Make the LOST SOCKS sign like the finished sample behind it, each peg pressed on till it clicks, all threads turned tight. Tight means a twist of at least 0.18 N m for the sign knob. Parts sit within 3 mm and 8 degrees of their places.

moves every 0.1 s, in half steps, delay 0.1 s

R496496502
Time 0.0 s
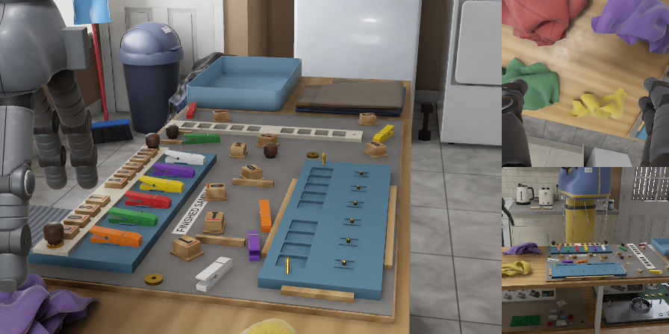C521 R454557382500600500499500600152t500408677i515590678m485590678e350438395

B501504499
B504513496
B508526492
B512538488
B516547485
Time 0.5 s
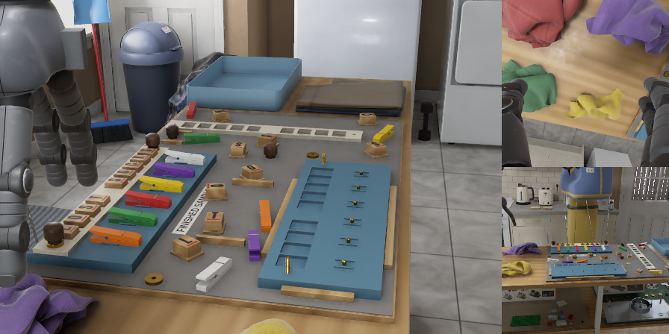C521 R452557389500600500502500600152t500408677i515590678m485590678e349437405

B518553483
B518557482
B518557482
B518554483
B516549485
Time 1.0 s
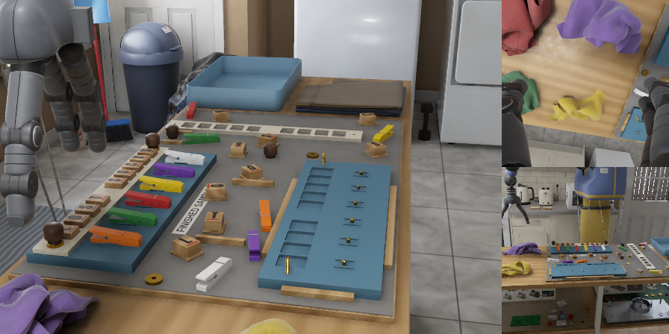C521 R449557411500600500509500600152t500408677i515590678m485590678e347437433

B513540487
B509529491
B505516495
hold
hold
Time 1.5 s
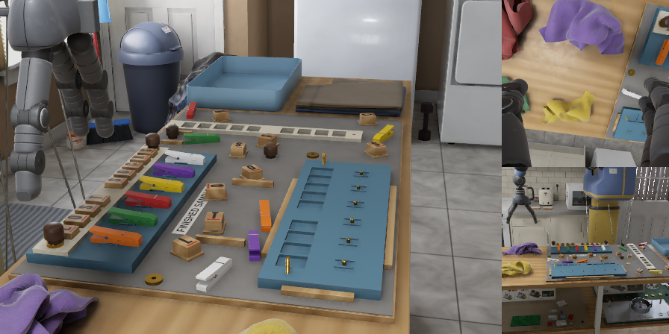C521 R448557420500600500512500599152t500408677i515590678m485590678e346438445

hold
hold
hold
R504496524500504500500t500507500i500493500m500493500e515482503
R506500532500506500500t500512500i500488500m500488500e521468506
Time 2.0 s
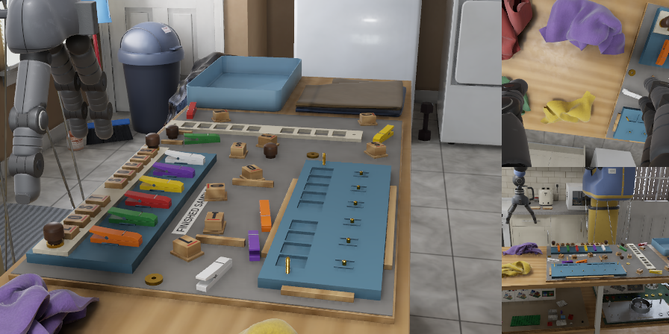C521 R448557421500600500513500599152t500410677i515589678m485589678e347436446

R504500522t500511500i500489500m500489500e517476505
Rt500509499i500490499m500490499e511492502
Rt500507499i500489499m500489499
Rt500506500i500489500m500489500
Rt500506500i500488500m500488500
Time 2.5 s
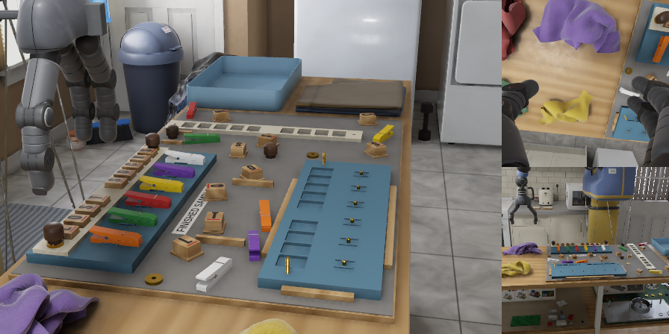C521 R449558424500600500514500599121t500426677i515569678m485569678e349433446

Rt500507500i500487500m500487500
R497494505t500508500i500488500m500488500
R495492507t500508500i500488500m500488500
R495492507t500509500i500488500m500488500
Rt500509500i500488500m500488500
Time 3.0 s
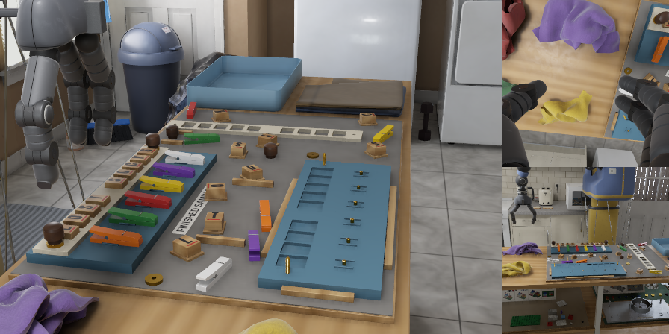C521 R449557424500600500514500599092t500437677i515551678m485551678e348433446

Rt500510500i500488500m500488500
Rt500510500i500488500m500488500
Rt500509500i500488500m500488500
Rt500511500i500489500m500489500
Rt500512500i500495500m500495500
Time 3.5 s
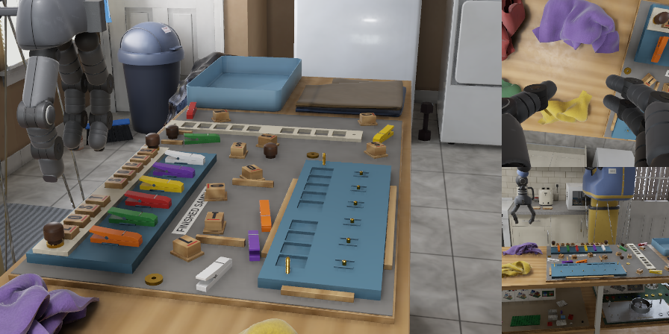C521 R449557424500600500514500599060t500451677i515534678m485534678e348433446

Rt500512500i500496500m500496500
Rt500512500
Rt500503499i500496499m500496499
R496496503500502500500t500513496i500488497m500488497
R497496505t500503500i500498500m500498500
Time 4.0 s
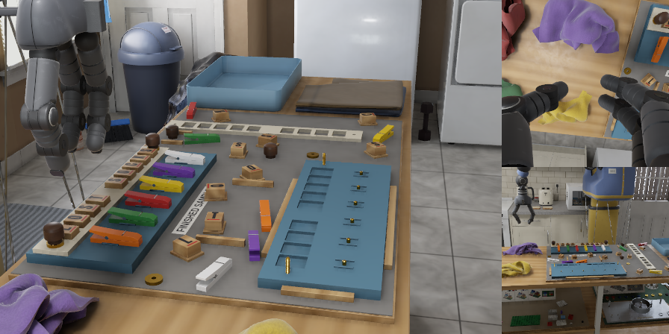C521 R449557424500600500515500599039t500466676i515527677m485527677e348433446

R495498505500502498500t500514497i500492498m500492498
R495500505t500499502i500506502m500506502
R493500505502504500500
R493502507502504500500e504502499
R495504507502504498500e502502500
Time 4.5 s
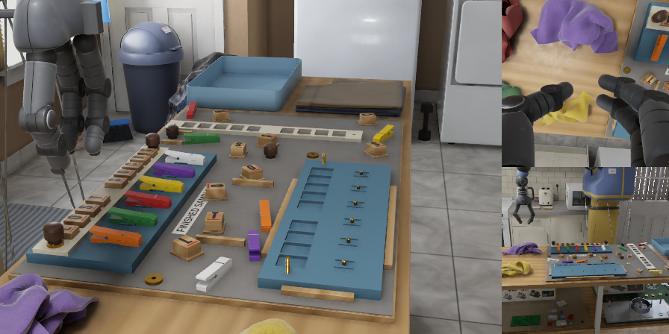C521 R448558425501600501517499599036t500470676i515528678m485528678e347434446

R493502507502504498500t500499500i500501500m500501500
R492502510502506500500t500499500
R492504510502506500500
R494506509504506497500e498510498
R494506511504506497500
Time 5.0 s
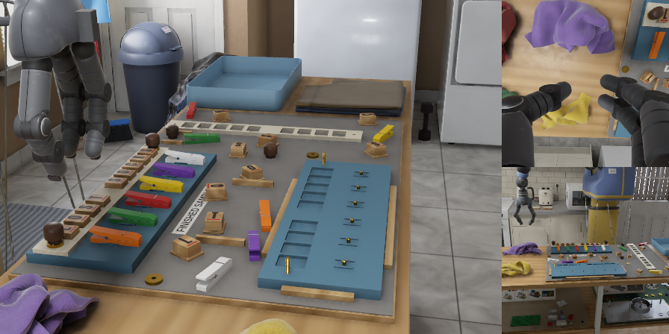C521 R447560427502600503522496597038t500469677i515529678m485529678e344436446

R492506512502506498500
R492508514504508497500
R495508515504508497500
R495510515504508497500e493518497
R495510517504508497500e498514498
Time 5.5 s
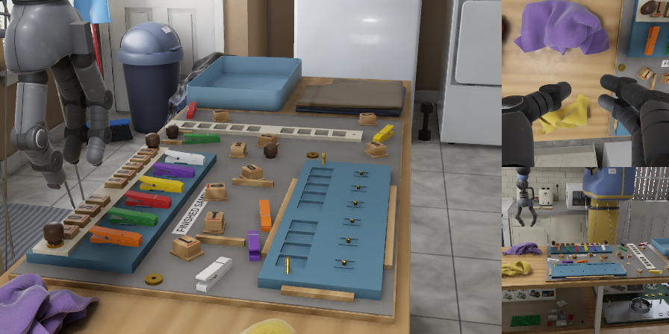C521 R446564430505600506529493595038t500469677i515529678m485529678e341440445

R495512519506508497500
R496512521506510497500
R496512523506510497500
R498514525506508497500
R501516526506508499500e493540495
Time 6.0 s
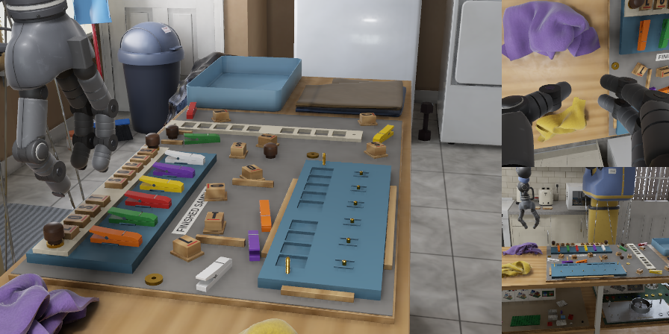C521 R446568435508599511537487592038t500469677i515529678m485529678e338444445

R501516530508510499500e493550495
R504516532508510497500e493544497
R504516534508510497500e491542497
R506514535508510497500e491544497
R511514537508510497500
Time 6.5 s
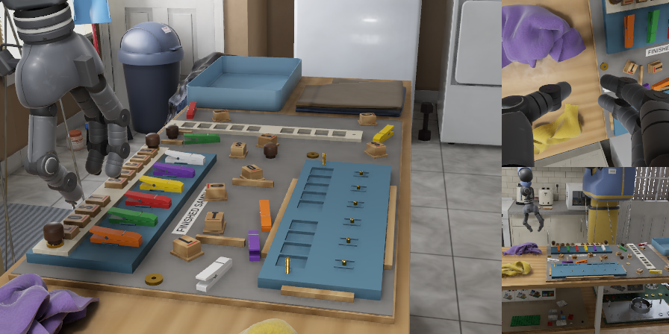C521 R448574443511598517545480587038t500469677i515529678m485529678e336452444

R511516539508510497500
R512516543508508499500
R514516546510508498500
R517516548510510498500
R519514548510510498500
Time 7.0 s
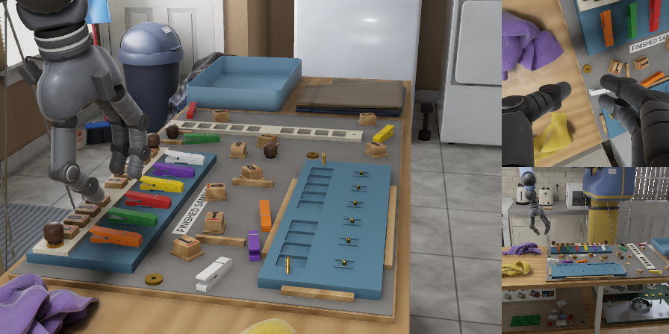C521 R452579454515596523552473581038t500469677i515529678m485529678e336459444

R519514551510508498500e510542498
R522512555510508498500e511536502
R528514568512510498500e516542501
R532518576512510498500e517552503
R530512568510508498500e519544503
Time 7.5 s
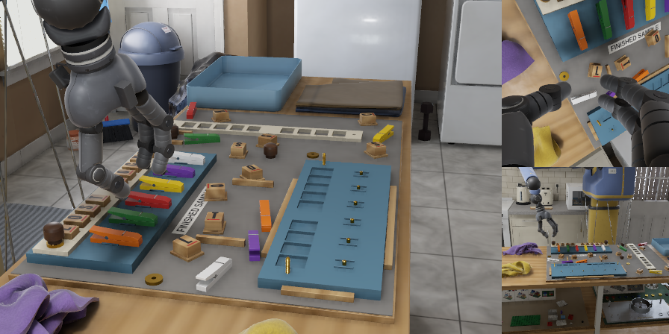C521 R460583470518593531558464573038t500469677i515529678m485529678e339471444

R525510563510506500500e523534502
R528506564510506500500e525534504
R526502567510506500500e525532504
R525504571510504500500e525530504
R529502572510504500500e531532505
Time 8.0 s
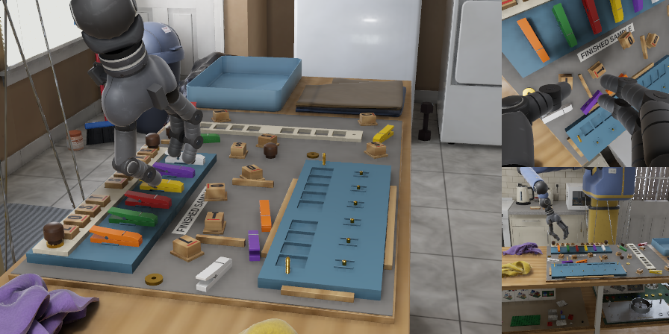C521 R467586488520590539562458566038t500469677i515529678m485529678e346480445

R529498572511504502500e534532506
R529498572509504503500e534526506
R527496572509504503500e536524506
R529492574508504501500e536520506
R527492574508502501500e538520508
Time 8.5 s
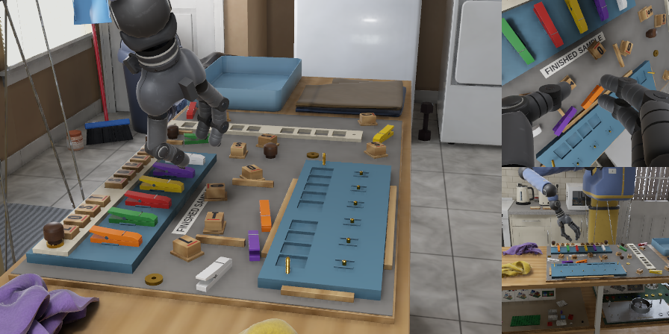C521 R476586508519587545566454560038t500469677i515529678m485529678e356487446

R527488574509502503500e544518508
R525486575507502503500e544516508
R525484575507502503500e544512508
R523484573507502503500e544506508
R523482571507500503500e546506510
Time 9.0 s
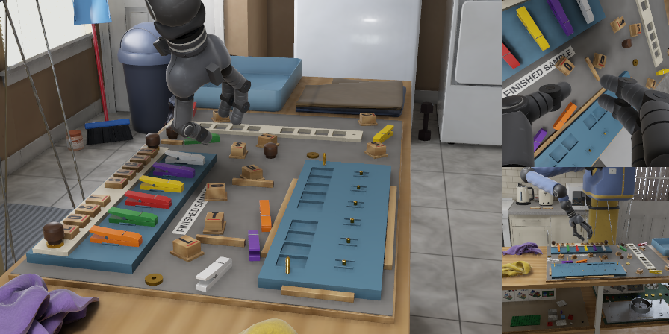C521 R484583528518584551569452555038t500469677i515529678m485529678e368490449

R521480571505500503500e544506510
R518480570505500503500e544502510
R518480568503500504500e546496510
R516478566503500504500e547498512
R513478565503500504500e545496512
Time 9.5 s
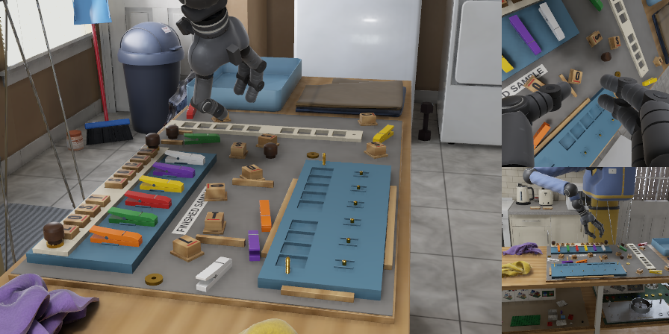C521 R490578547515583554570453553038t500469677i515529678m485529678e381490452

R511478561503500504500e545492512
R510480557501500504500e545490512
R508484555499500504500e545486512
R507486550497500507500e547484514
R506488544497500507500e545484514
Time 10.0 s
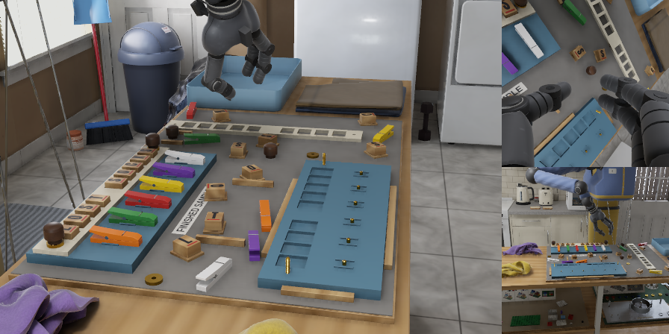C521 R493574562511584554572456553038t500469677i515529678m485529678e395487456

R503492538495500507500e543482515
R500496535493500507500e546478516
R501498528491502506500e544478517
R500502524489502506500e542480517
R499502518489502508500e542476517
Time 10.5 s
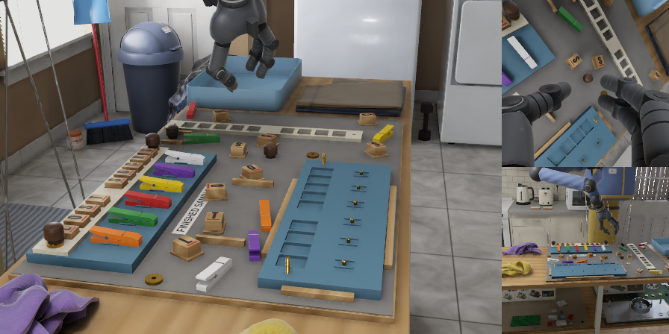C521 R494574570506588548576465555038t500469677i515529678m485529678e407481460

R498504514489502508500e540476517
R500504510489504506500e538474518
R499504506487504506500e538468518
R498502502487502504500e536472518
R500502500487502504500e531472517
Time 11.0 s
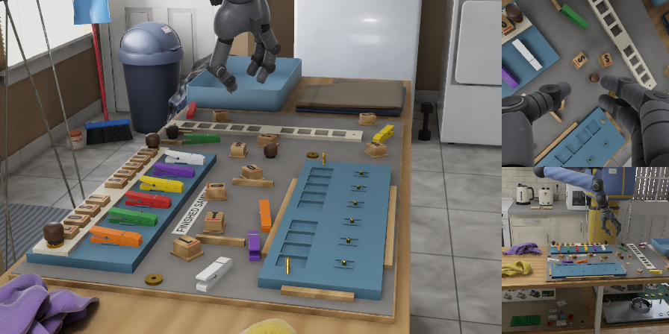C521 R494576572502592539579475556038t500469677i515529678m485529678e416475464

R500500498487504504500e536470520
R501500496487504504500e532472519
R501500496486504502500e532472519
R501498492486504502500e527470518
R501496492486504502500
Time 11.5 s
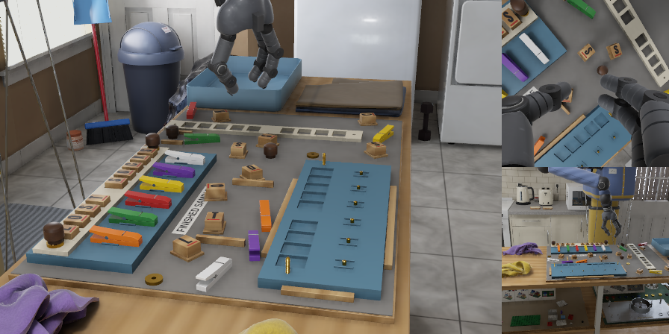C521 R495577570500596527582484555038t500469677i515529678m485529678e424466469

R503494491486504502500
R502498489488504502500e523468514
R504494489488504500500e521460515
R502492487488504500500e517472513
R500494488488502500500e514478510
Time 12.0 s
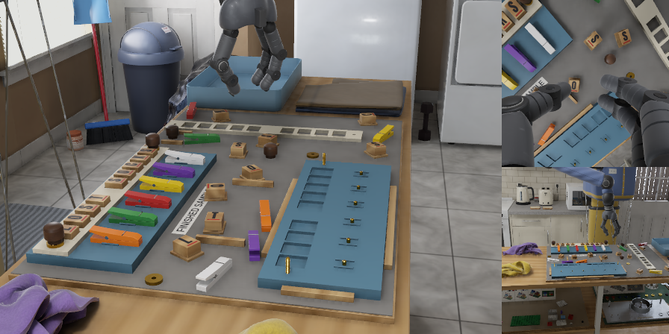C521 R496577565499599515584493553038t500469677i515529678m485529678e431457474

R502492487490502500500e515476514
R502494487490504500500e512476510
R502492489492504499500e513480514
R502492489492502499500e510484510
R502494489492502501500e510488508
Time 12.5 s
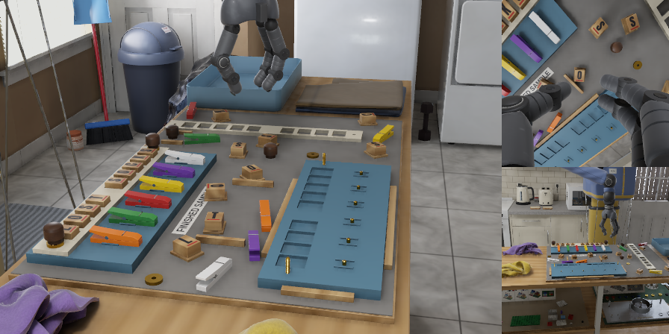C521 R497576562500600508586496551038t500469677i515529678m485529678e434451477

R503492491494502501500e507488507
R501494494494502499500e508488509
R501494494494502499500e505490505
R499494494496502499500e505494507
R499494496496502499500
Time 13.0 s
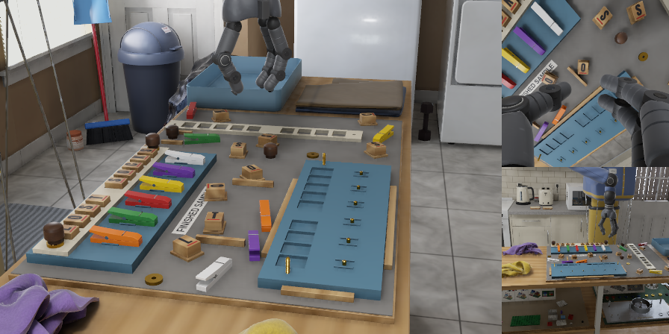C521 R498575559500600502587499550038t500469677i515529678m485529678e436447479

R500494498
R500496500498500500500
hold
hold
hold
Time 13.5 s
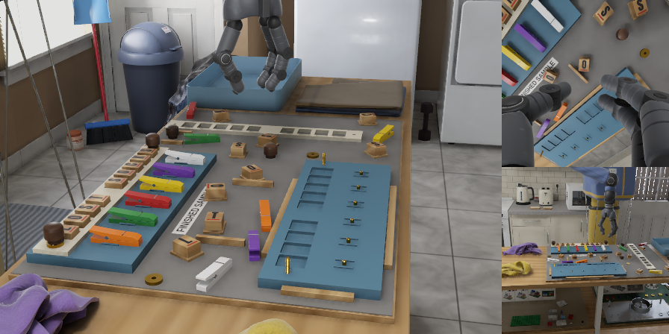C521 R498574558500600500587500549038t500469677i515529678m485529678e437446480

hold
hold
R496498501
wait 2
R498500502
R498508502
R496522503498502500500
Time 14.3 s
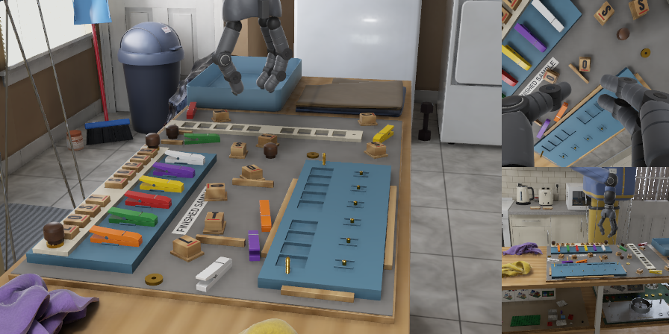C521 R498575557500600500587500549038t500469677i515529678m485529678e437447480

R496544503e512526508
R498564502e511536506
R498574502e511544506
R498576502e509550505
R498576502
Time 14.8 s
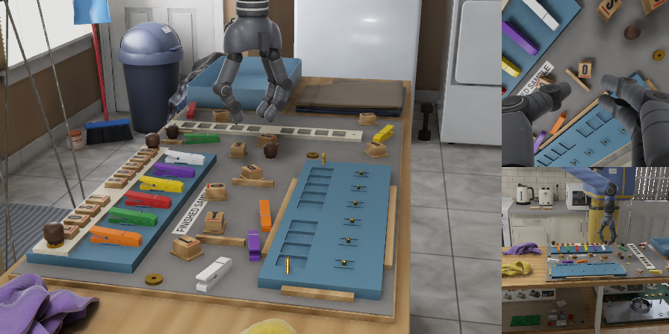C521 R498593557499600499587501548038t500469677i515529678m485529678e441456483

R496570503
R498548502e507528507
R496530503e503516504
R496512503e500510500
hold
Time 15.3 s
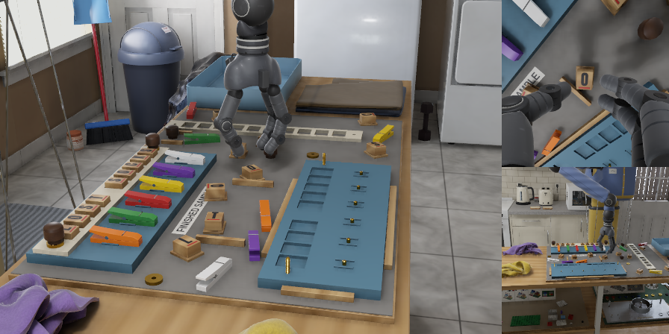C521 R498606558500600499587501548038t500469677i515529678m485529678e443463485

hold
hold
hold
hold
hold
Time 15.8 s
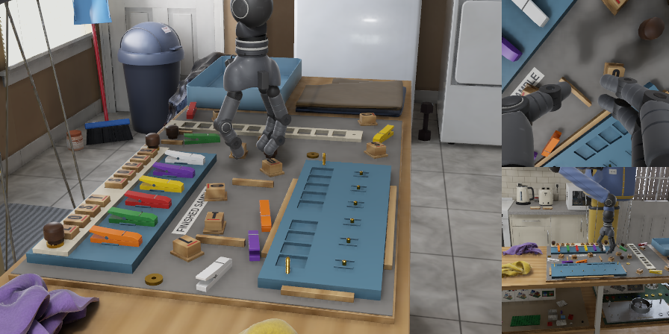C521 R497606558500600500587500549038t500469677i515529678m485529678e443463484

hold
R500492502500494500500t500496500i500504500m500504500
R503488504500486500500
R505492507500470500500
R508496513500454500500
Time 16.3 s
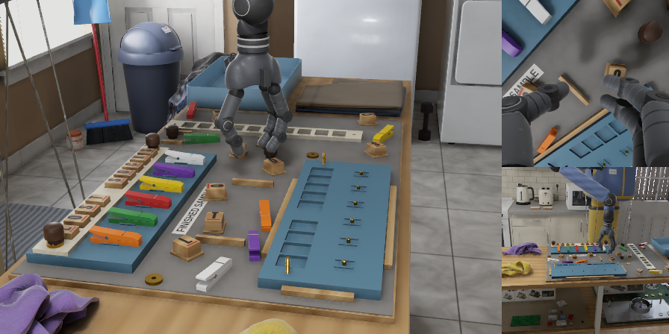C521 R498605558500600500581500559045t500465677i515533678m485533678e444462485

R513496516500440500500e520484519
R515496516500430500500
R515496516500428500500
R513498518502428500500e507516507
R515498516502428500500
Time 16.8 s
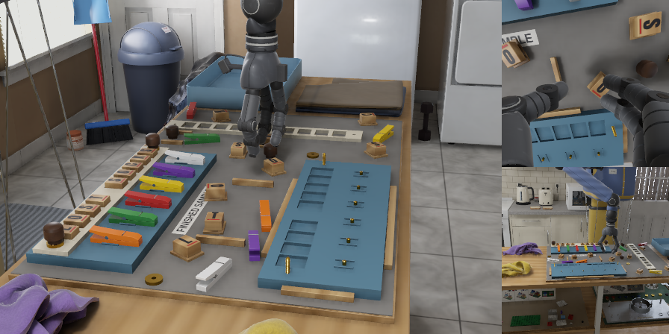C521 R503605562500600500529500596046t500465677i515533678m485533678e448460490

R515498514500428500500
R515496518500428498500
R514496520500430498500e510512510
R511496514500440500500e507516505
R508498509500456500500
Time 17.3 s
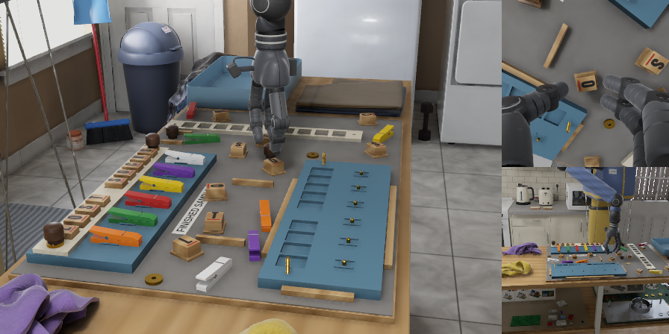C521 R507605566500600500469500595046t500465677i515533678m485533678e451460493

R505502505500474500500
R501508504500488500500
hold
hold
hold
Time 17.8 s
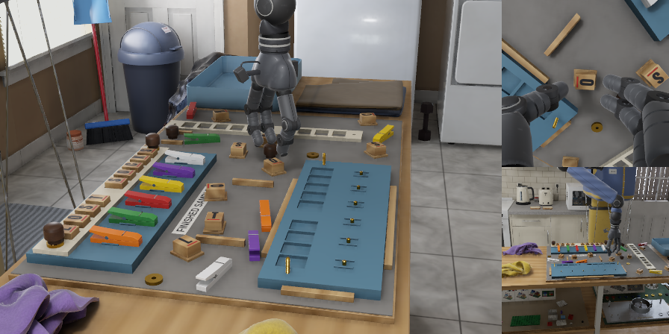C521 R508607566500600500453500588046t500465677i515533678m485533678e453461495

R498498502
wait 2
R498514502t500501500i500499500m500499500
R498530502
R498536502
R498532502500498498500t500504500i500495500m500495500
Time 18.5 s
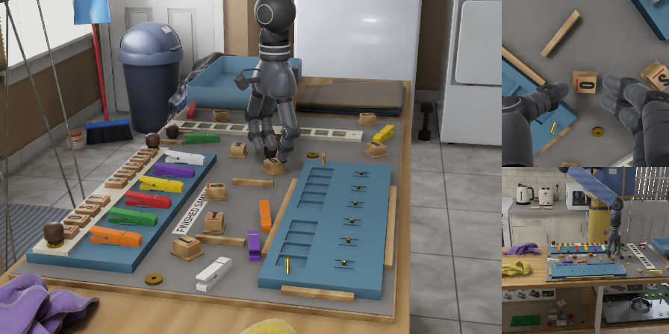C521 R508612566499600500453500588044t500466677i515533678m485533678e454465496

R498522502t500505500i500494500m500494500
R498512500t500505500
Rt500505500i500494500m500494500
R498498502t500505500i500494500m500494500
Rt500501500i500494500m500494500
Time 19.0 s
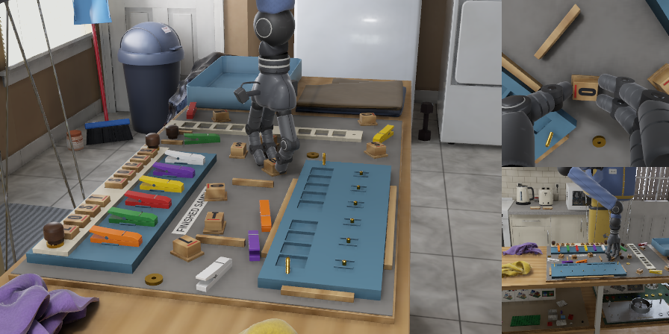C521 R508616566500600500452500588031t500472677i515525679m485525679e454467497

Rt500505498i500496498m500496498
Rt500515495i500490496m500490496
Rt500524491i500485494m500485494
Rt500525490i500483494m500483494
Ri500482493m500482493
hold
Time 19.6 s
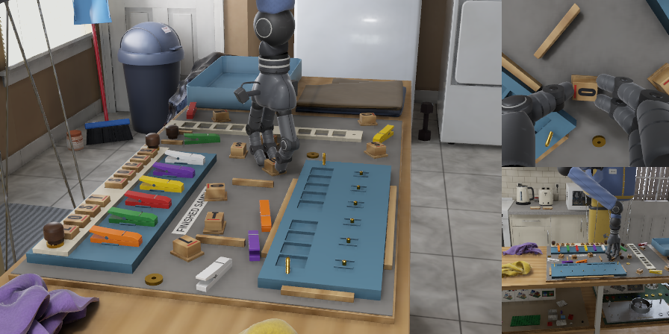C521 R508616566500600500452500588028t500474676i515524678m485524678e454467497

hold
R498480500m500482494
R500462498e497478494
R501440484500494500500e489458484
R500428464498488500500
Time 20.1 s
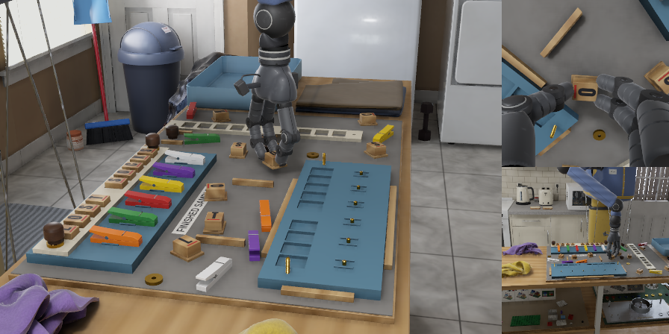C521 R508611566500600500451500587028t500474676i515524678m485524678e453465496

R502442433498480500500
R502468408498474500500e450502446
R506486397496472499500
R506496395496470499500
R506496395496470499500e454506457
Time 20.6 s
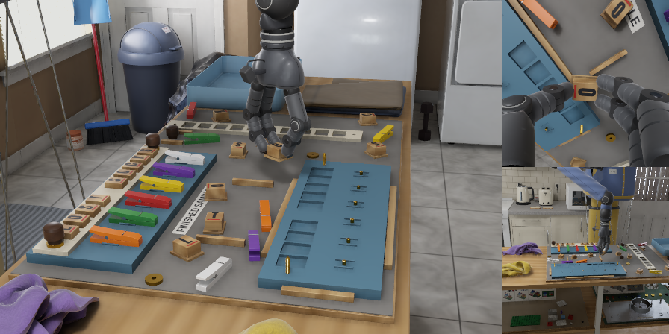C521 R510601540501600498431503572028t500474676i515524678m485524678e440457481

R504496398496470499500e452520458
R504496396494470499500
R506496395494470499500
R506498395494470499500e460518468
R506496397496470499500
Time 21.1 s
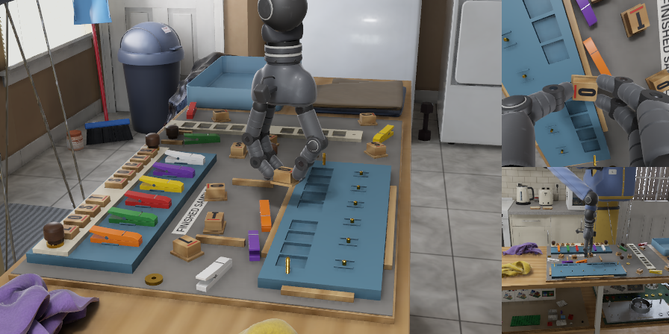C521 R512601510503600494413505549028t500474676i515524678m485524678e427460471

R504496396494470499500
R504496398494470499500
R506498408494472501500
R504500420496476501500e481526485
R503516449496484499500e486534492
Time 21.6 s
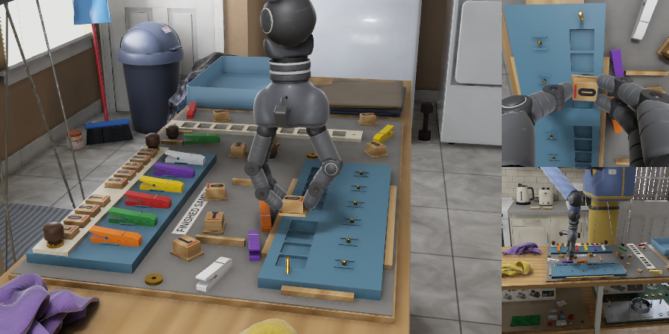C521 R514601483504600492403506524028t500474676i515524678m485524678e419461465

R497534474e507528503
R499534494498498498500
R498526502
R499510504
hold
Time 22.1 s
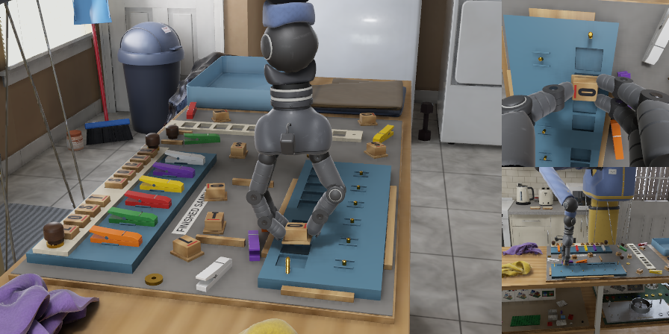C521 R514609479505599490402506520028t500474676i515524678m485524678e419465466

hold
hold
R496504503
R496508503
R496508503
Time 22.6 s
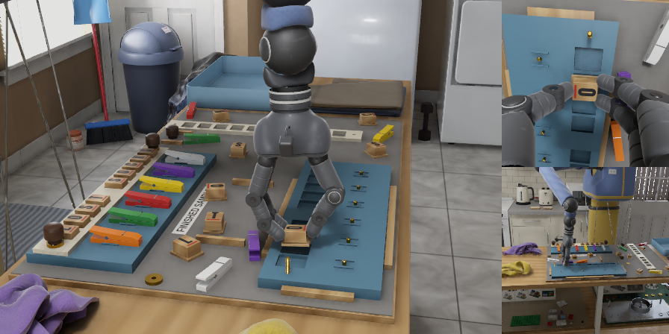C521 R513611479505599490402507521028t500474676i515524678m485524678e419466466

R496504503
R496502503
R498502502
R498500502
R497498505502500500500
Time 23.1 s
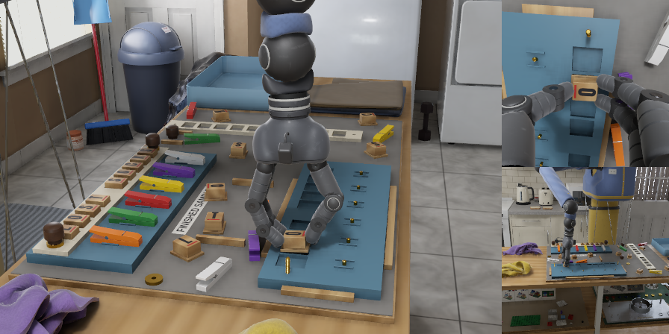C521 R513612479505599490402507521028t500474676i515524678m485524678e420467466

R498498502507500503500
R500500500511500506500
R500502498511500506500
R500502498511500506500
R500500500
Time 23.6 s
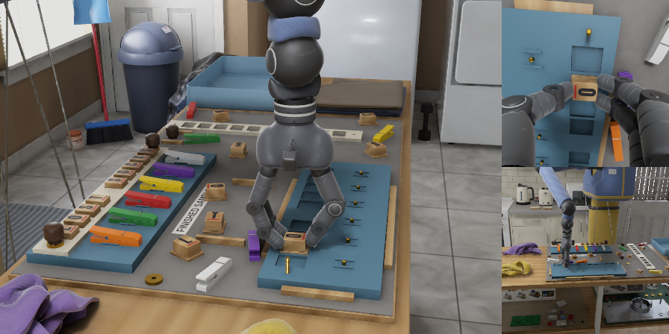C521 R513614479500600499402500521028t500474676i515524678m485524678e421469467

R498498500
hold
hold
R498498502
hold
Rt500518494i500486496m500486496
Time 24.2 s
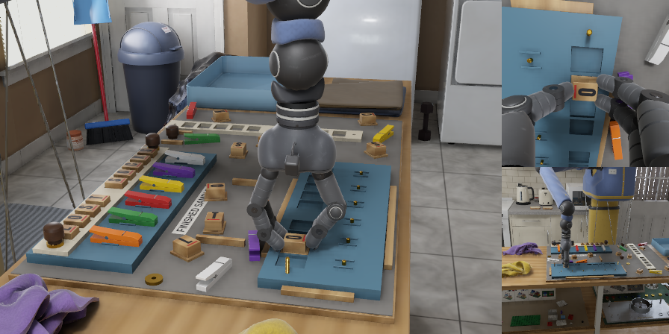C521 R513614479500600500402500521029t500473676i515524678m485524678e421469467

R498496502t500506498i500495499m500495499
Rt500499500i500501500m500501500
Rt500498500i500502500m500502500
Rt500497500i500503500m500503500
Rt500497500i500503500m500503500
hold
Rt500499500i500503500m500503500
hold
R498494502t500499500
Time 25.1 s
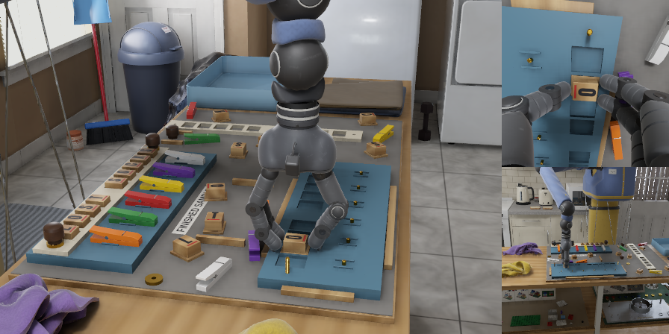C521 R513614479500600500402500521038t500469676i515530678m485530678e421469467

R498492502
R498482502
R497468505t500497500i500503500m500503500
R497450519
R497438539500502500500
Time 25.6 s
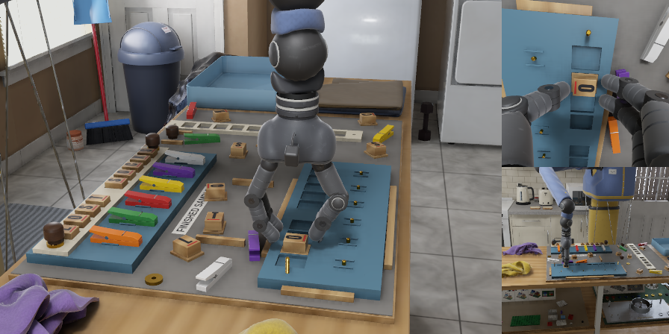C521 R513608480500600500402500521044t500466676i515532678m485532678e419466466

R496450568500506500500e509480505
R492474593500508500500e520492511
R493490609500508502500e530506519
R492496617500508502500e537510524
R491498619500508500500e539508526
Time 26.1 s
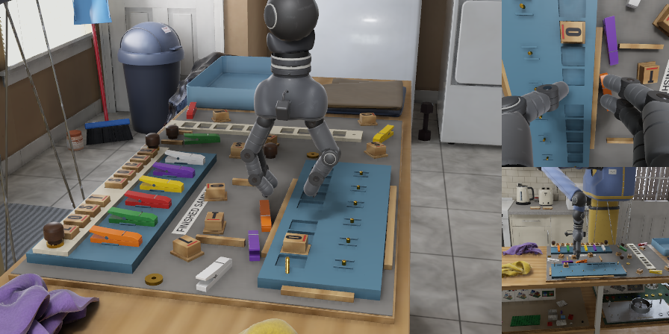C521 R512601505500600500404500528045t500465676i515533678m485533678e424463468

R491496619500508500500
R491496619500508502500
R491496619502508502500
R491498619502508500500e547514538
R490498617500508500500e550512544
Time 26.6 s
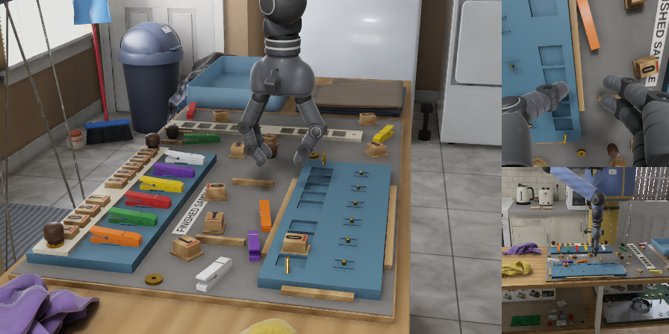C521 R510601538500600500406500535045t500465676i515533678m485533678e435466477

R491496619500508500500e553514549
R491496619500508500500e554514553
R491498619500508500500e552520556
R492498617502508500500e553518560
R491498619502508500500e552518562
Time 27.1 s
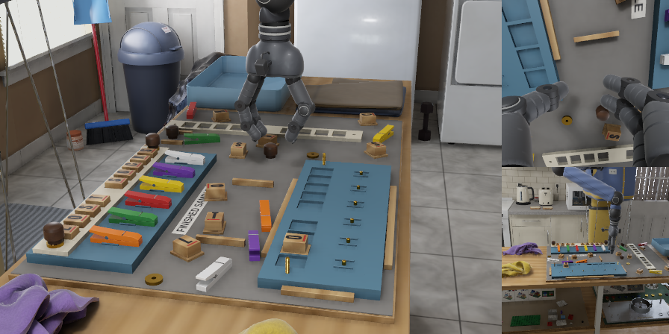C521 R508601567500600499409500542045t500465676i515533678m485533678e447468489

R490498617500508500500e553518568
R492496615500508500500e551518572
R493498609500508500500e547518571
R493508589500506500500e537520560
R493520564502504500500
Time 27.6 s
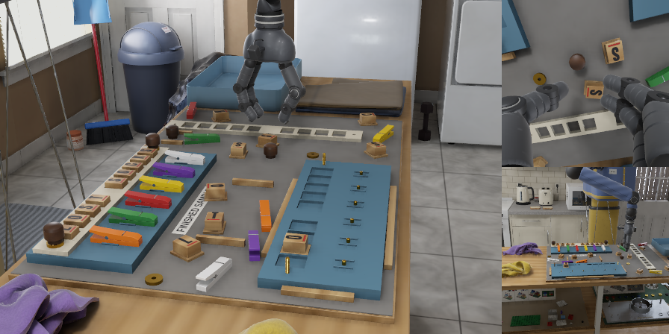C521 R506602600500600499413501549045t500465676i515533678m485533678e464473512

R494524536502502500500
R496520513500502500500
R499510504
R498502502
hold
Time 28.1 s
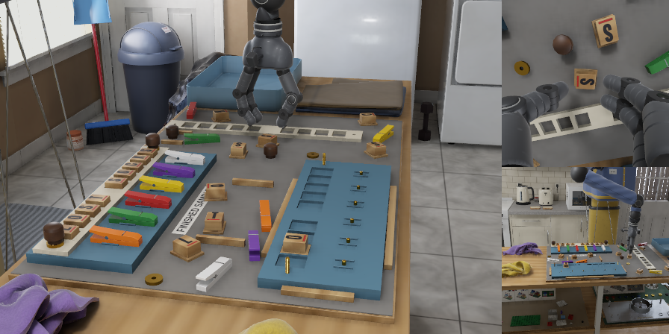C521 R506607605500600500414500550045t500465676i515533678m485533678e466477516

hold
R498514502t500501500i500499500m500499500
R498530502
R498536500
R498532500t500503500i500496500m500495500
R496522503t500504500i500495500m500494500
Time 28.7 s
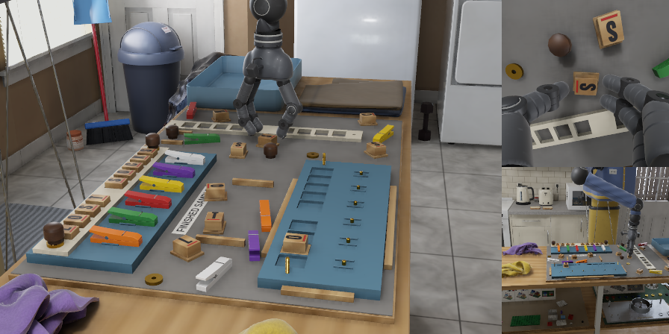C521 R506614605500600500414500550043t500467676i515532678m485532678e466482517

R498512502t500504500i500495500m500494500
Rt500504500i500495500m500494500
Rt500504500i500495500m500494500
Rt500504500i500495500m500494500
Rt500499500i500499500m500499499
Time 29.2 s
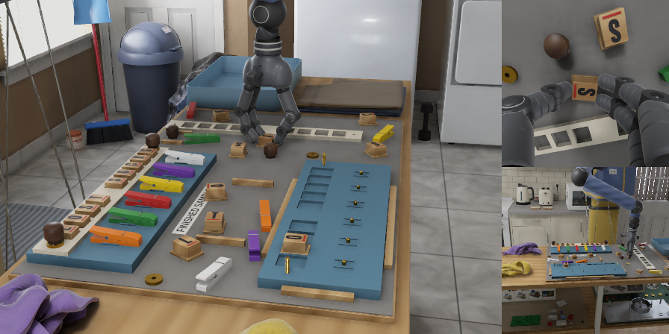C521 R506616605500600500414500550031t500471677i515525678m485524679e465483517

Rt500509497i500494497m500493497
Rt500518494i500487496m500486495
Rt500525490i500482493m500481493
hold
Ri500482494m500481493
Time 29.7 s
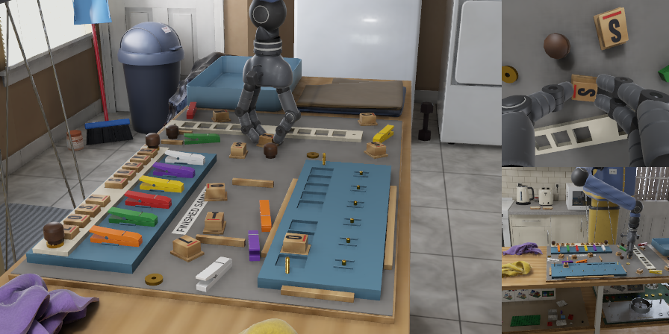C521 R506616605500600500414500550028t500473676i515524678m485523678e465483517

Rt500521492i500484494m500483494
R498496502t500516495i500487496m500486496
R498484502
R500470500500498500500
R505448491500496500500e497462484
R512434476498494500500
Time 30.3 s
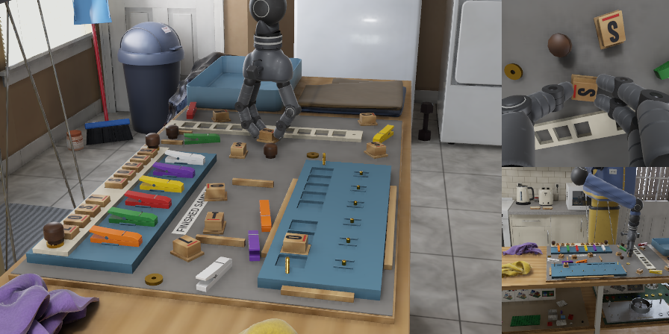C521 R507610604500600500413500549028t500473676i515524678m485523678e465479515

R522440453496490499500t500518494
R533460435496486499500t500520493i500485495m500484494
R541478422496484499500t500519493
R542492417494482499500t500517494i500487496m500485495
R542498417493482497500t500520493i500485495m500484495e488482480
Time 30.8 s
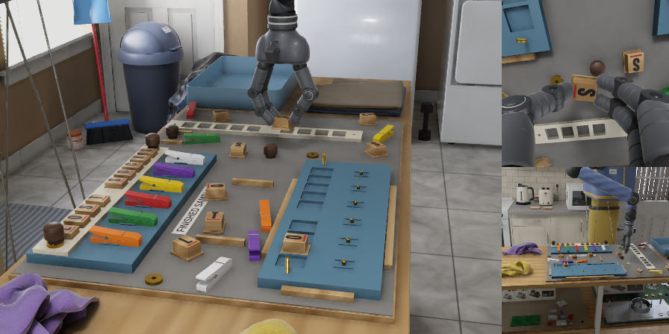C521 R515601587501600497408503539028t500473676i515524678m485523678e462470508

R543498419493482497500t500522491i500483494m500482493
R543496419493482497500t500523491i500482494m500481493
R540498418494482499500
R536504427494484499500
R528514442493488497500
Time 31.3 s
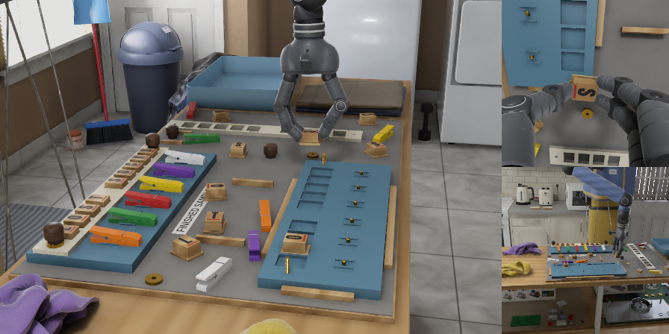C521 R528602562503600492402505520028t500473676i515524678m485523678e458466502

R516530465496492499500
R508540486498496498500t500521492i500484495m500483494
R502534498t500520493i500485495m500484494e508520513
R498522502t500516495i500488497m500486496
R496510503t500518494i500486496m500485495
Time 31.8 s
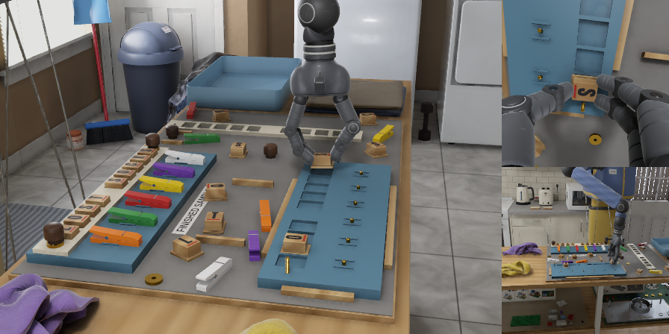C521 R531611557505599490402506516028t500473676i515524678m485523678e458469503

Rt500516494i500487496m500486495
hold
hold
R499496504
R499498506498500500500
R499500506
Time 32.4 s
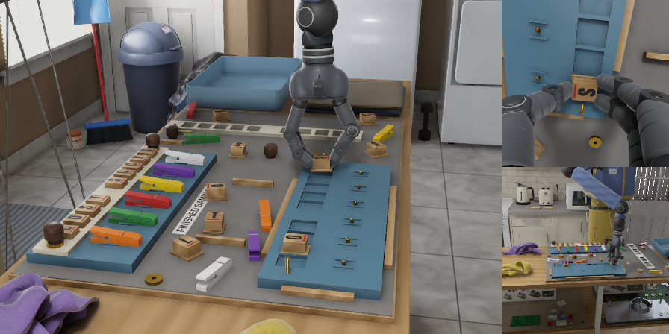C521 R531611557505599490402506516028t500473676i515524678m485523678e458470503

R499502504
R496500503500500502500
R496500503502500502500
R498500502507500503500
R500500500511500506500
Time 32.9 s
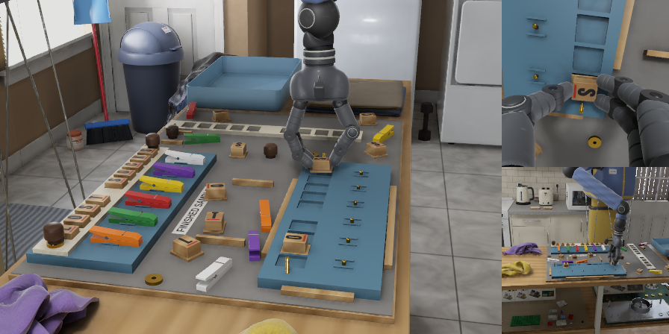C521 R530612557503599490401505516028t500473676i515524678m485523678e458471503

R502502498513500506500
R502502498511500504500
R500500500507500503500
R498500502
hold
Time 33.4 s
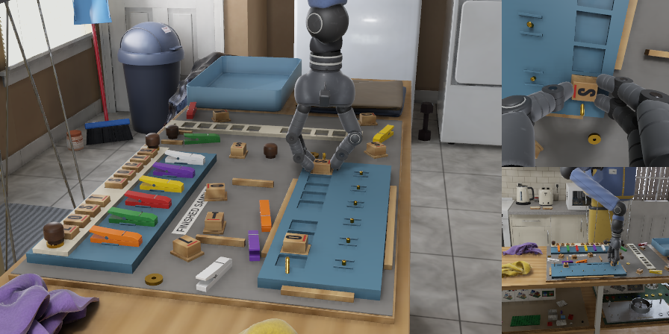C521 R531613557499600499401499516028t500473676i515524678m485523678e457473501

R498498502t500518494
Rt500520493i500484495m500484495
Rt500519493i500485495m500485495
Rt500512496i500490497m500490497
Rt500504499i500497499m500496499
R498496502t500499500i500501500m500501500
Rt500498500i500502500m500502500
Rt500497500i500503500m500503500
Rt500497500i500503500m500503500
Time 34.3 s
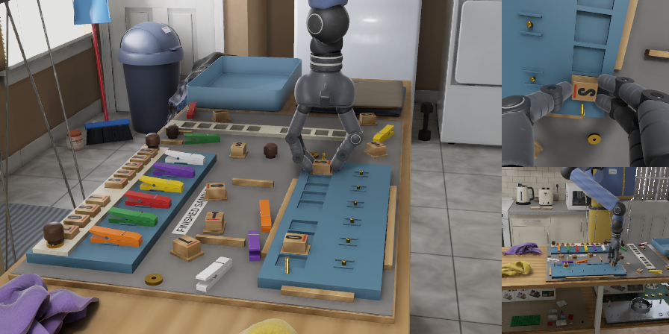C521 R531614557499600499401499516033t500470676i515527678m485526678e457473501

Ri500503500
Rt500499500i500503500m500504500
hold
hold
R498492502
R498480502
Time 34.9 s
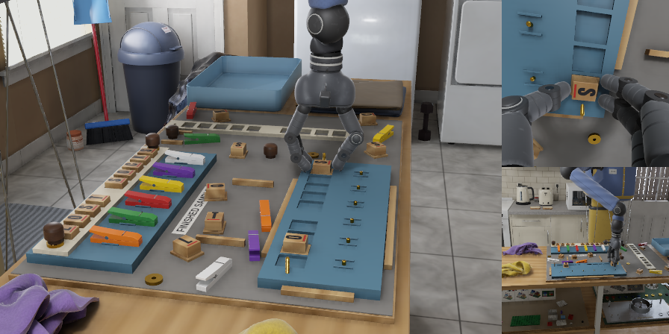C521 R531613557499600499401499516039t500468676i515530678m485530678e457473501

R495464505t500497501i500503500m500503500
R487446521500498500500
R479438540500494500500t500497500
R463454567500490500500
R449476592500488502500e521490527
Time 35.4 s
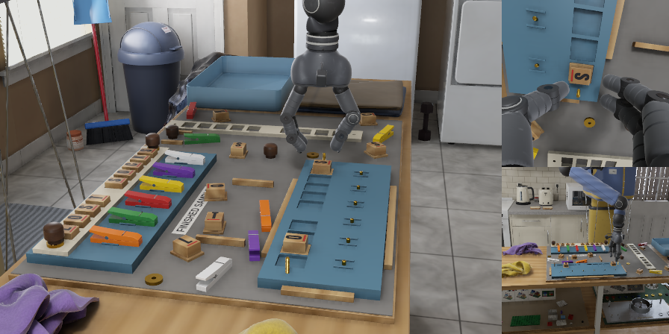C521 R529603561499600499401500514045t500466677i515533678m485533678e456467499

R441490606500486502500
R438496610500484500500
R436500611500484500500
R438498610500486500500
R439496612500484502500e535508559
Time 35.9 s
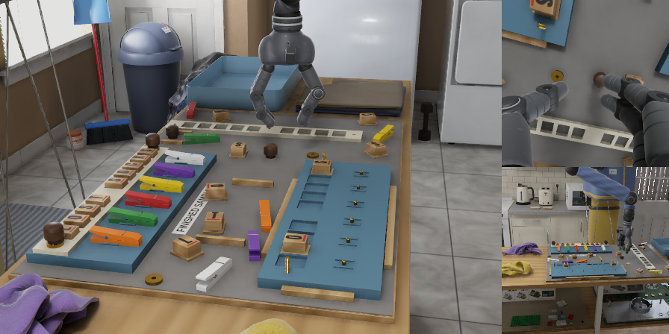C521 R512601592500600499400500499046t500465676i515533678m485533678e464467511

R439496612500484502500e535504563
R438498610502484500500e534508565
R436498611502484500500e533516569
R438496610500486502500e534516577
R438498610500486502500
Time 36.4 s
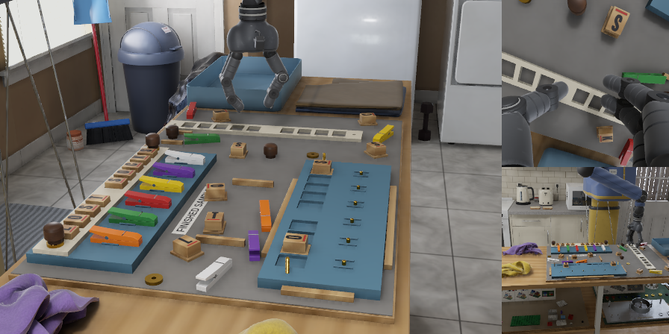C521 R495600623500600500401500484046t500465676i515533678m485533678e474469531

R438498610502484500500
R441498606502484500500
R450510586500488500500
R462520563500492500500
R478526536
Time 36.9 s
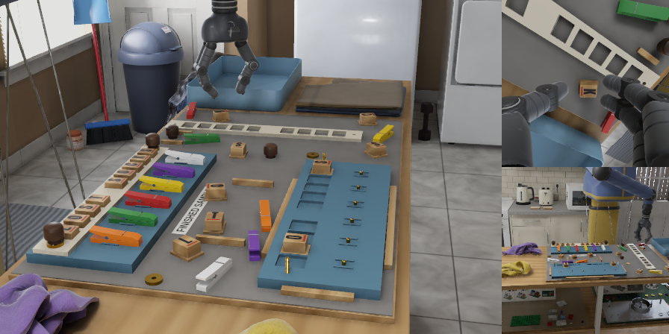C521 R481601648500600500404500472046t500465676i515533678m485533678e480473550

R490524514500498500500e500518514
R496512503e499508504
Re499500496
hold
R499498504
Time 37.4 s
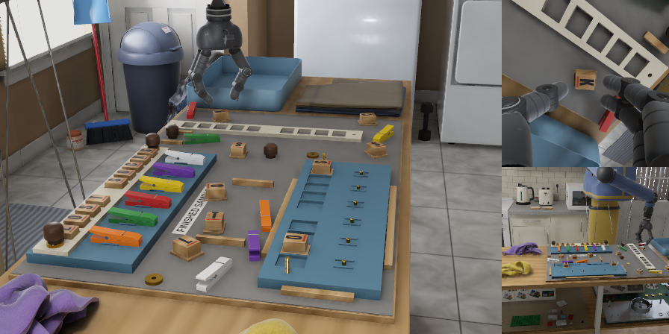C521 R478606652500600500405500470046t500465676i515533678m485533678e480477555

R501500504i500499500m500499500
R498516502t500501500
R498530502
R498536502
R498534502t500504500i500496500m500495500
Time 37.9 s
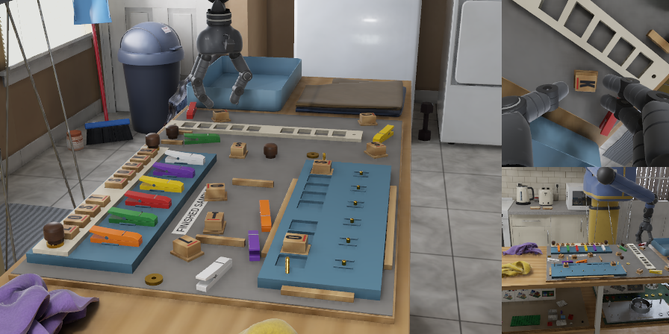C521 R478611653500600500404500470044t500466676i515532678m485532678e480481556

R498524502t500505500i500495500m500494500
R498512502i500495500m500494500
R498504502t500505500i500495500m500494500
Rt500505500i500495500m500494500
Rt500505500i500495500m500494500
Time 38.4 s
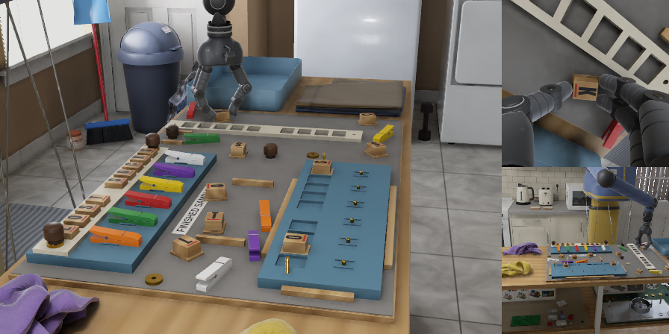C521 R478616653500600500405500470032t500471677i515527678m485525679e480484557

Rt500504499i500497499m500496499
Rt500513495i500490496m500489496
Rt500522491i500483494m500483493
Rt500524490i500482493m500481492
Rt500524491i500481494m500480493
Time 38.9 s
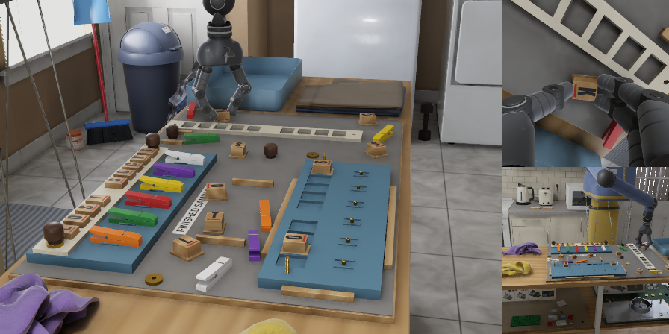C521 R478616653500600500405500470028t500473676i515525678m485523678e480484557

hold
hold
R498484502
R500466498
R506444487500502500500
R513432469500504500500e497448462
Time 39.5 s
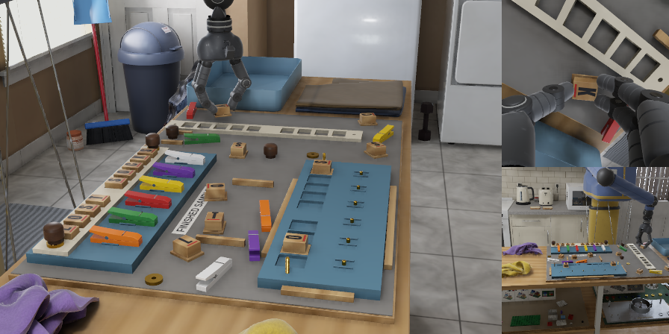C521 R479611652500600500404500471028t500474676i515524678m485523678e480482556

R525440445498506500500
R535460425498510500500
R540482416498512500500
R543494411498512498500
R543498411496512499500
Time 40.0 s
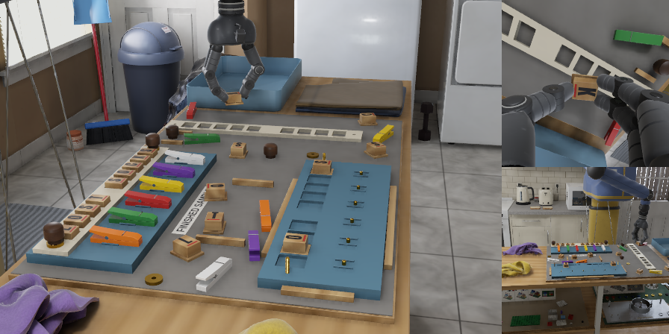C521 R489600631501600499402501480028t500474676i515524678m485523678e475470535

R541498412496512499500e474488435
R541498412496512499500e472488436
R543498411497512496500e473486442
R543500411497512496500e472490442
R543498409496510499500
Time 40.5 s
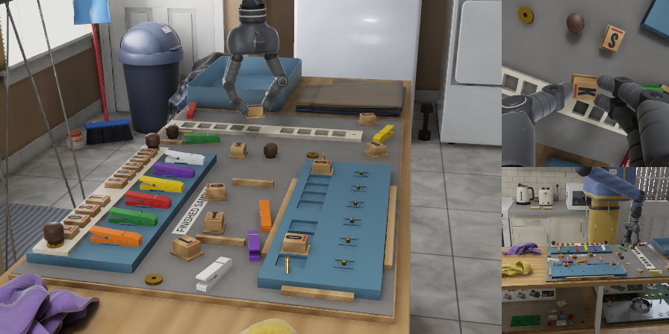C521 R501601605502600496400502491028t500474676i515524678m485523678e468467518

R543496409496512499500
R541500411497512496500
R541496411497512496500
R541496411495512497500e475494462
R541498411495512497500e478492467
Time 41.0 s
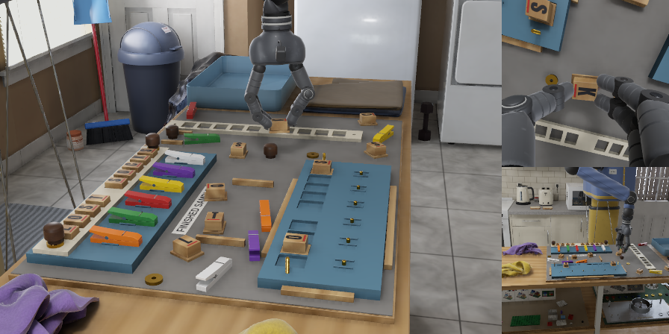C521 R513601579503600493400503502028t500474676i515524678m485523678e460465505

R543498411497512496500e476494466
R543496411497510496500
R543496411497510496500
R537502420498510498500
R531510432498510498500
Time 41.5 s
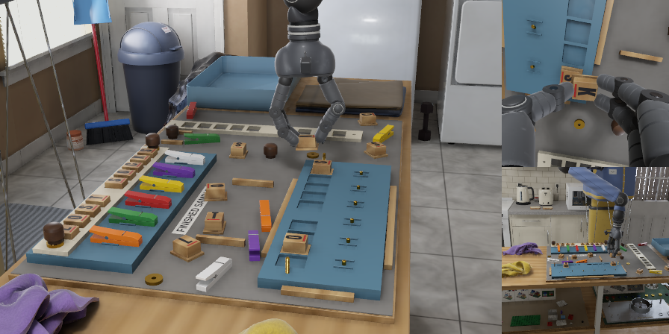C521 R524601556504600491401505512028t500474676i515524678m485523678e454463497

R521526456
R511540480498504498500
R503538495
R498524502e506516509
R496510503e500506502
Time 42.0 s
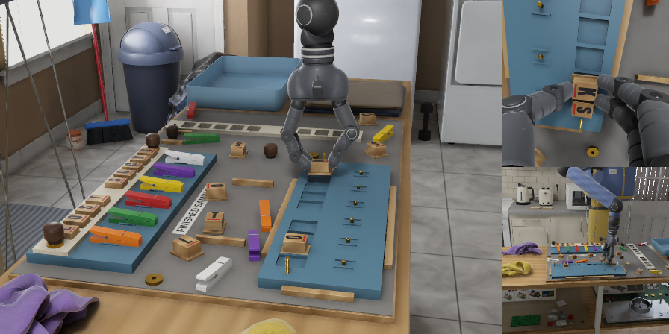C521 R529610547504599490402505516028t500474676i515524678m485523678e454469497

Re500502502
hold
R500494502500500498500
hold
hold
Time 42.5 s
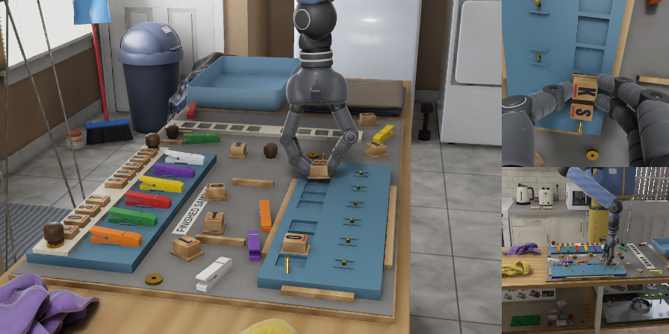C521 R529611547505599490402506516028t500474676i515524678m485523678e454469497

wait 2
R498498502500500502500
R498500502
R498502502502500502500
R498502502
R496500503
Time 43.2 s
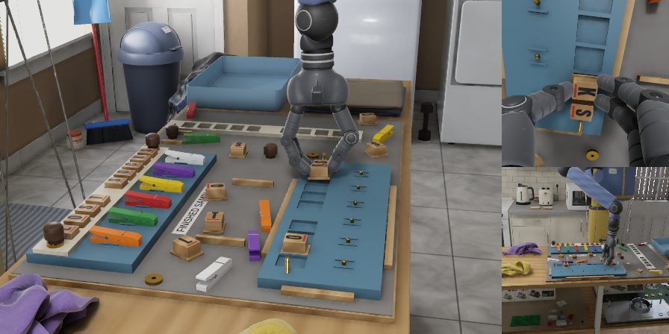C521 R529612547503600491401505516028t500474676i515524678m485523678e454469497

R497498505502500502500
R498500502507500503500
R500502500511500504500
R500502498511500506500
R500502498511500506500
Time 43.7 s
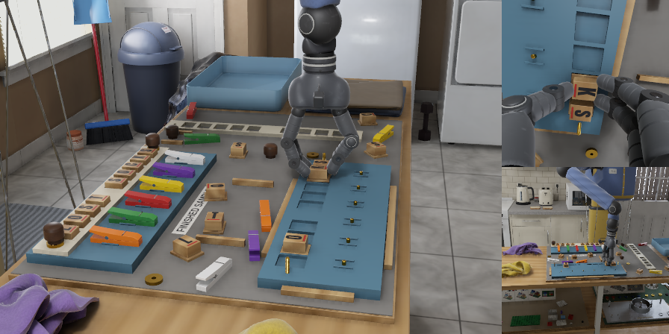C521 R529613547500600497401501517028t500474676i515524678m485523678e452471495

R500502500
hold
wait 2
Rt500518494i500486496m500485495
Rt500506499i500495499m500495499
R498496502t500499500i500501500m500501500
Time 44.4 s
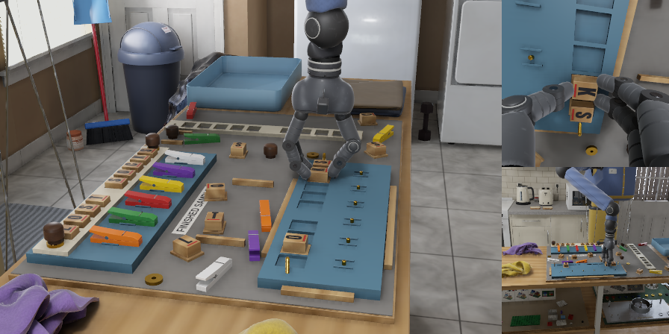C521 R529613547498600501401498517029t500473677i515525678m485524679e452472495

Rt500498500i500502500m500502500
Rt500497500i500503500m500503500
Rt500497500i500504500m500504500
Rt500497500
Rt500499500m500504500
hold
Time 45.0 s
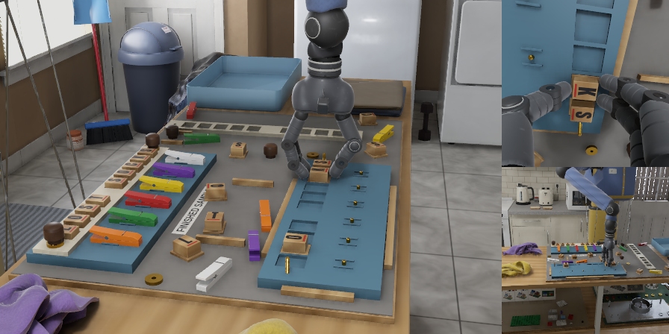C521 R529613547498600501401498517038t500468677i515530678m485529679e452472495

hold
Rm500501499
R498496502m500500499
R498492502t500499500
R498480502
R499468504t500497500i500503500m500503500
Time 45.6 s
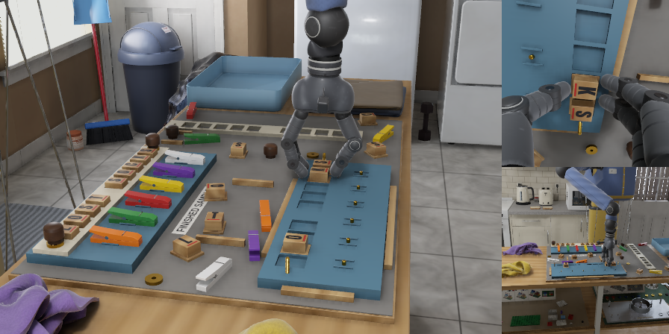C521 R529612547498600501401498517040t500468677i515530678m485530678e452471495

R505450517500498500500t500497500
R513440536
R524454567500496500500
R534476589498494500500
R541490607498492500500e560502585
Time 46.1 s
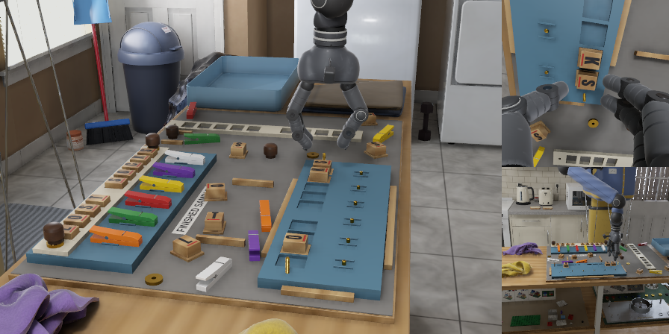C521 R534601561499600501401498513045t500465677i515533678m485533678e458466502

R544494612500492500500
R542496612500492500500
R542496610500492498500
R540498613500492498500
R542496612500492498500e548512609
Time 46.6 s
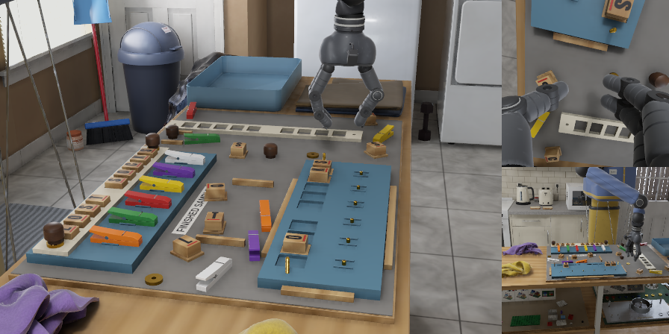C521 R546601588498600501400498506046t500465677i515533678m485533678e470468522

R542498612500492498500e542510612
R542498612500492498500
R541498615500492498500
R542494612499494496500
R541496608500494498500
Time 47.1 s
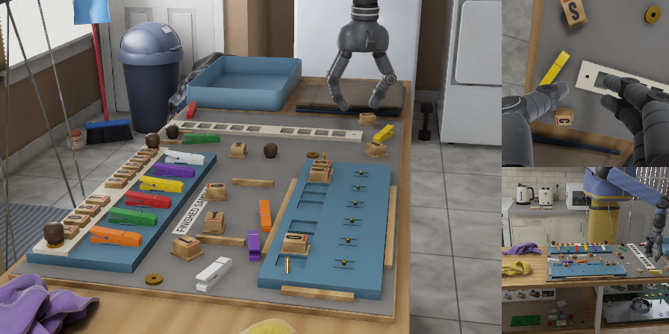C521 R558601619499600500400499499046t500465677i515533678m485533678e481471553

R538500603500492498500
R531510586
R521520563499496496500
R510524535
R502520512
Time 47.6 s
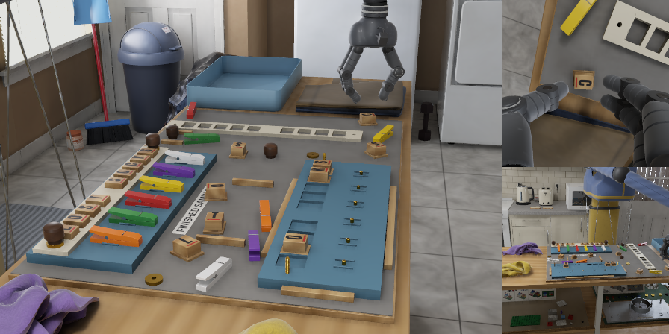C521 R567604642499600500400499494046t500465677i515533678m485533678e483476583

R498512502
hold
hold
hold
R498514502t500501500m500499500
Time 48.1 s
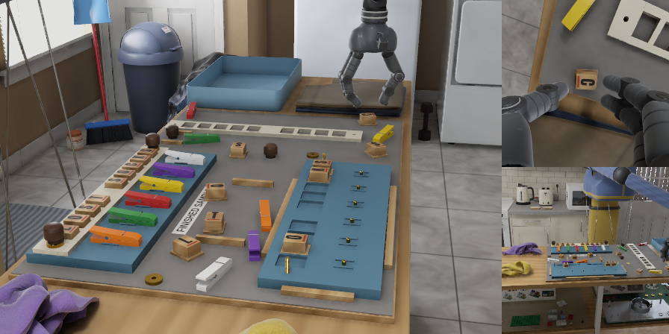C521 R567607643500600500400500494046t500465677i515533678m485533678e483479586

R496530501
R494536503
R498530502t500504500i500495500m500496500
R496522501t500505500i500494500m500495500
R496512501500498500500t500505500i500494500m500495500
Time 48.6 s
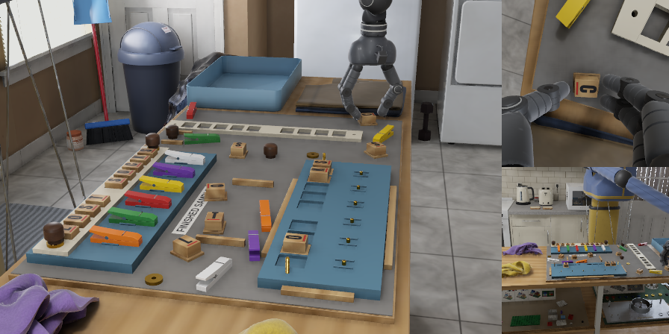C521 R567615643500600500400500494039t500469677i515530678m485530678e482485589

Rt500505500i500494500m500495500
Rt500505500i500494500m500495500
Rt500505500i500494500m500495500
Rt500504498i500496498m500497499
Rt500513495i500489496m500491497
Rt500522491i500483493m500484494
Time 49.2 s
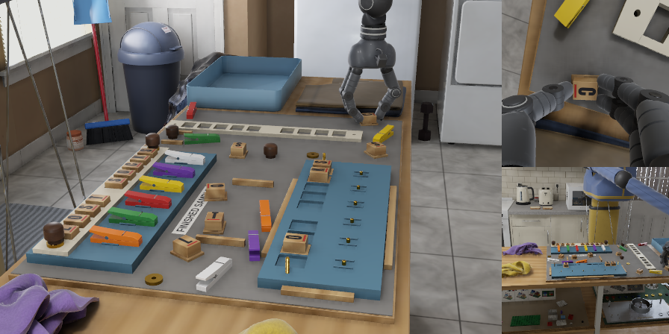C521 R567616643500600500400500493031t500472677i515525679m485526678e482485589

Rt500524490i500481493m500482494
Rt500524491
hold
hold
R498482500
R495462497
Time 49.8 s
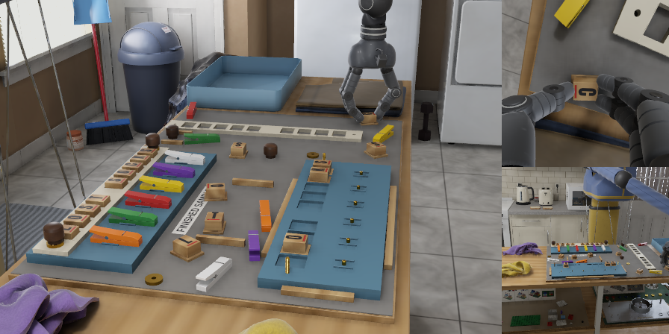C521 R567616643500600500400500493028t500474676i515524678m485525678e482484589

R491440481500502500500
R481430463498504500500e504450444
R472442436498506500500e503454422
R462466413498508500500
R458486402498508500500
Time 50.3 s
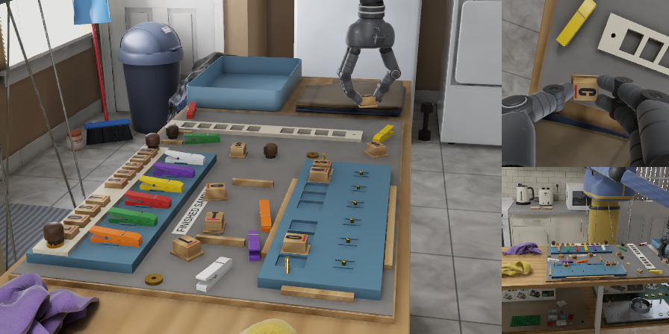C521 R563601632501600499400501496028t500474676i515524678m485525678e483472566

R460494401498508500500
R461498403498508500500
R459498404498508500500
R459498404498508500500e475490415
R460498401498508500500
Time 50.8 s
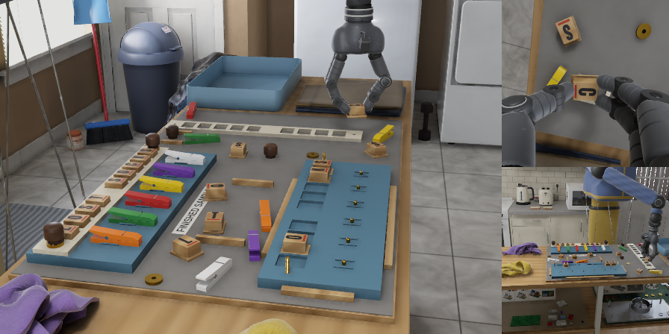C521 R552601604502600497400502504028t500474676i515524678m485525678e476468538

R460496401498510500500
R460496401498510500500
R461498403498508500500
R459498404496508501500
R460496401496508499500
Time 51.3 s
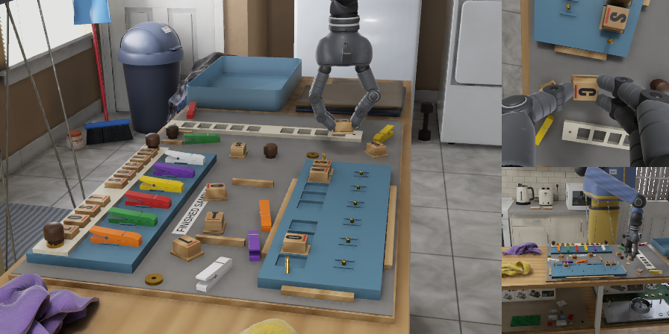C521 R542601579502600496401503512028t500474676i515524678m485525678e468467518

R460496401498508498500e457494428
R458498402498508500500e454490433
R459498404498508500500
R464500411498508498500
R468508422498508498500
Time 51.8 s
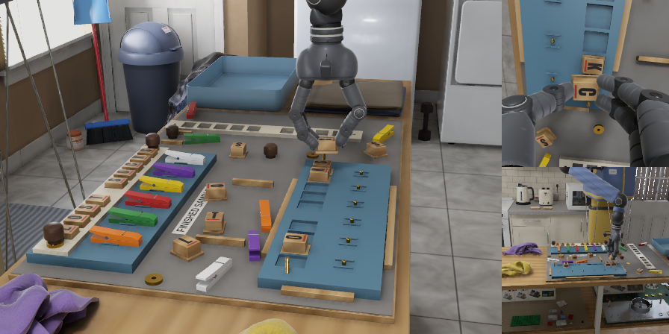C521 R531601548503600493402505520028t500474676i515524678m485525678e451464493

R477524447
R487538474498502500500
R494538491
R498528500
R498512502
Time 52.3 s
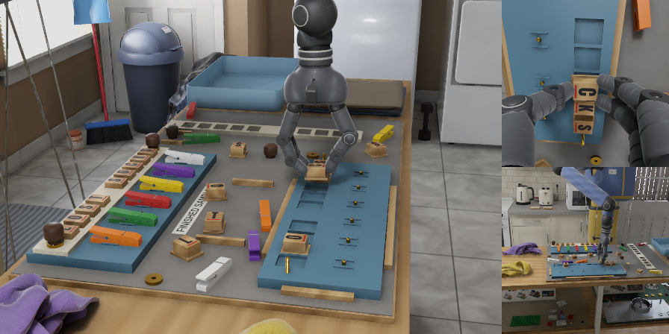C521 R526609537503600492403505523028t500474676i515524678m485525678e448469490

hold
hold
hold
hold
hold
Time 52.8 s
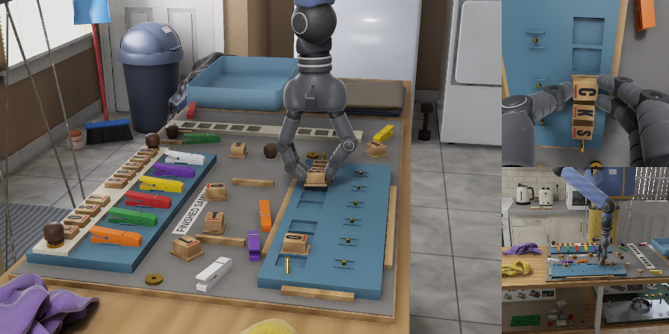C521 R526611537503600492403505523028t500474676i515524678m485525678e448469490

R501496504
hold
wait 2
R498500500
R498504502e503500506
R496504503e500504502
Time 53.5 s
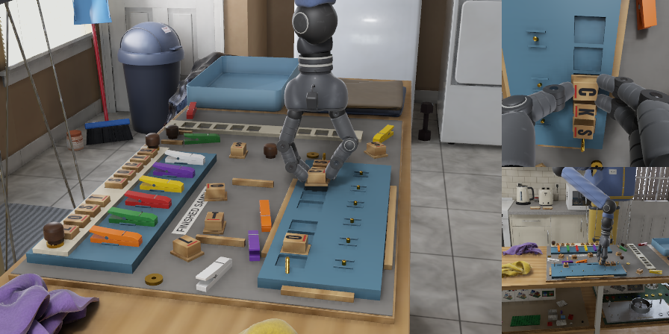C521 R527611537503600492403505523028t500474676i515524678m485525678e448469490

R496502503e503508504
R494502503502500500500e502508502
R499496504e500504500
R496500503507500503500
R500500500511500506500
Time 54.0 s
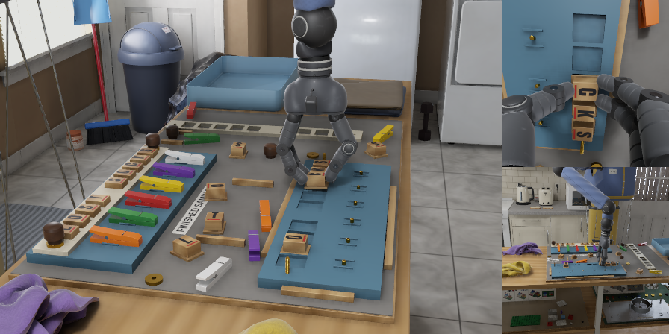C521 R526612538503600494403505523028t500474676i515524678m485525678e448470490

R502502498513500506500
R502502498511500506500
R500500500t500523491m500482493
hold
R498498502
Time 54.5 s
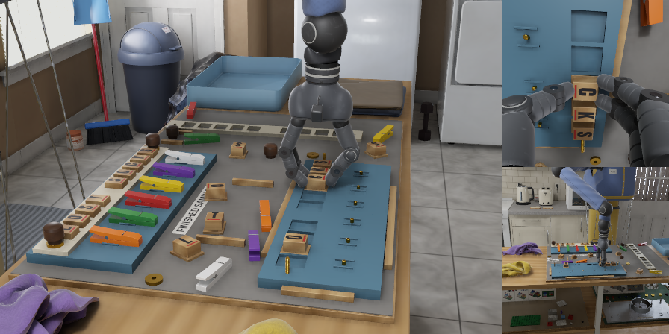C521 R527614537498600502403498523028t500474676i515524678m485525678e447471489

hold
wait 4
R496496501
hold
hold
hold
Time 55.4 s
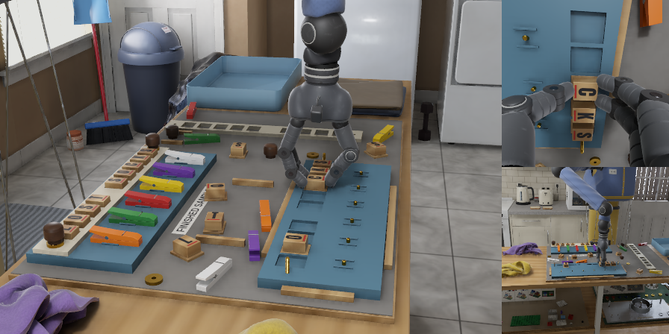C521 R527614537498600502403498523029t500473676i515525678m485525678e447471489

Rt500512496i500490497m500491497
Rt500501500i500499500m500499500
R498496502t500498500i500501500m500501500
Rt500497500i500503500m500502500
Rt500497500i500503500m500503500
Ri500503500m500503500
Ri500503500
Rt500499500
R498496502t500499500m500501500
R498494502t500499500m500501500
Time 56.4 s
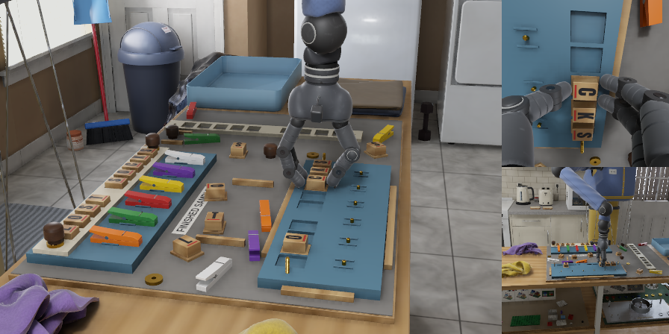C521 R527614537498600502403498523038t500469676i515530678m485529678e447471489

R498486502t500499500
R498474502
R494458501500508500500t500498500i500502500m500502500
R486444500500522500500
R476450500500538500500
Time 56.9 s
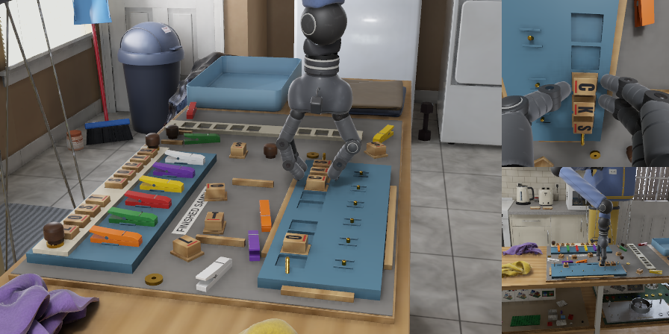C521 R526607537499600502404498528041t500468676i515531678m485531678e444468486

R468468502500556502500e475502476
R460486501500568502500e473514474
R460494501500572502500e469518473
R457498499500572502500e465520472
R456498502500574502500e469518475
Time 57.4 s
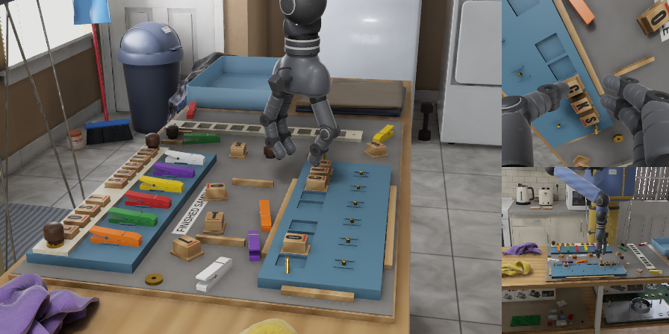C521 R518601537500600503431498572043t500467676i515532678m485532678e437469479

R456498502500574502500
R456498502500574502500
R458496501500574502500
R457496499498574502500
R458498501498574502500e472510481
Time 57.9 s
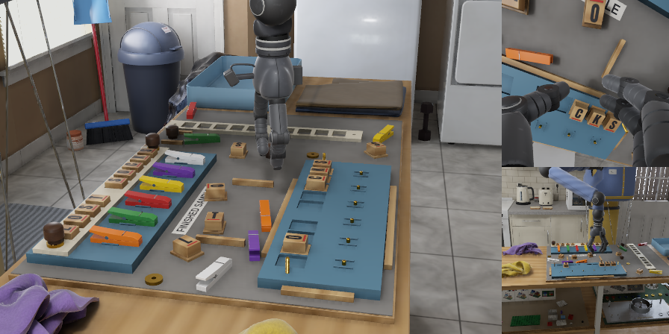C521 R505601536501600503502497600043t500467676i515532678m485532678e426475471

R458498501500574502500
R458496501500572502500
R458496501498572502500
R455498500498574502500e475510486
R458496501500574502500e475506486
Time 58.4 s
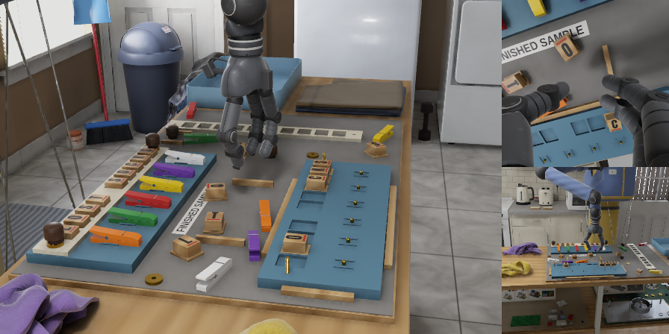C521 R493601536501600501566498575043t500467676i515532678m485532678e418477466

R458498501500574502500
R458498501498574502500
R462502501498566502500
R468512502500554502500
R476520502500538502500e491512497
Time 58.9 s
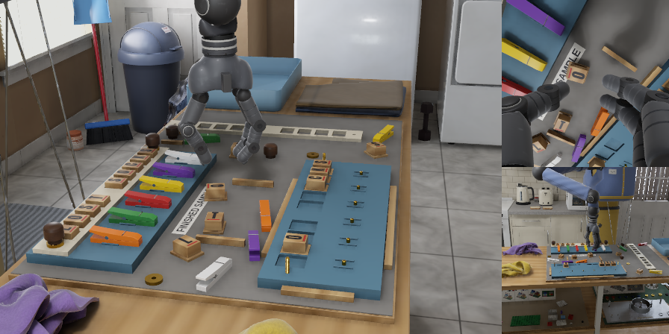C521 R482602536501600500598499517043t500467676i515532678m485532678e412481462

R488520502500520502500
R496516503
hold
hold
hold
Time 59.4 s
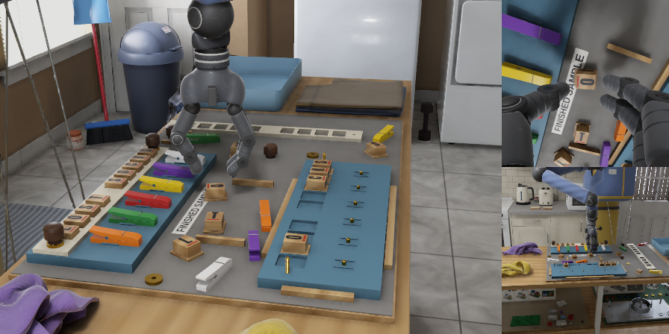C521 R480607536500600501600500504043t500467676i515532678m485532678e412482463

R498514502t500499500i500501500m500501500
R498530502
R498536502
R500532502498500498500t500504500i500495500m500496500
R498522502i500494500m500495500
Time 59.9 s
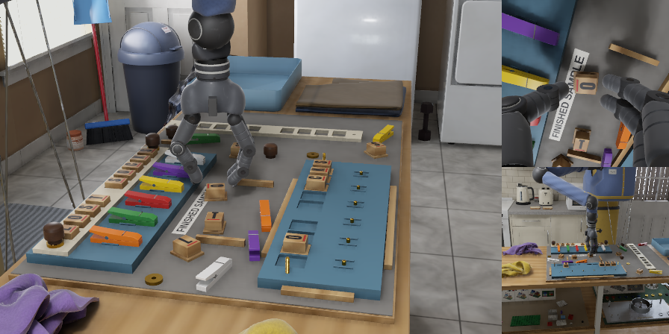C521 R480614536499600500600501504044t500466676i515533678m485533678e413486464

R498510502t500505500
Rt500504500i500494500m500495500
Rt500504500i500494500m500495500
Rt500504500i500494500m500495500
Rt500501500i500498499m500499500
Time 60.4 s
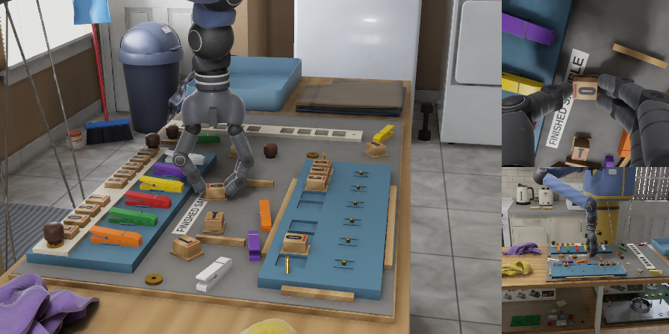C521 R480616536500600500600500504031t500472677i515525679m485526678e413487464

Rt500509497i500492497m500494498
Rt500518493i500486494m500487495
Rt500525490i500481493m500482494
Rm500483494
Rm500483494
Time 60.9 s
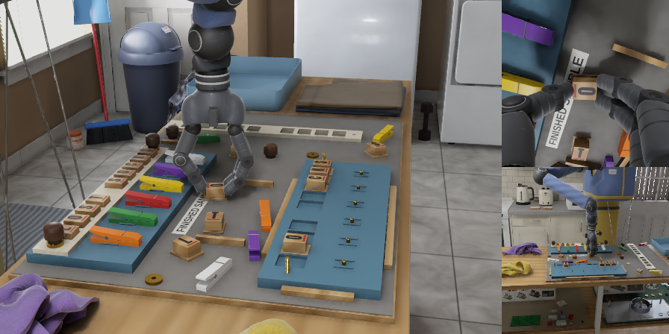C521 R481616536500600500600500504028t500474676i515524678m485524677e413487464

hold
R498494502
R498482502
R500466502500498500500
R504444499500488500500e497470492
R510430498500476500500e501460494
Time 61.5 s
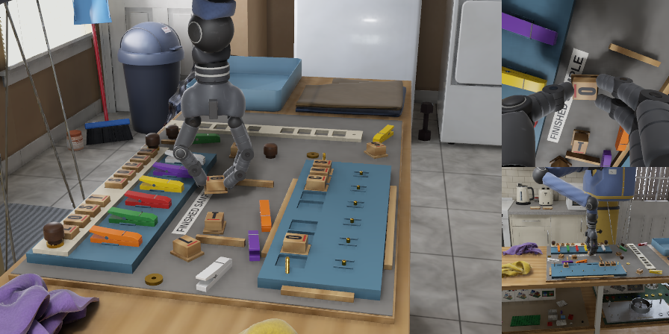C521 R481609535500600500600500508028t500474676i515524678m485524677e412483463

R516444499498468500500
R518468499498464500500
R518486499498464500500
R518494499498464500500
R518496499498464498500
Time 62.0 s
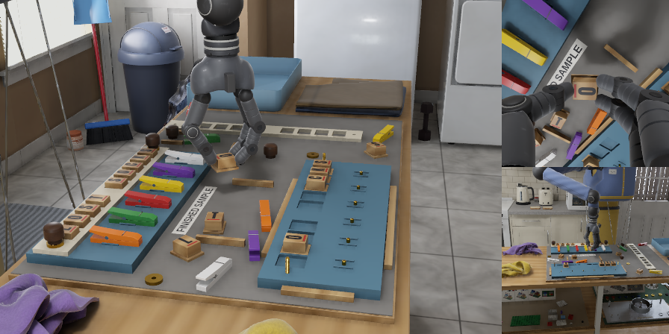C521 R486601534500600499591500540028t500474676i515524678m485524677e415478464

R518496499498464498500
R516496499498464500500
R516498499498464500500e514494508
R518498499498464498500e511492506
R518498499498464498500e509494505
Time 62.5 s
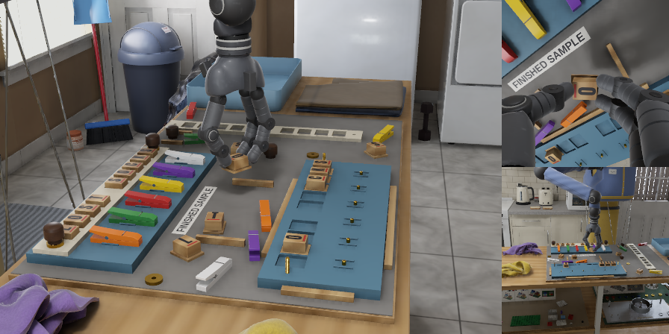C521 R492601533502600497572501570028t500474676i515524678m485524677e419477466

R516496499498464500500
R518496499498464500500
R518496499498464498500
R518496499498464498500
R516496499498464500500
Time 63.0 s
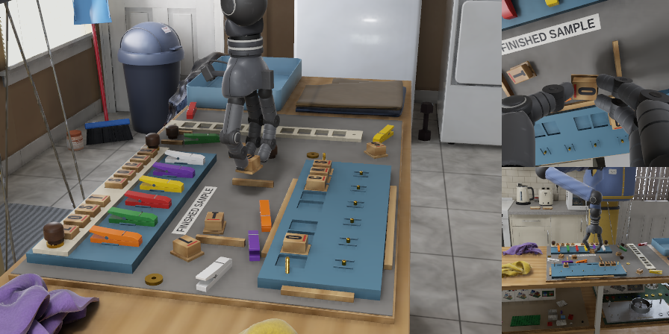C521 R497601533503600496543502590028t500474676i515524678m485524677e422476468

R516498499498464500500
R518498499496464501500e516490509
R518496499496464501500
R518496501498464500500
R516496499498466500500
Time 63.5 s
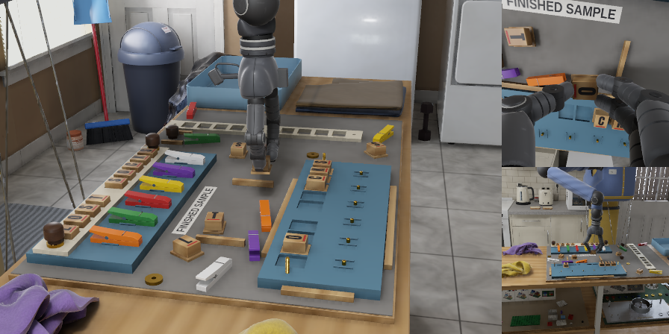C521 R502601532503600495513504599028t500474676i515524678m485524677e425474470

R516496499498466500500
R518496499496464501500
R518498499496464501500
R518498499498464500500e512492508
R516496499498464500500e512490508
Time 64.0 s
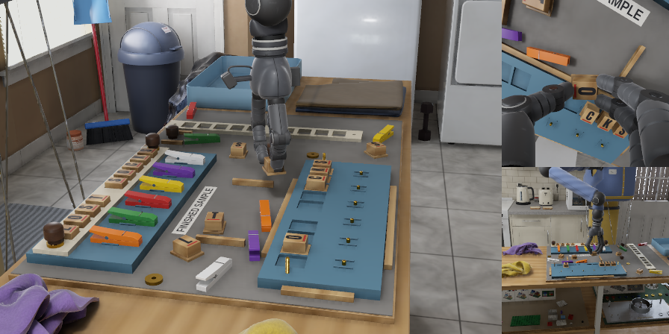C521 R508602531504600494475507597028t500474676i515524678m485524677e429472473

R516494499496464501500e512492508
R516496499496464501500e514498512
R518498499496464501500e514498512
R518498499496464501500e514496512
R516498499496464501500e514498512
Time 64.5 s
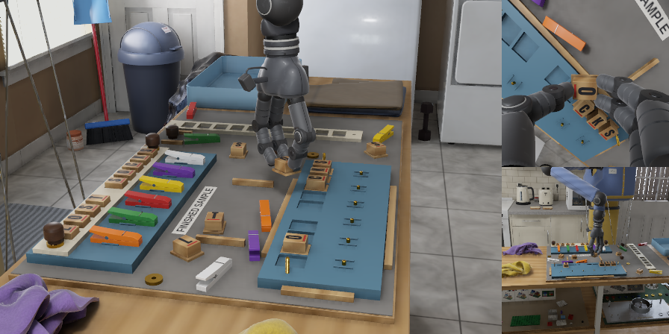C521 R513602530505600492443509582028t500474676i515524678m485524677e433470476

R518494499498464500500e512490508
R516496499498464500500e514496512
R518494499496464503500e512498510
R518494499496464501500e514494512
R516500499496464501500e514498512
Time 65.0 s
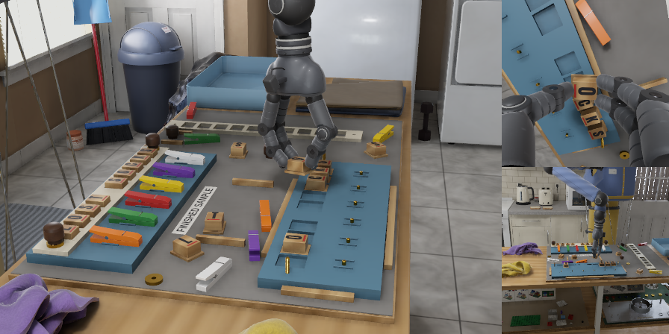C521 R518602529506599492418510557028t500474676i515524678m485524677e436467478

R520494498496466501500
R516500499496466503500
R516504499496466503500
R512520500496472503500
R506536501498482500500
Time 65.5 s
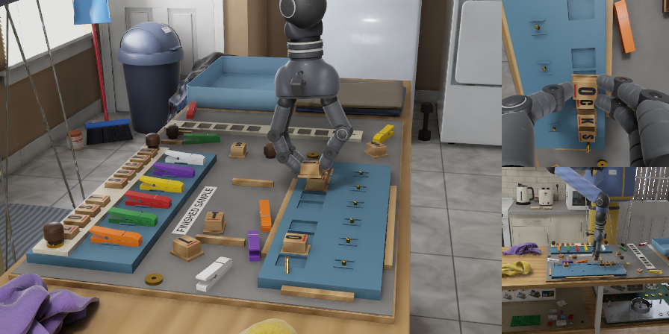C521 R524604528506599490404509528028t500474676i515524678m485524677e440466482

R502536502
R498526502
R498510502
hold
hold
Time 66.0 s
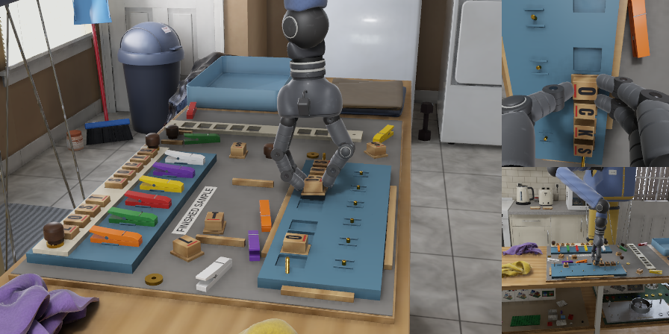C521 R524610528507599490404509525028t500474676i515524678m485524677e441470483

R496500503
R498504502500498500500
R498504502
R498502502
R497500505
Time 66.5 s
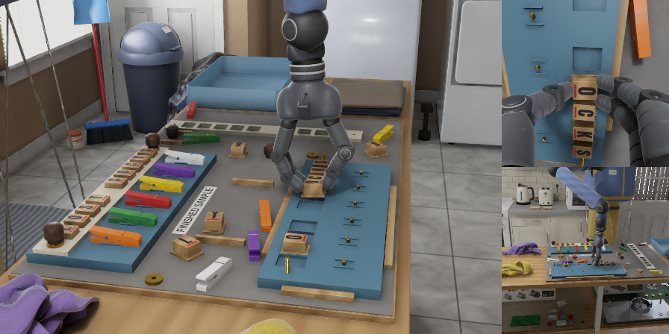C521 R524612528507599490403509524028t500474676i515524678m485524677e441470483

R495498505502500502500
R496498503507500505500
R500500500511500506500
R500502498513500506500
R500502498511500504500
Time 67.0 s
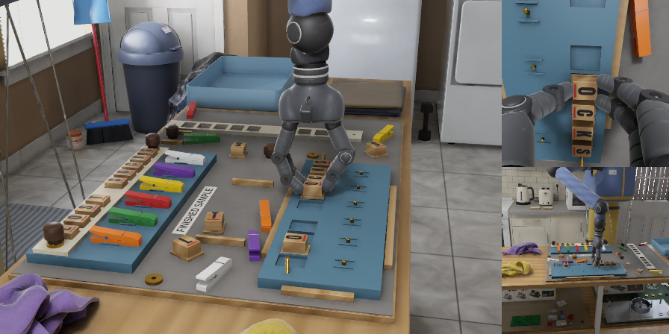C521 R524613528503600497403504524028t500473676i515523678m485524677e441471483

R500500500507500503500
R498500502
R498498502
hold
hold
Rt500512496i500491497m500491497
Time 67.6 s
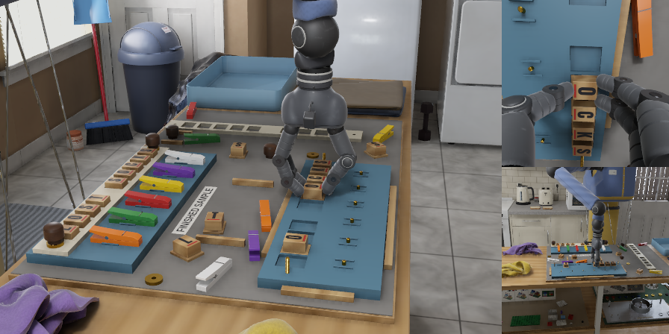C521 R524613528501600501403501525028t500474676i515524678m485524677e440473482

Rt500501500i500499500m500499500
R498496502t500499500i500501500m500501500
Rt500497500i500503500m500503500
R498496502t500497500i500503500m500503500
Ri500503500m500503500
Ri500504500
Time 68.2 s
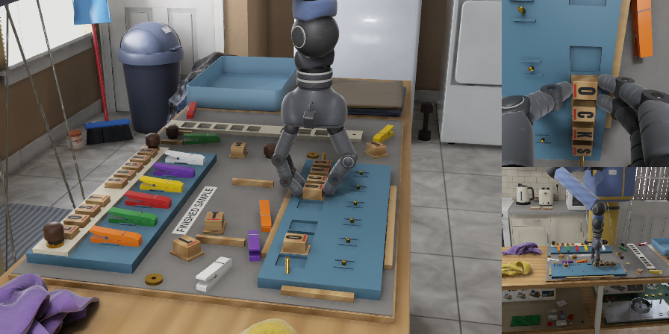C521 R524613528501600501403501525036t500469676i515527678m485528678e440473482

Rm500502500
Rt500499500
hold
R498488502m500501500
R498474502
R504458510500504500500t500497500i500503500m500504500
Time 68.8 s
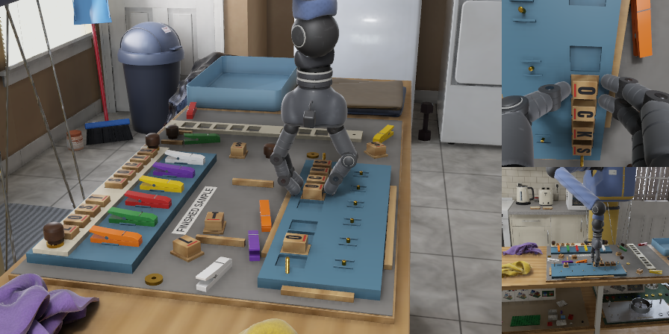C521 R524612528501600501403501525039t500468676i515530678m485530678e440472482

R510442521500510500500m500503500
R523446541498516502500
R538466566498526502500e547494549
R552484588500536500500
R560492597500540500500
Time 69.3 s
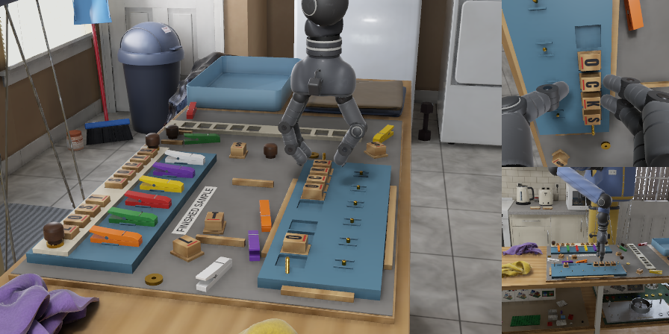C521 R531601539501600501409501541045t500466676i515533678m485533678e448469490

R560496599498542502500
R558498601498544500500
R558496601500544500500
R558496599500542500500e560524599
R558498597500540500500e554522600
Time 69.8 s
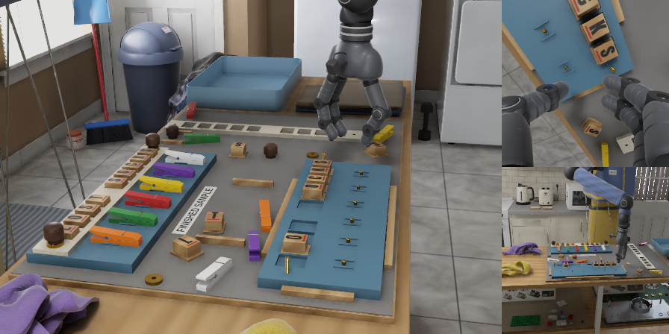C521 R547601563500600500430500571045t500465676i515533678m485533678e462474508

R558496597500540498500e550524601
R549504583498536498500
R538516564498526498500
R521524541500516498500
R509522519500508498500
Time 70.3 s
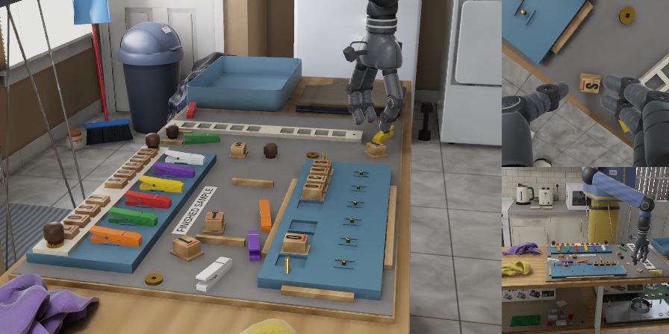C521 R562604588499600500460500591045t500465676i515533678m485533678e475482536

R501514504
R496506501
hold
hold
R498496502500500500500
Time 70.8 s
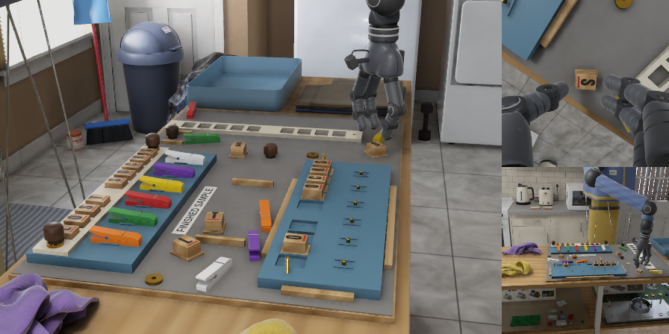C521 R563607589500600500461500592045t500465676i515533678m485533678e475483537

R498506502i500499500m500499500e503506518
R498522502
R497532505
R497536505
R498526502t500505500i500495500m500495500
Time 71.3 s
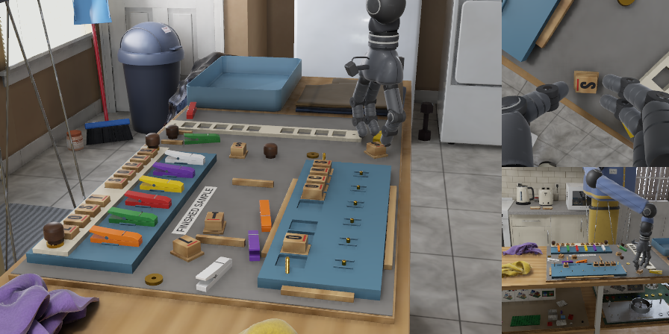C521 R563612589500600500461500592045t500465676i515533678m485532678e475487540

R498514502
R498504500i500495500m500495500
R496500501t500505500i500495500m500495500
Ri500495500m500495500
Rt500504500i500495500m500495500
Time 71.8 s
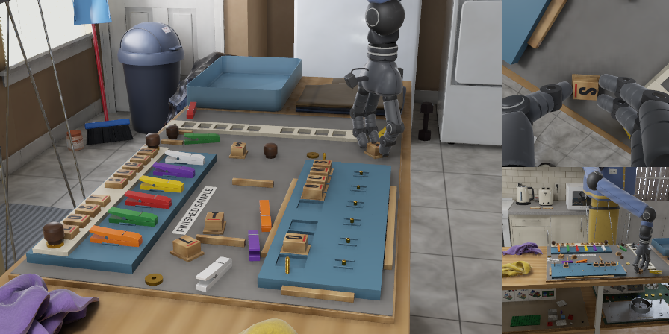C521 R563616589500600500461500592034t500471676i515527678m485527678e475488541

Rt500504499i500497499m500497499
Rt500513496i500490497m500491497
Rt500522491i500484494m500484494
Rt500524490i500482493m500482493
Rt500524490i500481493m500481493
Rt500523491m500481494
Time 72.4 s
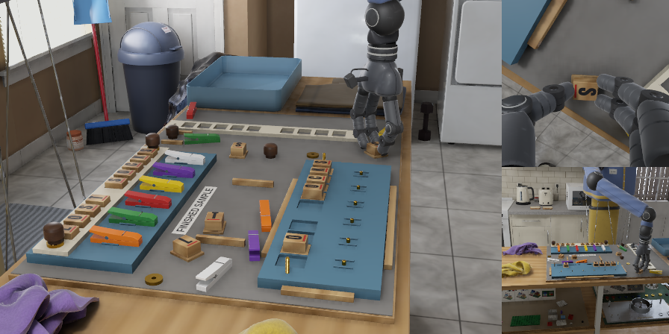C521 R563616589500600500461500592028t500474676i515524678m485524678e475488541

R498496502
R498488502
R498476502
R493456495500496500500
R487434482500492500500
R475432460498484500500
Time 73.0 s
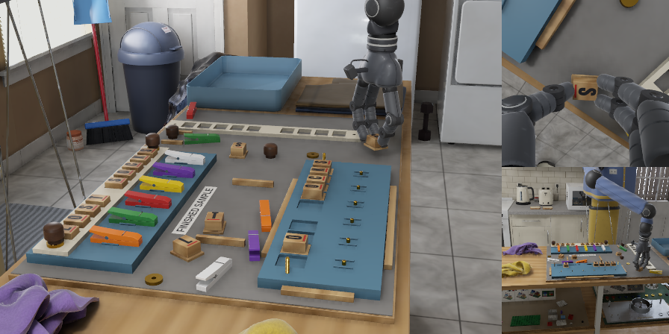C521 R562607587500600500459500591028t500474676i515524678m485524678e474483535

R460452436496474501500e476458435
R452472421496468501500e468468424
R449488416498468500500e466478425
R446498414496466501500
R450496413496466501500
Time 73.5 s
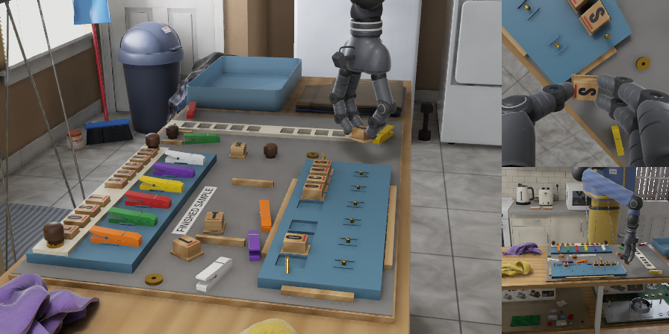C521 R551601568501600497437503578028t500474676i515524678m485524678e467475517

R446498414496466501500
R447496416496466501500
R446496414496466501500
R448496414496466501500e455478441
R448496414494466503500
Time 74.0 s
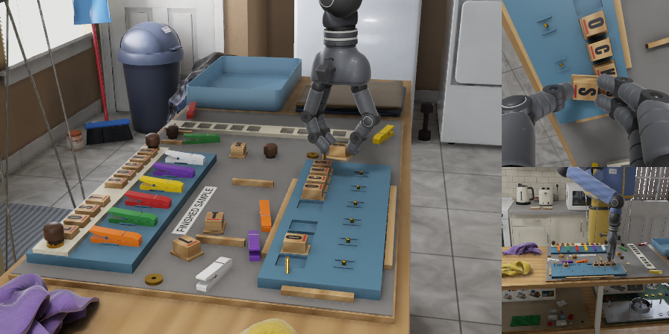C521 R536601543503600494415506552028t500474676i515524678m485524678e453469496

R449496416494466503500
R451498419496468501500
R455504427496472501500
R466518447496480503500
R481534471496488503500
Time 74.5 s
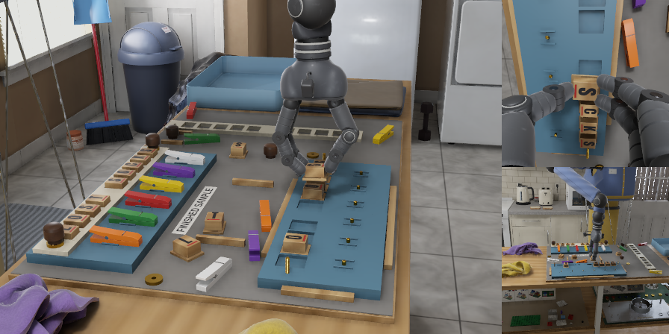C521 R523603520504599491403506523028t500474676i515524678m485524678e438464480

R492540489498494500500
R498532498e507520507
R498516502e507512507
R496502503e503504504
Re502506502
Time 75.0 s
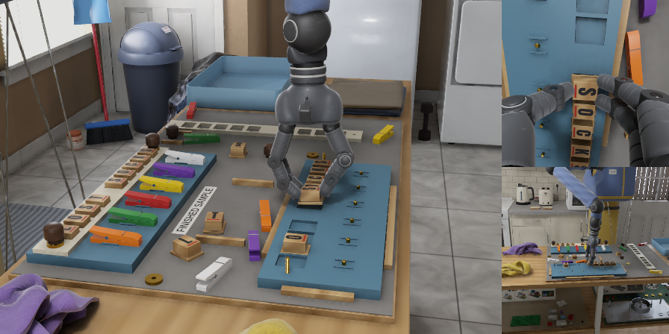C521 R522610518504599490402506521028t500474676i515524678m485524678e439467480

hold
hold
R500498502
R499508504
R499506504
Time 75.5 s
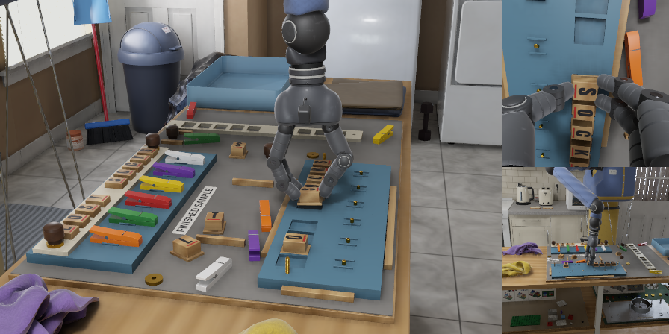C521 R522611518504599490402506521028t500474676i515524678m485524678e438468480

R499502504
R497500505502500500500
hold
R496498501507500503500
R498500500511500506500
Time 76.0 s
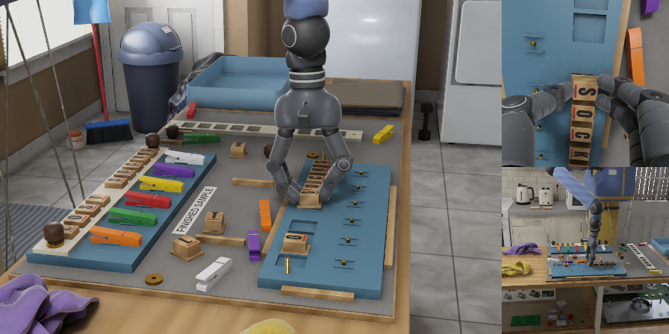C521 R522613518503600493402505521028t500474676i515524678m485524678e438469480

R500502500513500506500
R500504498511500506500
hold
R498500502
hold
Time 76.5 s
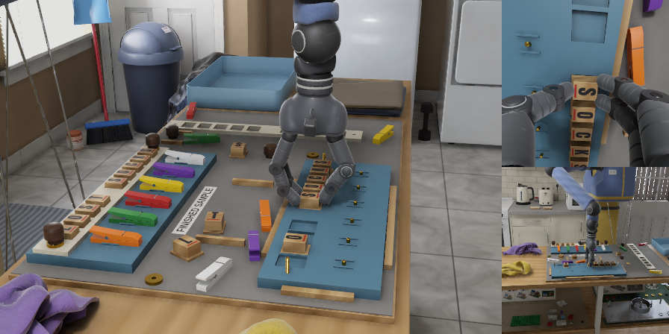C521 R522614518499600500402499521028t500474676i515524678m485524678e438471480

hold
Rt500512496i500490497m500490497
R498498502500500500500t500501500i500499500m500499500
Rt500499500i500501500m500501500
Rt500498500i500503500m500503500
Rt500497500i500504500m500504500
hold
Rt500498500m500502500
Ri500502500m500502500
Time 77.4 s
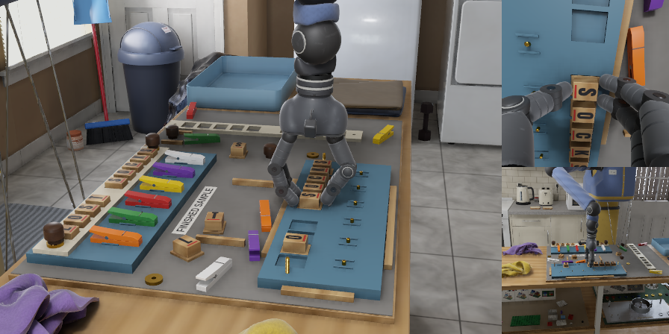C521 R522614518499600500402499521038t500469676i515530678m485529678e438471480

Rt500499500
R498494502
R498486502
R498474502t500499500
R492458499500508500500t500496500i500503500m500503500
R479446496500520500500
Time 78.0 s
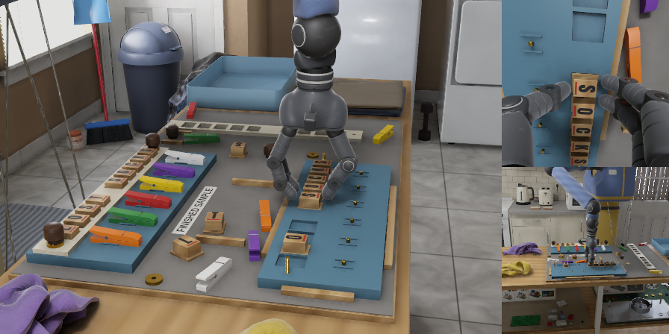C521 R522610518499600500402499522040t500468676i515531678m485530678e437470479

R459452489500538500500
R442472482500556500500e455500461
R431490478500568502500e444506459
R427496476498572502500
R425498477498574500500
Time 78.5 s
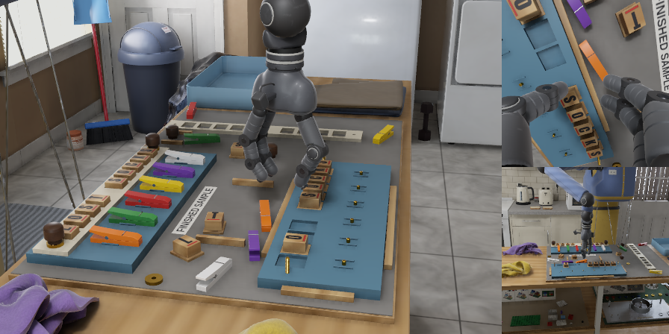C521 R506602512499600500429499570046t500465676i515533678m485533678e421468467

R425496477500576500500
R423496477500576500500e437510464
R425498479500574502500
R434500481500566500500
R447506485500554500500
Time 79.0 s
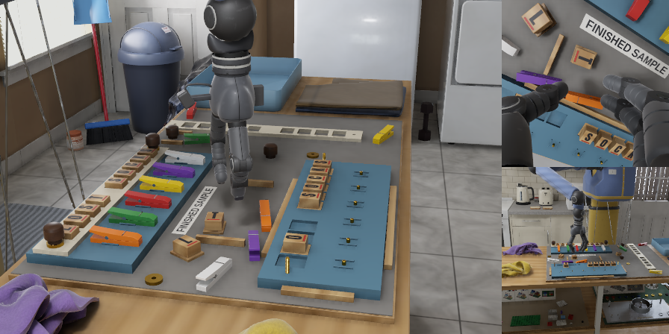C521 R488603506500600500485500599046t500465676i515533678m485533678e405470458

R464512490500536502500
R483518495500518502500
R494516499
hold
hold
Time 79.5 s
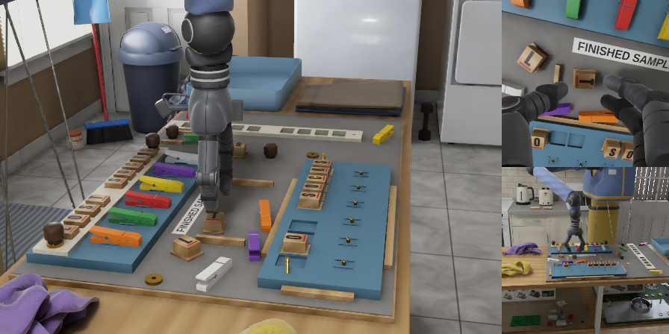C521 R481607504500600500508500600046t500465676i515533678m485533678e398473455

hold
hold
R498514502t500502500i500498500m500498500e511502506
R498530502t500505499i500495499m500495499
R498536502t500501500i500499500m500499500
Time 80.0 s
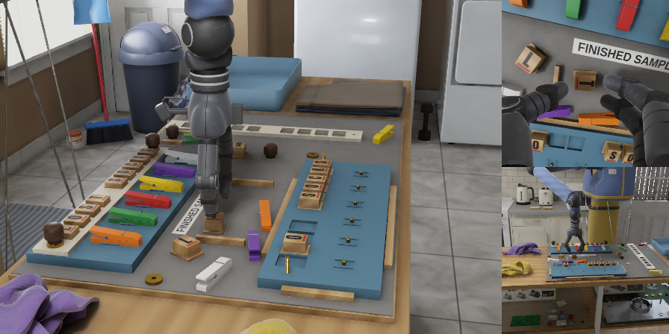C521 R481610504500600500508500600043t500467676i515532678m485532678e400473456

R498534502t500503500i500496500m500496500
R498520500t500503501i500496500m500495500
R498508502i500495500
R498502502t500504500i500495500m500495500
Rt500505500i500495500m500495500
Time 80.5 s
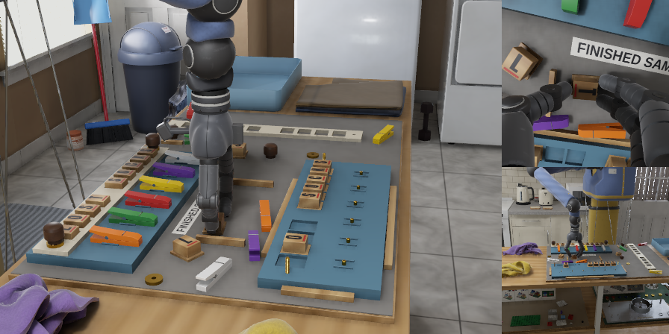C521 R481616504500600500508500600033t500471677i515526678m485526678e401476456

Rt500502500i500495500m500495500
Rt500505499i500497499m500497499
Rt500514495i500490497m500491497
Rt500523491i500484494m500484494
Rt500524490i500482493m500483493
Rt500524490i500481493m500481493
Rt500524491
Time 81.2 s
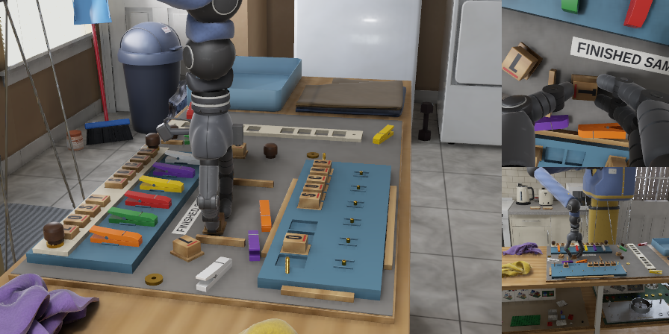C521 R481616504500600500508500600028t500474676i515524678m485524678e401476456

hold
R498494502
R498482502
R498466502
R507448503498490498500
R516436501498480498500e504472499
R524446498498472500500
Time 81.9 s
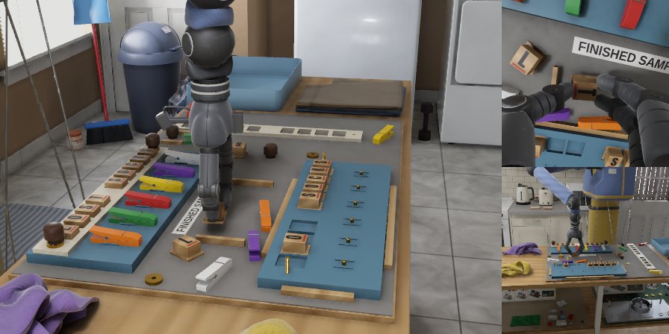C521 R482610504501600500505500600028t500474676i515524678m485524678e399473455

R528468497498466500500
R528488499496466501500
R530494499496466501500
R528496497498464500500
R528496497498466498500
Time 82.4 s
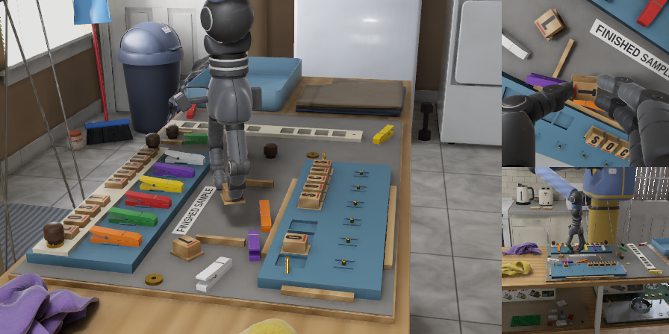C521 R491602502501600498471502596028t500474676i515524678m485524678e406469458

R526496499496466499500e527496514
R526496499496466499500e527494514
R528496497498466498500e527496514
R528498497498464500500
R528496497496466501500
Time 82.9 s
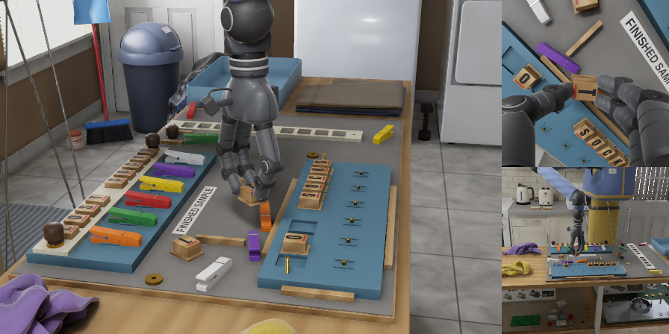C521 R499602501502600496441504581028t500474676i515524678m485524678e412467461

R526498499496466501500
R528496499496466501500
R528496497496466499500
R528496499496466499500
R526496497496466501500
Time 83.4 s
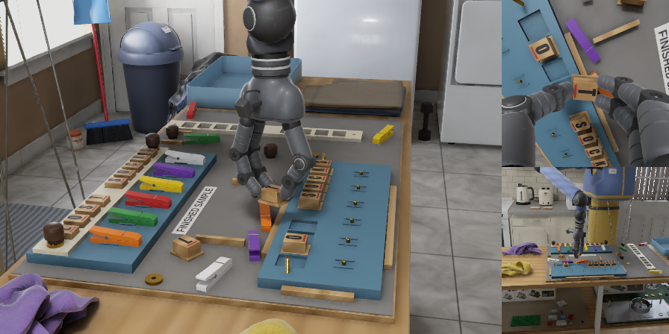C521 R507603500503600493418506557028t500474676i515524678m485524678e419466465

R528496497496464501500e527494518
R528496499496466501500e530494519
R528496499496466501500e525496518
R524504498496468501500e525502518
R516518499498478500500e525508518
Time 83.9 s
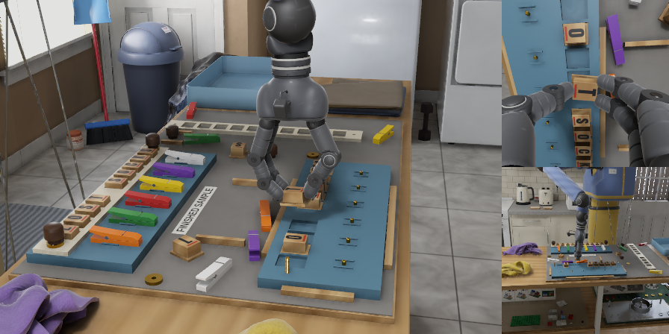C521 R515603499504600491405506529028t500474676i515524678m485524678e424464469

R508532501498490500500e519522515
R500532502500496500500e512524510
R498524502
R498508502
hold
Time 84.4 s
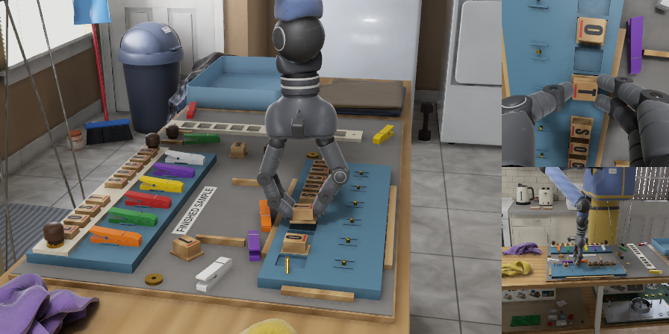C521 R518611498504600491402505518028t500474676i515524678m485524678e428467472

hold
hold
R498500502498500500500
R498504502498500502500
R498504502
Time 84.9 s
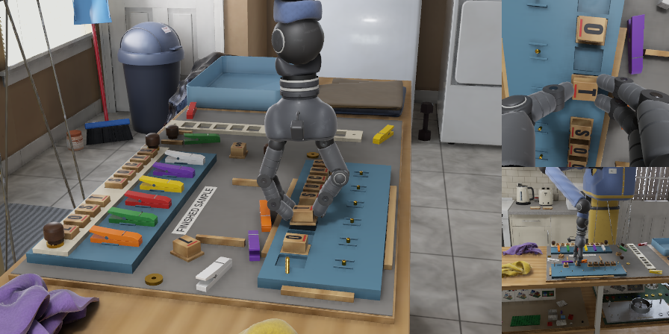C521 R518611499504599491402505518028t500474676i515524678m485524678e429468473

R498502502
hold
R497498505502500502500
R496498503507500503500
R500500498511500506500
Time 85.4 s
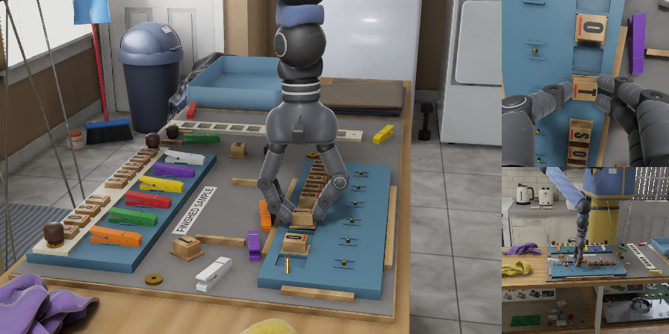C521 R517612499502600492402504518028t500474676i515524678m485523678e429468473

R500502498511500506500
R500502498511500504500
R500500500507500503500
hold
hold
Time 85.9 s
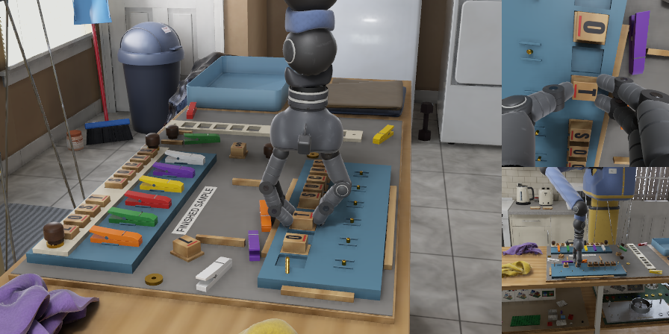C521 R518613498498600501402498518028t500474676i515524678m485524678e430470473

hold
Rt500512496i500490497m500490497
Rt500501500i500499500m500499500
Rt500499500i500501500m500501500
Rt500498500i500503500m500503500
Rt500497500i500504500m500504500
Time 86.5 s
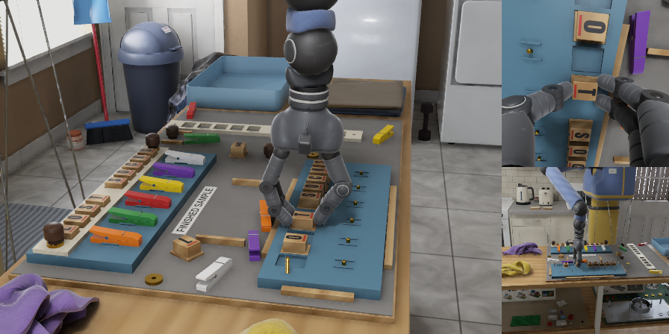C521 R518613498498600500402498518032t500471676i515526678m485526678e430470473

hold
Ri500503500m500503500
Rm500502500
Rt500499500
R498494502m500501500
R498486502
R498472502
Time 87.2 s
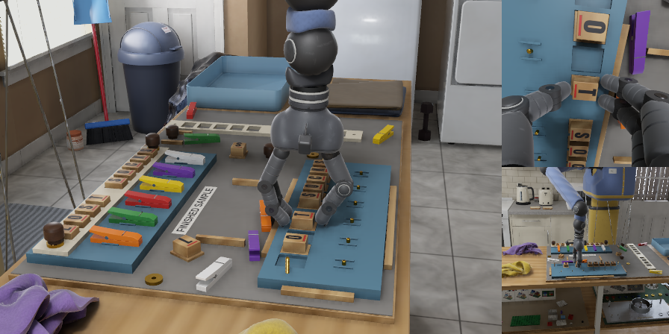C521 R518613498498600500402498518039t500469677i515530678m485530678e429469473

R494456513500506500500t500497500i500503500m500504500
R489446532500514500500
R480454560500528500500t500497500m500503500
R471476590498542500500e507506505
R465492610498552502500e514514512
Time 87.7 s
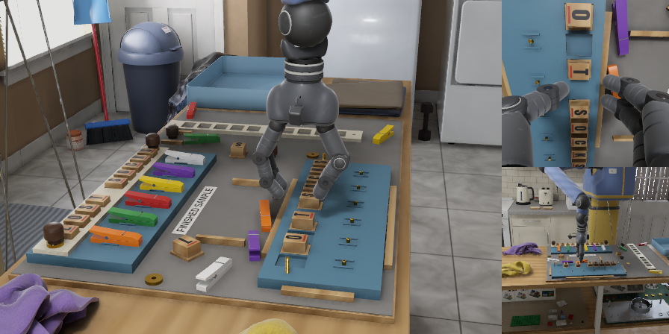C521 R516603505499600501405498530045t500466677i515533678m485533678e427466471

R464498620500556502500e521522517
R463498622500558502500e524524520
R461498623500560500500e527528524
R461496625500560500500e532526529
R459498625500560500500e536530534
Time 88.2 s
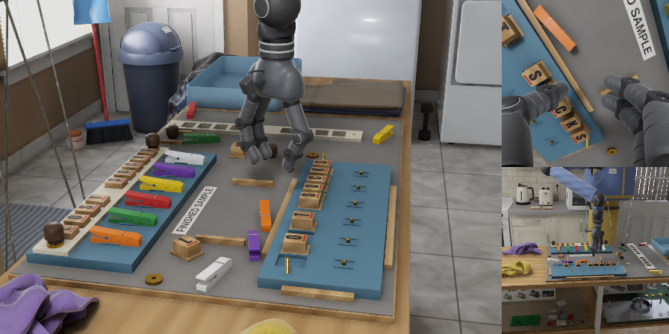C521 R505602541499600500438499578046t500465677i515533678m485534678e434472477

R461498623500560500500e539530538
R461498623500560500500e542530543
R463496622500558500500e545530549
R465496622500558500500e549532556
R464502606500552500500e549518558
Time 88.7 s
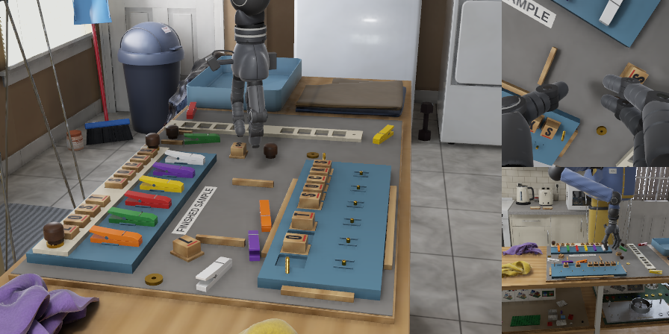C521 R495603574500600500490500599046t500465677i515533678m485534678e446479490

R472504584500540500500e546494553
R481512556500526500500e531496535
R491518528500514500500
R495518507
hold
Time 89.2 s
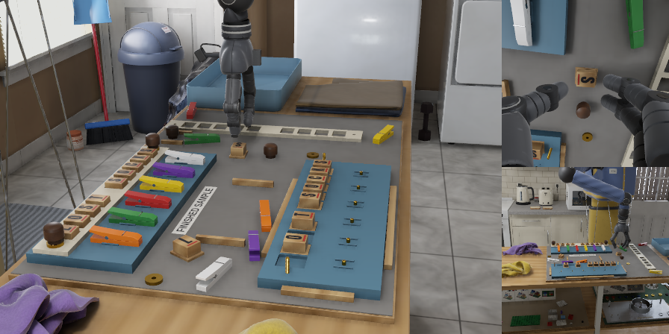C521 R490606591500600499517501598046t500465677i515533678m485534678e454479499

hold
hold
hold
R498514502t500501500i500499500m500499500
R498530502
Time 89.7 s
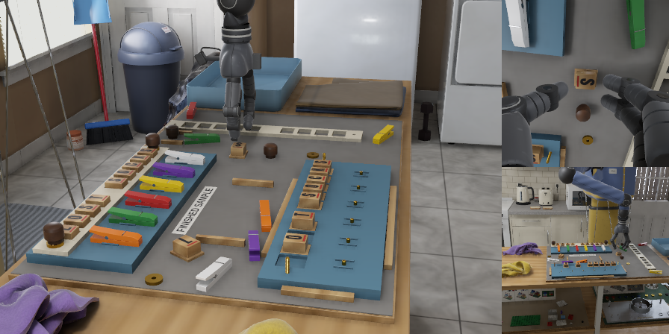C521 R490607591500600499517501598046t500465677i515533678m485534678e454480499

R498536502
R499532504502500500500t500504500i500496500m500496500
R498522502t500505500i500495500m500495500
R498510502t500505500i500495500m500495500
R496502503t500505500i500495500m500495500
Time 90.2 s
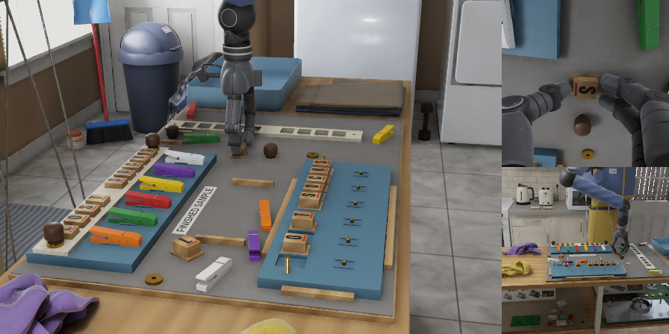C521 R490616591500600500517500598036t500470677i515528678m485529678e453486500

Rt500505500i500495500m500495500
R498498502t500505500i500495500m500495500
Rt500504499i500497499m500497499
Rt500513496i500490497m500490497
Rt500521491i500484494m500484494
Rt500524490i500481493m500482493
Rt500524490i500480493m500481493
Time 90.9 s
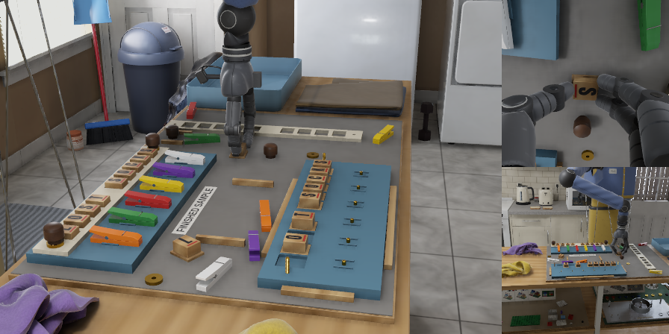C521 R490616591500600500517500598028t500474676i515525678m485525678e453487500

hold
hold
R498482502
R500464498500498500500
R504444479498490500500e492460479
R510434456498480500500e484446468
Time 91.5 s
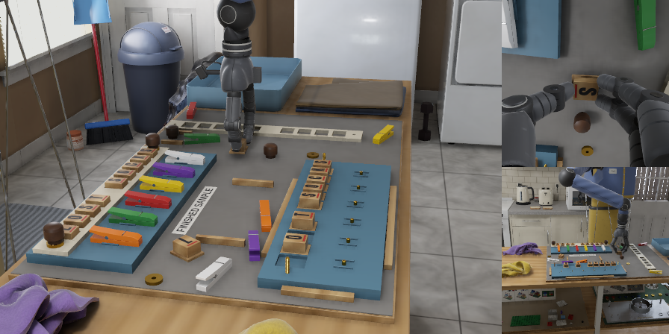C521 R490611590500600500516500599028t500475676i515525678m485525678e453482498

R515450434498472500500e472452456
R519474422498466500500
R520488417496464499500
R520494417496464499500
R520498417496464501500
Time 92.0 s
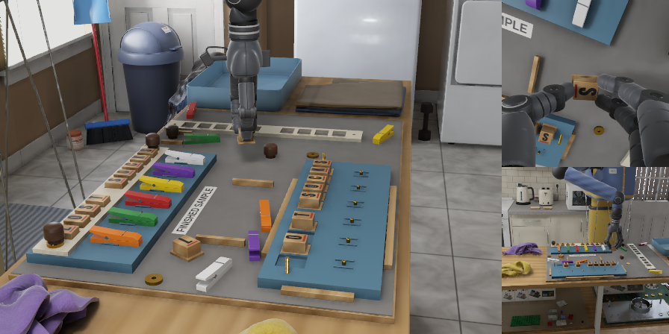C521 R495602572501600498489502599028t500475676i515525678m485525678e446473488

R520498417496464501500e470482469
R520496417496464499500e468478467
R520496419496464499500e468482469
R520496417496464501500e471484473
R520498417496464501500e473486476
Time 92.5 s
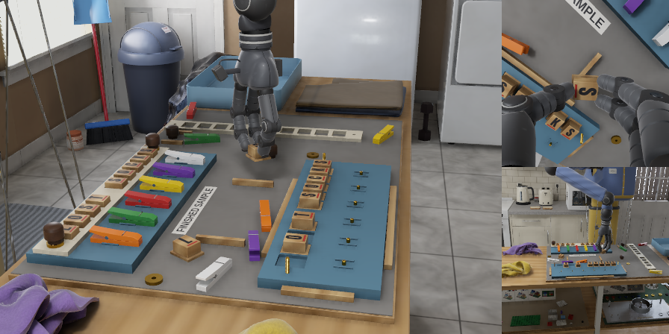C521 R501602546502600496453505588028t500475676i515525678m485525678e435467478

R520498417496464501500
R520496417496464499500
R518496418496464499500
R518496420496462501500
R520496419494462501500e490486492
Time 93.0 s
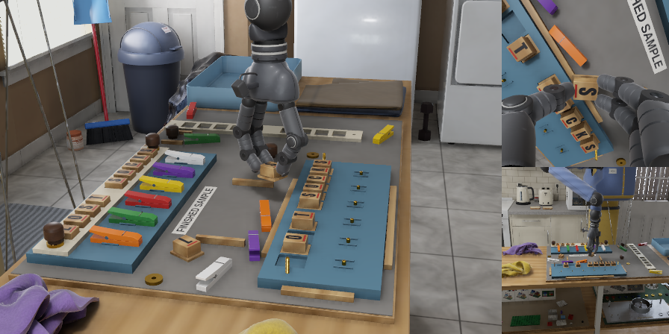C521 R507603524503600494428506569028t500475676i515525678m485525678e429464472

R520496417494464501500e491486494
R520494419496464501500e488494490
R520496419496464501500e492494491
R518500418494464501500e495496495
R517500424494468501500e500494498
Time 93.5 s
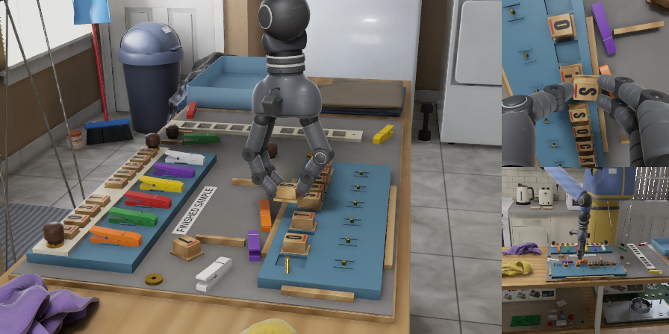C521 R513603499503600491407506535028t500475676i515525678m485525678e425460469

R511516449496478501500e505512503
R504530479498488500500e505536503
R499532496e500542502
R498524500e500532502
R498512502e500524502
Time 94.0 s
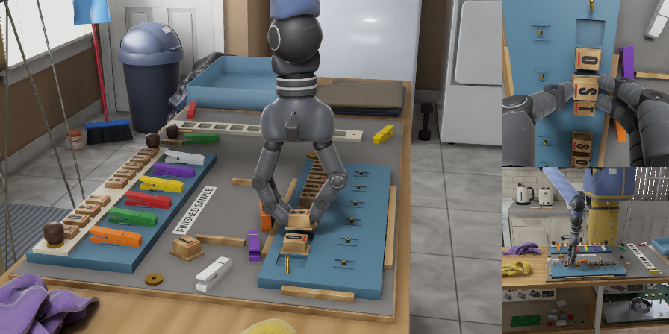C521 R516609489504599490402506521028t500475676i515525678m485525678e425466469

Re505514503
R498494502
hold
hold
R498500502
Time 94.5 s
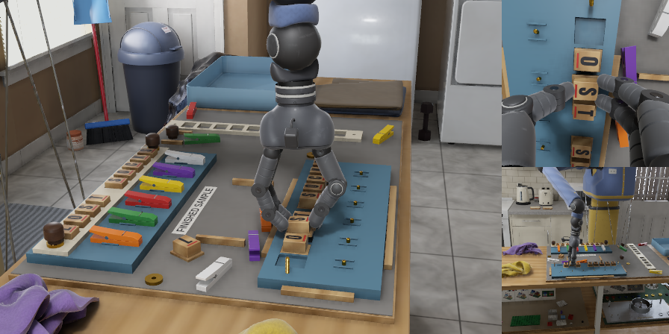C521 R515610489504599489403506521028t500475676i515525678m485525678e424467469

R499502504
R499502504
R498502502
R497500505
R497498505502500500500
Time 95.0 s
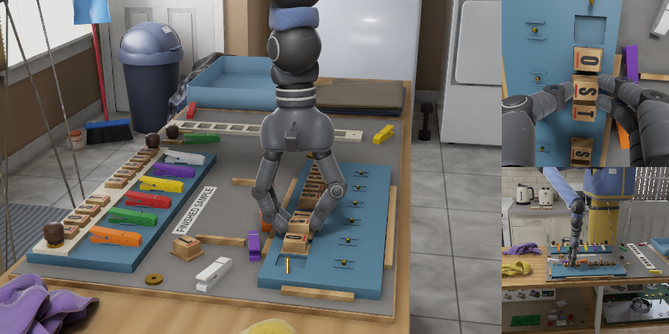C521 R516612489504599489403506521028t500475676i515525678m485525678e425467469

R498500502507500503500
R498502500511500506500
R500502500513500506500
R500502500511500504500
R500500500507500503500
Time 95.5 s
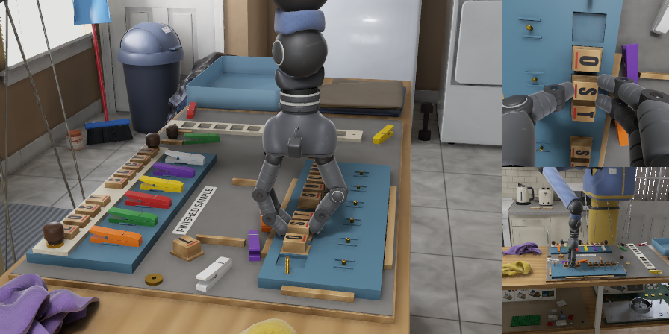C521 R516613489500600498402501522028t500475676i515525678m485525678e425469470

R498500502
R498498502
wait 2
Rt500512496i500490497m500490497
R498496502t500500501i500499500m500499500
Rt500499500i500501500m500501500
Rt500498500i500503500m500503500
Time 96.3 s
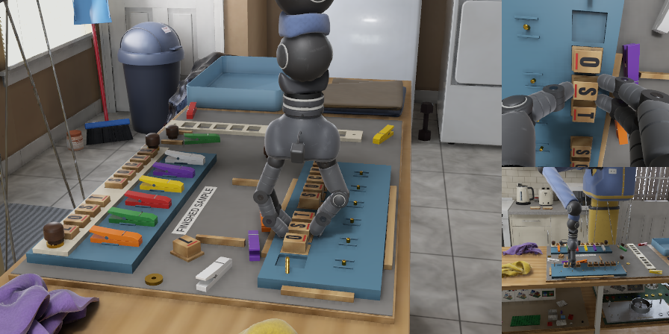C521 R516613489499600500402499522032t500472677i515526678m485526678e425469470

Rt500497499i500504500m500504500
hold
Rt500498500
Rt500498500
Ri500501500
R498494502
R498488502
R498476502
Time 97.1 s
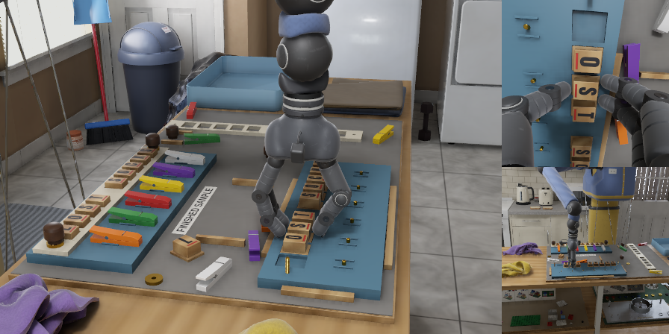C521 R516613489499600500402499522039t500469676i515530678m485530678e425469470

R490460502500502500500t500497501i500503500m500504500
R475446498500508500500
R453448496500516500500t500497500m500503500
R426466493500524500500e438486462
R405484488500532500500e423494457
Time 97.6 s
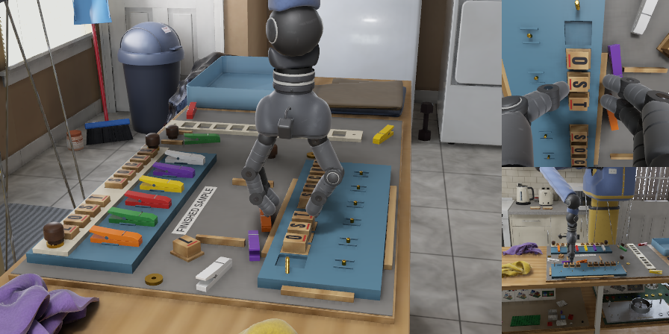C521 R508602488500600499405500531045t500466677i515533678m485533678e414463462

R394492486500536500500e413506454
R390498487500538502500e411508459
R392498489502536502500e410506463
R407502490502532500500e419506469
R430512492500524500500
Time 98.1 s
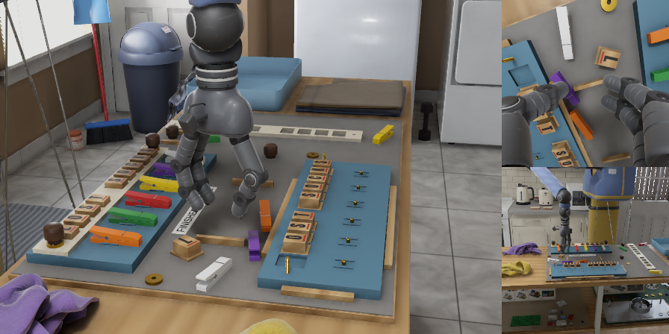C521 R480601484500600500420501561046t500465676i515533678m485533678e388464451

R457520495500514502500
R480520500500506502500
R494514503
R498504502
hold
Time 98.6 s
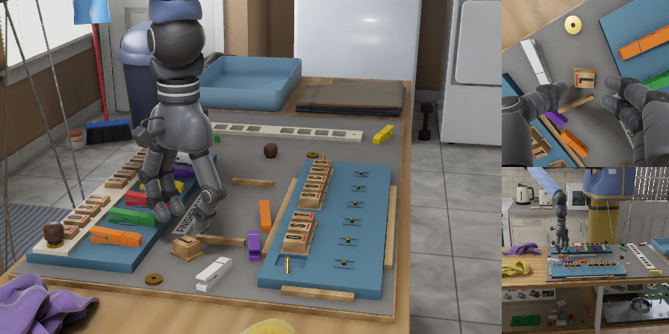C521 R472607483500600500427500568046t500465676i515533678m485533678e384466449

hold
hold
R498514502t500501500i500499500m500499500
R498532500
R498536500
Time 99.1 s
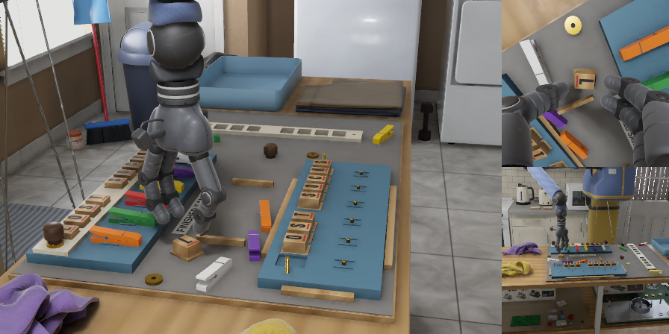C521 R472608482500600500427500568046t500465676i515533678m485533678e385466450

R500530500t500504500i500495500m500496500
R498522500t500505500i500494500m500495500
R498510502i500494500m500495500
Rt500504500i500494500m500495500
Rt500504500i500494500m500495500
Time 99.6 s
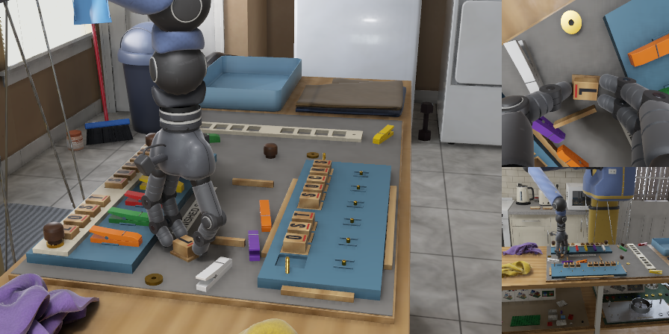C521 R472616482500600500427500568035t500470676i515527678m485528678e387469451

Rt500504500i500494500m500495500
R498498502t500501500i500498499m500499500
Rt500509497i500492497m500493498
Rt500518493i500486494m500487495
Rt500525490i500481493m500481493
hold
Ri500481493
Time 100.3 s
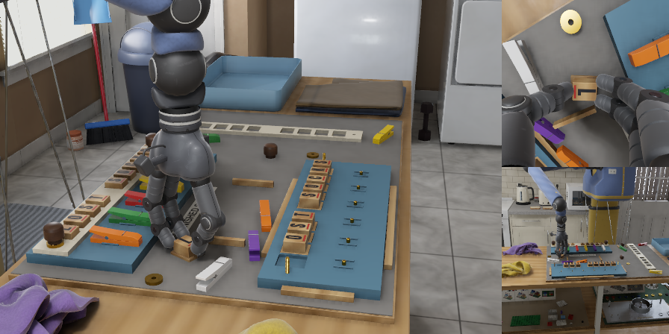C521 R472616482500600500427500568028t500473676i515523678m485524678e387470451

hold
R498494502
R498480502
R502462502500498500500
R517440495500492498500e498478498
R539428489498486498500e515472503
R566442480494476499500
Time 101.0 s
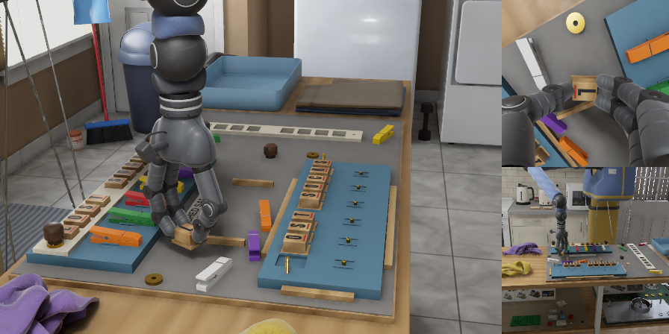C521 R475607481501600500424501565028t500473676i515523678m485524678e387465450

R585468475492468499500
R579484478494472499500
R560494483496478499500
R548496483495480497500
R548496485493480497500e546500520
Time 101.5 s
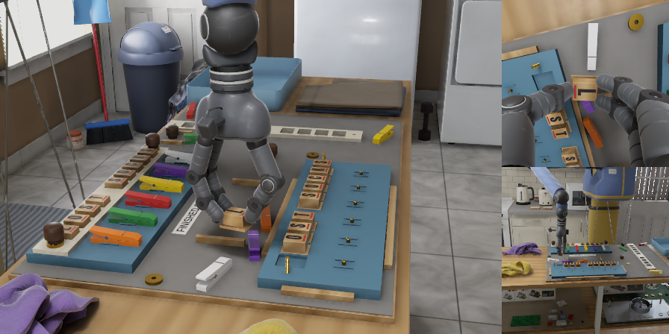C521 R494601475502600495410504544028t500473676i515523678m485524678e400463455

R562498481491476497500e562500528
R573506479491474497500e565504533
R556524484494480499500e552518529
R529538493498488498500e538520522
R508538499e525520514
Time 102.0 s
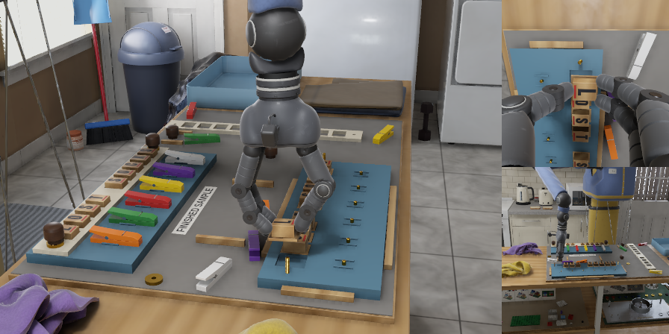C521 R510605469504600491403506525028t500473676i515523678m485524678e414465462

R498526500e514522508
R494512501498500498500
R496500503
hold
hold
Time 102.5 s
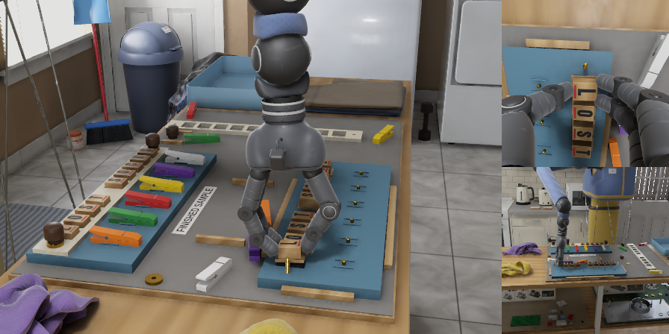C521 R511611469505599490403507523028t500473676i515523678m485524678e415466463

R500500502
R500502502
R498502502502500500500
R499500504
R497500505
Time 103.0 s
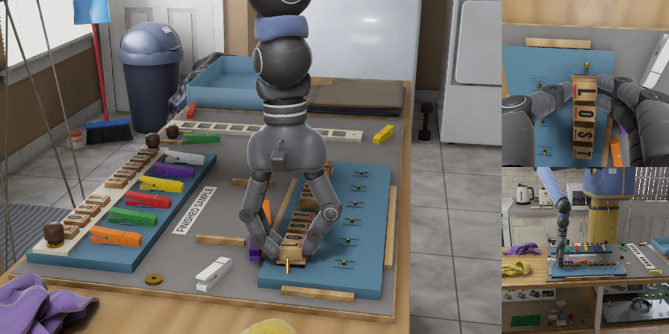C521 R511612469505599491403507523028t500473676i515523678m485524678e415467463

R495498505502500502500
R496500503507500503500
R500500500511500506500
R502502498511500506500
R502502500511500506500
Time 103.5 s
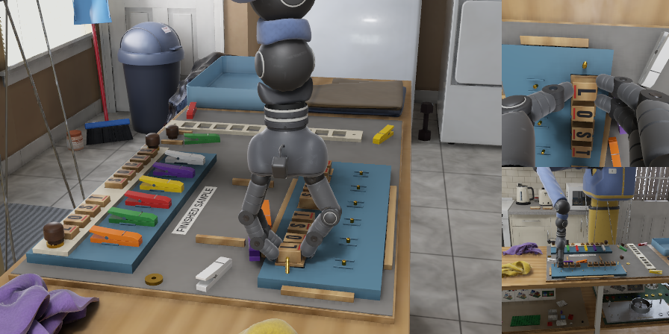C521 R511613469502600497403503524028t500473676i515523678m485524678e417468464

R500500500
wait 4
Rt500512496i500490497m500491497
Rt500499500i500499500m500499500
Rt500499500i500501500m500501500
Rt500498500i500503500m500503500
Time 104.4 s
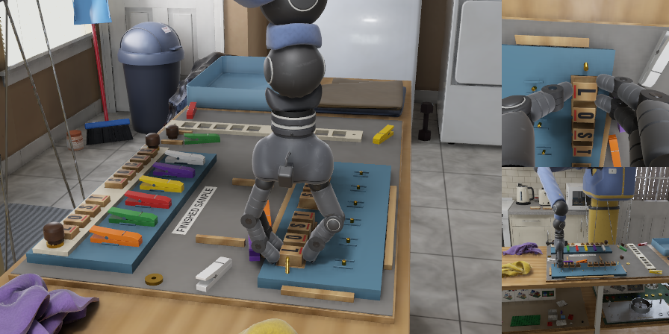C521 R511613469500600501403500524032t500471676i515525678m485526678e418469465

Rt500497500i500504500m500504500
hold
Ri500504500m500503500
hold
hold
R498494502
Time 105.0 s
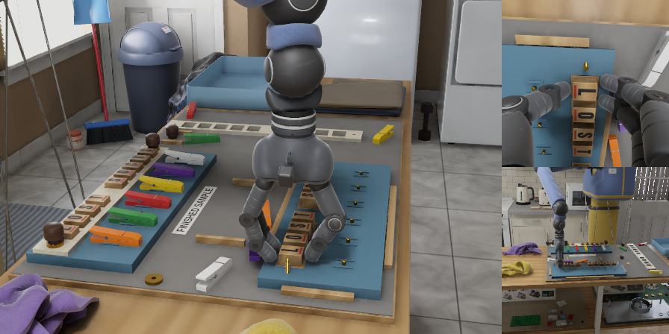C521 R511613469500600501403500524039t500468676i515530678m485530678e418469465

R498486502
R498474502
R498456513500504500500t500497500i500503500m500503500
R497440529500508500500
R496444558500514500500
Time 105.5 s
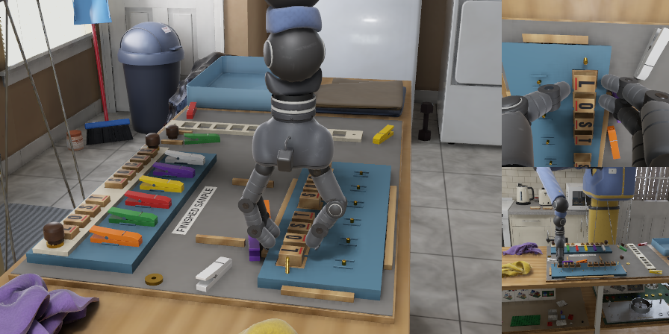C521 R511607470500600501403500526042t500467676i515531678m485531678e416467464

R497464586500524500500
R497484608500530502500e523504514
R496496618500532502500e534506520
R497498622500534502500
R496496625500534502500
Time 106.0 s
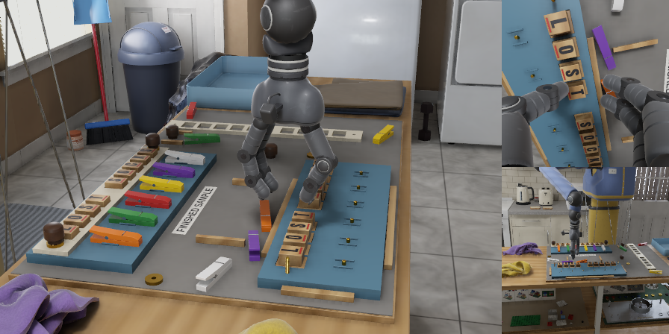C521 R511600500500600501415500552045t500465676i515533678m485533678e420465466

R493496623500534500500
R495496623500534500500e540516530
R495498623500534502500e547518536
R498496624500534502500e552518542
R498496624502534500500e552518544
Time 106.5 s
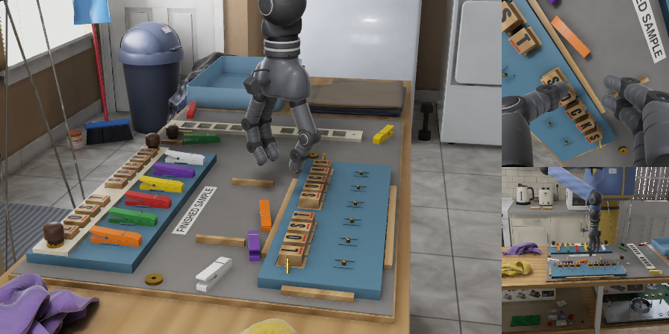C521 R510600534500600500436500577045t500465676i515533678m485533678e432469475

R496498625500534500500e551522546
R493498623500534500500e554524551
R495496623500534500500e554522555
R495496623500534502500e553522558
R496496625502534502500e554524564
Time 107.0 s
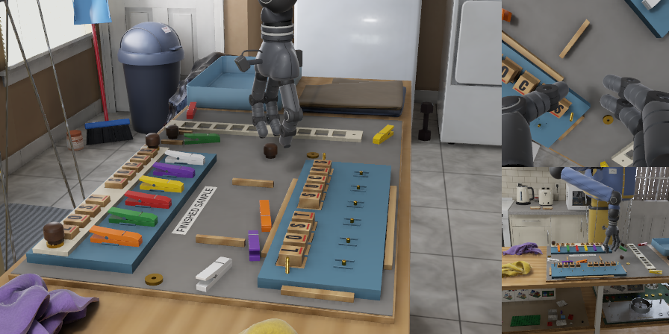C521 R509600568500600500465500594045t500465676i515533678m485533678e447474490

R495498623500534500500e555524570
R497498620500534500500e554524574
R498496624500534500500e559500583
R495498623500534500500e561490591
R495496623500532500500e552502588
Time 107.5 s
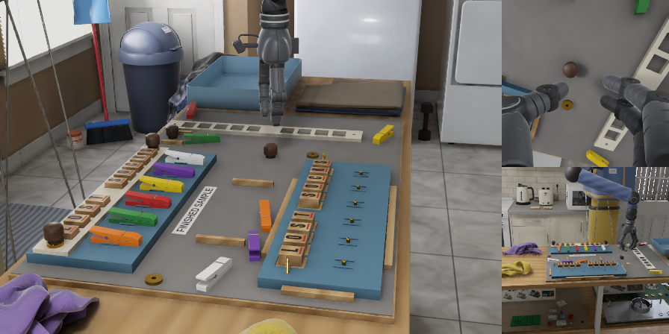C521 R509601602500600500497500600045t500465676i515533678m485533678e464476513

R495496619500532500500e549504593
R496506604500530500500e544492590
R496520582500522500500e531506572
R497528551502514500500e513526540
R496526523502508500500
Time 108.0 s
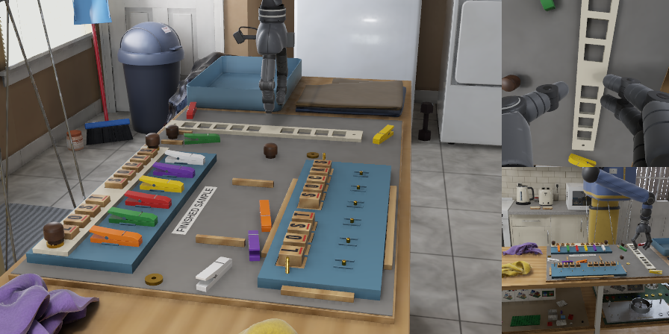C521 R508604626500600500520501598045t500465676i515533678m485533678e473476532

R499516506
hold
hold
hold
R497514505t500502500i500498500m500498500
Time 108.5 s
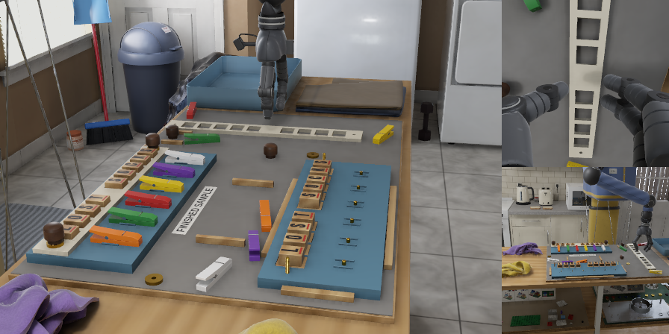C521 R508607628500600500522500597045t500465676i515533678m485533678e474480535

R497532505t500506499i500495499m500495499
R496538503t500502500i500497500m500498500
R498532502t500499500i500501500m500501500
R498522502i500502500
R498512502
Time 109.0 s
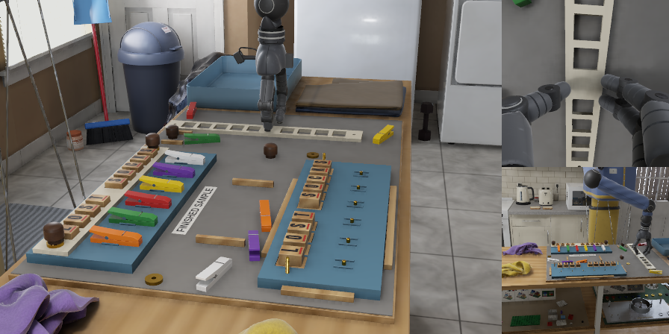C521 R508616628500600500522500598042t500467676i515531678m485531678e473486536

hold
R498498502
Rt500503500i500496500m500496500
Rt500504500m500495500
Ri500496500
Rt500504500i500496500m500495500
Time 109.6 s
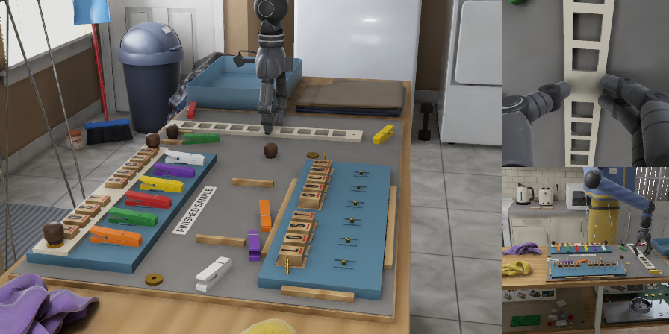C521 R508617628500600500522500597036t500470676i515528678m485528678e473487536

Rt500504500i500496500m500495500
Rt500500501i500496500m500499500
Rt500507498i500494498m500494498
Rt500517494i500488496m500487496
Rt500525490i500482493m500481493
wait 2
R498496502
R498492502
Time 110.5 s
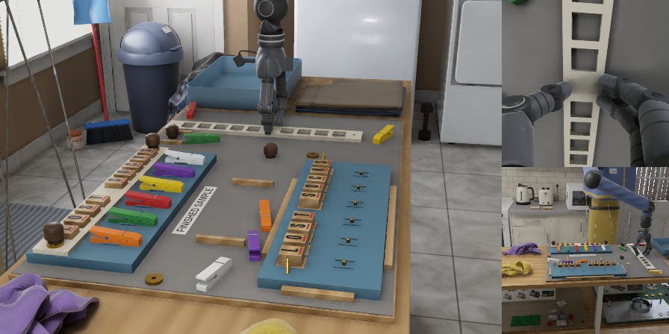C521 R508617628500600500522500597034t500471677i515527678m485527678e473486536

R498486502
R498482502
R498476502e504480501
R498466502e504476497
R498444500
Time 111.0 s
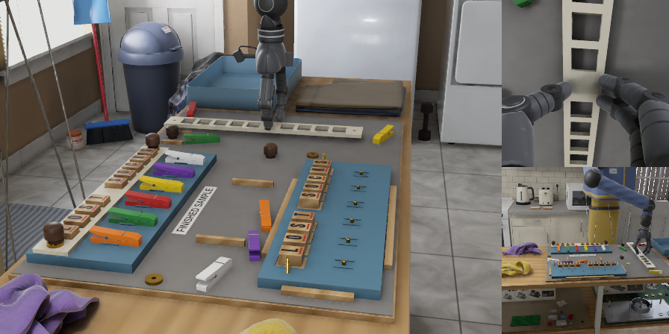C521 R508612628500600500522500597034t500471677i515527678m485527678e474482536

R499424492498502500500
R502416467498512500500
R505424438500524500500e482436442
R506444418500530502500e476430435
R509464411500534502500e470458432
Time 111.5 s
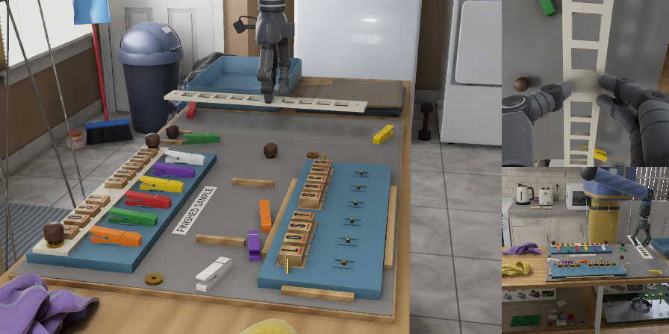C521 R509593618501600500534499594034t500471677i515527678m485527678e470466523

R509484411500534502500e466490433
R511492411500534500500e464498435
R508500409498536500500
R506498410498536500500
R508496409500534500500
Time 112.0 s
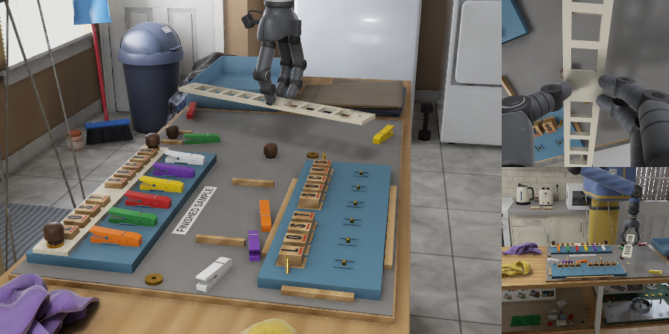C521 R512591592500600500564500577034t500471677i515527678m485527678e460465504

R508496409500534500500e457504443
R508496409498534500500e461498450
R509498411498534500500e456500449
R507498411500534500500e459506452
R509496411500534498500e455504451
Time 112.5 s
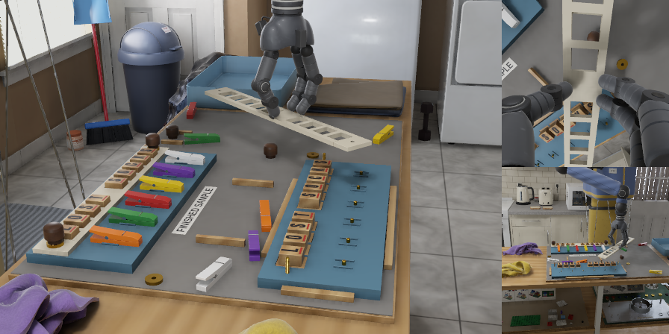C521 R515591566500600501585500552034t500471677i515527678m485527678e447466489

R510496409498534498500e458502459
R508498409498534500500e461508462
R509494411500534500500e461504464
R506500410500534500500e464506466
R510494409500536498500e466500469
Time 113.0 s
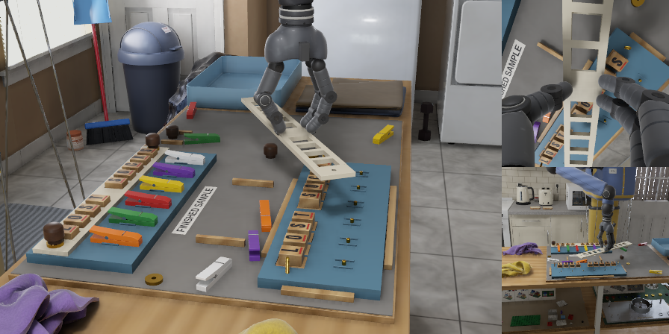C521 R517591543500600501597500524034t500471677i515527678m485527678e438466480

R506502410498536500500
R509508411498534500500
R507530413500532500500
R508544419500530498500e484528489
R506552432498526498500e493528497
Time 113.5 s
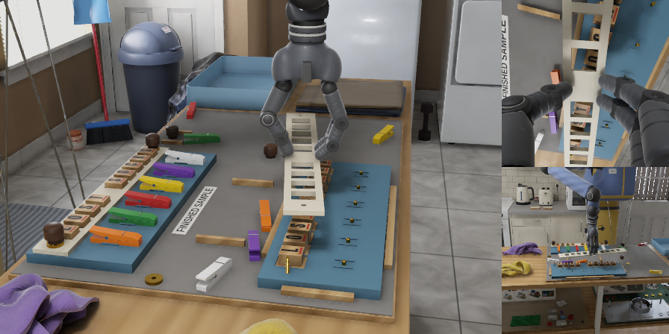C521 R520594517500600501600500491034t500471677i515527678m485527678e429469473

R502544463498516498500e496526501
R500526490
R498508502
R497498505
hold
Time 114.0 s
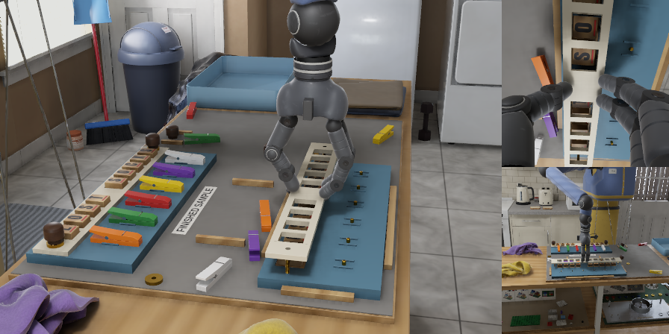C521 R521604507501600500598499478034t500471677i515527678m485527678e428473472

hold
R498500502
R501502504
R499500504
R499498504
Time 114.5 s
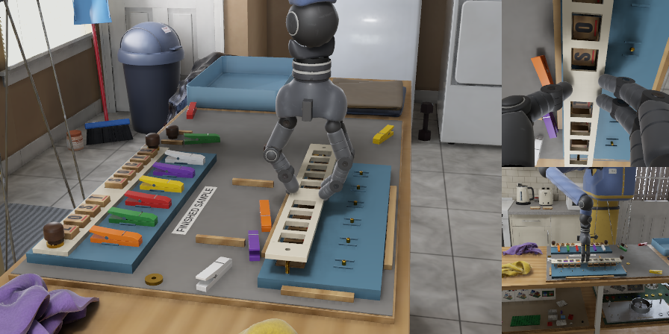C521 R521605508501600500598499478034t500471677i515527678m485527678e428474472

hold
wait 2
R498498502
R498500502
R498502502
R498502502
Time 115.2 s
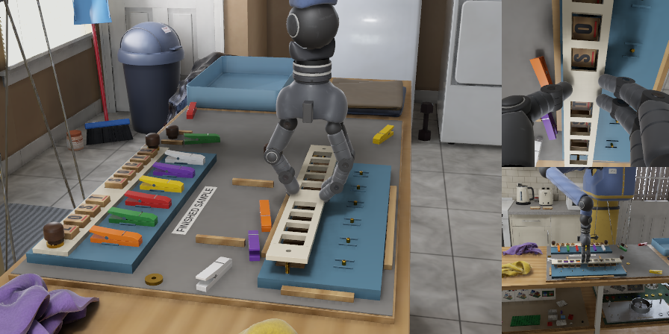C521 R521606508501600500598499478034t500471677i515527678m485527678e428474473

R496502503
R496504503502500500500
hold
R498498500
hold
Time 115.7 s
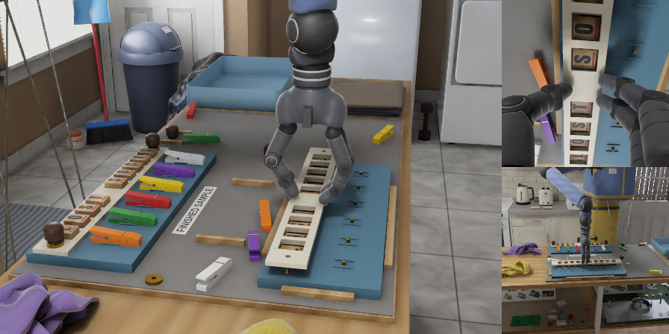C521 R521608508501600501598499478034t500471677i515527678m485527678e428475473

hold
R498500502
R498502502
R498504502
R498506502
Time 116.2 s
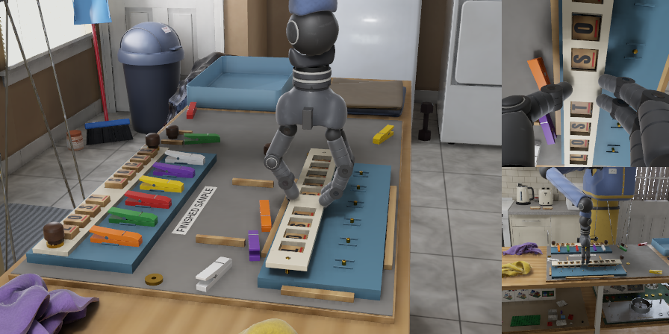C521 R521609508501600501598499478034t500471677i515527678m485527678e428476473

R498508502
R498510502
R498508502
R498506502
R498502502
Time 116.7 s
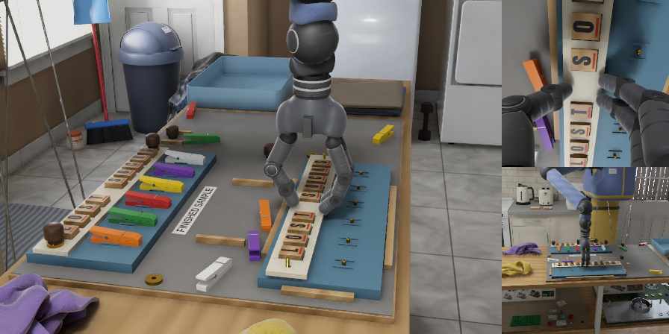C521 R521612508501600501598499478034t500471677i515527678m485527678e429478473

R498500502
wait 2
Rt500522491i500484494m500484494
R498496502500500500500t500511496i500493497m500493497
Rt500498499i500504499m500504499
Rt500493500i500508500m500508500
Rt500492500i500509500m500509500
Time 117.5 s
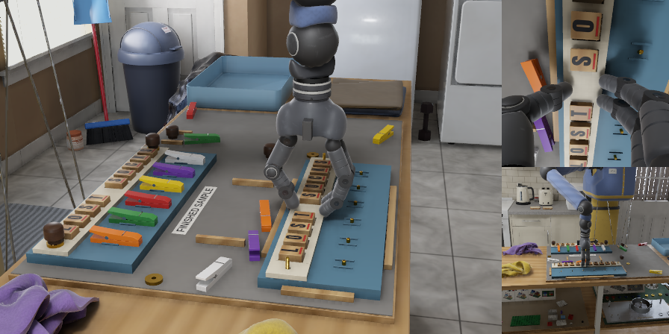C521 R521613508501600501598499478035t500470676i515528677m485528677e429478474

Ri500506501m500506501
Rt500498500i500502500m500502500
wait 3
R496490503
R496478503
R498462502e500482498
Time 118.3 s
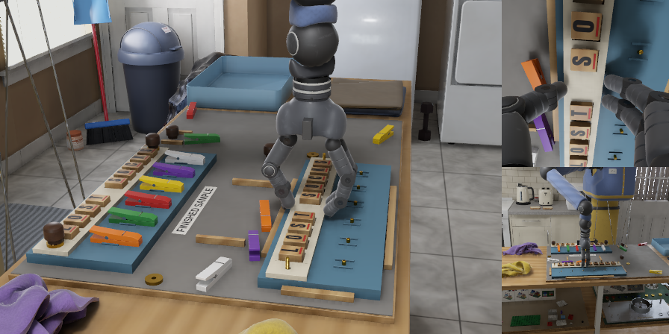C521 R521611508501600501598499478049t500463676i515535678m485535678e428477473

R498446502e499474496
R498444502e499474496
R498458502e500488498
R500474502e502496502
hold
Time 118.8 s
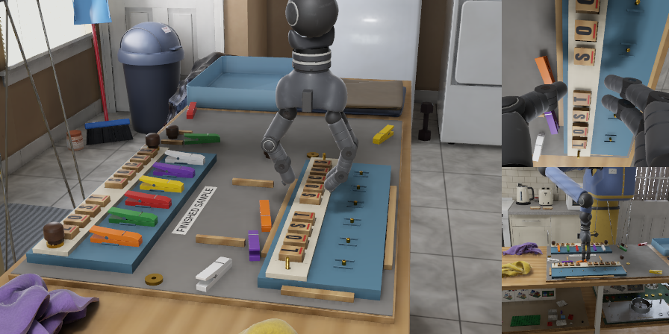C521 R521600508501600501598499478049t500463676i515535678m485535678e427471471

hold
hold
hold
Rt500498501i500503501m500503501
Rt500484505i500516504m500516504
Rt500469506i500533505m500533505
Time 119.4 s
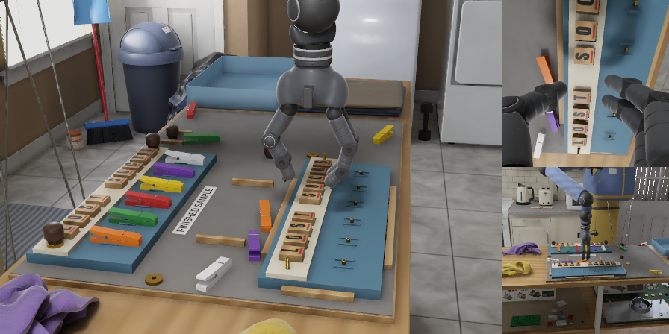C521 R521600508501600501598499478052t500462677i515536678m485536678e427471471

Rt500456501i500547500m500547500
Rt500462496
Ri500525495m500525495
Rt500486496
hold
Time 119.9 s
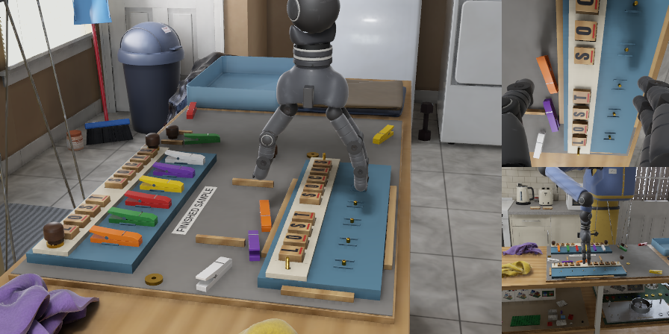C521 R521600508501600501598499478149t500414678i515585680m485585680e427471471

Rt500497499
hold
R494496499500496500500t500509500i500492500m500492500
R489496496500488500500t500512500i500488500m500488500
R482496489500472500500t500512500i500489500m500489500
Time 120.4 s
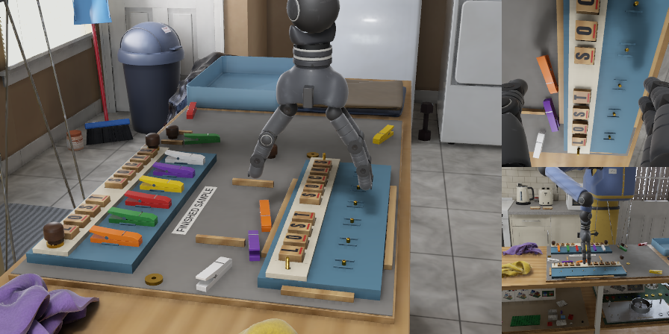C521 R521600507501600501598499481150t500413677i515585679m485585679e426471471

R470496481500452500500t500509499i500490499m500490499
R461496474500438500500t500507500i500489500m500490500
R457496473500432498500t500506500i500489500m500489500e474480480
R456496471500430498500t500506500i500488500m500489500e470480479
R458496471500428500500t500507500i500489500m500489500e470488481
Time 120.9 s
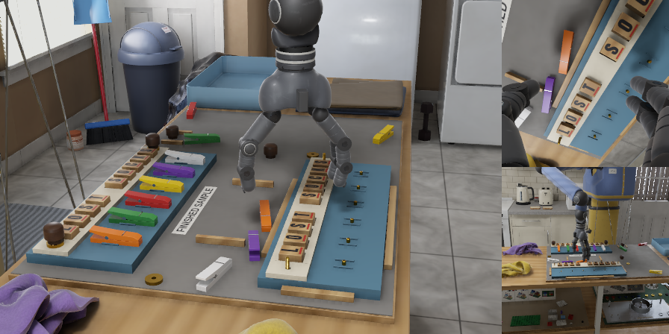C521 R512599501501600501594499533119t500427677i515568678m485568678e418466465

R454500471500428500500t500507500i500489500m500489500e470488481
R458496471500428500500t500508500i500488500m500489500e471486483
R456496469500428500500t500508500i500488500m500489500e468492481
R456496469500428500500t500509500i500488497m500488498e469488483
R456496469500428500500t500509500i500488490m500488492
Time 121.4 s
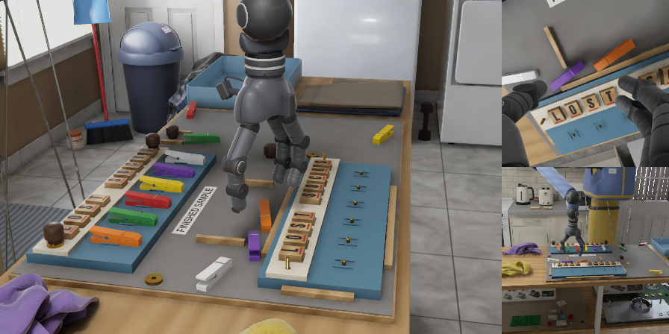C521 R501600493501600501557499582093t500437677i515552678m485553678e410462460

R459494473500428500500t500509500i500488485m500488487
R456498471500428500500t500509499i500489485m500488484
R456498471500426500500t500511494i500490491m500489489
R456496469500428498500t500512489i500491496m500490494
R456496471500428498500t500512485i500497499m500497499e456508481
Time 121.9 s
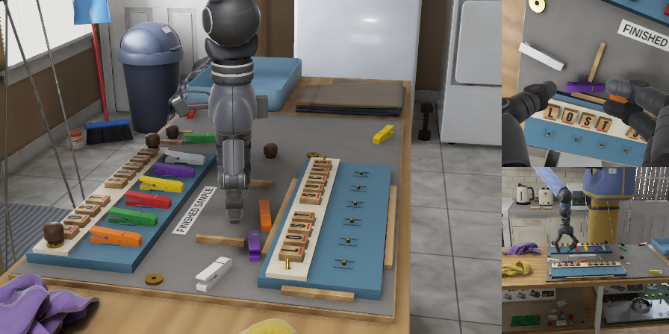C521 R488600483500600502483498599056t500453674i515532661m485532661e397459454

R454498471500428500500t500512487i500496500m500496500
R456496471500428500500t500510492i500498500
R458496471500426500500t500507497
R456498471498426500500t500501502
R459496473500428498500t500497503i500496499m500496499e455514486
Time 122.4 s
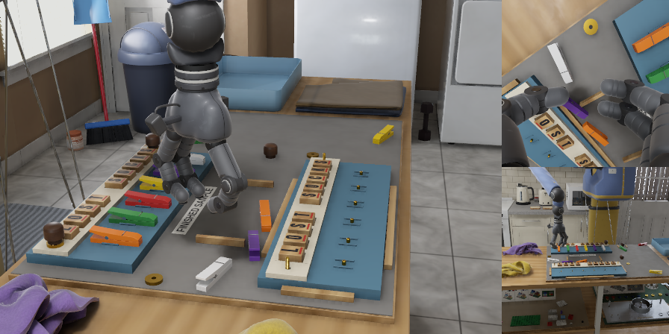C521 R477600474499600501423499564035t500470658i515527660m485527660e385459449

R456498471500428498500t500502500i500499500m500499500e453512486
R456510469500428498500t500504498m500501500e459516489
R458526471500428500500m500502500e468524493
R459546475500436500500i500501500m500501500e479524496
R470556481500450498500
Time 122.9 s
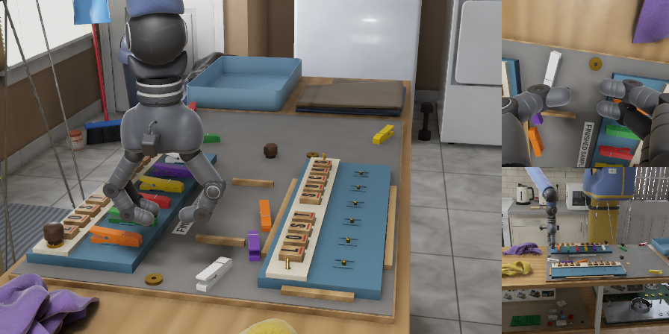C521 R465604466499600501400499501032t500472659i515526660m485527660e373464447

R479552487498466498500
R487536496498482498500
R494518501
hold
R498496502500500500500
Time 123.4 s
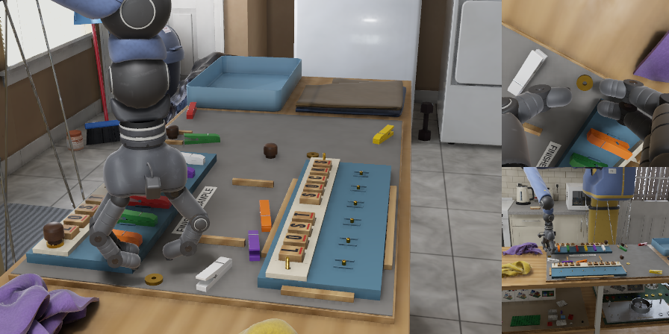C521 R461616463500600500402500479032t500472658i515526660m485527660e374466447

hold
hold
R498510500t500501500i500499500m500499500
R498522500
R500526500
R500524500
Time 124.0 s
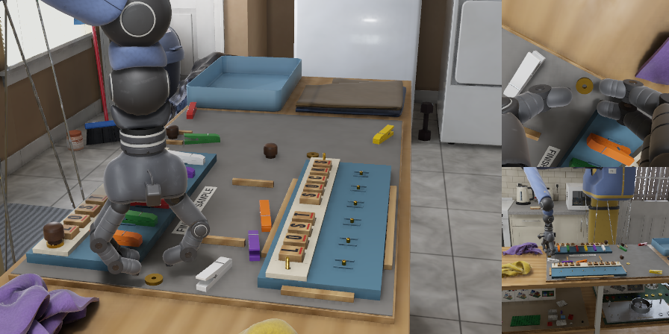C521 R461619463500600500402500479031t500473658i515525660m485526660e376468447

R498516500
R496506503
R498500502
hold
hold
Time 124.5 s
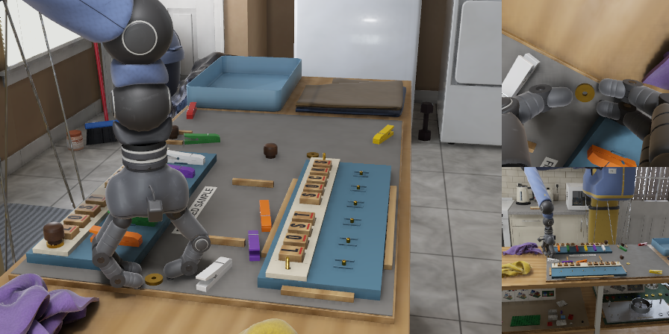C521 R462623462500600500402500479030t500473658i515525660m485526660e377469448

Rt500504500i500496500m500496500
Ri500495500m500495500
Rt500504500i500495500m500495500
Rt500503500i500495500m500495500
Rt500503500i500495500m500495500
Rt500503500i500495500m500495500
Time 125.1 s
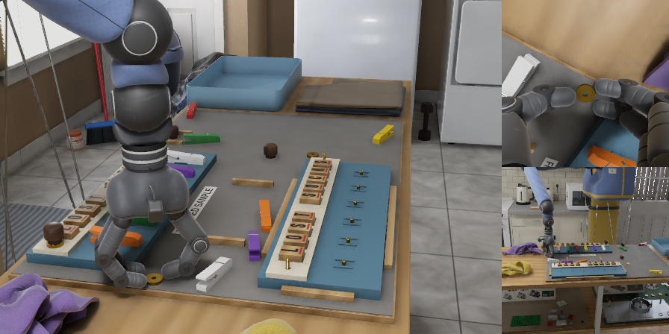C521 R462623462500600500402500479019t500478659i515519660m485520660e377469448

Rt500504500i500495500m500495500
Rt500504500i500495500m500495500
R498496502t500500499i500499499m500499499
Rt500502498i500498498m500498498
hold
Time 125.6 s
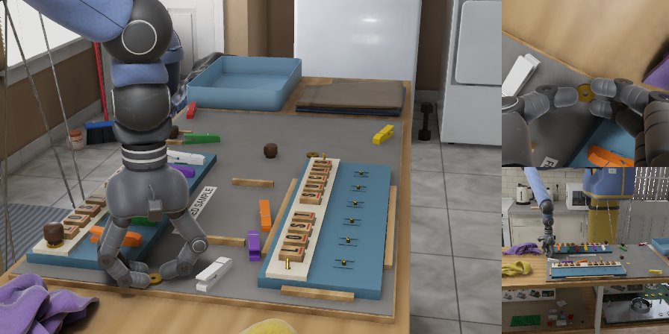C521 R462623462500600500402500479014t500479659i515515660m485516660e377469448

Rt500504498i500497499m500497499
hold
hold
R498492502
R498486502
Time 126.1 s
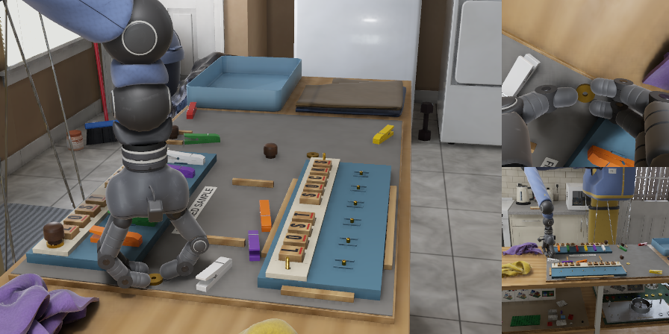C521 R462623462500600500402500479014t500479659i515515660m485516660e377469448

R498482502
R498478502
R498470502
R502462502
R522446500
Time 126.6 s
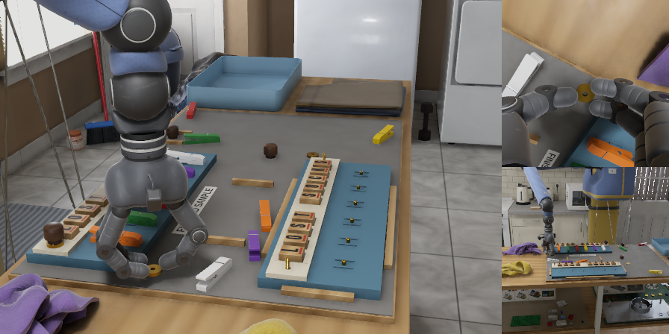C521 R462617462500600500402500479014t500479659i515515660m485516660e374467447

R545436500500502500500
R571452500500504500500
R593474500500506500500
R601490498500506502500
R603496498498506500500e606502536
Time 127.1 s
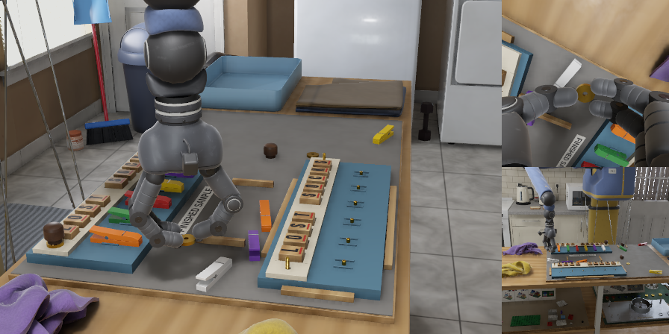C521 R477606462500600501402500482014t500479659i515515660m485516660e384465449

R601496498498504500500e601506541
R599494499498504498500e595516542
R581500500498504498500e582516540
R563504501500504498500e567518535
R535512500e545518525
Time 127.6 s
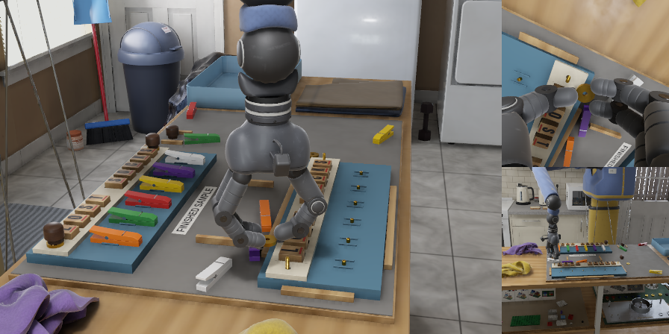C521 R506607461499600501401499487014t500479659i515515660m485516660e412468461

R512516500
R500510500498500498500
R496500503
hold
hold
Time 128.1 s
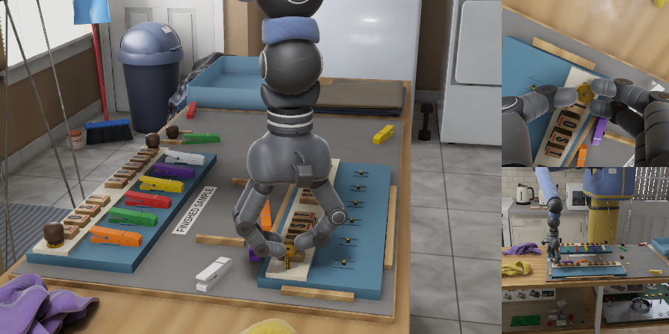C521 R509610461500600500401500487014t500479659i515515660m485516660e414469463

R498502502
R498506502
R498506502
R498502502
R496500503
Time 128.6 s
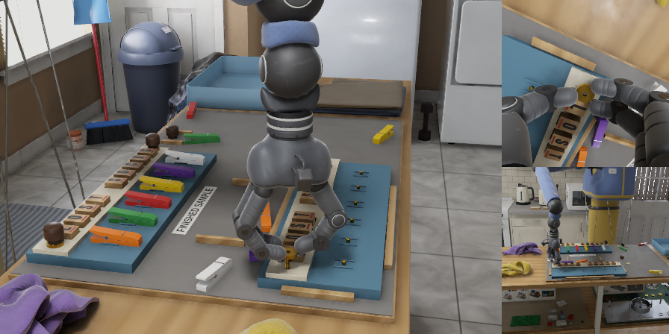C521 R510612461500600500401500487014t500479659i515515660m485516660e415470463

R496500503
R498504502
R498506502
R498508502
R498508502
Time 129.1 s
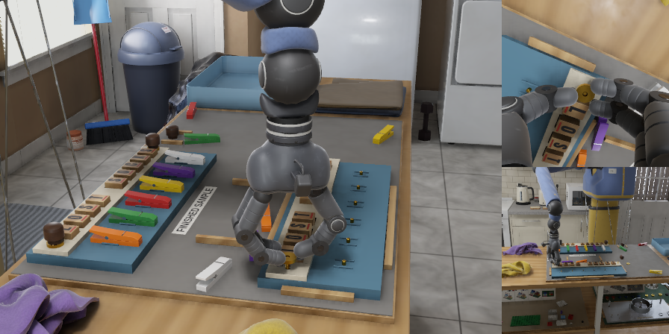C521 R509614461500600500401500487014t500479659i515515660m485516660e415471463

R498506502
R498504502
R498502502
hold
hold
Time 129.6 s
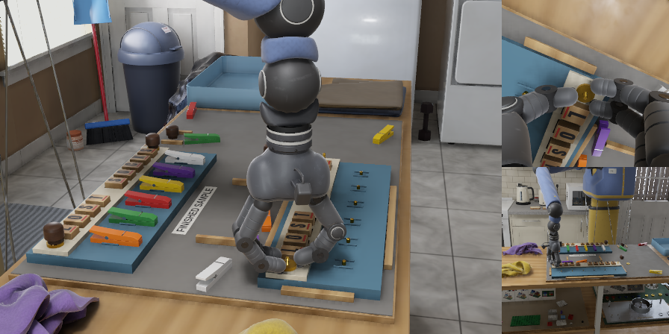C521 R509616461500600500401500487014t500479659i515515660m485516660e416472464

hold
Rt500502499i500498499m500498499
Rt500501500i500499500m500499500
R498494502t500498500i500502500m500502500
Rt500497500i500503500m500503500
Rt500495500i500505500m500505500
Ri500507500m500507500
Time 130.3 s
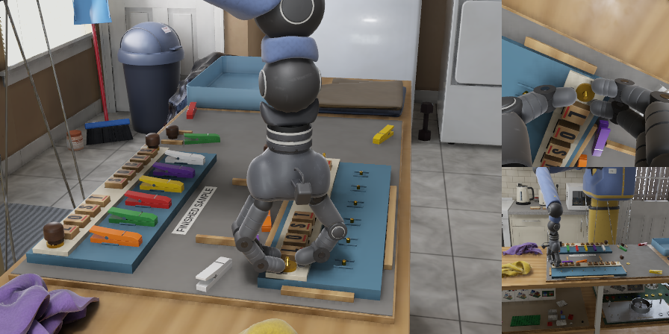C521 R509616461500600500401500487020t500476659i515518660m485519660e416472464

Rt500498500m500505500
hold
Rt500501500
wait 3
R498488502
R498474502
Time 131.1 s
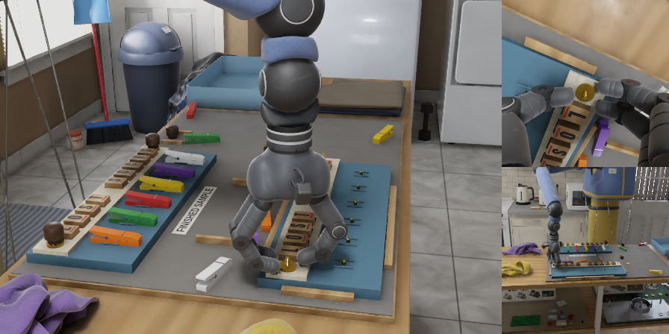C521 R509616461500600500401500487026t500475659i515523660m485523660e416472464

R500454510500502500500t500497500i500503500m500503500
R503434528500504500500
R505434554500508500500
R510452581500512500500
R514474603500516502500e530496519
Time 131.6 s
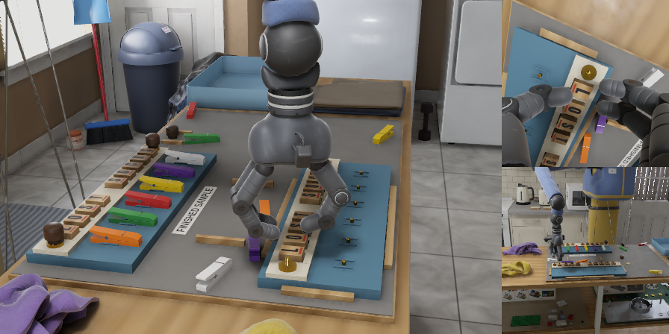C521 R511603469501600500400501492031t500473659i515526661m485526661e414466462

R516488615500518502500e543506525
R517494619500518502500e546512529
R517498621500518500500e546514530
R515496619500518500500e549512534
R515496619500518500500e551514538
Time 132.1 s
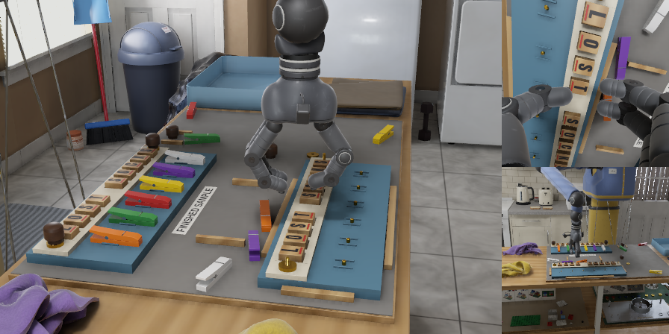C521 R516601501500600500400500509031t500472659i515526661m485526661e425467469

R517496621502520500500e552516540
R515498619502520502500
R517496617500518500500
R517498619500518500500
R515498621500518500500e559516557
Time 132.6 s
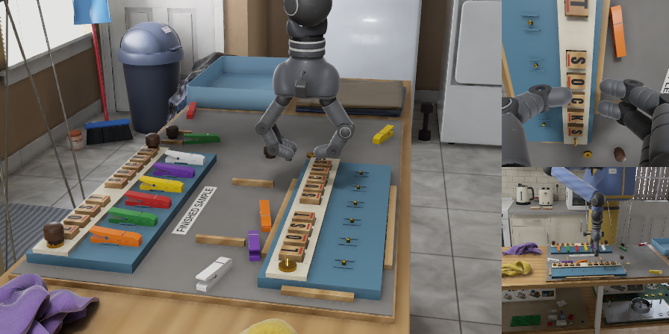C521 R521601533500600500404500527032t500472659i515526661m485526661e439471482

R517494621500518500500e557512559
R517494619500518500500e558518565
R515498619500518500500e552520564
R517506617502518500500e553526570
R516522615500518500500e552534576
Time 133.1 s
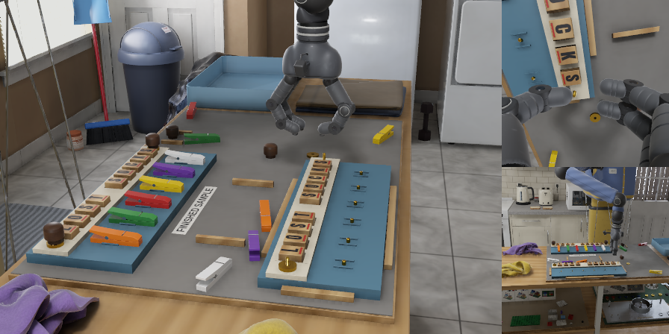C521 R526601563500600500410500543032t500472659i515526661m485526661e452474496

R514538601500516500500e545538573
R510552579500512500500
R505550550
R500536524502502498500
R497518507502502498500
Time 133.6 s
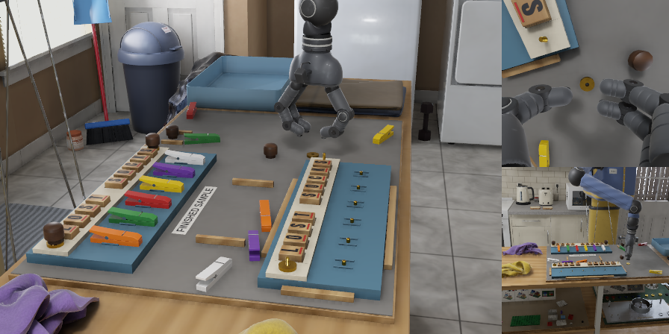C521 R530613587499600500416499554032t500472659i515526661m485526661e463485514

R498504500
hold
hold
R498510502t500501500i500499500m500499500
R498524502
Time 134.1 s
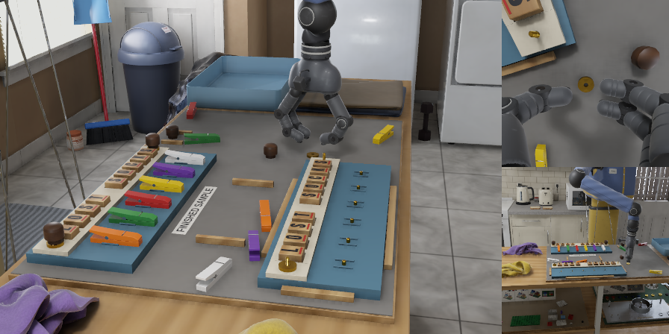C521 R529615588500600500416500554032t500472659i515526661m485526661e463486514

R498528502
R498524502
R496516503
R496508503
R498502502
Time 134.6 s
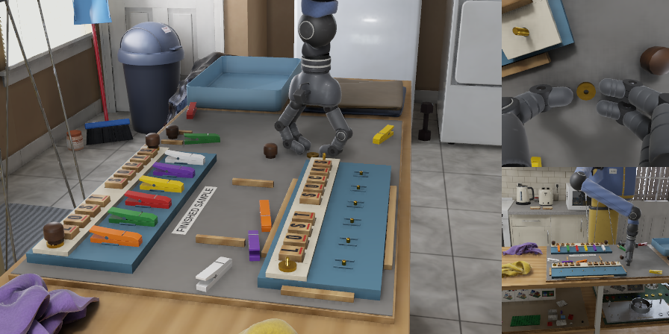C521 R529622588500600500416500554030t500473659i515525660m485525660e463490516

hold
hold
Rt500504500i500495500m500495500
Rt500505500
Ri500494500m500494500
Rt500503500i500494500m500494500
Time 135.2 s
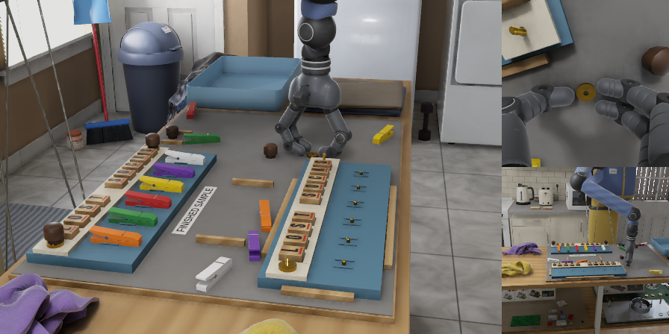C521 R530622588500600500416500554022t500477659i515522660m485522661e463490516

Rt500503500i500494500m500494500
Rt500503500i500494500m500494500
Rt500504500i500494500m500494500
Rt500500499i500499499m500499499
Rt500502498i500498498m500498498
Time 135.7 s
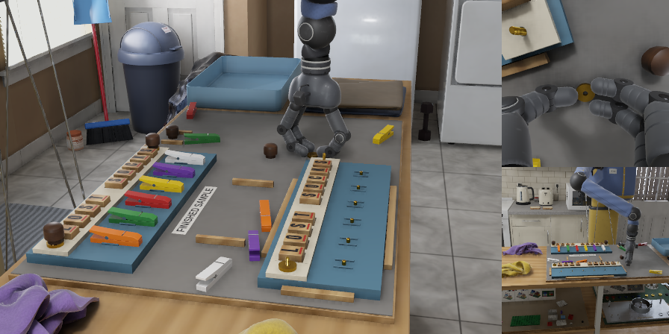C521 R530622588500600500416500554014t500479660i515515662m485515662e463490516

Rt500503497
Rt500505497i500497498m500496498
hold
Rt500504498
hold
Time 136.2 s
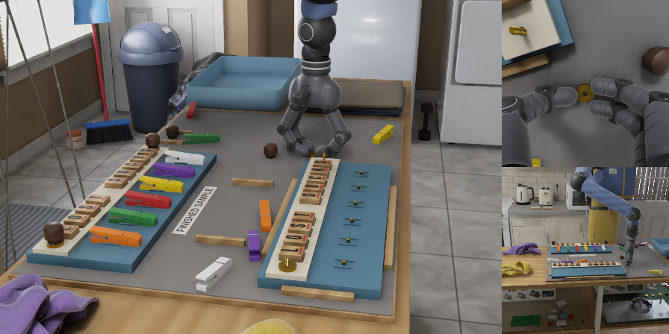C521 R530622588500600500416500554014t500479659i515516660m485516661e463490516

hold
R498492500
R498488500
R498482502
R498478502
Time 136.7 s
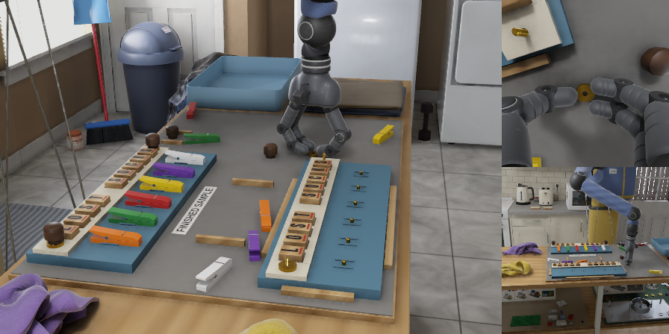C521 R529621588500600500416500554014t500479659i515516660m485516661e463489515

R498472502
R500464498
R501448484
R506440462
R509452433e486466466
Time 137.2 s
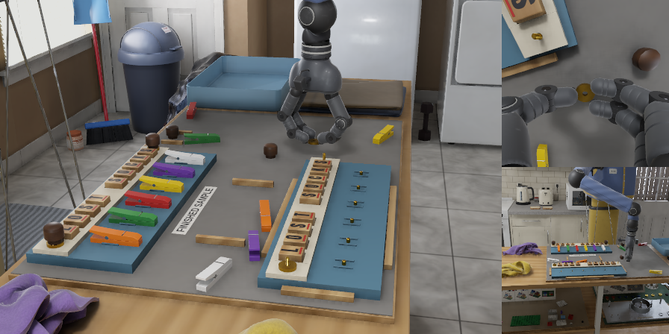C521 R530613586500600500416500554014t500479659i515516660m485516661e462485512

R512474419
R511494423
R508506442
R505514469
R502516489
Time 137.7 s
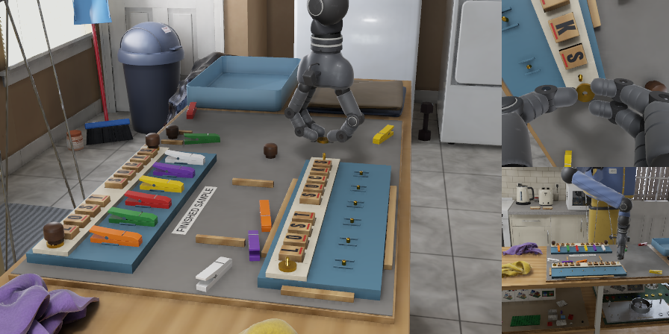C521 R533608566500600501416500554014t500479659i515516660m485516661e456480502

hold
R498500502
hold
hold
R496496503
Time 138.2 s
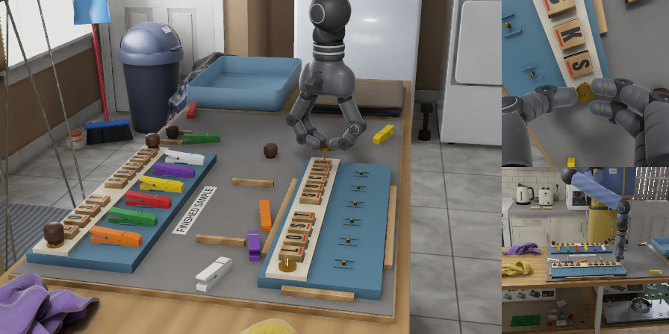C521 R533610565500600500416500554014t500479659i515516660m485516661e456481502

R494498503
R496500503
R498502502
hold
hold
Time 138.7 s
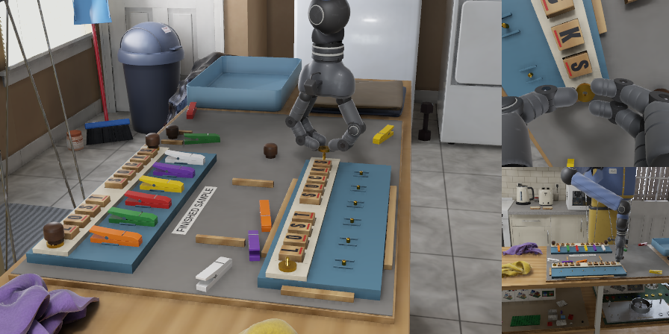C521 R533611565500600500416500554014t500479659i515516660m485516661e456481502

hold
R498498502
R498500502
R496502503
R496502503
R498502502
R498502502
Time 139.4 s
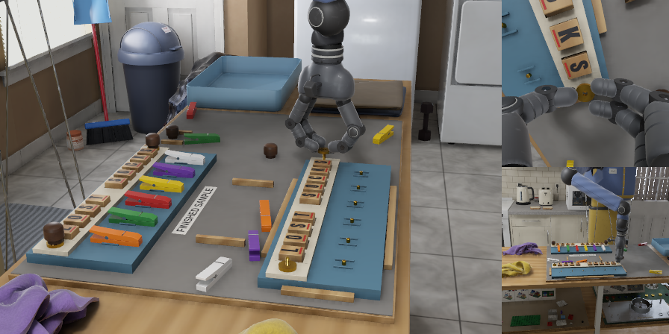C521 R533612565500600500416500554014t500479659i515516660m485516661e456482503

R498504502
R498506502
R498508502
R498510502
R498508502
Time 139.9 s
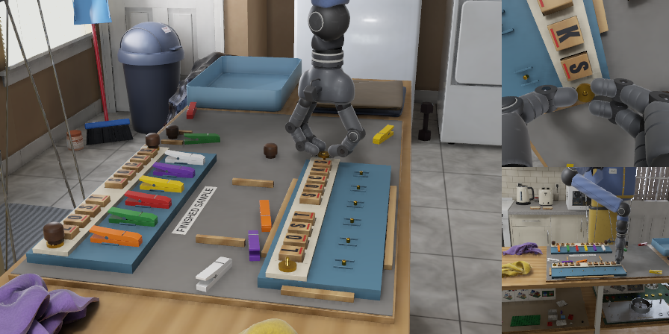C521 R533615565500600500416500554014t500479659i515516660m485516661e456484503

R498506502
hold
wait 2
Rt500502499i500498499m500498499
Rt500500499i500499500m500499500
Rt500498500i500502500m500502500
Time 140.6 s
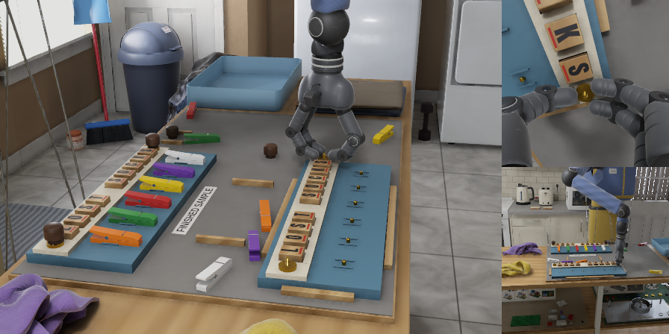C521 R533616565500600500416500554014t500479659i515516660m485516661e456484503

Rt500497500i500503500m500503500
Rt500496500i500505500m500505500
Ri500507500m500507500
hold
hold
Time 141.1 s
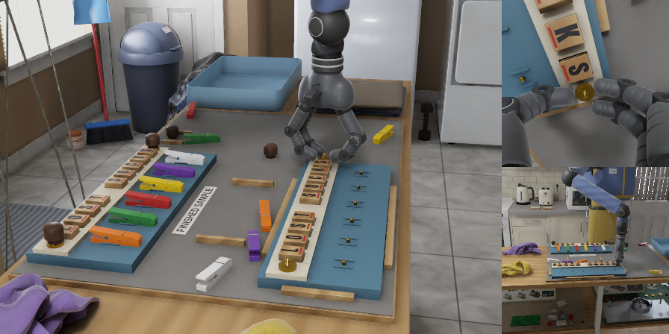C521 R533616565500600500416500554024t500475659i515521660m485521661e456484503

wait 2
Rt500501500
hold
R498488502
R498474502
R498452500
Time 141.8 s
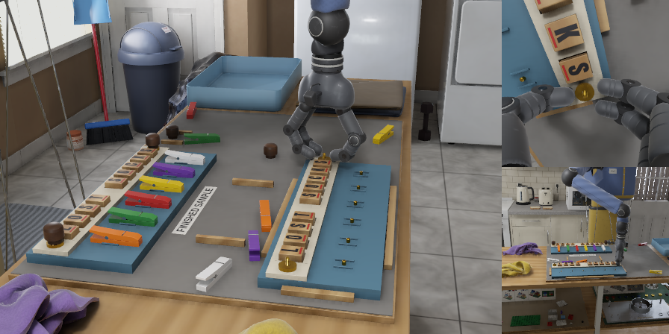C521 R533615565500600500416500554026t500475659i515524660m485524661e456483503

R498432500498498500500e503464495
R498430502e501460494
R498446502
R498468502
hold
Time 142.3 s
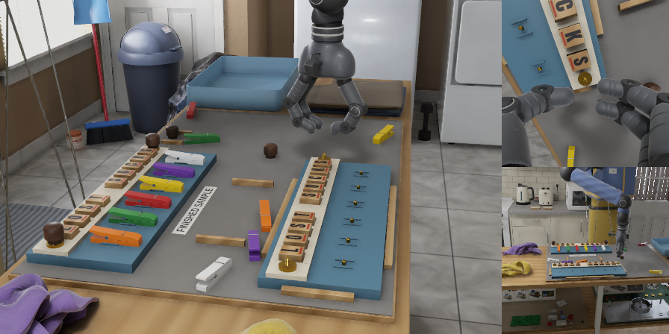C521 R533600565500600500416500554026t500475659i515524660m485524661e456475500

R498496502
hold
hold
Rt500497503i500503502m500502502
Rt500485513i500516513m500516513
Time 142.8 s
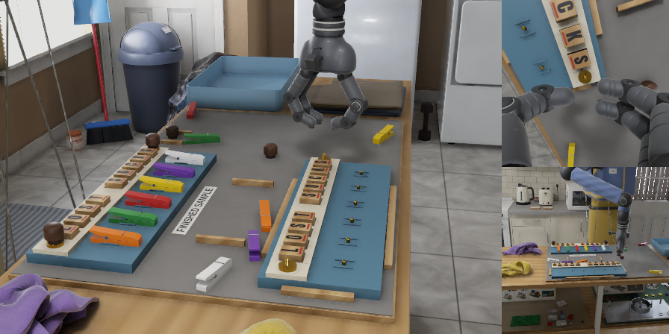C521 R533599565500600500416500554027t500475659i515524661m485524661e456475501

Rt500461521i500541520m500541520
Rt500445515i500552515m500552515
Rt500454505i500545505m500545505
Rt500471498
Rt500485497i500515497m500516497
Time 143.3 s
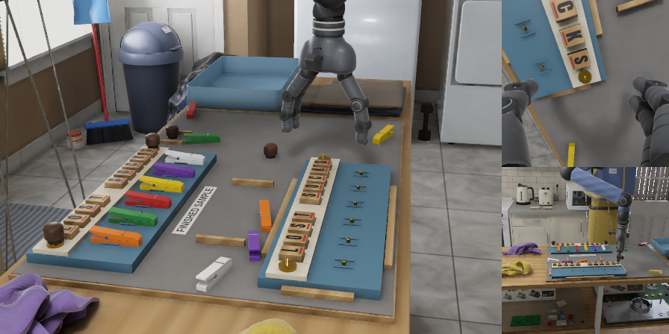C521 R533599565500600500416500554145t500415678i515582680m485582680e456475501

hold
Rt500497499i500505499m500505499
R495496505500496500500t500509500i500491500m500491500
R491496508500486500500t500512500i500487500m500488500
R484498515500468500500t500511500i500488500m500489500
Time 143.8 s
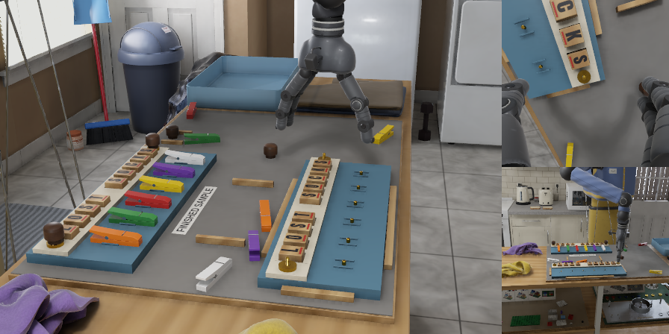C521 R532599566500600500413500549143t500416677i515581679m485581679e456474501

R474498523500448500500t500509499i500489499m500490499
R465496531500428500500t500507500i500488500m500489500
R460496536500414500500t500507500i500488500m500489500e507480507
R458496540502408500500t500506500i500488500m500488500e507474507
R454498541500406500500t500507500i500488500m500488500e510476510
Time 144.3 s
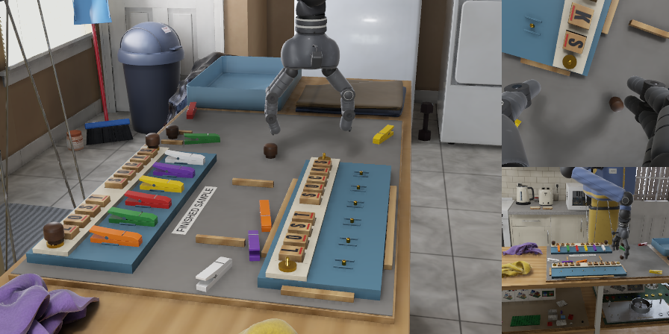C521 R524599573500600500400500490117t500427677i515565678m485567678e457471501

R454498539500406500500t500508500i500488500m500488500e508480509
R456496538500406502500t500508500i500488500m500488500e511478514
R458496540500408502500t500509500i500488500m500488500
R456500540500410502500t500509500i500488500m500488500
R461514533502422502500t500510500i500488500m500488500
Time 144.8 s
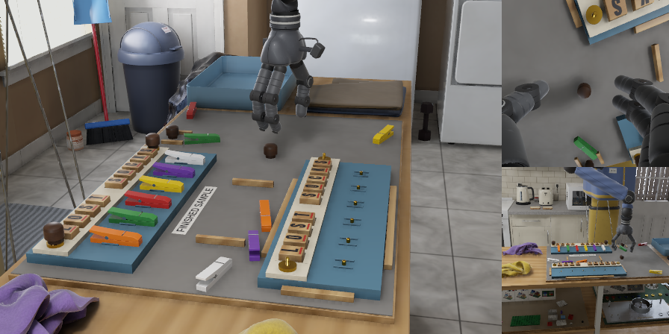C521 R511600584500600499453499412084t500440677i515546678m485547678e460462505

R472530525502438500500t500510500i500488500m500488500
R480538516500460500500t500510500i500489500m500488500
R490532510500480500500t500511500i500495500m500495500
R493520505500492500500t500512500i500495500m500495500
Rt500512500m500496500
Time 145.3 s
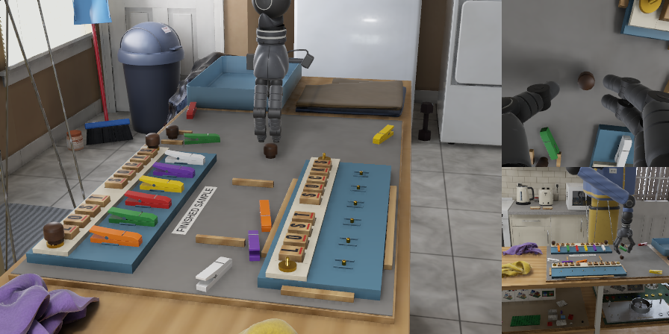C521 R507608588500600500486499401055t500456677i515533678m485534678e462466508

Ri500499500m500499500
Rt500503499i500497499m500496499
Rt500504500i500499500m500499500
R500504502t500504499i500498500m500498500
R500518502t500511498i500493499m500493499
R500528502t500502500i500499500m500499500e503516506
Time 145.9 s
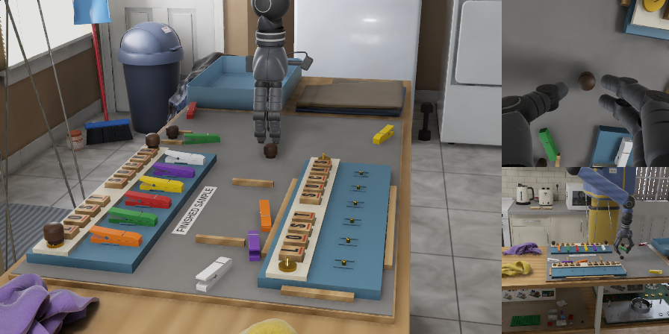C521 R507609588500600500486500401042t500466677i515530678m485531678e462466509

R500528502t500509498i500493498m500493498
R501522504t500501501i500498501m500498501
R498512502t500503501i500497501m500497501
R496506501t500502501i500498501m500497501
R498500500t500504500i500496500m500495500
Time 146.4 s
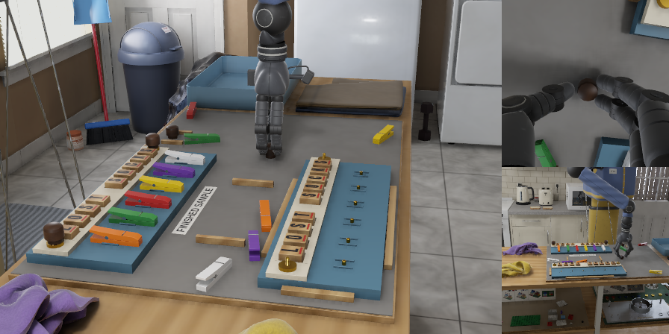C521 R507616588500600500486500401028t500474676i515524678m485525678e463470510

Rt500505500i500495500m500495500
Rt500504500i500495500m500495500
Rt500501500i500499500m500499500
Rt500509496i500494497m500492497
R498498502t500518492i500487494m500486494
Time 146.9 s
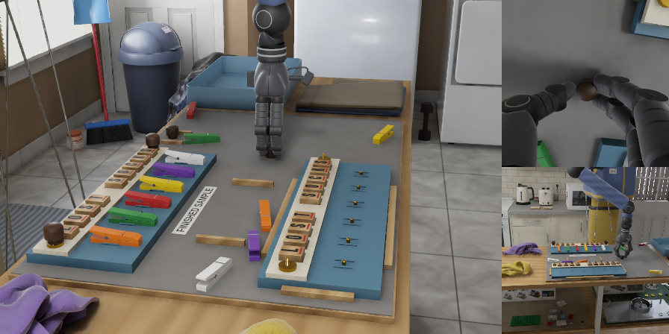C521 R507616588500600500486500401021t500477677i515520678m485521678e463470510

Rt500524489i500482493m500481492
Rt500522490i500484494
Ri500484494
Rt500521491
R498490502
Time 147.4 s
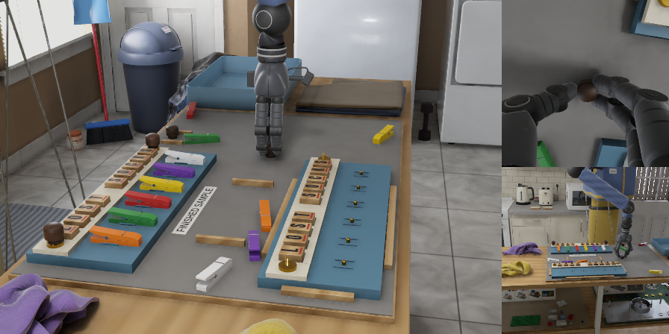C521 R507616588500600500486500401018t500479675i515518677m485520677e463470510

R498478502
R504458497500496500500
R514436487500488500500
R525432479500478500500
R533448470500470500500
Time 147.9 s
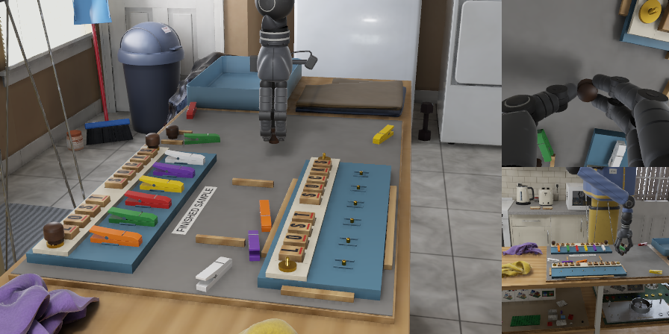C521 R511604586500600500495500400018t500479675i515518677m485520677e462462507

R538470465500468502500
R540488464500466502500
R542496464500466500500e503484504
R540496464500466498500
R539496467500466498500
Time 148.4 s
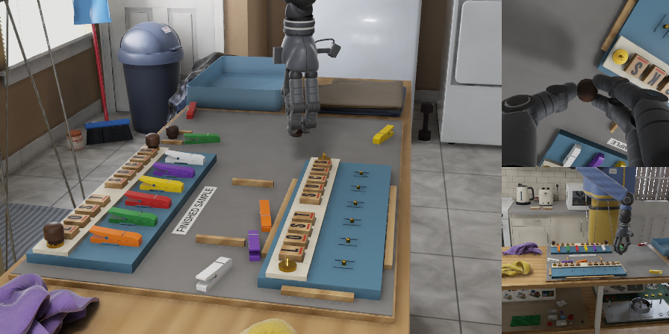C521 R522601575500600500528500404018t500479675i515518677m485520677e461455507

R538496465500466498500
R538498465500468500500
R535504469500470500500
R525510479498478498500
R510516490498490498500
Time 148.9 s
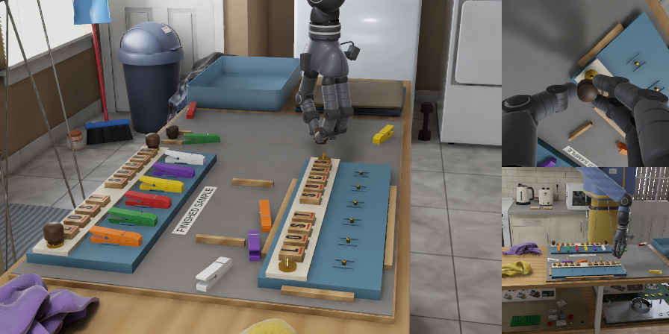C521 R532602566499600500552501415018t500479675i515519677m485520677e462454509

R502512500
R498504502
hold
hold
hold
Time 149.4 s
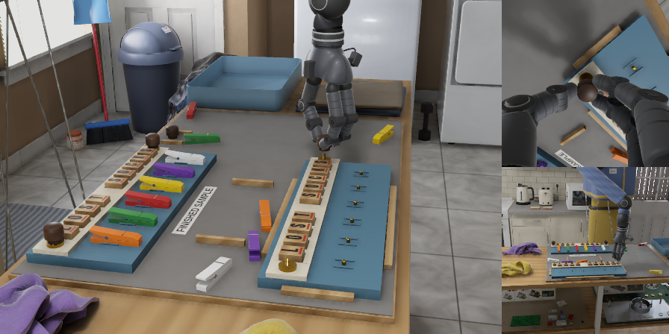C521 R533604566500600500555500416018t500479675i515518677m485520677e463455510

R499498504500498500500
R499502504
R498502502
R498500502
hold
hold
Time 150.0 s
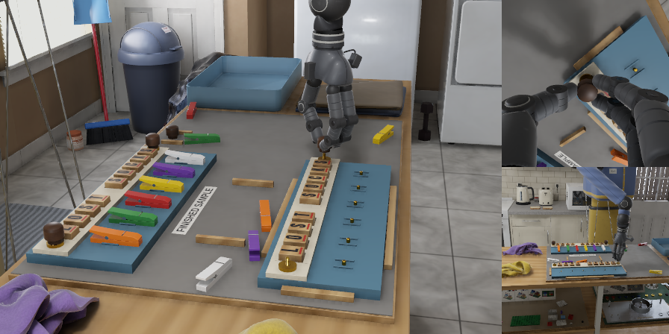C521 R533605566500600500555500417018t500479675i515518677m485520677e463456510

hold
R498498500
R498500500
R498502502
R498502502
R498502502
R498502500
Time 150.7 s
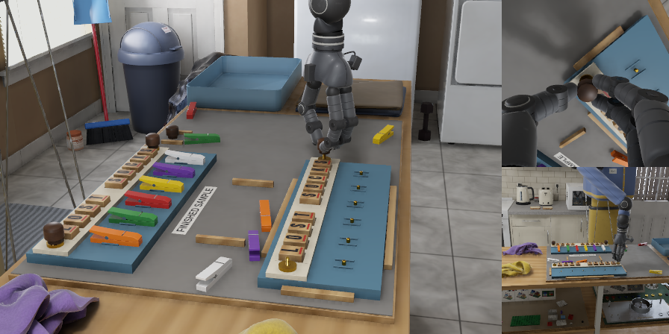C521 R533606566500600500555500417018t500479675i515518677m485520677e464456511

R498504500
R498504502
R498504502
R498504502
hold
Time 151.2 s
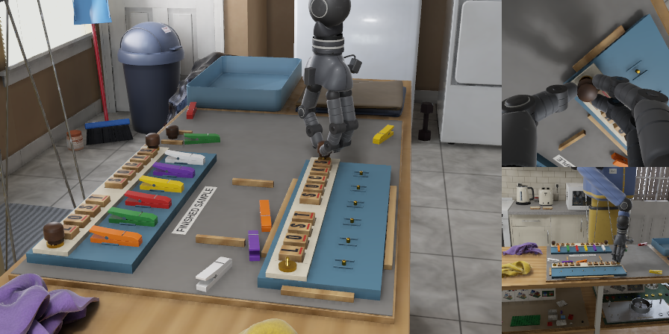C521 R533608566500600500555500417018t500479675i515518677m485520677e464457511

R498500500
hold
hold
R498498502500534500500
R500496502500568500500
R500496502500584500500
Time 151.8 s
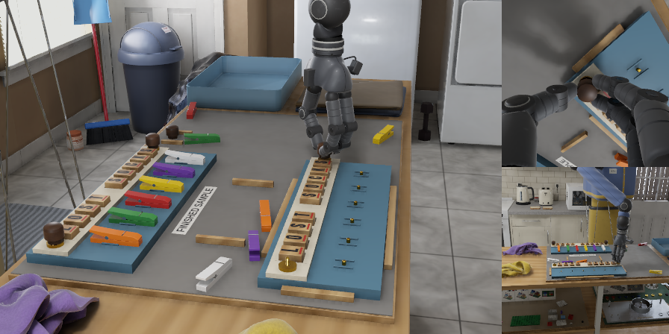C521 R533608566500600500540500408018t500479675i515518677m485519677e463461509

R500496502500592500500
R500496502500596500500e492536489
R500498502500596500500
R500496502498596500500
R500496502498596500500
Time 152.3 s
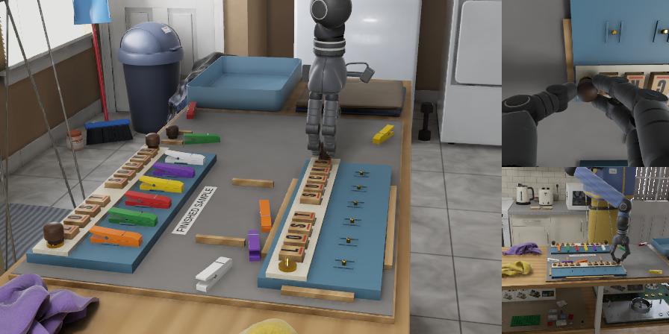C521 R534608566500600500454500411018t500479675i515518677m485520677e460470505

R500498502500596500500
R500498502500596500500e491534494
R498496502500596500500
R498498502498596500500
R498496502498596500500
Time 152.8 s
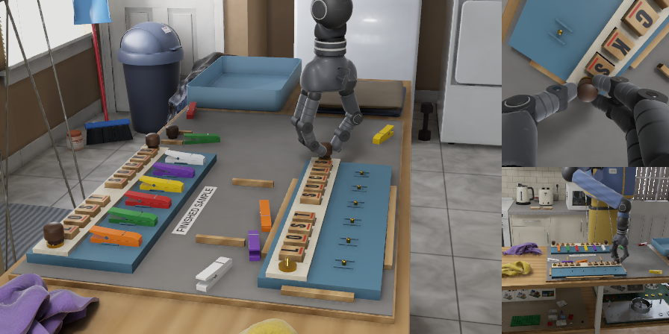C521 R534608565500600500401500484018t500479675i515518677m485520677e457479503

R498496502500596500500e491530495
R498498502500596500500
R498496502500596500500
R498496502500596500500
R498498502500596500500e494528501
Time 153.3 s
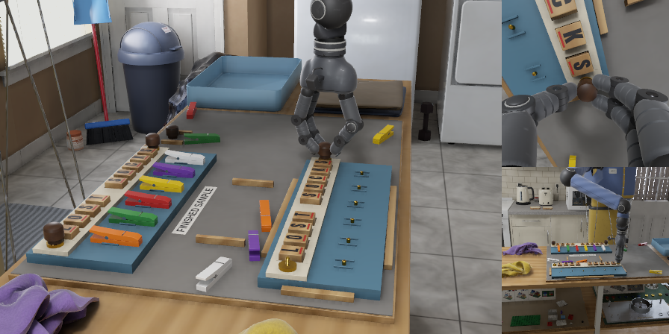C521 R534608565500600500422500562018t500479675i515518677m485519677e455485501

R498496502498596500500
R499496504498596500500
R499496504500598500500
R499498504500596500500e494524501
R499496504500596500500
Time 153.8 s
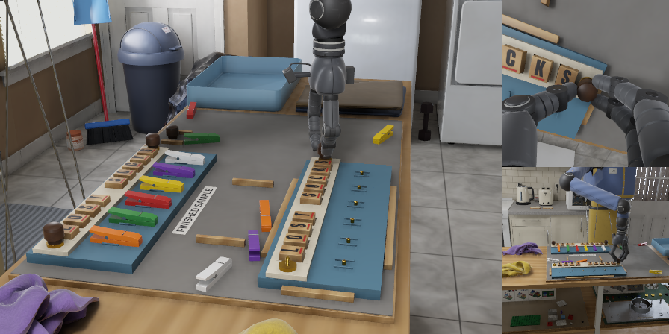C521 R533609564500600500503500600018t500479675i515518677m485519677e452493500

R499496504500596500500
R499498504500596500500
R499496504498596500500
R499496504498596500500e497518507
R499498504500596500500
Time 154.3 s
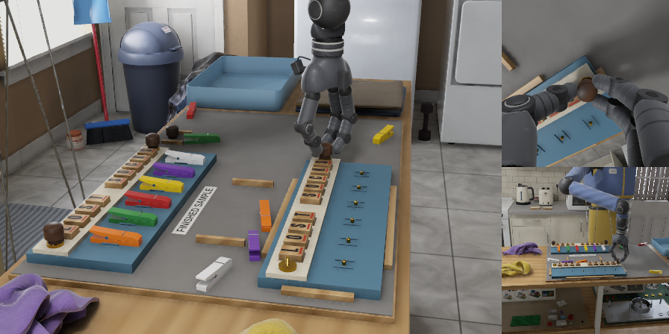C521 R532609565500600500586500550018t500479675i515518677m485519677e450500501

R499498504500596500500
R501496504500596500500e499514504
R501498504498588500500e509482503
R499498504498576500500t500516494i500489496m500486495e518450501
R499496504500552500500t500506498i500496499m500495499e516452499
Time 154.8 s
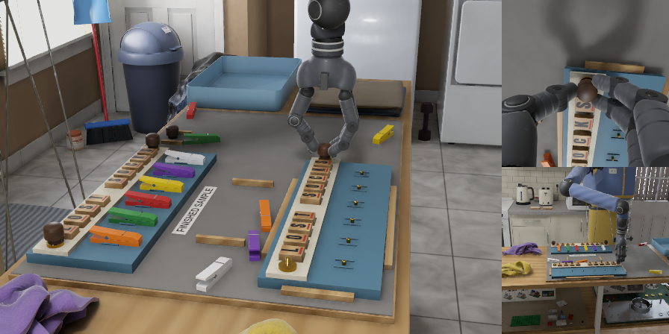C521 R533609565500600500594500466018t500479675i515518677m485519677e451498501

R498496502500526500500t500499500i500501500m500501500
Rt500498500i500502500m500502500
R498498502t500497500i500503500m500503500
R498498502500500500500t500496500i500504500m500504500
hold
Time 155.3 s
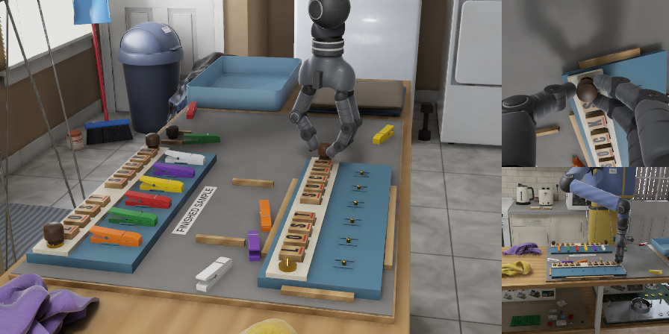C521 R533609566500600500586500449024t500475676i515521677m485522678e452495501

Rt500499500i500503500m500503500
Rt500499500i500504500m500502500e502494502
R496492503500496500500m500502500
R496488503500488500500t500498501i500503501e508474501
R496492501500462500500e513462502
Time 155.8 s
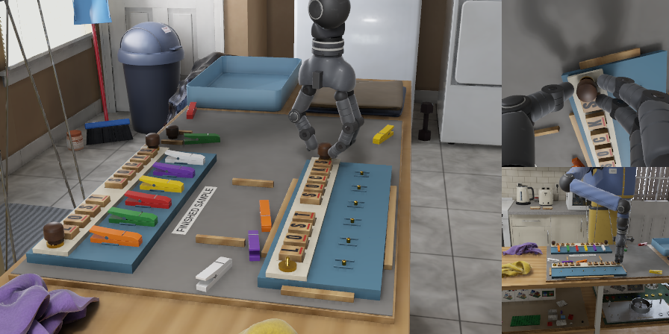C521 R533608566500600500587500451031t500473676i515526677m485526678e453492501

R500494498500434498500m500501500e513466504
R498496500500418500500
R498496500500408500500
R498496500500404500500e507476503
R498496498500404500500
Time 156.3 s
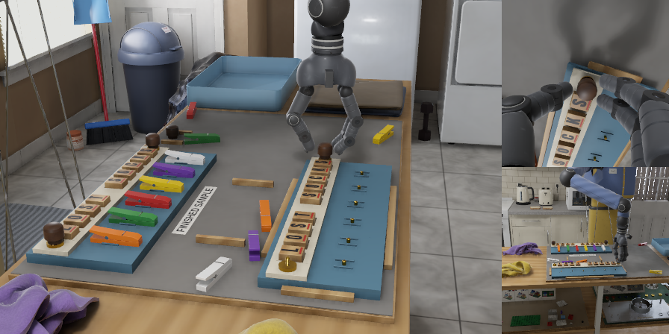C521 R533608565500600500598500520034t500471677i515528678m485527678e455483501

R500496500500404500500e507474505
R500498500500406500500
R500498500500410500500e507474507
R500496500500414500500e505486505
R500496502500412500500
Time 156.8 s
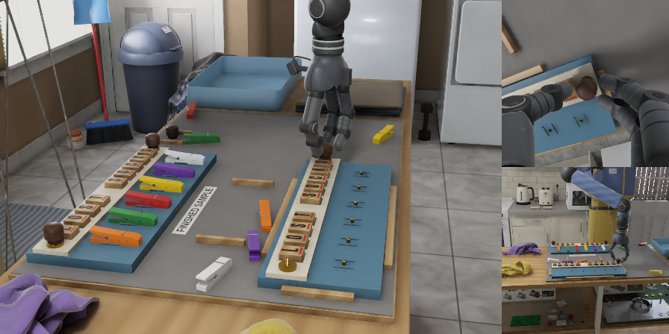C521 R533608565500600500546500589034t500471677i515528678m485528678e457476502

R500496502500408500500
R500496502500406500500
R498498502500404500500e510472512
R500496502500404500500
R501496504500404500500
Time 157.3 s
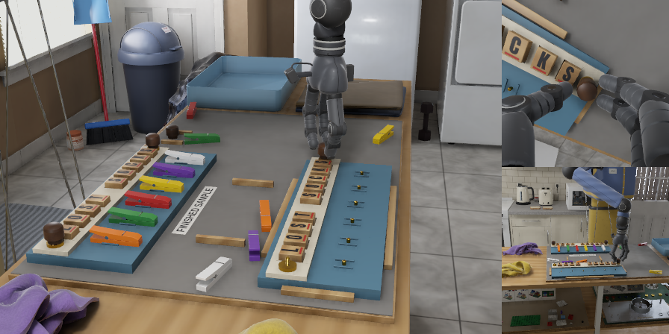C521 R533608565500600500459500591034t500471677i515528678m485528678e460469505

R501496504500406498500e513468518
R498496502500406500500
R499494504500404500500
R497498505502404500500e513470518
R498496502502404500500
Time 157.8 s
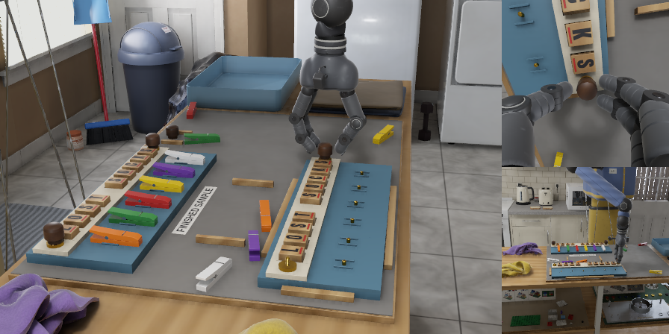C521 R534608565500600500403500523034t500471677i515528678m485528678e463459510

R499496504500404500500
R497496505500404498500
R497496505500404498500e515470530
R496498503500404500500
R496496503500406500500
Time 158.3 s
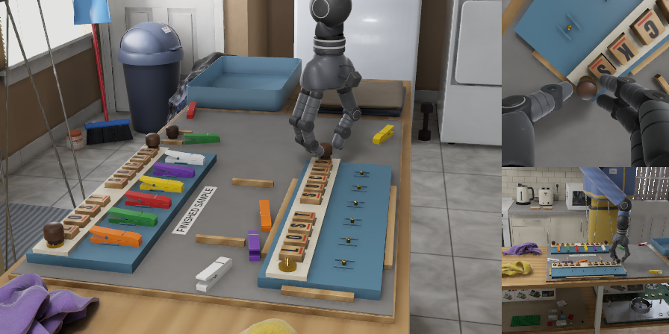C521 R534608566500600500423500436034t500471677i515527678m485528678e467449517

R494498503500406500500e514468534
R496496503502404500500
R496496503500406500500
R496494501500408500500t500501500i500499500
R496496503500412500500t500505500i500495500m500495500e503502506
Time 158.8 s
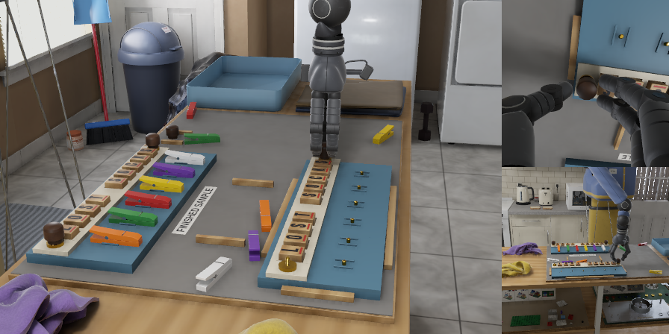C521 R533608566500600500504500400034t500471677i515527678m485528678e470439526

R498496502500420500500t500505500e494534475
R496500499500444500500t500505500i500495500e490538469
R498498500500476500500t500505500i500495500m500495500
Rt500505500i500495500m500495500
R499496504500500500500t500500499i500500499m500495500
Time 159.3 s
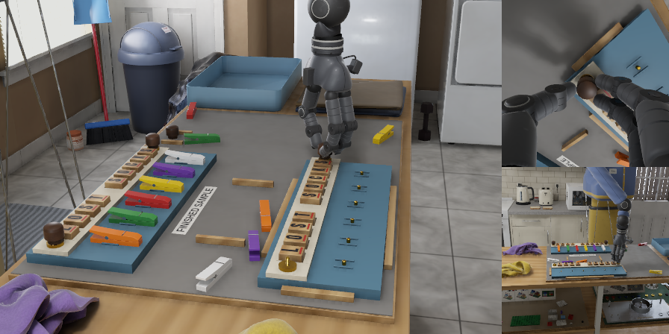C521 R533608566500600500552500415022t500477677i515522679m485522678e468444521

Rt500502499i500498499m500499500
Rt500509497i500493498m500495498
R498496502500522500500t500515495i500488496m500491496e495528483
R498498502500554500500t500513495
R498498502500580500500t500512496m500490497
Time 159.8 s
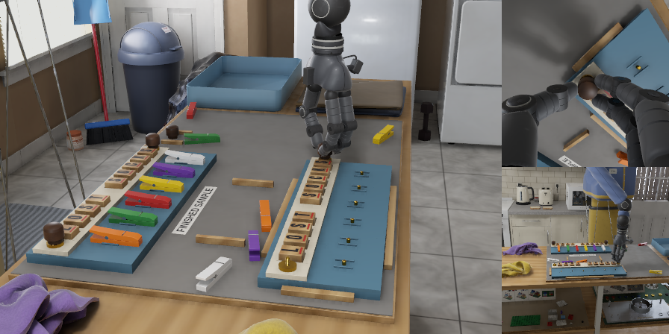C521 R533608566500600500546500411019t500479676i515522678m485520678e468445519

R499498504500594500500t500513495i500489496m500491497
R501498504498598500500t500514495i500487496m500489497
R501498504498600500500t500516494i500486496m500488496
R501498504498600500500t500517493i500485495m500487495
R500498502500600500500e493542483
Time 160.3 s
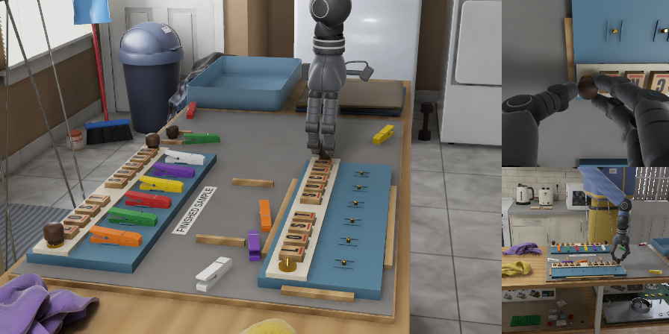C521 R533608566500600500453500412018t500480676i515521678m485520678e463459510

R500498502500600500500
R500498502498600500500
R500498502498600500500
R500498502500600500500e495538493
R500498502500598500500
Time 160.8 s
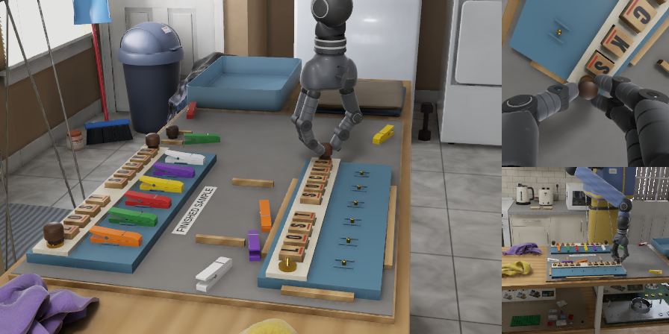C521 R534608566500600500401500488018t500480676i515521678m485519677e460469506

R498498500500598500500
R498498500498600500500
R498498500498600500500e496536499
R498498502500600500500
R498498502500600500500
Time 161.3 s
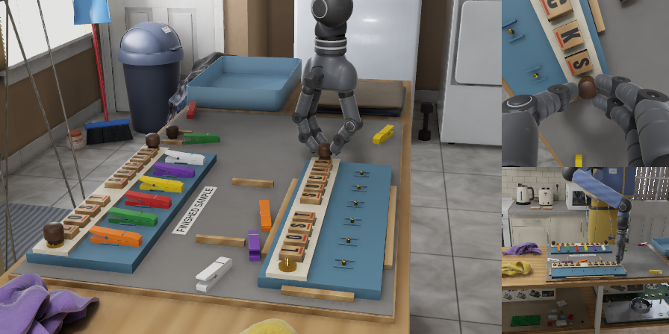C521 R534608565500600500426500567018t500480676i515521678m485519677e458476503

R498498500500600500500e491532495
R496498503500596500500
R496498503500596500500
R496498503500596500500
R496498503500594500500e494524499
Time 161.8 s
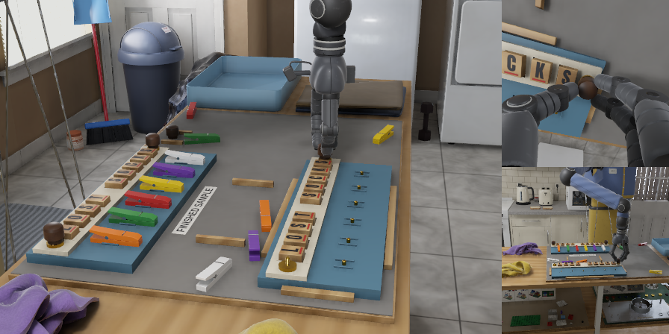C521 R533608564500600500520500598018t500480676i515521678m485519677e454486501

R496498503500594500500
R496498503500596500500
R496498503500596500500
R497498505500596500500
R497498505500594500500e497524505
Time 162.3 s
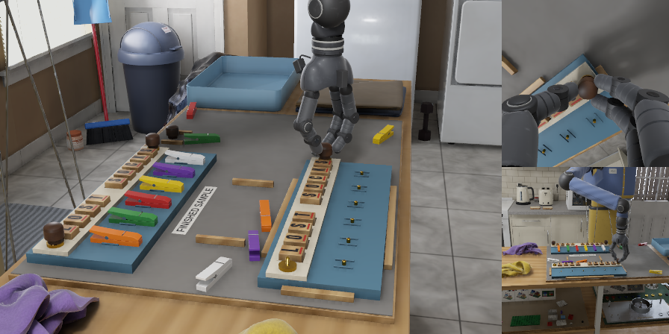C521 R533608564500600500590500544018t500480676i515521678m485519677e451494500

R497498505500594500500e501510504
R497498505500588500500e509478503
R497498505500576500500t500511496i500489496m500492497e517456505
R498498502500550500500t500503499i500497499m500498499
R498498502500524500500t500499500i500501500m500501500
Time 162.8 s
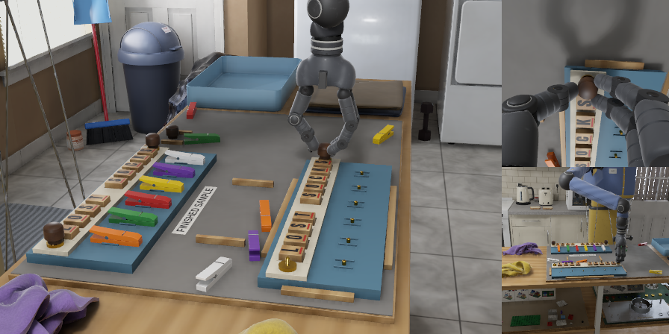C521 R532608565500600500594500466018t500479676i515521678m485519677e453489500

Rt500498500i500502500m500502500
Rt500497500i500503500m500503500
Rt500496500i500504500m500504500
Rt500494500i500506500m500506501
Ri500504500
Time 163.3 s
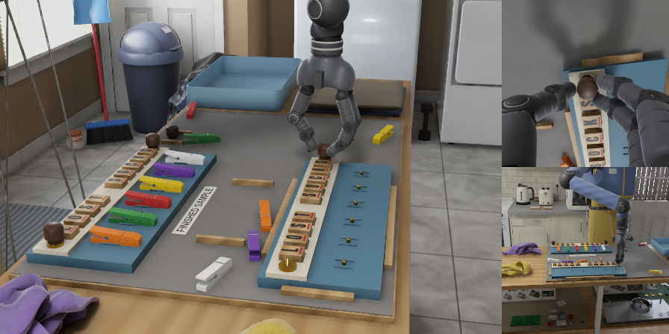C521 R532608565500600500592500460027t500475676i515525678m485523677e453489500

Ri500501499
hold
R499494504500496500500m500501500
R499494504500486500500e507492507
R499494504500458500500
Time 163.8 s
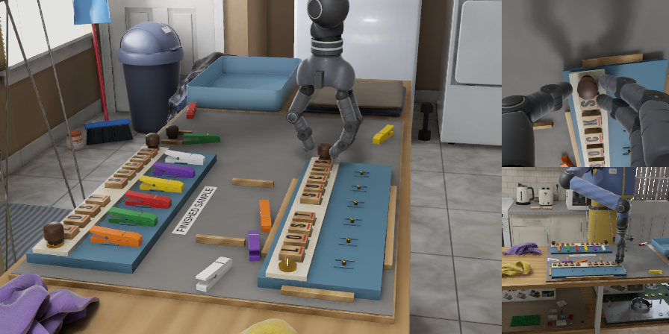C521 R532608565500600500592500462034t500471677i515527678m485527678e453489500

R498496502500430500500
R498498500500414500500e507478503
R500496498500406498500
R500496498500404498500
R498496500500404500500e514474512
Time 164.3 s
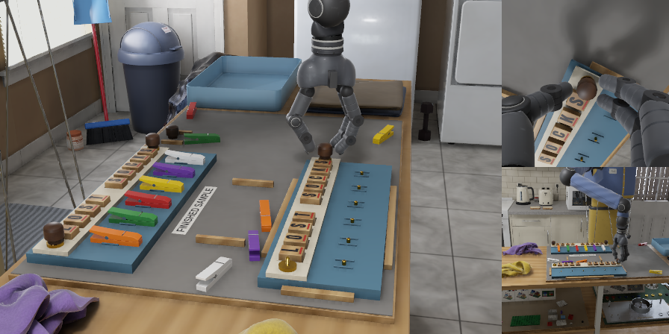C521 R533608565500600500594500535034t500471677i515527678m485528678e455482501

R498496502500404500500
R500496500500404500500
R500498500500404500500e512474512
R502496500500404500500
R500496502500404500500e513470514
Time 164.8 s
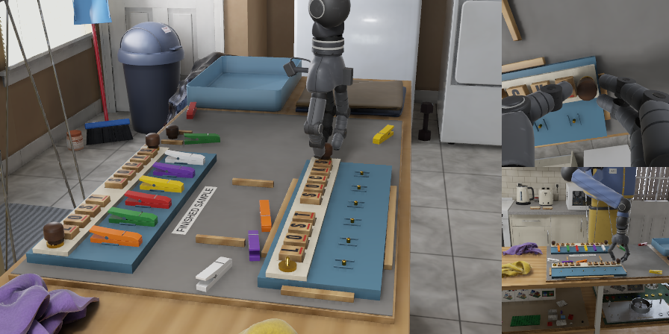C521 R533608565500600500528500596034t500471677i515527678m485528678e458473503

R500498502500402500500
R500496502500400500500e513468518
R500496502500400498500
R499496504500400500500
R499496504500400500500e518470521
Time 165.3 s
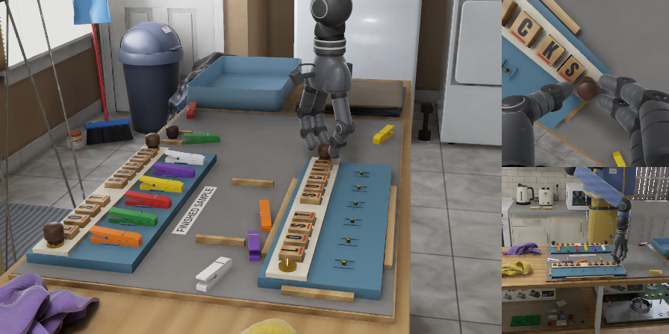C521 R534608565500600500438500579034t500471677i515527678m485528678e462464507

R501496504500398500500
R501496504500398500500e516466524
R499498504502400500500
R496496503500400500500e515468528
R497496505500400500500
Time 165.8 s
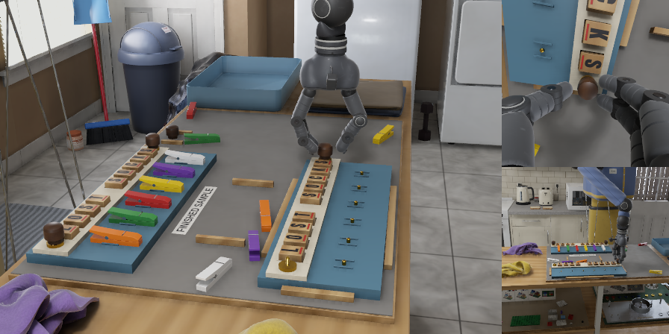C521 R534608565500600500400500493034t500471677i515527678m485528678e465453514

R499496504500400500500e516466534
R496496503502400500500
R497496505502400500500e514466536
R496496503500400498500
R496496503500402498500
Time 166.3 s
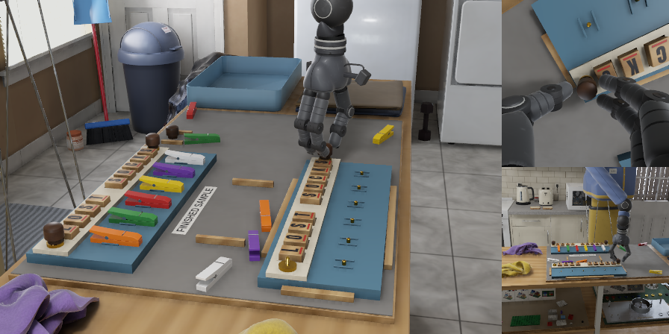C521 R534608566500600500449500414034t500471677i515527678m485528678e469442524

R494496503500406500500e510490525
R496496501500408500500e503500508
R496498501500410500500t500505500i500496501m500494500e499514492
R498498502500416500500e494534475
R498498500500436500500t500505500i500496500m500494500e491538469
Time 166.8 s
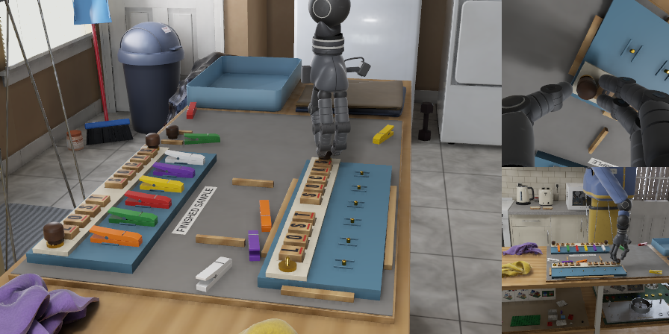C521 R533608566500600500535500406030t500473677i515526678m485525678e469442524

R498498500500468500500t500505500i500494500m500494500
Rt500505500i500494500m500494500
Rt500499500m500499500
R498496502500500500500t500501500i500499500m500497499
Rt500507497i500495498m500493497
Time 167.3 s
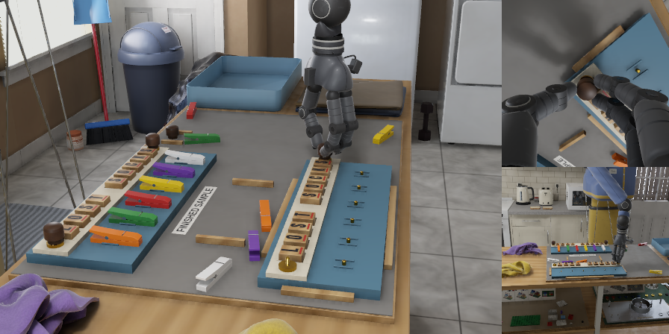C521 R533608566500600500554500416022t500476677i515520679m485521679e469443522

Rt500515495i500490496m500488496
R497498505500516500500t500519492i500486494m500484494e495528483
R499496504500548500500t500518493i500487495e481570451
R500496502500576500500e476584443
R500496500500592500500
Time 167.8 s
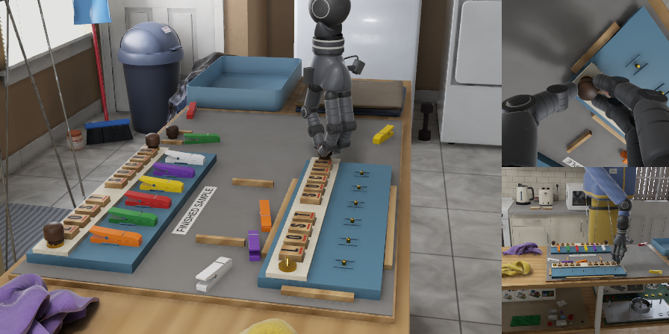C521 R533608566500600500533500405018t500479676i515519678m485520678e465454513

R500496502500598500500
R501496504498600500500
R500496502498600500500
R500496502500600500500
R500496502500602500500e492538489
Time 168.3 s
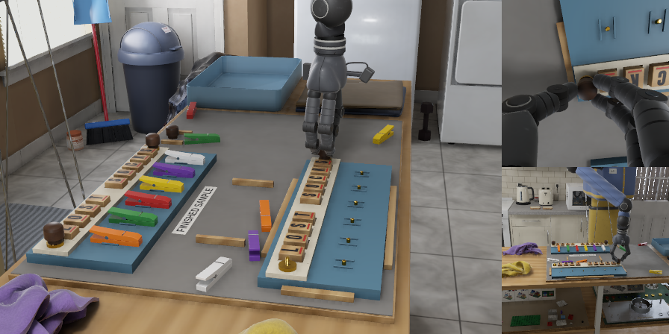C521 R534608566500600500443500418018t500479676i515519678m485520678e461466507

R500496502498602500500
R500496502498600500500
R498496502500600500500
R498496500500596500500e490532492
R498496502498590500500
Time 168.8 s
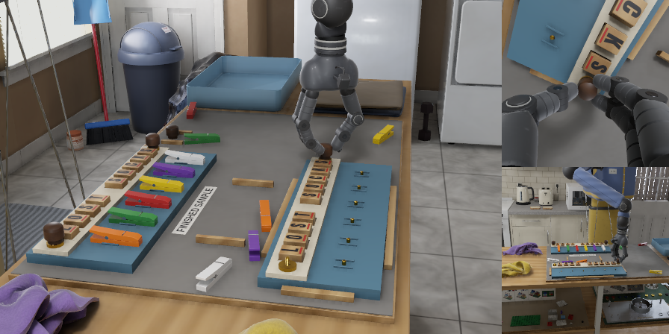C521 R534608565500600501400500501018t500479676i515519678m485520678e458475503

R498496502498586500500e501518504
R498496502500590500500
R498496502500598500500e496528499
R498496502500598500500
R498498502500596500500
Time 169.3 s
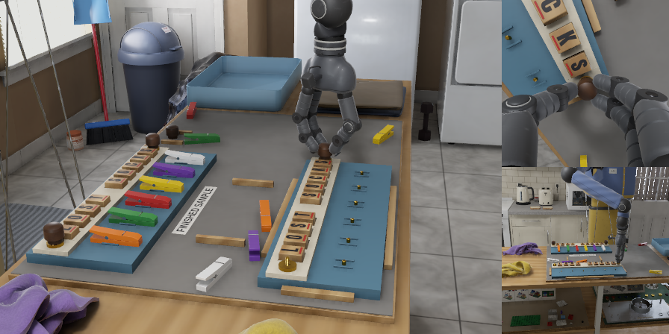C521 R534608565500600500438500578018t500479676i515519678m485520678e456481502

R498496502500596500500
R498496502498596500500e494530501
R498498502498596500500
R499496504500596500500e494524499
R499496504500596500500
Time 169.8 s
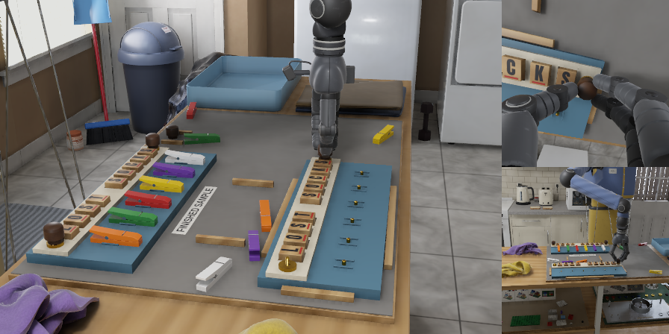C521 R533608565500600500524500597018t500479676i515519678m485519678e453488501

R498498502500596500500
R499496504500596500500
R499496504500596500500e494524503
R499498504498596500500
R499498504498594500500
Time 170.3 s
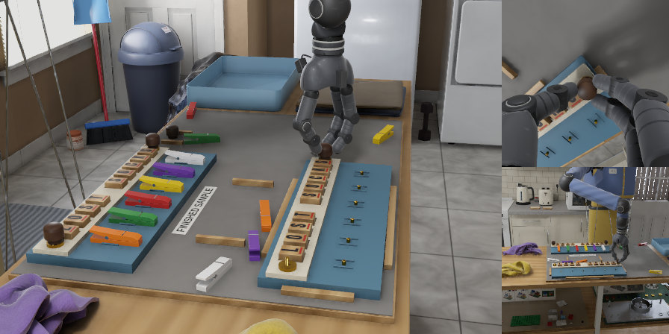C521 R533608565500600500592500539018t500479676i515519678m485519678e451495501

R499496504500592498500e500508502
R499498504500588498500e510466498
R498498502500570500500t500509497i500493498m500492498e517454503
R498496502500540500500t500501500i500499500m500499500
R498498502500518500500t500499500i500501500m500501500
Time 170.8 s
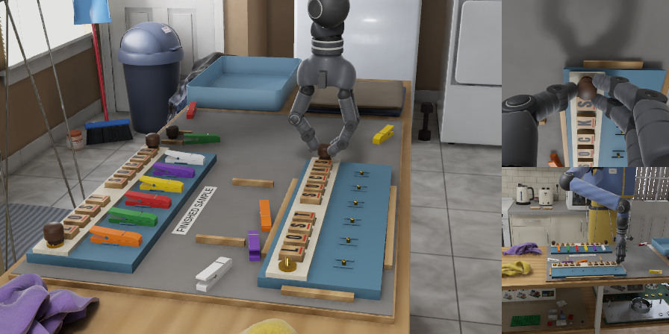C521 R533608565500600500594500465019t500478676i515519678m485520679e453490501

Rt500498500i500503500m500502500
Rt500497500i500504500m500503500
Rt500494500i500507500m500507500
Rt500494500i500506500
Rt500497500m500504499
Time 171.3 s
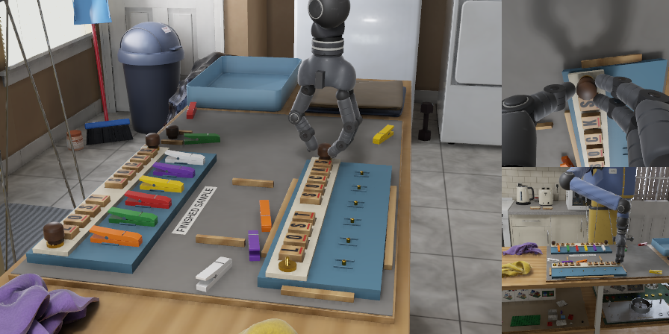C521 R533608565500600500592500460030t500473677i515525678m485525679e453491501

hold
R498496502500498500500
R498496502500494500500
R496496503500478500500
R496496503500448500500e507482503
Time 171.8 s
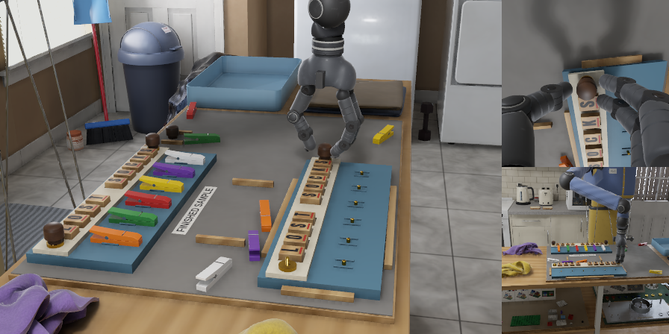C521 R533608565500600500593500465034t500471677i515528678m485527678e453490501

R498496500500424500500
R500494500500412498500
R498496500500406500500
R498496498500404500500e514474510
R500496500500404500500
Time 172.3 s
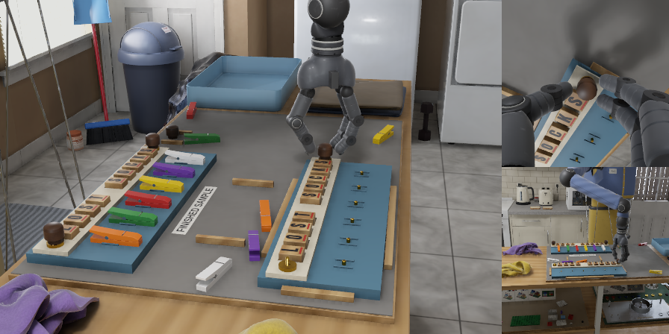C521 R533608565500600500591500540034t500471677i515528678m485527678e455483501

R500496500500404500500
R500498502500406500500e510472508
R500496502500406500500
R500496502500404500500
R500496502502402500500e510474510
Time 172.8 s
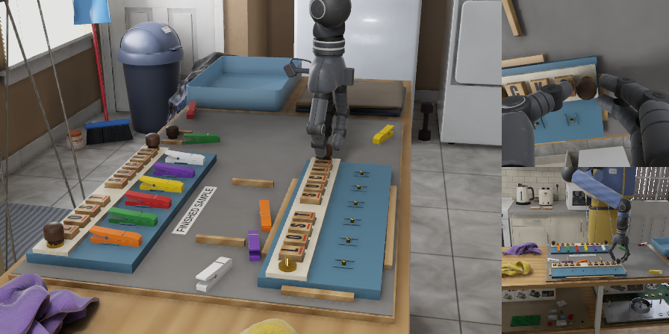C521 R533608565500600500532500595034t500471677i515528678m485527678e457476503

R500498502502400500500
R500496502500400498500
R498498502500400498500e515470518
R500494502500400500500
R501494504500400500500
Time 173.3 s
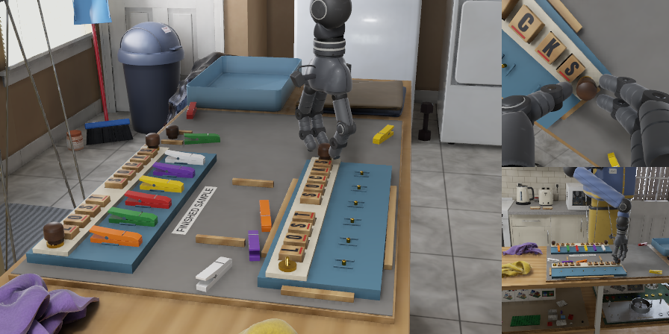C521 R534608565500600500434500575034t500471677i515528678m485527678e461465507

R501496504500400500500e518468521
R499498504500400500500
R499496504500400500500
R497496505500400500500e515468526
R497496505502398500500
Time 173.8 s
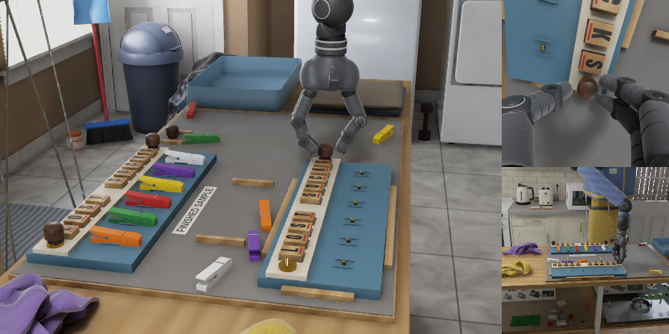C521 R534608565500600500401500488034t500471677i515528678m485527678e465455513

R497496505502398500500e516464532
R496496503500400500500
R498496502500400498500
R496498503500400500500
R496496503500402500500e515466540
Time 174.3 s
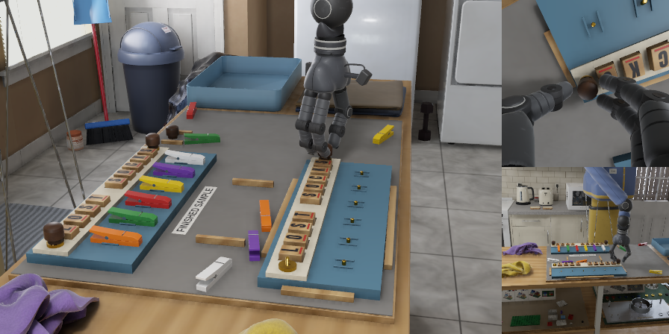C521 R534608566500600500446500416034t500471677i515528678m485527678e468446520

R496496503502404500500
R494496503502408500500t500503500i500497500m500498500e507490519
R496496501500412500500t500505500i500495500m500495500e498518490
R498496500500418500500t500505500i500495500e490538467
R498498498500448500500t500505500i500495500m500495500e491534471
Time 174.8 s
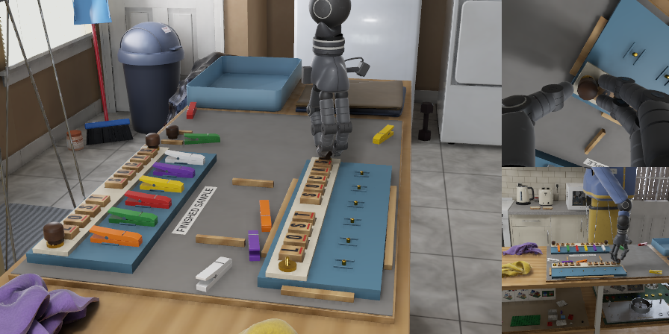C521 R533608566500600500540500408028t500474677i515525678m485525678e469442523

R496498501500480500500t500505500i500495500m500495500
Rt500501500i500495500m500495500
Ri500499500m500499500
R499498504500504500500t500507497i500496498m500496498
R499498504500528500500t500514495i500491496m500491497e488544468
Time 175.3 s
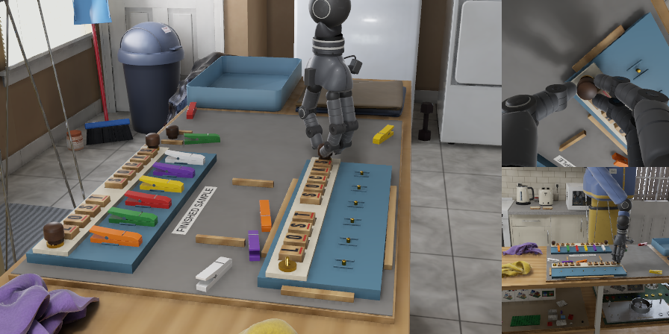C521 R533608566500600500554500416022t500477677i515521679m485521678e469444522

R499498504500560500500t500519493i500486495m500486495e475582439
R498498500500584500500t500516493
R500498500500596500500t500515494m500485495
R501498504498602500500
R501496504498602500500
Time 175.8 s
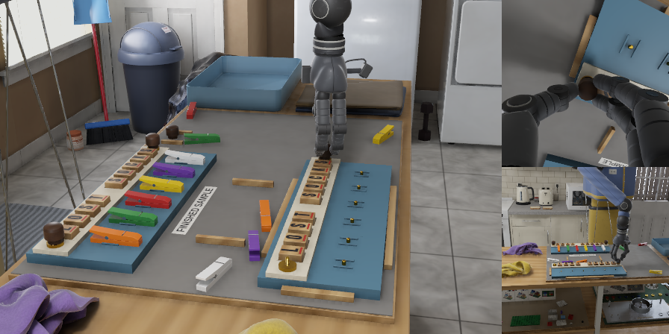C521 R534608566500600501489501401018t500480676i515520678m485521678e463460510

R501498504498600500500
R498498502500600500500
R498498502500602498500
R498498502498602500500e490538492
R498498502500600500500
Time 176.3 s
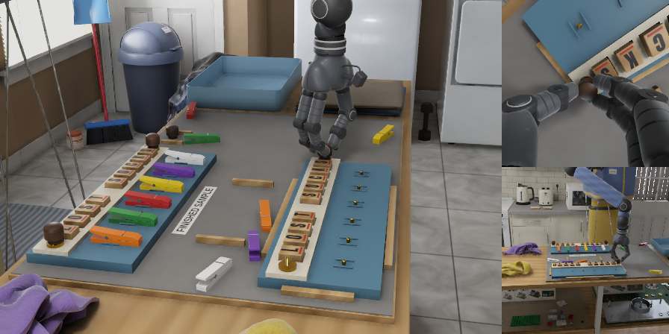C521 R534608566500600500416500445018t500480676i515520678m485521678e460469506

R501498504500598500500
R500498502500594500500e496534499
R501498504498588500500e501516506
R499498504500588500500
R499498504500594500500e496528499
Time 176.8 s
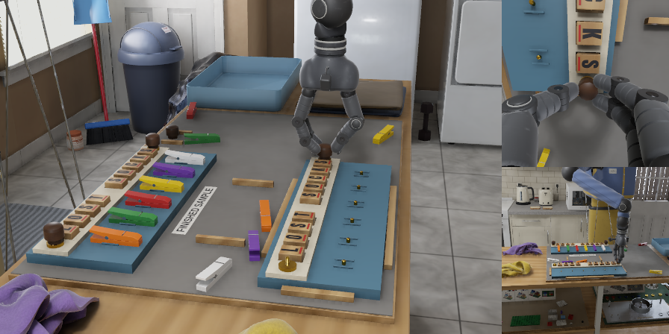C521 R534608565500600500409500541018t500480676i515520678m485521678e457477503

R501498504500598500500
R501498504500596500500
R499498504500596500500
R501498504500596500500e494528499
R501498504500596500500
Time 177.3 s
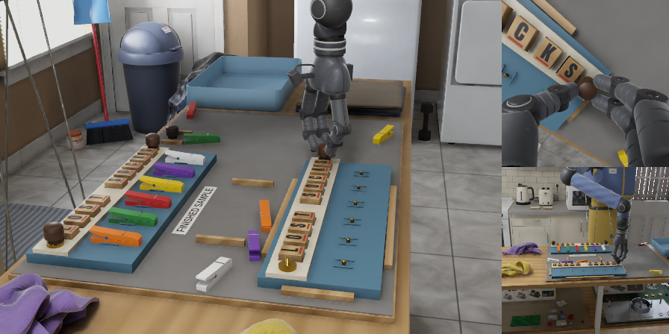C521 R533608565500600500478500598018t500480676i515520678m485520678e455485501

R501498504498596498500
R501498504498596498500
R501498504500596500500e494526501
R501498504500596500500
R501498504500596498500
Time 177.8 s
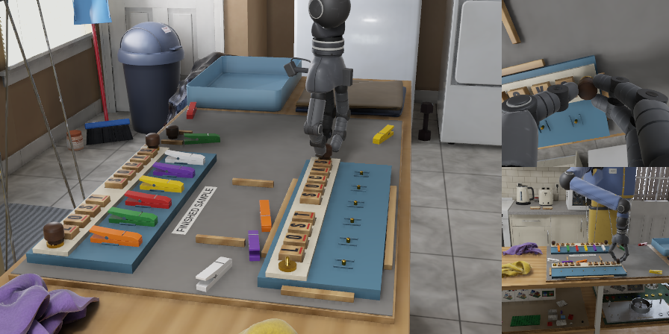C521 R533608565499600500564500577018t500479676i515519678m485520678e452492501

R499498504500596498500
R499498504500594500500e497522505
R499498504500594500500
R499498504498590500500e507490505
R499498504498584500500t500514495i500490496m500488495e517456505
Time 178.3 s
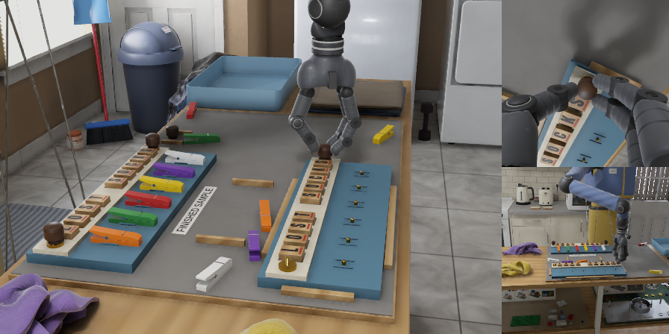C521 R532608565500600500600500496018t500479676i515519678m485520678e451496501

R498498502500558500500t500506498i500496498m500495498e515460503
R498498502500530500500t500499500i500501500m500501500
R498498500500512500500t500498500i500502500m500502500
Rt500497500i500503500m500503500
Rt500496500i500504500m500504500
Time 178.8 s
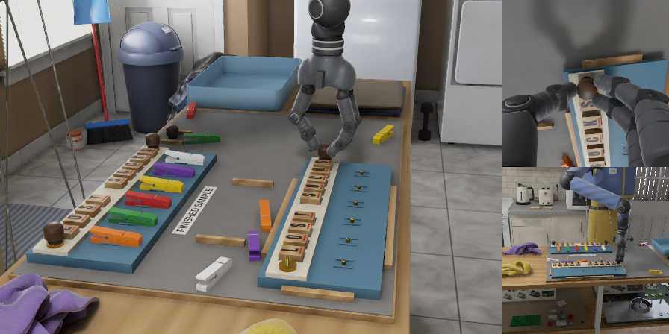C521 R533608565500600500591500460022t500477676i515521678m485522678e453491501

Rt500494500i500506500m500506500
Ri500506500
R499496504t500497500i500503500
R499496504500496498500m500501500
R499496506500490498500
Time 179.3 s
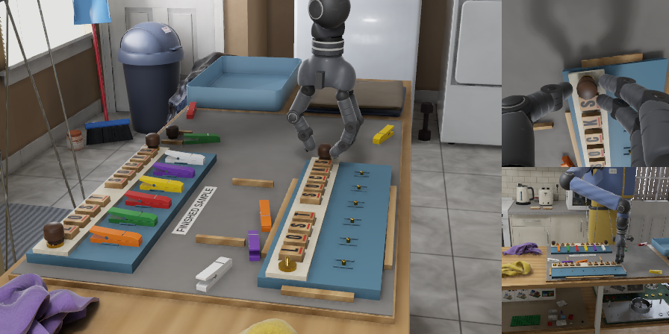C521 R533608565500600500592500460034t500471677i515528678m485527678e453491501

R499496504500468500500
R498496502500440500500
R498498500500418500500e509478505
R498496500500408500500
R500496500500404500500
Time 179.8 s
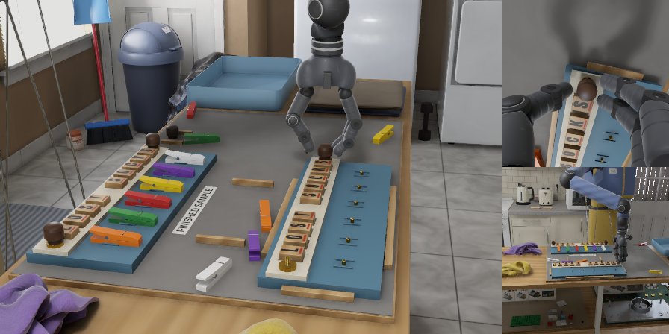C521 R533608566500600500600500502034t500471676i515528678m485528678e454487501

R500496498500402500500e512474508
R500496498500402500500
R500496500500402498500e512472508
R498498502500402498500
R500494502500402500500
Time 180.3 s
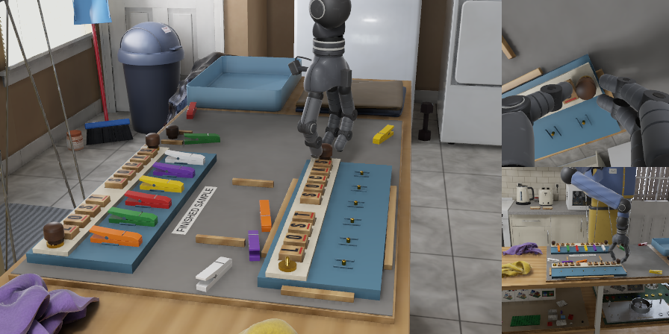C521 R533608565500600500550500587034t500471676i515528678m485528678e457478502

R500496502500404500500e512472512
R500496502500404500500
R500496502500402500500
R503496504500402500500e513470518
R498498502500404500500
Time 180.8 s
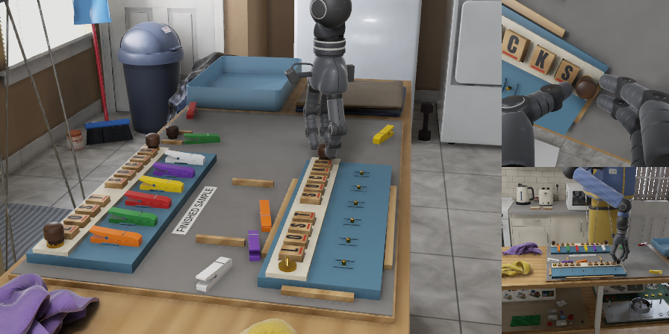C521 R534608565500600500469500595034t500471676i515528678m485528678e459471505

R501496504500404500500e516470522
R499496504500402500500
R499494504500402500500
R498494502500404500500e516464524
R499498504500402500500
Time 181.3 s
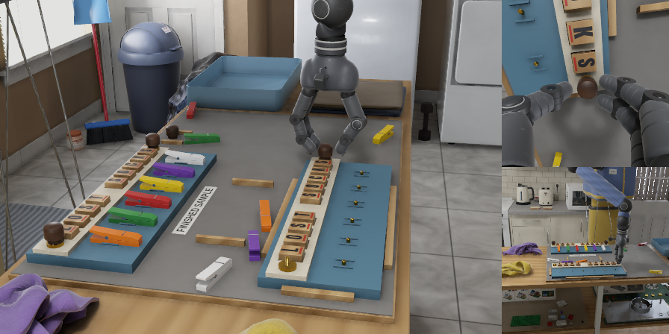C521 R534608565500600500405500531034t500471676i515528678m485528678e463461509

R499496506502402498500
R497498505502404500500
R498494502500404500500e516466532
R496496503500402500500
R497496505500402500500
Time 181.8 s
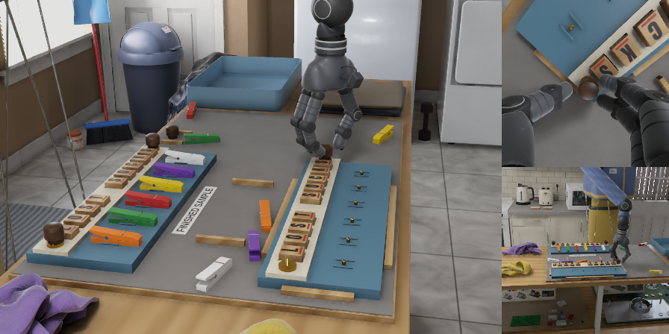C521 R534608566500600500425500434034t500471676i515528678m485528678e467448518

R496496503500404500500e514468536
R496496503500404500500
R494496501500406500500t500501500i500499500m500499500
R494496503502412500500t500503499i500498499m500498499e503500508
R498496502502420500500t500501500i500499500m500499500e491528473
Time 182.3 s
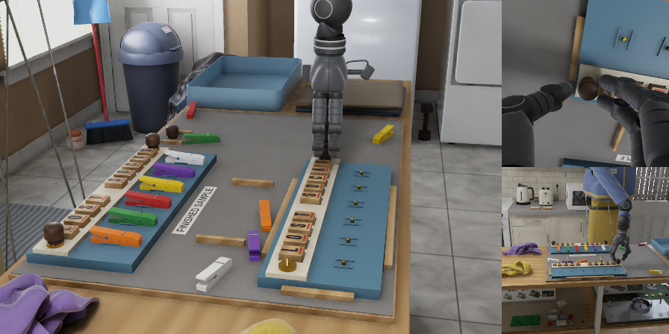C521 R533608567500600500507500400034t500471676i515527678m485527678e470440526

R498498498500446500500t500504499i500497499m500497499e491534471
R498498498500478500500t500510497i500493498m500493498
Rt500500501i500500501m500500501
Ri500501501
Rt500495502
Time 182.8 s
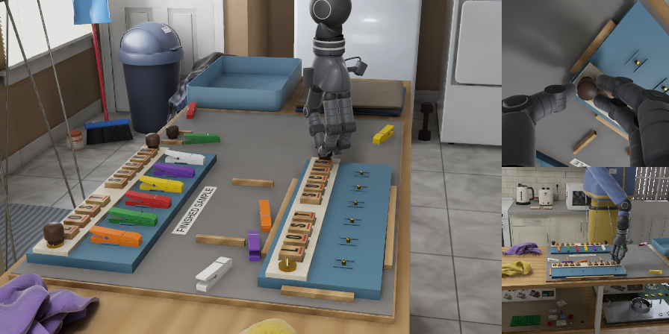C521 R533608566500600500539500408025t500476676i515524677m485524677e469444522

R498498502m500501500e499514494
R498500502t500502500i500499500m500498500e499520492
Rt500506500i500496500m500494500e499522492
hold
Rt500506500i500496501m500499500
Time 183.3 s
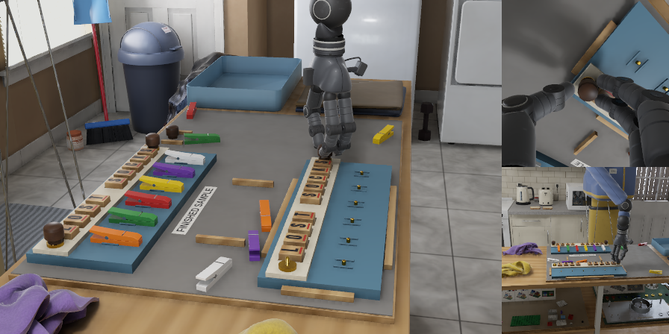C521 R533608566500600500538500408024t500476677i515523678m485523679e468446520

Rt500501499i500496500
Rt500500499i500499500
R498498502t500510496i500493497m500489497
Rt500523491i500484494m500480493
Rt500526488i500480492m500477491
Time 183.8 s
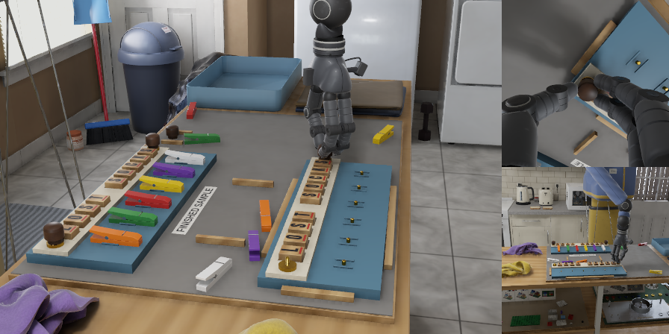C521 R533608566500600500538500408018t500480676i515519678m485522678e468446520

Rt500526488m500477491
Ri500481492
Rt500526488i500480492m500476490
hold
Rt500527487i500479491m500475490
R499496504500524498500t500528486m500474489e492536479
R501496504498558498500i500478491e482566456
R500496502500584500500t500531484i500476489m500471487
R503496504500598500500t500532483i500474489m500470487
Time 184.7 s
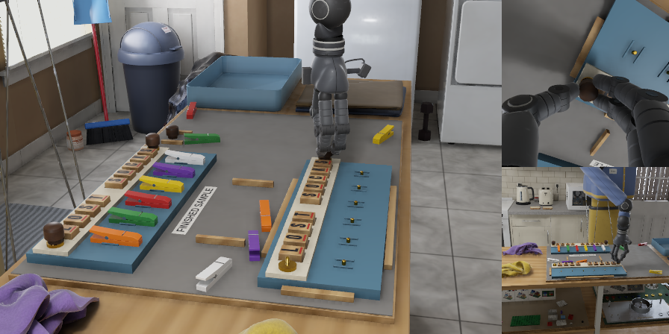C521 R534608567500600500510500401017t500481676i515519677m485522678e466453515

R503496504498602500500
R501496504498602500500i500474488
R500496502500602500500
R500496502500602500500e489542486
R500496502500602500500
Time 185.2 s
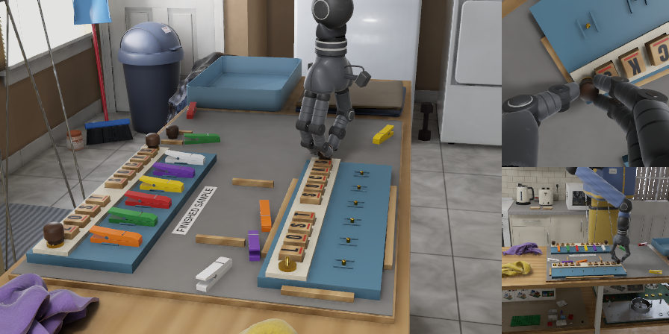C521 R534609566500600500418500443016t500482675i515519677m485522678e461467507

R498496502498602500500
R498496502498600500500e493538495
R498496502500598500500
R498496502500598500500
R496496503500598500500e491532494
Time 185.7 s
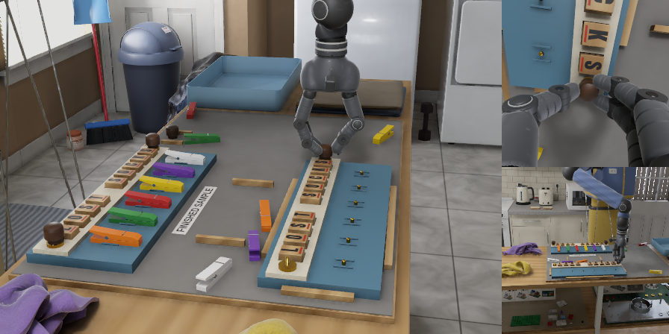C521 R534609565500600500403500525016t500482675i515519677m485522678e459474504

R497496505500598500500
R497496505500598500500
R497496505500596500500
R497498507500596500500e491530497
R497498507500598500500
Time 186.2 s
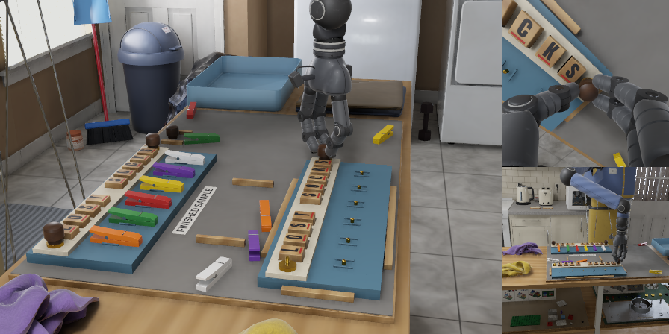C521 R533609564500600500471500596016t500481676i515519677m485522678e455484501

R497498507500598500500
R499498506500598500500
R499498506500598500500e494528503
R499498508500596500500e499516504
R499498508500590500500e505490503
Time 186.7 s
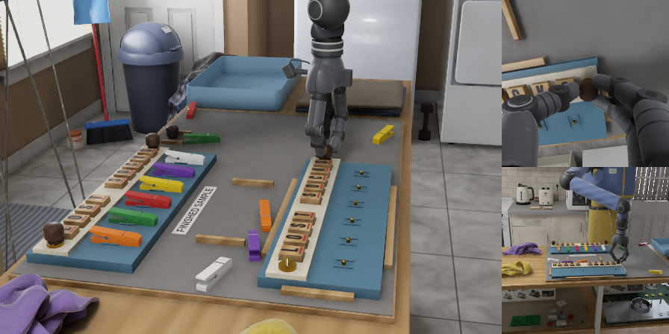C521 R532609565500600499552501585016t500481676i515518677m485522678e453490501

R499498506500578498500e507484503
R501498506500546498500
R501498504
R501498504502504500500
Ri500477489m500469486
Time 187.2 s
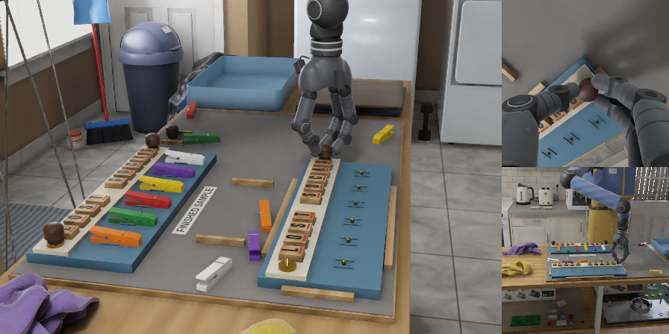C521 R532609565500600499584501554016t500481676i515517677m485522678e454489501

hold
R500498502500504498500
R501498504500514498500
R499498506500522500500e500502502
R499500504500528500500e502492502
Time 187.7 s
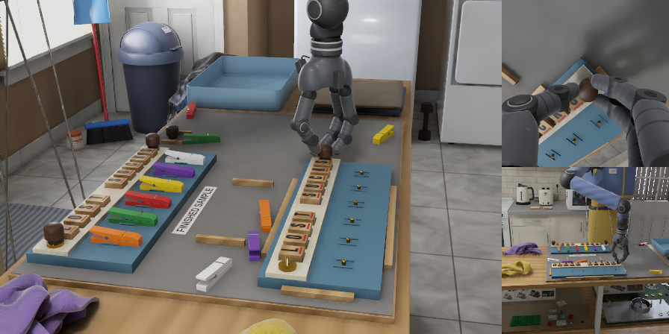C521 R532608566499600499588501547015t500481676i515515676m485522678e454489501

R501500504500526498500i500480491m500468485e504484501
R500500502500516498500
Ri500484493m500467485
hold
hold
Rt500523490i500490496m500475490
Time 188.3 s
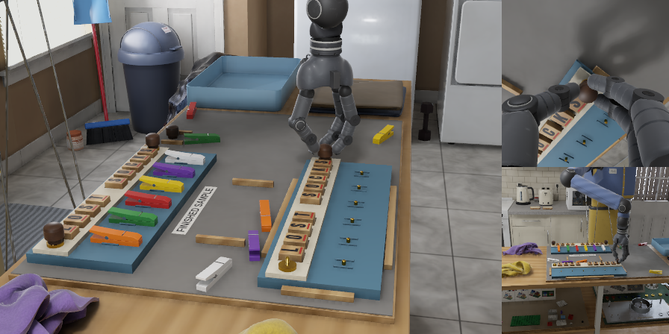C521 R532608566500600499593500536014t500481675i515512675m485523679e455486501

Rt500507498i500497499m500492498
R500498500t500499500i500501500m500501500
Rt500498500i500502500m500502500
R500500500t500497500i500503500m500503500
Rt500497499i500506500m500504499
Rt500491500i500515502m500506499
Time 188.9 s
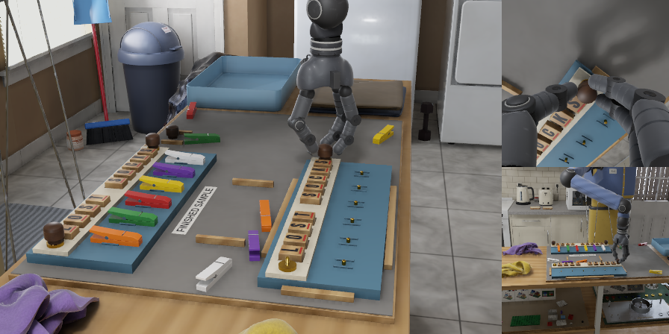C521 R532609566500600500594500535022t500477676i515515675m485527679e454486501

Rt500490500i500518502m500503499
Rt500493501i500514503
Rt500498501i500505502
Ri500500501
Rt500501500i500498500
R498492502
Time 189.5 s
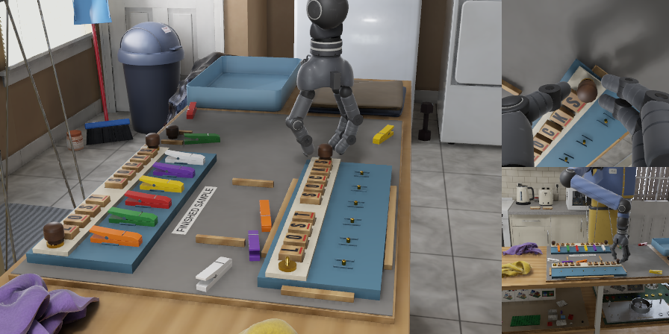C521 R532609566500600499594500535039t500469677i515530678m485530678e454486501

R498480502
R494466503500498500500t500499500i500501500m500501500
R484450511500488500500e503462493
R469444522500476500500e507440495
R448456540500456500500e503448493
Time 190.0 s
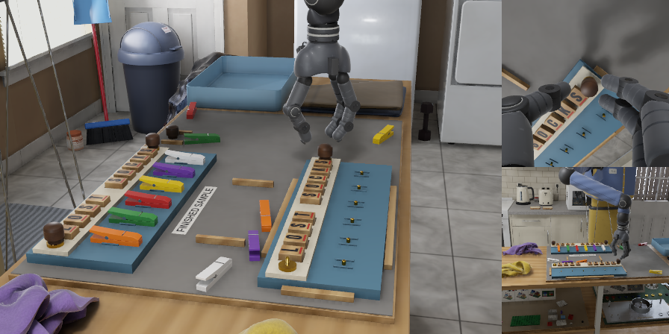C521 R529599568501600500590500544040t500468677i515531678m485531678e454477499

R426478552500438502500e499472494
R411490560500426502500e497486494
R404496566500420502500e502492502
R402498568500418502500e505494505
R402498568500418502500e508496509
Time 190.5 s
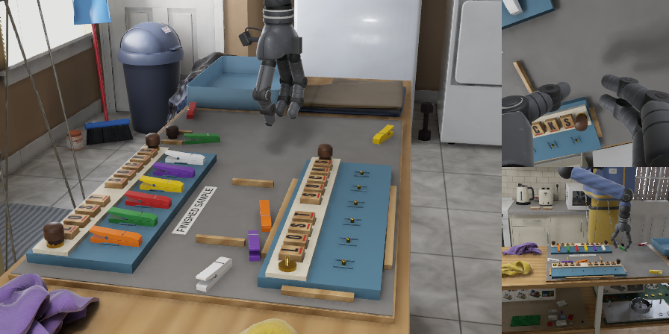C521 R505596584501600500540500592040t500468677i515531678m485531678e455472498

R404498568500418502500e513494516
R402500568500418502500i500499500e516496520
R402498568500420502500e519500525
R402498568500420502500e522504531
R402498568500418502500e528500542
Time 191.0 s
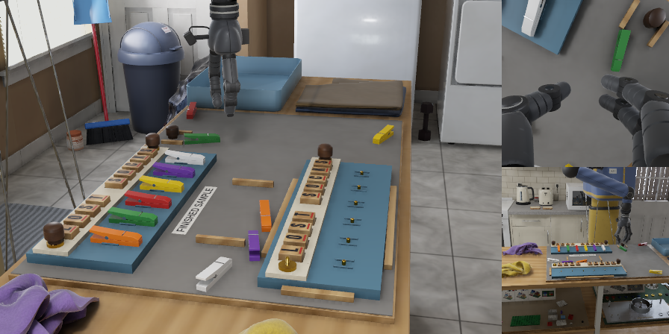C521 R479596603501600500463501593040t500468677i515530678m485531678e460470506

R402500568500418502500
R406508565500422502500
R413520560500428502500
R433538546500444500500
R453548533500462500500e514538534
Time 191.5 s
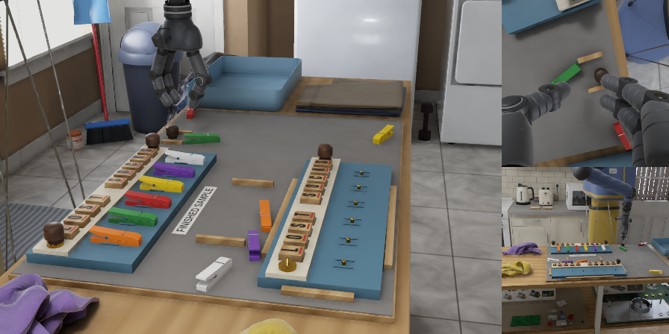C521 R457600618500600500414501551040t500468677i515530678m485531678e467473519

R475538519500480502500
R489524508500492502500
hold
hold
R498498502
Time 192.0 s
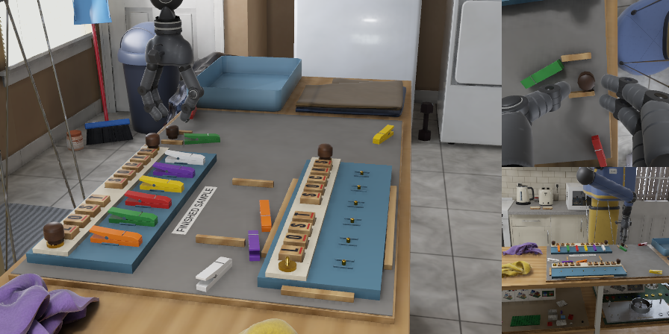C521 R452608621500600500408500539040t500468677i515530678m485531678e470480525

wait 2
R498500502t500501500i500499500m500499500
R498512500
R500524500
R500530500m500499500
R500528500t500504500i500496500m500496500
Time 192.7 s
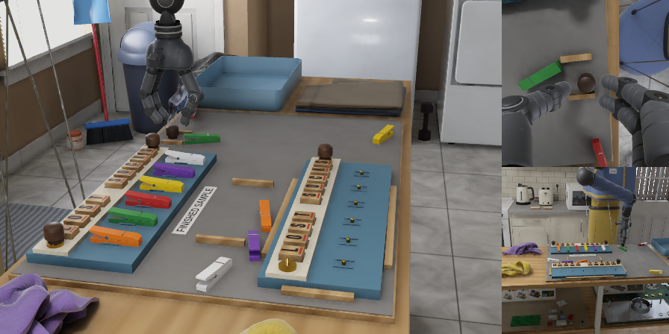C521 R452612621500600500408500539038t500469677i515529678m485530678e469484525

R498520502t500505500i500495500m500495500
R498510502t500505500i500495500m500495500
R498504502t500505500i500495500m500495500
Rt500505500i500495500m500495500
Rt500505500i500495500m500495500
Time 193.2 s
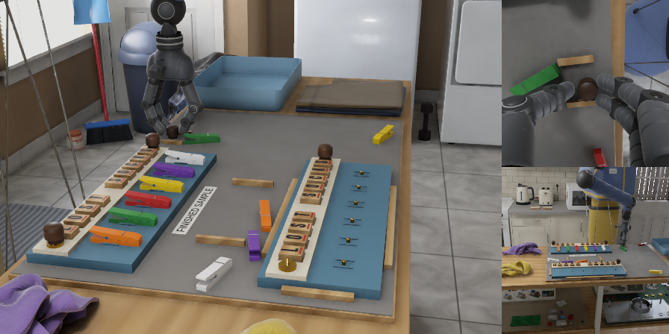C521 R452617621500600500408500539026t500475677i515523678m485524678e468487525

Rt500505500i500495500m500495500
Rt500501500i500499500m500499500
Rt500509496i500493497m500494497
Rt500518492i500486494m500487495
Rt500524489i500481492m500482493
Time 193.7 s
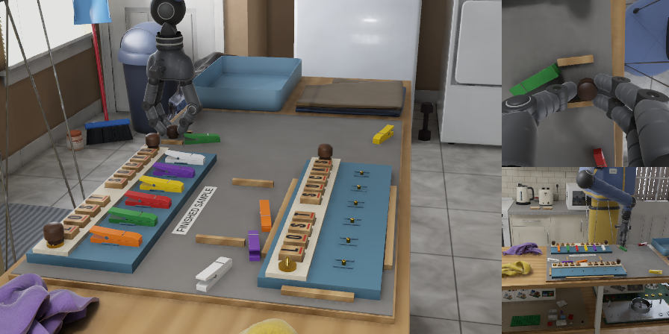C521 R452616621500600500408500539020t500478676i515521678m485520678e468487525

hold
Ri500481493
R498494502
R498482502
R500464498
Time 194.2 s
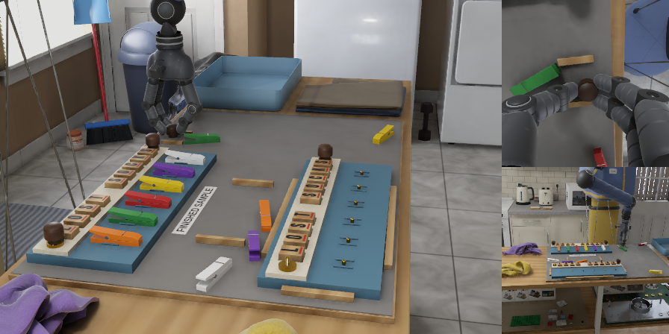C521 R452615621500600500408500539018t500480676i515520678m485520677e469486525

R505440483500494500500e495448470
R511424468500488500500
R513436459500484500500
R514460455500484500500
R516470453500484500500
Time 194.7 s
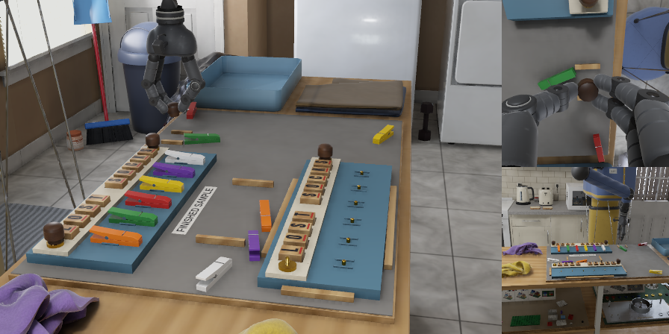C521 R455601613500600500405500530018t500480676i515520678m485520677e466474517

R518474450498482500500
R525484433498474500500e458472436
R531492413498468500500e445472418
R534496403500466498500
R533498399498464498500
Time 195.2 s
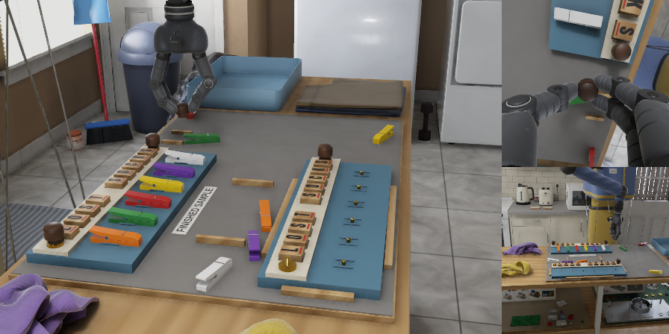C521 R462596593500600500400500506018t500480676i515520678m485520677e456465499

R535498400498464500500e436478426
R536498402498466500500e438478434
R536496402498466498500e436482438
R536498402498464498500
R536498402498464498500
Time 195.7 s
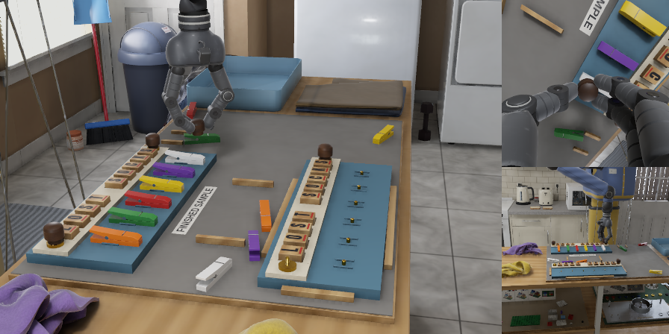C521 R474596562501600499405500469018t500480676i515520678m485520677e435459477

R533498401498464500500e443486455
R533496401498464500500e449486462
R536496402498466498500e454486468
R536498402498466498500e451494466
R536496402498464498500e447516465
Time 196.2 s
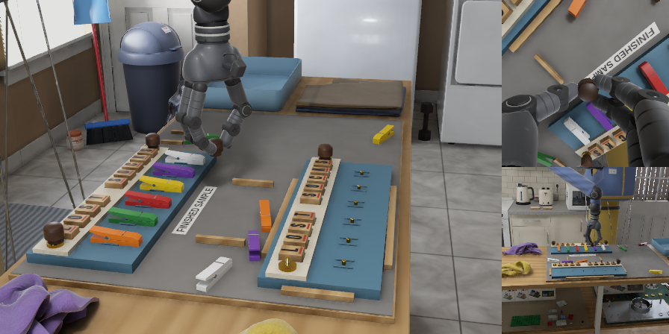C521 R483596536501600498418500442018t500480676i515520678m485520677e423456468

R533498401498464500500e454520471
R533498401498464500500e464506478
R538494402498464498500e473494484
R536496404498464498500e482496491
R536496404496464499500e482508489
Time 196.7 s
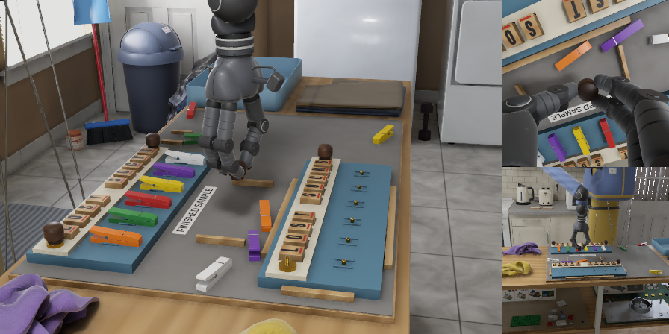C521 R494597505501600498446499416018t500480676i515520678m485520677e411456461

R536494402496466499500e482518489
R533498401498466500500
R533500401498464500500
R536494402496464499500
R534500407496466499500
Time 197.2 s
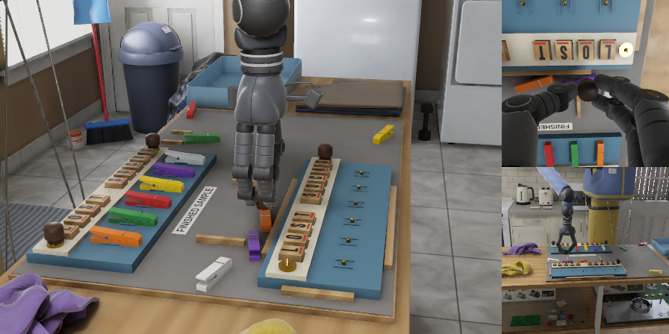C521 R503597480502600497474498403018t500480676i515520678m485520677e408458459

R529514420496470501500
R521528435496476501500
R512530463498486498500
R502524487
R498512500
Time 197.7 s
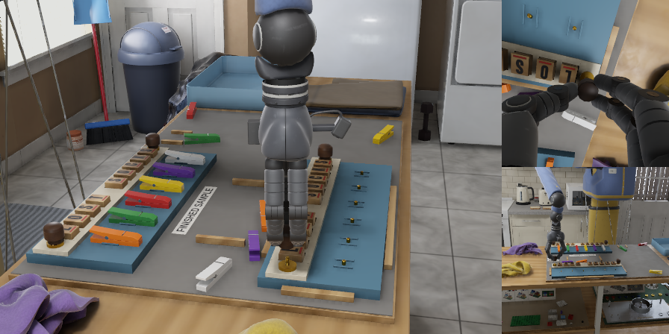C521 R509604462502600496495496400018t500480676i515520678m485520677e413461462

hold
hold
hold
R498502502498500498500
R498508502
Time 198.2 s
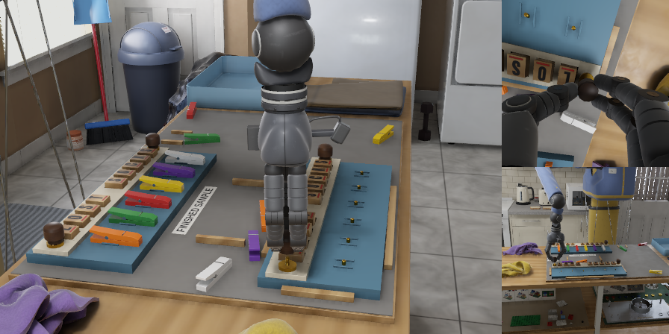C521 R509604462503600495495495400018t500480676i515520678m485520677e413461462

R498508502498500498500
hold
R498500502
R498502502
R498504502t500521491i500481492
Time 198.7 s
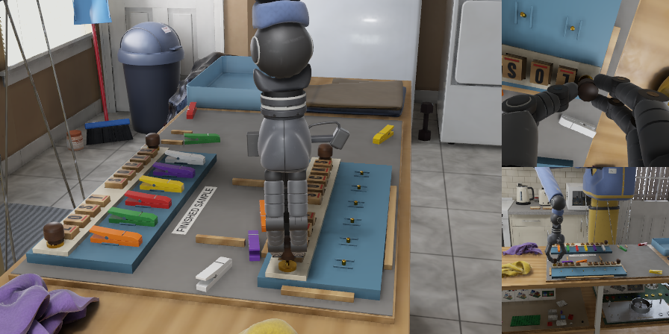C521 R509607462504600494495494400018t500480676i515520678m485520677e413462462

R498504502
R496504503
R496502503
R498500502
R498498502
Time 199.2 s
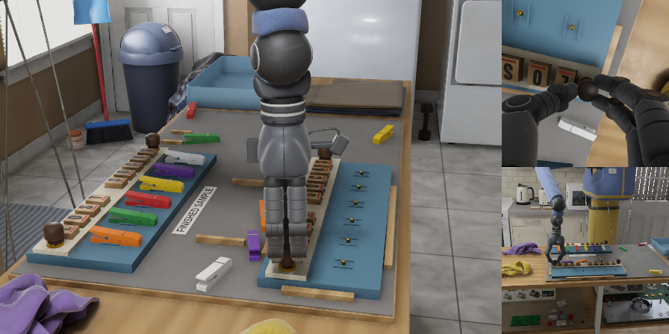C521 R509608462503600494495494400018t500480676i515520678m485520677e414463462

hold
hold
R498498502500532500500e514508508
R500496502500566500500
R502496502500584500500
R502496502500594500500
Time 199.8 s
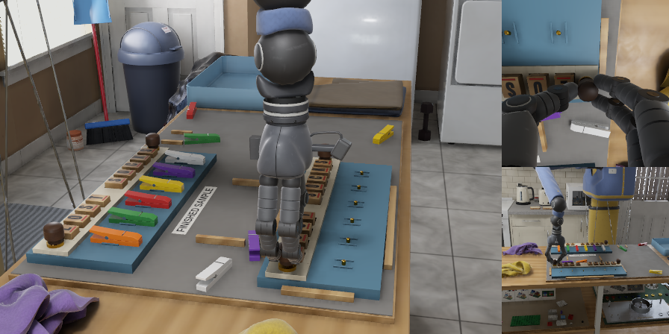C521 R510608462501600494455495411018t500480676i515520677m485520677e415466463

R500496502500596500500
R502498502498596500500
R502496502498596500500
R500496502500596500500e516528511
R500498500500596500500
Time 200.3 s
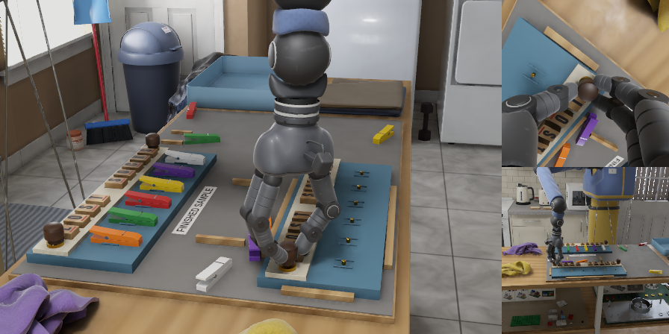C521 R510608461495600496402495482018t500480676i515520678m485519677e417472465

R500496500500596500500
R500496500500596500500
R498496500500594500500e509522506
R498496500500596500500
R498496500498596500500
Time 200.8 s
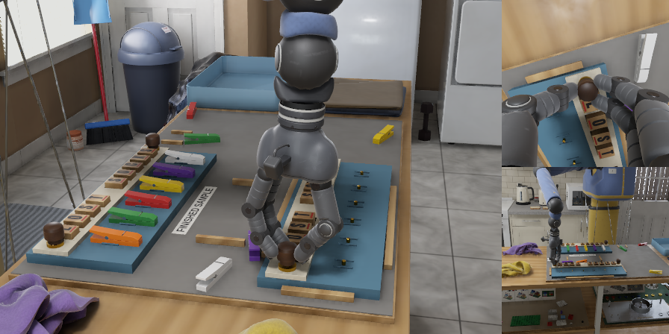C521 R510608460494600502426494567018t500480676i515520678m485519677e416478465

R498496500500596500500
R498496502500596500500
R496496503500596500500
R496496503500596500500
R496496503500596500500e487520496
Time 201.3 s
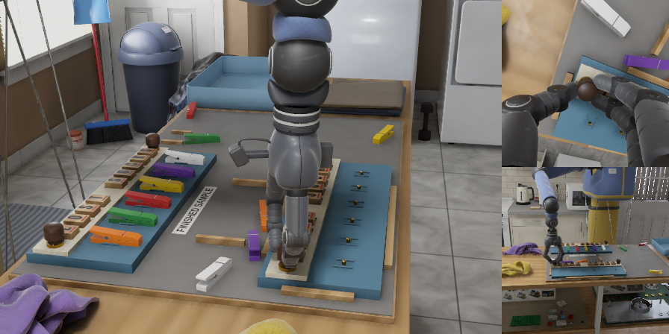C521 R509609460497600506509494599018t500480676i515520677m485519677e410484462

R497496505500596500500
R497496505500594500500
R497496505500592500500
R497496505500592498500e483512493
R497496507500592498500
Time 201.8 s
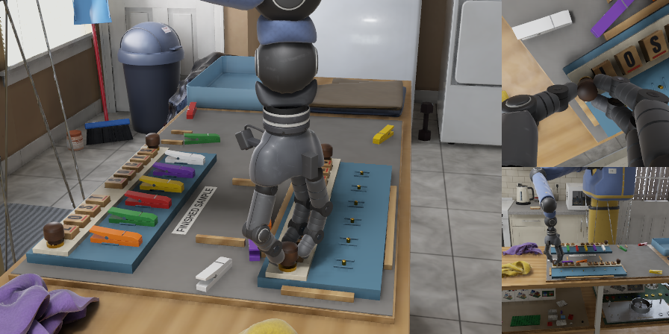C521 R509609460503600506584495554017t500480676i515520677m485519677e403487460

R497496507500592500500
R497496507502592500500
R499496506502590500500
R499496506500590500500
R499496506500592500500e501514504
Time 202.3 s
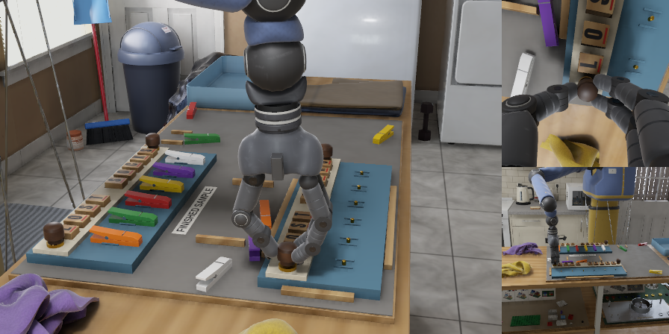C521 R508609461506600502595495470017t500480676i515520677m485519677e399492459

R499496506500592500500
R501496506500588500500
R501496506500582500500
R501496506500564500500t500511496i500490497m500491497
R499496504498536500500t500499500i500499500m500499500
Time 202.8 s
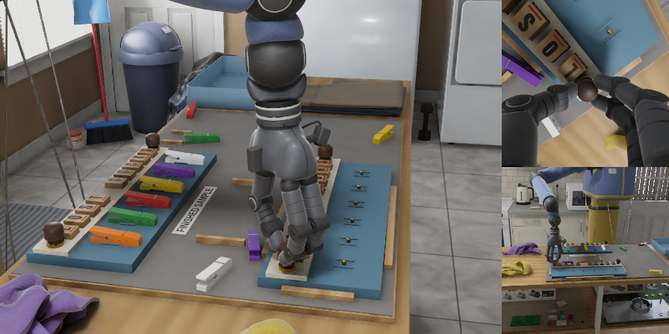C521 R509609461506600497547495412018t500479676i515520677m485519677e399495460

R499496504498516500500t500498500i500501500m500501500
Rt500498500i500502500m500502500
Rt500497500i500503500m500503500
Rt500495500i500505500m500505500
Ri500506500m500505500
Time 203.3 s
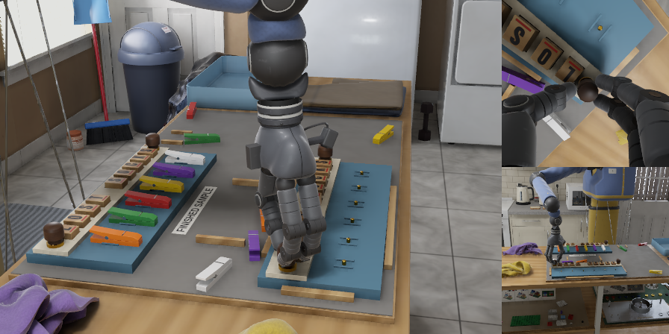C521 R509609462505600496541494409027t500475676i515524678m485524678e400496460

Rt500497500i500504500m500505500
R498494500500498500500t500498500m500502500
R498490500500494500500
R496490501502474500500
R496492501502444502500e510486500
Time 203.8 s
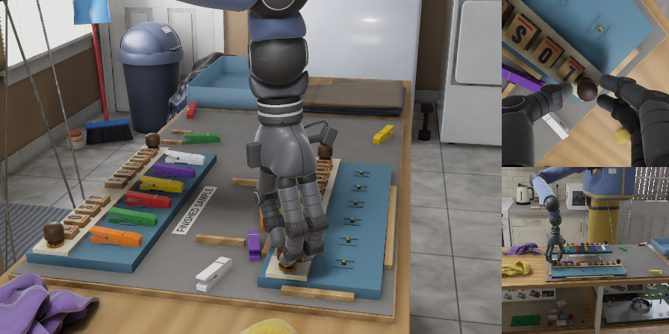C521 R509608462506600497549495413034t500471676i515528678m485528678e399495459

R498494498501422504500
R500494498501412506500
R498498500499408506500
R498496502499408504500
R498496500499408504500
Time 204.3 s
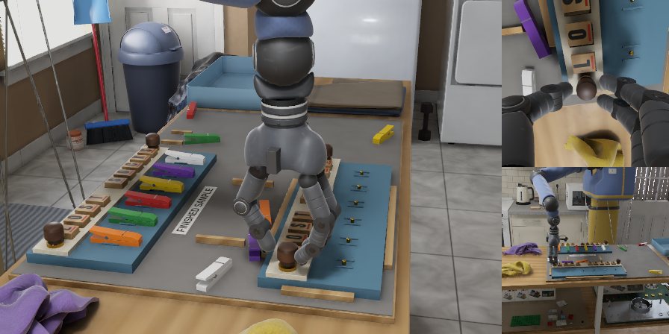C521 R509608461502600500595498469034t500471676i515528678m485528678e402492460

R500494500498406502500e522486508
R498496502500402500500
R498496500500402500500
R498496500500402500500
R500496502500402498500
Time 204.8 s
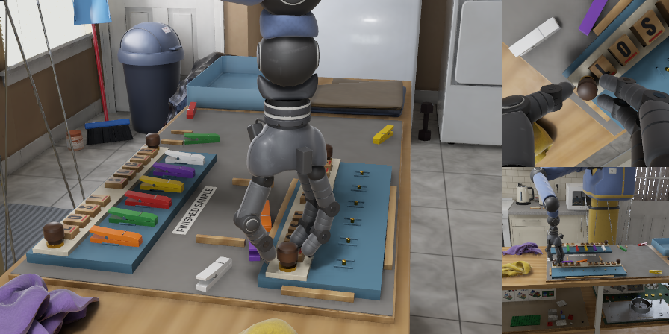C521 R509608460500600501577500564034t500471676i515528678m485528678e406487461

R500496500500404498500e517482503
R498496500498404500500
R502492502500402500500
R501496504500402500500
R500496502500404498500
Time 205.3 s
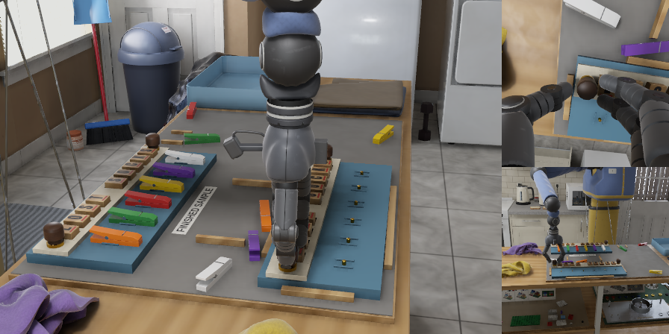C521 R510607460500600500503500600034t500471676i515528678m485528678e408483461

R498496502500404498500
R498496502500402500500
R501496504500402500500e520484509
R501494504500404498500
R499496504500404498500
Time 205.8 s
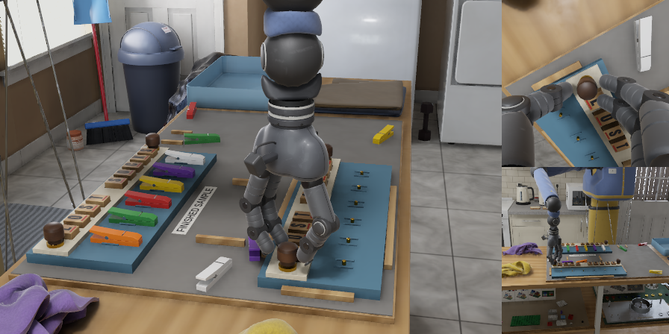C521 R510607460500600500416500554034t500471676i515528678m485528678e410477461

R497496505500402500500
R499496504500402500500
R499496504500404498500e519482507
R497496505500404498500
R497494505500402500500
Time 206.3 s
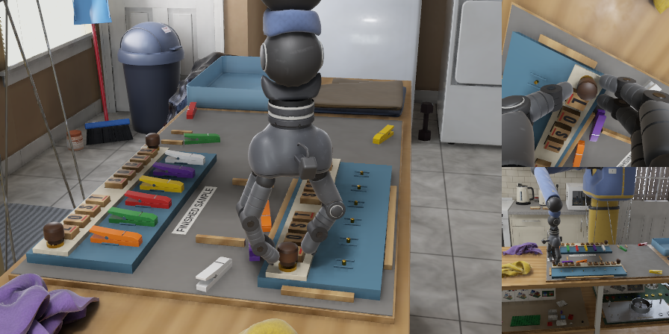C521 R510608461500600500406500465034t500471676i515528678m485528678e412472462

R497496505500402500500
R497496505500402500500
R496496503500404498500t500503500i500496500m500496500
R496496503500410498500t500504500i500495500m500495500e516482507
R496496503500422500500i500495500m500495500
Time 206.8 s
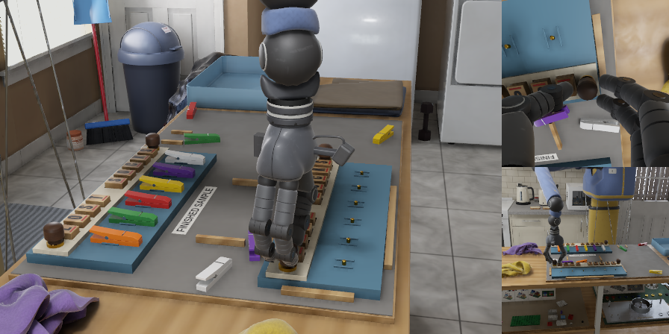C521 R510608461500600500472500404029t500473676i515525678m485525678e414466462

R496494503500454500500t500504500i500495500m500495500
R496496503500484500500t500504500i500495500m500495500
Ri500495500m500495500
Rt500504501i500500499m500499500
R498496502500508500500t500505498i500495498m500496498
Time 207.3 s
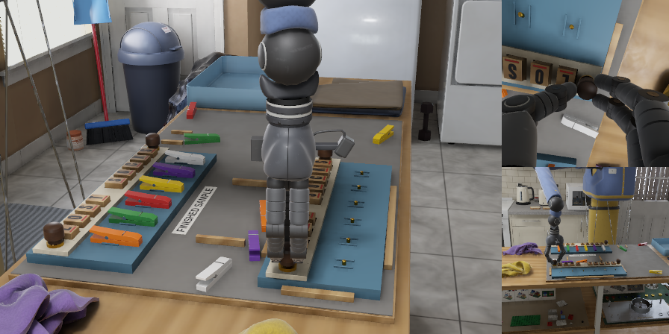C521 R509607461500600500492500400021t500477677i515521678m485521679e415465463

R498498502500534500500t500511495i500490496m500491496
R498498502500564500500t500516493i500485495m500486495
R500498502500584500500i500487496
R500496502500592500500i500487496
R500496502500594500500
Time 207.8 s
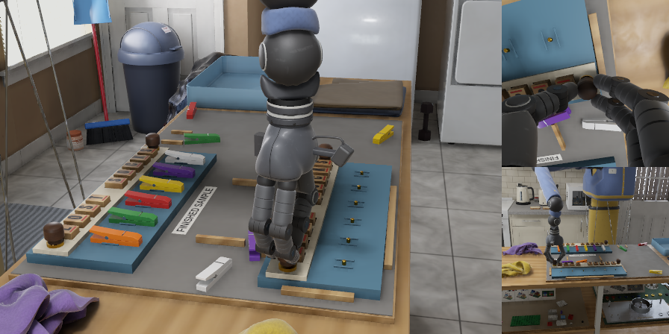C521 R510607461500600501437501423018t500479676i515520678m485519677e413469462

R500498502498596500500e507524505
R500496502498598500500
R500498502500596500500
R500498500500596500500
R498498500500596500500
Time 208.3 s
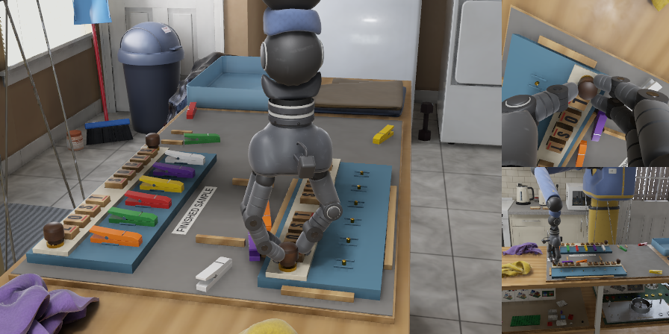C521 R510608461500600500400500504018t500479676i515520678m485519677e411475461

R498498500500596500500
R498498500500596500500e503520504
R498498500500596500500
R498496500500596500500
R498498500500598500500
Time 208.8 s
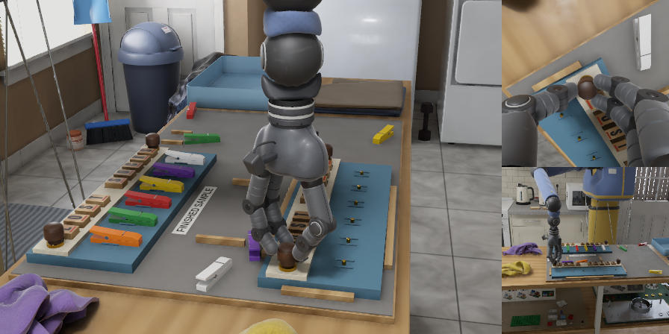C521 R510608460500600500443500582018t500479676i515520678m485519677e409480461

R496498501500598500500
R496498503500596500500e501518504
R496498503500596500500
R496498503500596500500
R496498503500596500500
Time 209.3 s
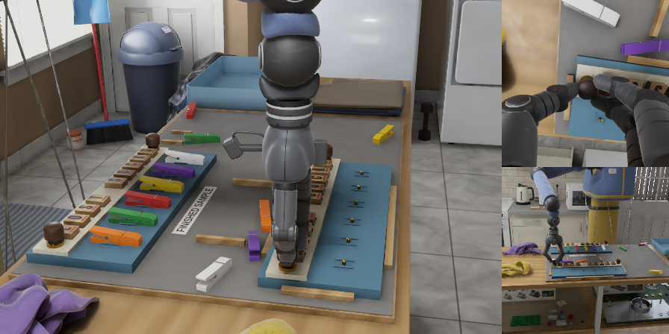C521 R509608460500600500523499597018t500479676i515520678m485519677e407484461

R496498503500596500500
R496498503500596502500e507516507
R497498505500596502500
R499498504498596500500
R497498505498596500500
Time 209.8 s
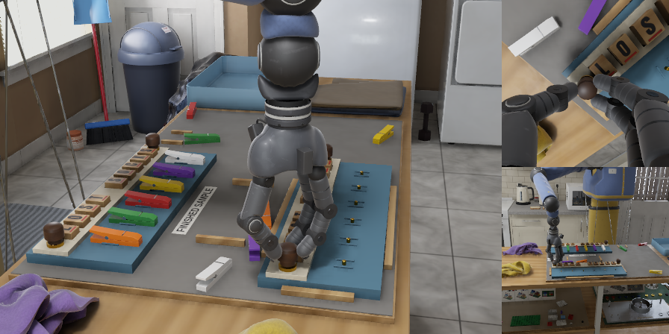C521 R509608460500600500595500532018t500479676i515520678m485519677e405489461

R497498505500596500500
R499498504500596500500e505516507
R499498504500598500500
R499498504500596500500
R499498504500594500500
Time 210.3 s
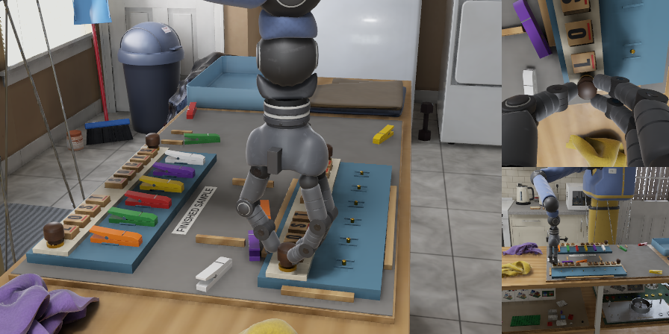C521 R509608461500600500582500443018t500479676i515519678m485519677e404493461

R499498504500588500500
R499498504500576500500t500512496i500491497m500492498e509512506
R499498504500552502500t500504499i500497499m500497499
R498498502500526500500t500499500i500501500m500501500
R498498502500508500500t500498500i500502500m500502500
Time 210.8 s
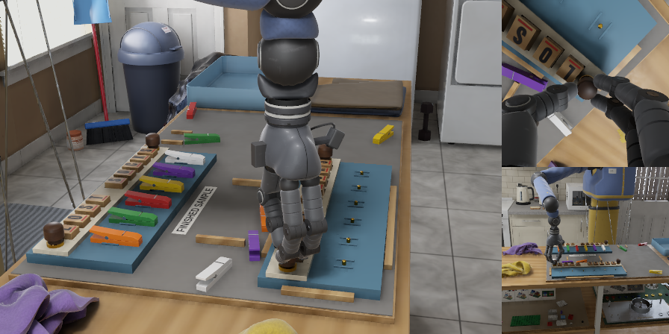C521 R509608461500600500538500407019t500478676i515520678m485519678e404495462

Rt500497500i500503500m500503500
Rt500496500i500504500m500504500
R498498502500500500500t500494500i500506500m500507500
Rt500496500
Ri500503500m500504500
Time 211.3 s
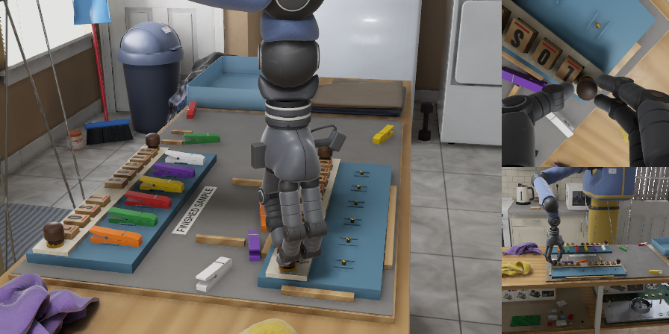C521 R509608461500600500536500407032t500472676i515527678m485526678e404496462

R499494504500496500500
R499494504500486500500
R498494502500462500500
R498494500500436500500
R496496501500418498500
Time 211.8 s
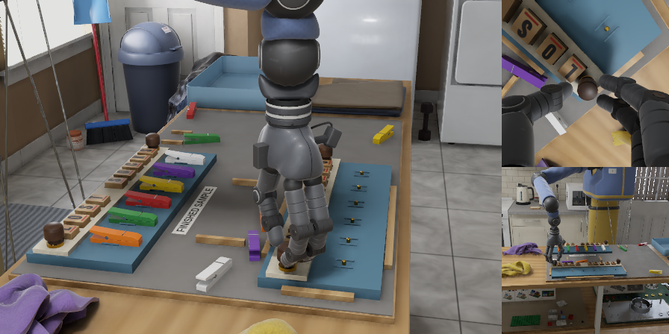C521 R509608461500600500561500421034t500471676i515528678m485528678e404495462

R496498501500408498500
R498496500500404500500e511482502
R498494500500404500500
R498494500500404500500
R498498500500404500500
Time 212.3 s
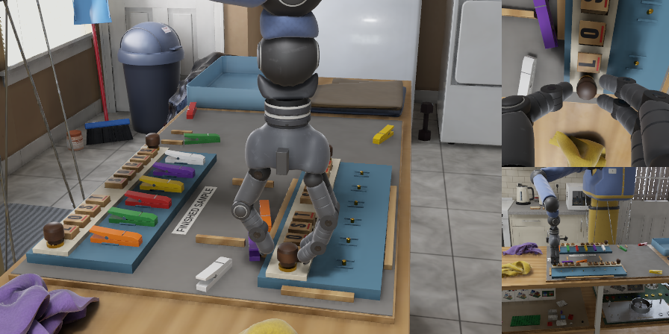C521 R509608461500600500599500490034t500471676i515528678m485528678e405491461

R498498500500404498500
R500494500500404498500
R498496500500404500500e517486505
R500496502500404500500
R500494502500404498500
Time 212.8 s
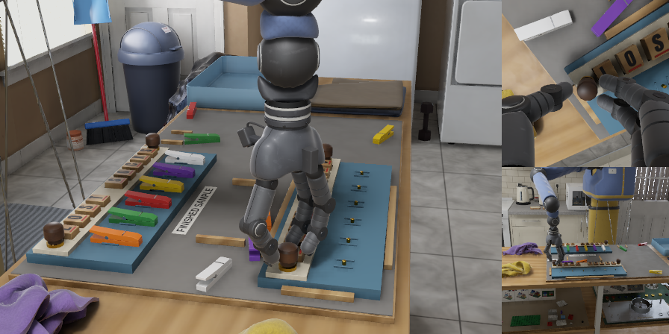C521 R509608460500600500561500579034t500471676i515528678m485528678e406486461

R500496502500404500500
R500496502498404500500
R500496502500406498500e517486505
R500496502500406498500
R498496502500404500500
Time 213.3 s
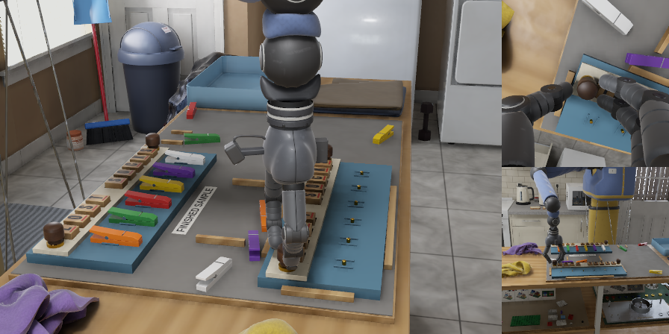C521 R510608460500600500483500599034t500471676i515528678m485528678e408483461

R501496504500404500500
R501496504500404498500
R499496504500404498500e517482505
R497494505500404500500
R499494504500404500500
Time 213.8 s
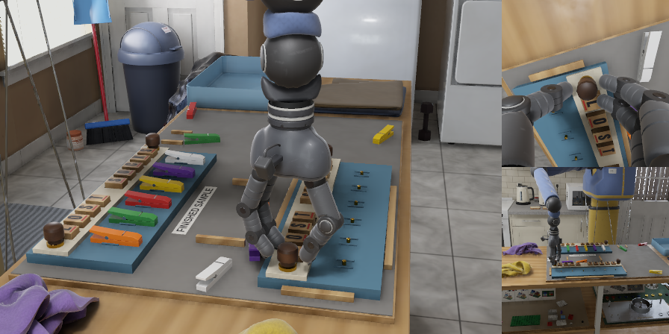C521 R510608461500600500411500545034t500471676i515528678m485528678e410478461

R499496504500406500500
R499496504500404498500
R499496504500404498500
R497496505500404500500e518482509
R497496505500404500500
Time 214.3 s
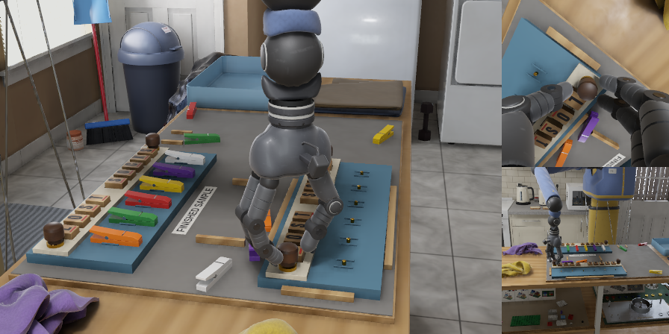C521 R510608461500600500415500448034t500471676i515528678m485528678e413471462

R497494505500404500500
R496496503500406498500t500503500i500496500m500497500
R496496503500414500500t500504500m500496500
R496496503500426500500t500504500i500495500m500496500
R496496503500456500500t500504500i500495500m500496500
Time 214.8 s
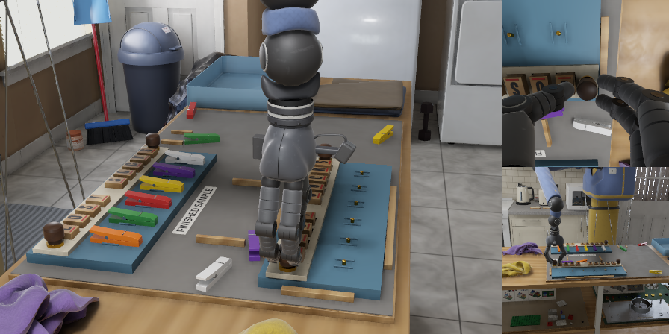C521 R510608462500600500482500402027t500475676i515524678m485525678e415466463

R496496501500486500500t500504500i500496500m500496500
Rt500504500i500495500m500496500
Rt500501500i500501500m500496500
R498496502500506500500t500503499i500497499m500498499
R498498502500534500500t500509497i500492498m500494498
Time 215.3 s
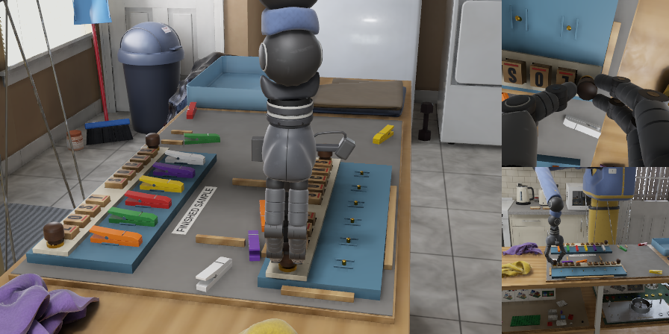C521 R510608461500600500487500401022t500477677i515522678m485521678e415466463

R498498502500568500500t500515494i500488496m500490496e505516503
R498498502500588500500t500512496i500490497m500491497
R498498502498594500500t500514495i500489496m500489497
R498496502498596500500t500515494i500487495m500488496
R498498502500598500500
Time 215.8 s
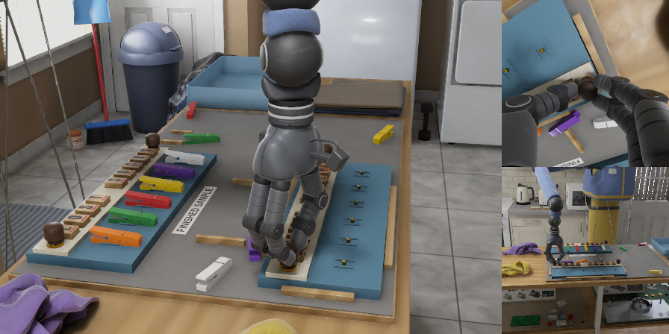C521 R510608461500600500420500440018t500479676i515520678m485520678e413471462

R498498502500598500500
R498498502500596500500
R498498502500598500500e501522504
R498496502500598500500
R498498502500596500500
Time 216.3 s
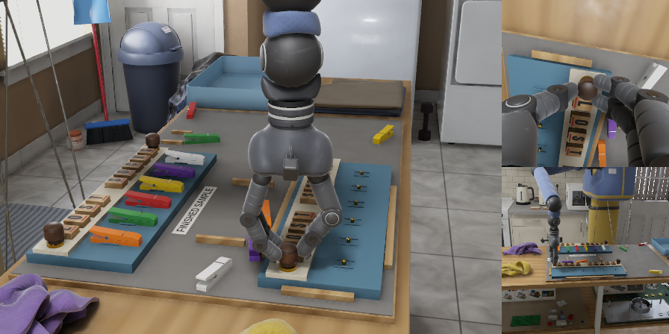C521 R510608461500600500405500530018t500479676i515520678m485520677e410476461

R498498502500598500500
R498498502500598502500
R498498502500598502500e503520508
R496498503500598500500
R496498503500596500500
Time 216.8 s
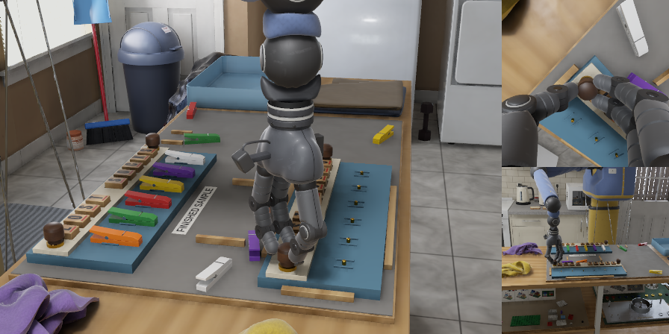C521 R510608460500600500468500595018t500479676i515520678m485520677e408482461

R496498503500596500500
R499498504500598500500
R499498504500598500500e503518506
R499498504500598500500
R499498504500598500500
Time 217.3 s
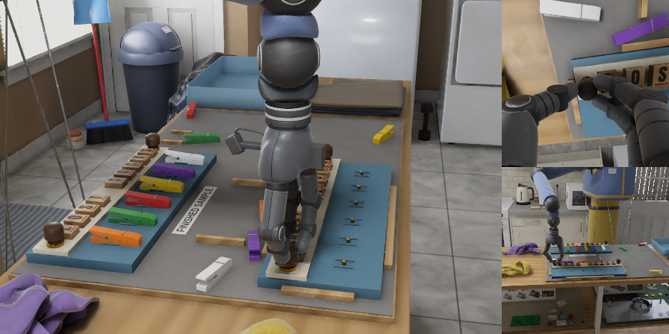C521 R509608460500600500557500582018t500479676i515520678m485520677e406486461

R499498504500598500500
R499498504500596500500e503516506
R499498504500596500500
R499498504500594500500
R499498504500592500500
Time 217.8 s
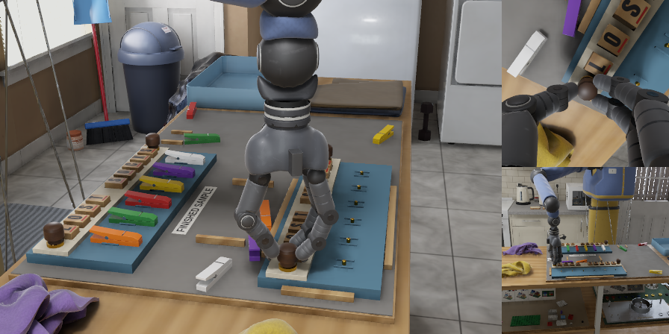C521 R509608461500600500599500513018t500479676i515520678m485520677e405490461

R501498504500592500500
R501498504500594500500e505516507
R501498504500594500500
R501498504500592500500
R500498502500586500500
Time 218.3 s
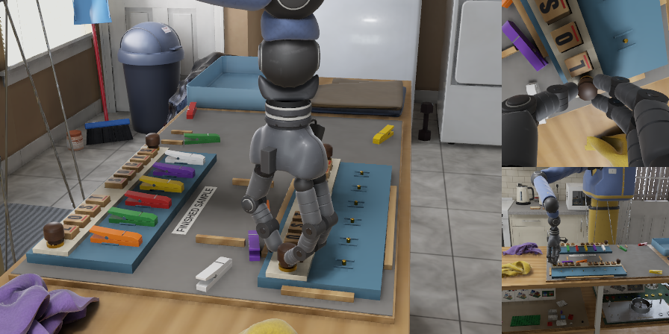C521 R509608461500600500572500431018t500479676i515520677m485520677e405494462

R498498502500570500500t500508497i500493498m500494498
R498498502498542498500t500501500i500499500m500499500
R498498502498518498500t500499500i500501500m500501500
Rt500498500i500503500m500503500
Rt500497500i500504500m500504500
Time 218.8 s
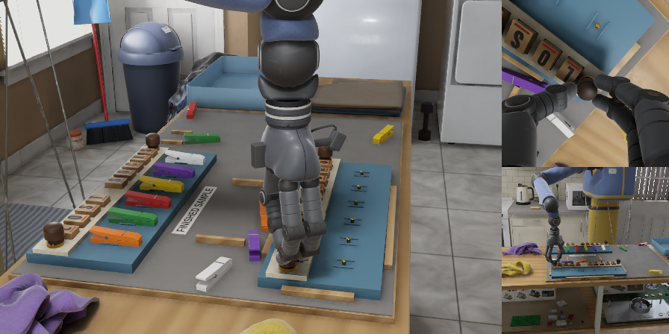C521 R509608461500600500535500406022t500477676i515521678m485522678e404497462

Rt500495500i500506500m500505500
Rt500495500i500505500
Rm500503500
R498494502500498500500
R499492504500494500500
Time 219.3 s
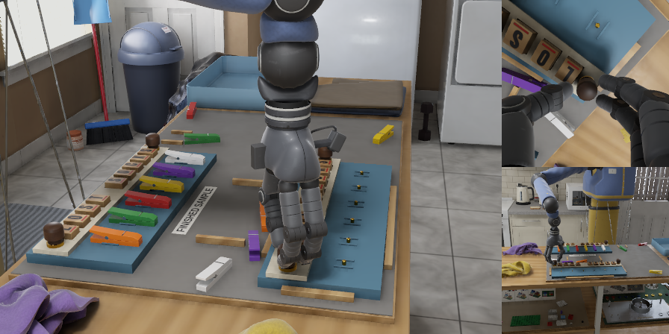C521 R509608461500600500536500407033t500471676i515527678m485527678e404497462

R499492504500478500500
R498494502500450500500e513490504
R498496500500428500500
R498496500500414500500
R496498501500406500500
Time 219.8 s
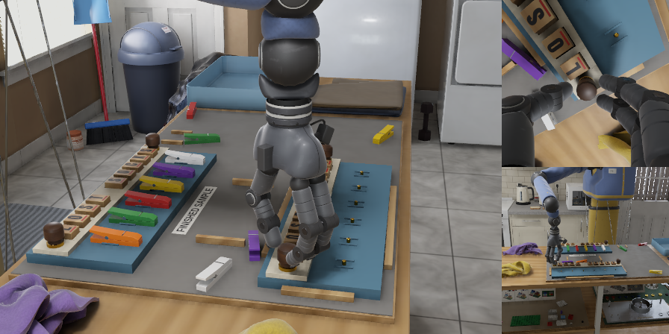C521 R509608461500600500571500430034t500471676i515527678m485527678e404494462

R496494501500404500500
R496494501500404500500e508484501
R498496500500404500500
R500496500500404500500
R498496500500404500500
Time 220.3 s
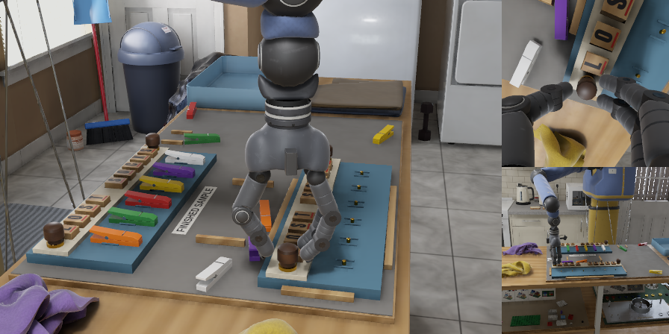C521 R509608461500600500597500524034t500471676i515527678m485527678e405490461

R500496500500404498500
R498496500500404500500e513486504
R498496502500404500500
R502494502500404500500
R500496502500404500500
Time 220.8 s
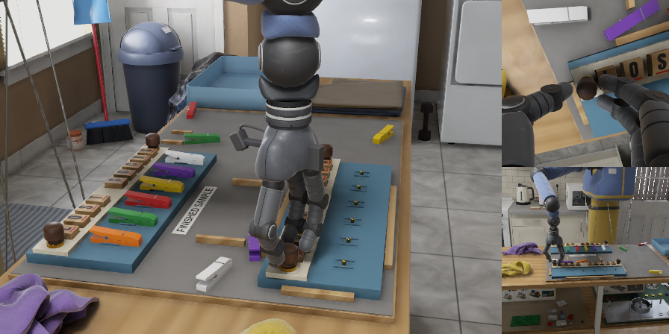C521 R509608460500600500539500592034t500471676i515527678m485527678e407486461

R500496502500404500500e513484506
R498496502500404500500
R500494502500404498500
R500496502500404500500
R500496502500404500500
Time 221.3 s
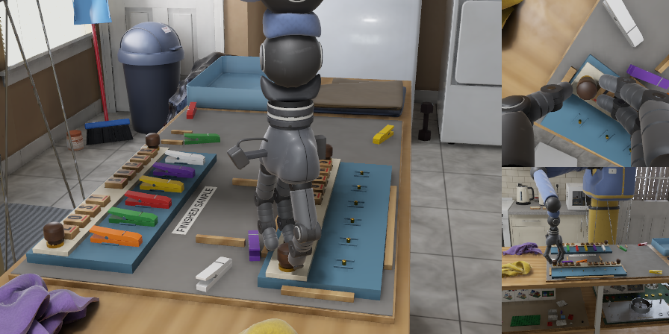C521 R510608460500600500450500587034t500471676i515527678m485527678e409481461

R501496506500406500500e516484507
R499496504500406500500
R499496504500404500500
R499496504502404498500
R497496505502404498500
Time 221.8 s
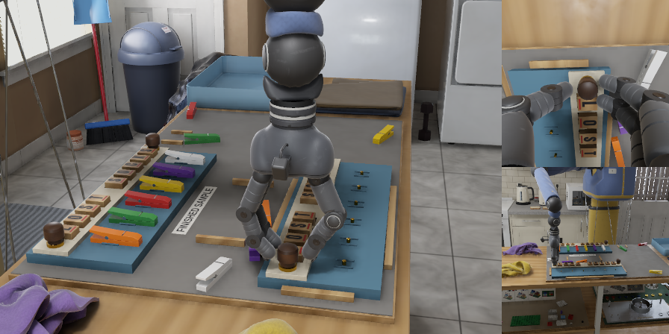C521 R510608461500600500401500513034t500471676i515527678m485527678e411476461

R497496505500404500500e518480509
R497496505500404500500
R499494504500404498500
R497496505500404498500
R495496505500404500500
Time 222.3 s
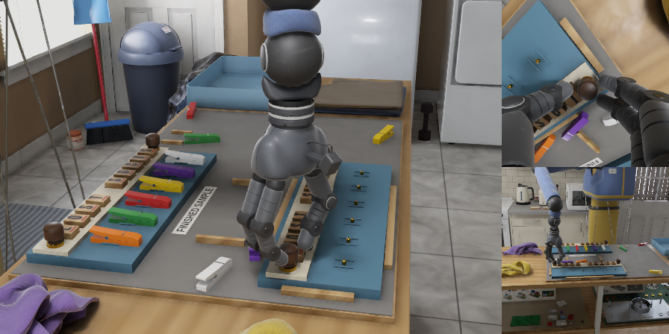C521 R510608461500600500424500435034t500471676i515527678m485527678e412471462

R496496503500408500500t500504500i500495500m500496500
R496496503500416500500
R496496503500438500500t500504500m500496500
R498496502500470500500t500504500i500495500m500496500e514492510
Rt500504500i500495500m500496500
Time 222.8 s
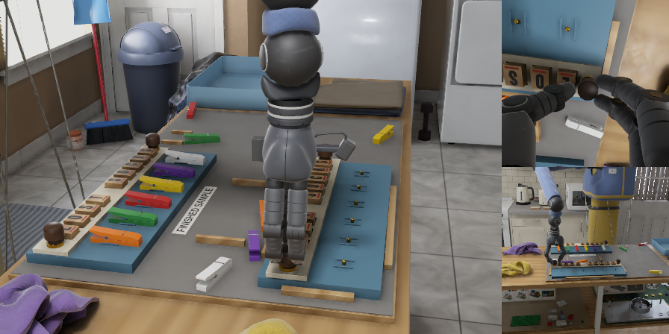C521 R510608462500600500487500401026t500475676i515523678m485524678e414467463

R498494502t500504500i500501500m500496500
Rt500501500i500498500m500499500
Rt500507497i500493497m500495498
R498496502500504500500t500511496i500489497m500491497
R498496502500530500500t500511496
R498496502500564500500t500511496i500490497m500491497
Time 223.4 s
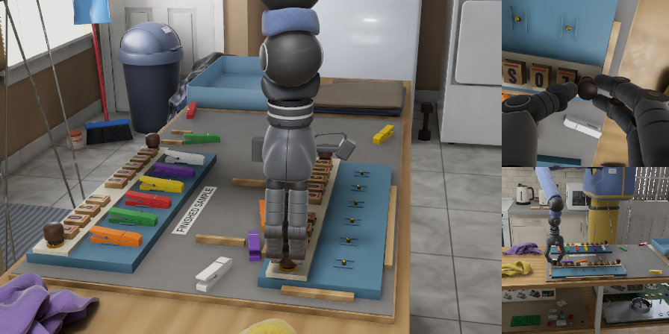C521 R510608461500600500484500401019t500479676i515520678m485521678e415466463

R498496502498586500500
R498496502498594500500t500513495i500488496m500489496
R498496502500596500500t500515494i500487495m500488496
R500496502500598500500m500488496
R500496502500598500500
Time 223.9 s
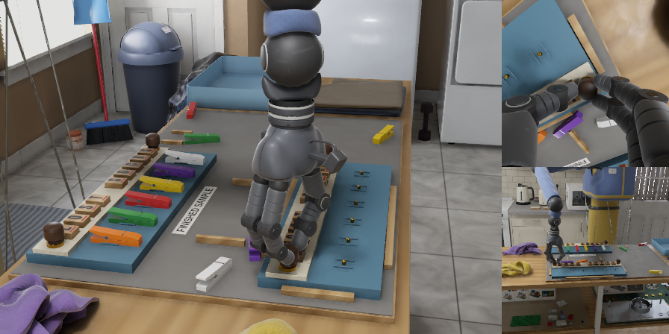C521 R510608461500600500421500439018t500479676i515520678m485520677e413471462

R500496502500596500500e501520504
R498496502500596500500
R498496502498598500500
R498496502498598500500
R498496502500598500500
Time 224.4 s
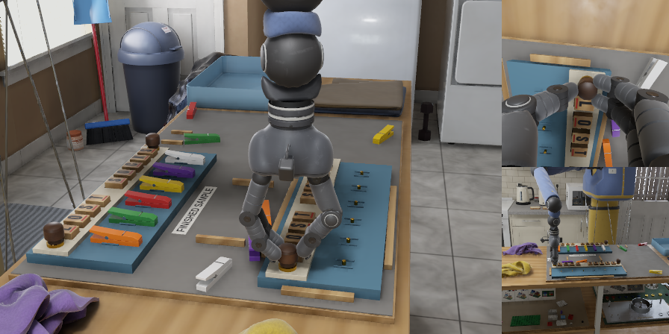C521 R510608461500600500407500537018t500479676i515520678m485520677e410478461

R498496502500598500500
R498496502500596500500e505518505
R498496502500596500500
R498496502500598500500
R498498502500598500500
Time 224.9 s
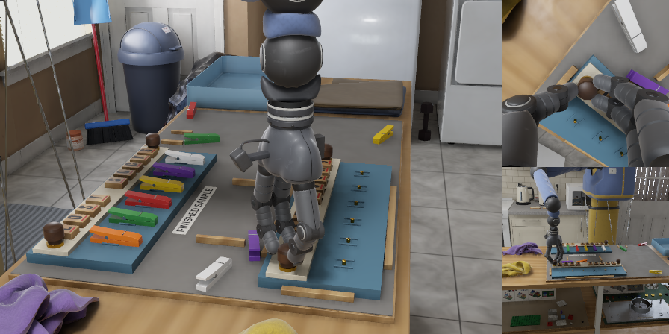C521 R510608460500600500474500597018t500479676i515519677m485520677e408483461

R498496502500598500500
R498496502500598500500e505518505
R497498505500598500500
R497498505500598500500
R497498505500596500500
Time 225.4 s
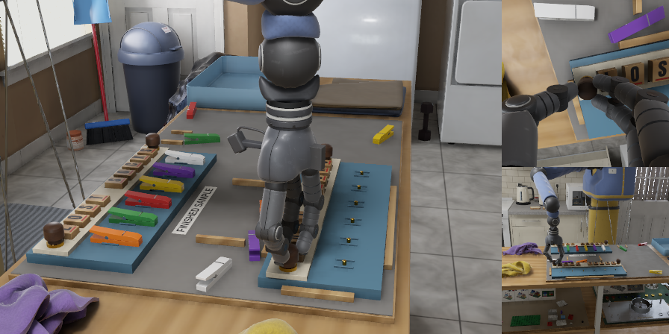C521 R509608460500600500555500583018t500479676i515519677m485520677e406486461

R497498505500596500500
R499498504500598500500e503516506
R499498504500598502500
R499496504498596502500
R499498504498594500500
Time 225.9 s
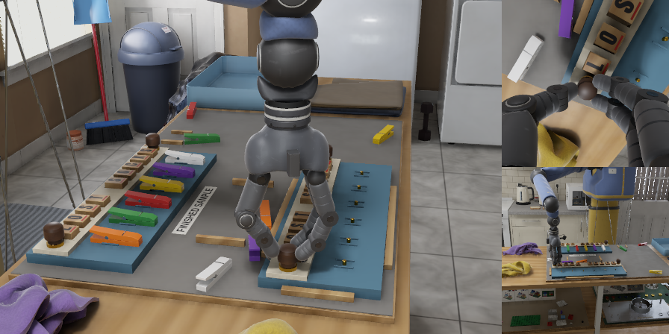C521 R509608461500600501600500505018t500479676i515519677m485520677e405491461

R499498504500594500500
R499498504500596500500e505516507
R499498504500594500500
R499498504500586500500
R499498504500566500500t500508497i500494498m500494498
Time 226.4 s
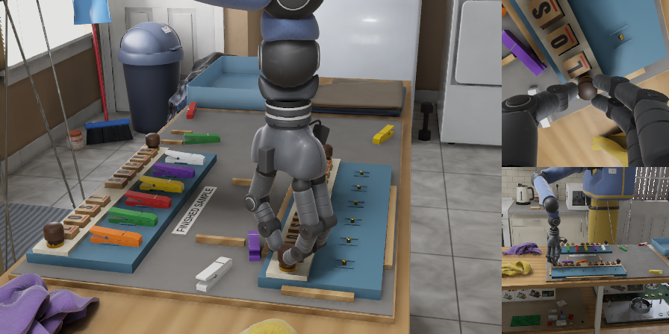C521 R509608461500600500559500419018t500479676i515519677m485520677e404496462

R496496503500538500500t500499500i500499500m500499500
R496498503500518500500t500498500i500501500m500501500
Rt500497500i500502500m500503500
Rt500497500i500504500m500504500
Rt500495500i500505500m500505500
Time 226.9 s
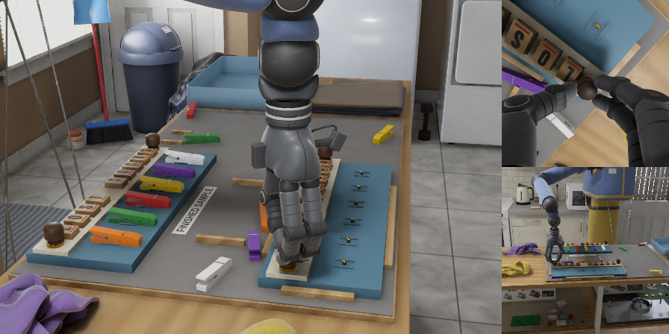C521 R509608461500600500535500406022t500477676i515521678m485522678e404497462

R498496502i500506500m500505500
Rm500503500
R498494502500498500500i500502500
R501494504500494500500t500499500
R500494502500476500500
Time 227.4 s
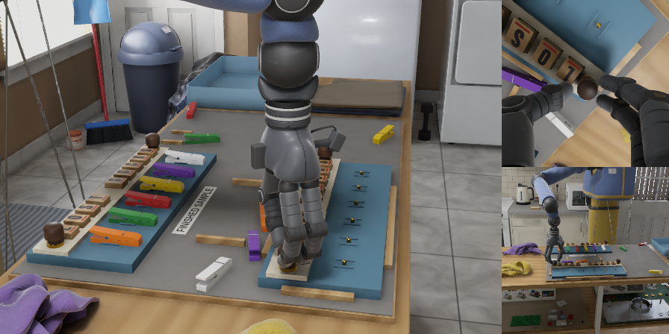C521 R509608461500600500536500407033t500472676i515528678m485527678e404497462

R498496502500446500500
R496496503500424500500e511488502
R496496501500412500500
R496494499500408498500
R498494500500408498500
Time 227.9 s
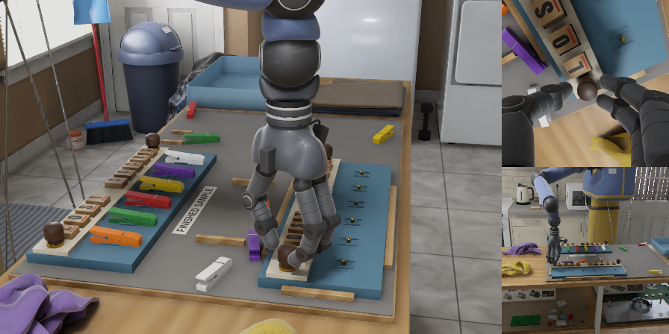C521 R509608461500600500584500447034t500471676i515528678m485527678e404493461

R498496500500408500500
R498498500500406500500e513486504
R498496500500406500500
R498494500500408500500
R500496500500408498500
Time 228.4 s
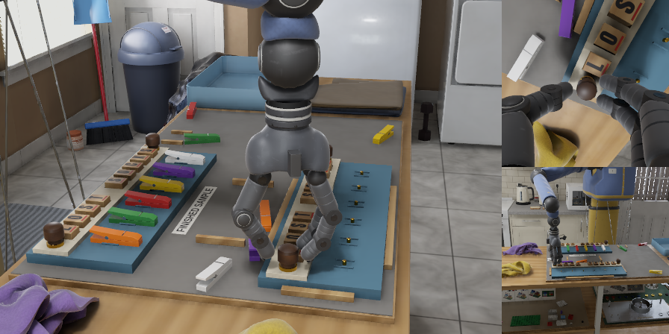C521 R509608461500600500595500533034t500471676i515528678m485527678e406489461

R498496500500406498500
R498496500500406500500e517486505
R500496502500406500500
R502496502500404500500
R500496502500402500500
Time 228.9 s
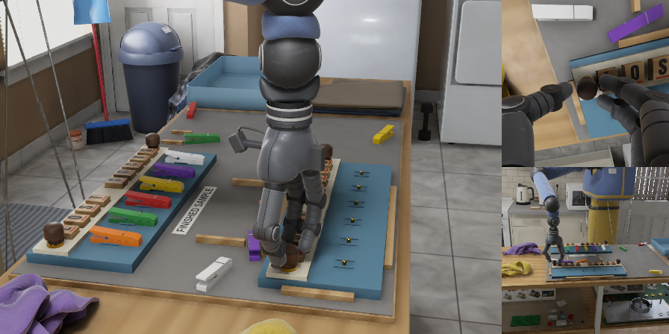C521 R509608460500600500533500594034t500471676i515528678m485527678e407485461

R498496502500402498500
R500494502500402498500e513484504
R498496502500402500500
R501494504500402500500
R501496504500404500500
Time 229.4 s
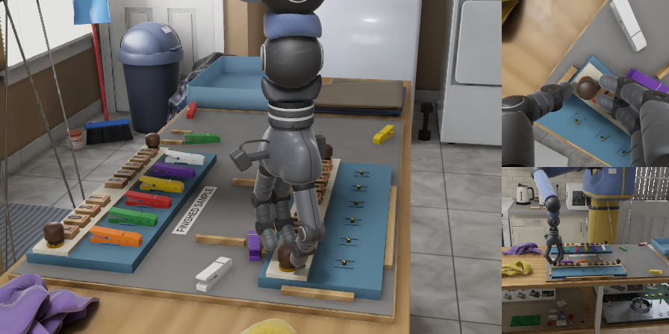C521 R510608460500600500451500587034t500471676i515528678m485527678e409481461

R501496504500404498500e515482505
R497496505500402498500
R499494504500402500500
R499496504500402500500
R499496504500402500500
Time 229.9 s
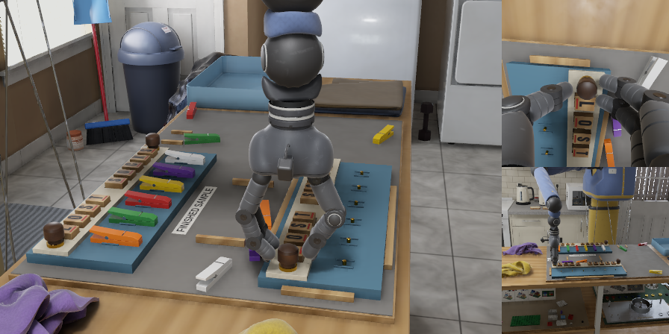C521 R510608461500600500401500511034t500471676i515528678m485527678e411476462

R497496505500404500500t500502500i500498500m500498500
R497496505500412500500t500503500
R497496505500424498500t500502500e515486505
R499496504502454498500t500504499i500496499m500496499
Rt500499500i500501500m500501500
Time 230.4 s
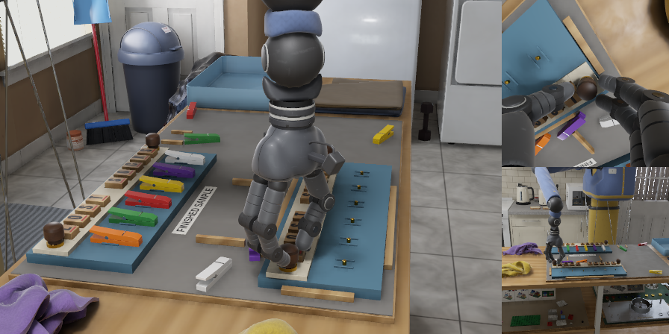C521 R510608461500600500429500429030t500474676i515526678m485525678e413470462

Rt500499501i500500501m500501501
Ri500501501
R498496502498500500500
hold
R498498502500500500500
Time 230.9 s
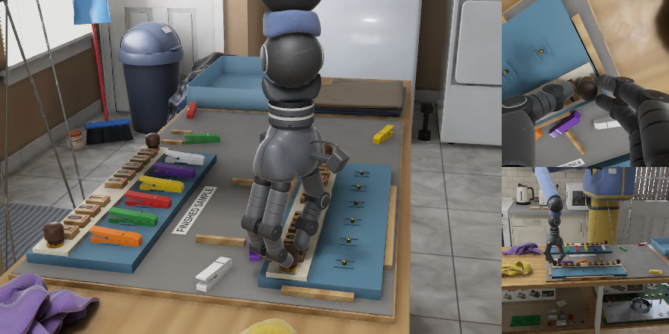C521 R510608461500600500431500427031t500473677i515526678m485526678e413470462

hold
Rt500506500i500495500m500494500
hold
Rt500506500i500495500m500494500
Rt500501500i500495500m500499500
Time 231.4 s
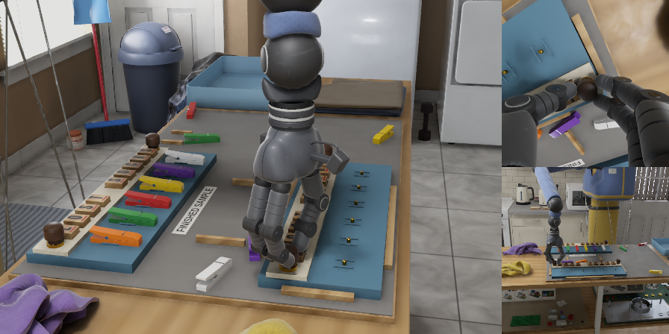C521 R510608461500600500431500427022t500477677i515521679m485522679e413470462

Rt500502499i500499500m500497499
Rt500515494i500490496m500488495
Rt500527487i500481492m500478491
Ri500481492
Rt500525489
hold
Rt500525489i500481493m500479492
Rt500526488i500480492
Rm500478492
R498494500500518500500t500527487i500479491m500477491
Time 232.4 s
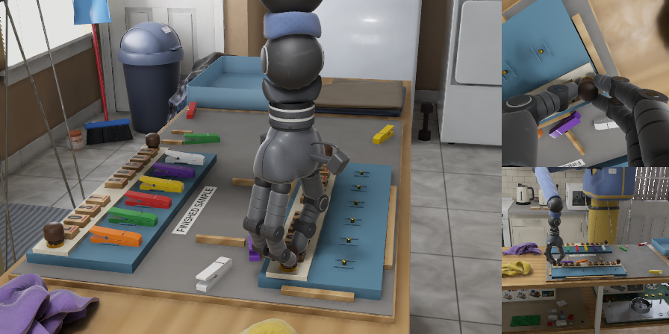C521 R510609461500600500431500427018t500480676i515519678m485520678e413471462

R498496502500548500500t500528486
R498496502498572500500t500530485i500477490m500475489
R498496500498586500500t500533483i500475489m500473488
R498496500500592500500t500533482i500474488
R498496500500594500500
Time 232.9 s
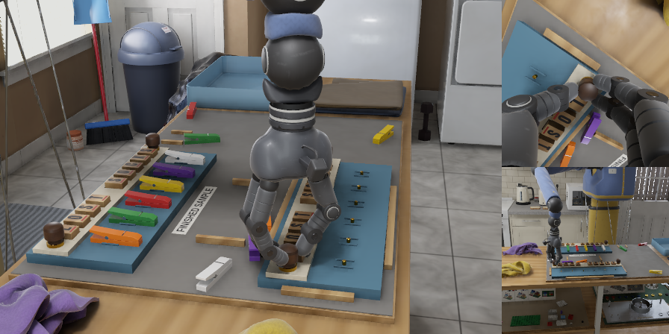C521 R510609461500600500401500487017t500480676i515519677m485520678e411475462

R498496500500596500500e507520505
R498496500498594500500
R498496500498594500500
R498496500500594500500
R496496501500594500500
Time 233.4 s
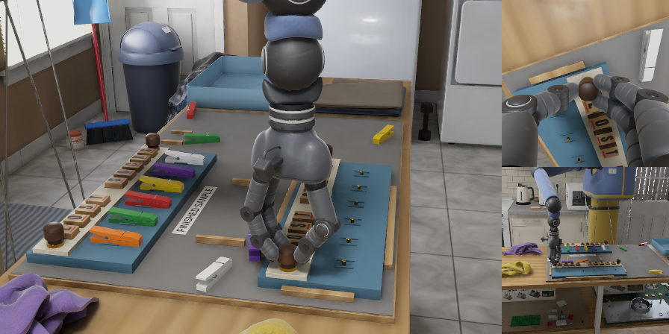C521 R510609460500600500429500570017t500481675i515520677m485520678e410480461

R496496501498594500500
R496496503498594500500
R496496503500594500500e501514504
R496496503500594500500
R496496503500594500500
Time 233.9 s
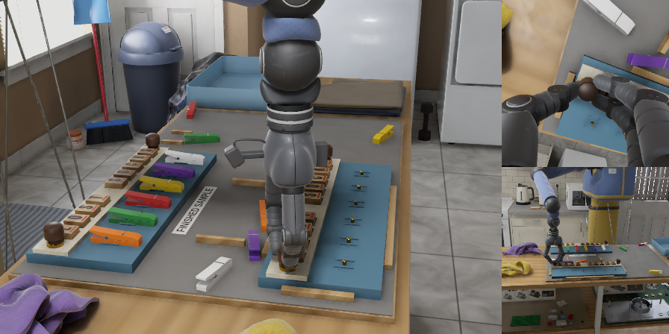C521 R509609460500600500511500599017t500480675i515519677m485520678e408484461

R496496503500594500500
R497496505500594500500
R497496505500594500500
R497498505500596500500e509518506
R499498504500596500500
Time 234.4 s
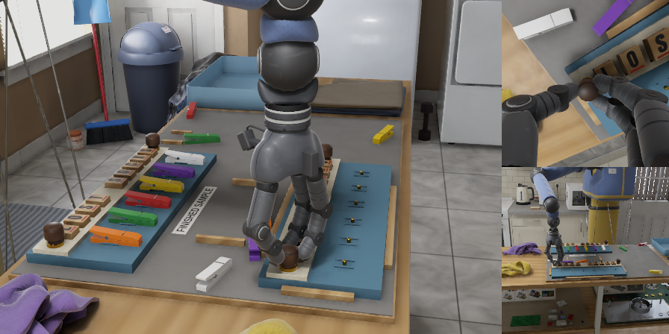C521 R509609460500600500585500553017t500480675i515519677m485520678e406489461

R499498504500594500500
R499498504500590500500
R499498504500584500500
R498496502500562500500
R498496502500528500500
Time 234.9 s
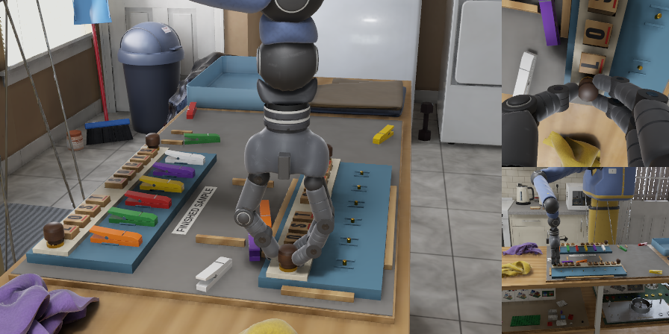C521 R509609461500600500598500479016t500481675i515519677m485520678e404493461

hold
hold
R498496502500514500500
R498494502500526500500
R498494502500528500500e513504506
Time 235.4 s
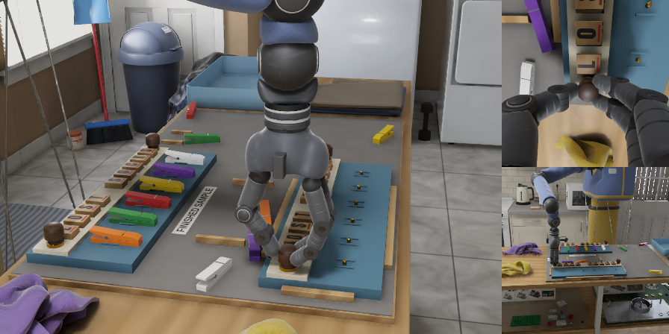C521 R509609461500600500595500468016t500481675i515518677m485521678e404494462

R498494502500528500500t500532484m500471487
R498494502500518500500
R498494500
hold
hold
R498494502500514498500
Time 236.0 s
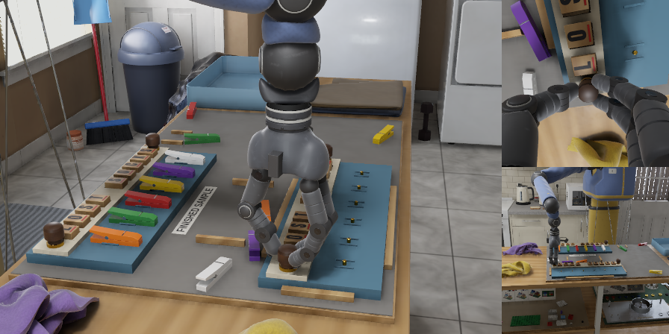C521 R509609461499600500590501457016t500481675i515518677m485521678e405494462

R498494502500526498500
R498494502500530500500
R498494502500528500500i500479490m500469486
R498494500500518500500
hold
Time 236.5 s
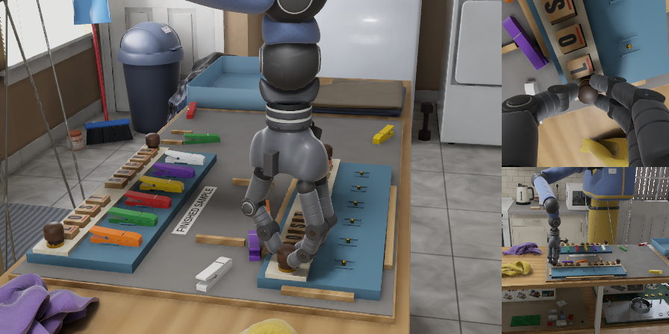C521 R509609462500600500580501440015t500481675i515515676m485522678e405495462

hold
Rt500525488i500485493m500475490
Rt500509497i500495498m500491498
Rt500499500i500501500m500501500
Rt500498500i500502500m500502500
Rt500497500i500503500m500503500
Rt500497500i500503500m500503500
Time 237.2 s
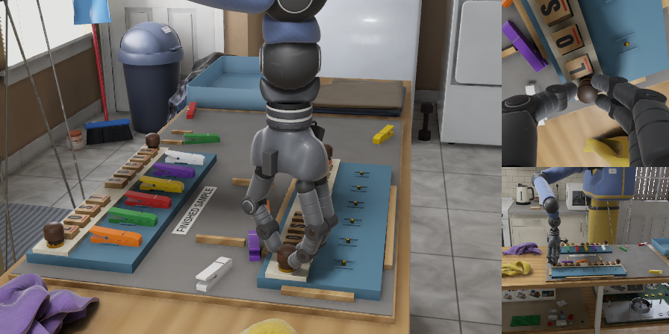C521 R509609462500600500579501439022t500477676i515518677m485525679e405495462

Rt500492500i500511500m500506499
R496496503i500513500m500504499
Ri500512501m500502500
Ri500504501
hold
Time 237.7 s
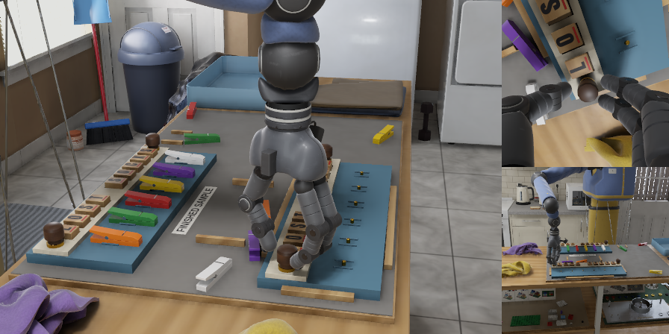C521 R509609461500600500579501438039t500469676i515531678m485530678e404495462

Ri500498500
R498492502
R498478502t500500501e506482499
R496464503498496500500t500503501i500496500m500496500e507464495
R494446503500482500500t500503499i500497499m500496499e505450491
R490440504500464500500t500515495i500488497m500487496e500450490
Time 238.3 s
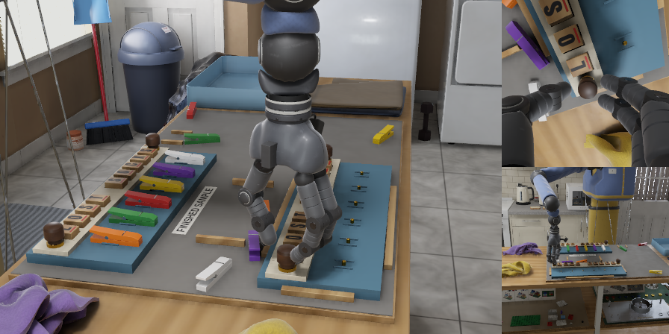C521 R509604462500600500581500441035t500471677i515528678m485528678e404487460

R484454503500446500500t500504499i500498500m500497499
R478478504500432500500t500512497i500491498m500491498
R476494504500424502500t500494503i500504502m500505502
R478496504500424502500
R478496504502424500500i500505502
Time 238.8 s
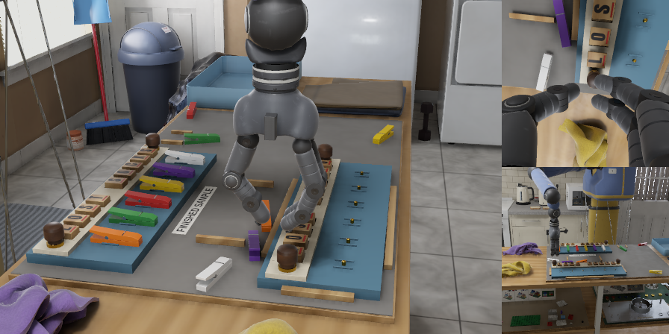C521 R504597462499600499600501497020t500479675i515522677m485521677e400481457

R476496504502424500500e491488494
R476496504500424500500e495484495
R478494504500422500500e491492495
R478496504500422500500e491496495
R476498504500424500500e487494494
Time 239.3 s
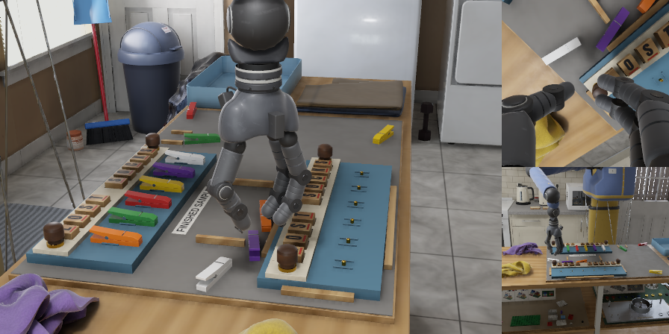C521 R499596462500600500581500559029t500473677i515525678m485525678e396478455

R477496506500424500500e487492494
R476494504500424500500
R478494504500424500500
R478498504500422500500
R478498504502422500500
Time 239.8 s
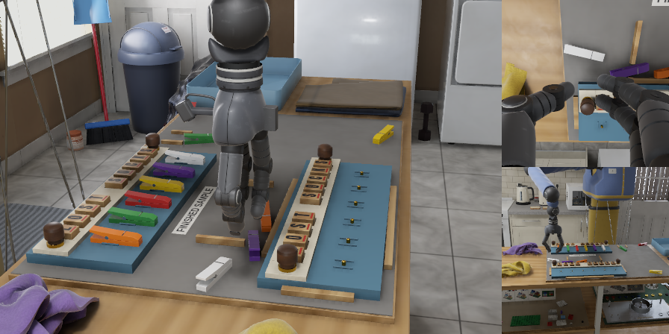C521 R492596463500600499513501599029t500473677i515525678m485525678e390475452

R476496504500424502500
R476496502500424500500e491488495
R476496504500424500500
R478500504500424500500
R478510504500424500500
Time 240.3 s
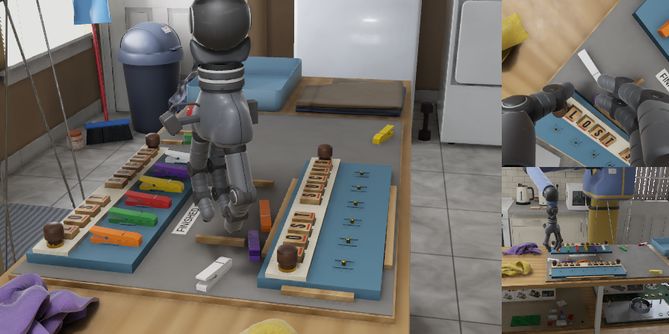C521 R487597463500600499442500582029t500473677i515525678m485525678e386472450

R480530503500434500500
R482546503500446500500
R489542504502466500500
R492528503500484500500
R496510503
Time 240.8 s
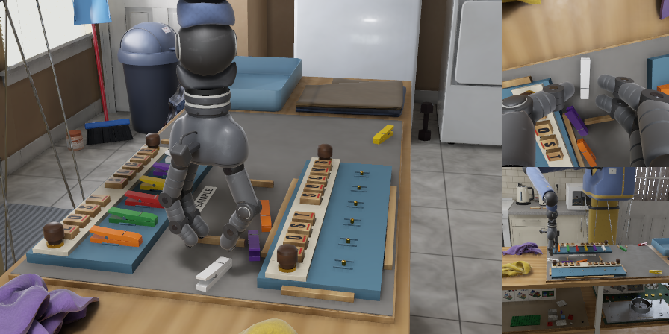C521 R483607464500600500410500544029t500473677i515525678m485525678e386475451

hold
R498496502
hold
R498500502t500501500i500499500
R498514502m500499500
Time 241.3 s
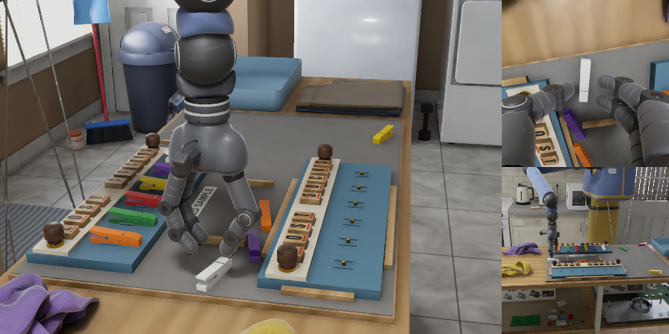C521 R483608464500600500410500543029t500473677i515525678m485525678e386475451

R498528500
R500534500
R500530500t500504500i500495500m500496500
R498520502t500505500m500496500
R498510502t500505500i500495500m500496500
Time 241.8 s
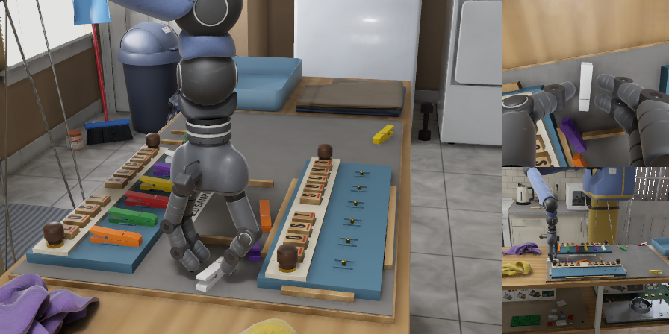C521 R483616463499600500410500543024t500476677i515523678m485523678e388479452

Rt500505500i500494500m500495500
Rt500505500i500495500
Rt500505500i500494500m500495500
Rt500500499i500499500m500495500
Rt500513495i500490496m500491497
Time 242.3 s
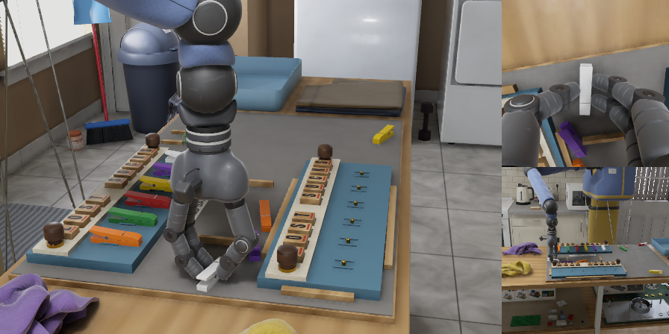C521 R483617463500600500410500543013t500482677i515517679m485518678e388479452

Rt500526487i500480491m500482492
Rt500535480i500472486m500475487
hold
Rt500533481i500472486m500474487
hold
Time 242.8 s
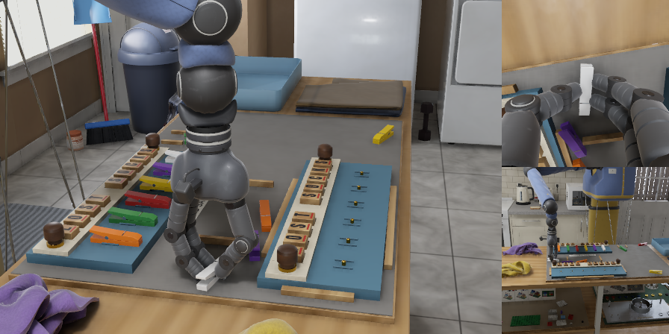C521 R483617463500600500410500543009t500484675i515516678m485516678e388479452

R498494502i500471486
R498484502
R499468504
R506444513502506500500
R519426527502512500500
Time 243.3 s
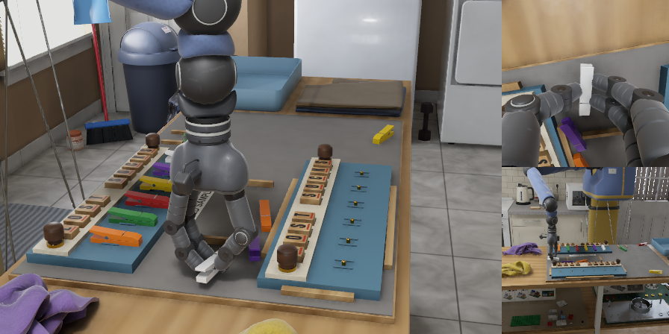C521 R483613464500600500410500544009t500484675i515516678m485516678e387478451

R535424551500520500500
R551432572500530500500
R562456587502536502500
R569478591502540502500e579506533
R572492595502542502500
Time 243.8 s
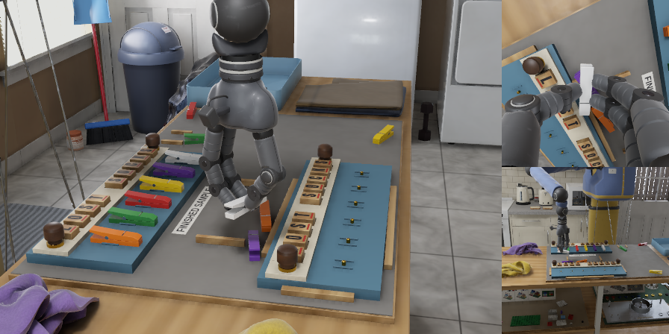C521 R498597483501600501428499569009t500484675i515516678m485516678e399475456

R570494595502542502500
R566498596502542500500
R568496596502542500500
R569496593502542500500
R568498596502540500500e585504558
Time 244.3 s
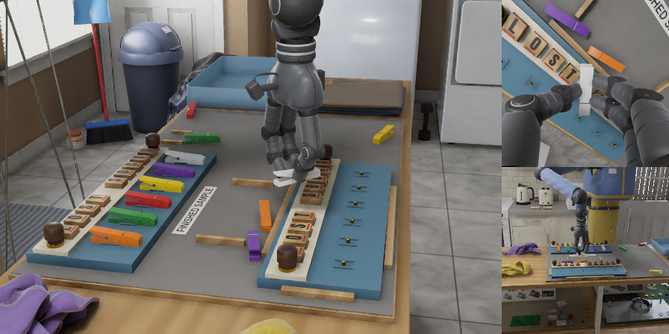C521 R518597509501600503461497592009t500484675i515516678m485516678e421481468

R568498596502540500500e584492560
R569494593502542500500e578504563
R567496594502542502500e573518568
R567498594502540502500e570524573
R565510590502540500500e568528575
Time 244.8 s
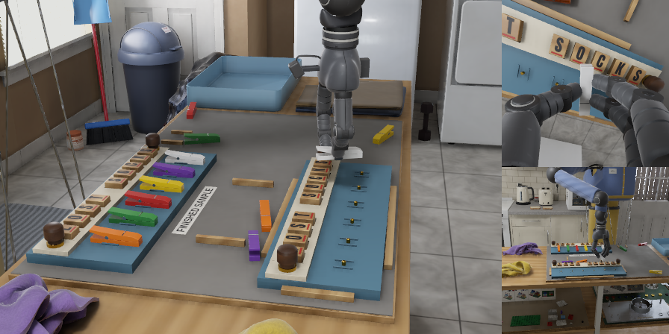C521 R538597535501600505500495600009t500484675i515516678m485516678e443482487

R560526585502538500500t500532483m500473487
R546542567502528500500
R532550545502518500500
R514540524502510498500
R504524509500504498500
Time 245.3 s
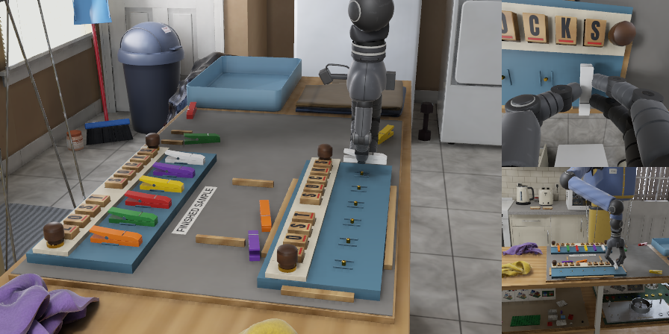C521 R550608551501600507523493597009t500484676i515516678m485516678e454491502

R496510501
hold
hold
hold
R498502502498500500500
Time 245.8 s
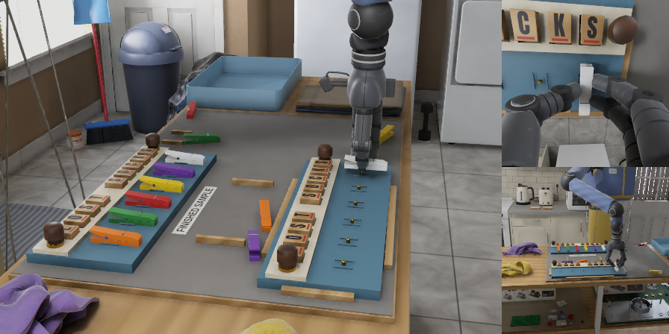C521 R550610551502600507524493597009t500484676i515516678m485516678e454492503

R498506502496500503500
R499504504
R499502504
R496502503
R496504503
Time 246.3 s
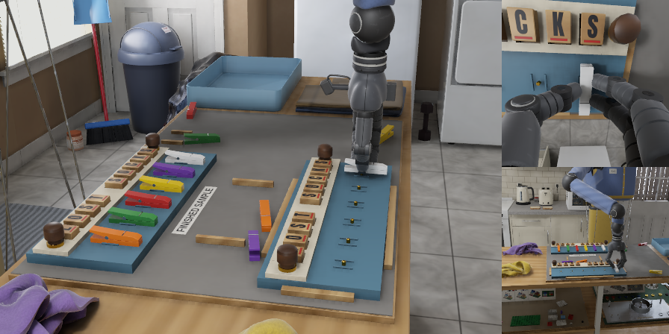C521 R550612551500600505524495597009t500484676i515516678m485516678e455493504

R498508502
R498510502
R498514502
R498518502
R498518502
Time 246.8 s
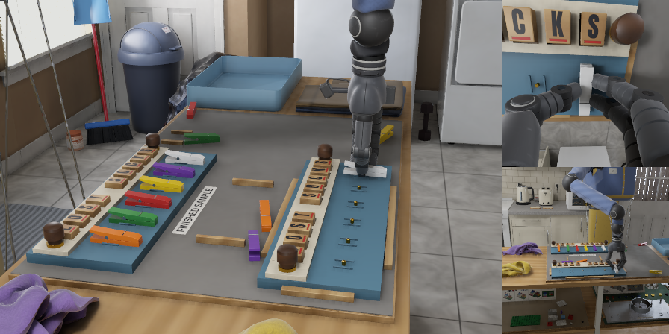C521 R550614551500600505524495597009t500484676i515515678m485516677e455494505

R498518502t500533481i500472487m500474488
hold
hold
R498510502
R498500502
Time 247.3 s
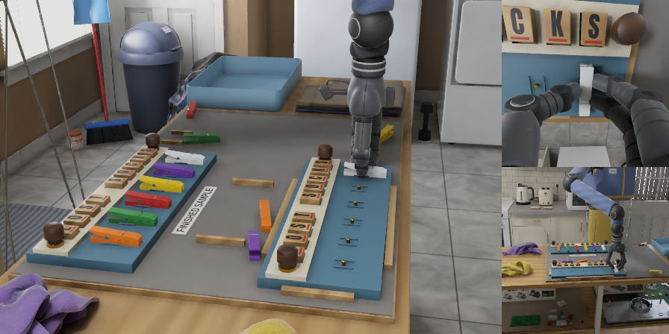C521 R550614551501600505524495597009t500484675i515516678m485516677e455494505

R498496502
R498492502
hold
hold
Rt500525487i500478490m500480491
R498494502t500509497i500492498m500493498
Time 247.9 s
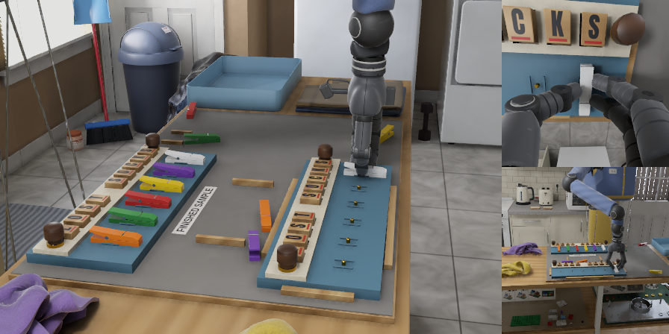C521 R550613551500600505524495597009t500484675i515516678m485516678e455494505

Rt500499500i500501500m500501500
Rt500498500i500502500m500502500
Rt500497499i500503499m500503499
Rt500497499i500504499m500503499
Rt500494500i500506500m500505500
Rt500495501
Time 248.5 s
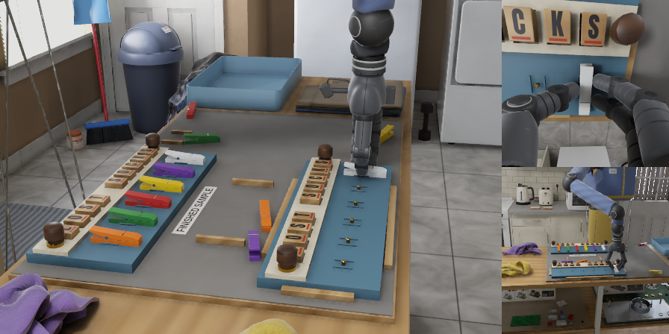C521 R550613551500600505524495597017t500480675i515519678m485520677e455494505

hold
Rt500498501
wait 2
R498494502
R498480502
R499462506500498500500t500498500i500502500m500502501
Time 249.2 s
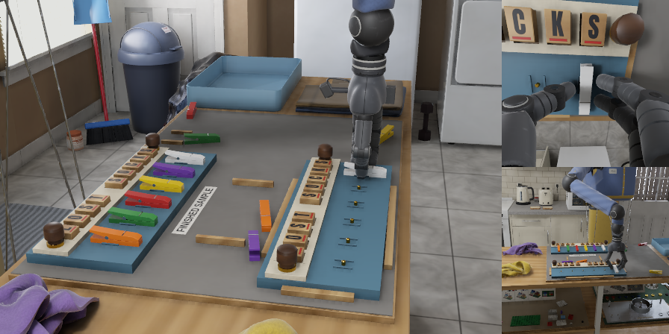C521 R550612551500600505524495597026t500475677i515524678m485523678e455493504

R506440521500490498500e516468507
R512426545500478498500m500502500e530440521
R523438575498460500500e553420558
R532460600498446500500e566434588
R538480615498440498500e565464602
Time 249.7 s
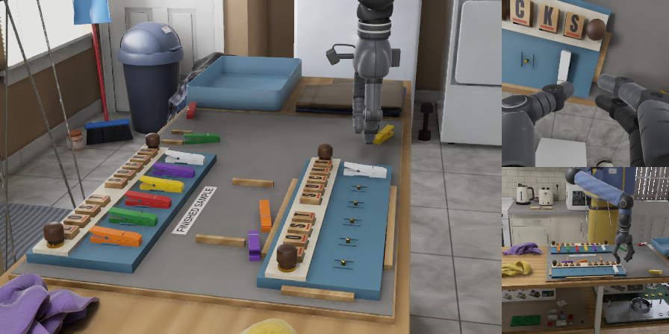C521 R555597566500600505495495600030t500473677i515526678m485525678e464477514

R539494619498436498500
R539496619498436498500
R537498619497436496500
R537502619497436496500
R537510615495438497500
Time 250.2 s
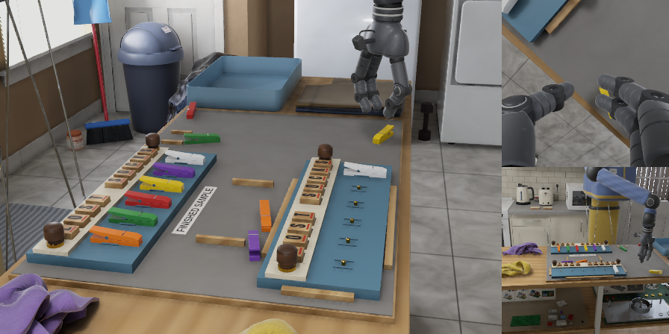C521 R566597599499600502438498578030t500473677i515526678m485526678e478474546

R531528596495450497500e528516633
R521544571498464498500e516530611
R511542539500480498500
R502530514500492498500
R498512500
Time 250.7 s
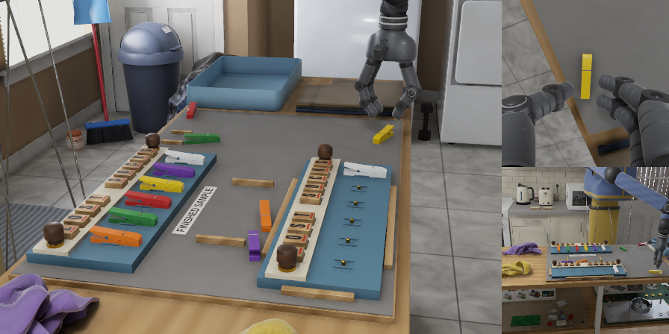C521 R572607615499600500417499556030t500473677i515526678m485526678e482478569

R496502501
hold
hold
R496514503t500502500i500498500m500499500
R496530503t500506498i500495498m500496499
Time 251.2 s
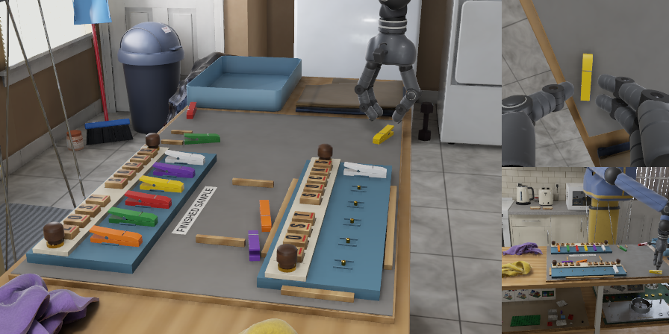C521 R572609615500600500417500556030t500473677i515526678m485526678e482480570

R496536503t500501500i500499500m500499500
R496532503t500503500i500496500m500497500
R494524503t500503501i500497501m500496501
R496510503i500495500
Rt500504500i500495500m500495500
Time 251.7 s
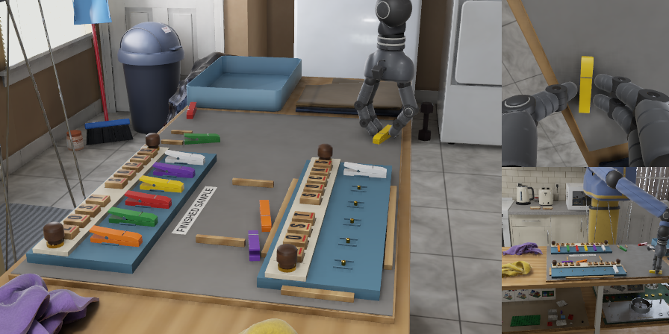C521 R572617615500600500417500556021t500478676i515521678m485522678e482485573

R496498503t500505500i500495500m500494500
Rt500505500i500495500m500494500
Rt500499500i500495500m500495500
Rt500512495i500490496m500491496
Rt500525487i500481491m500481491
Rt500536480i500475487m500475487
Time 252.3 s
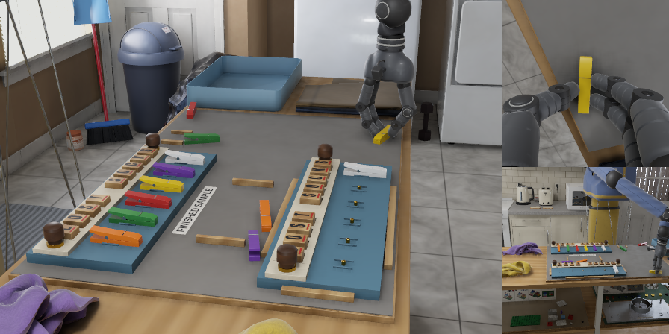C521 R572617615500600500417500556011t500481677i515515678m485515678e482486573

Rt500534481
Ri500474487m500474487
hold
R496494501
R496482501
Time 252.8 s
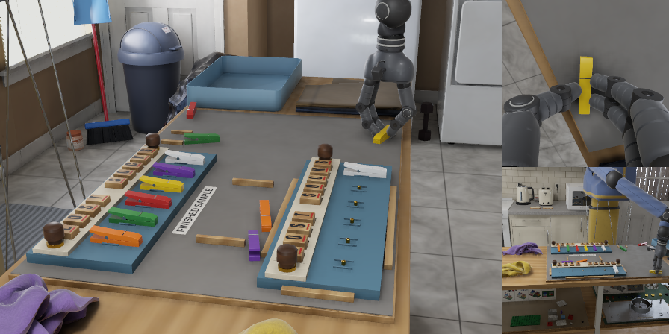C521 R572617615500600500417500556009t500483676i515515678m485515678e482485572

R498466498500498500500
R493442485500490500500
R486422466500480500500
R476422435500464500500
R470436410500450502500e489434417
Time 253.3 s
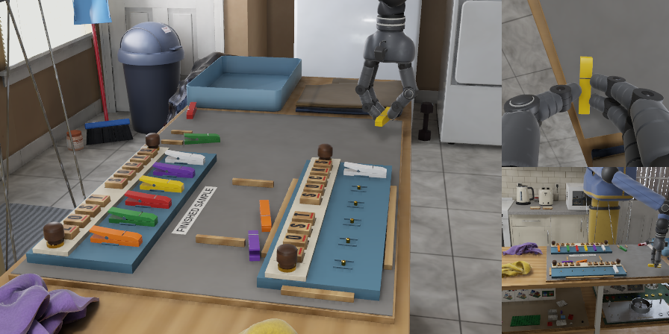C521 R570603610501600500411501546009t500483676i515515678m485515678e482476563

R465462392500442502500e485444413
R464482387500436502500e481458416
R463496385500434502500e476466423
R463496385500434502500
R462498385500434502500e469486426
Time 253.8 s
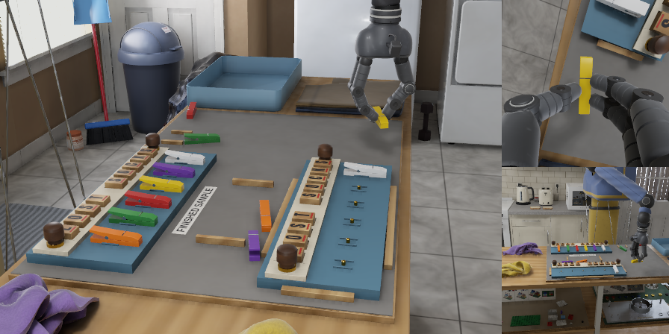C521 R560597576500600500401500483009t500483676i515515678m485515678e474457532

R461496385500434502500e465500419
R461496385500434502500e461510417
R461496385500434502500e458514424
R463496385500436502500e459508430
R464496387500436502500e460506434
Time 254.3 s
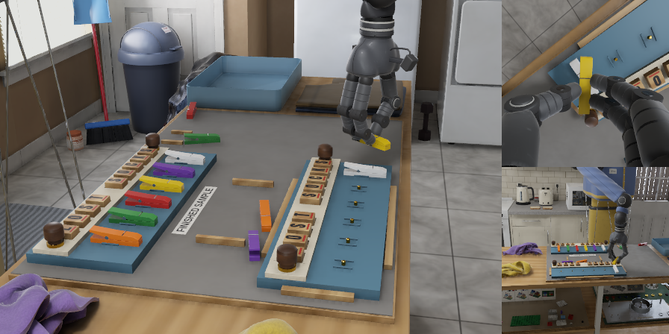C521 R550597543499600500431499428009t500483676i515515678m485515678e462456508

R464508391500436502500e463516441
R466522398500440502500
R472540420500452502500e478540469
R482550444500466500500e489550484
R489546470498482500500
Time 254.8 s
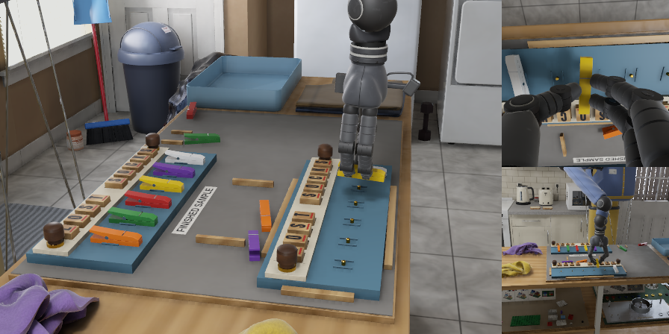C521 R542606518497600500473499404009t500483676i515515678m485515678e453463496

R499524492
R495514505
R496498503500500498500
hold
hold
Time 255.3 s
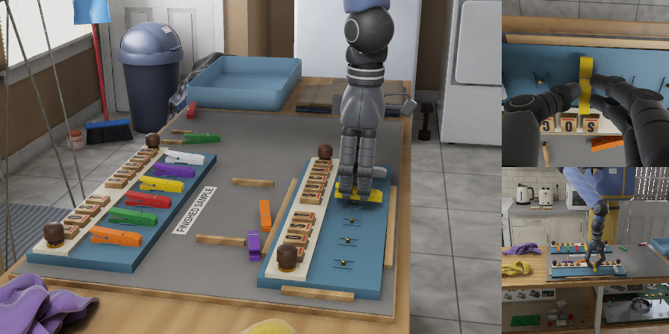C521 R542610517498600499476499403009t500483676i515515678m485515678e453465496

hold
hold
R501496504
hold
R499496504
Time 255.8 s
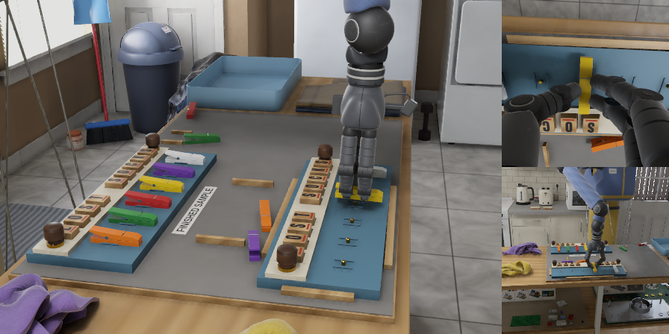C521 R542610517498600499476499403009t500483676i515515678m485515678e453465496

hold
hold
hold
R498498502496498499500
R498500502491498495500
R498500502491500497500
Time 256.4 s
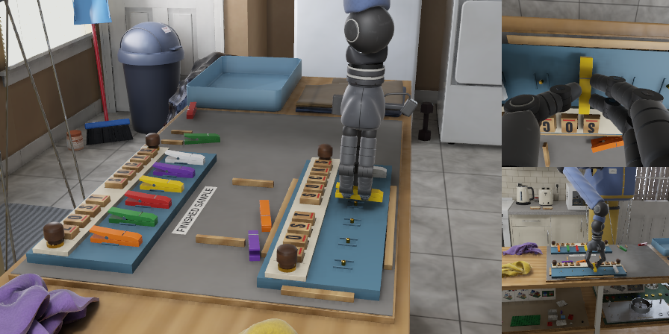C521 R542610517499600497477497403009t500483676i515515678m485515678e454464496

R498500502
hold
hold
hold
hold
R496496501
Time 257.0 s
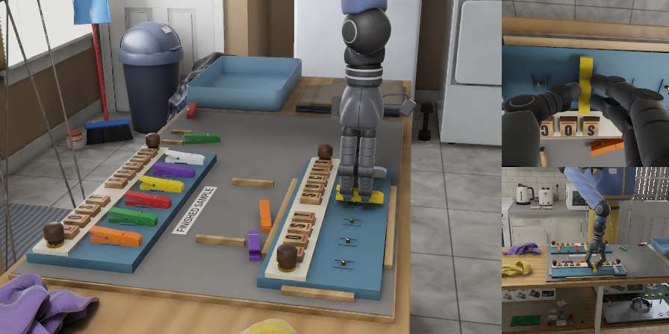C521 R542611517499600494476494403009t500483676i515515678m485515678e454464497

hold
R496496501
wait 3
R500494502
R500492502502500500500
R498494502
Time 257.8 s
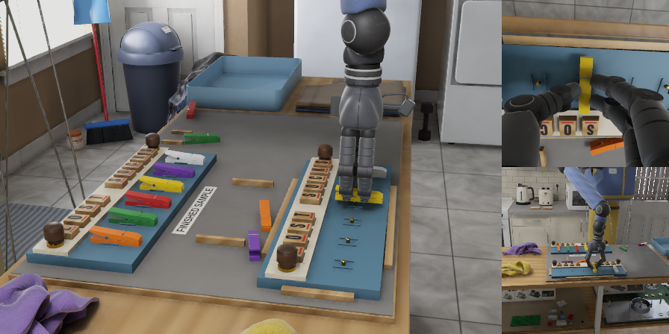C521 R542610517499600495476495403009t500483676i515515678m485515678e454464497

R498498502
R498498502
hold
hold
R498498502
R498500502502500498500
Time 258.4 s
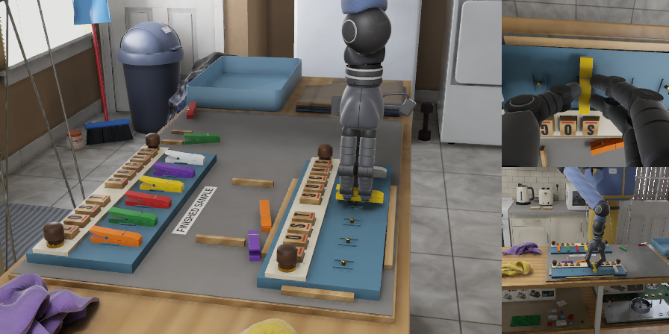C521 R542610517499600495476495403009t500483676i515515678m485515678e454464497

R496502503
R496502503500500500500
R498502502
R498504502
R498508502
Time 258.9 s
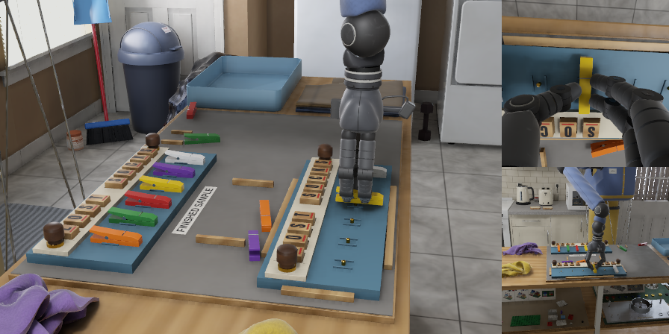C521 R542612517500600496476496403009t500483676i515515678m485515678e454465496

R498512502
R496516503
R496520501
R496520501t500531483
R496522501t500532482
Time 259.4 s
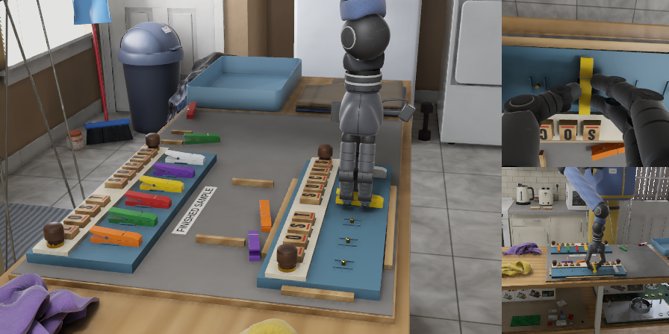C521 R542613517500600496476496403009t500484675i515515678m485516677e454467497

R496522501
hold
R498508500
R498500500
R498496500
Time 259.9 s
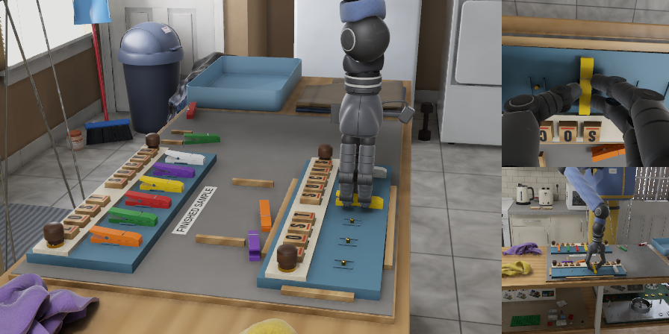C521 R542614517500600496476496403009t500484675i515515677m485516677e454467497

R498492500
hold
hold
Rt500525488i500480492m500480492
Rt500509497i500493498m500493498
Rt500499500i500501500m500501500
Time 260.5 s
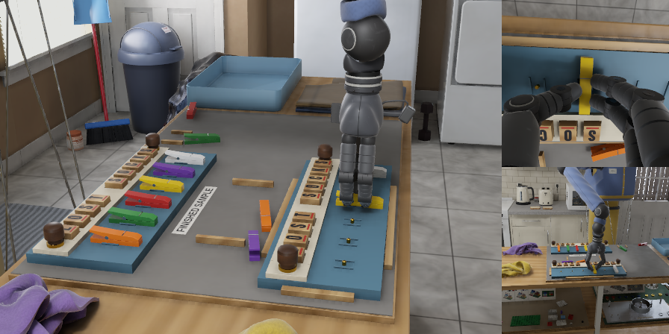C521 R542613517500600496476496403010t500484675i515515678m485516678e454466497

Rt500498500i500502500m500502500
Rt500497499i500503499m500503499
Rt500497499i500504499m500504499
Rt500495500i500506500m500505500
R496498503
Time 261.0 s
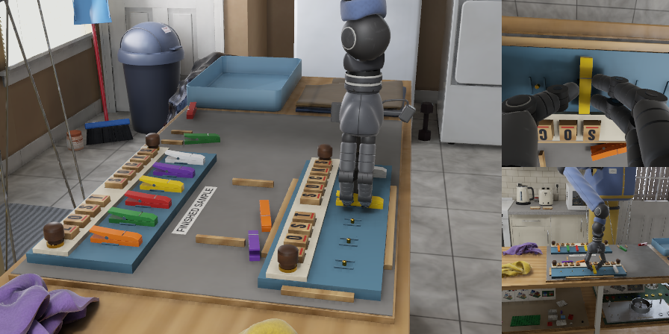C521 R542613517500600496476496403018t500479675i515520677m485520677e454466497

Rt500497501m500503501
Rt500498501
R498492502
R498480502
R495466505t500498500i500502500m500502500
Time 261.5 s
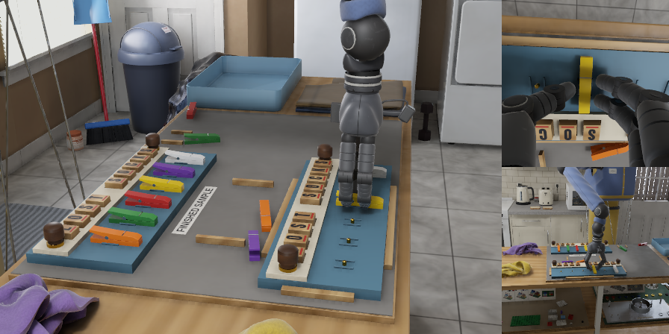C521 R542612517500600496476496403026t500475676i515523678m485523678e453465496

R485450517500498500500
R474442535500496500500
R454458561500494500500
R437480580500490502500
R427494592502490502500
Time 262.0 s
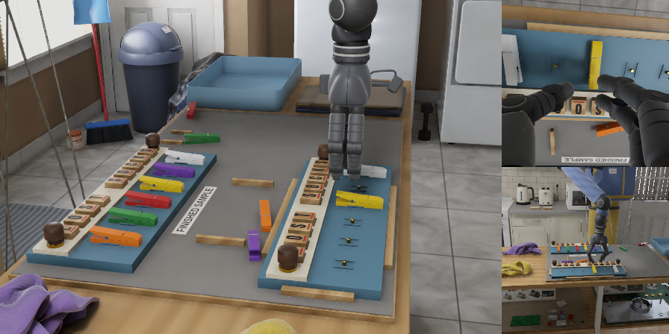C521 R534601527500600496480496402030t500473676i515525678m485525678e449458491

R424498597502490502500
R422498597502488502500
R422498599502488502500e508496509
R420498599502488502500
R422496599502488502500
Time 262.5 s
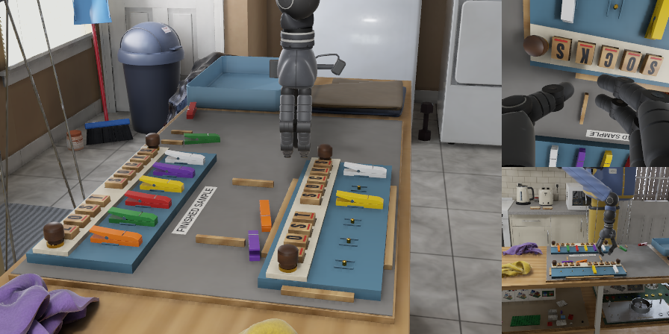C521 R514602553501600497491497400030t500473676i515525678m485525678e450456492

R422496599502488502500
R422498599502488502500
R424498599502488502500
R422498599502490502500e532512541
R422498599500490502500
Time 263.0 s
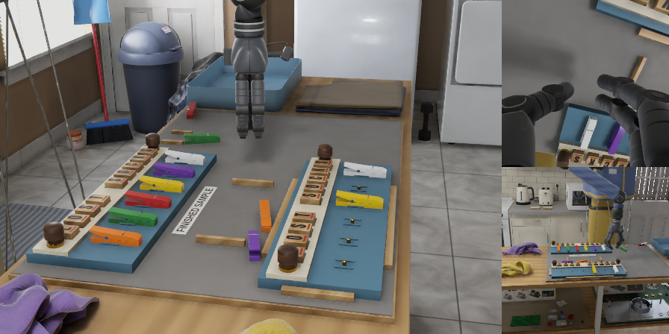C521 R495601578501600498502498400030t500473676i515525678m485525678e454458497

R422498599502488502500
R424498597502488502500
R427500590502490500500
R440510576502492500500e529522550
R455522557500492502500e526522542
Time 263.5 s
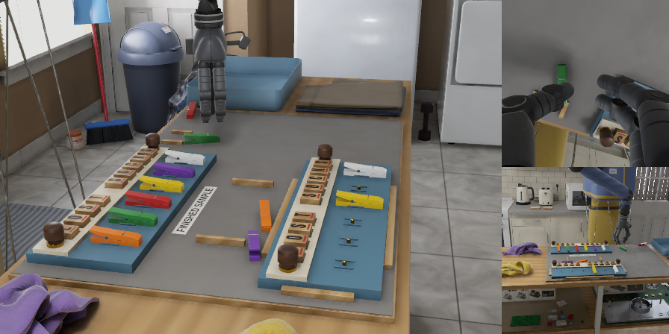C521 R474602604501600499512499401030t500473676i515525678m485525678e465462512

R475524533
R488524514
R496512503502500500500
hold
hold
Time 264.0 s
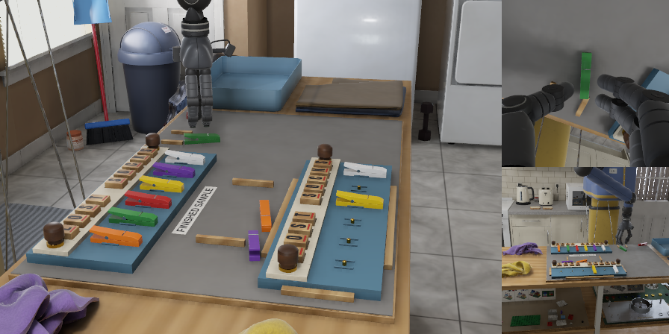C521 R468608612500600500515500401030t500473676i515525678m485525678e468467519

hold
hold
hold
hold
R500498502
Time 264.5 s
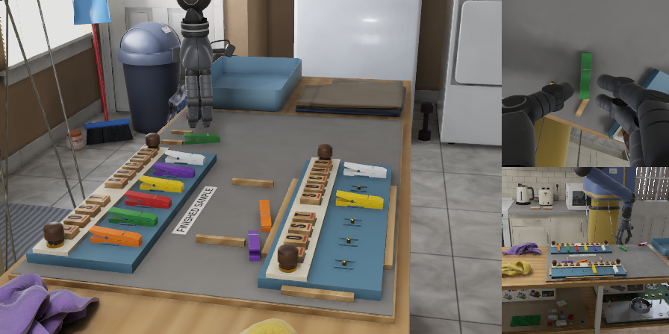C521 R468608612500600500515500401030t500473676i515525678m485525678e468467519

hold
R498498502
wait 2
R498516502t500502500i500499500m500498500
R499532504t500507498i500496499m500494498
R499536504t500503499i500498500m500497499
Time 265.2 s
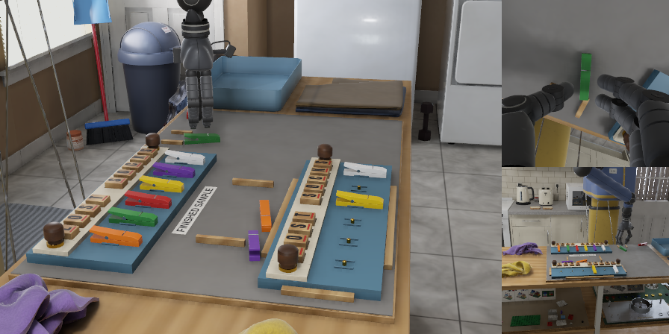C521 R468609612500600500515500401029t500473676i515525678m485525678e468469519

R500534502t500508497i500493498m500493498
R498524502t500502501i500497501m500498501
R498512502t500501502i500497501m500498501
Rt500500502i500498501m500498501
Rt500503501i500496501m500496501
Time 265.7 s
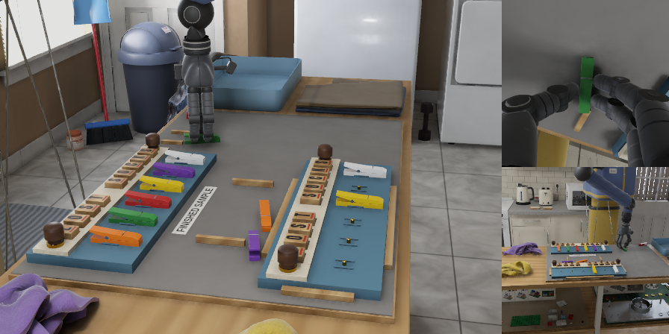C521 R468617612500600500515500401018t500480676i515520678m485519678e468475521

R498498502t500504500i500495500m500496500
Rt500505500i500495500m500495500
Rt500508497i500494498m500494498
Rt500520490i500484493m500484493
Rt500532482i500475488m500475488
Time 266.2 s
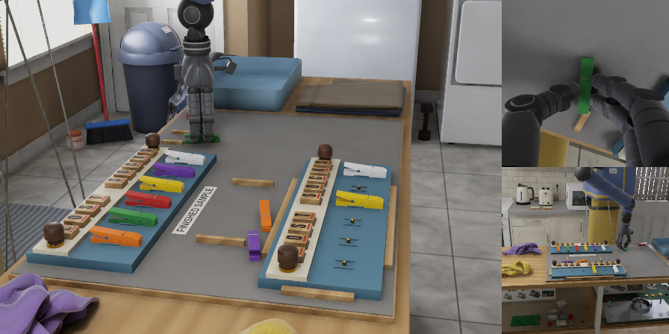C521 R468617612500600500515500401011t500483676i515516678m485516678e468475521

Rt500533481i500473487m500473487
Ri500472487m500472487
hold
R498494500
R498484500
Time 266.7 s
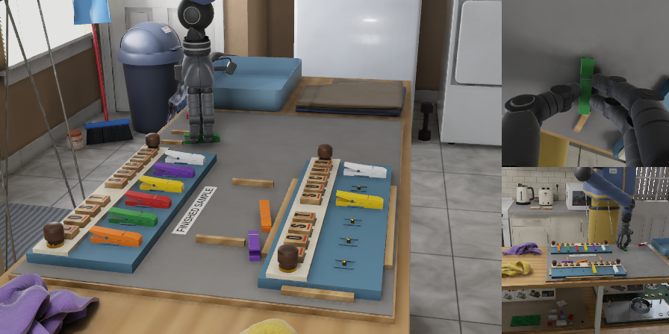C521 R468617612500600500515500401009t500484675i515516678m485516678e468475521

R500468500
R506446487
R513432471498502500500e488440466
R527440448498504500500e475446452
R538458428498506500500e464460433
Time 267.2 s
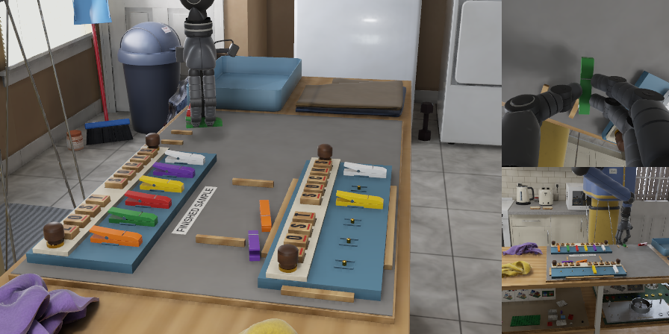C521 R472604605501600500514500401009t500484675i515516678m485516678e465463513

R542478415498508502500e457476430
R544494413498508502500e459486438
R548500412498506500500e459492440
R546498413498506498500e458492444
R544498413498508498500e461490452
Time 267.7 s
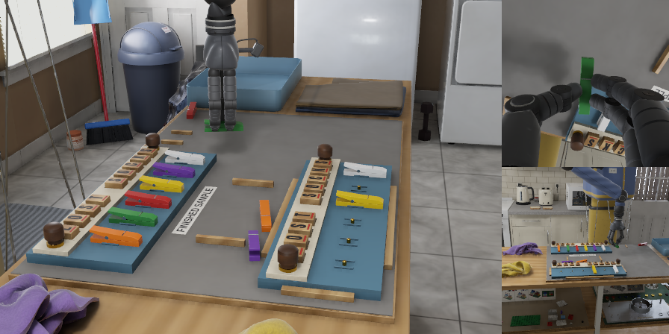C521 R485602581499600499507499400009t500484675i515516678m485516678e454458496

R544498413498508500500
R546494413498508500500
R545496411498508498500
R545498411498508498500
R546498413498506498500e465520465
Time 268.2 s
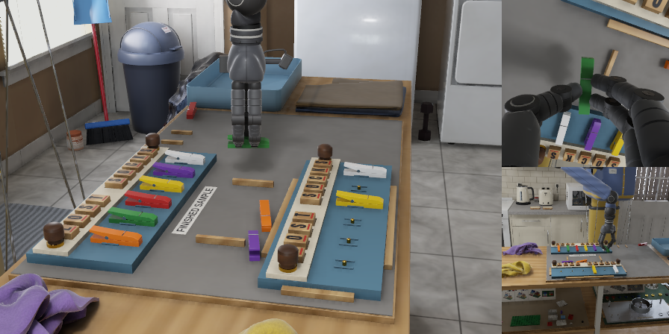C521 R497602555499600498499498400009t500484675i515516678m485516678e443456485

R546498413496506499500e468526467
R546498413496508499500e475516474
R544496413498508498500e483500483
R544496413498508498500e485500486
R546496415498508498500e492500491
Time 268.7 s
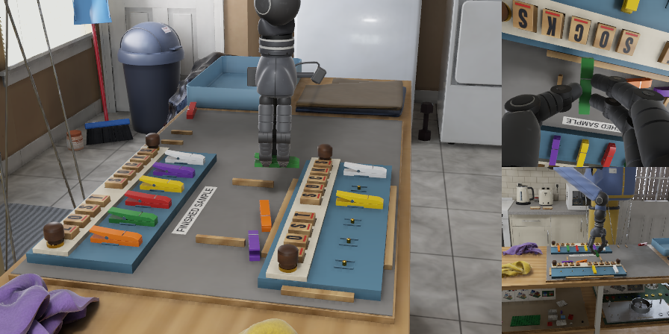C521 R510601530499600496492496400009t500484675i515516678m485516678e437459479

R546498413498508500500
R548494412498508498500
R544498413496506499500
R544496413496506499500
R546496413498508498500
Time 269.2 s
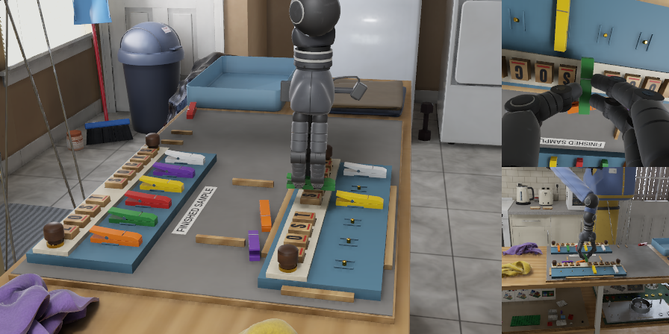C521 R522602508498600495486495401009t500484675i515516678m485516678e436459478

R544498413498508498500
R542502417496506499500t500531483i500472486m500472486
R535516433496506499500
R524530453
R512530476498502498500
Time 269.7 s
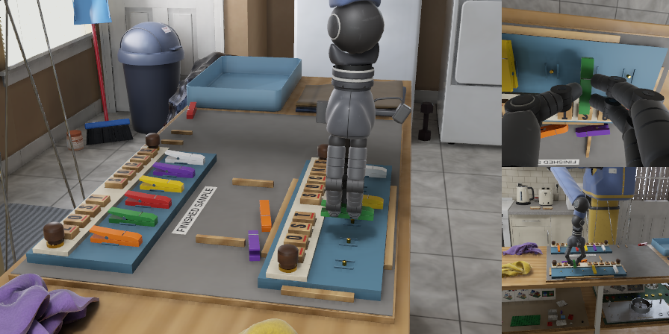C521 R534606484498600494479494402009t500484675i515516678m485516678e441464482

R503522493
R498510502
hold
R498496502
hold
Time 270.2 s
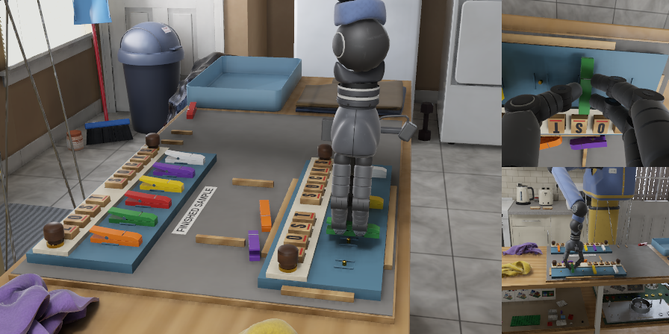C521 R535609483499600493479493402009t500484675i515516678m485516678e441467483

hold
R498502502
R498506502
R498506502
R498502502
R496502503
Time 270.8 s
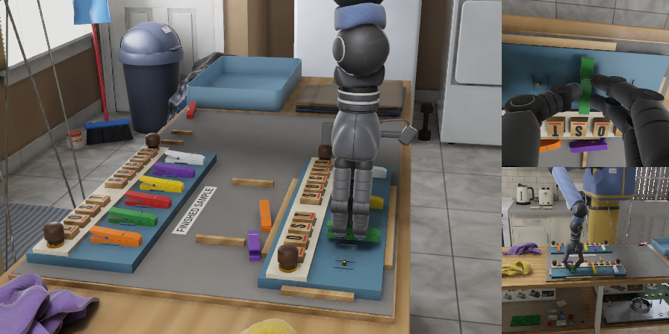C521 R535611483499600493479493402009t500484675i515516678m485516678e442468484

R496504503
R496508503
R496512503
R496516503
R496520501
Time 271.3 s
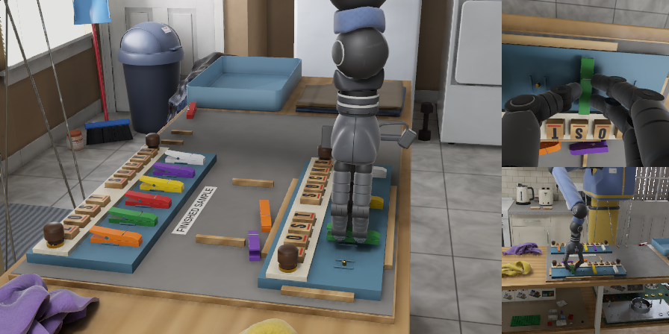C521 R535612483499600493479493402009t500484675i515516678m485515678e442469484

R498520500
R498522500t500532482i500473487m500473487
hold
hold
R496510501
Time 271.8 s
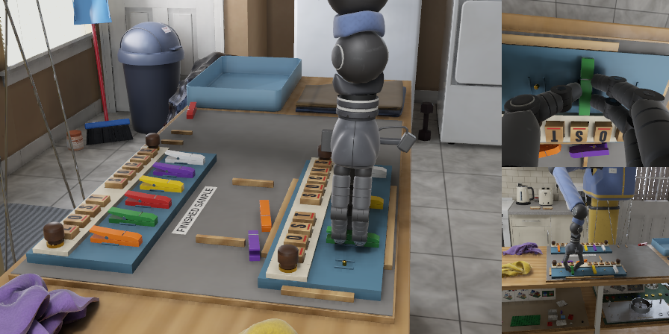C521 R535614483499600493479493402009t500485675i515516678m485516677e443470485

R496500501
R496496501
R496494501
R498492502
hold
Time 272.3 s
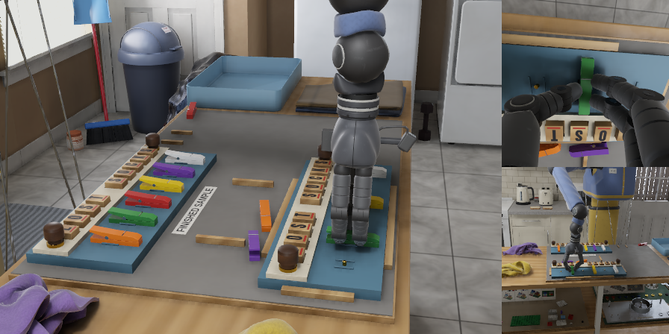C521 R535613483498600494479493402009t500484675i515516678m485516678e442469484

hold
R496494503t500517492i500486494m500486494
Rt500501500i500499500m500499500
Rt500499500i500501500m500501500
Rt500498500i500502500m500502500
Rt500497499i500503499m500503499
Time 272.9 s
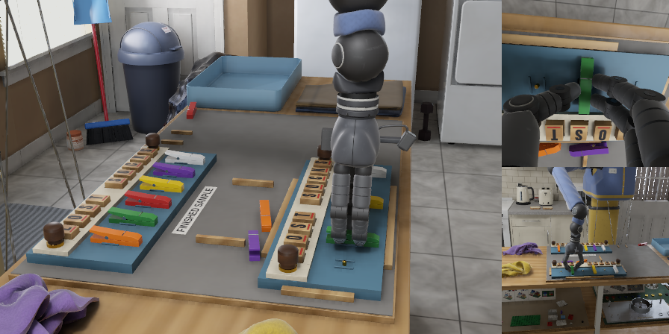C521 R535613483499600493479493402014t500481676i515518678m485518678e442469484

R498498502t500495500i500506500m500506500
Rt500494500
Rt500496501
hold
Rt500499501
hold
R498494500
R498486500
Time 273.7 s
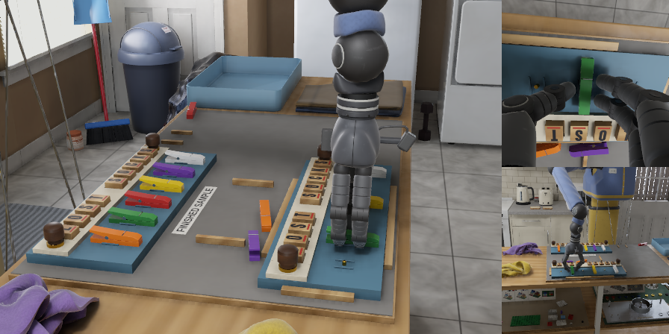C521 R535613483499600493479493402026t500475677i515524678m485523678e442469484

R496472503
R487458504502500500500t500492500i500508500m500508500
R467444506502498500500t500484500i500516500m500517500
R438448507502496500500t500477500i500523500m500524500e454462457
R408470508504494499500t500474500i500526500m500526500
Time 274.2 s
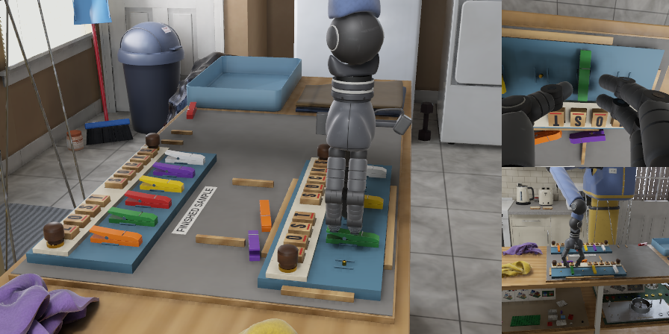C521 R530604483499600494480494402047t500464677i515534678m485534678e434461476

R388488510506492501500
R380496511508492501500
R390510511506494501500
R412526509504496501500
R443534510504496501500m500501500
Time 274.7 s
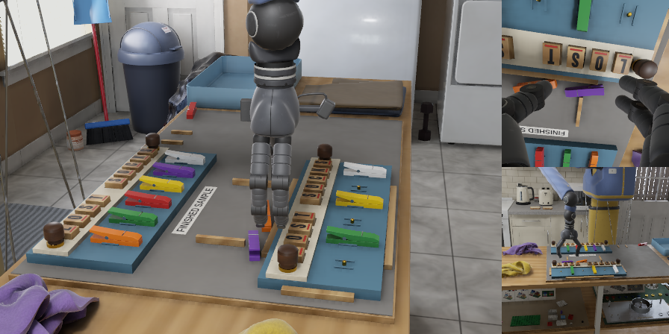C521 R501603486501600498487499401091t500442677i515556678m485556678e411459461

R473530507
R490518502
R496506503
hold
hold
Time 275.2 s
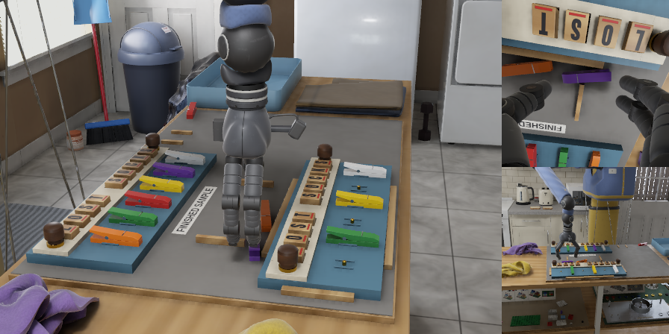C521 R496610487500600500488500401091t500442677i515556678m485556678e409462460

hold
hold
R500512502
R500528500t500503500i500497500m500497500e520512511
R500532500t500500499i500500499m500500499e520518511
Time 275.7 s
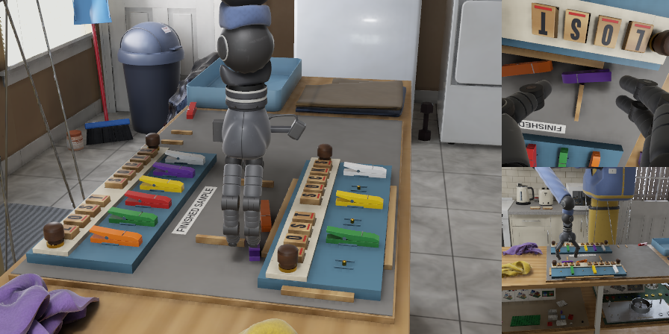C521 R496612486500600500488500401091t500442677i515556678m485556678e411463461

R500526502t500503500i500498500m500498500e514520508
R498518502t500499500i500501500m500501500
R498508502
Rt500499500
hold
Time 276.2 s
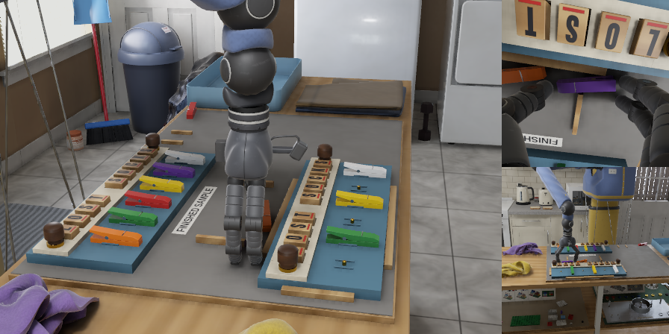C521 R496618486500600500488500401090t500443677i515555678m485555678e413465462

Rt500504500i500496500m500496500
Rt500512500i500488500m500488500
Rm500488500
Rt500501500i500499500m500499500
Rt500502500i500498500m500499500
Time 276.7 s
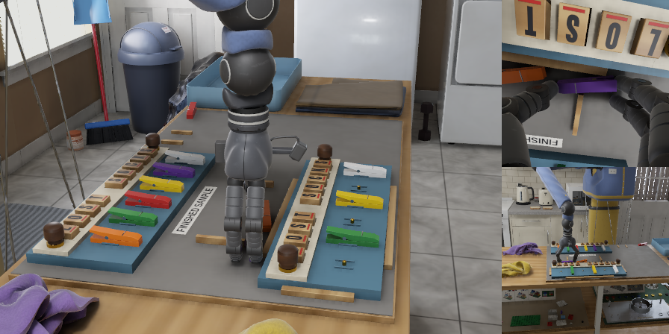C521 R496618486500600500488500401073t500451677i515548678m485545678e413465462

Rt500506499i500495499m500498499
Rt500508499i500494499m500495499
R498488502t500509499i500492499m500494499
R498478502i500491499m500495500
R498466500t500508499i500490499
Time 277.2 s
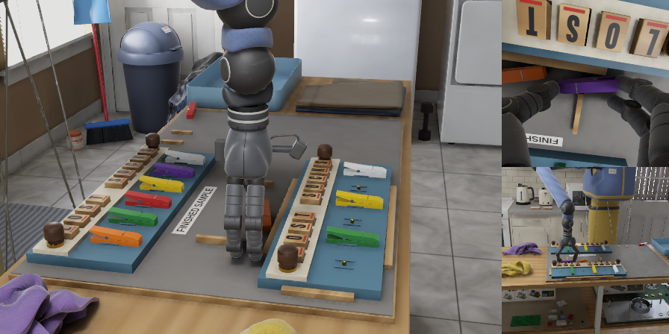C521 R496616486500600500488500401069t500453677i515548678m485541677e412464461

R493458497t500508499i500489499m500497500
R486464490
R476476480
R464488466
R454494457
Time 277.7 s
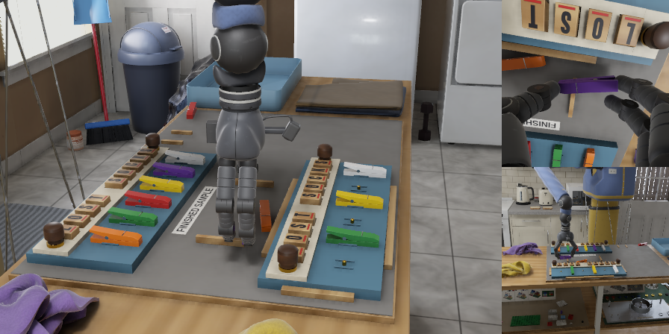C521 R493609483500600500488500401068t500453677i515548678m485539677e407461458

R452496456
R456500459e465498484
R468508471
R481516483
R489528494
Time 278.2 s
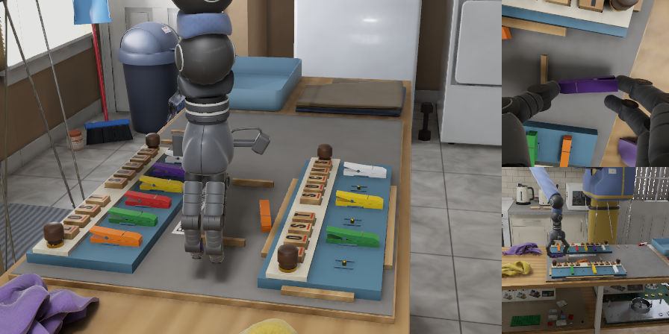C521 R481611472500600500488500401068t500453677i515548678m485539677e395461453

R496532501
R498526502
R498514502
R498502502
hold
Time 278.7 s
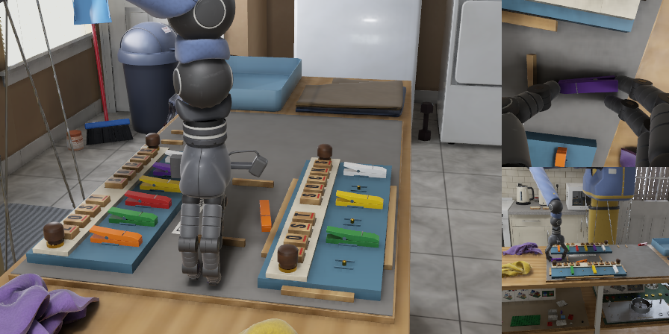C521 R481618471500600500488500401068t500453677i515548678m485539677e397464454

hold
hold
R498498502t500506499i500491499
Rt500502500i500497500
R498494502t500499500i500501500m500501500
Rt500498500i500502500m500503500
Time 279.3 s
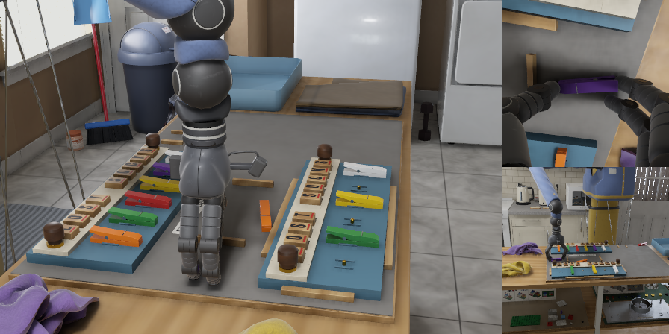C521 R481618471500600500488500401068t500453676i515549678m485539677e397464454

Rt500497500i500503500m500504500
Rt500496500i500504500m500505500
Rt500491500i500510500m500515501
Rt500492500i500507500m500514501
Ri500503500
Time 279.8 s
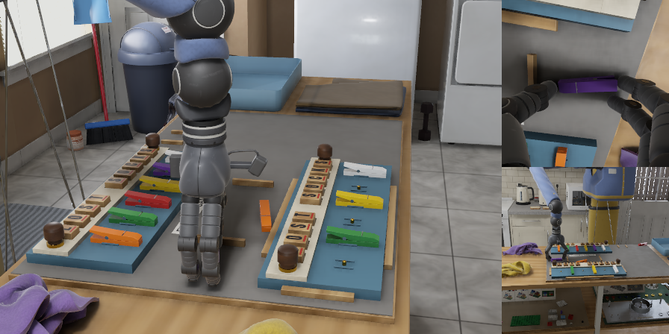C521 R481618471500600500488500401084t500446677i515556678m485549678e397464454

Ri500499500m500505500
hold
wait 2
R498494502
R498492502
R498482502500502500500
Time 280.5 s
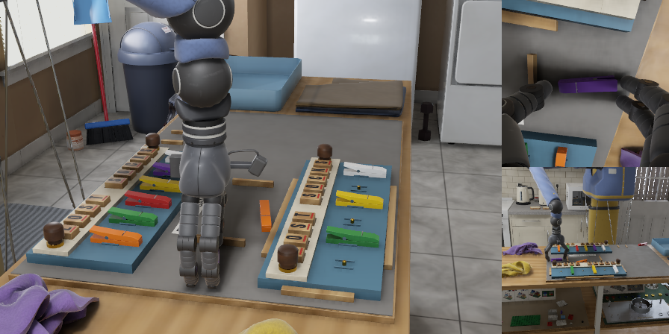C521 R481617471500600500488500401092t500442677i515557678m485556678e396464454

R498468502500506500500t500504500i500496500m500496500
R500450500500516500500t500512500i500488500m500488500
R500438500500530500500t500512500i500488500
R500448500500548500500t500512500i500488500m500488500
R502468500500562500500t500512500i500488500m500488500e496496499
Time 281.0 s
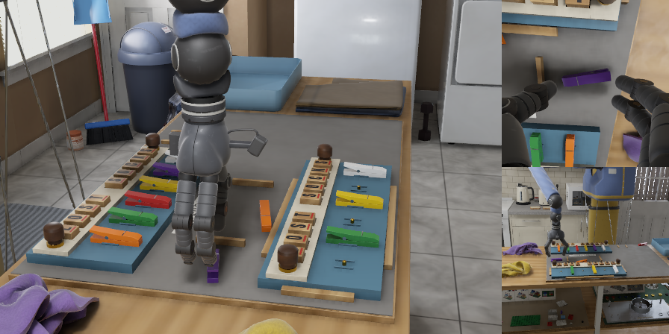C521 R481608471500600500475500403074t500452677i515548678m485548678e392461452

R502486502500566502500t500512500i500488500m500488500
R502494502500568502500t500512500i500488500m500488500
R500498500498570500500t500511500i500488500m500488500
R500496498498570500500t500503499i500498499m500498499
R502494500500570500500t500506499i500496499m500495499
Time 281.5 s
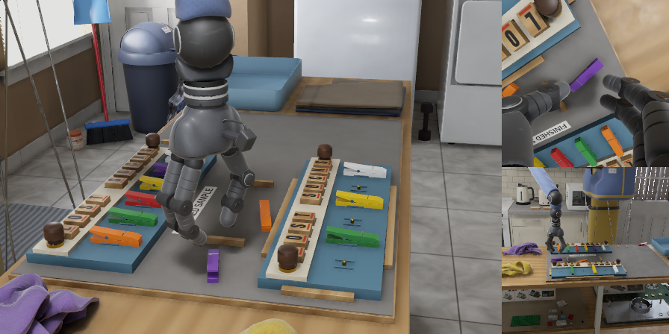C521 R482604470500600500422500437040t500469677i515531678m485531678e390462451

R502498500500568500500t500501500i500499500m500499500e509506503
R500504500500558500500t500504500i500496500m500496500
R500508502500546500500t500505499i500495499m500495499
R498514500500530500500t500501500i500500501m500499500
R500516502500516500500t500502500i500498500m500498500
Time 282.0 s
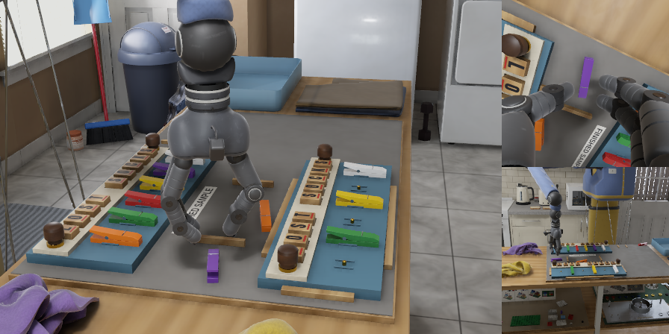C521 R483606470500600500400500493028t500475676i515526677m485525677e391465452

R498508502t500498501i500500501m500501501
R498500502t500498501
hold
hold
hold
hold
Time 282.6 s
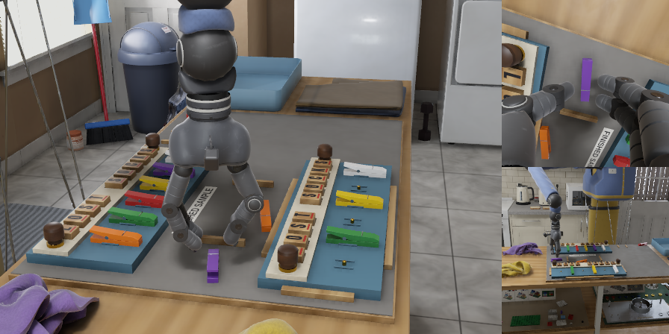C521 R483608470500600500400500498030t500473677i515526678m485526678e391466452

R498512500t500501500i500499500m500499500
R498528500
R496534501i500499500
R496532501t500505500i500496500m500496500
R498522500t500505500i500495500m500495500
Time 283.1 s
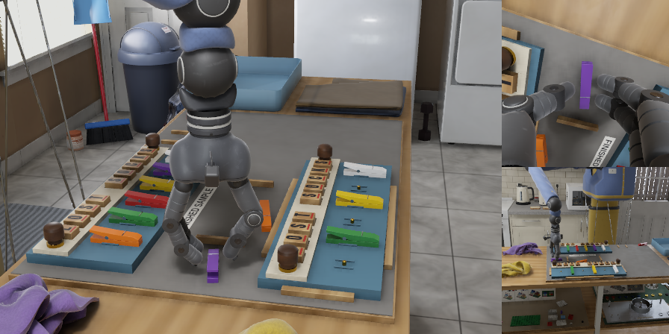C521 R483615469500600501400500498028t500474677i515525678m485525678e393468453

R498510502t500505500i500495500m500495500
R496502503t500505500i500495500m500495500
Rt500505500i500495500m500495500
Rt500505500i500495500m500495500
Rt500501500i500498500m500498500
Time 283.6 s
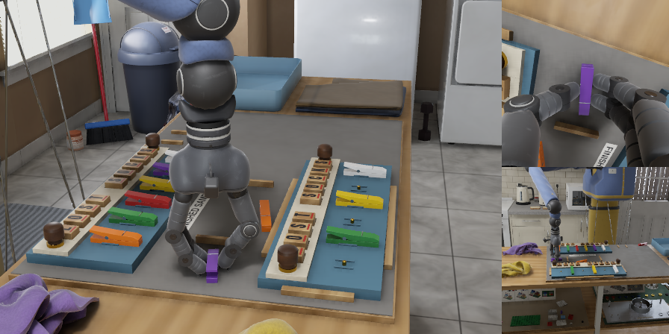C521 R483617469500600500400500498013t500482677i515518679m485518679e394470453

Rt500513494i500490496m500490496
Rt500526487i500480491m500480491
Rt500535479i500473486m500473486
Rt500533481i500473487
Rm500473487
hold
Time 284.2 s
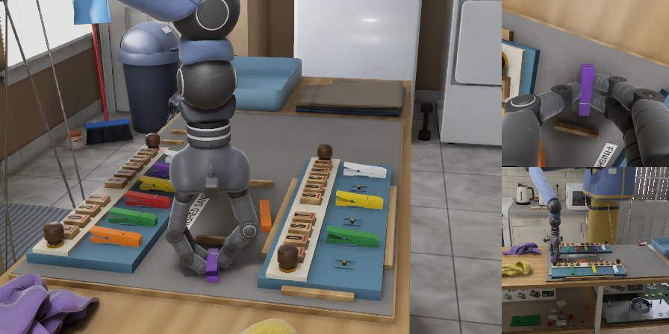C521 R483617469500600500400500498009t500485675i515516678m485516678e394470453

hold
hold
hold
R498494502
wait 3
R498482502
R501464504
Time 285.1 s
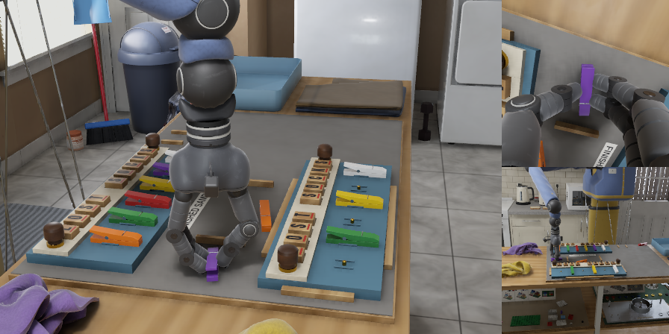C521 R483616469500600500400500498009t500485675i515516678m485516678e393469453

R511442514498510500500
R523428528498522500500e513480504
R546440551500538500500e541484515
R565462572502554502500
R580482583500564502500
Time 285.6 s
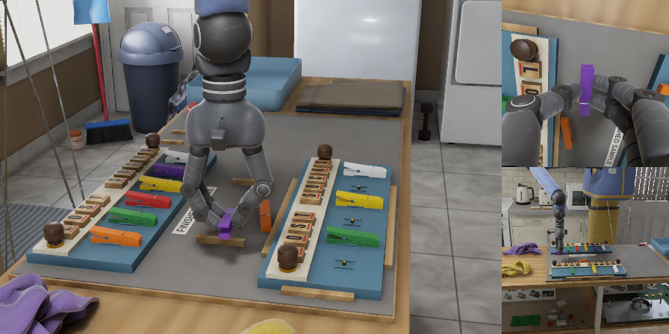C521 R493602480500600501403500526009t500485675i515516678m485516678e400465455

R585494589500570502500
R585498591500572500500
R581496589500570500500e589522553
R581494591502570500500e585524556
R583496591502572500500e582528561
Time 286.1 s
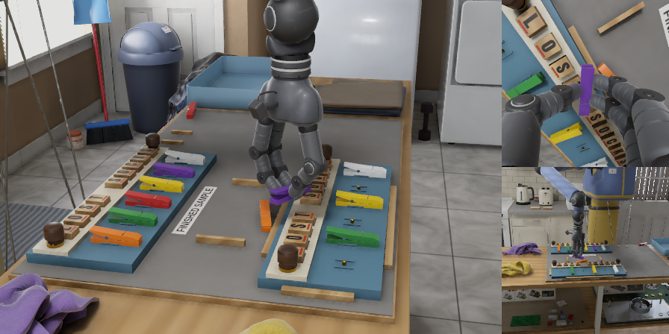C521 R516601504500600502441499581009t500485675i515516678m485516678e423471469

R583498589500572500500e585530568
R585496589500570500500
R580498587500568500500
R575500582500566500500
R558516567500552500500
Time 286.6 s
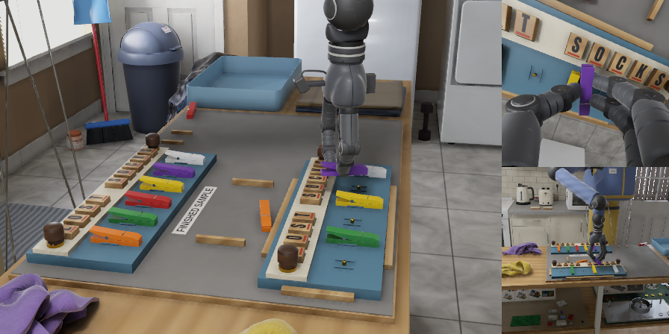C521 R538602525500600502497498600009t500485675i515516678m485516678e441477484

R541530546500536498500
R520532523500520498500
R506522509
R498510502
R496502503500500498500
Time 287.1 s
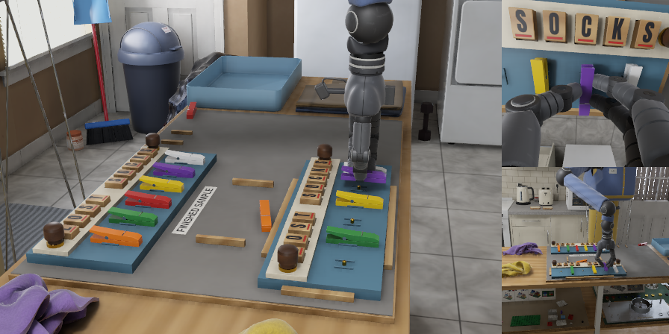C521 R546609534500600502521498598009t500485675i515516678m485516678e450485496

R498496502
hold
R498496502502500500500
R498498502504500499500
R496502501506500497500
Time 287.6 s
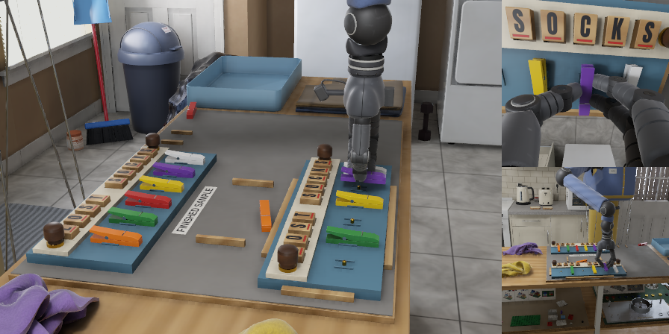C521 R546610534501600504521496598009t500485675i515516678m485516678e450485495

R496502501
R496500501
hold
hold
hold
R498498500
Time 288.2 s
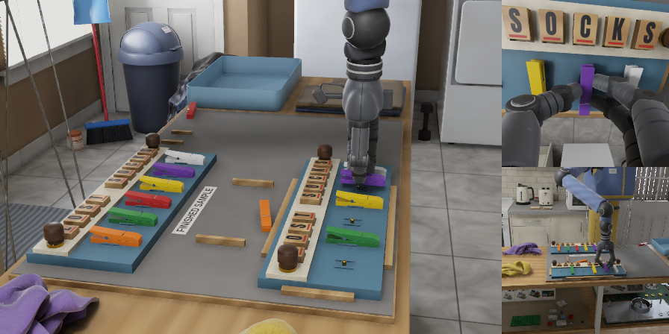C521 R546610534502600505521494598009t500485675i515516678m485516678e448486494

R496502501
R496502503
R498502502
R498502502
R498504502t500531483i500472487m500472487
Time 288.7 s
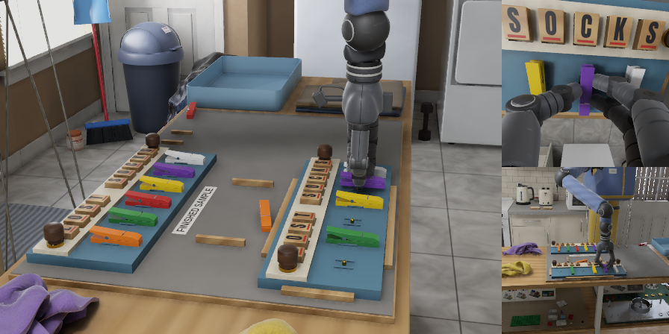C521 R546612534502600505521494598009t500485675i515516678m485516678e448487494

R498508502
R496512503
R496514503e506508509
R496518503e504512510
R498520502e506512511
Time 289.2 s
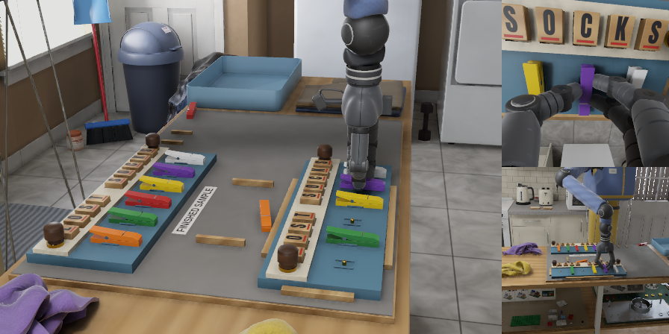C521 R546613534502600505521494598009t500485675i515516677m485516677e449487495

R498522502t500532482i500473488m500473488
R498518502
R498516502
R496508503
R496500503
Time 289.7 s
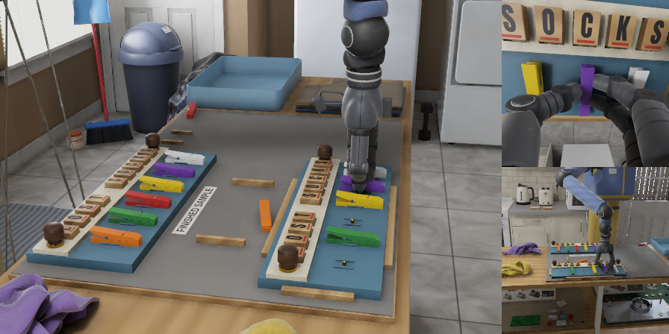C521 R546614534502600505521494598009t500485675i515516678m485516677e449487495

R498496502
R498492502
hold
hold
Rt500525487i500479491m500479491
Rt500509497i500493498m500493498
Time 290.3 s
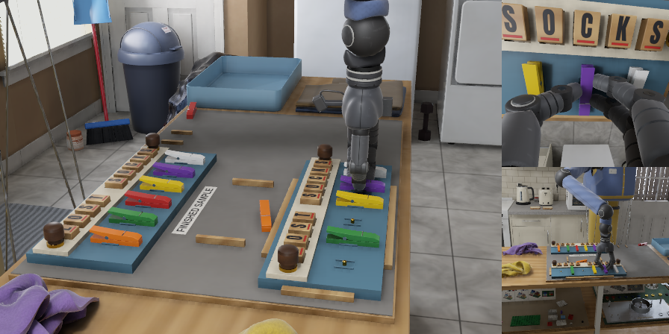C521 R546614534502600505521494598009t500485675i515517678m485516678e449487494

R498494502t500499500i500501500m500501500
Rt500498500i500502500m500502500
Rt500497499i500503499m500503499
Rt500497499i500504499m500504499
Rt500494500i500505500m500505500
hold
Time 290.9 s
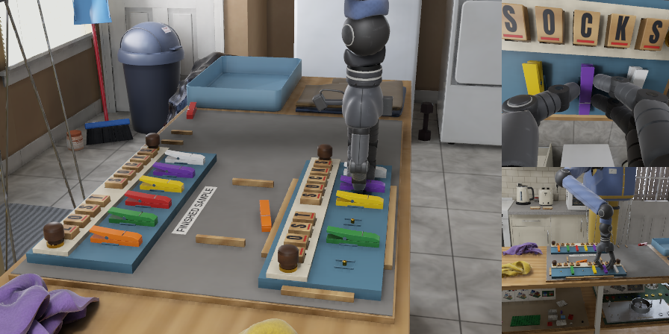C521 R546613534502600505521494598018t500480675i515521677m485521677e449487494

Rt500496501
Rt500498501
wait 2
R496494503
R496480503
R497464505t500498500i500502500m500502500
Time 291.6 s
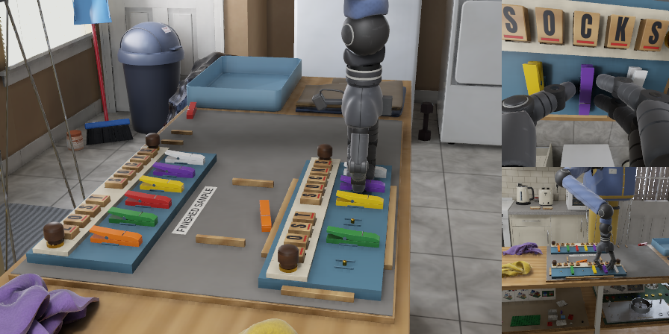C521 R545612534502600505521494598026t500475677i515524678m485524678e449486494

R489442518500494500500
R478428536500488500500
R460436560500478500500
R445456581500470500500e499478494
R436478597500464500500e505490503
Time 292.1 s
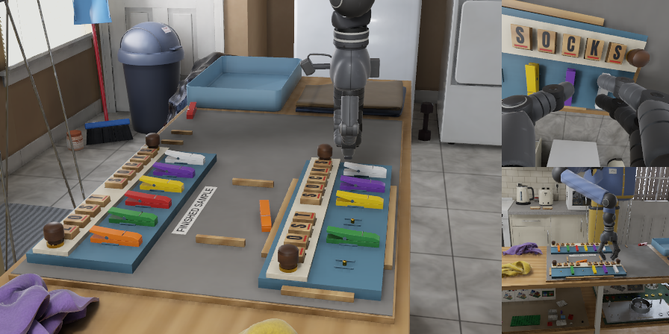C521 R537597546502600506506494600030t500473677i515526678m485525678e446478490

R433492603500462500500e508498509
R433498605500462500500
R433498605500462500500
R431498604500462500500
R431498604500462500500
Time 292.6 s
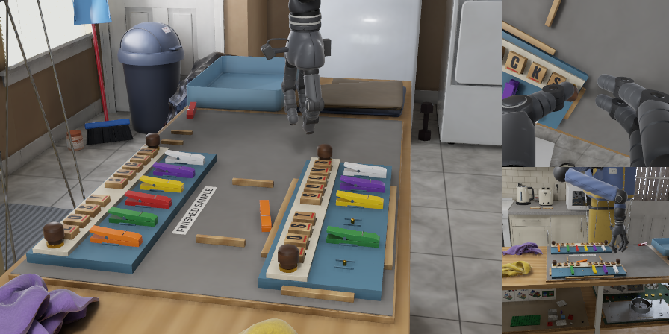C521 R519596574502600505469496595030t500473677i515526678m485526678e450478493

R431498606500462500500e529502536
R431498606500462502500
R433496605500462500500
R433498603500462500500e545476559
R431496602498462500500e551464568
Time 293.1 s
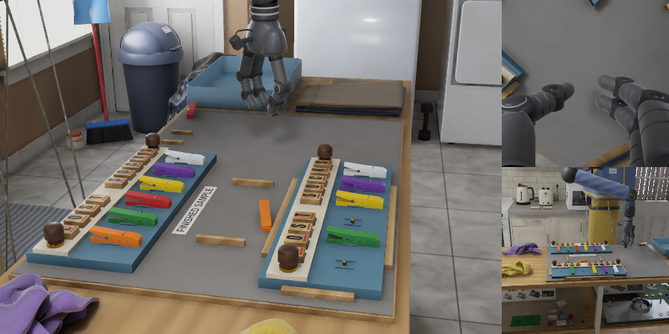C521 R501597603501600505437497578030t500473677i515526678m485526678e460476506

R431494604498462500500e545488569
R431498604500462500500e539508570
R433498601500462500500e538510577
R435498601498462500500e539508582
R435498601498464500500e546472602
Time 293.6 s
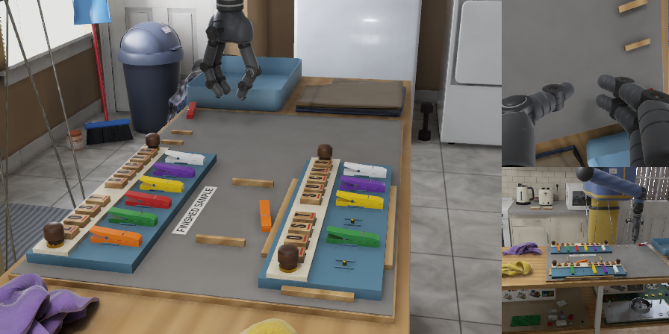C521 R483596631500600503413499550030t500473677i515526678m485526678e472475529

R433498601498464500500e544466612
R434496601498462500500e535484606
R433502601498462500500
R436512597498464500500
R447528580500470500500
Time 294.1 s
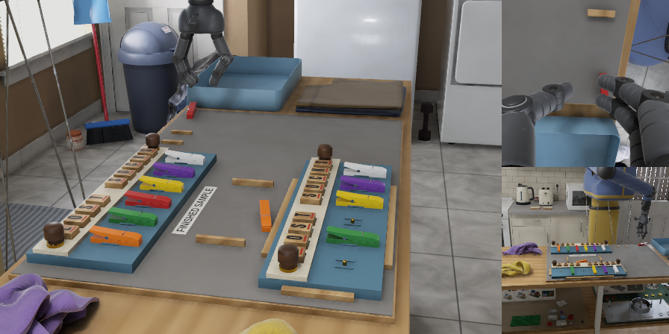C521 R465598659500600500401500516030t500473677i515526678m485526678e482472561

R460544560500478500500
R476542535500488500500
R491530516
R496514503
R498502500
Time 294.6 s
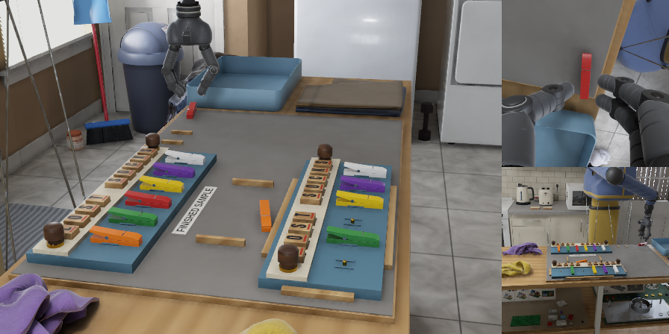C521 R459607667499600500400499505030t500473677i515526678m485526678e482480571

hold
hold
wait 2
R500500502
hold
hold
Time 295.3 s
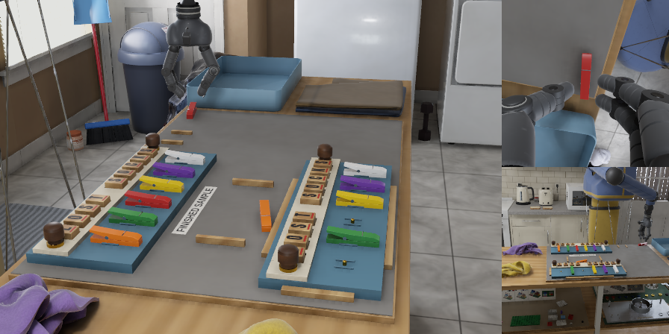C521 R459607667500600500400500505030t500473677i515526678m485526678e482480571

hold
R498516502t500502500i500499500m500499500
R498534502t500506498i500496499m500496499
R496538503500498498500t500501500i500499500m500499500
R496534503t500503500i500496500m500497500e497520505
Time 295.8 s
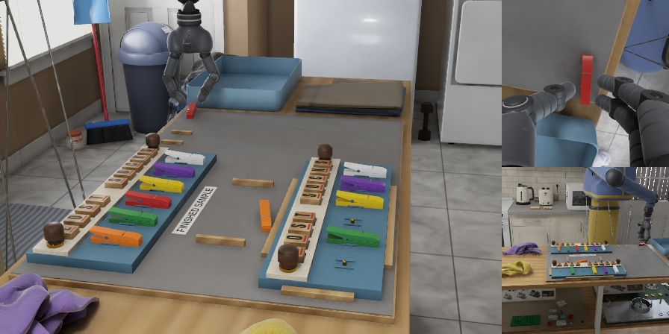C521 R459613667500600500400500505025t500477676i515524678m485523678e482484572

R498524502t500503501i500496501m500496501e498512502
R498512502m500496500
R496504503t500504500i500495500m500495500
Rt500505500i500494500m500495500
Rt500505500i500494500m500495500
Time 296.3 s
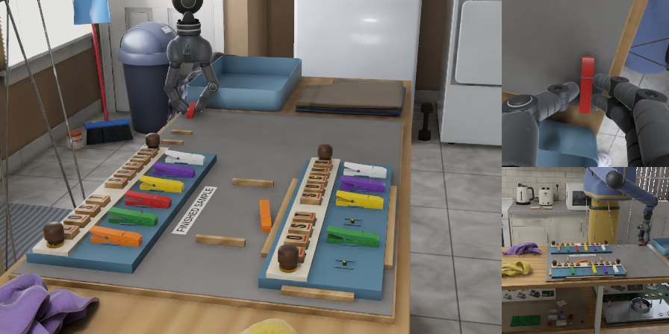C521 R459617667500600500400500505015t500481677i515518678m485518678e481486573

Rt500500501i500494500m500495500
Rt500507497i500494497m500495498
Rt500520490i500485493m500485493
Rt500533482i500476488m500477489
Rt500534480i500474487m500474487
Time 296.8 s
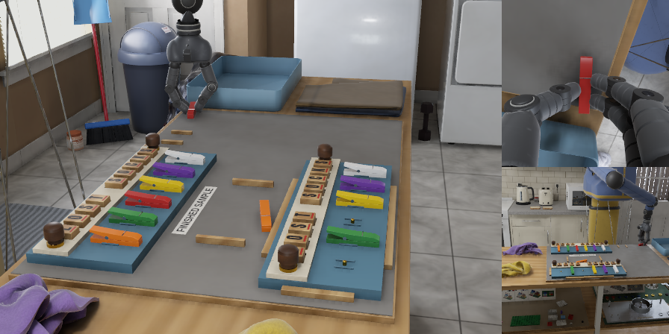C521 R459617667500600500400500505010t500483676i515515678m485516678e481486573

Ri500473487
Rt500533482
R498496500t500532482m500473487
R498484500
R500466500
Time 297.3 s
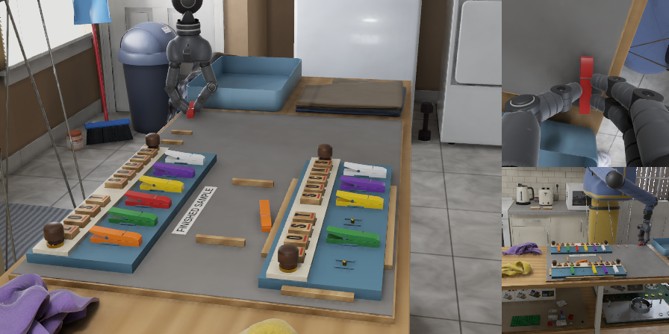C521 R459616667500600500400500505009t500484675i515515678m485516678e482486573

R508444486500498500500
R516432467498492500500
R528442440498486500500
R538462418498480502500e491452414
R547482400498476502500e484460399
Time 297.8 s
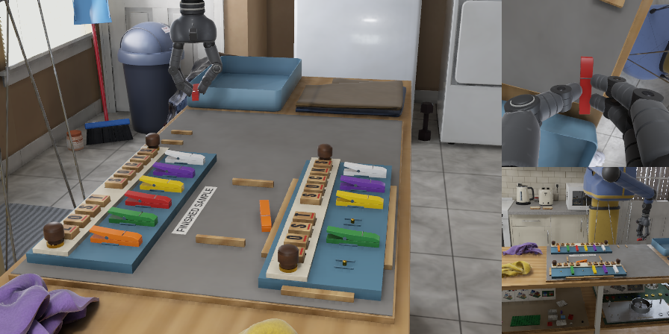C521 R465602654500600499400500494009t500484675i515515678m485516678e481472558

R550494394500474500500e478466396
R550500392498474500500
R550498394498474500500
R550498394498474500500
R550498394498474500500
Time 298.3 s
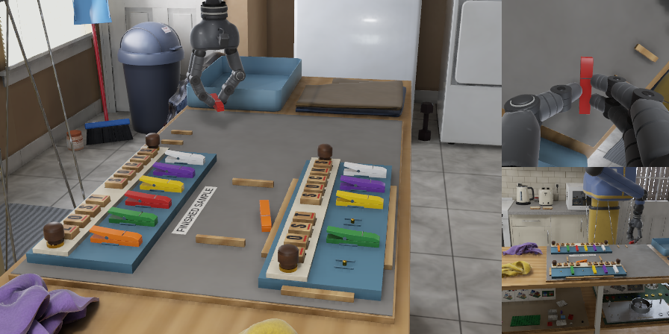C521 R480602624500600499405499470009t500484675i515515678m485516678e474464531

R550498394498474500500
R552498391498474500500
R552496391498474500500e463472429
R550496394498474500500e465468441
R550498394498474500500e463478441
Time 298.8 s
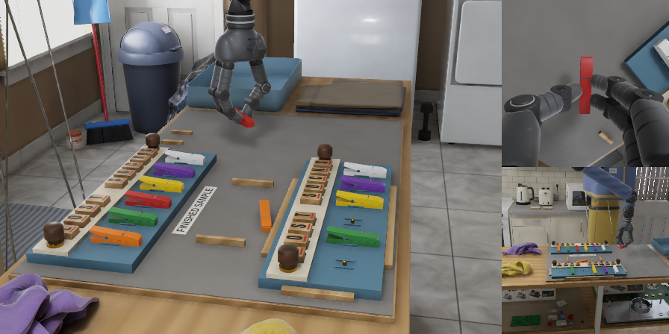C521 R494601593499600497416498447009t500484675i515515678m485516678e464457511

R550500394498474500500e464486445
R552494393498474500500e459504440
R552496391498474500500e457518441
R548500390498474500500e463506452
R552496393498474500500e474492468
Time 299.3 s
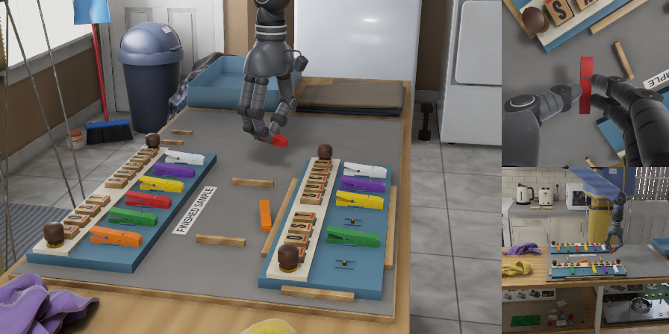C521 R507602565498600497430496429009t500484675i515515678m485516678e454457498

R553496395498474500500e479488475
R550496394498474500500e479494475
R550496394498474500500e477518472
R550500394498474500500t500532483i500472486e482522477
R550500390498474500500
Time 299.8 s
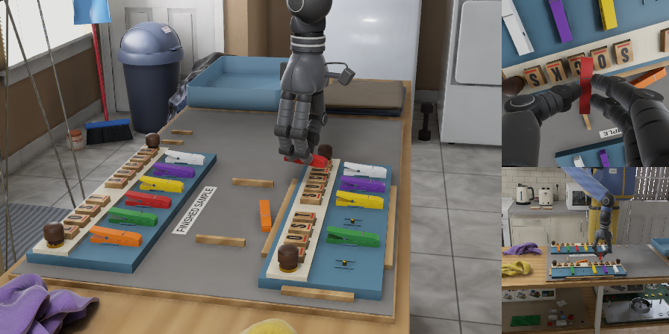C521 R523602531498600496452495412009t500484675i515515678m485516678e447457488

R552494393498472500500
R551496398498474500500
R546500405498476500500
R535516425498480498500e507542505
R525532447498486498500
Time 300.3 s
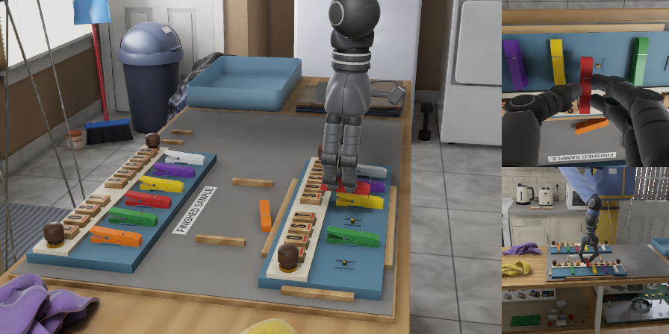C521 R537603504498600495474494404009t500484675i515515678m485516678e447459489

R509534472
R503524493498498498500
R498510502
R497500505
hold
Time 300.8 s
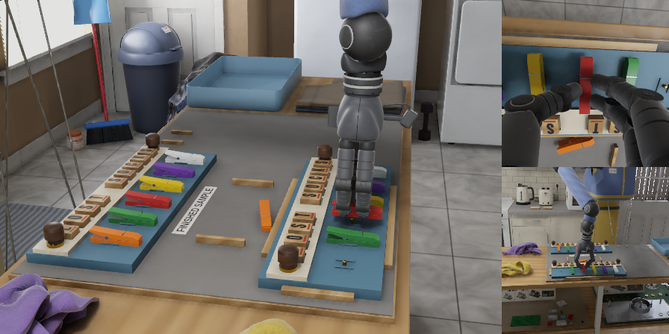C521 R538610500498600494477494403009t500484675i515515678m485516678e448464490

hold
hold
hold
R496496503
hold
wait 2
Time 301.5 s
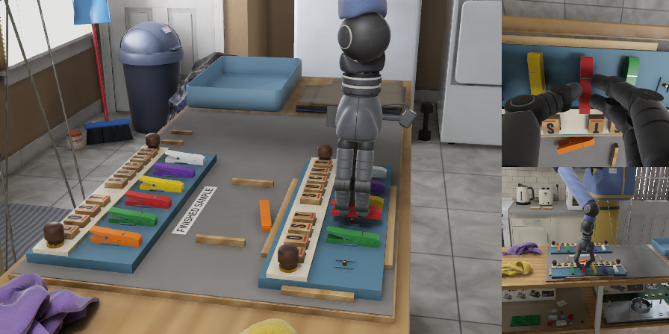C521 R538610500498600494477494403009t500484675i515515678m485516678e448464490

R498498502
R500500502502500498500
hold
R498498502
hold
R498498502
hold
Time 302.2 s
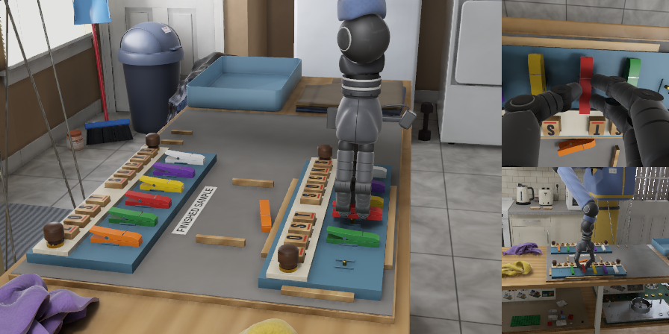C521 R539610500499600495477495403009t500484675i515515678m485516678e448465490

hold
R496498503
R496500503
R496500503
R498502502
R498504502
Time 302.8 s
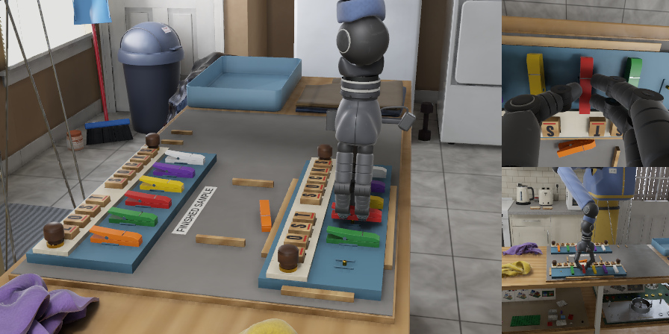C521 R538611500499600495477495403009t500484675i515515678m485516678e448465490

R498504502
R496506503
R496512503
R496516501
R496518503
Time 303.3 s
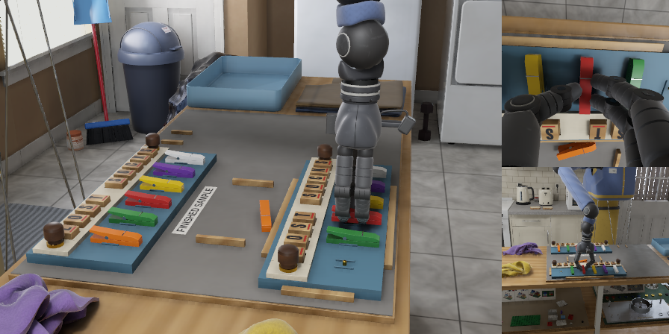C521 R538613500499600495477495403009t500484675i515515678m485516677e448466490

R496520503
R496518503
hold
hold
R496510501
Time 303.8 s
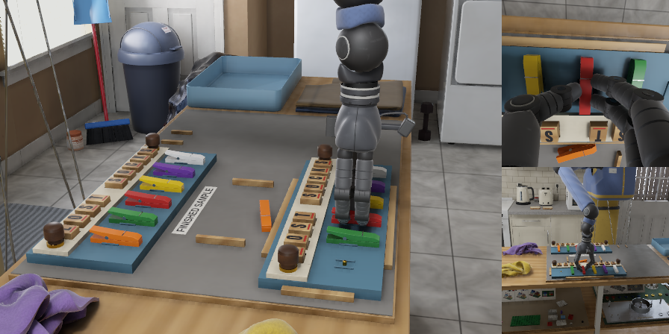C521 R538614500499600494477495403009t500484675i515515678m485516677e449467491

R496502501
R496496501
R496494503
R496494503t500533482i500473487m500474488
R498494502500500500500
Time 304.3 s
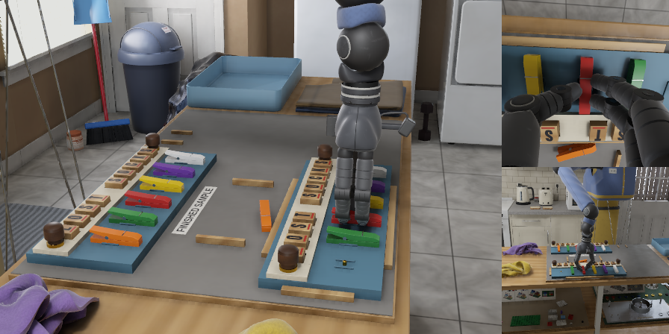C521 R538613500499600495477495403009t500484675i515515678m485516677e448467490

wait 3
Rt500525487i500479491m500480491
Rt500509497i500493498m500493498
Rt500499500i500501500m500501500
R496496503t500498500i500502500m500502500
Rt500497499i500503499m500503499
Rt500497499i500503499m500503499
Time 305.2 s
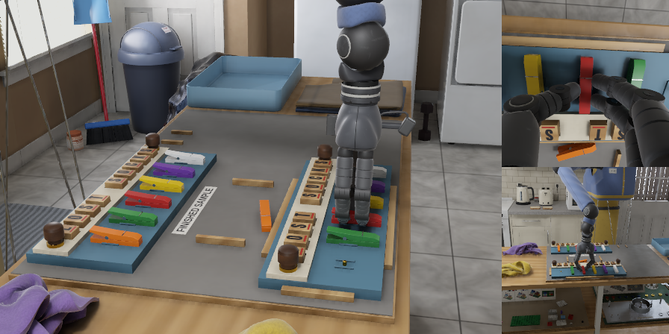C521 R538613500499600495477495403014t500481676i515518678m485518678e448466490

Rt500493500i500506500m500505500
Rt500495501
hold
Rt500499501
hold
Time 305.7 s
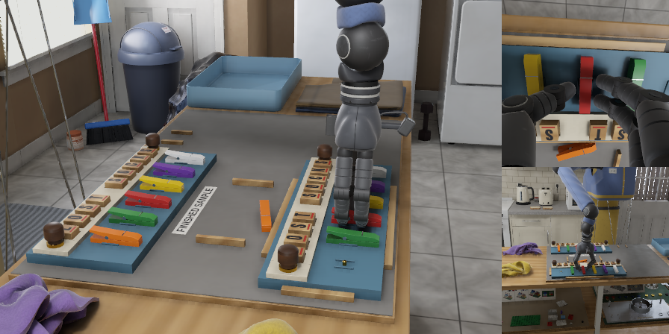C521 R538613500499600495477495403026t500475677i515524678m485523678e448466490

hold
R498492502
R498480502
R494464503t500496500i500504500m500505500
R477448508t500487500i500513500m500513500
R453442512502498500500t500480500i500520500m500521500
R425458521504496499500t500475500i500525500m500525500
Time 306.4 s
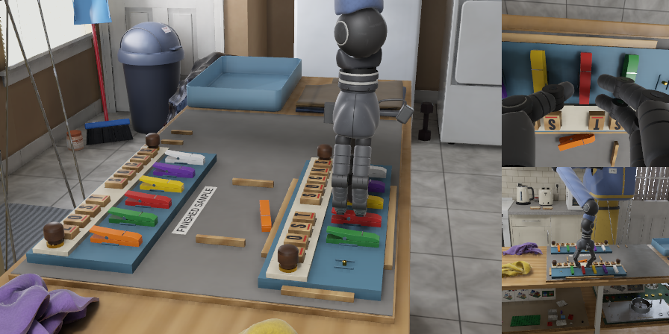C521 R535605501499600495477495403041t500467677i515531678m485531678e442459484

R399480528504496501500t500479500i500521500m500521500
R386494532506496501500t500487500
R386502534506496501500e434496447
R404516529504496501500
R429530523504498501500e463530472
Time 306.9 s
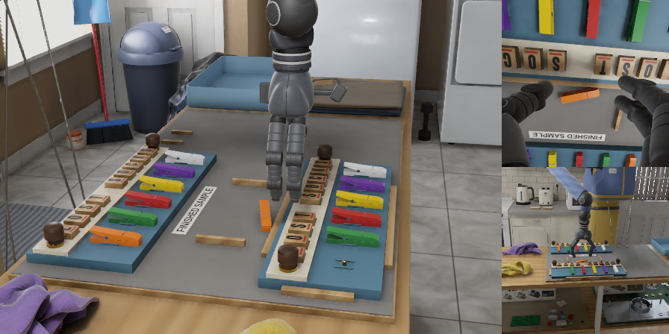C521 R508602509501600499481499402089t500443677i515555678m485555678e425456469

R456534514e475544482
R481526507e491538494
R494512503e500522500
R498502502
R496498503500498500500
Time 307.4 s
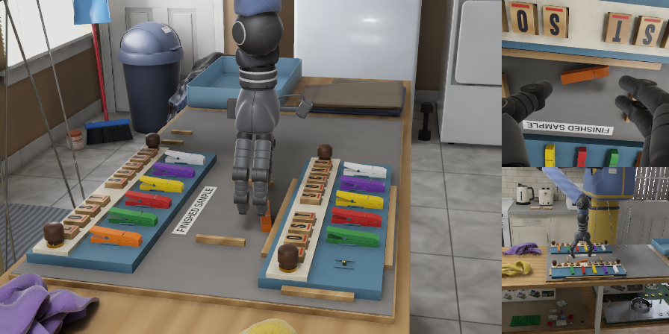C521 R500609511500600500481500402089t500443677i515555678m485555678e421463466

hold
hold
R500512500m500499500
R500528500t500501500i500499500
R500532502
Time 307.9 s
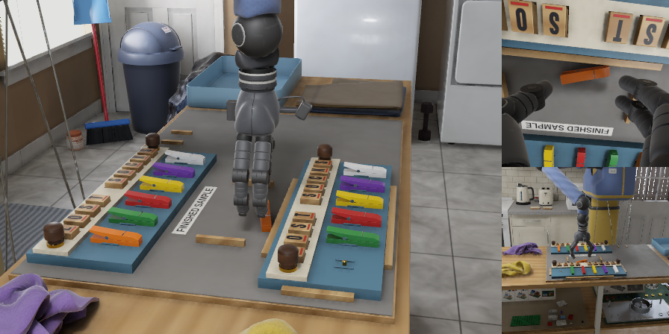C521 R500611511500600500482500402089t500443677i515555678m485555678e422465467

R500528502
R498518502
R498508502
hold
hold
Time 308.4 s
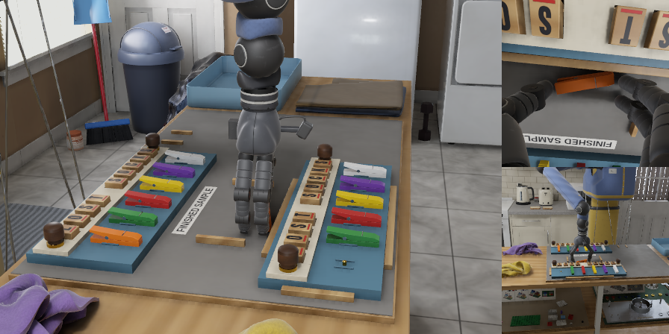C521 R500618511500600500482500402088t500444677i515555678m485554678e423468468

Rt500504500i500496500m500496500
Rt500511500i500488500m500488500
Rt500511500i500488500
Rt500502500i500498500m500498500
Rt500504499i500497499m500499500
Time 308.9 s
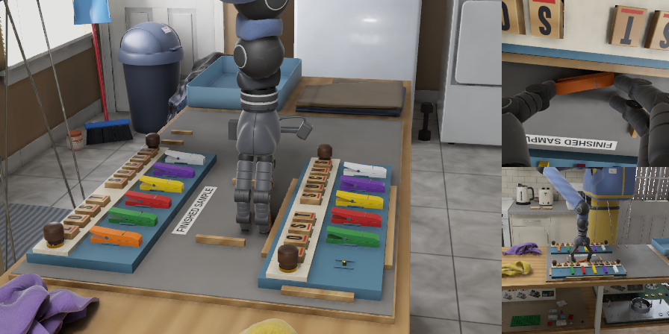C521 R500618511500600500482500402073t500451677i515548679m485544678e423468468

Rt500507499i500494499m500498500
hold
R496494503t500508499i500491499m500495499
R494492503t500508499i500490499m500495499
R490490504i500489499
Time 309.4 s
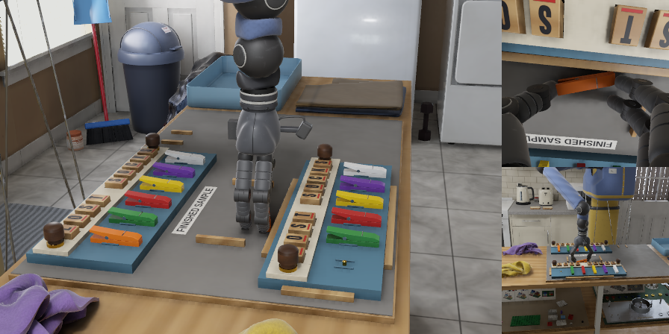C521 R500617511500600500482500402070t500453676i515549678m485541677e422468468

R483492505t500508499
R477494506
R475498506
R479500506
R485500505
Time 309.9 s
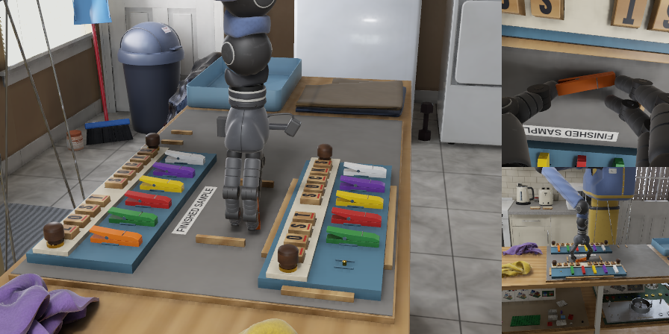C521 R495617512500600500482500402068t500453676i515549678m485539677e419467466

R492500503
R496500503
hold
R498498502
hold
hold
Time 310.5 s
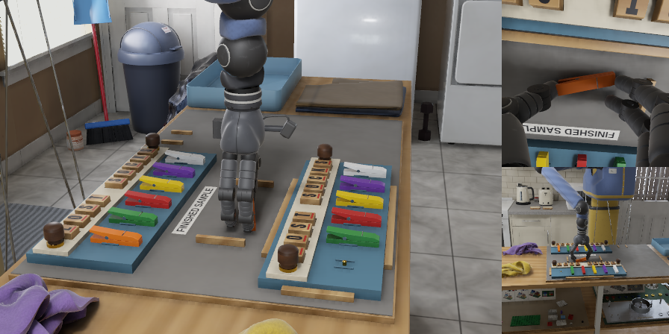C521 R494618512500600500482500402068t500453676i515549678m485539677e419468465

Rt500506499i500491499
R498496502t500502500i500497500
Rt500499500i500501500m500501500
Rt500498500i500502500m500502500
Rt500496500i500503500m500504500
Rt500495500i500504500m500505500
Rt500490500i500509500m500515501
Rt500492500i500506500m500514501
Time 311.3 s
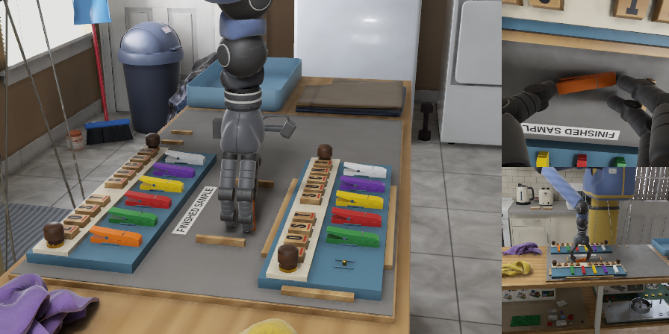C521 R494617512500600500482500402077t500448676i515553678m485543677e419468465

Ri500502500
hold
R498496502
hold
R498494502
hold
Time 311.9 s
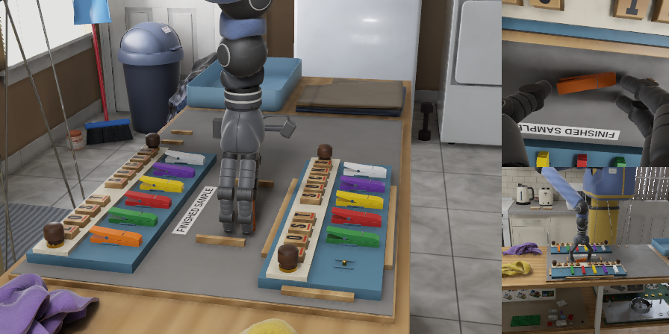C521 R494617512500600500482500402092t500442676i515557678m485556678e419468465

R498492502
R498480502500502500500
R498464502500508500500t500505500i500496500m500496500
R498444502500522500500t500513500i500488500m500488500e488476492
R502434502500540500500m500488500
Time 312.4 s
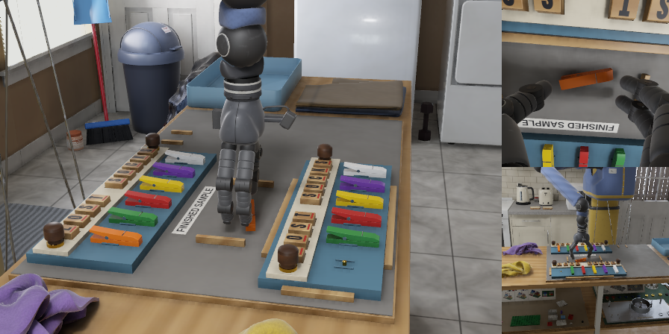C521 R494610512500600500474500403084t500447676i515553678m485552678e417464464

R503450504500558500500t500512500i500488500m500488500
R503476506500572502500t500511500i500488500m500488500
R505492503498576502500t500511500i500488500m500488500
R505496503498576500500t500512500i500488500m500488500e502512502
R503498506500578500500t500512500i500487500m500489500
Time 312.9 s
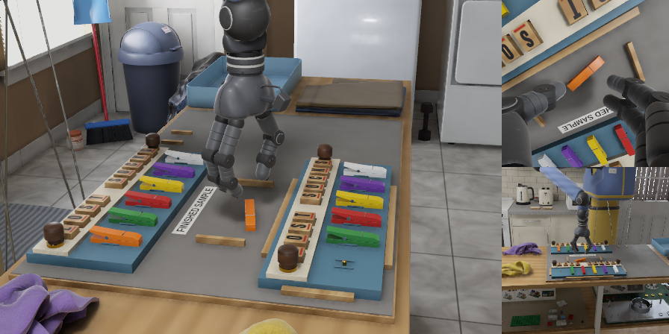C521 R495603512500600500425500434051t500463676i515537678m485535678e415464463

R503496506500576500500t500502500i500497500m500498500
R503500504500568500500t500505499i500495499m500495499
R503508504498558500500t500501500i500499500m500499500
R501516504498538500500t500505499i500496499m500496499
R500518502500520500500t500501500i500497500m500498500e507510505
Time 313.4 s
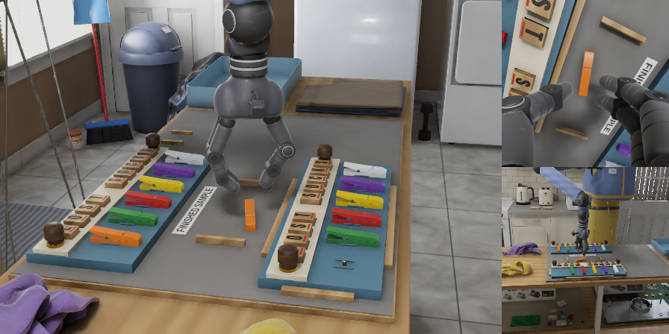C521 R496606513500600500400500494033t500472676i515528678m485527678e415469463

R498512502t500501500
Rt500500501
Rt500502500i500499500m500499500
Rt500499500i500501500m500501500
R498498502t500499500i500501500m500501500
R498512500t500503499i500497499m500498499
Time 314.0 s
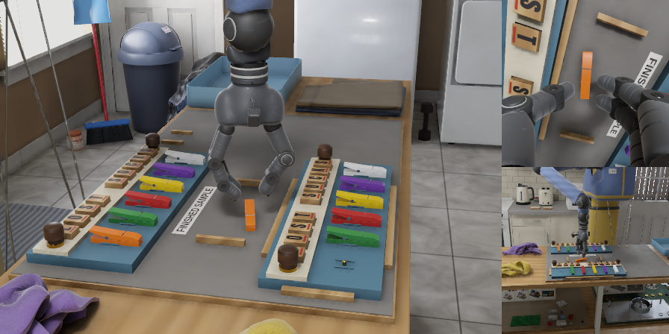C521 R496608513500600500400500497030t500473676i515526678m485526678e416470463

R498528498t500501500i500499500m500498500
R498534498t500507498i500495499m500495499
R498530500t500501501i500498501m500499501
R496522501t500503501i500496501m500497501
R498510502t500502502i500497501m500497501
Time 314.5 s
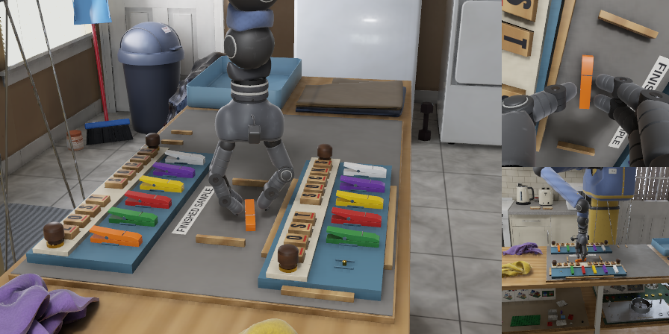C521 R496616512499600500400499497023t500477676i515522678m485523678e417474465

R498502502t500504500i500495500m500495500
R498498502t500505500i500494500m500495500
Rt500506500i500494500m500495500
Ri500494500m500495500
Rt500506498i500495498m500495498
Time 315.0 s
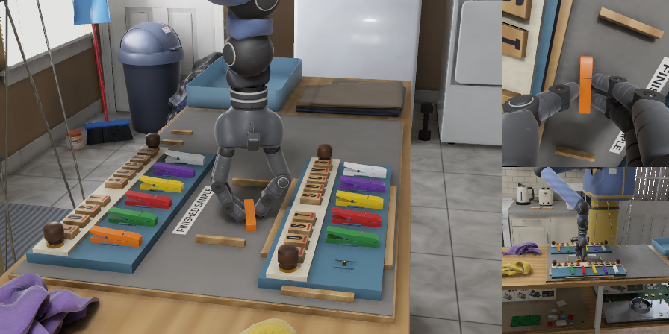C521 R496617512500600500400500497013t500482677i515517679m485518679e417474465

Rt500519491i500485493m500485494
Rt500531483i500475488m500476489
Rt500534480i500472486m500473487
Ri500471486m500472487
hold
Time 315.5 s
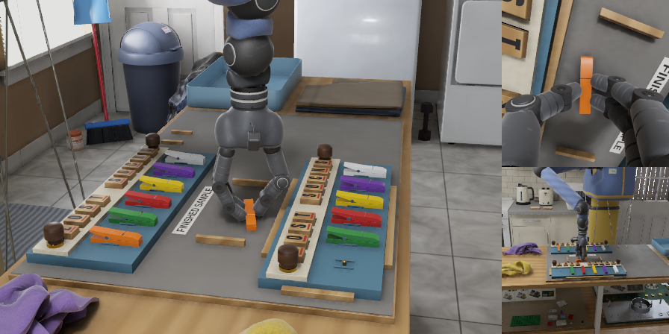C521 R496617512500600500400500497009t500484676i515516678m485516678e417474465

R498494502
R498482502
R500466500
R508442488500492500500
R518424475500478500500e497460494
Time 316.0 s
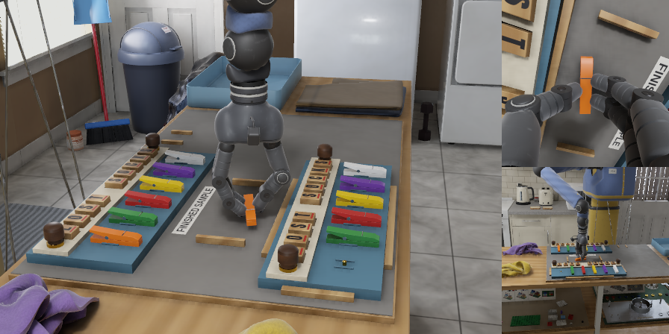C521 R496614512500600500400500497009t500484676i515516678m485516678e416473464

R534424453500460500500
R551434432498444502500
R563458418498434502500
R566482413498430500500
R566492413498428500500e546484529
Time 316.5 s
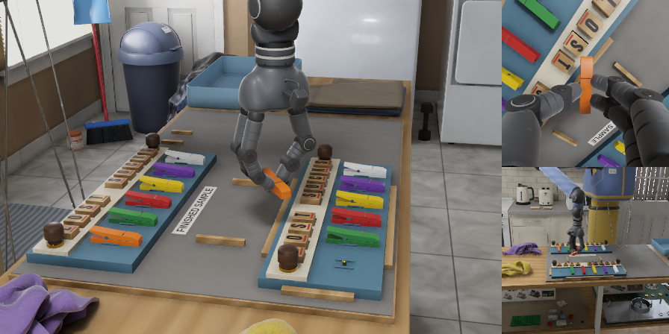C521 R508597497499600500410499456009t500484676i515516678m485516678e417462464

R566498411500426500500
R566506415500428500500
R559522421498434500500
R548540437498446498500
R533552456498462498500
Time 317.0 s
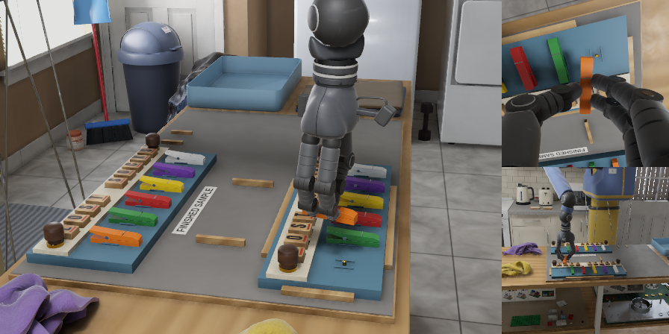C521 R527600470498600500462499407009t500484676i515516678m485516678e433462476

R516544477498480498500
R503528495498492498500
R496512503
hold
hold
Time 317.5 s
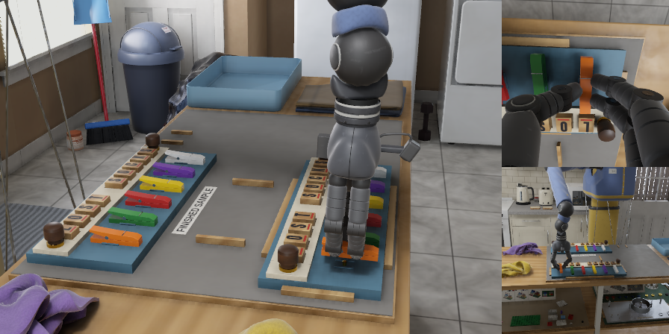C521 R531609466498600499476499403009t500484676i515516678m485516678e437467479

hold
R499504504494500499500
R499510504490500500500
R497508505
R496502503
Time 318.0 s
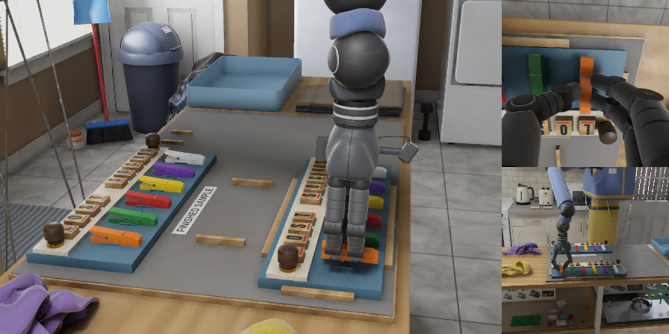C521 R531611466498600495476495403009t500484676i515516678m485516678e438467480

R496502501
R498504502
R498508502
R498512502
R498516502
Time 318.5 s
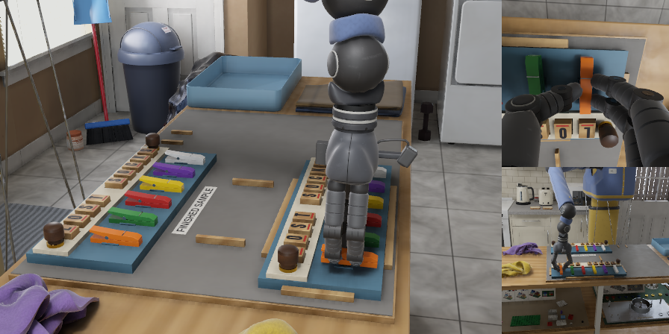C521 R531612466498600495475494403009t500485675i515516678m485516678e439468481

R498518502t500531483m500471486
R498520502
R498518500t500532481m500473487
R498520500500500502500
R498518500
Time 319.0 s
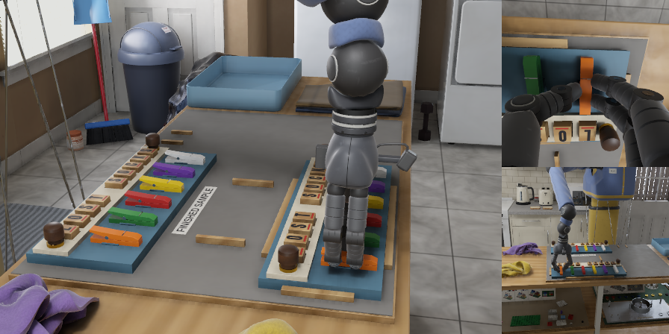C521 R531614466498600495475494403009t500484675i515515678m485516677e440470482

R498510502
R496502503
R496496503
R496494503
R498494502
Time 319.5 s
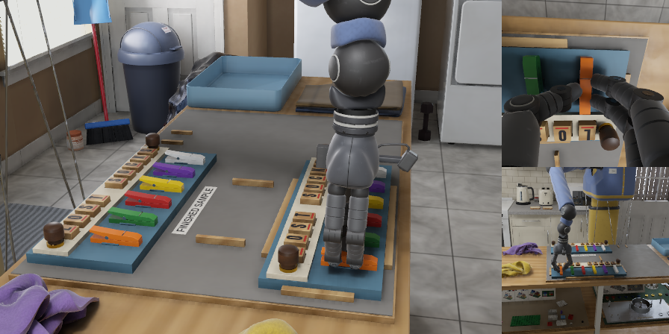C521 R531613466497600495475494403009t500484675i515515678m485516677e439469481

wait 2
Rt500517492i500485494m500486494
Rt500499500i500499500m500499500
Rt500499500i500501500m500501500
Rt500498500i500503500m500503500
Rt500498500i500503500m500503500
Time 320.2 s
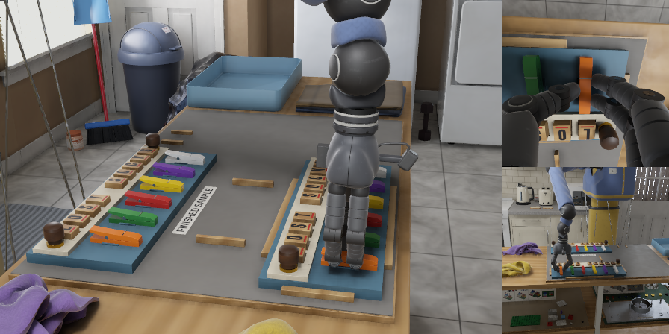C521 R531613466497600495475494403014t500481676i515517678m485518678e439469481

Rt500495500i500507500m500505500
Rt500494501
hold
Rm500502500
hold
hold
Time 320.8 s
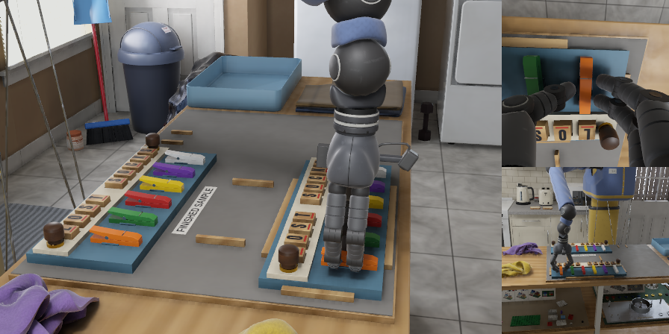C521 R531613466497600495475494403027t500475676i515524678m485524678e439469481

hold
R496486503
R496472503
R496450499t500491500i500508500m500508500
R492426491t500483500i500516500m500517500
R481410475504500497500t500480500i500520500m500520500
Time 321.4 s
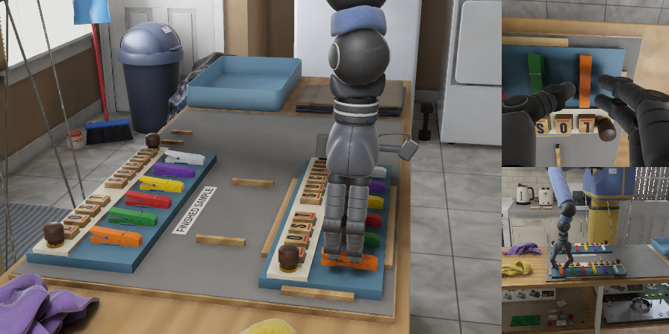C521 R530606465498600495475494403035t500471677i515528678m485527678e436462478

R469406453508500497500m500515500
R464408443508500499500
R472408458506500499500
R484420476e482462491
R493442493
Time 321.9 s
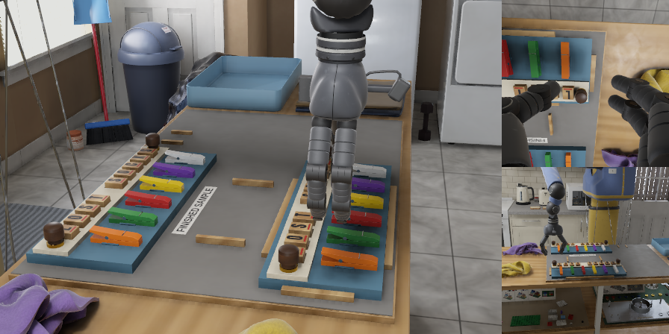C521 R524581454501600500475500403069t500454677i515545678m485545678e422449468

R498466502
R499484504
hold
hold
hold
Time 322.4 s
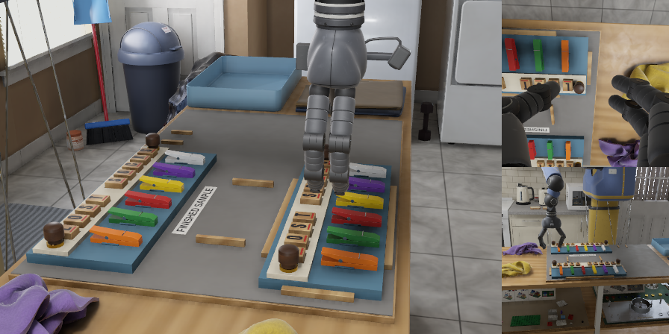C521 R523576453500600500475500403069t500454677i515545678m485545678e422447468

R498496502
hold
hold
hold
hold
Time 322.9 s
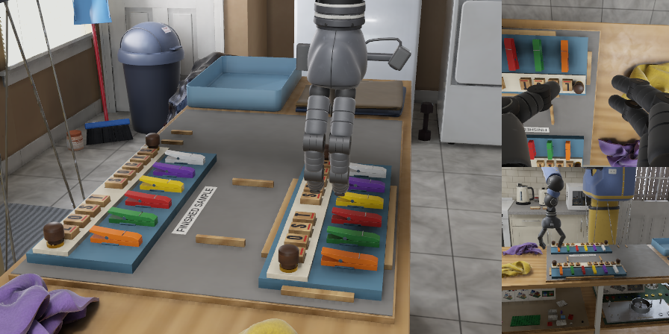C521 R523576453500600500475500403069t500454677i515545678m485545678e422447468

hold
hold
hold
hold
hold
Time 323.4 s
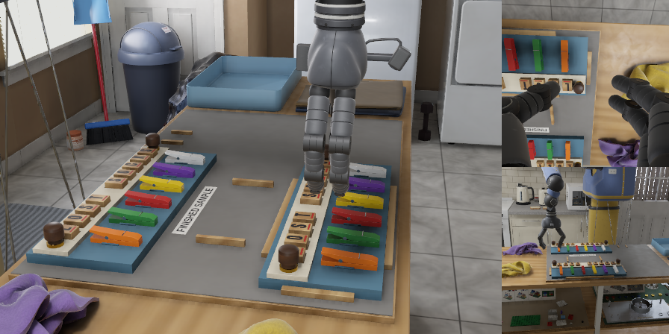C521 R523576453500600500475500403069t500454677i515545678m485545678e422447468

hold
hold
hold
hold
hold
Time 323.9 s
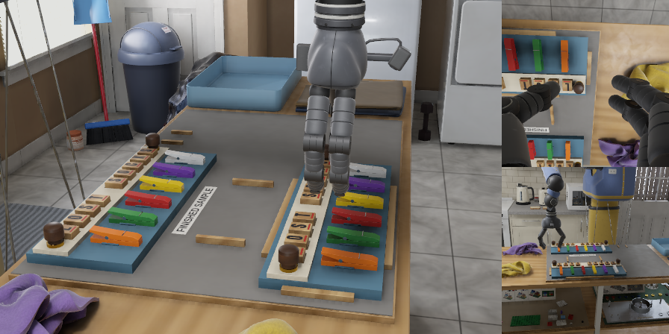C521 R523576453500600500475500403069t500454677i515545678m485545678e422447468

done
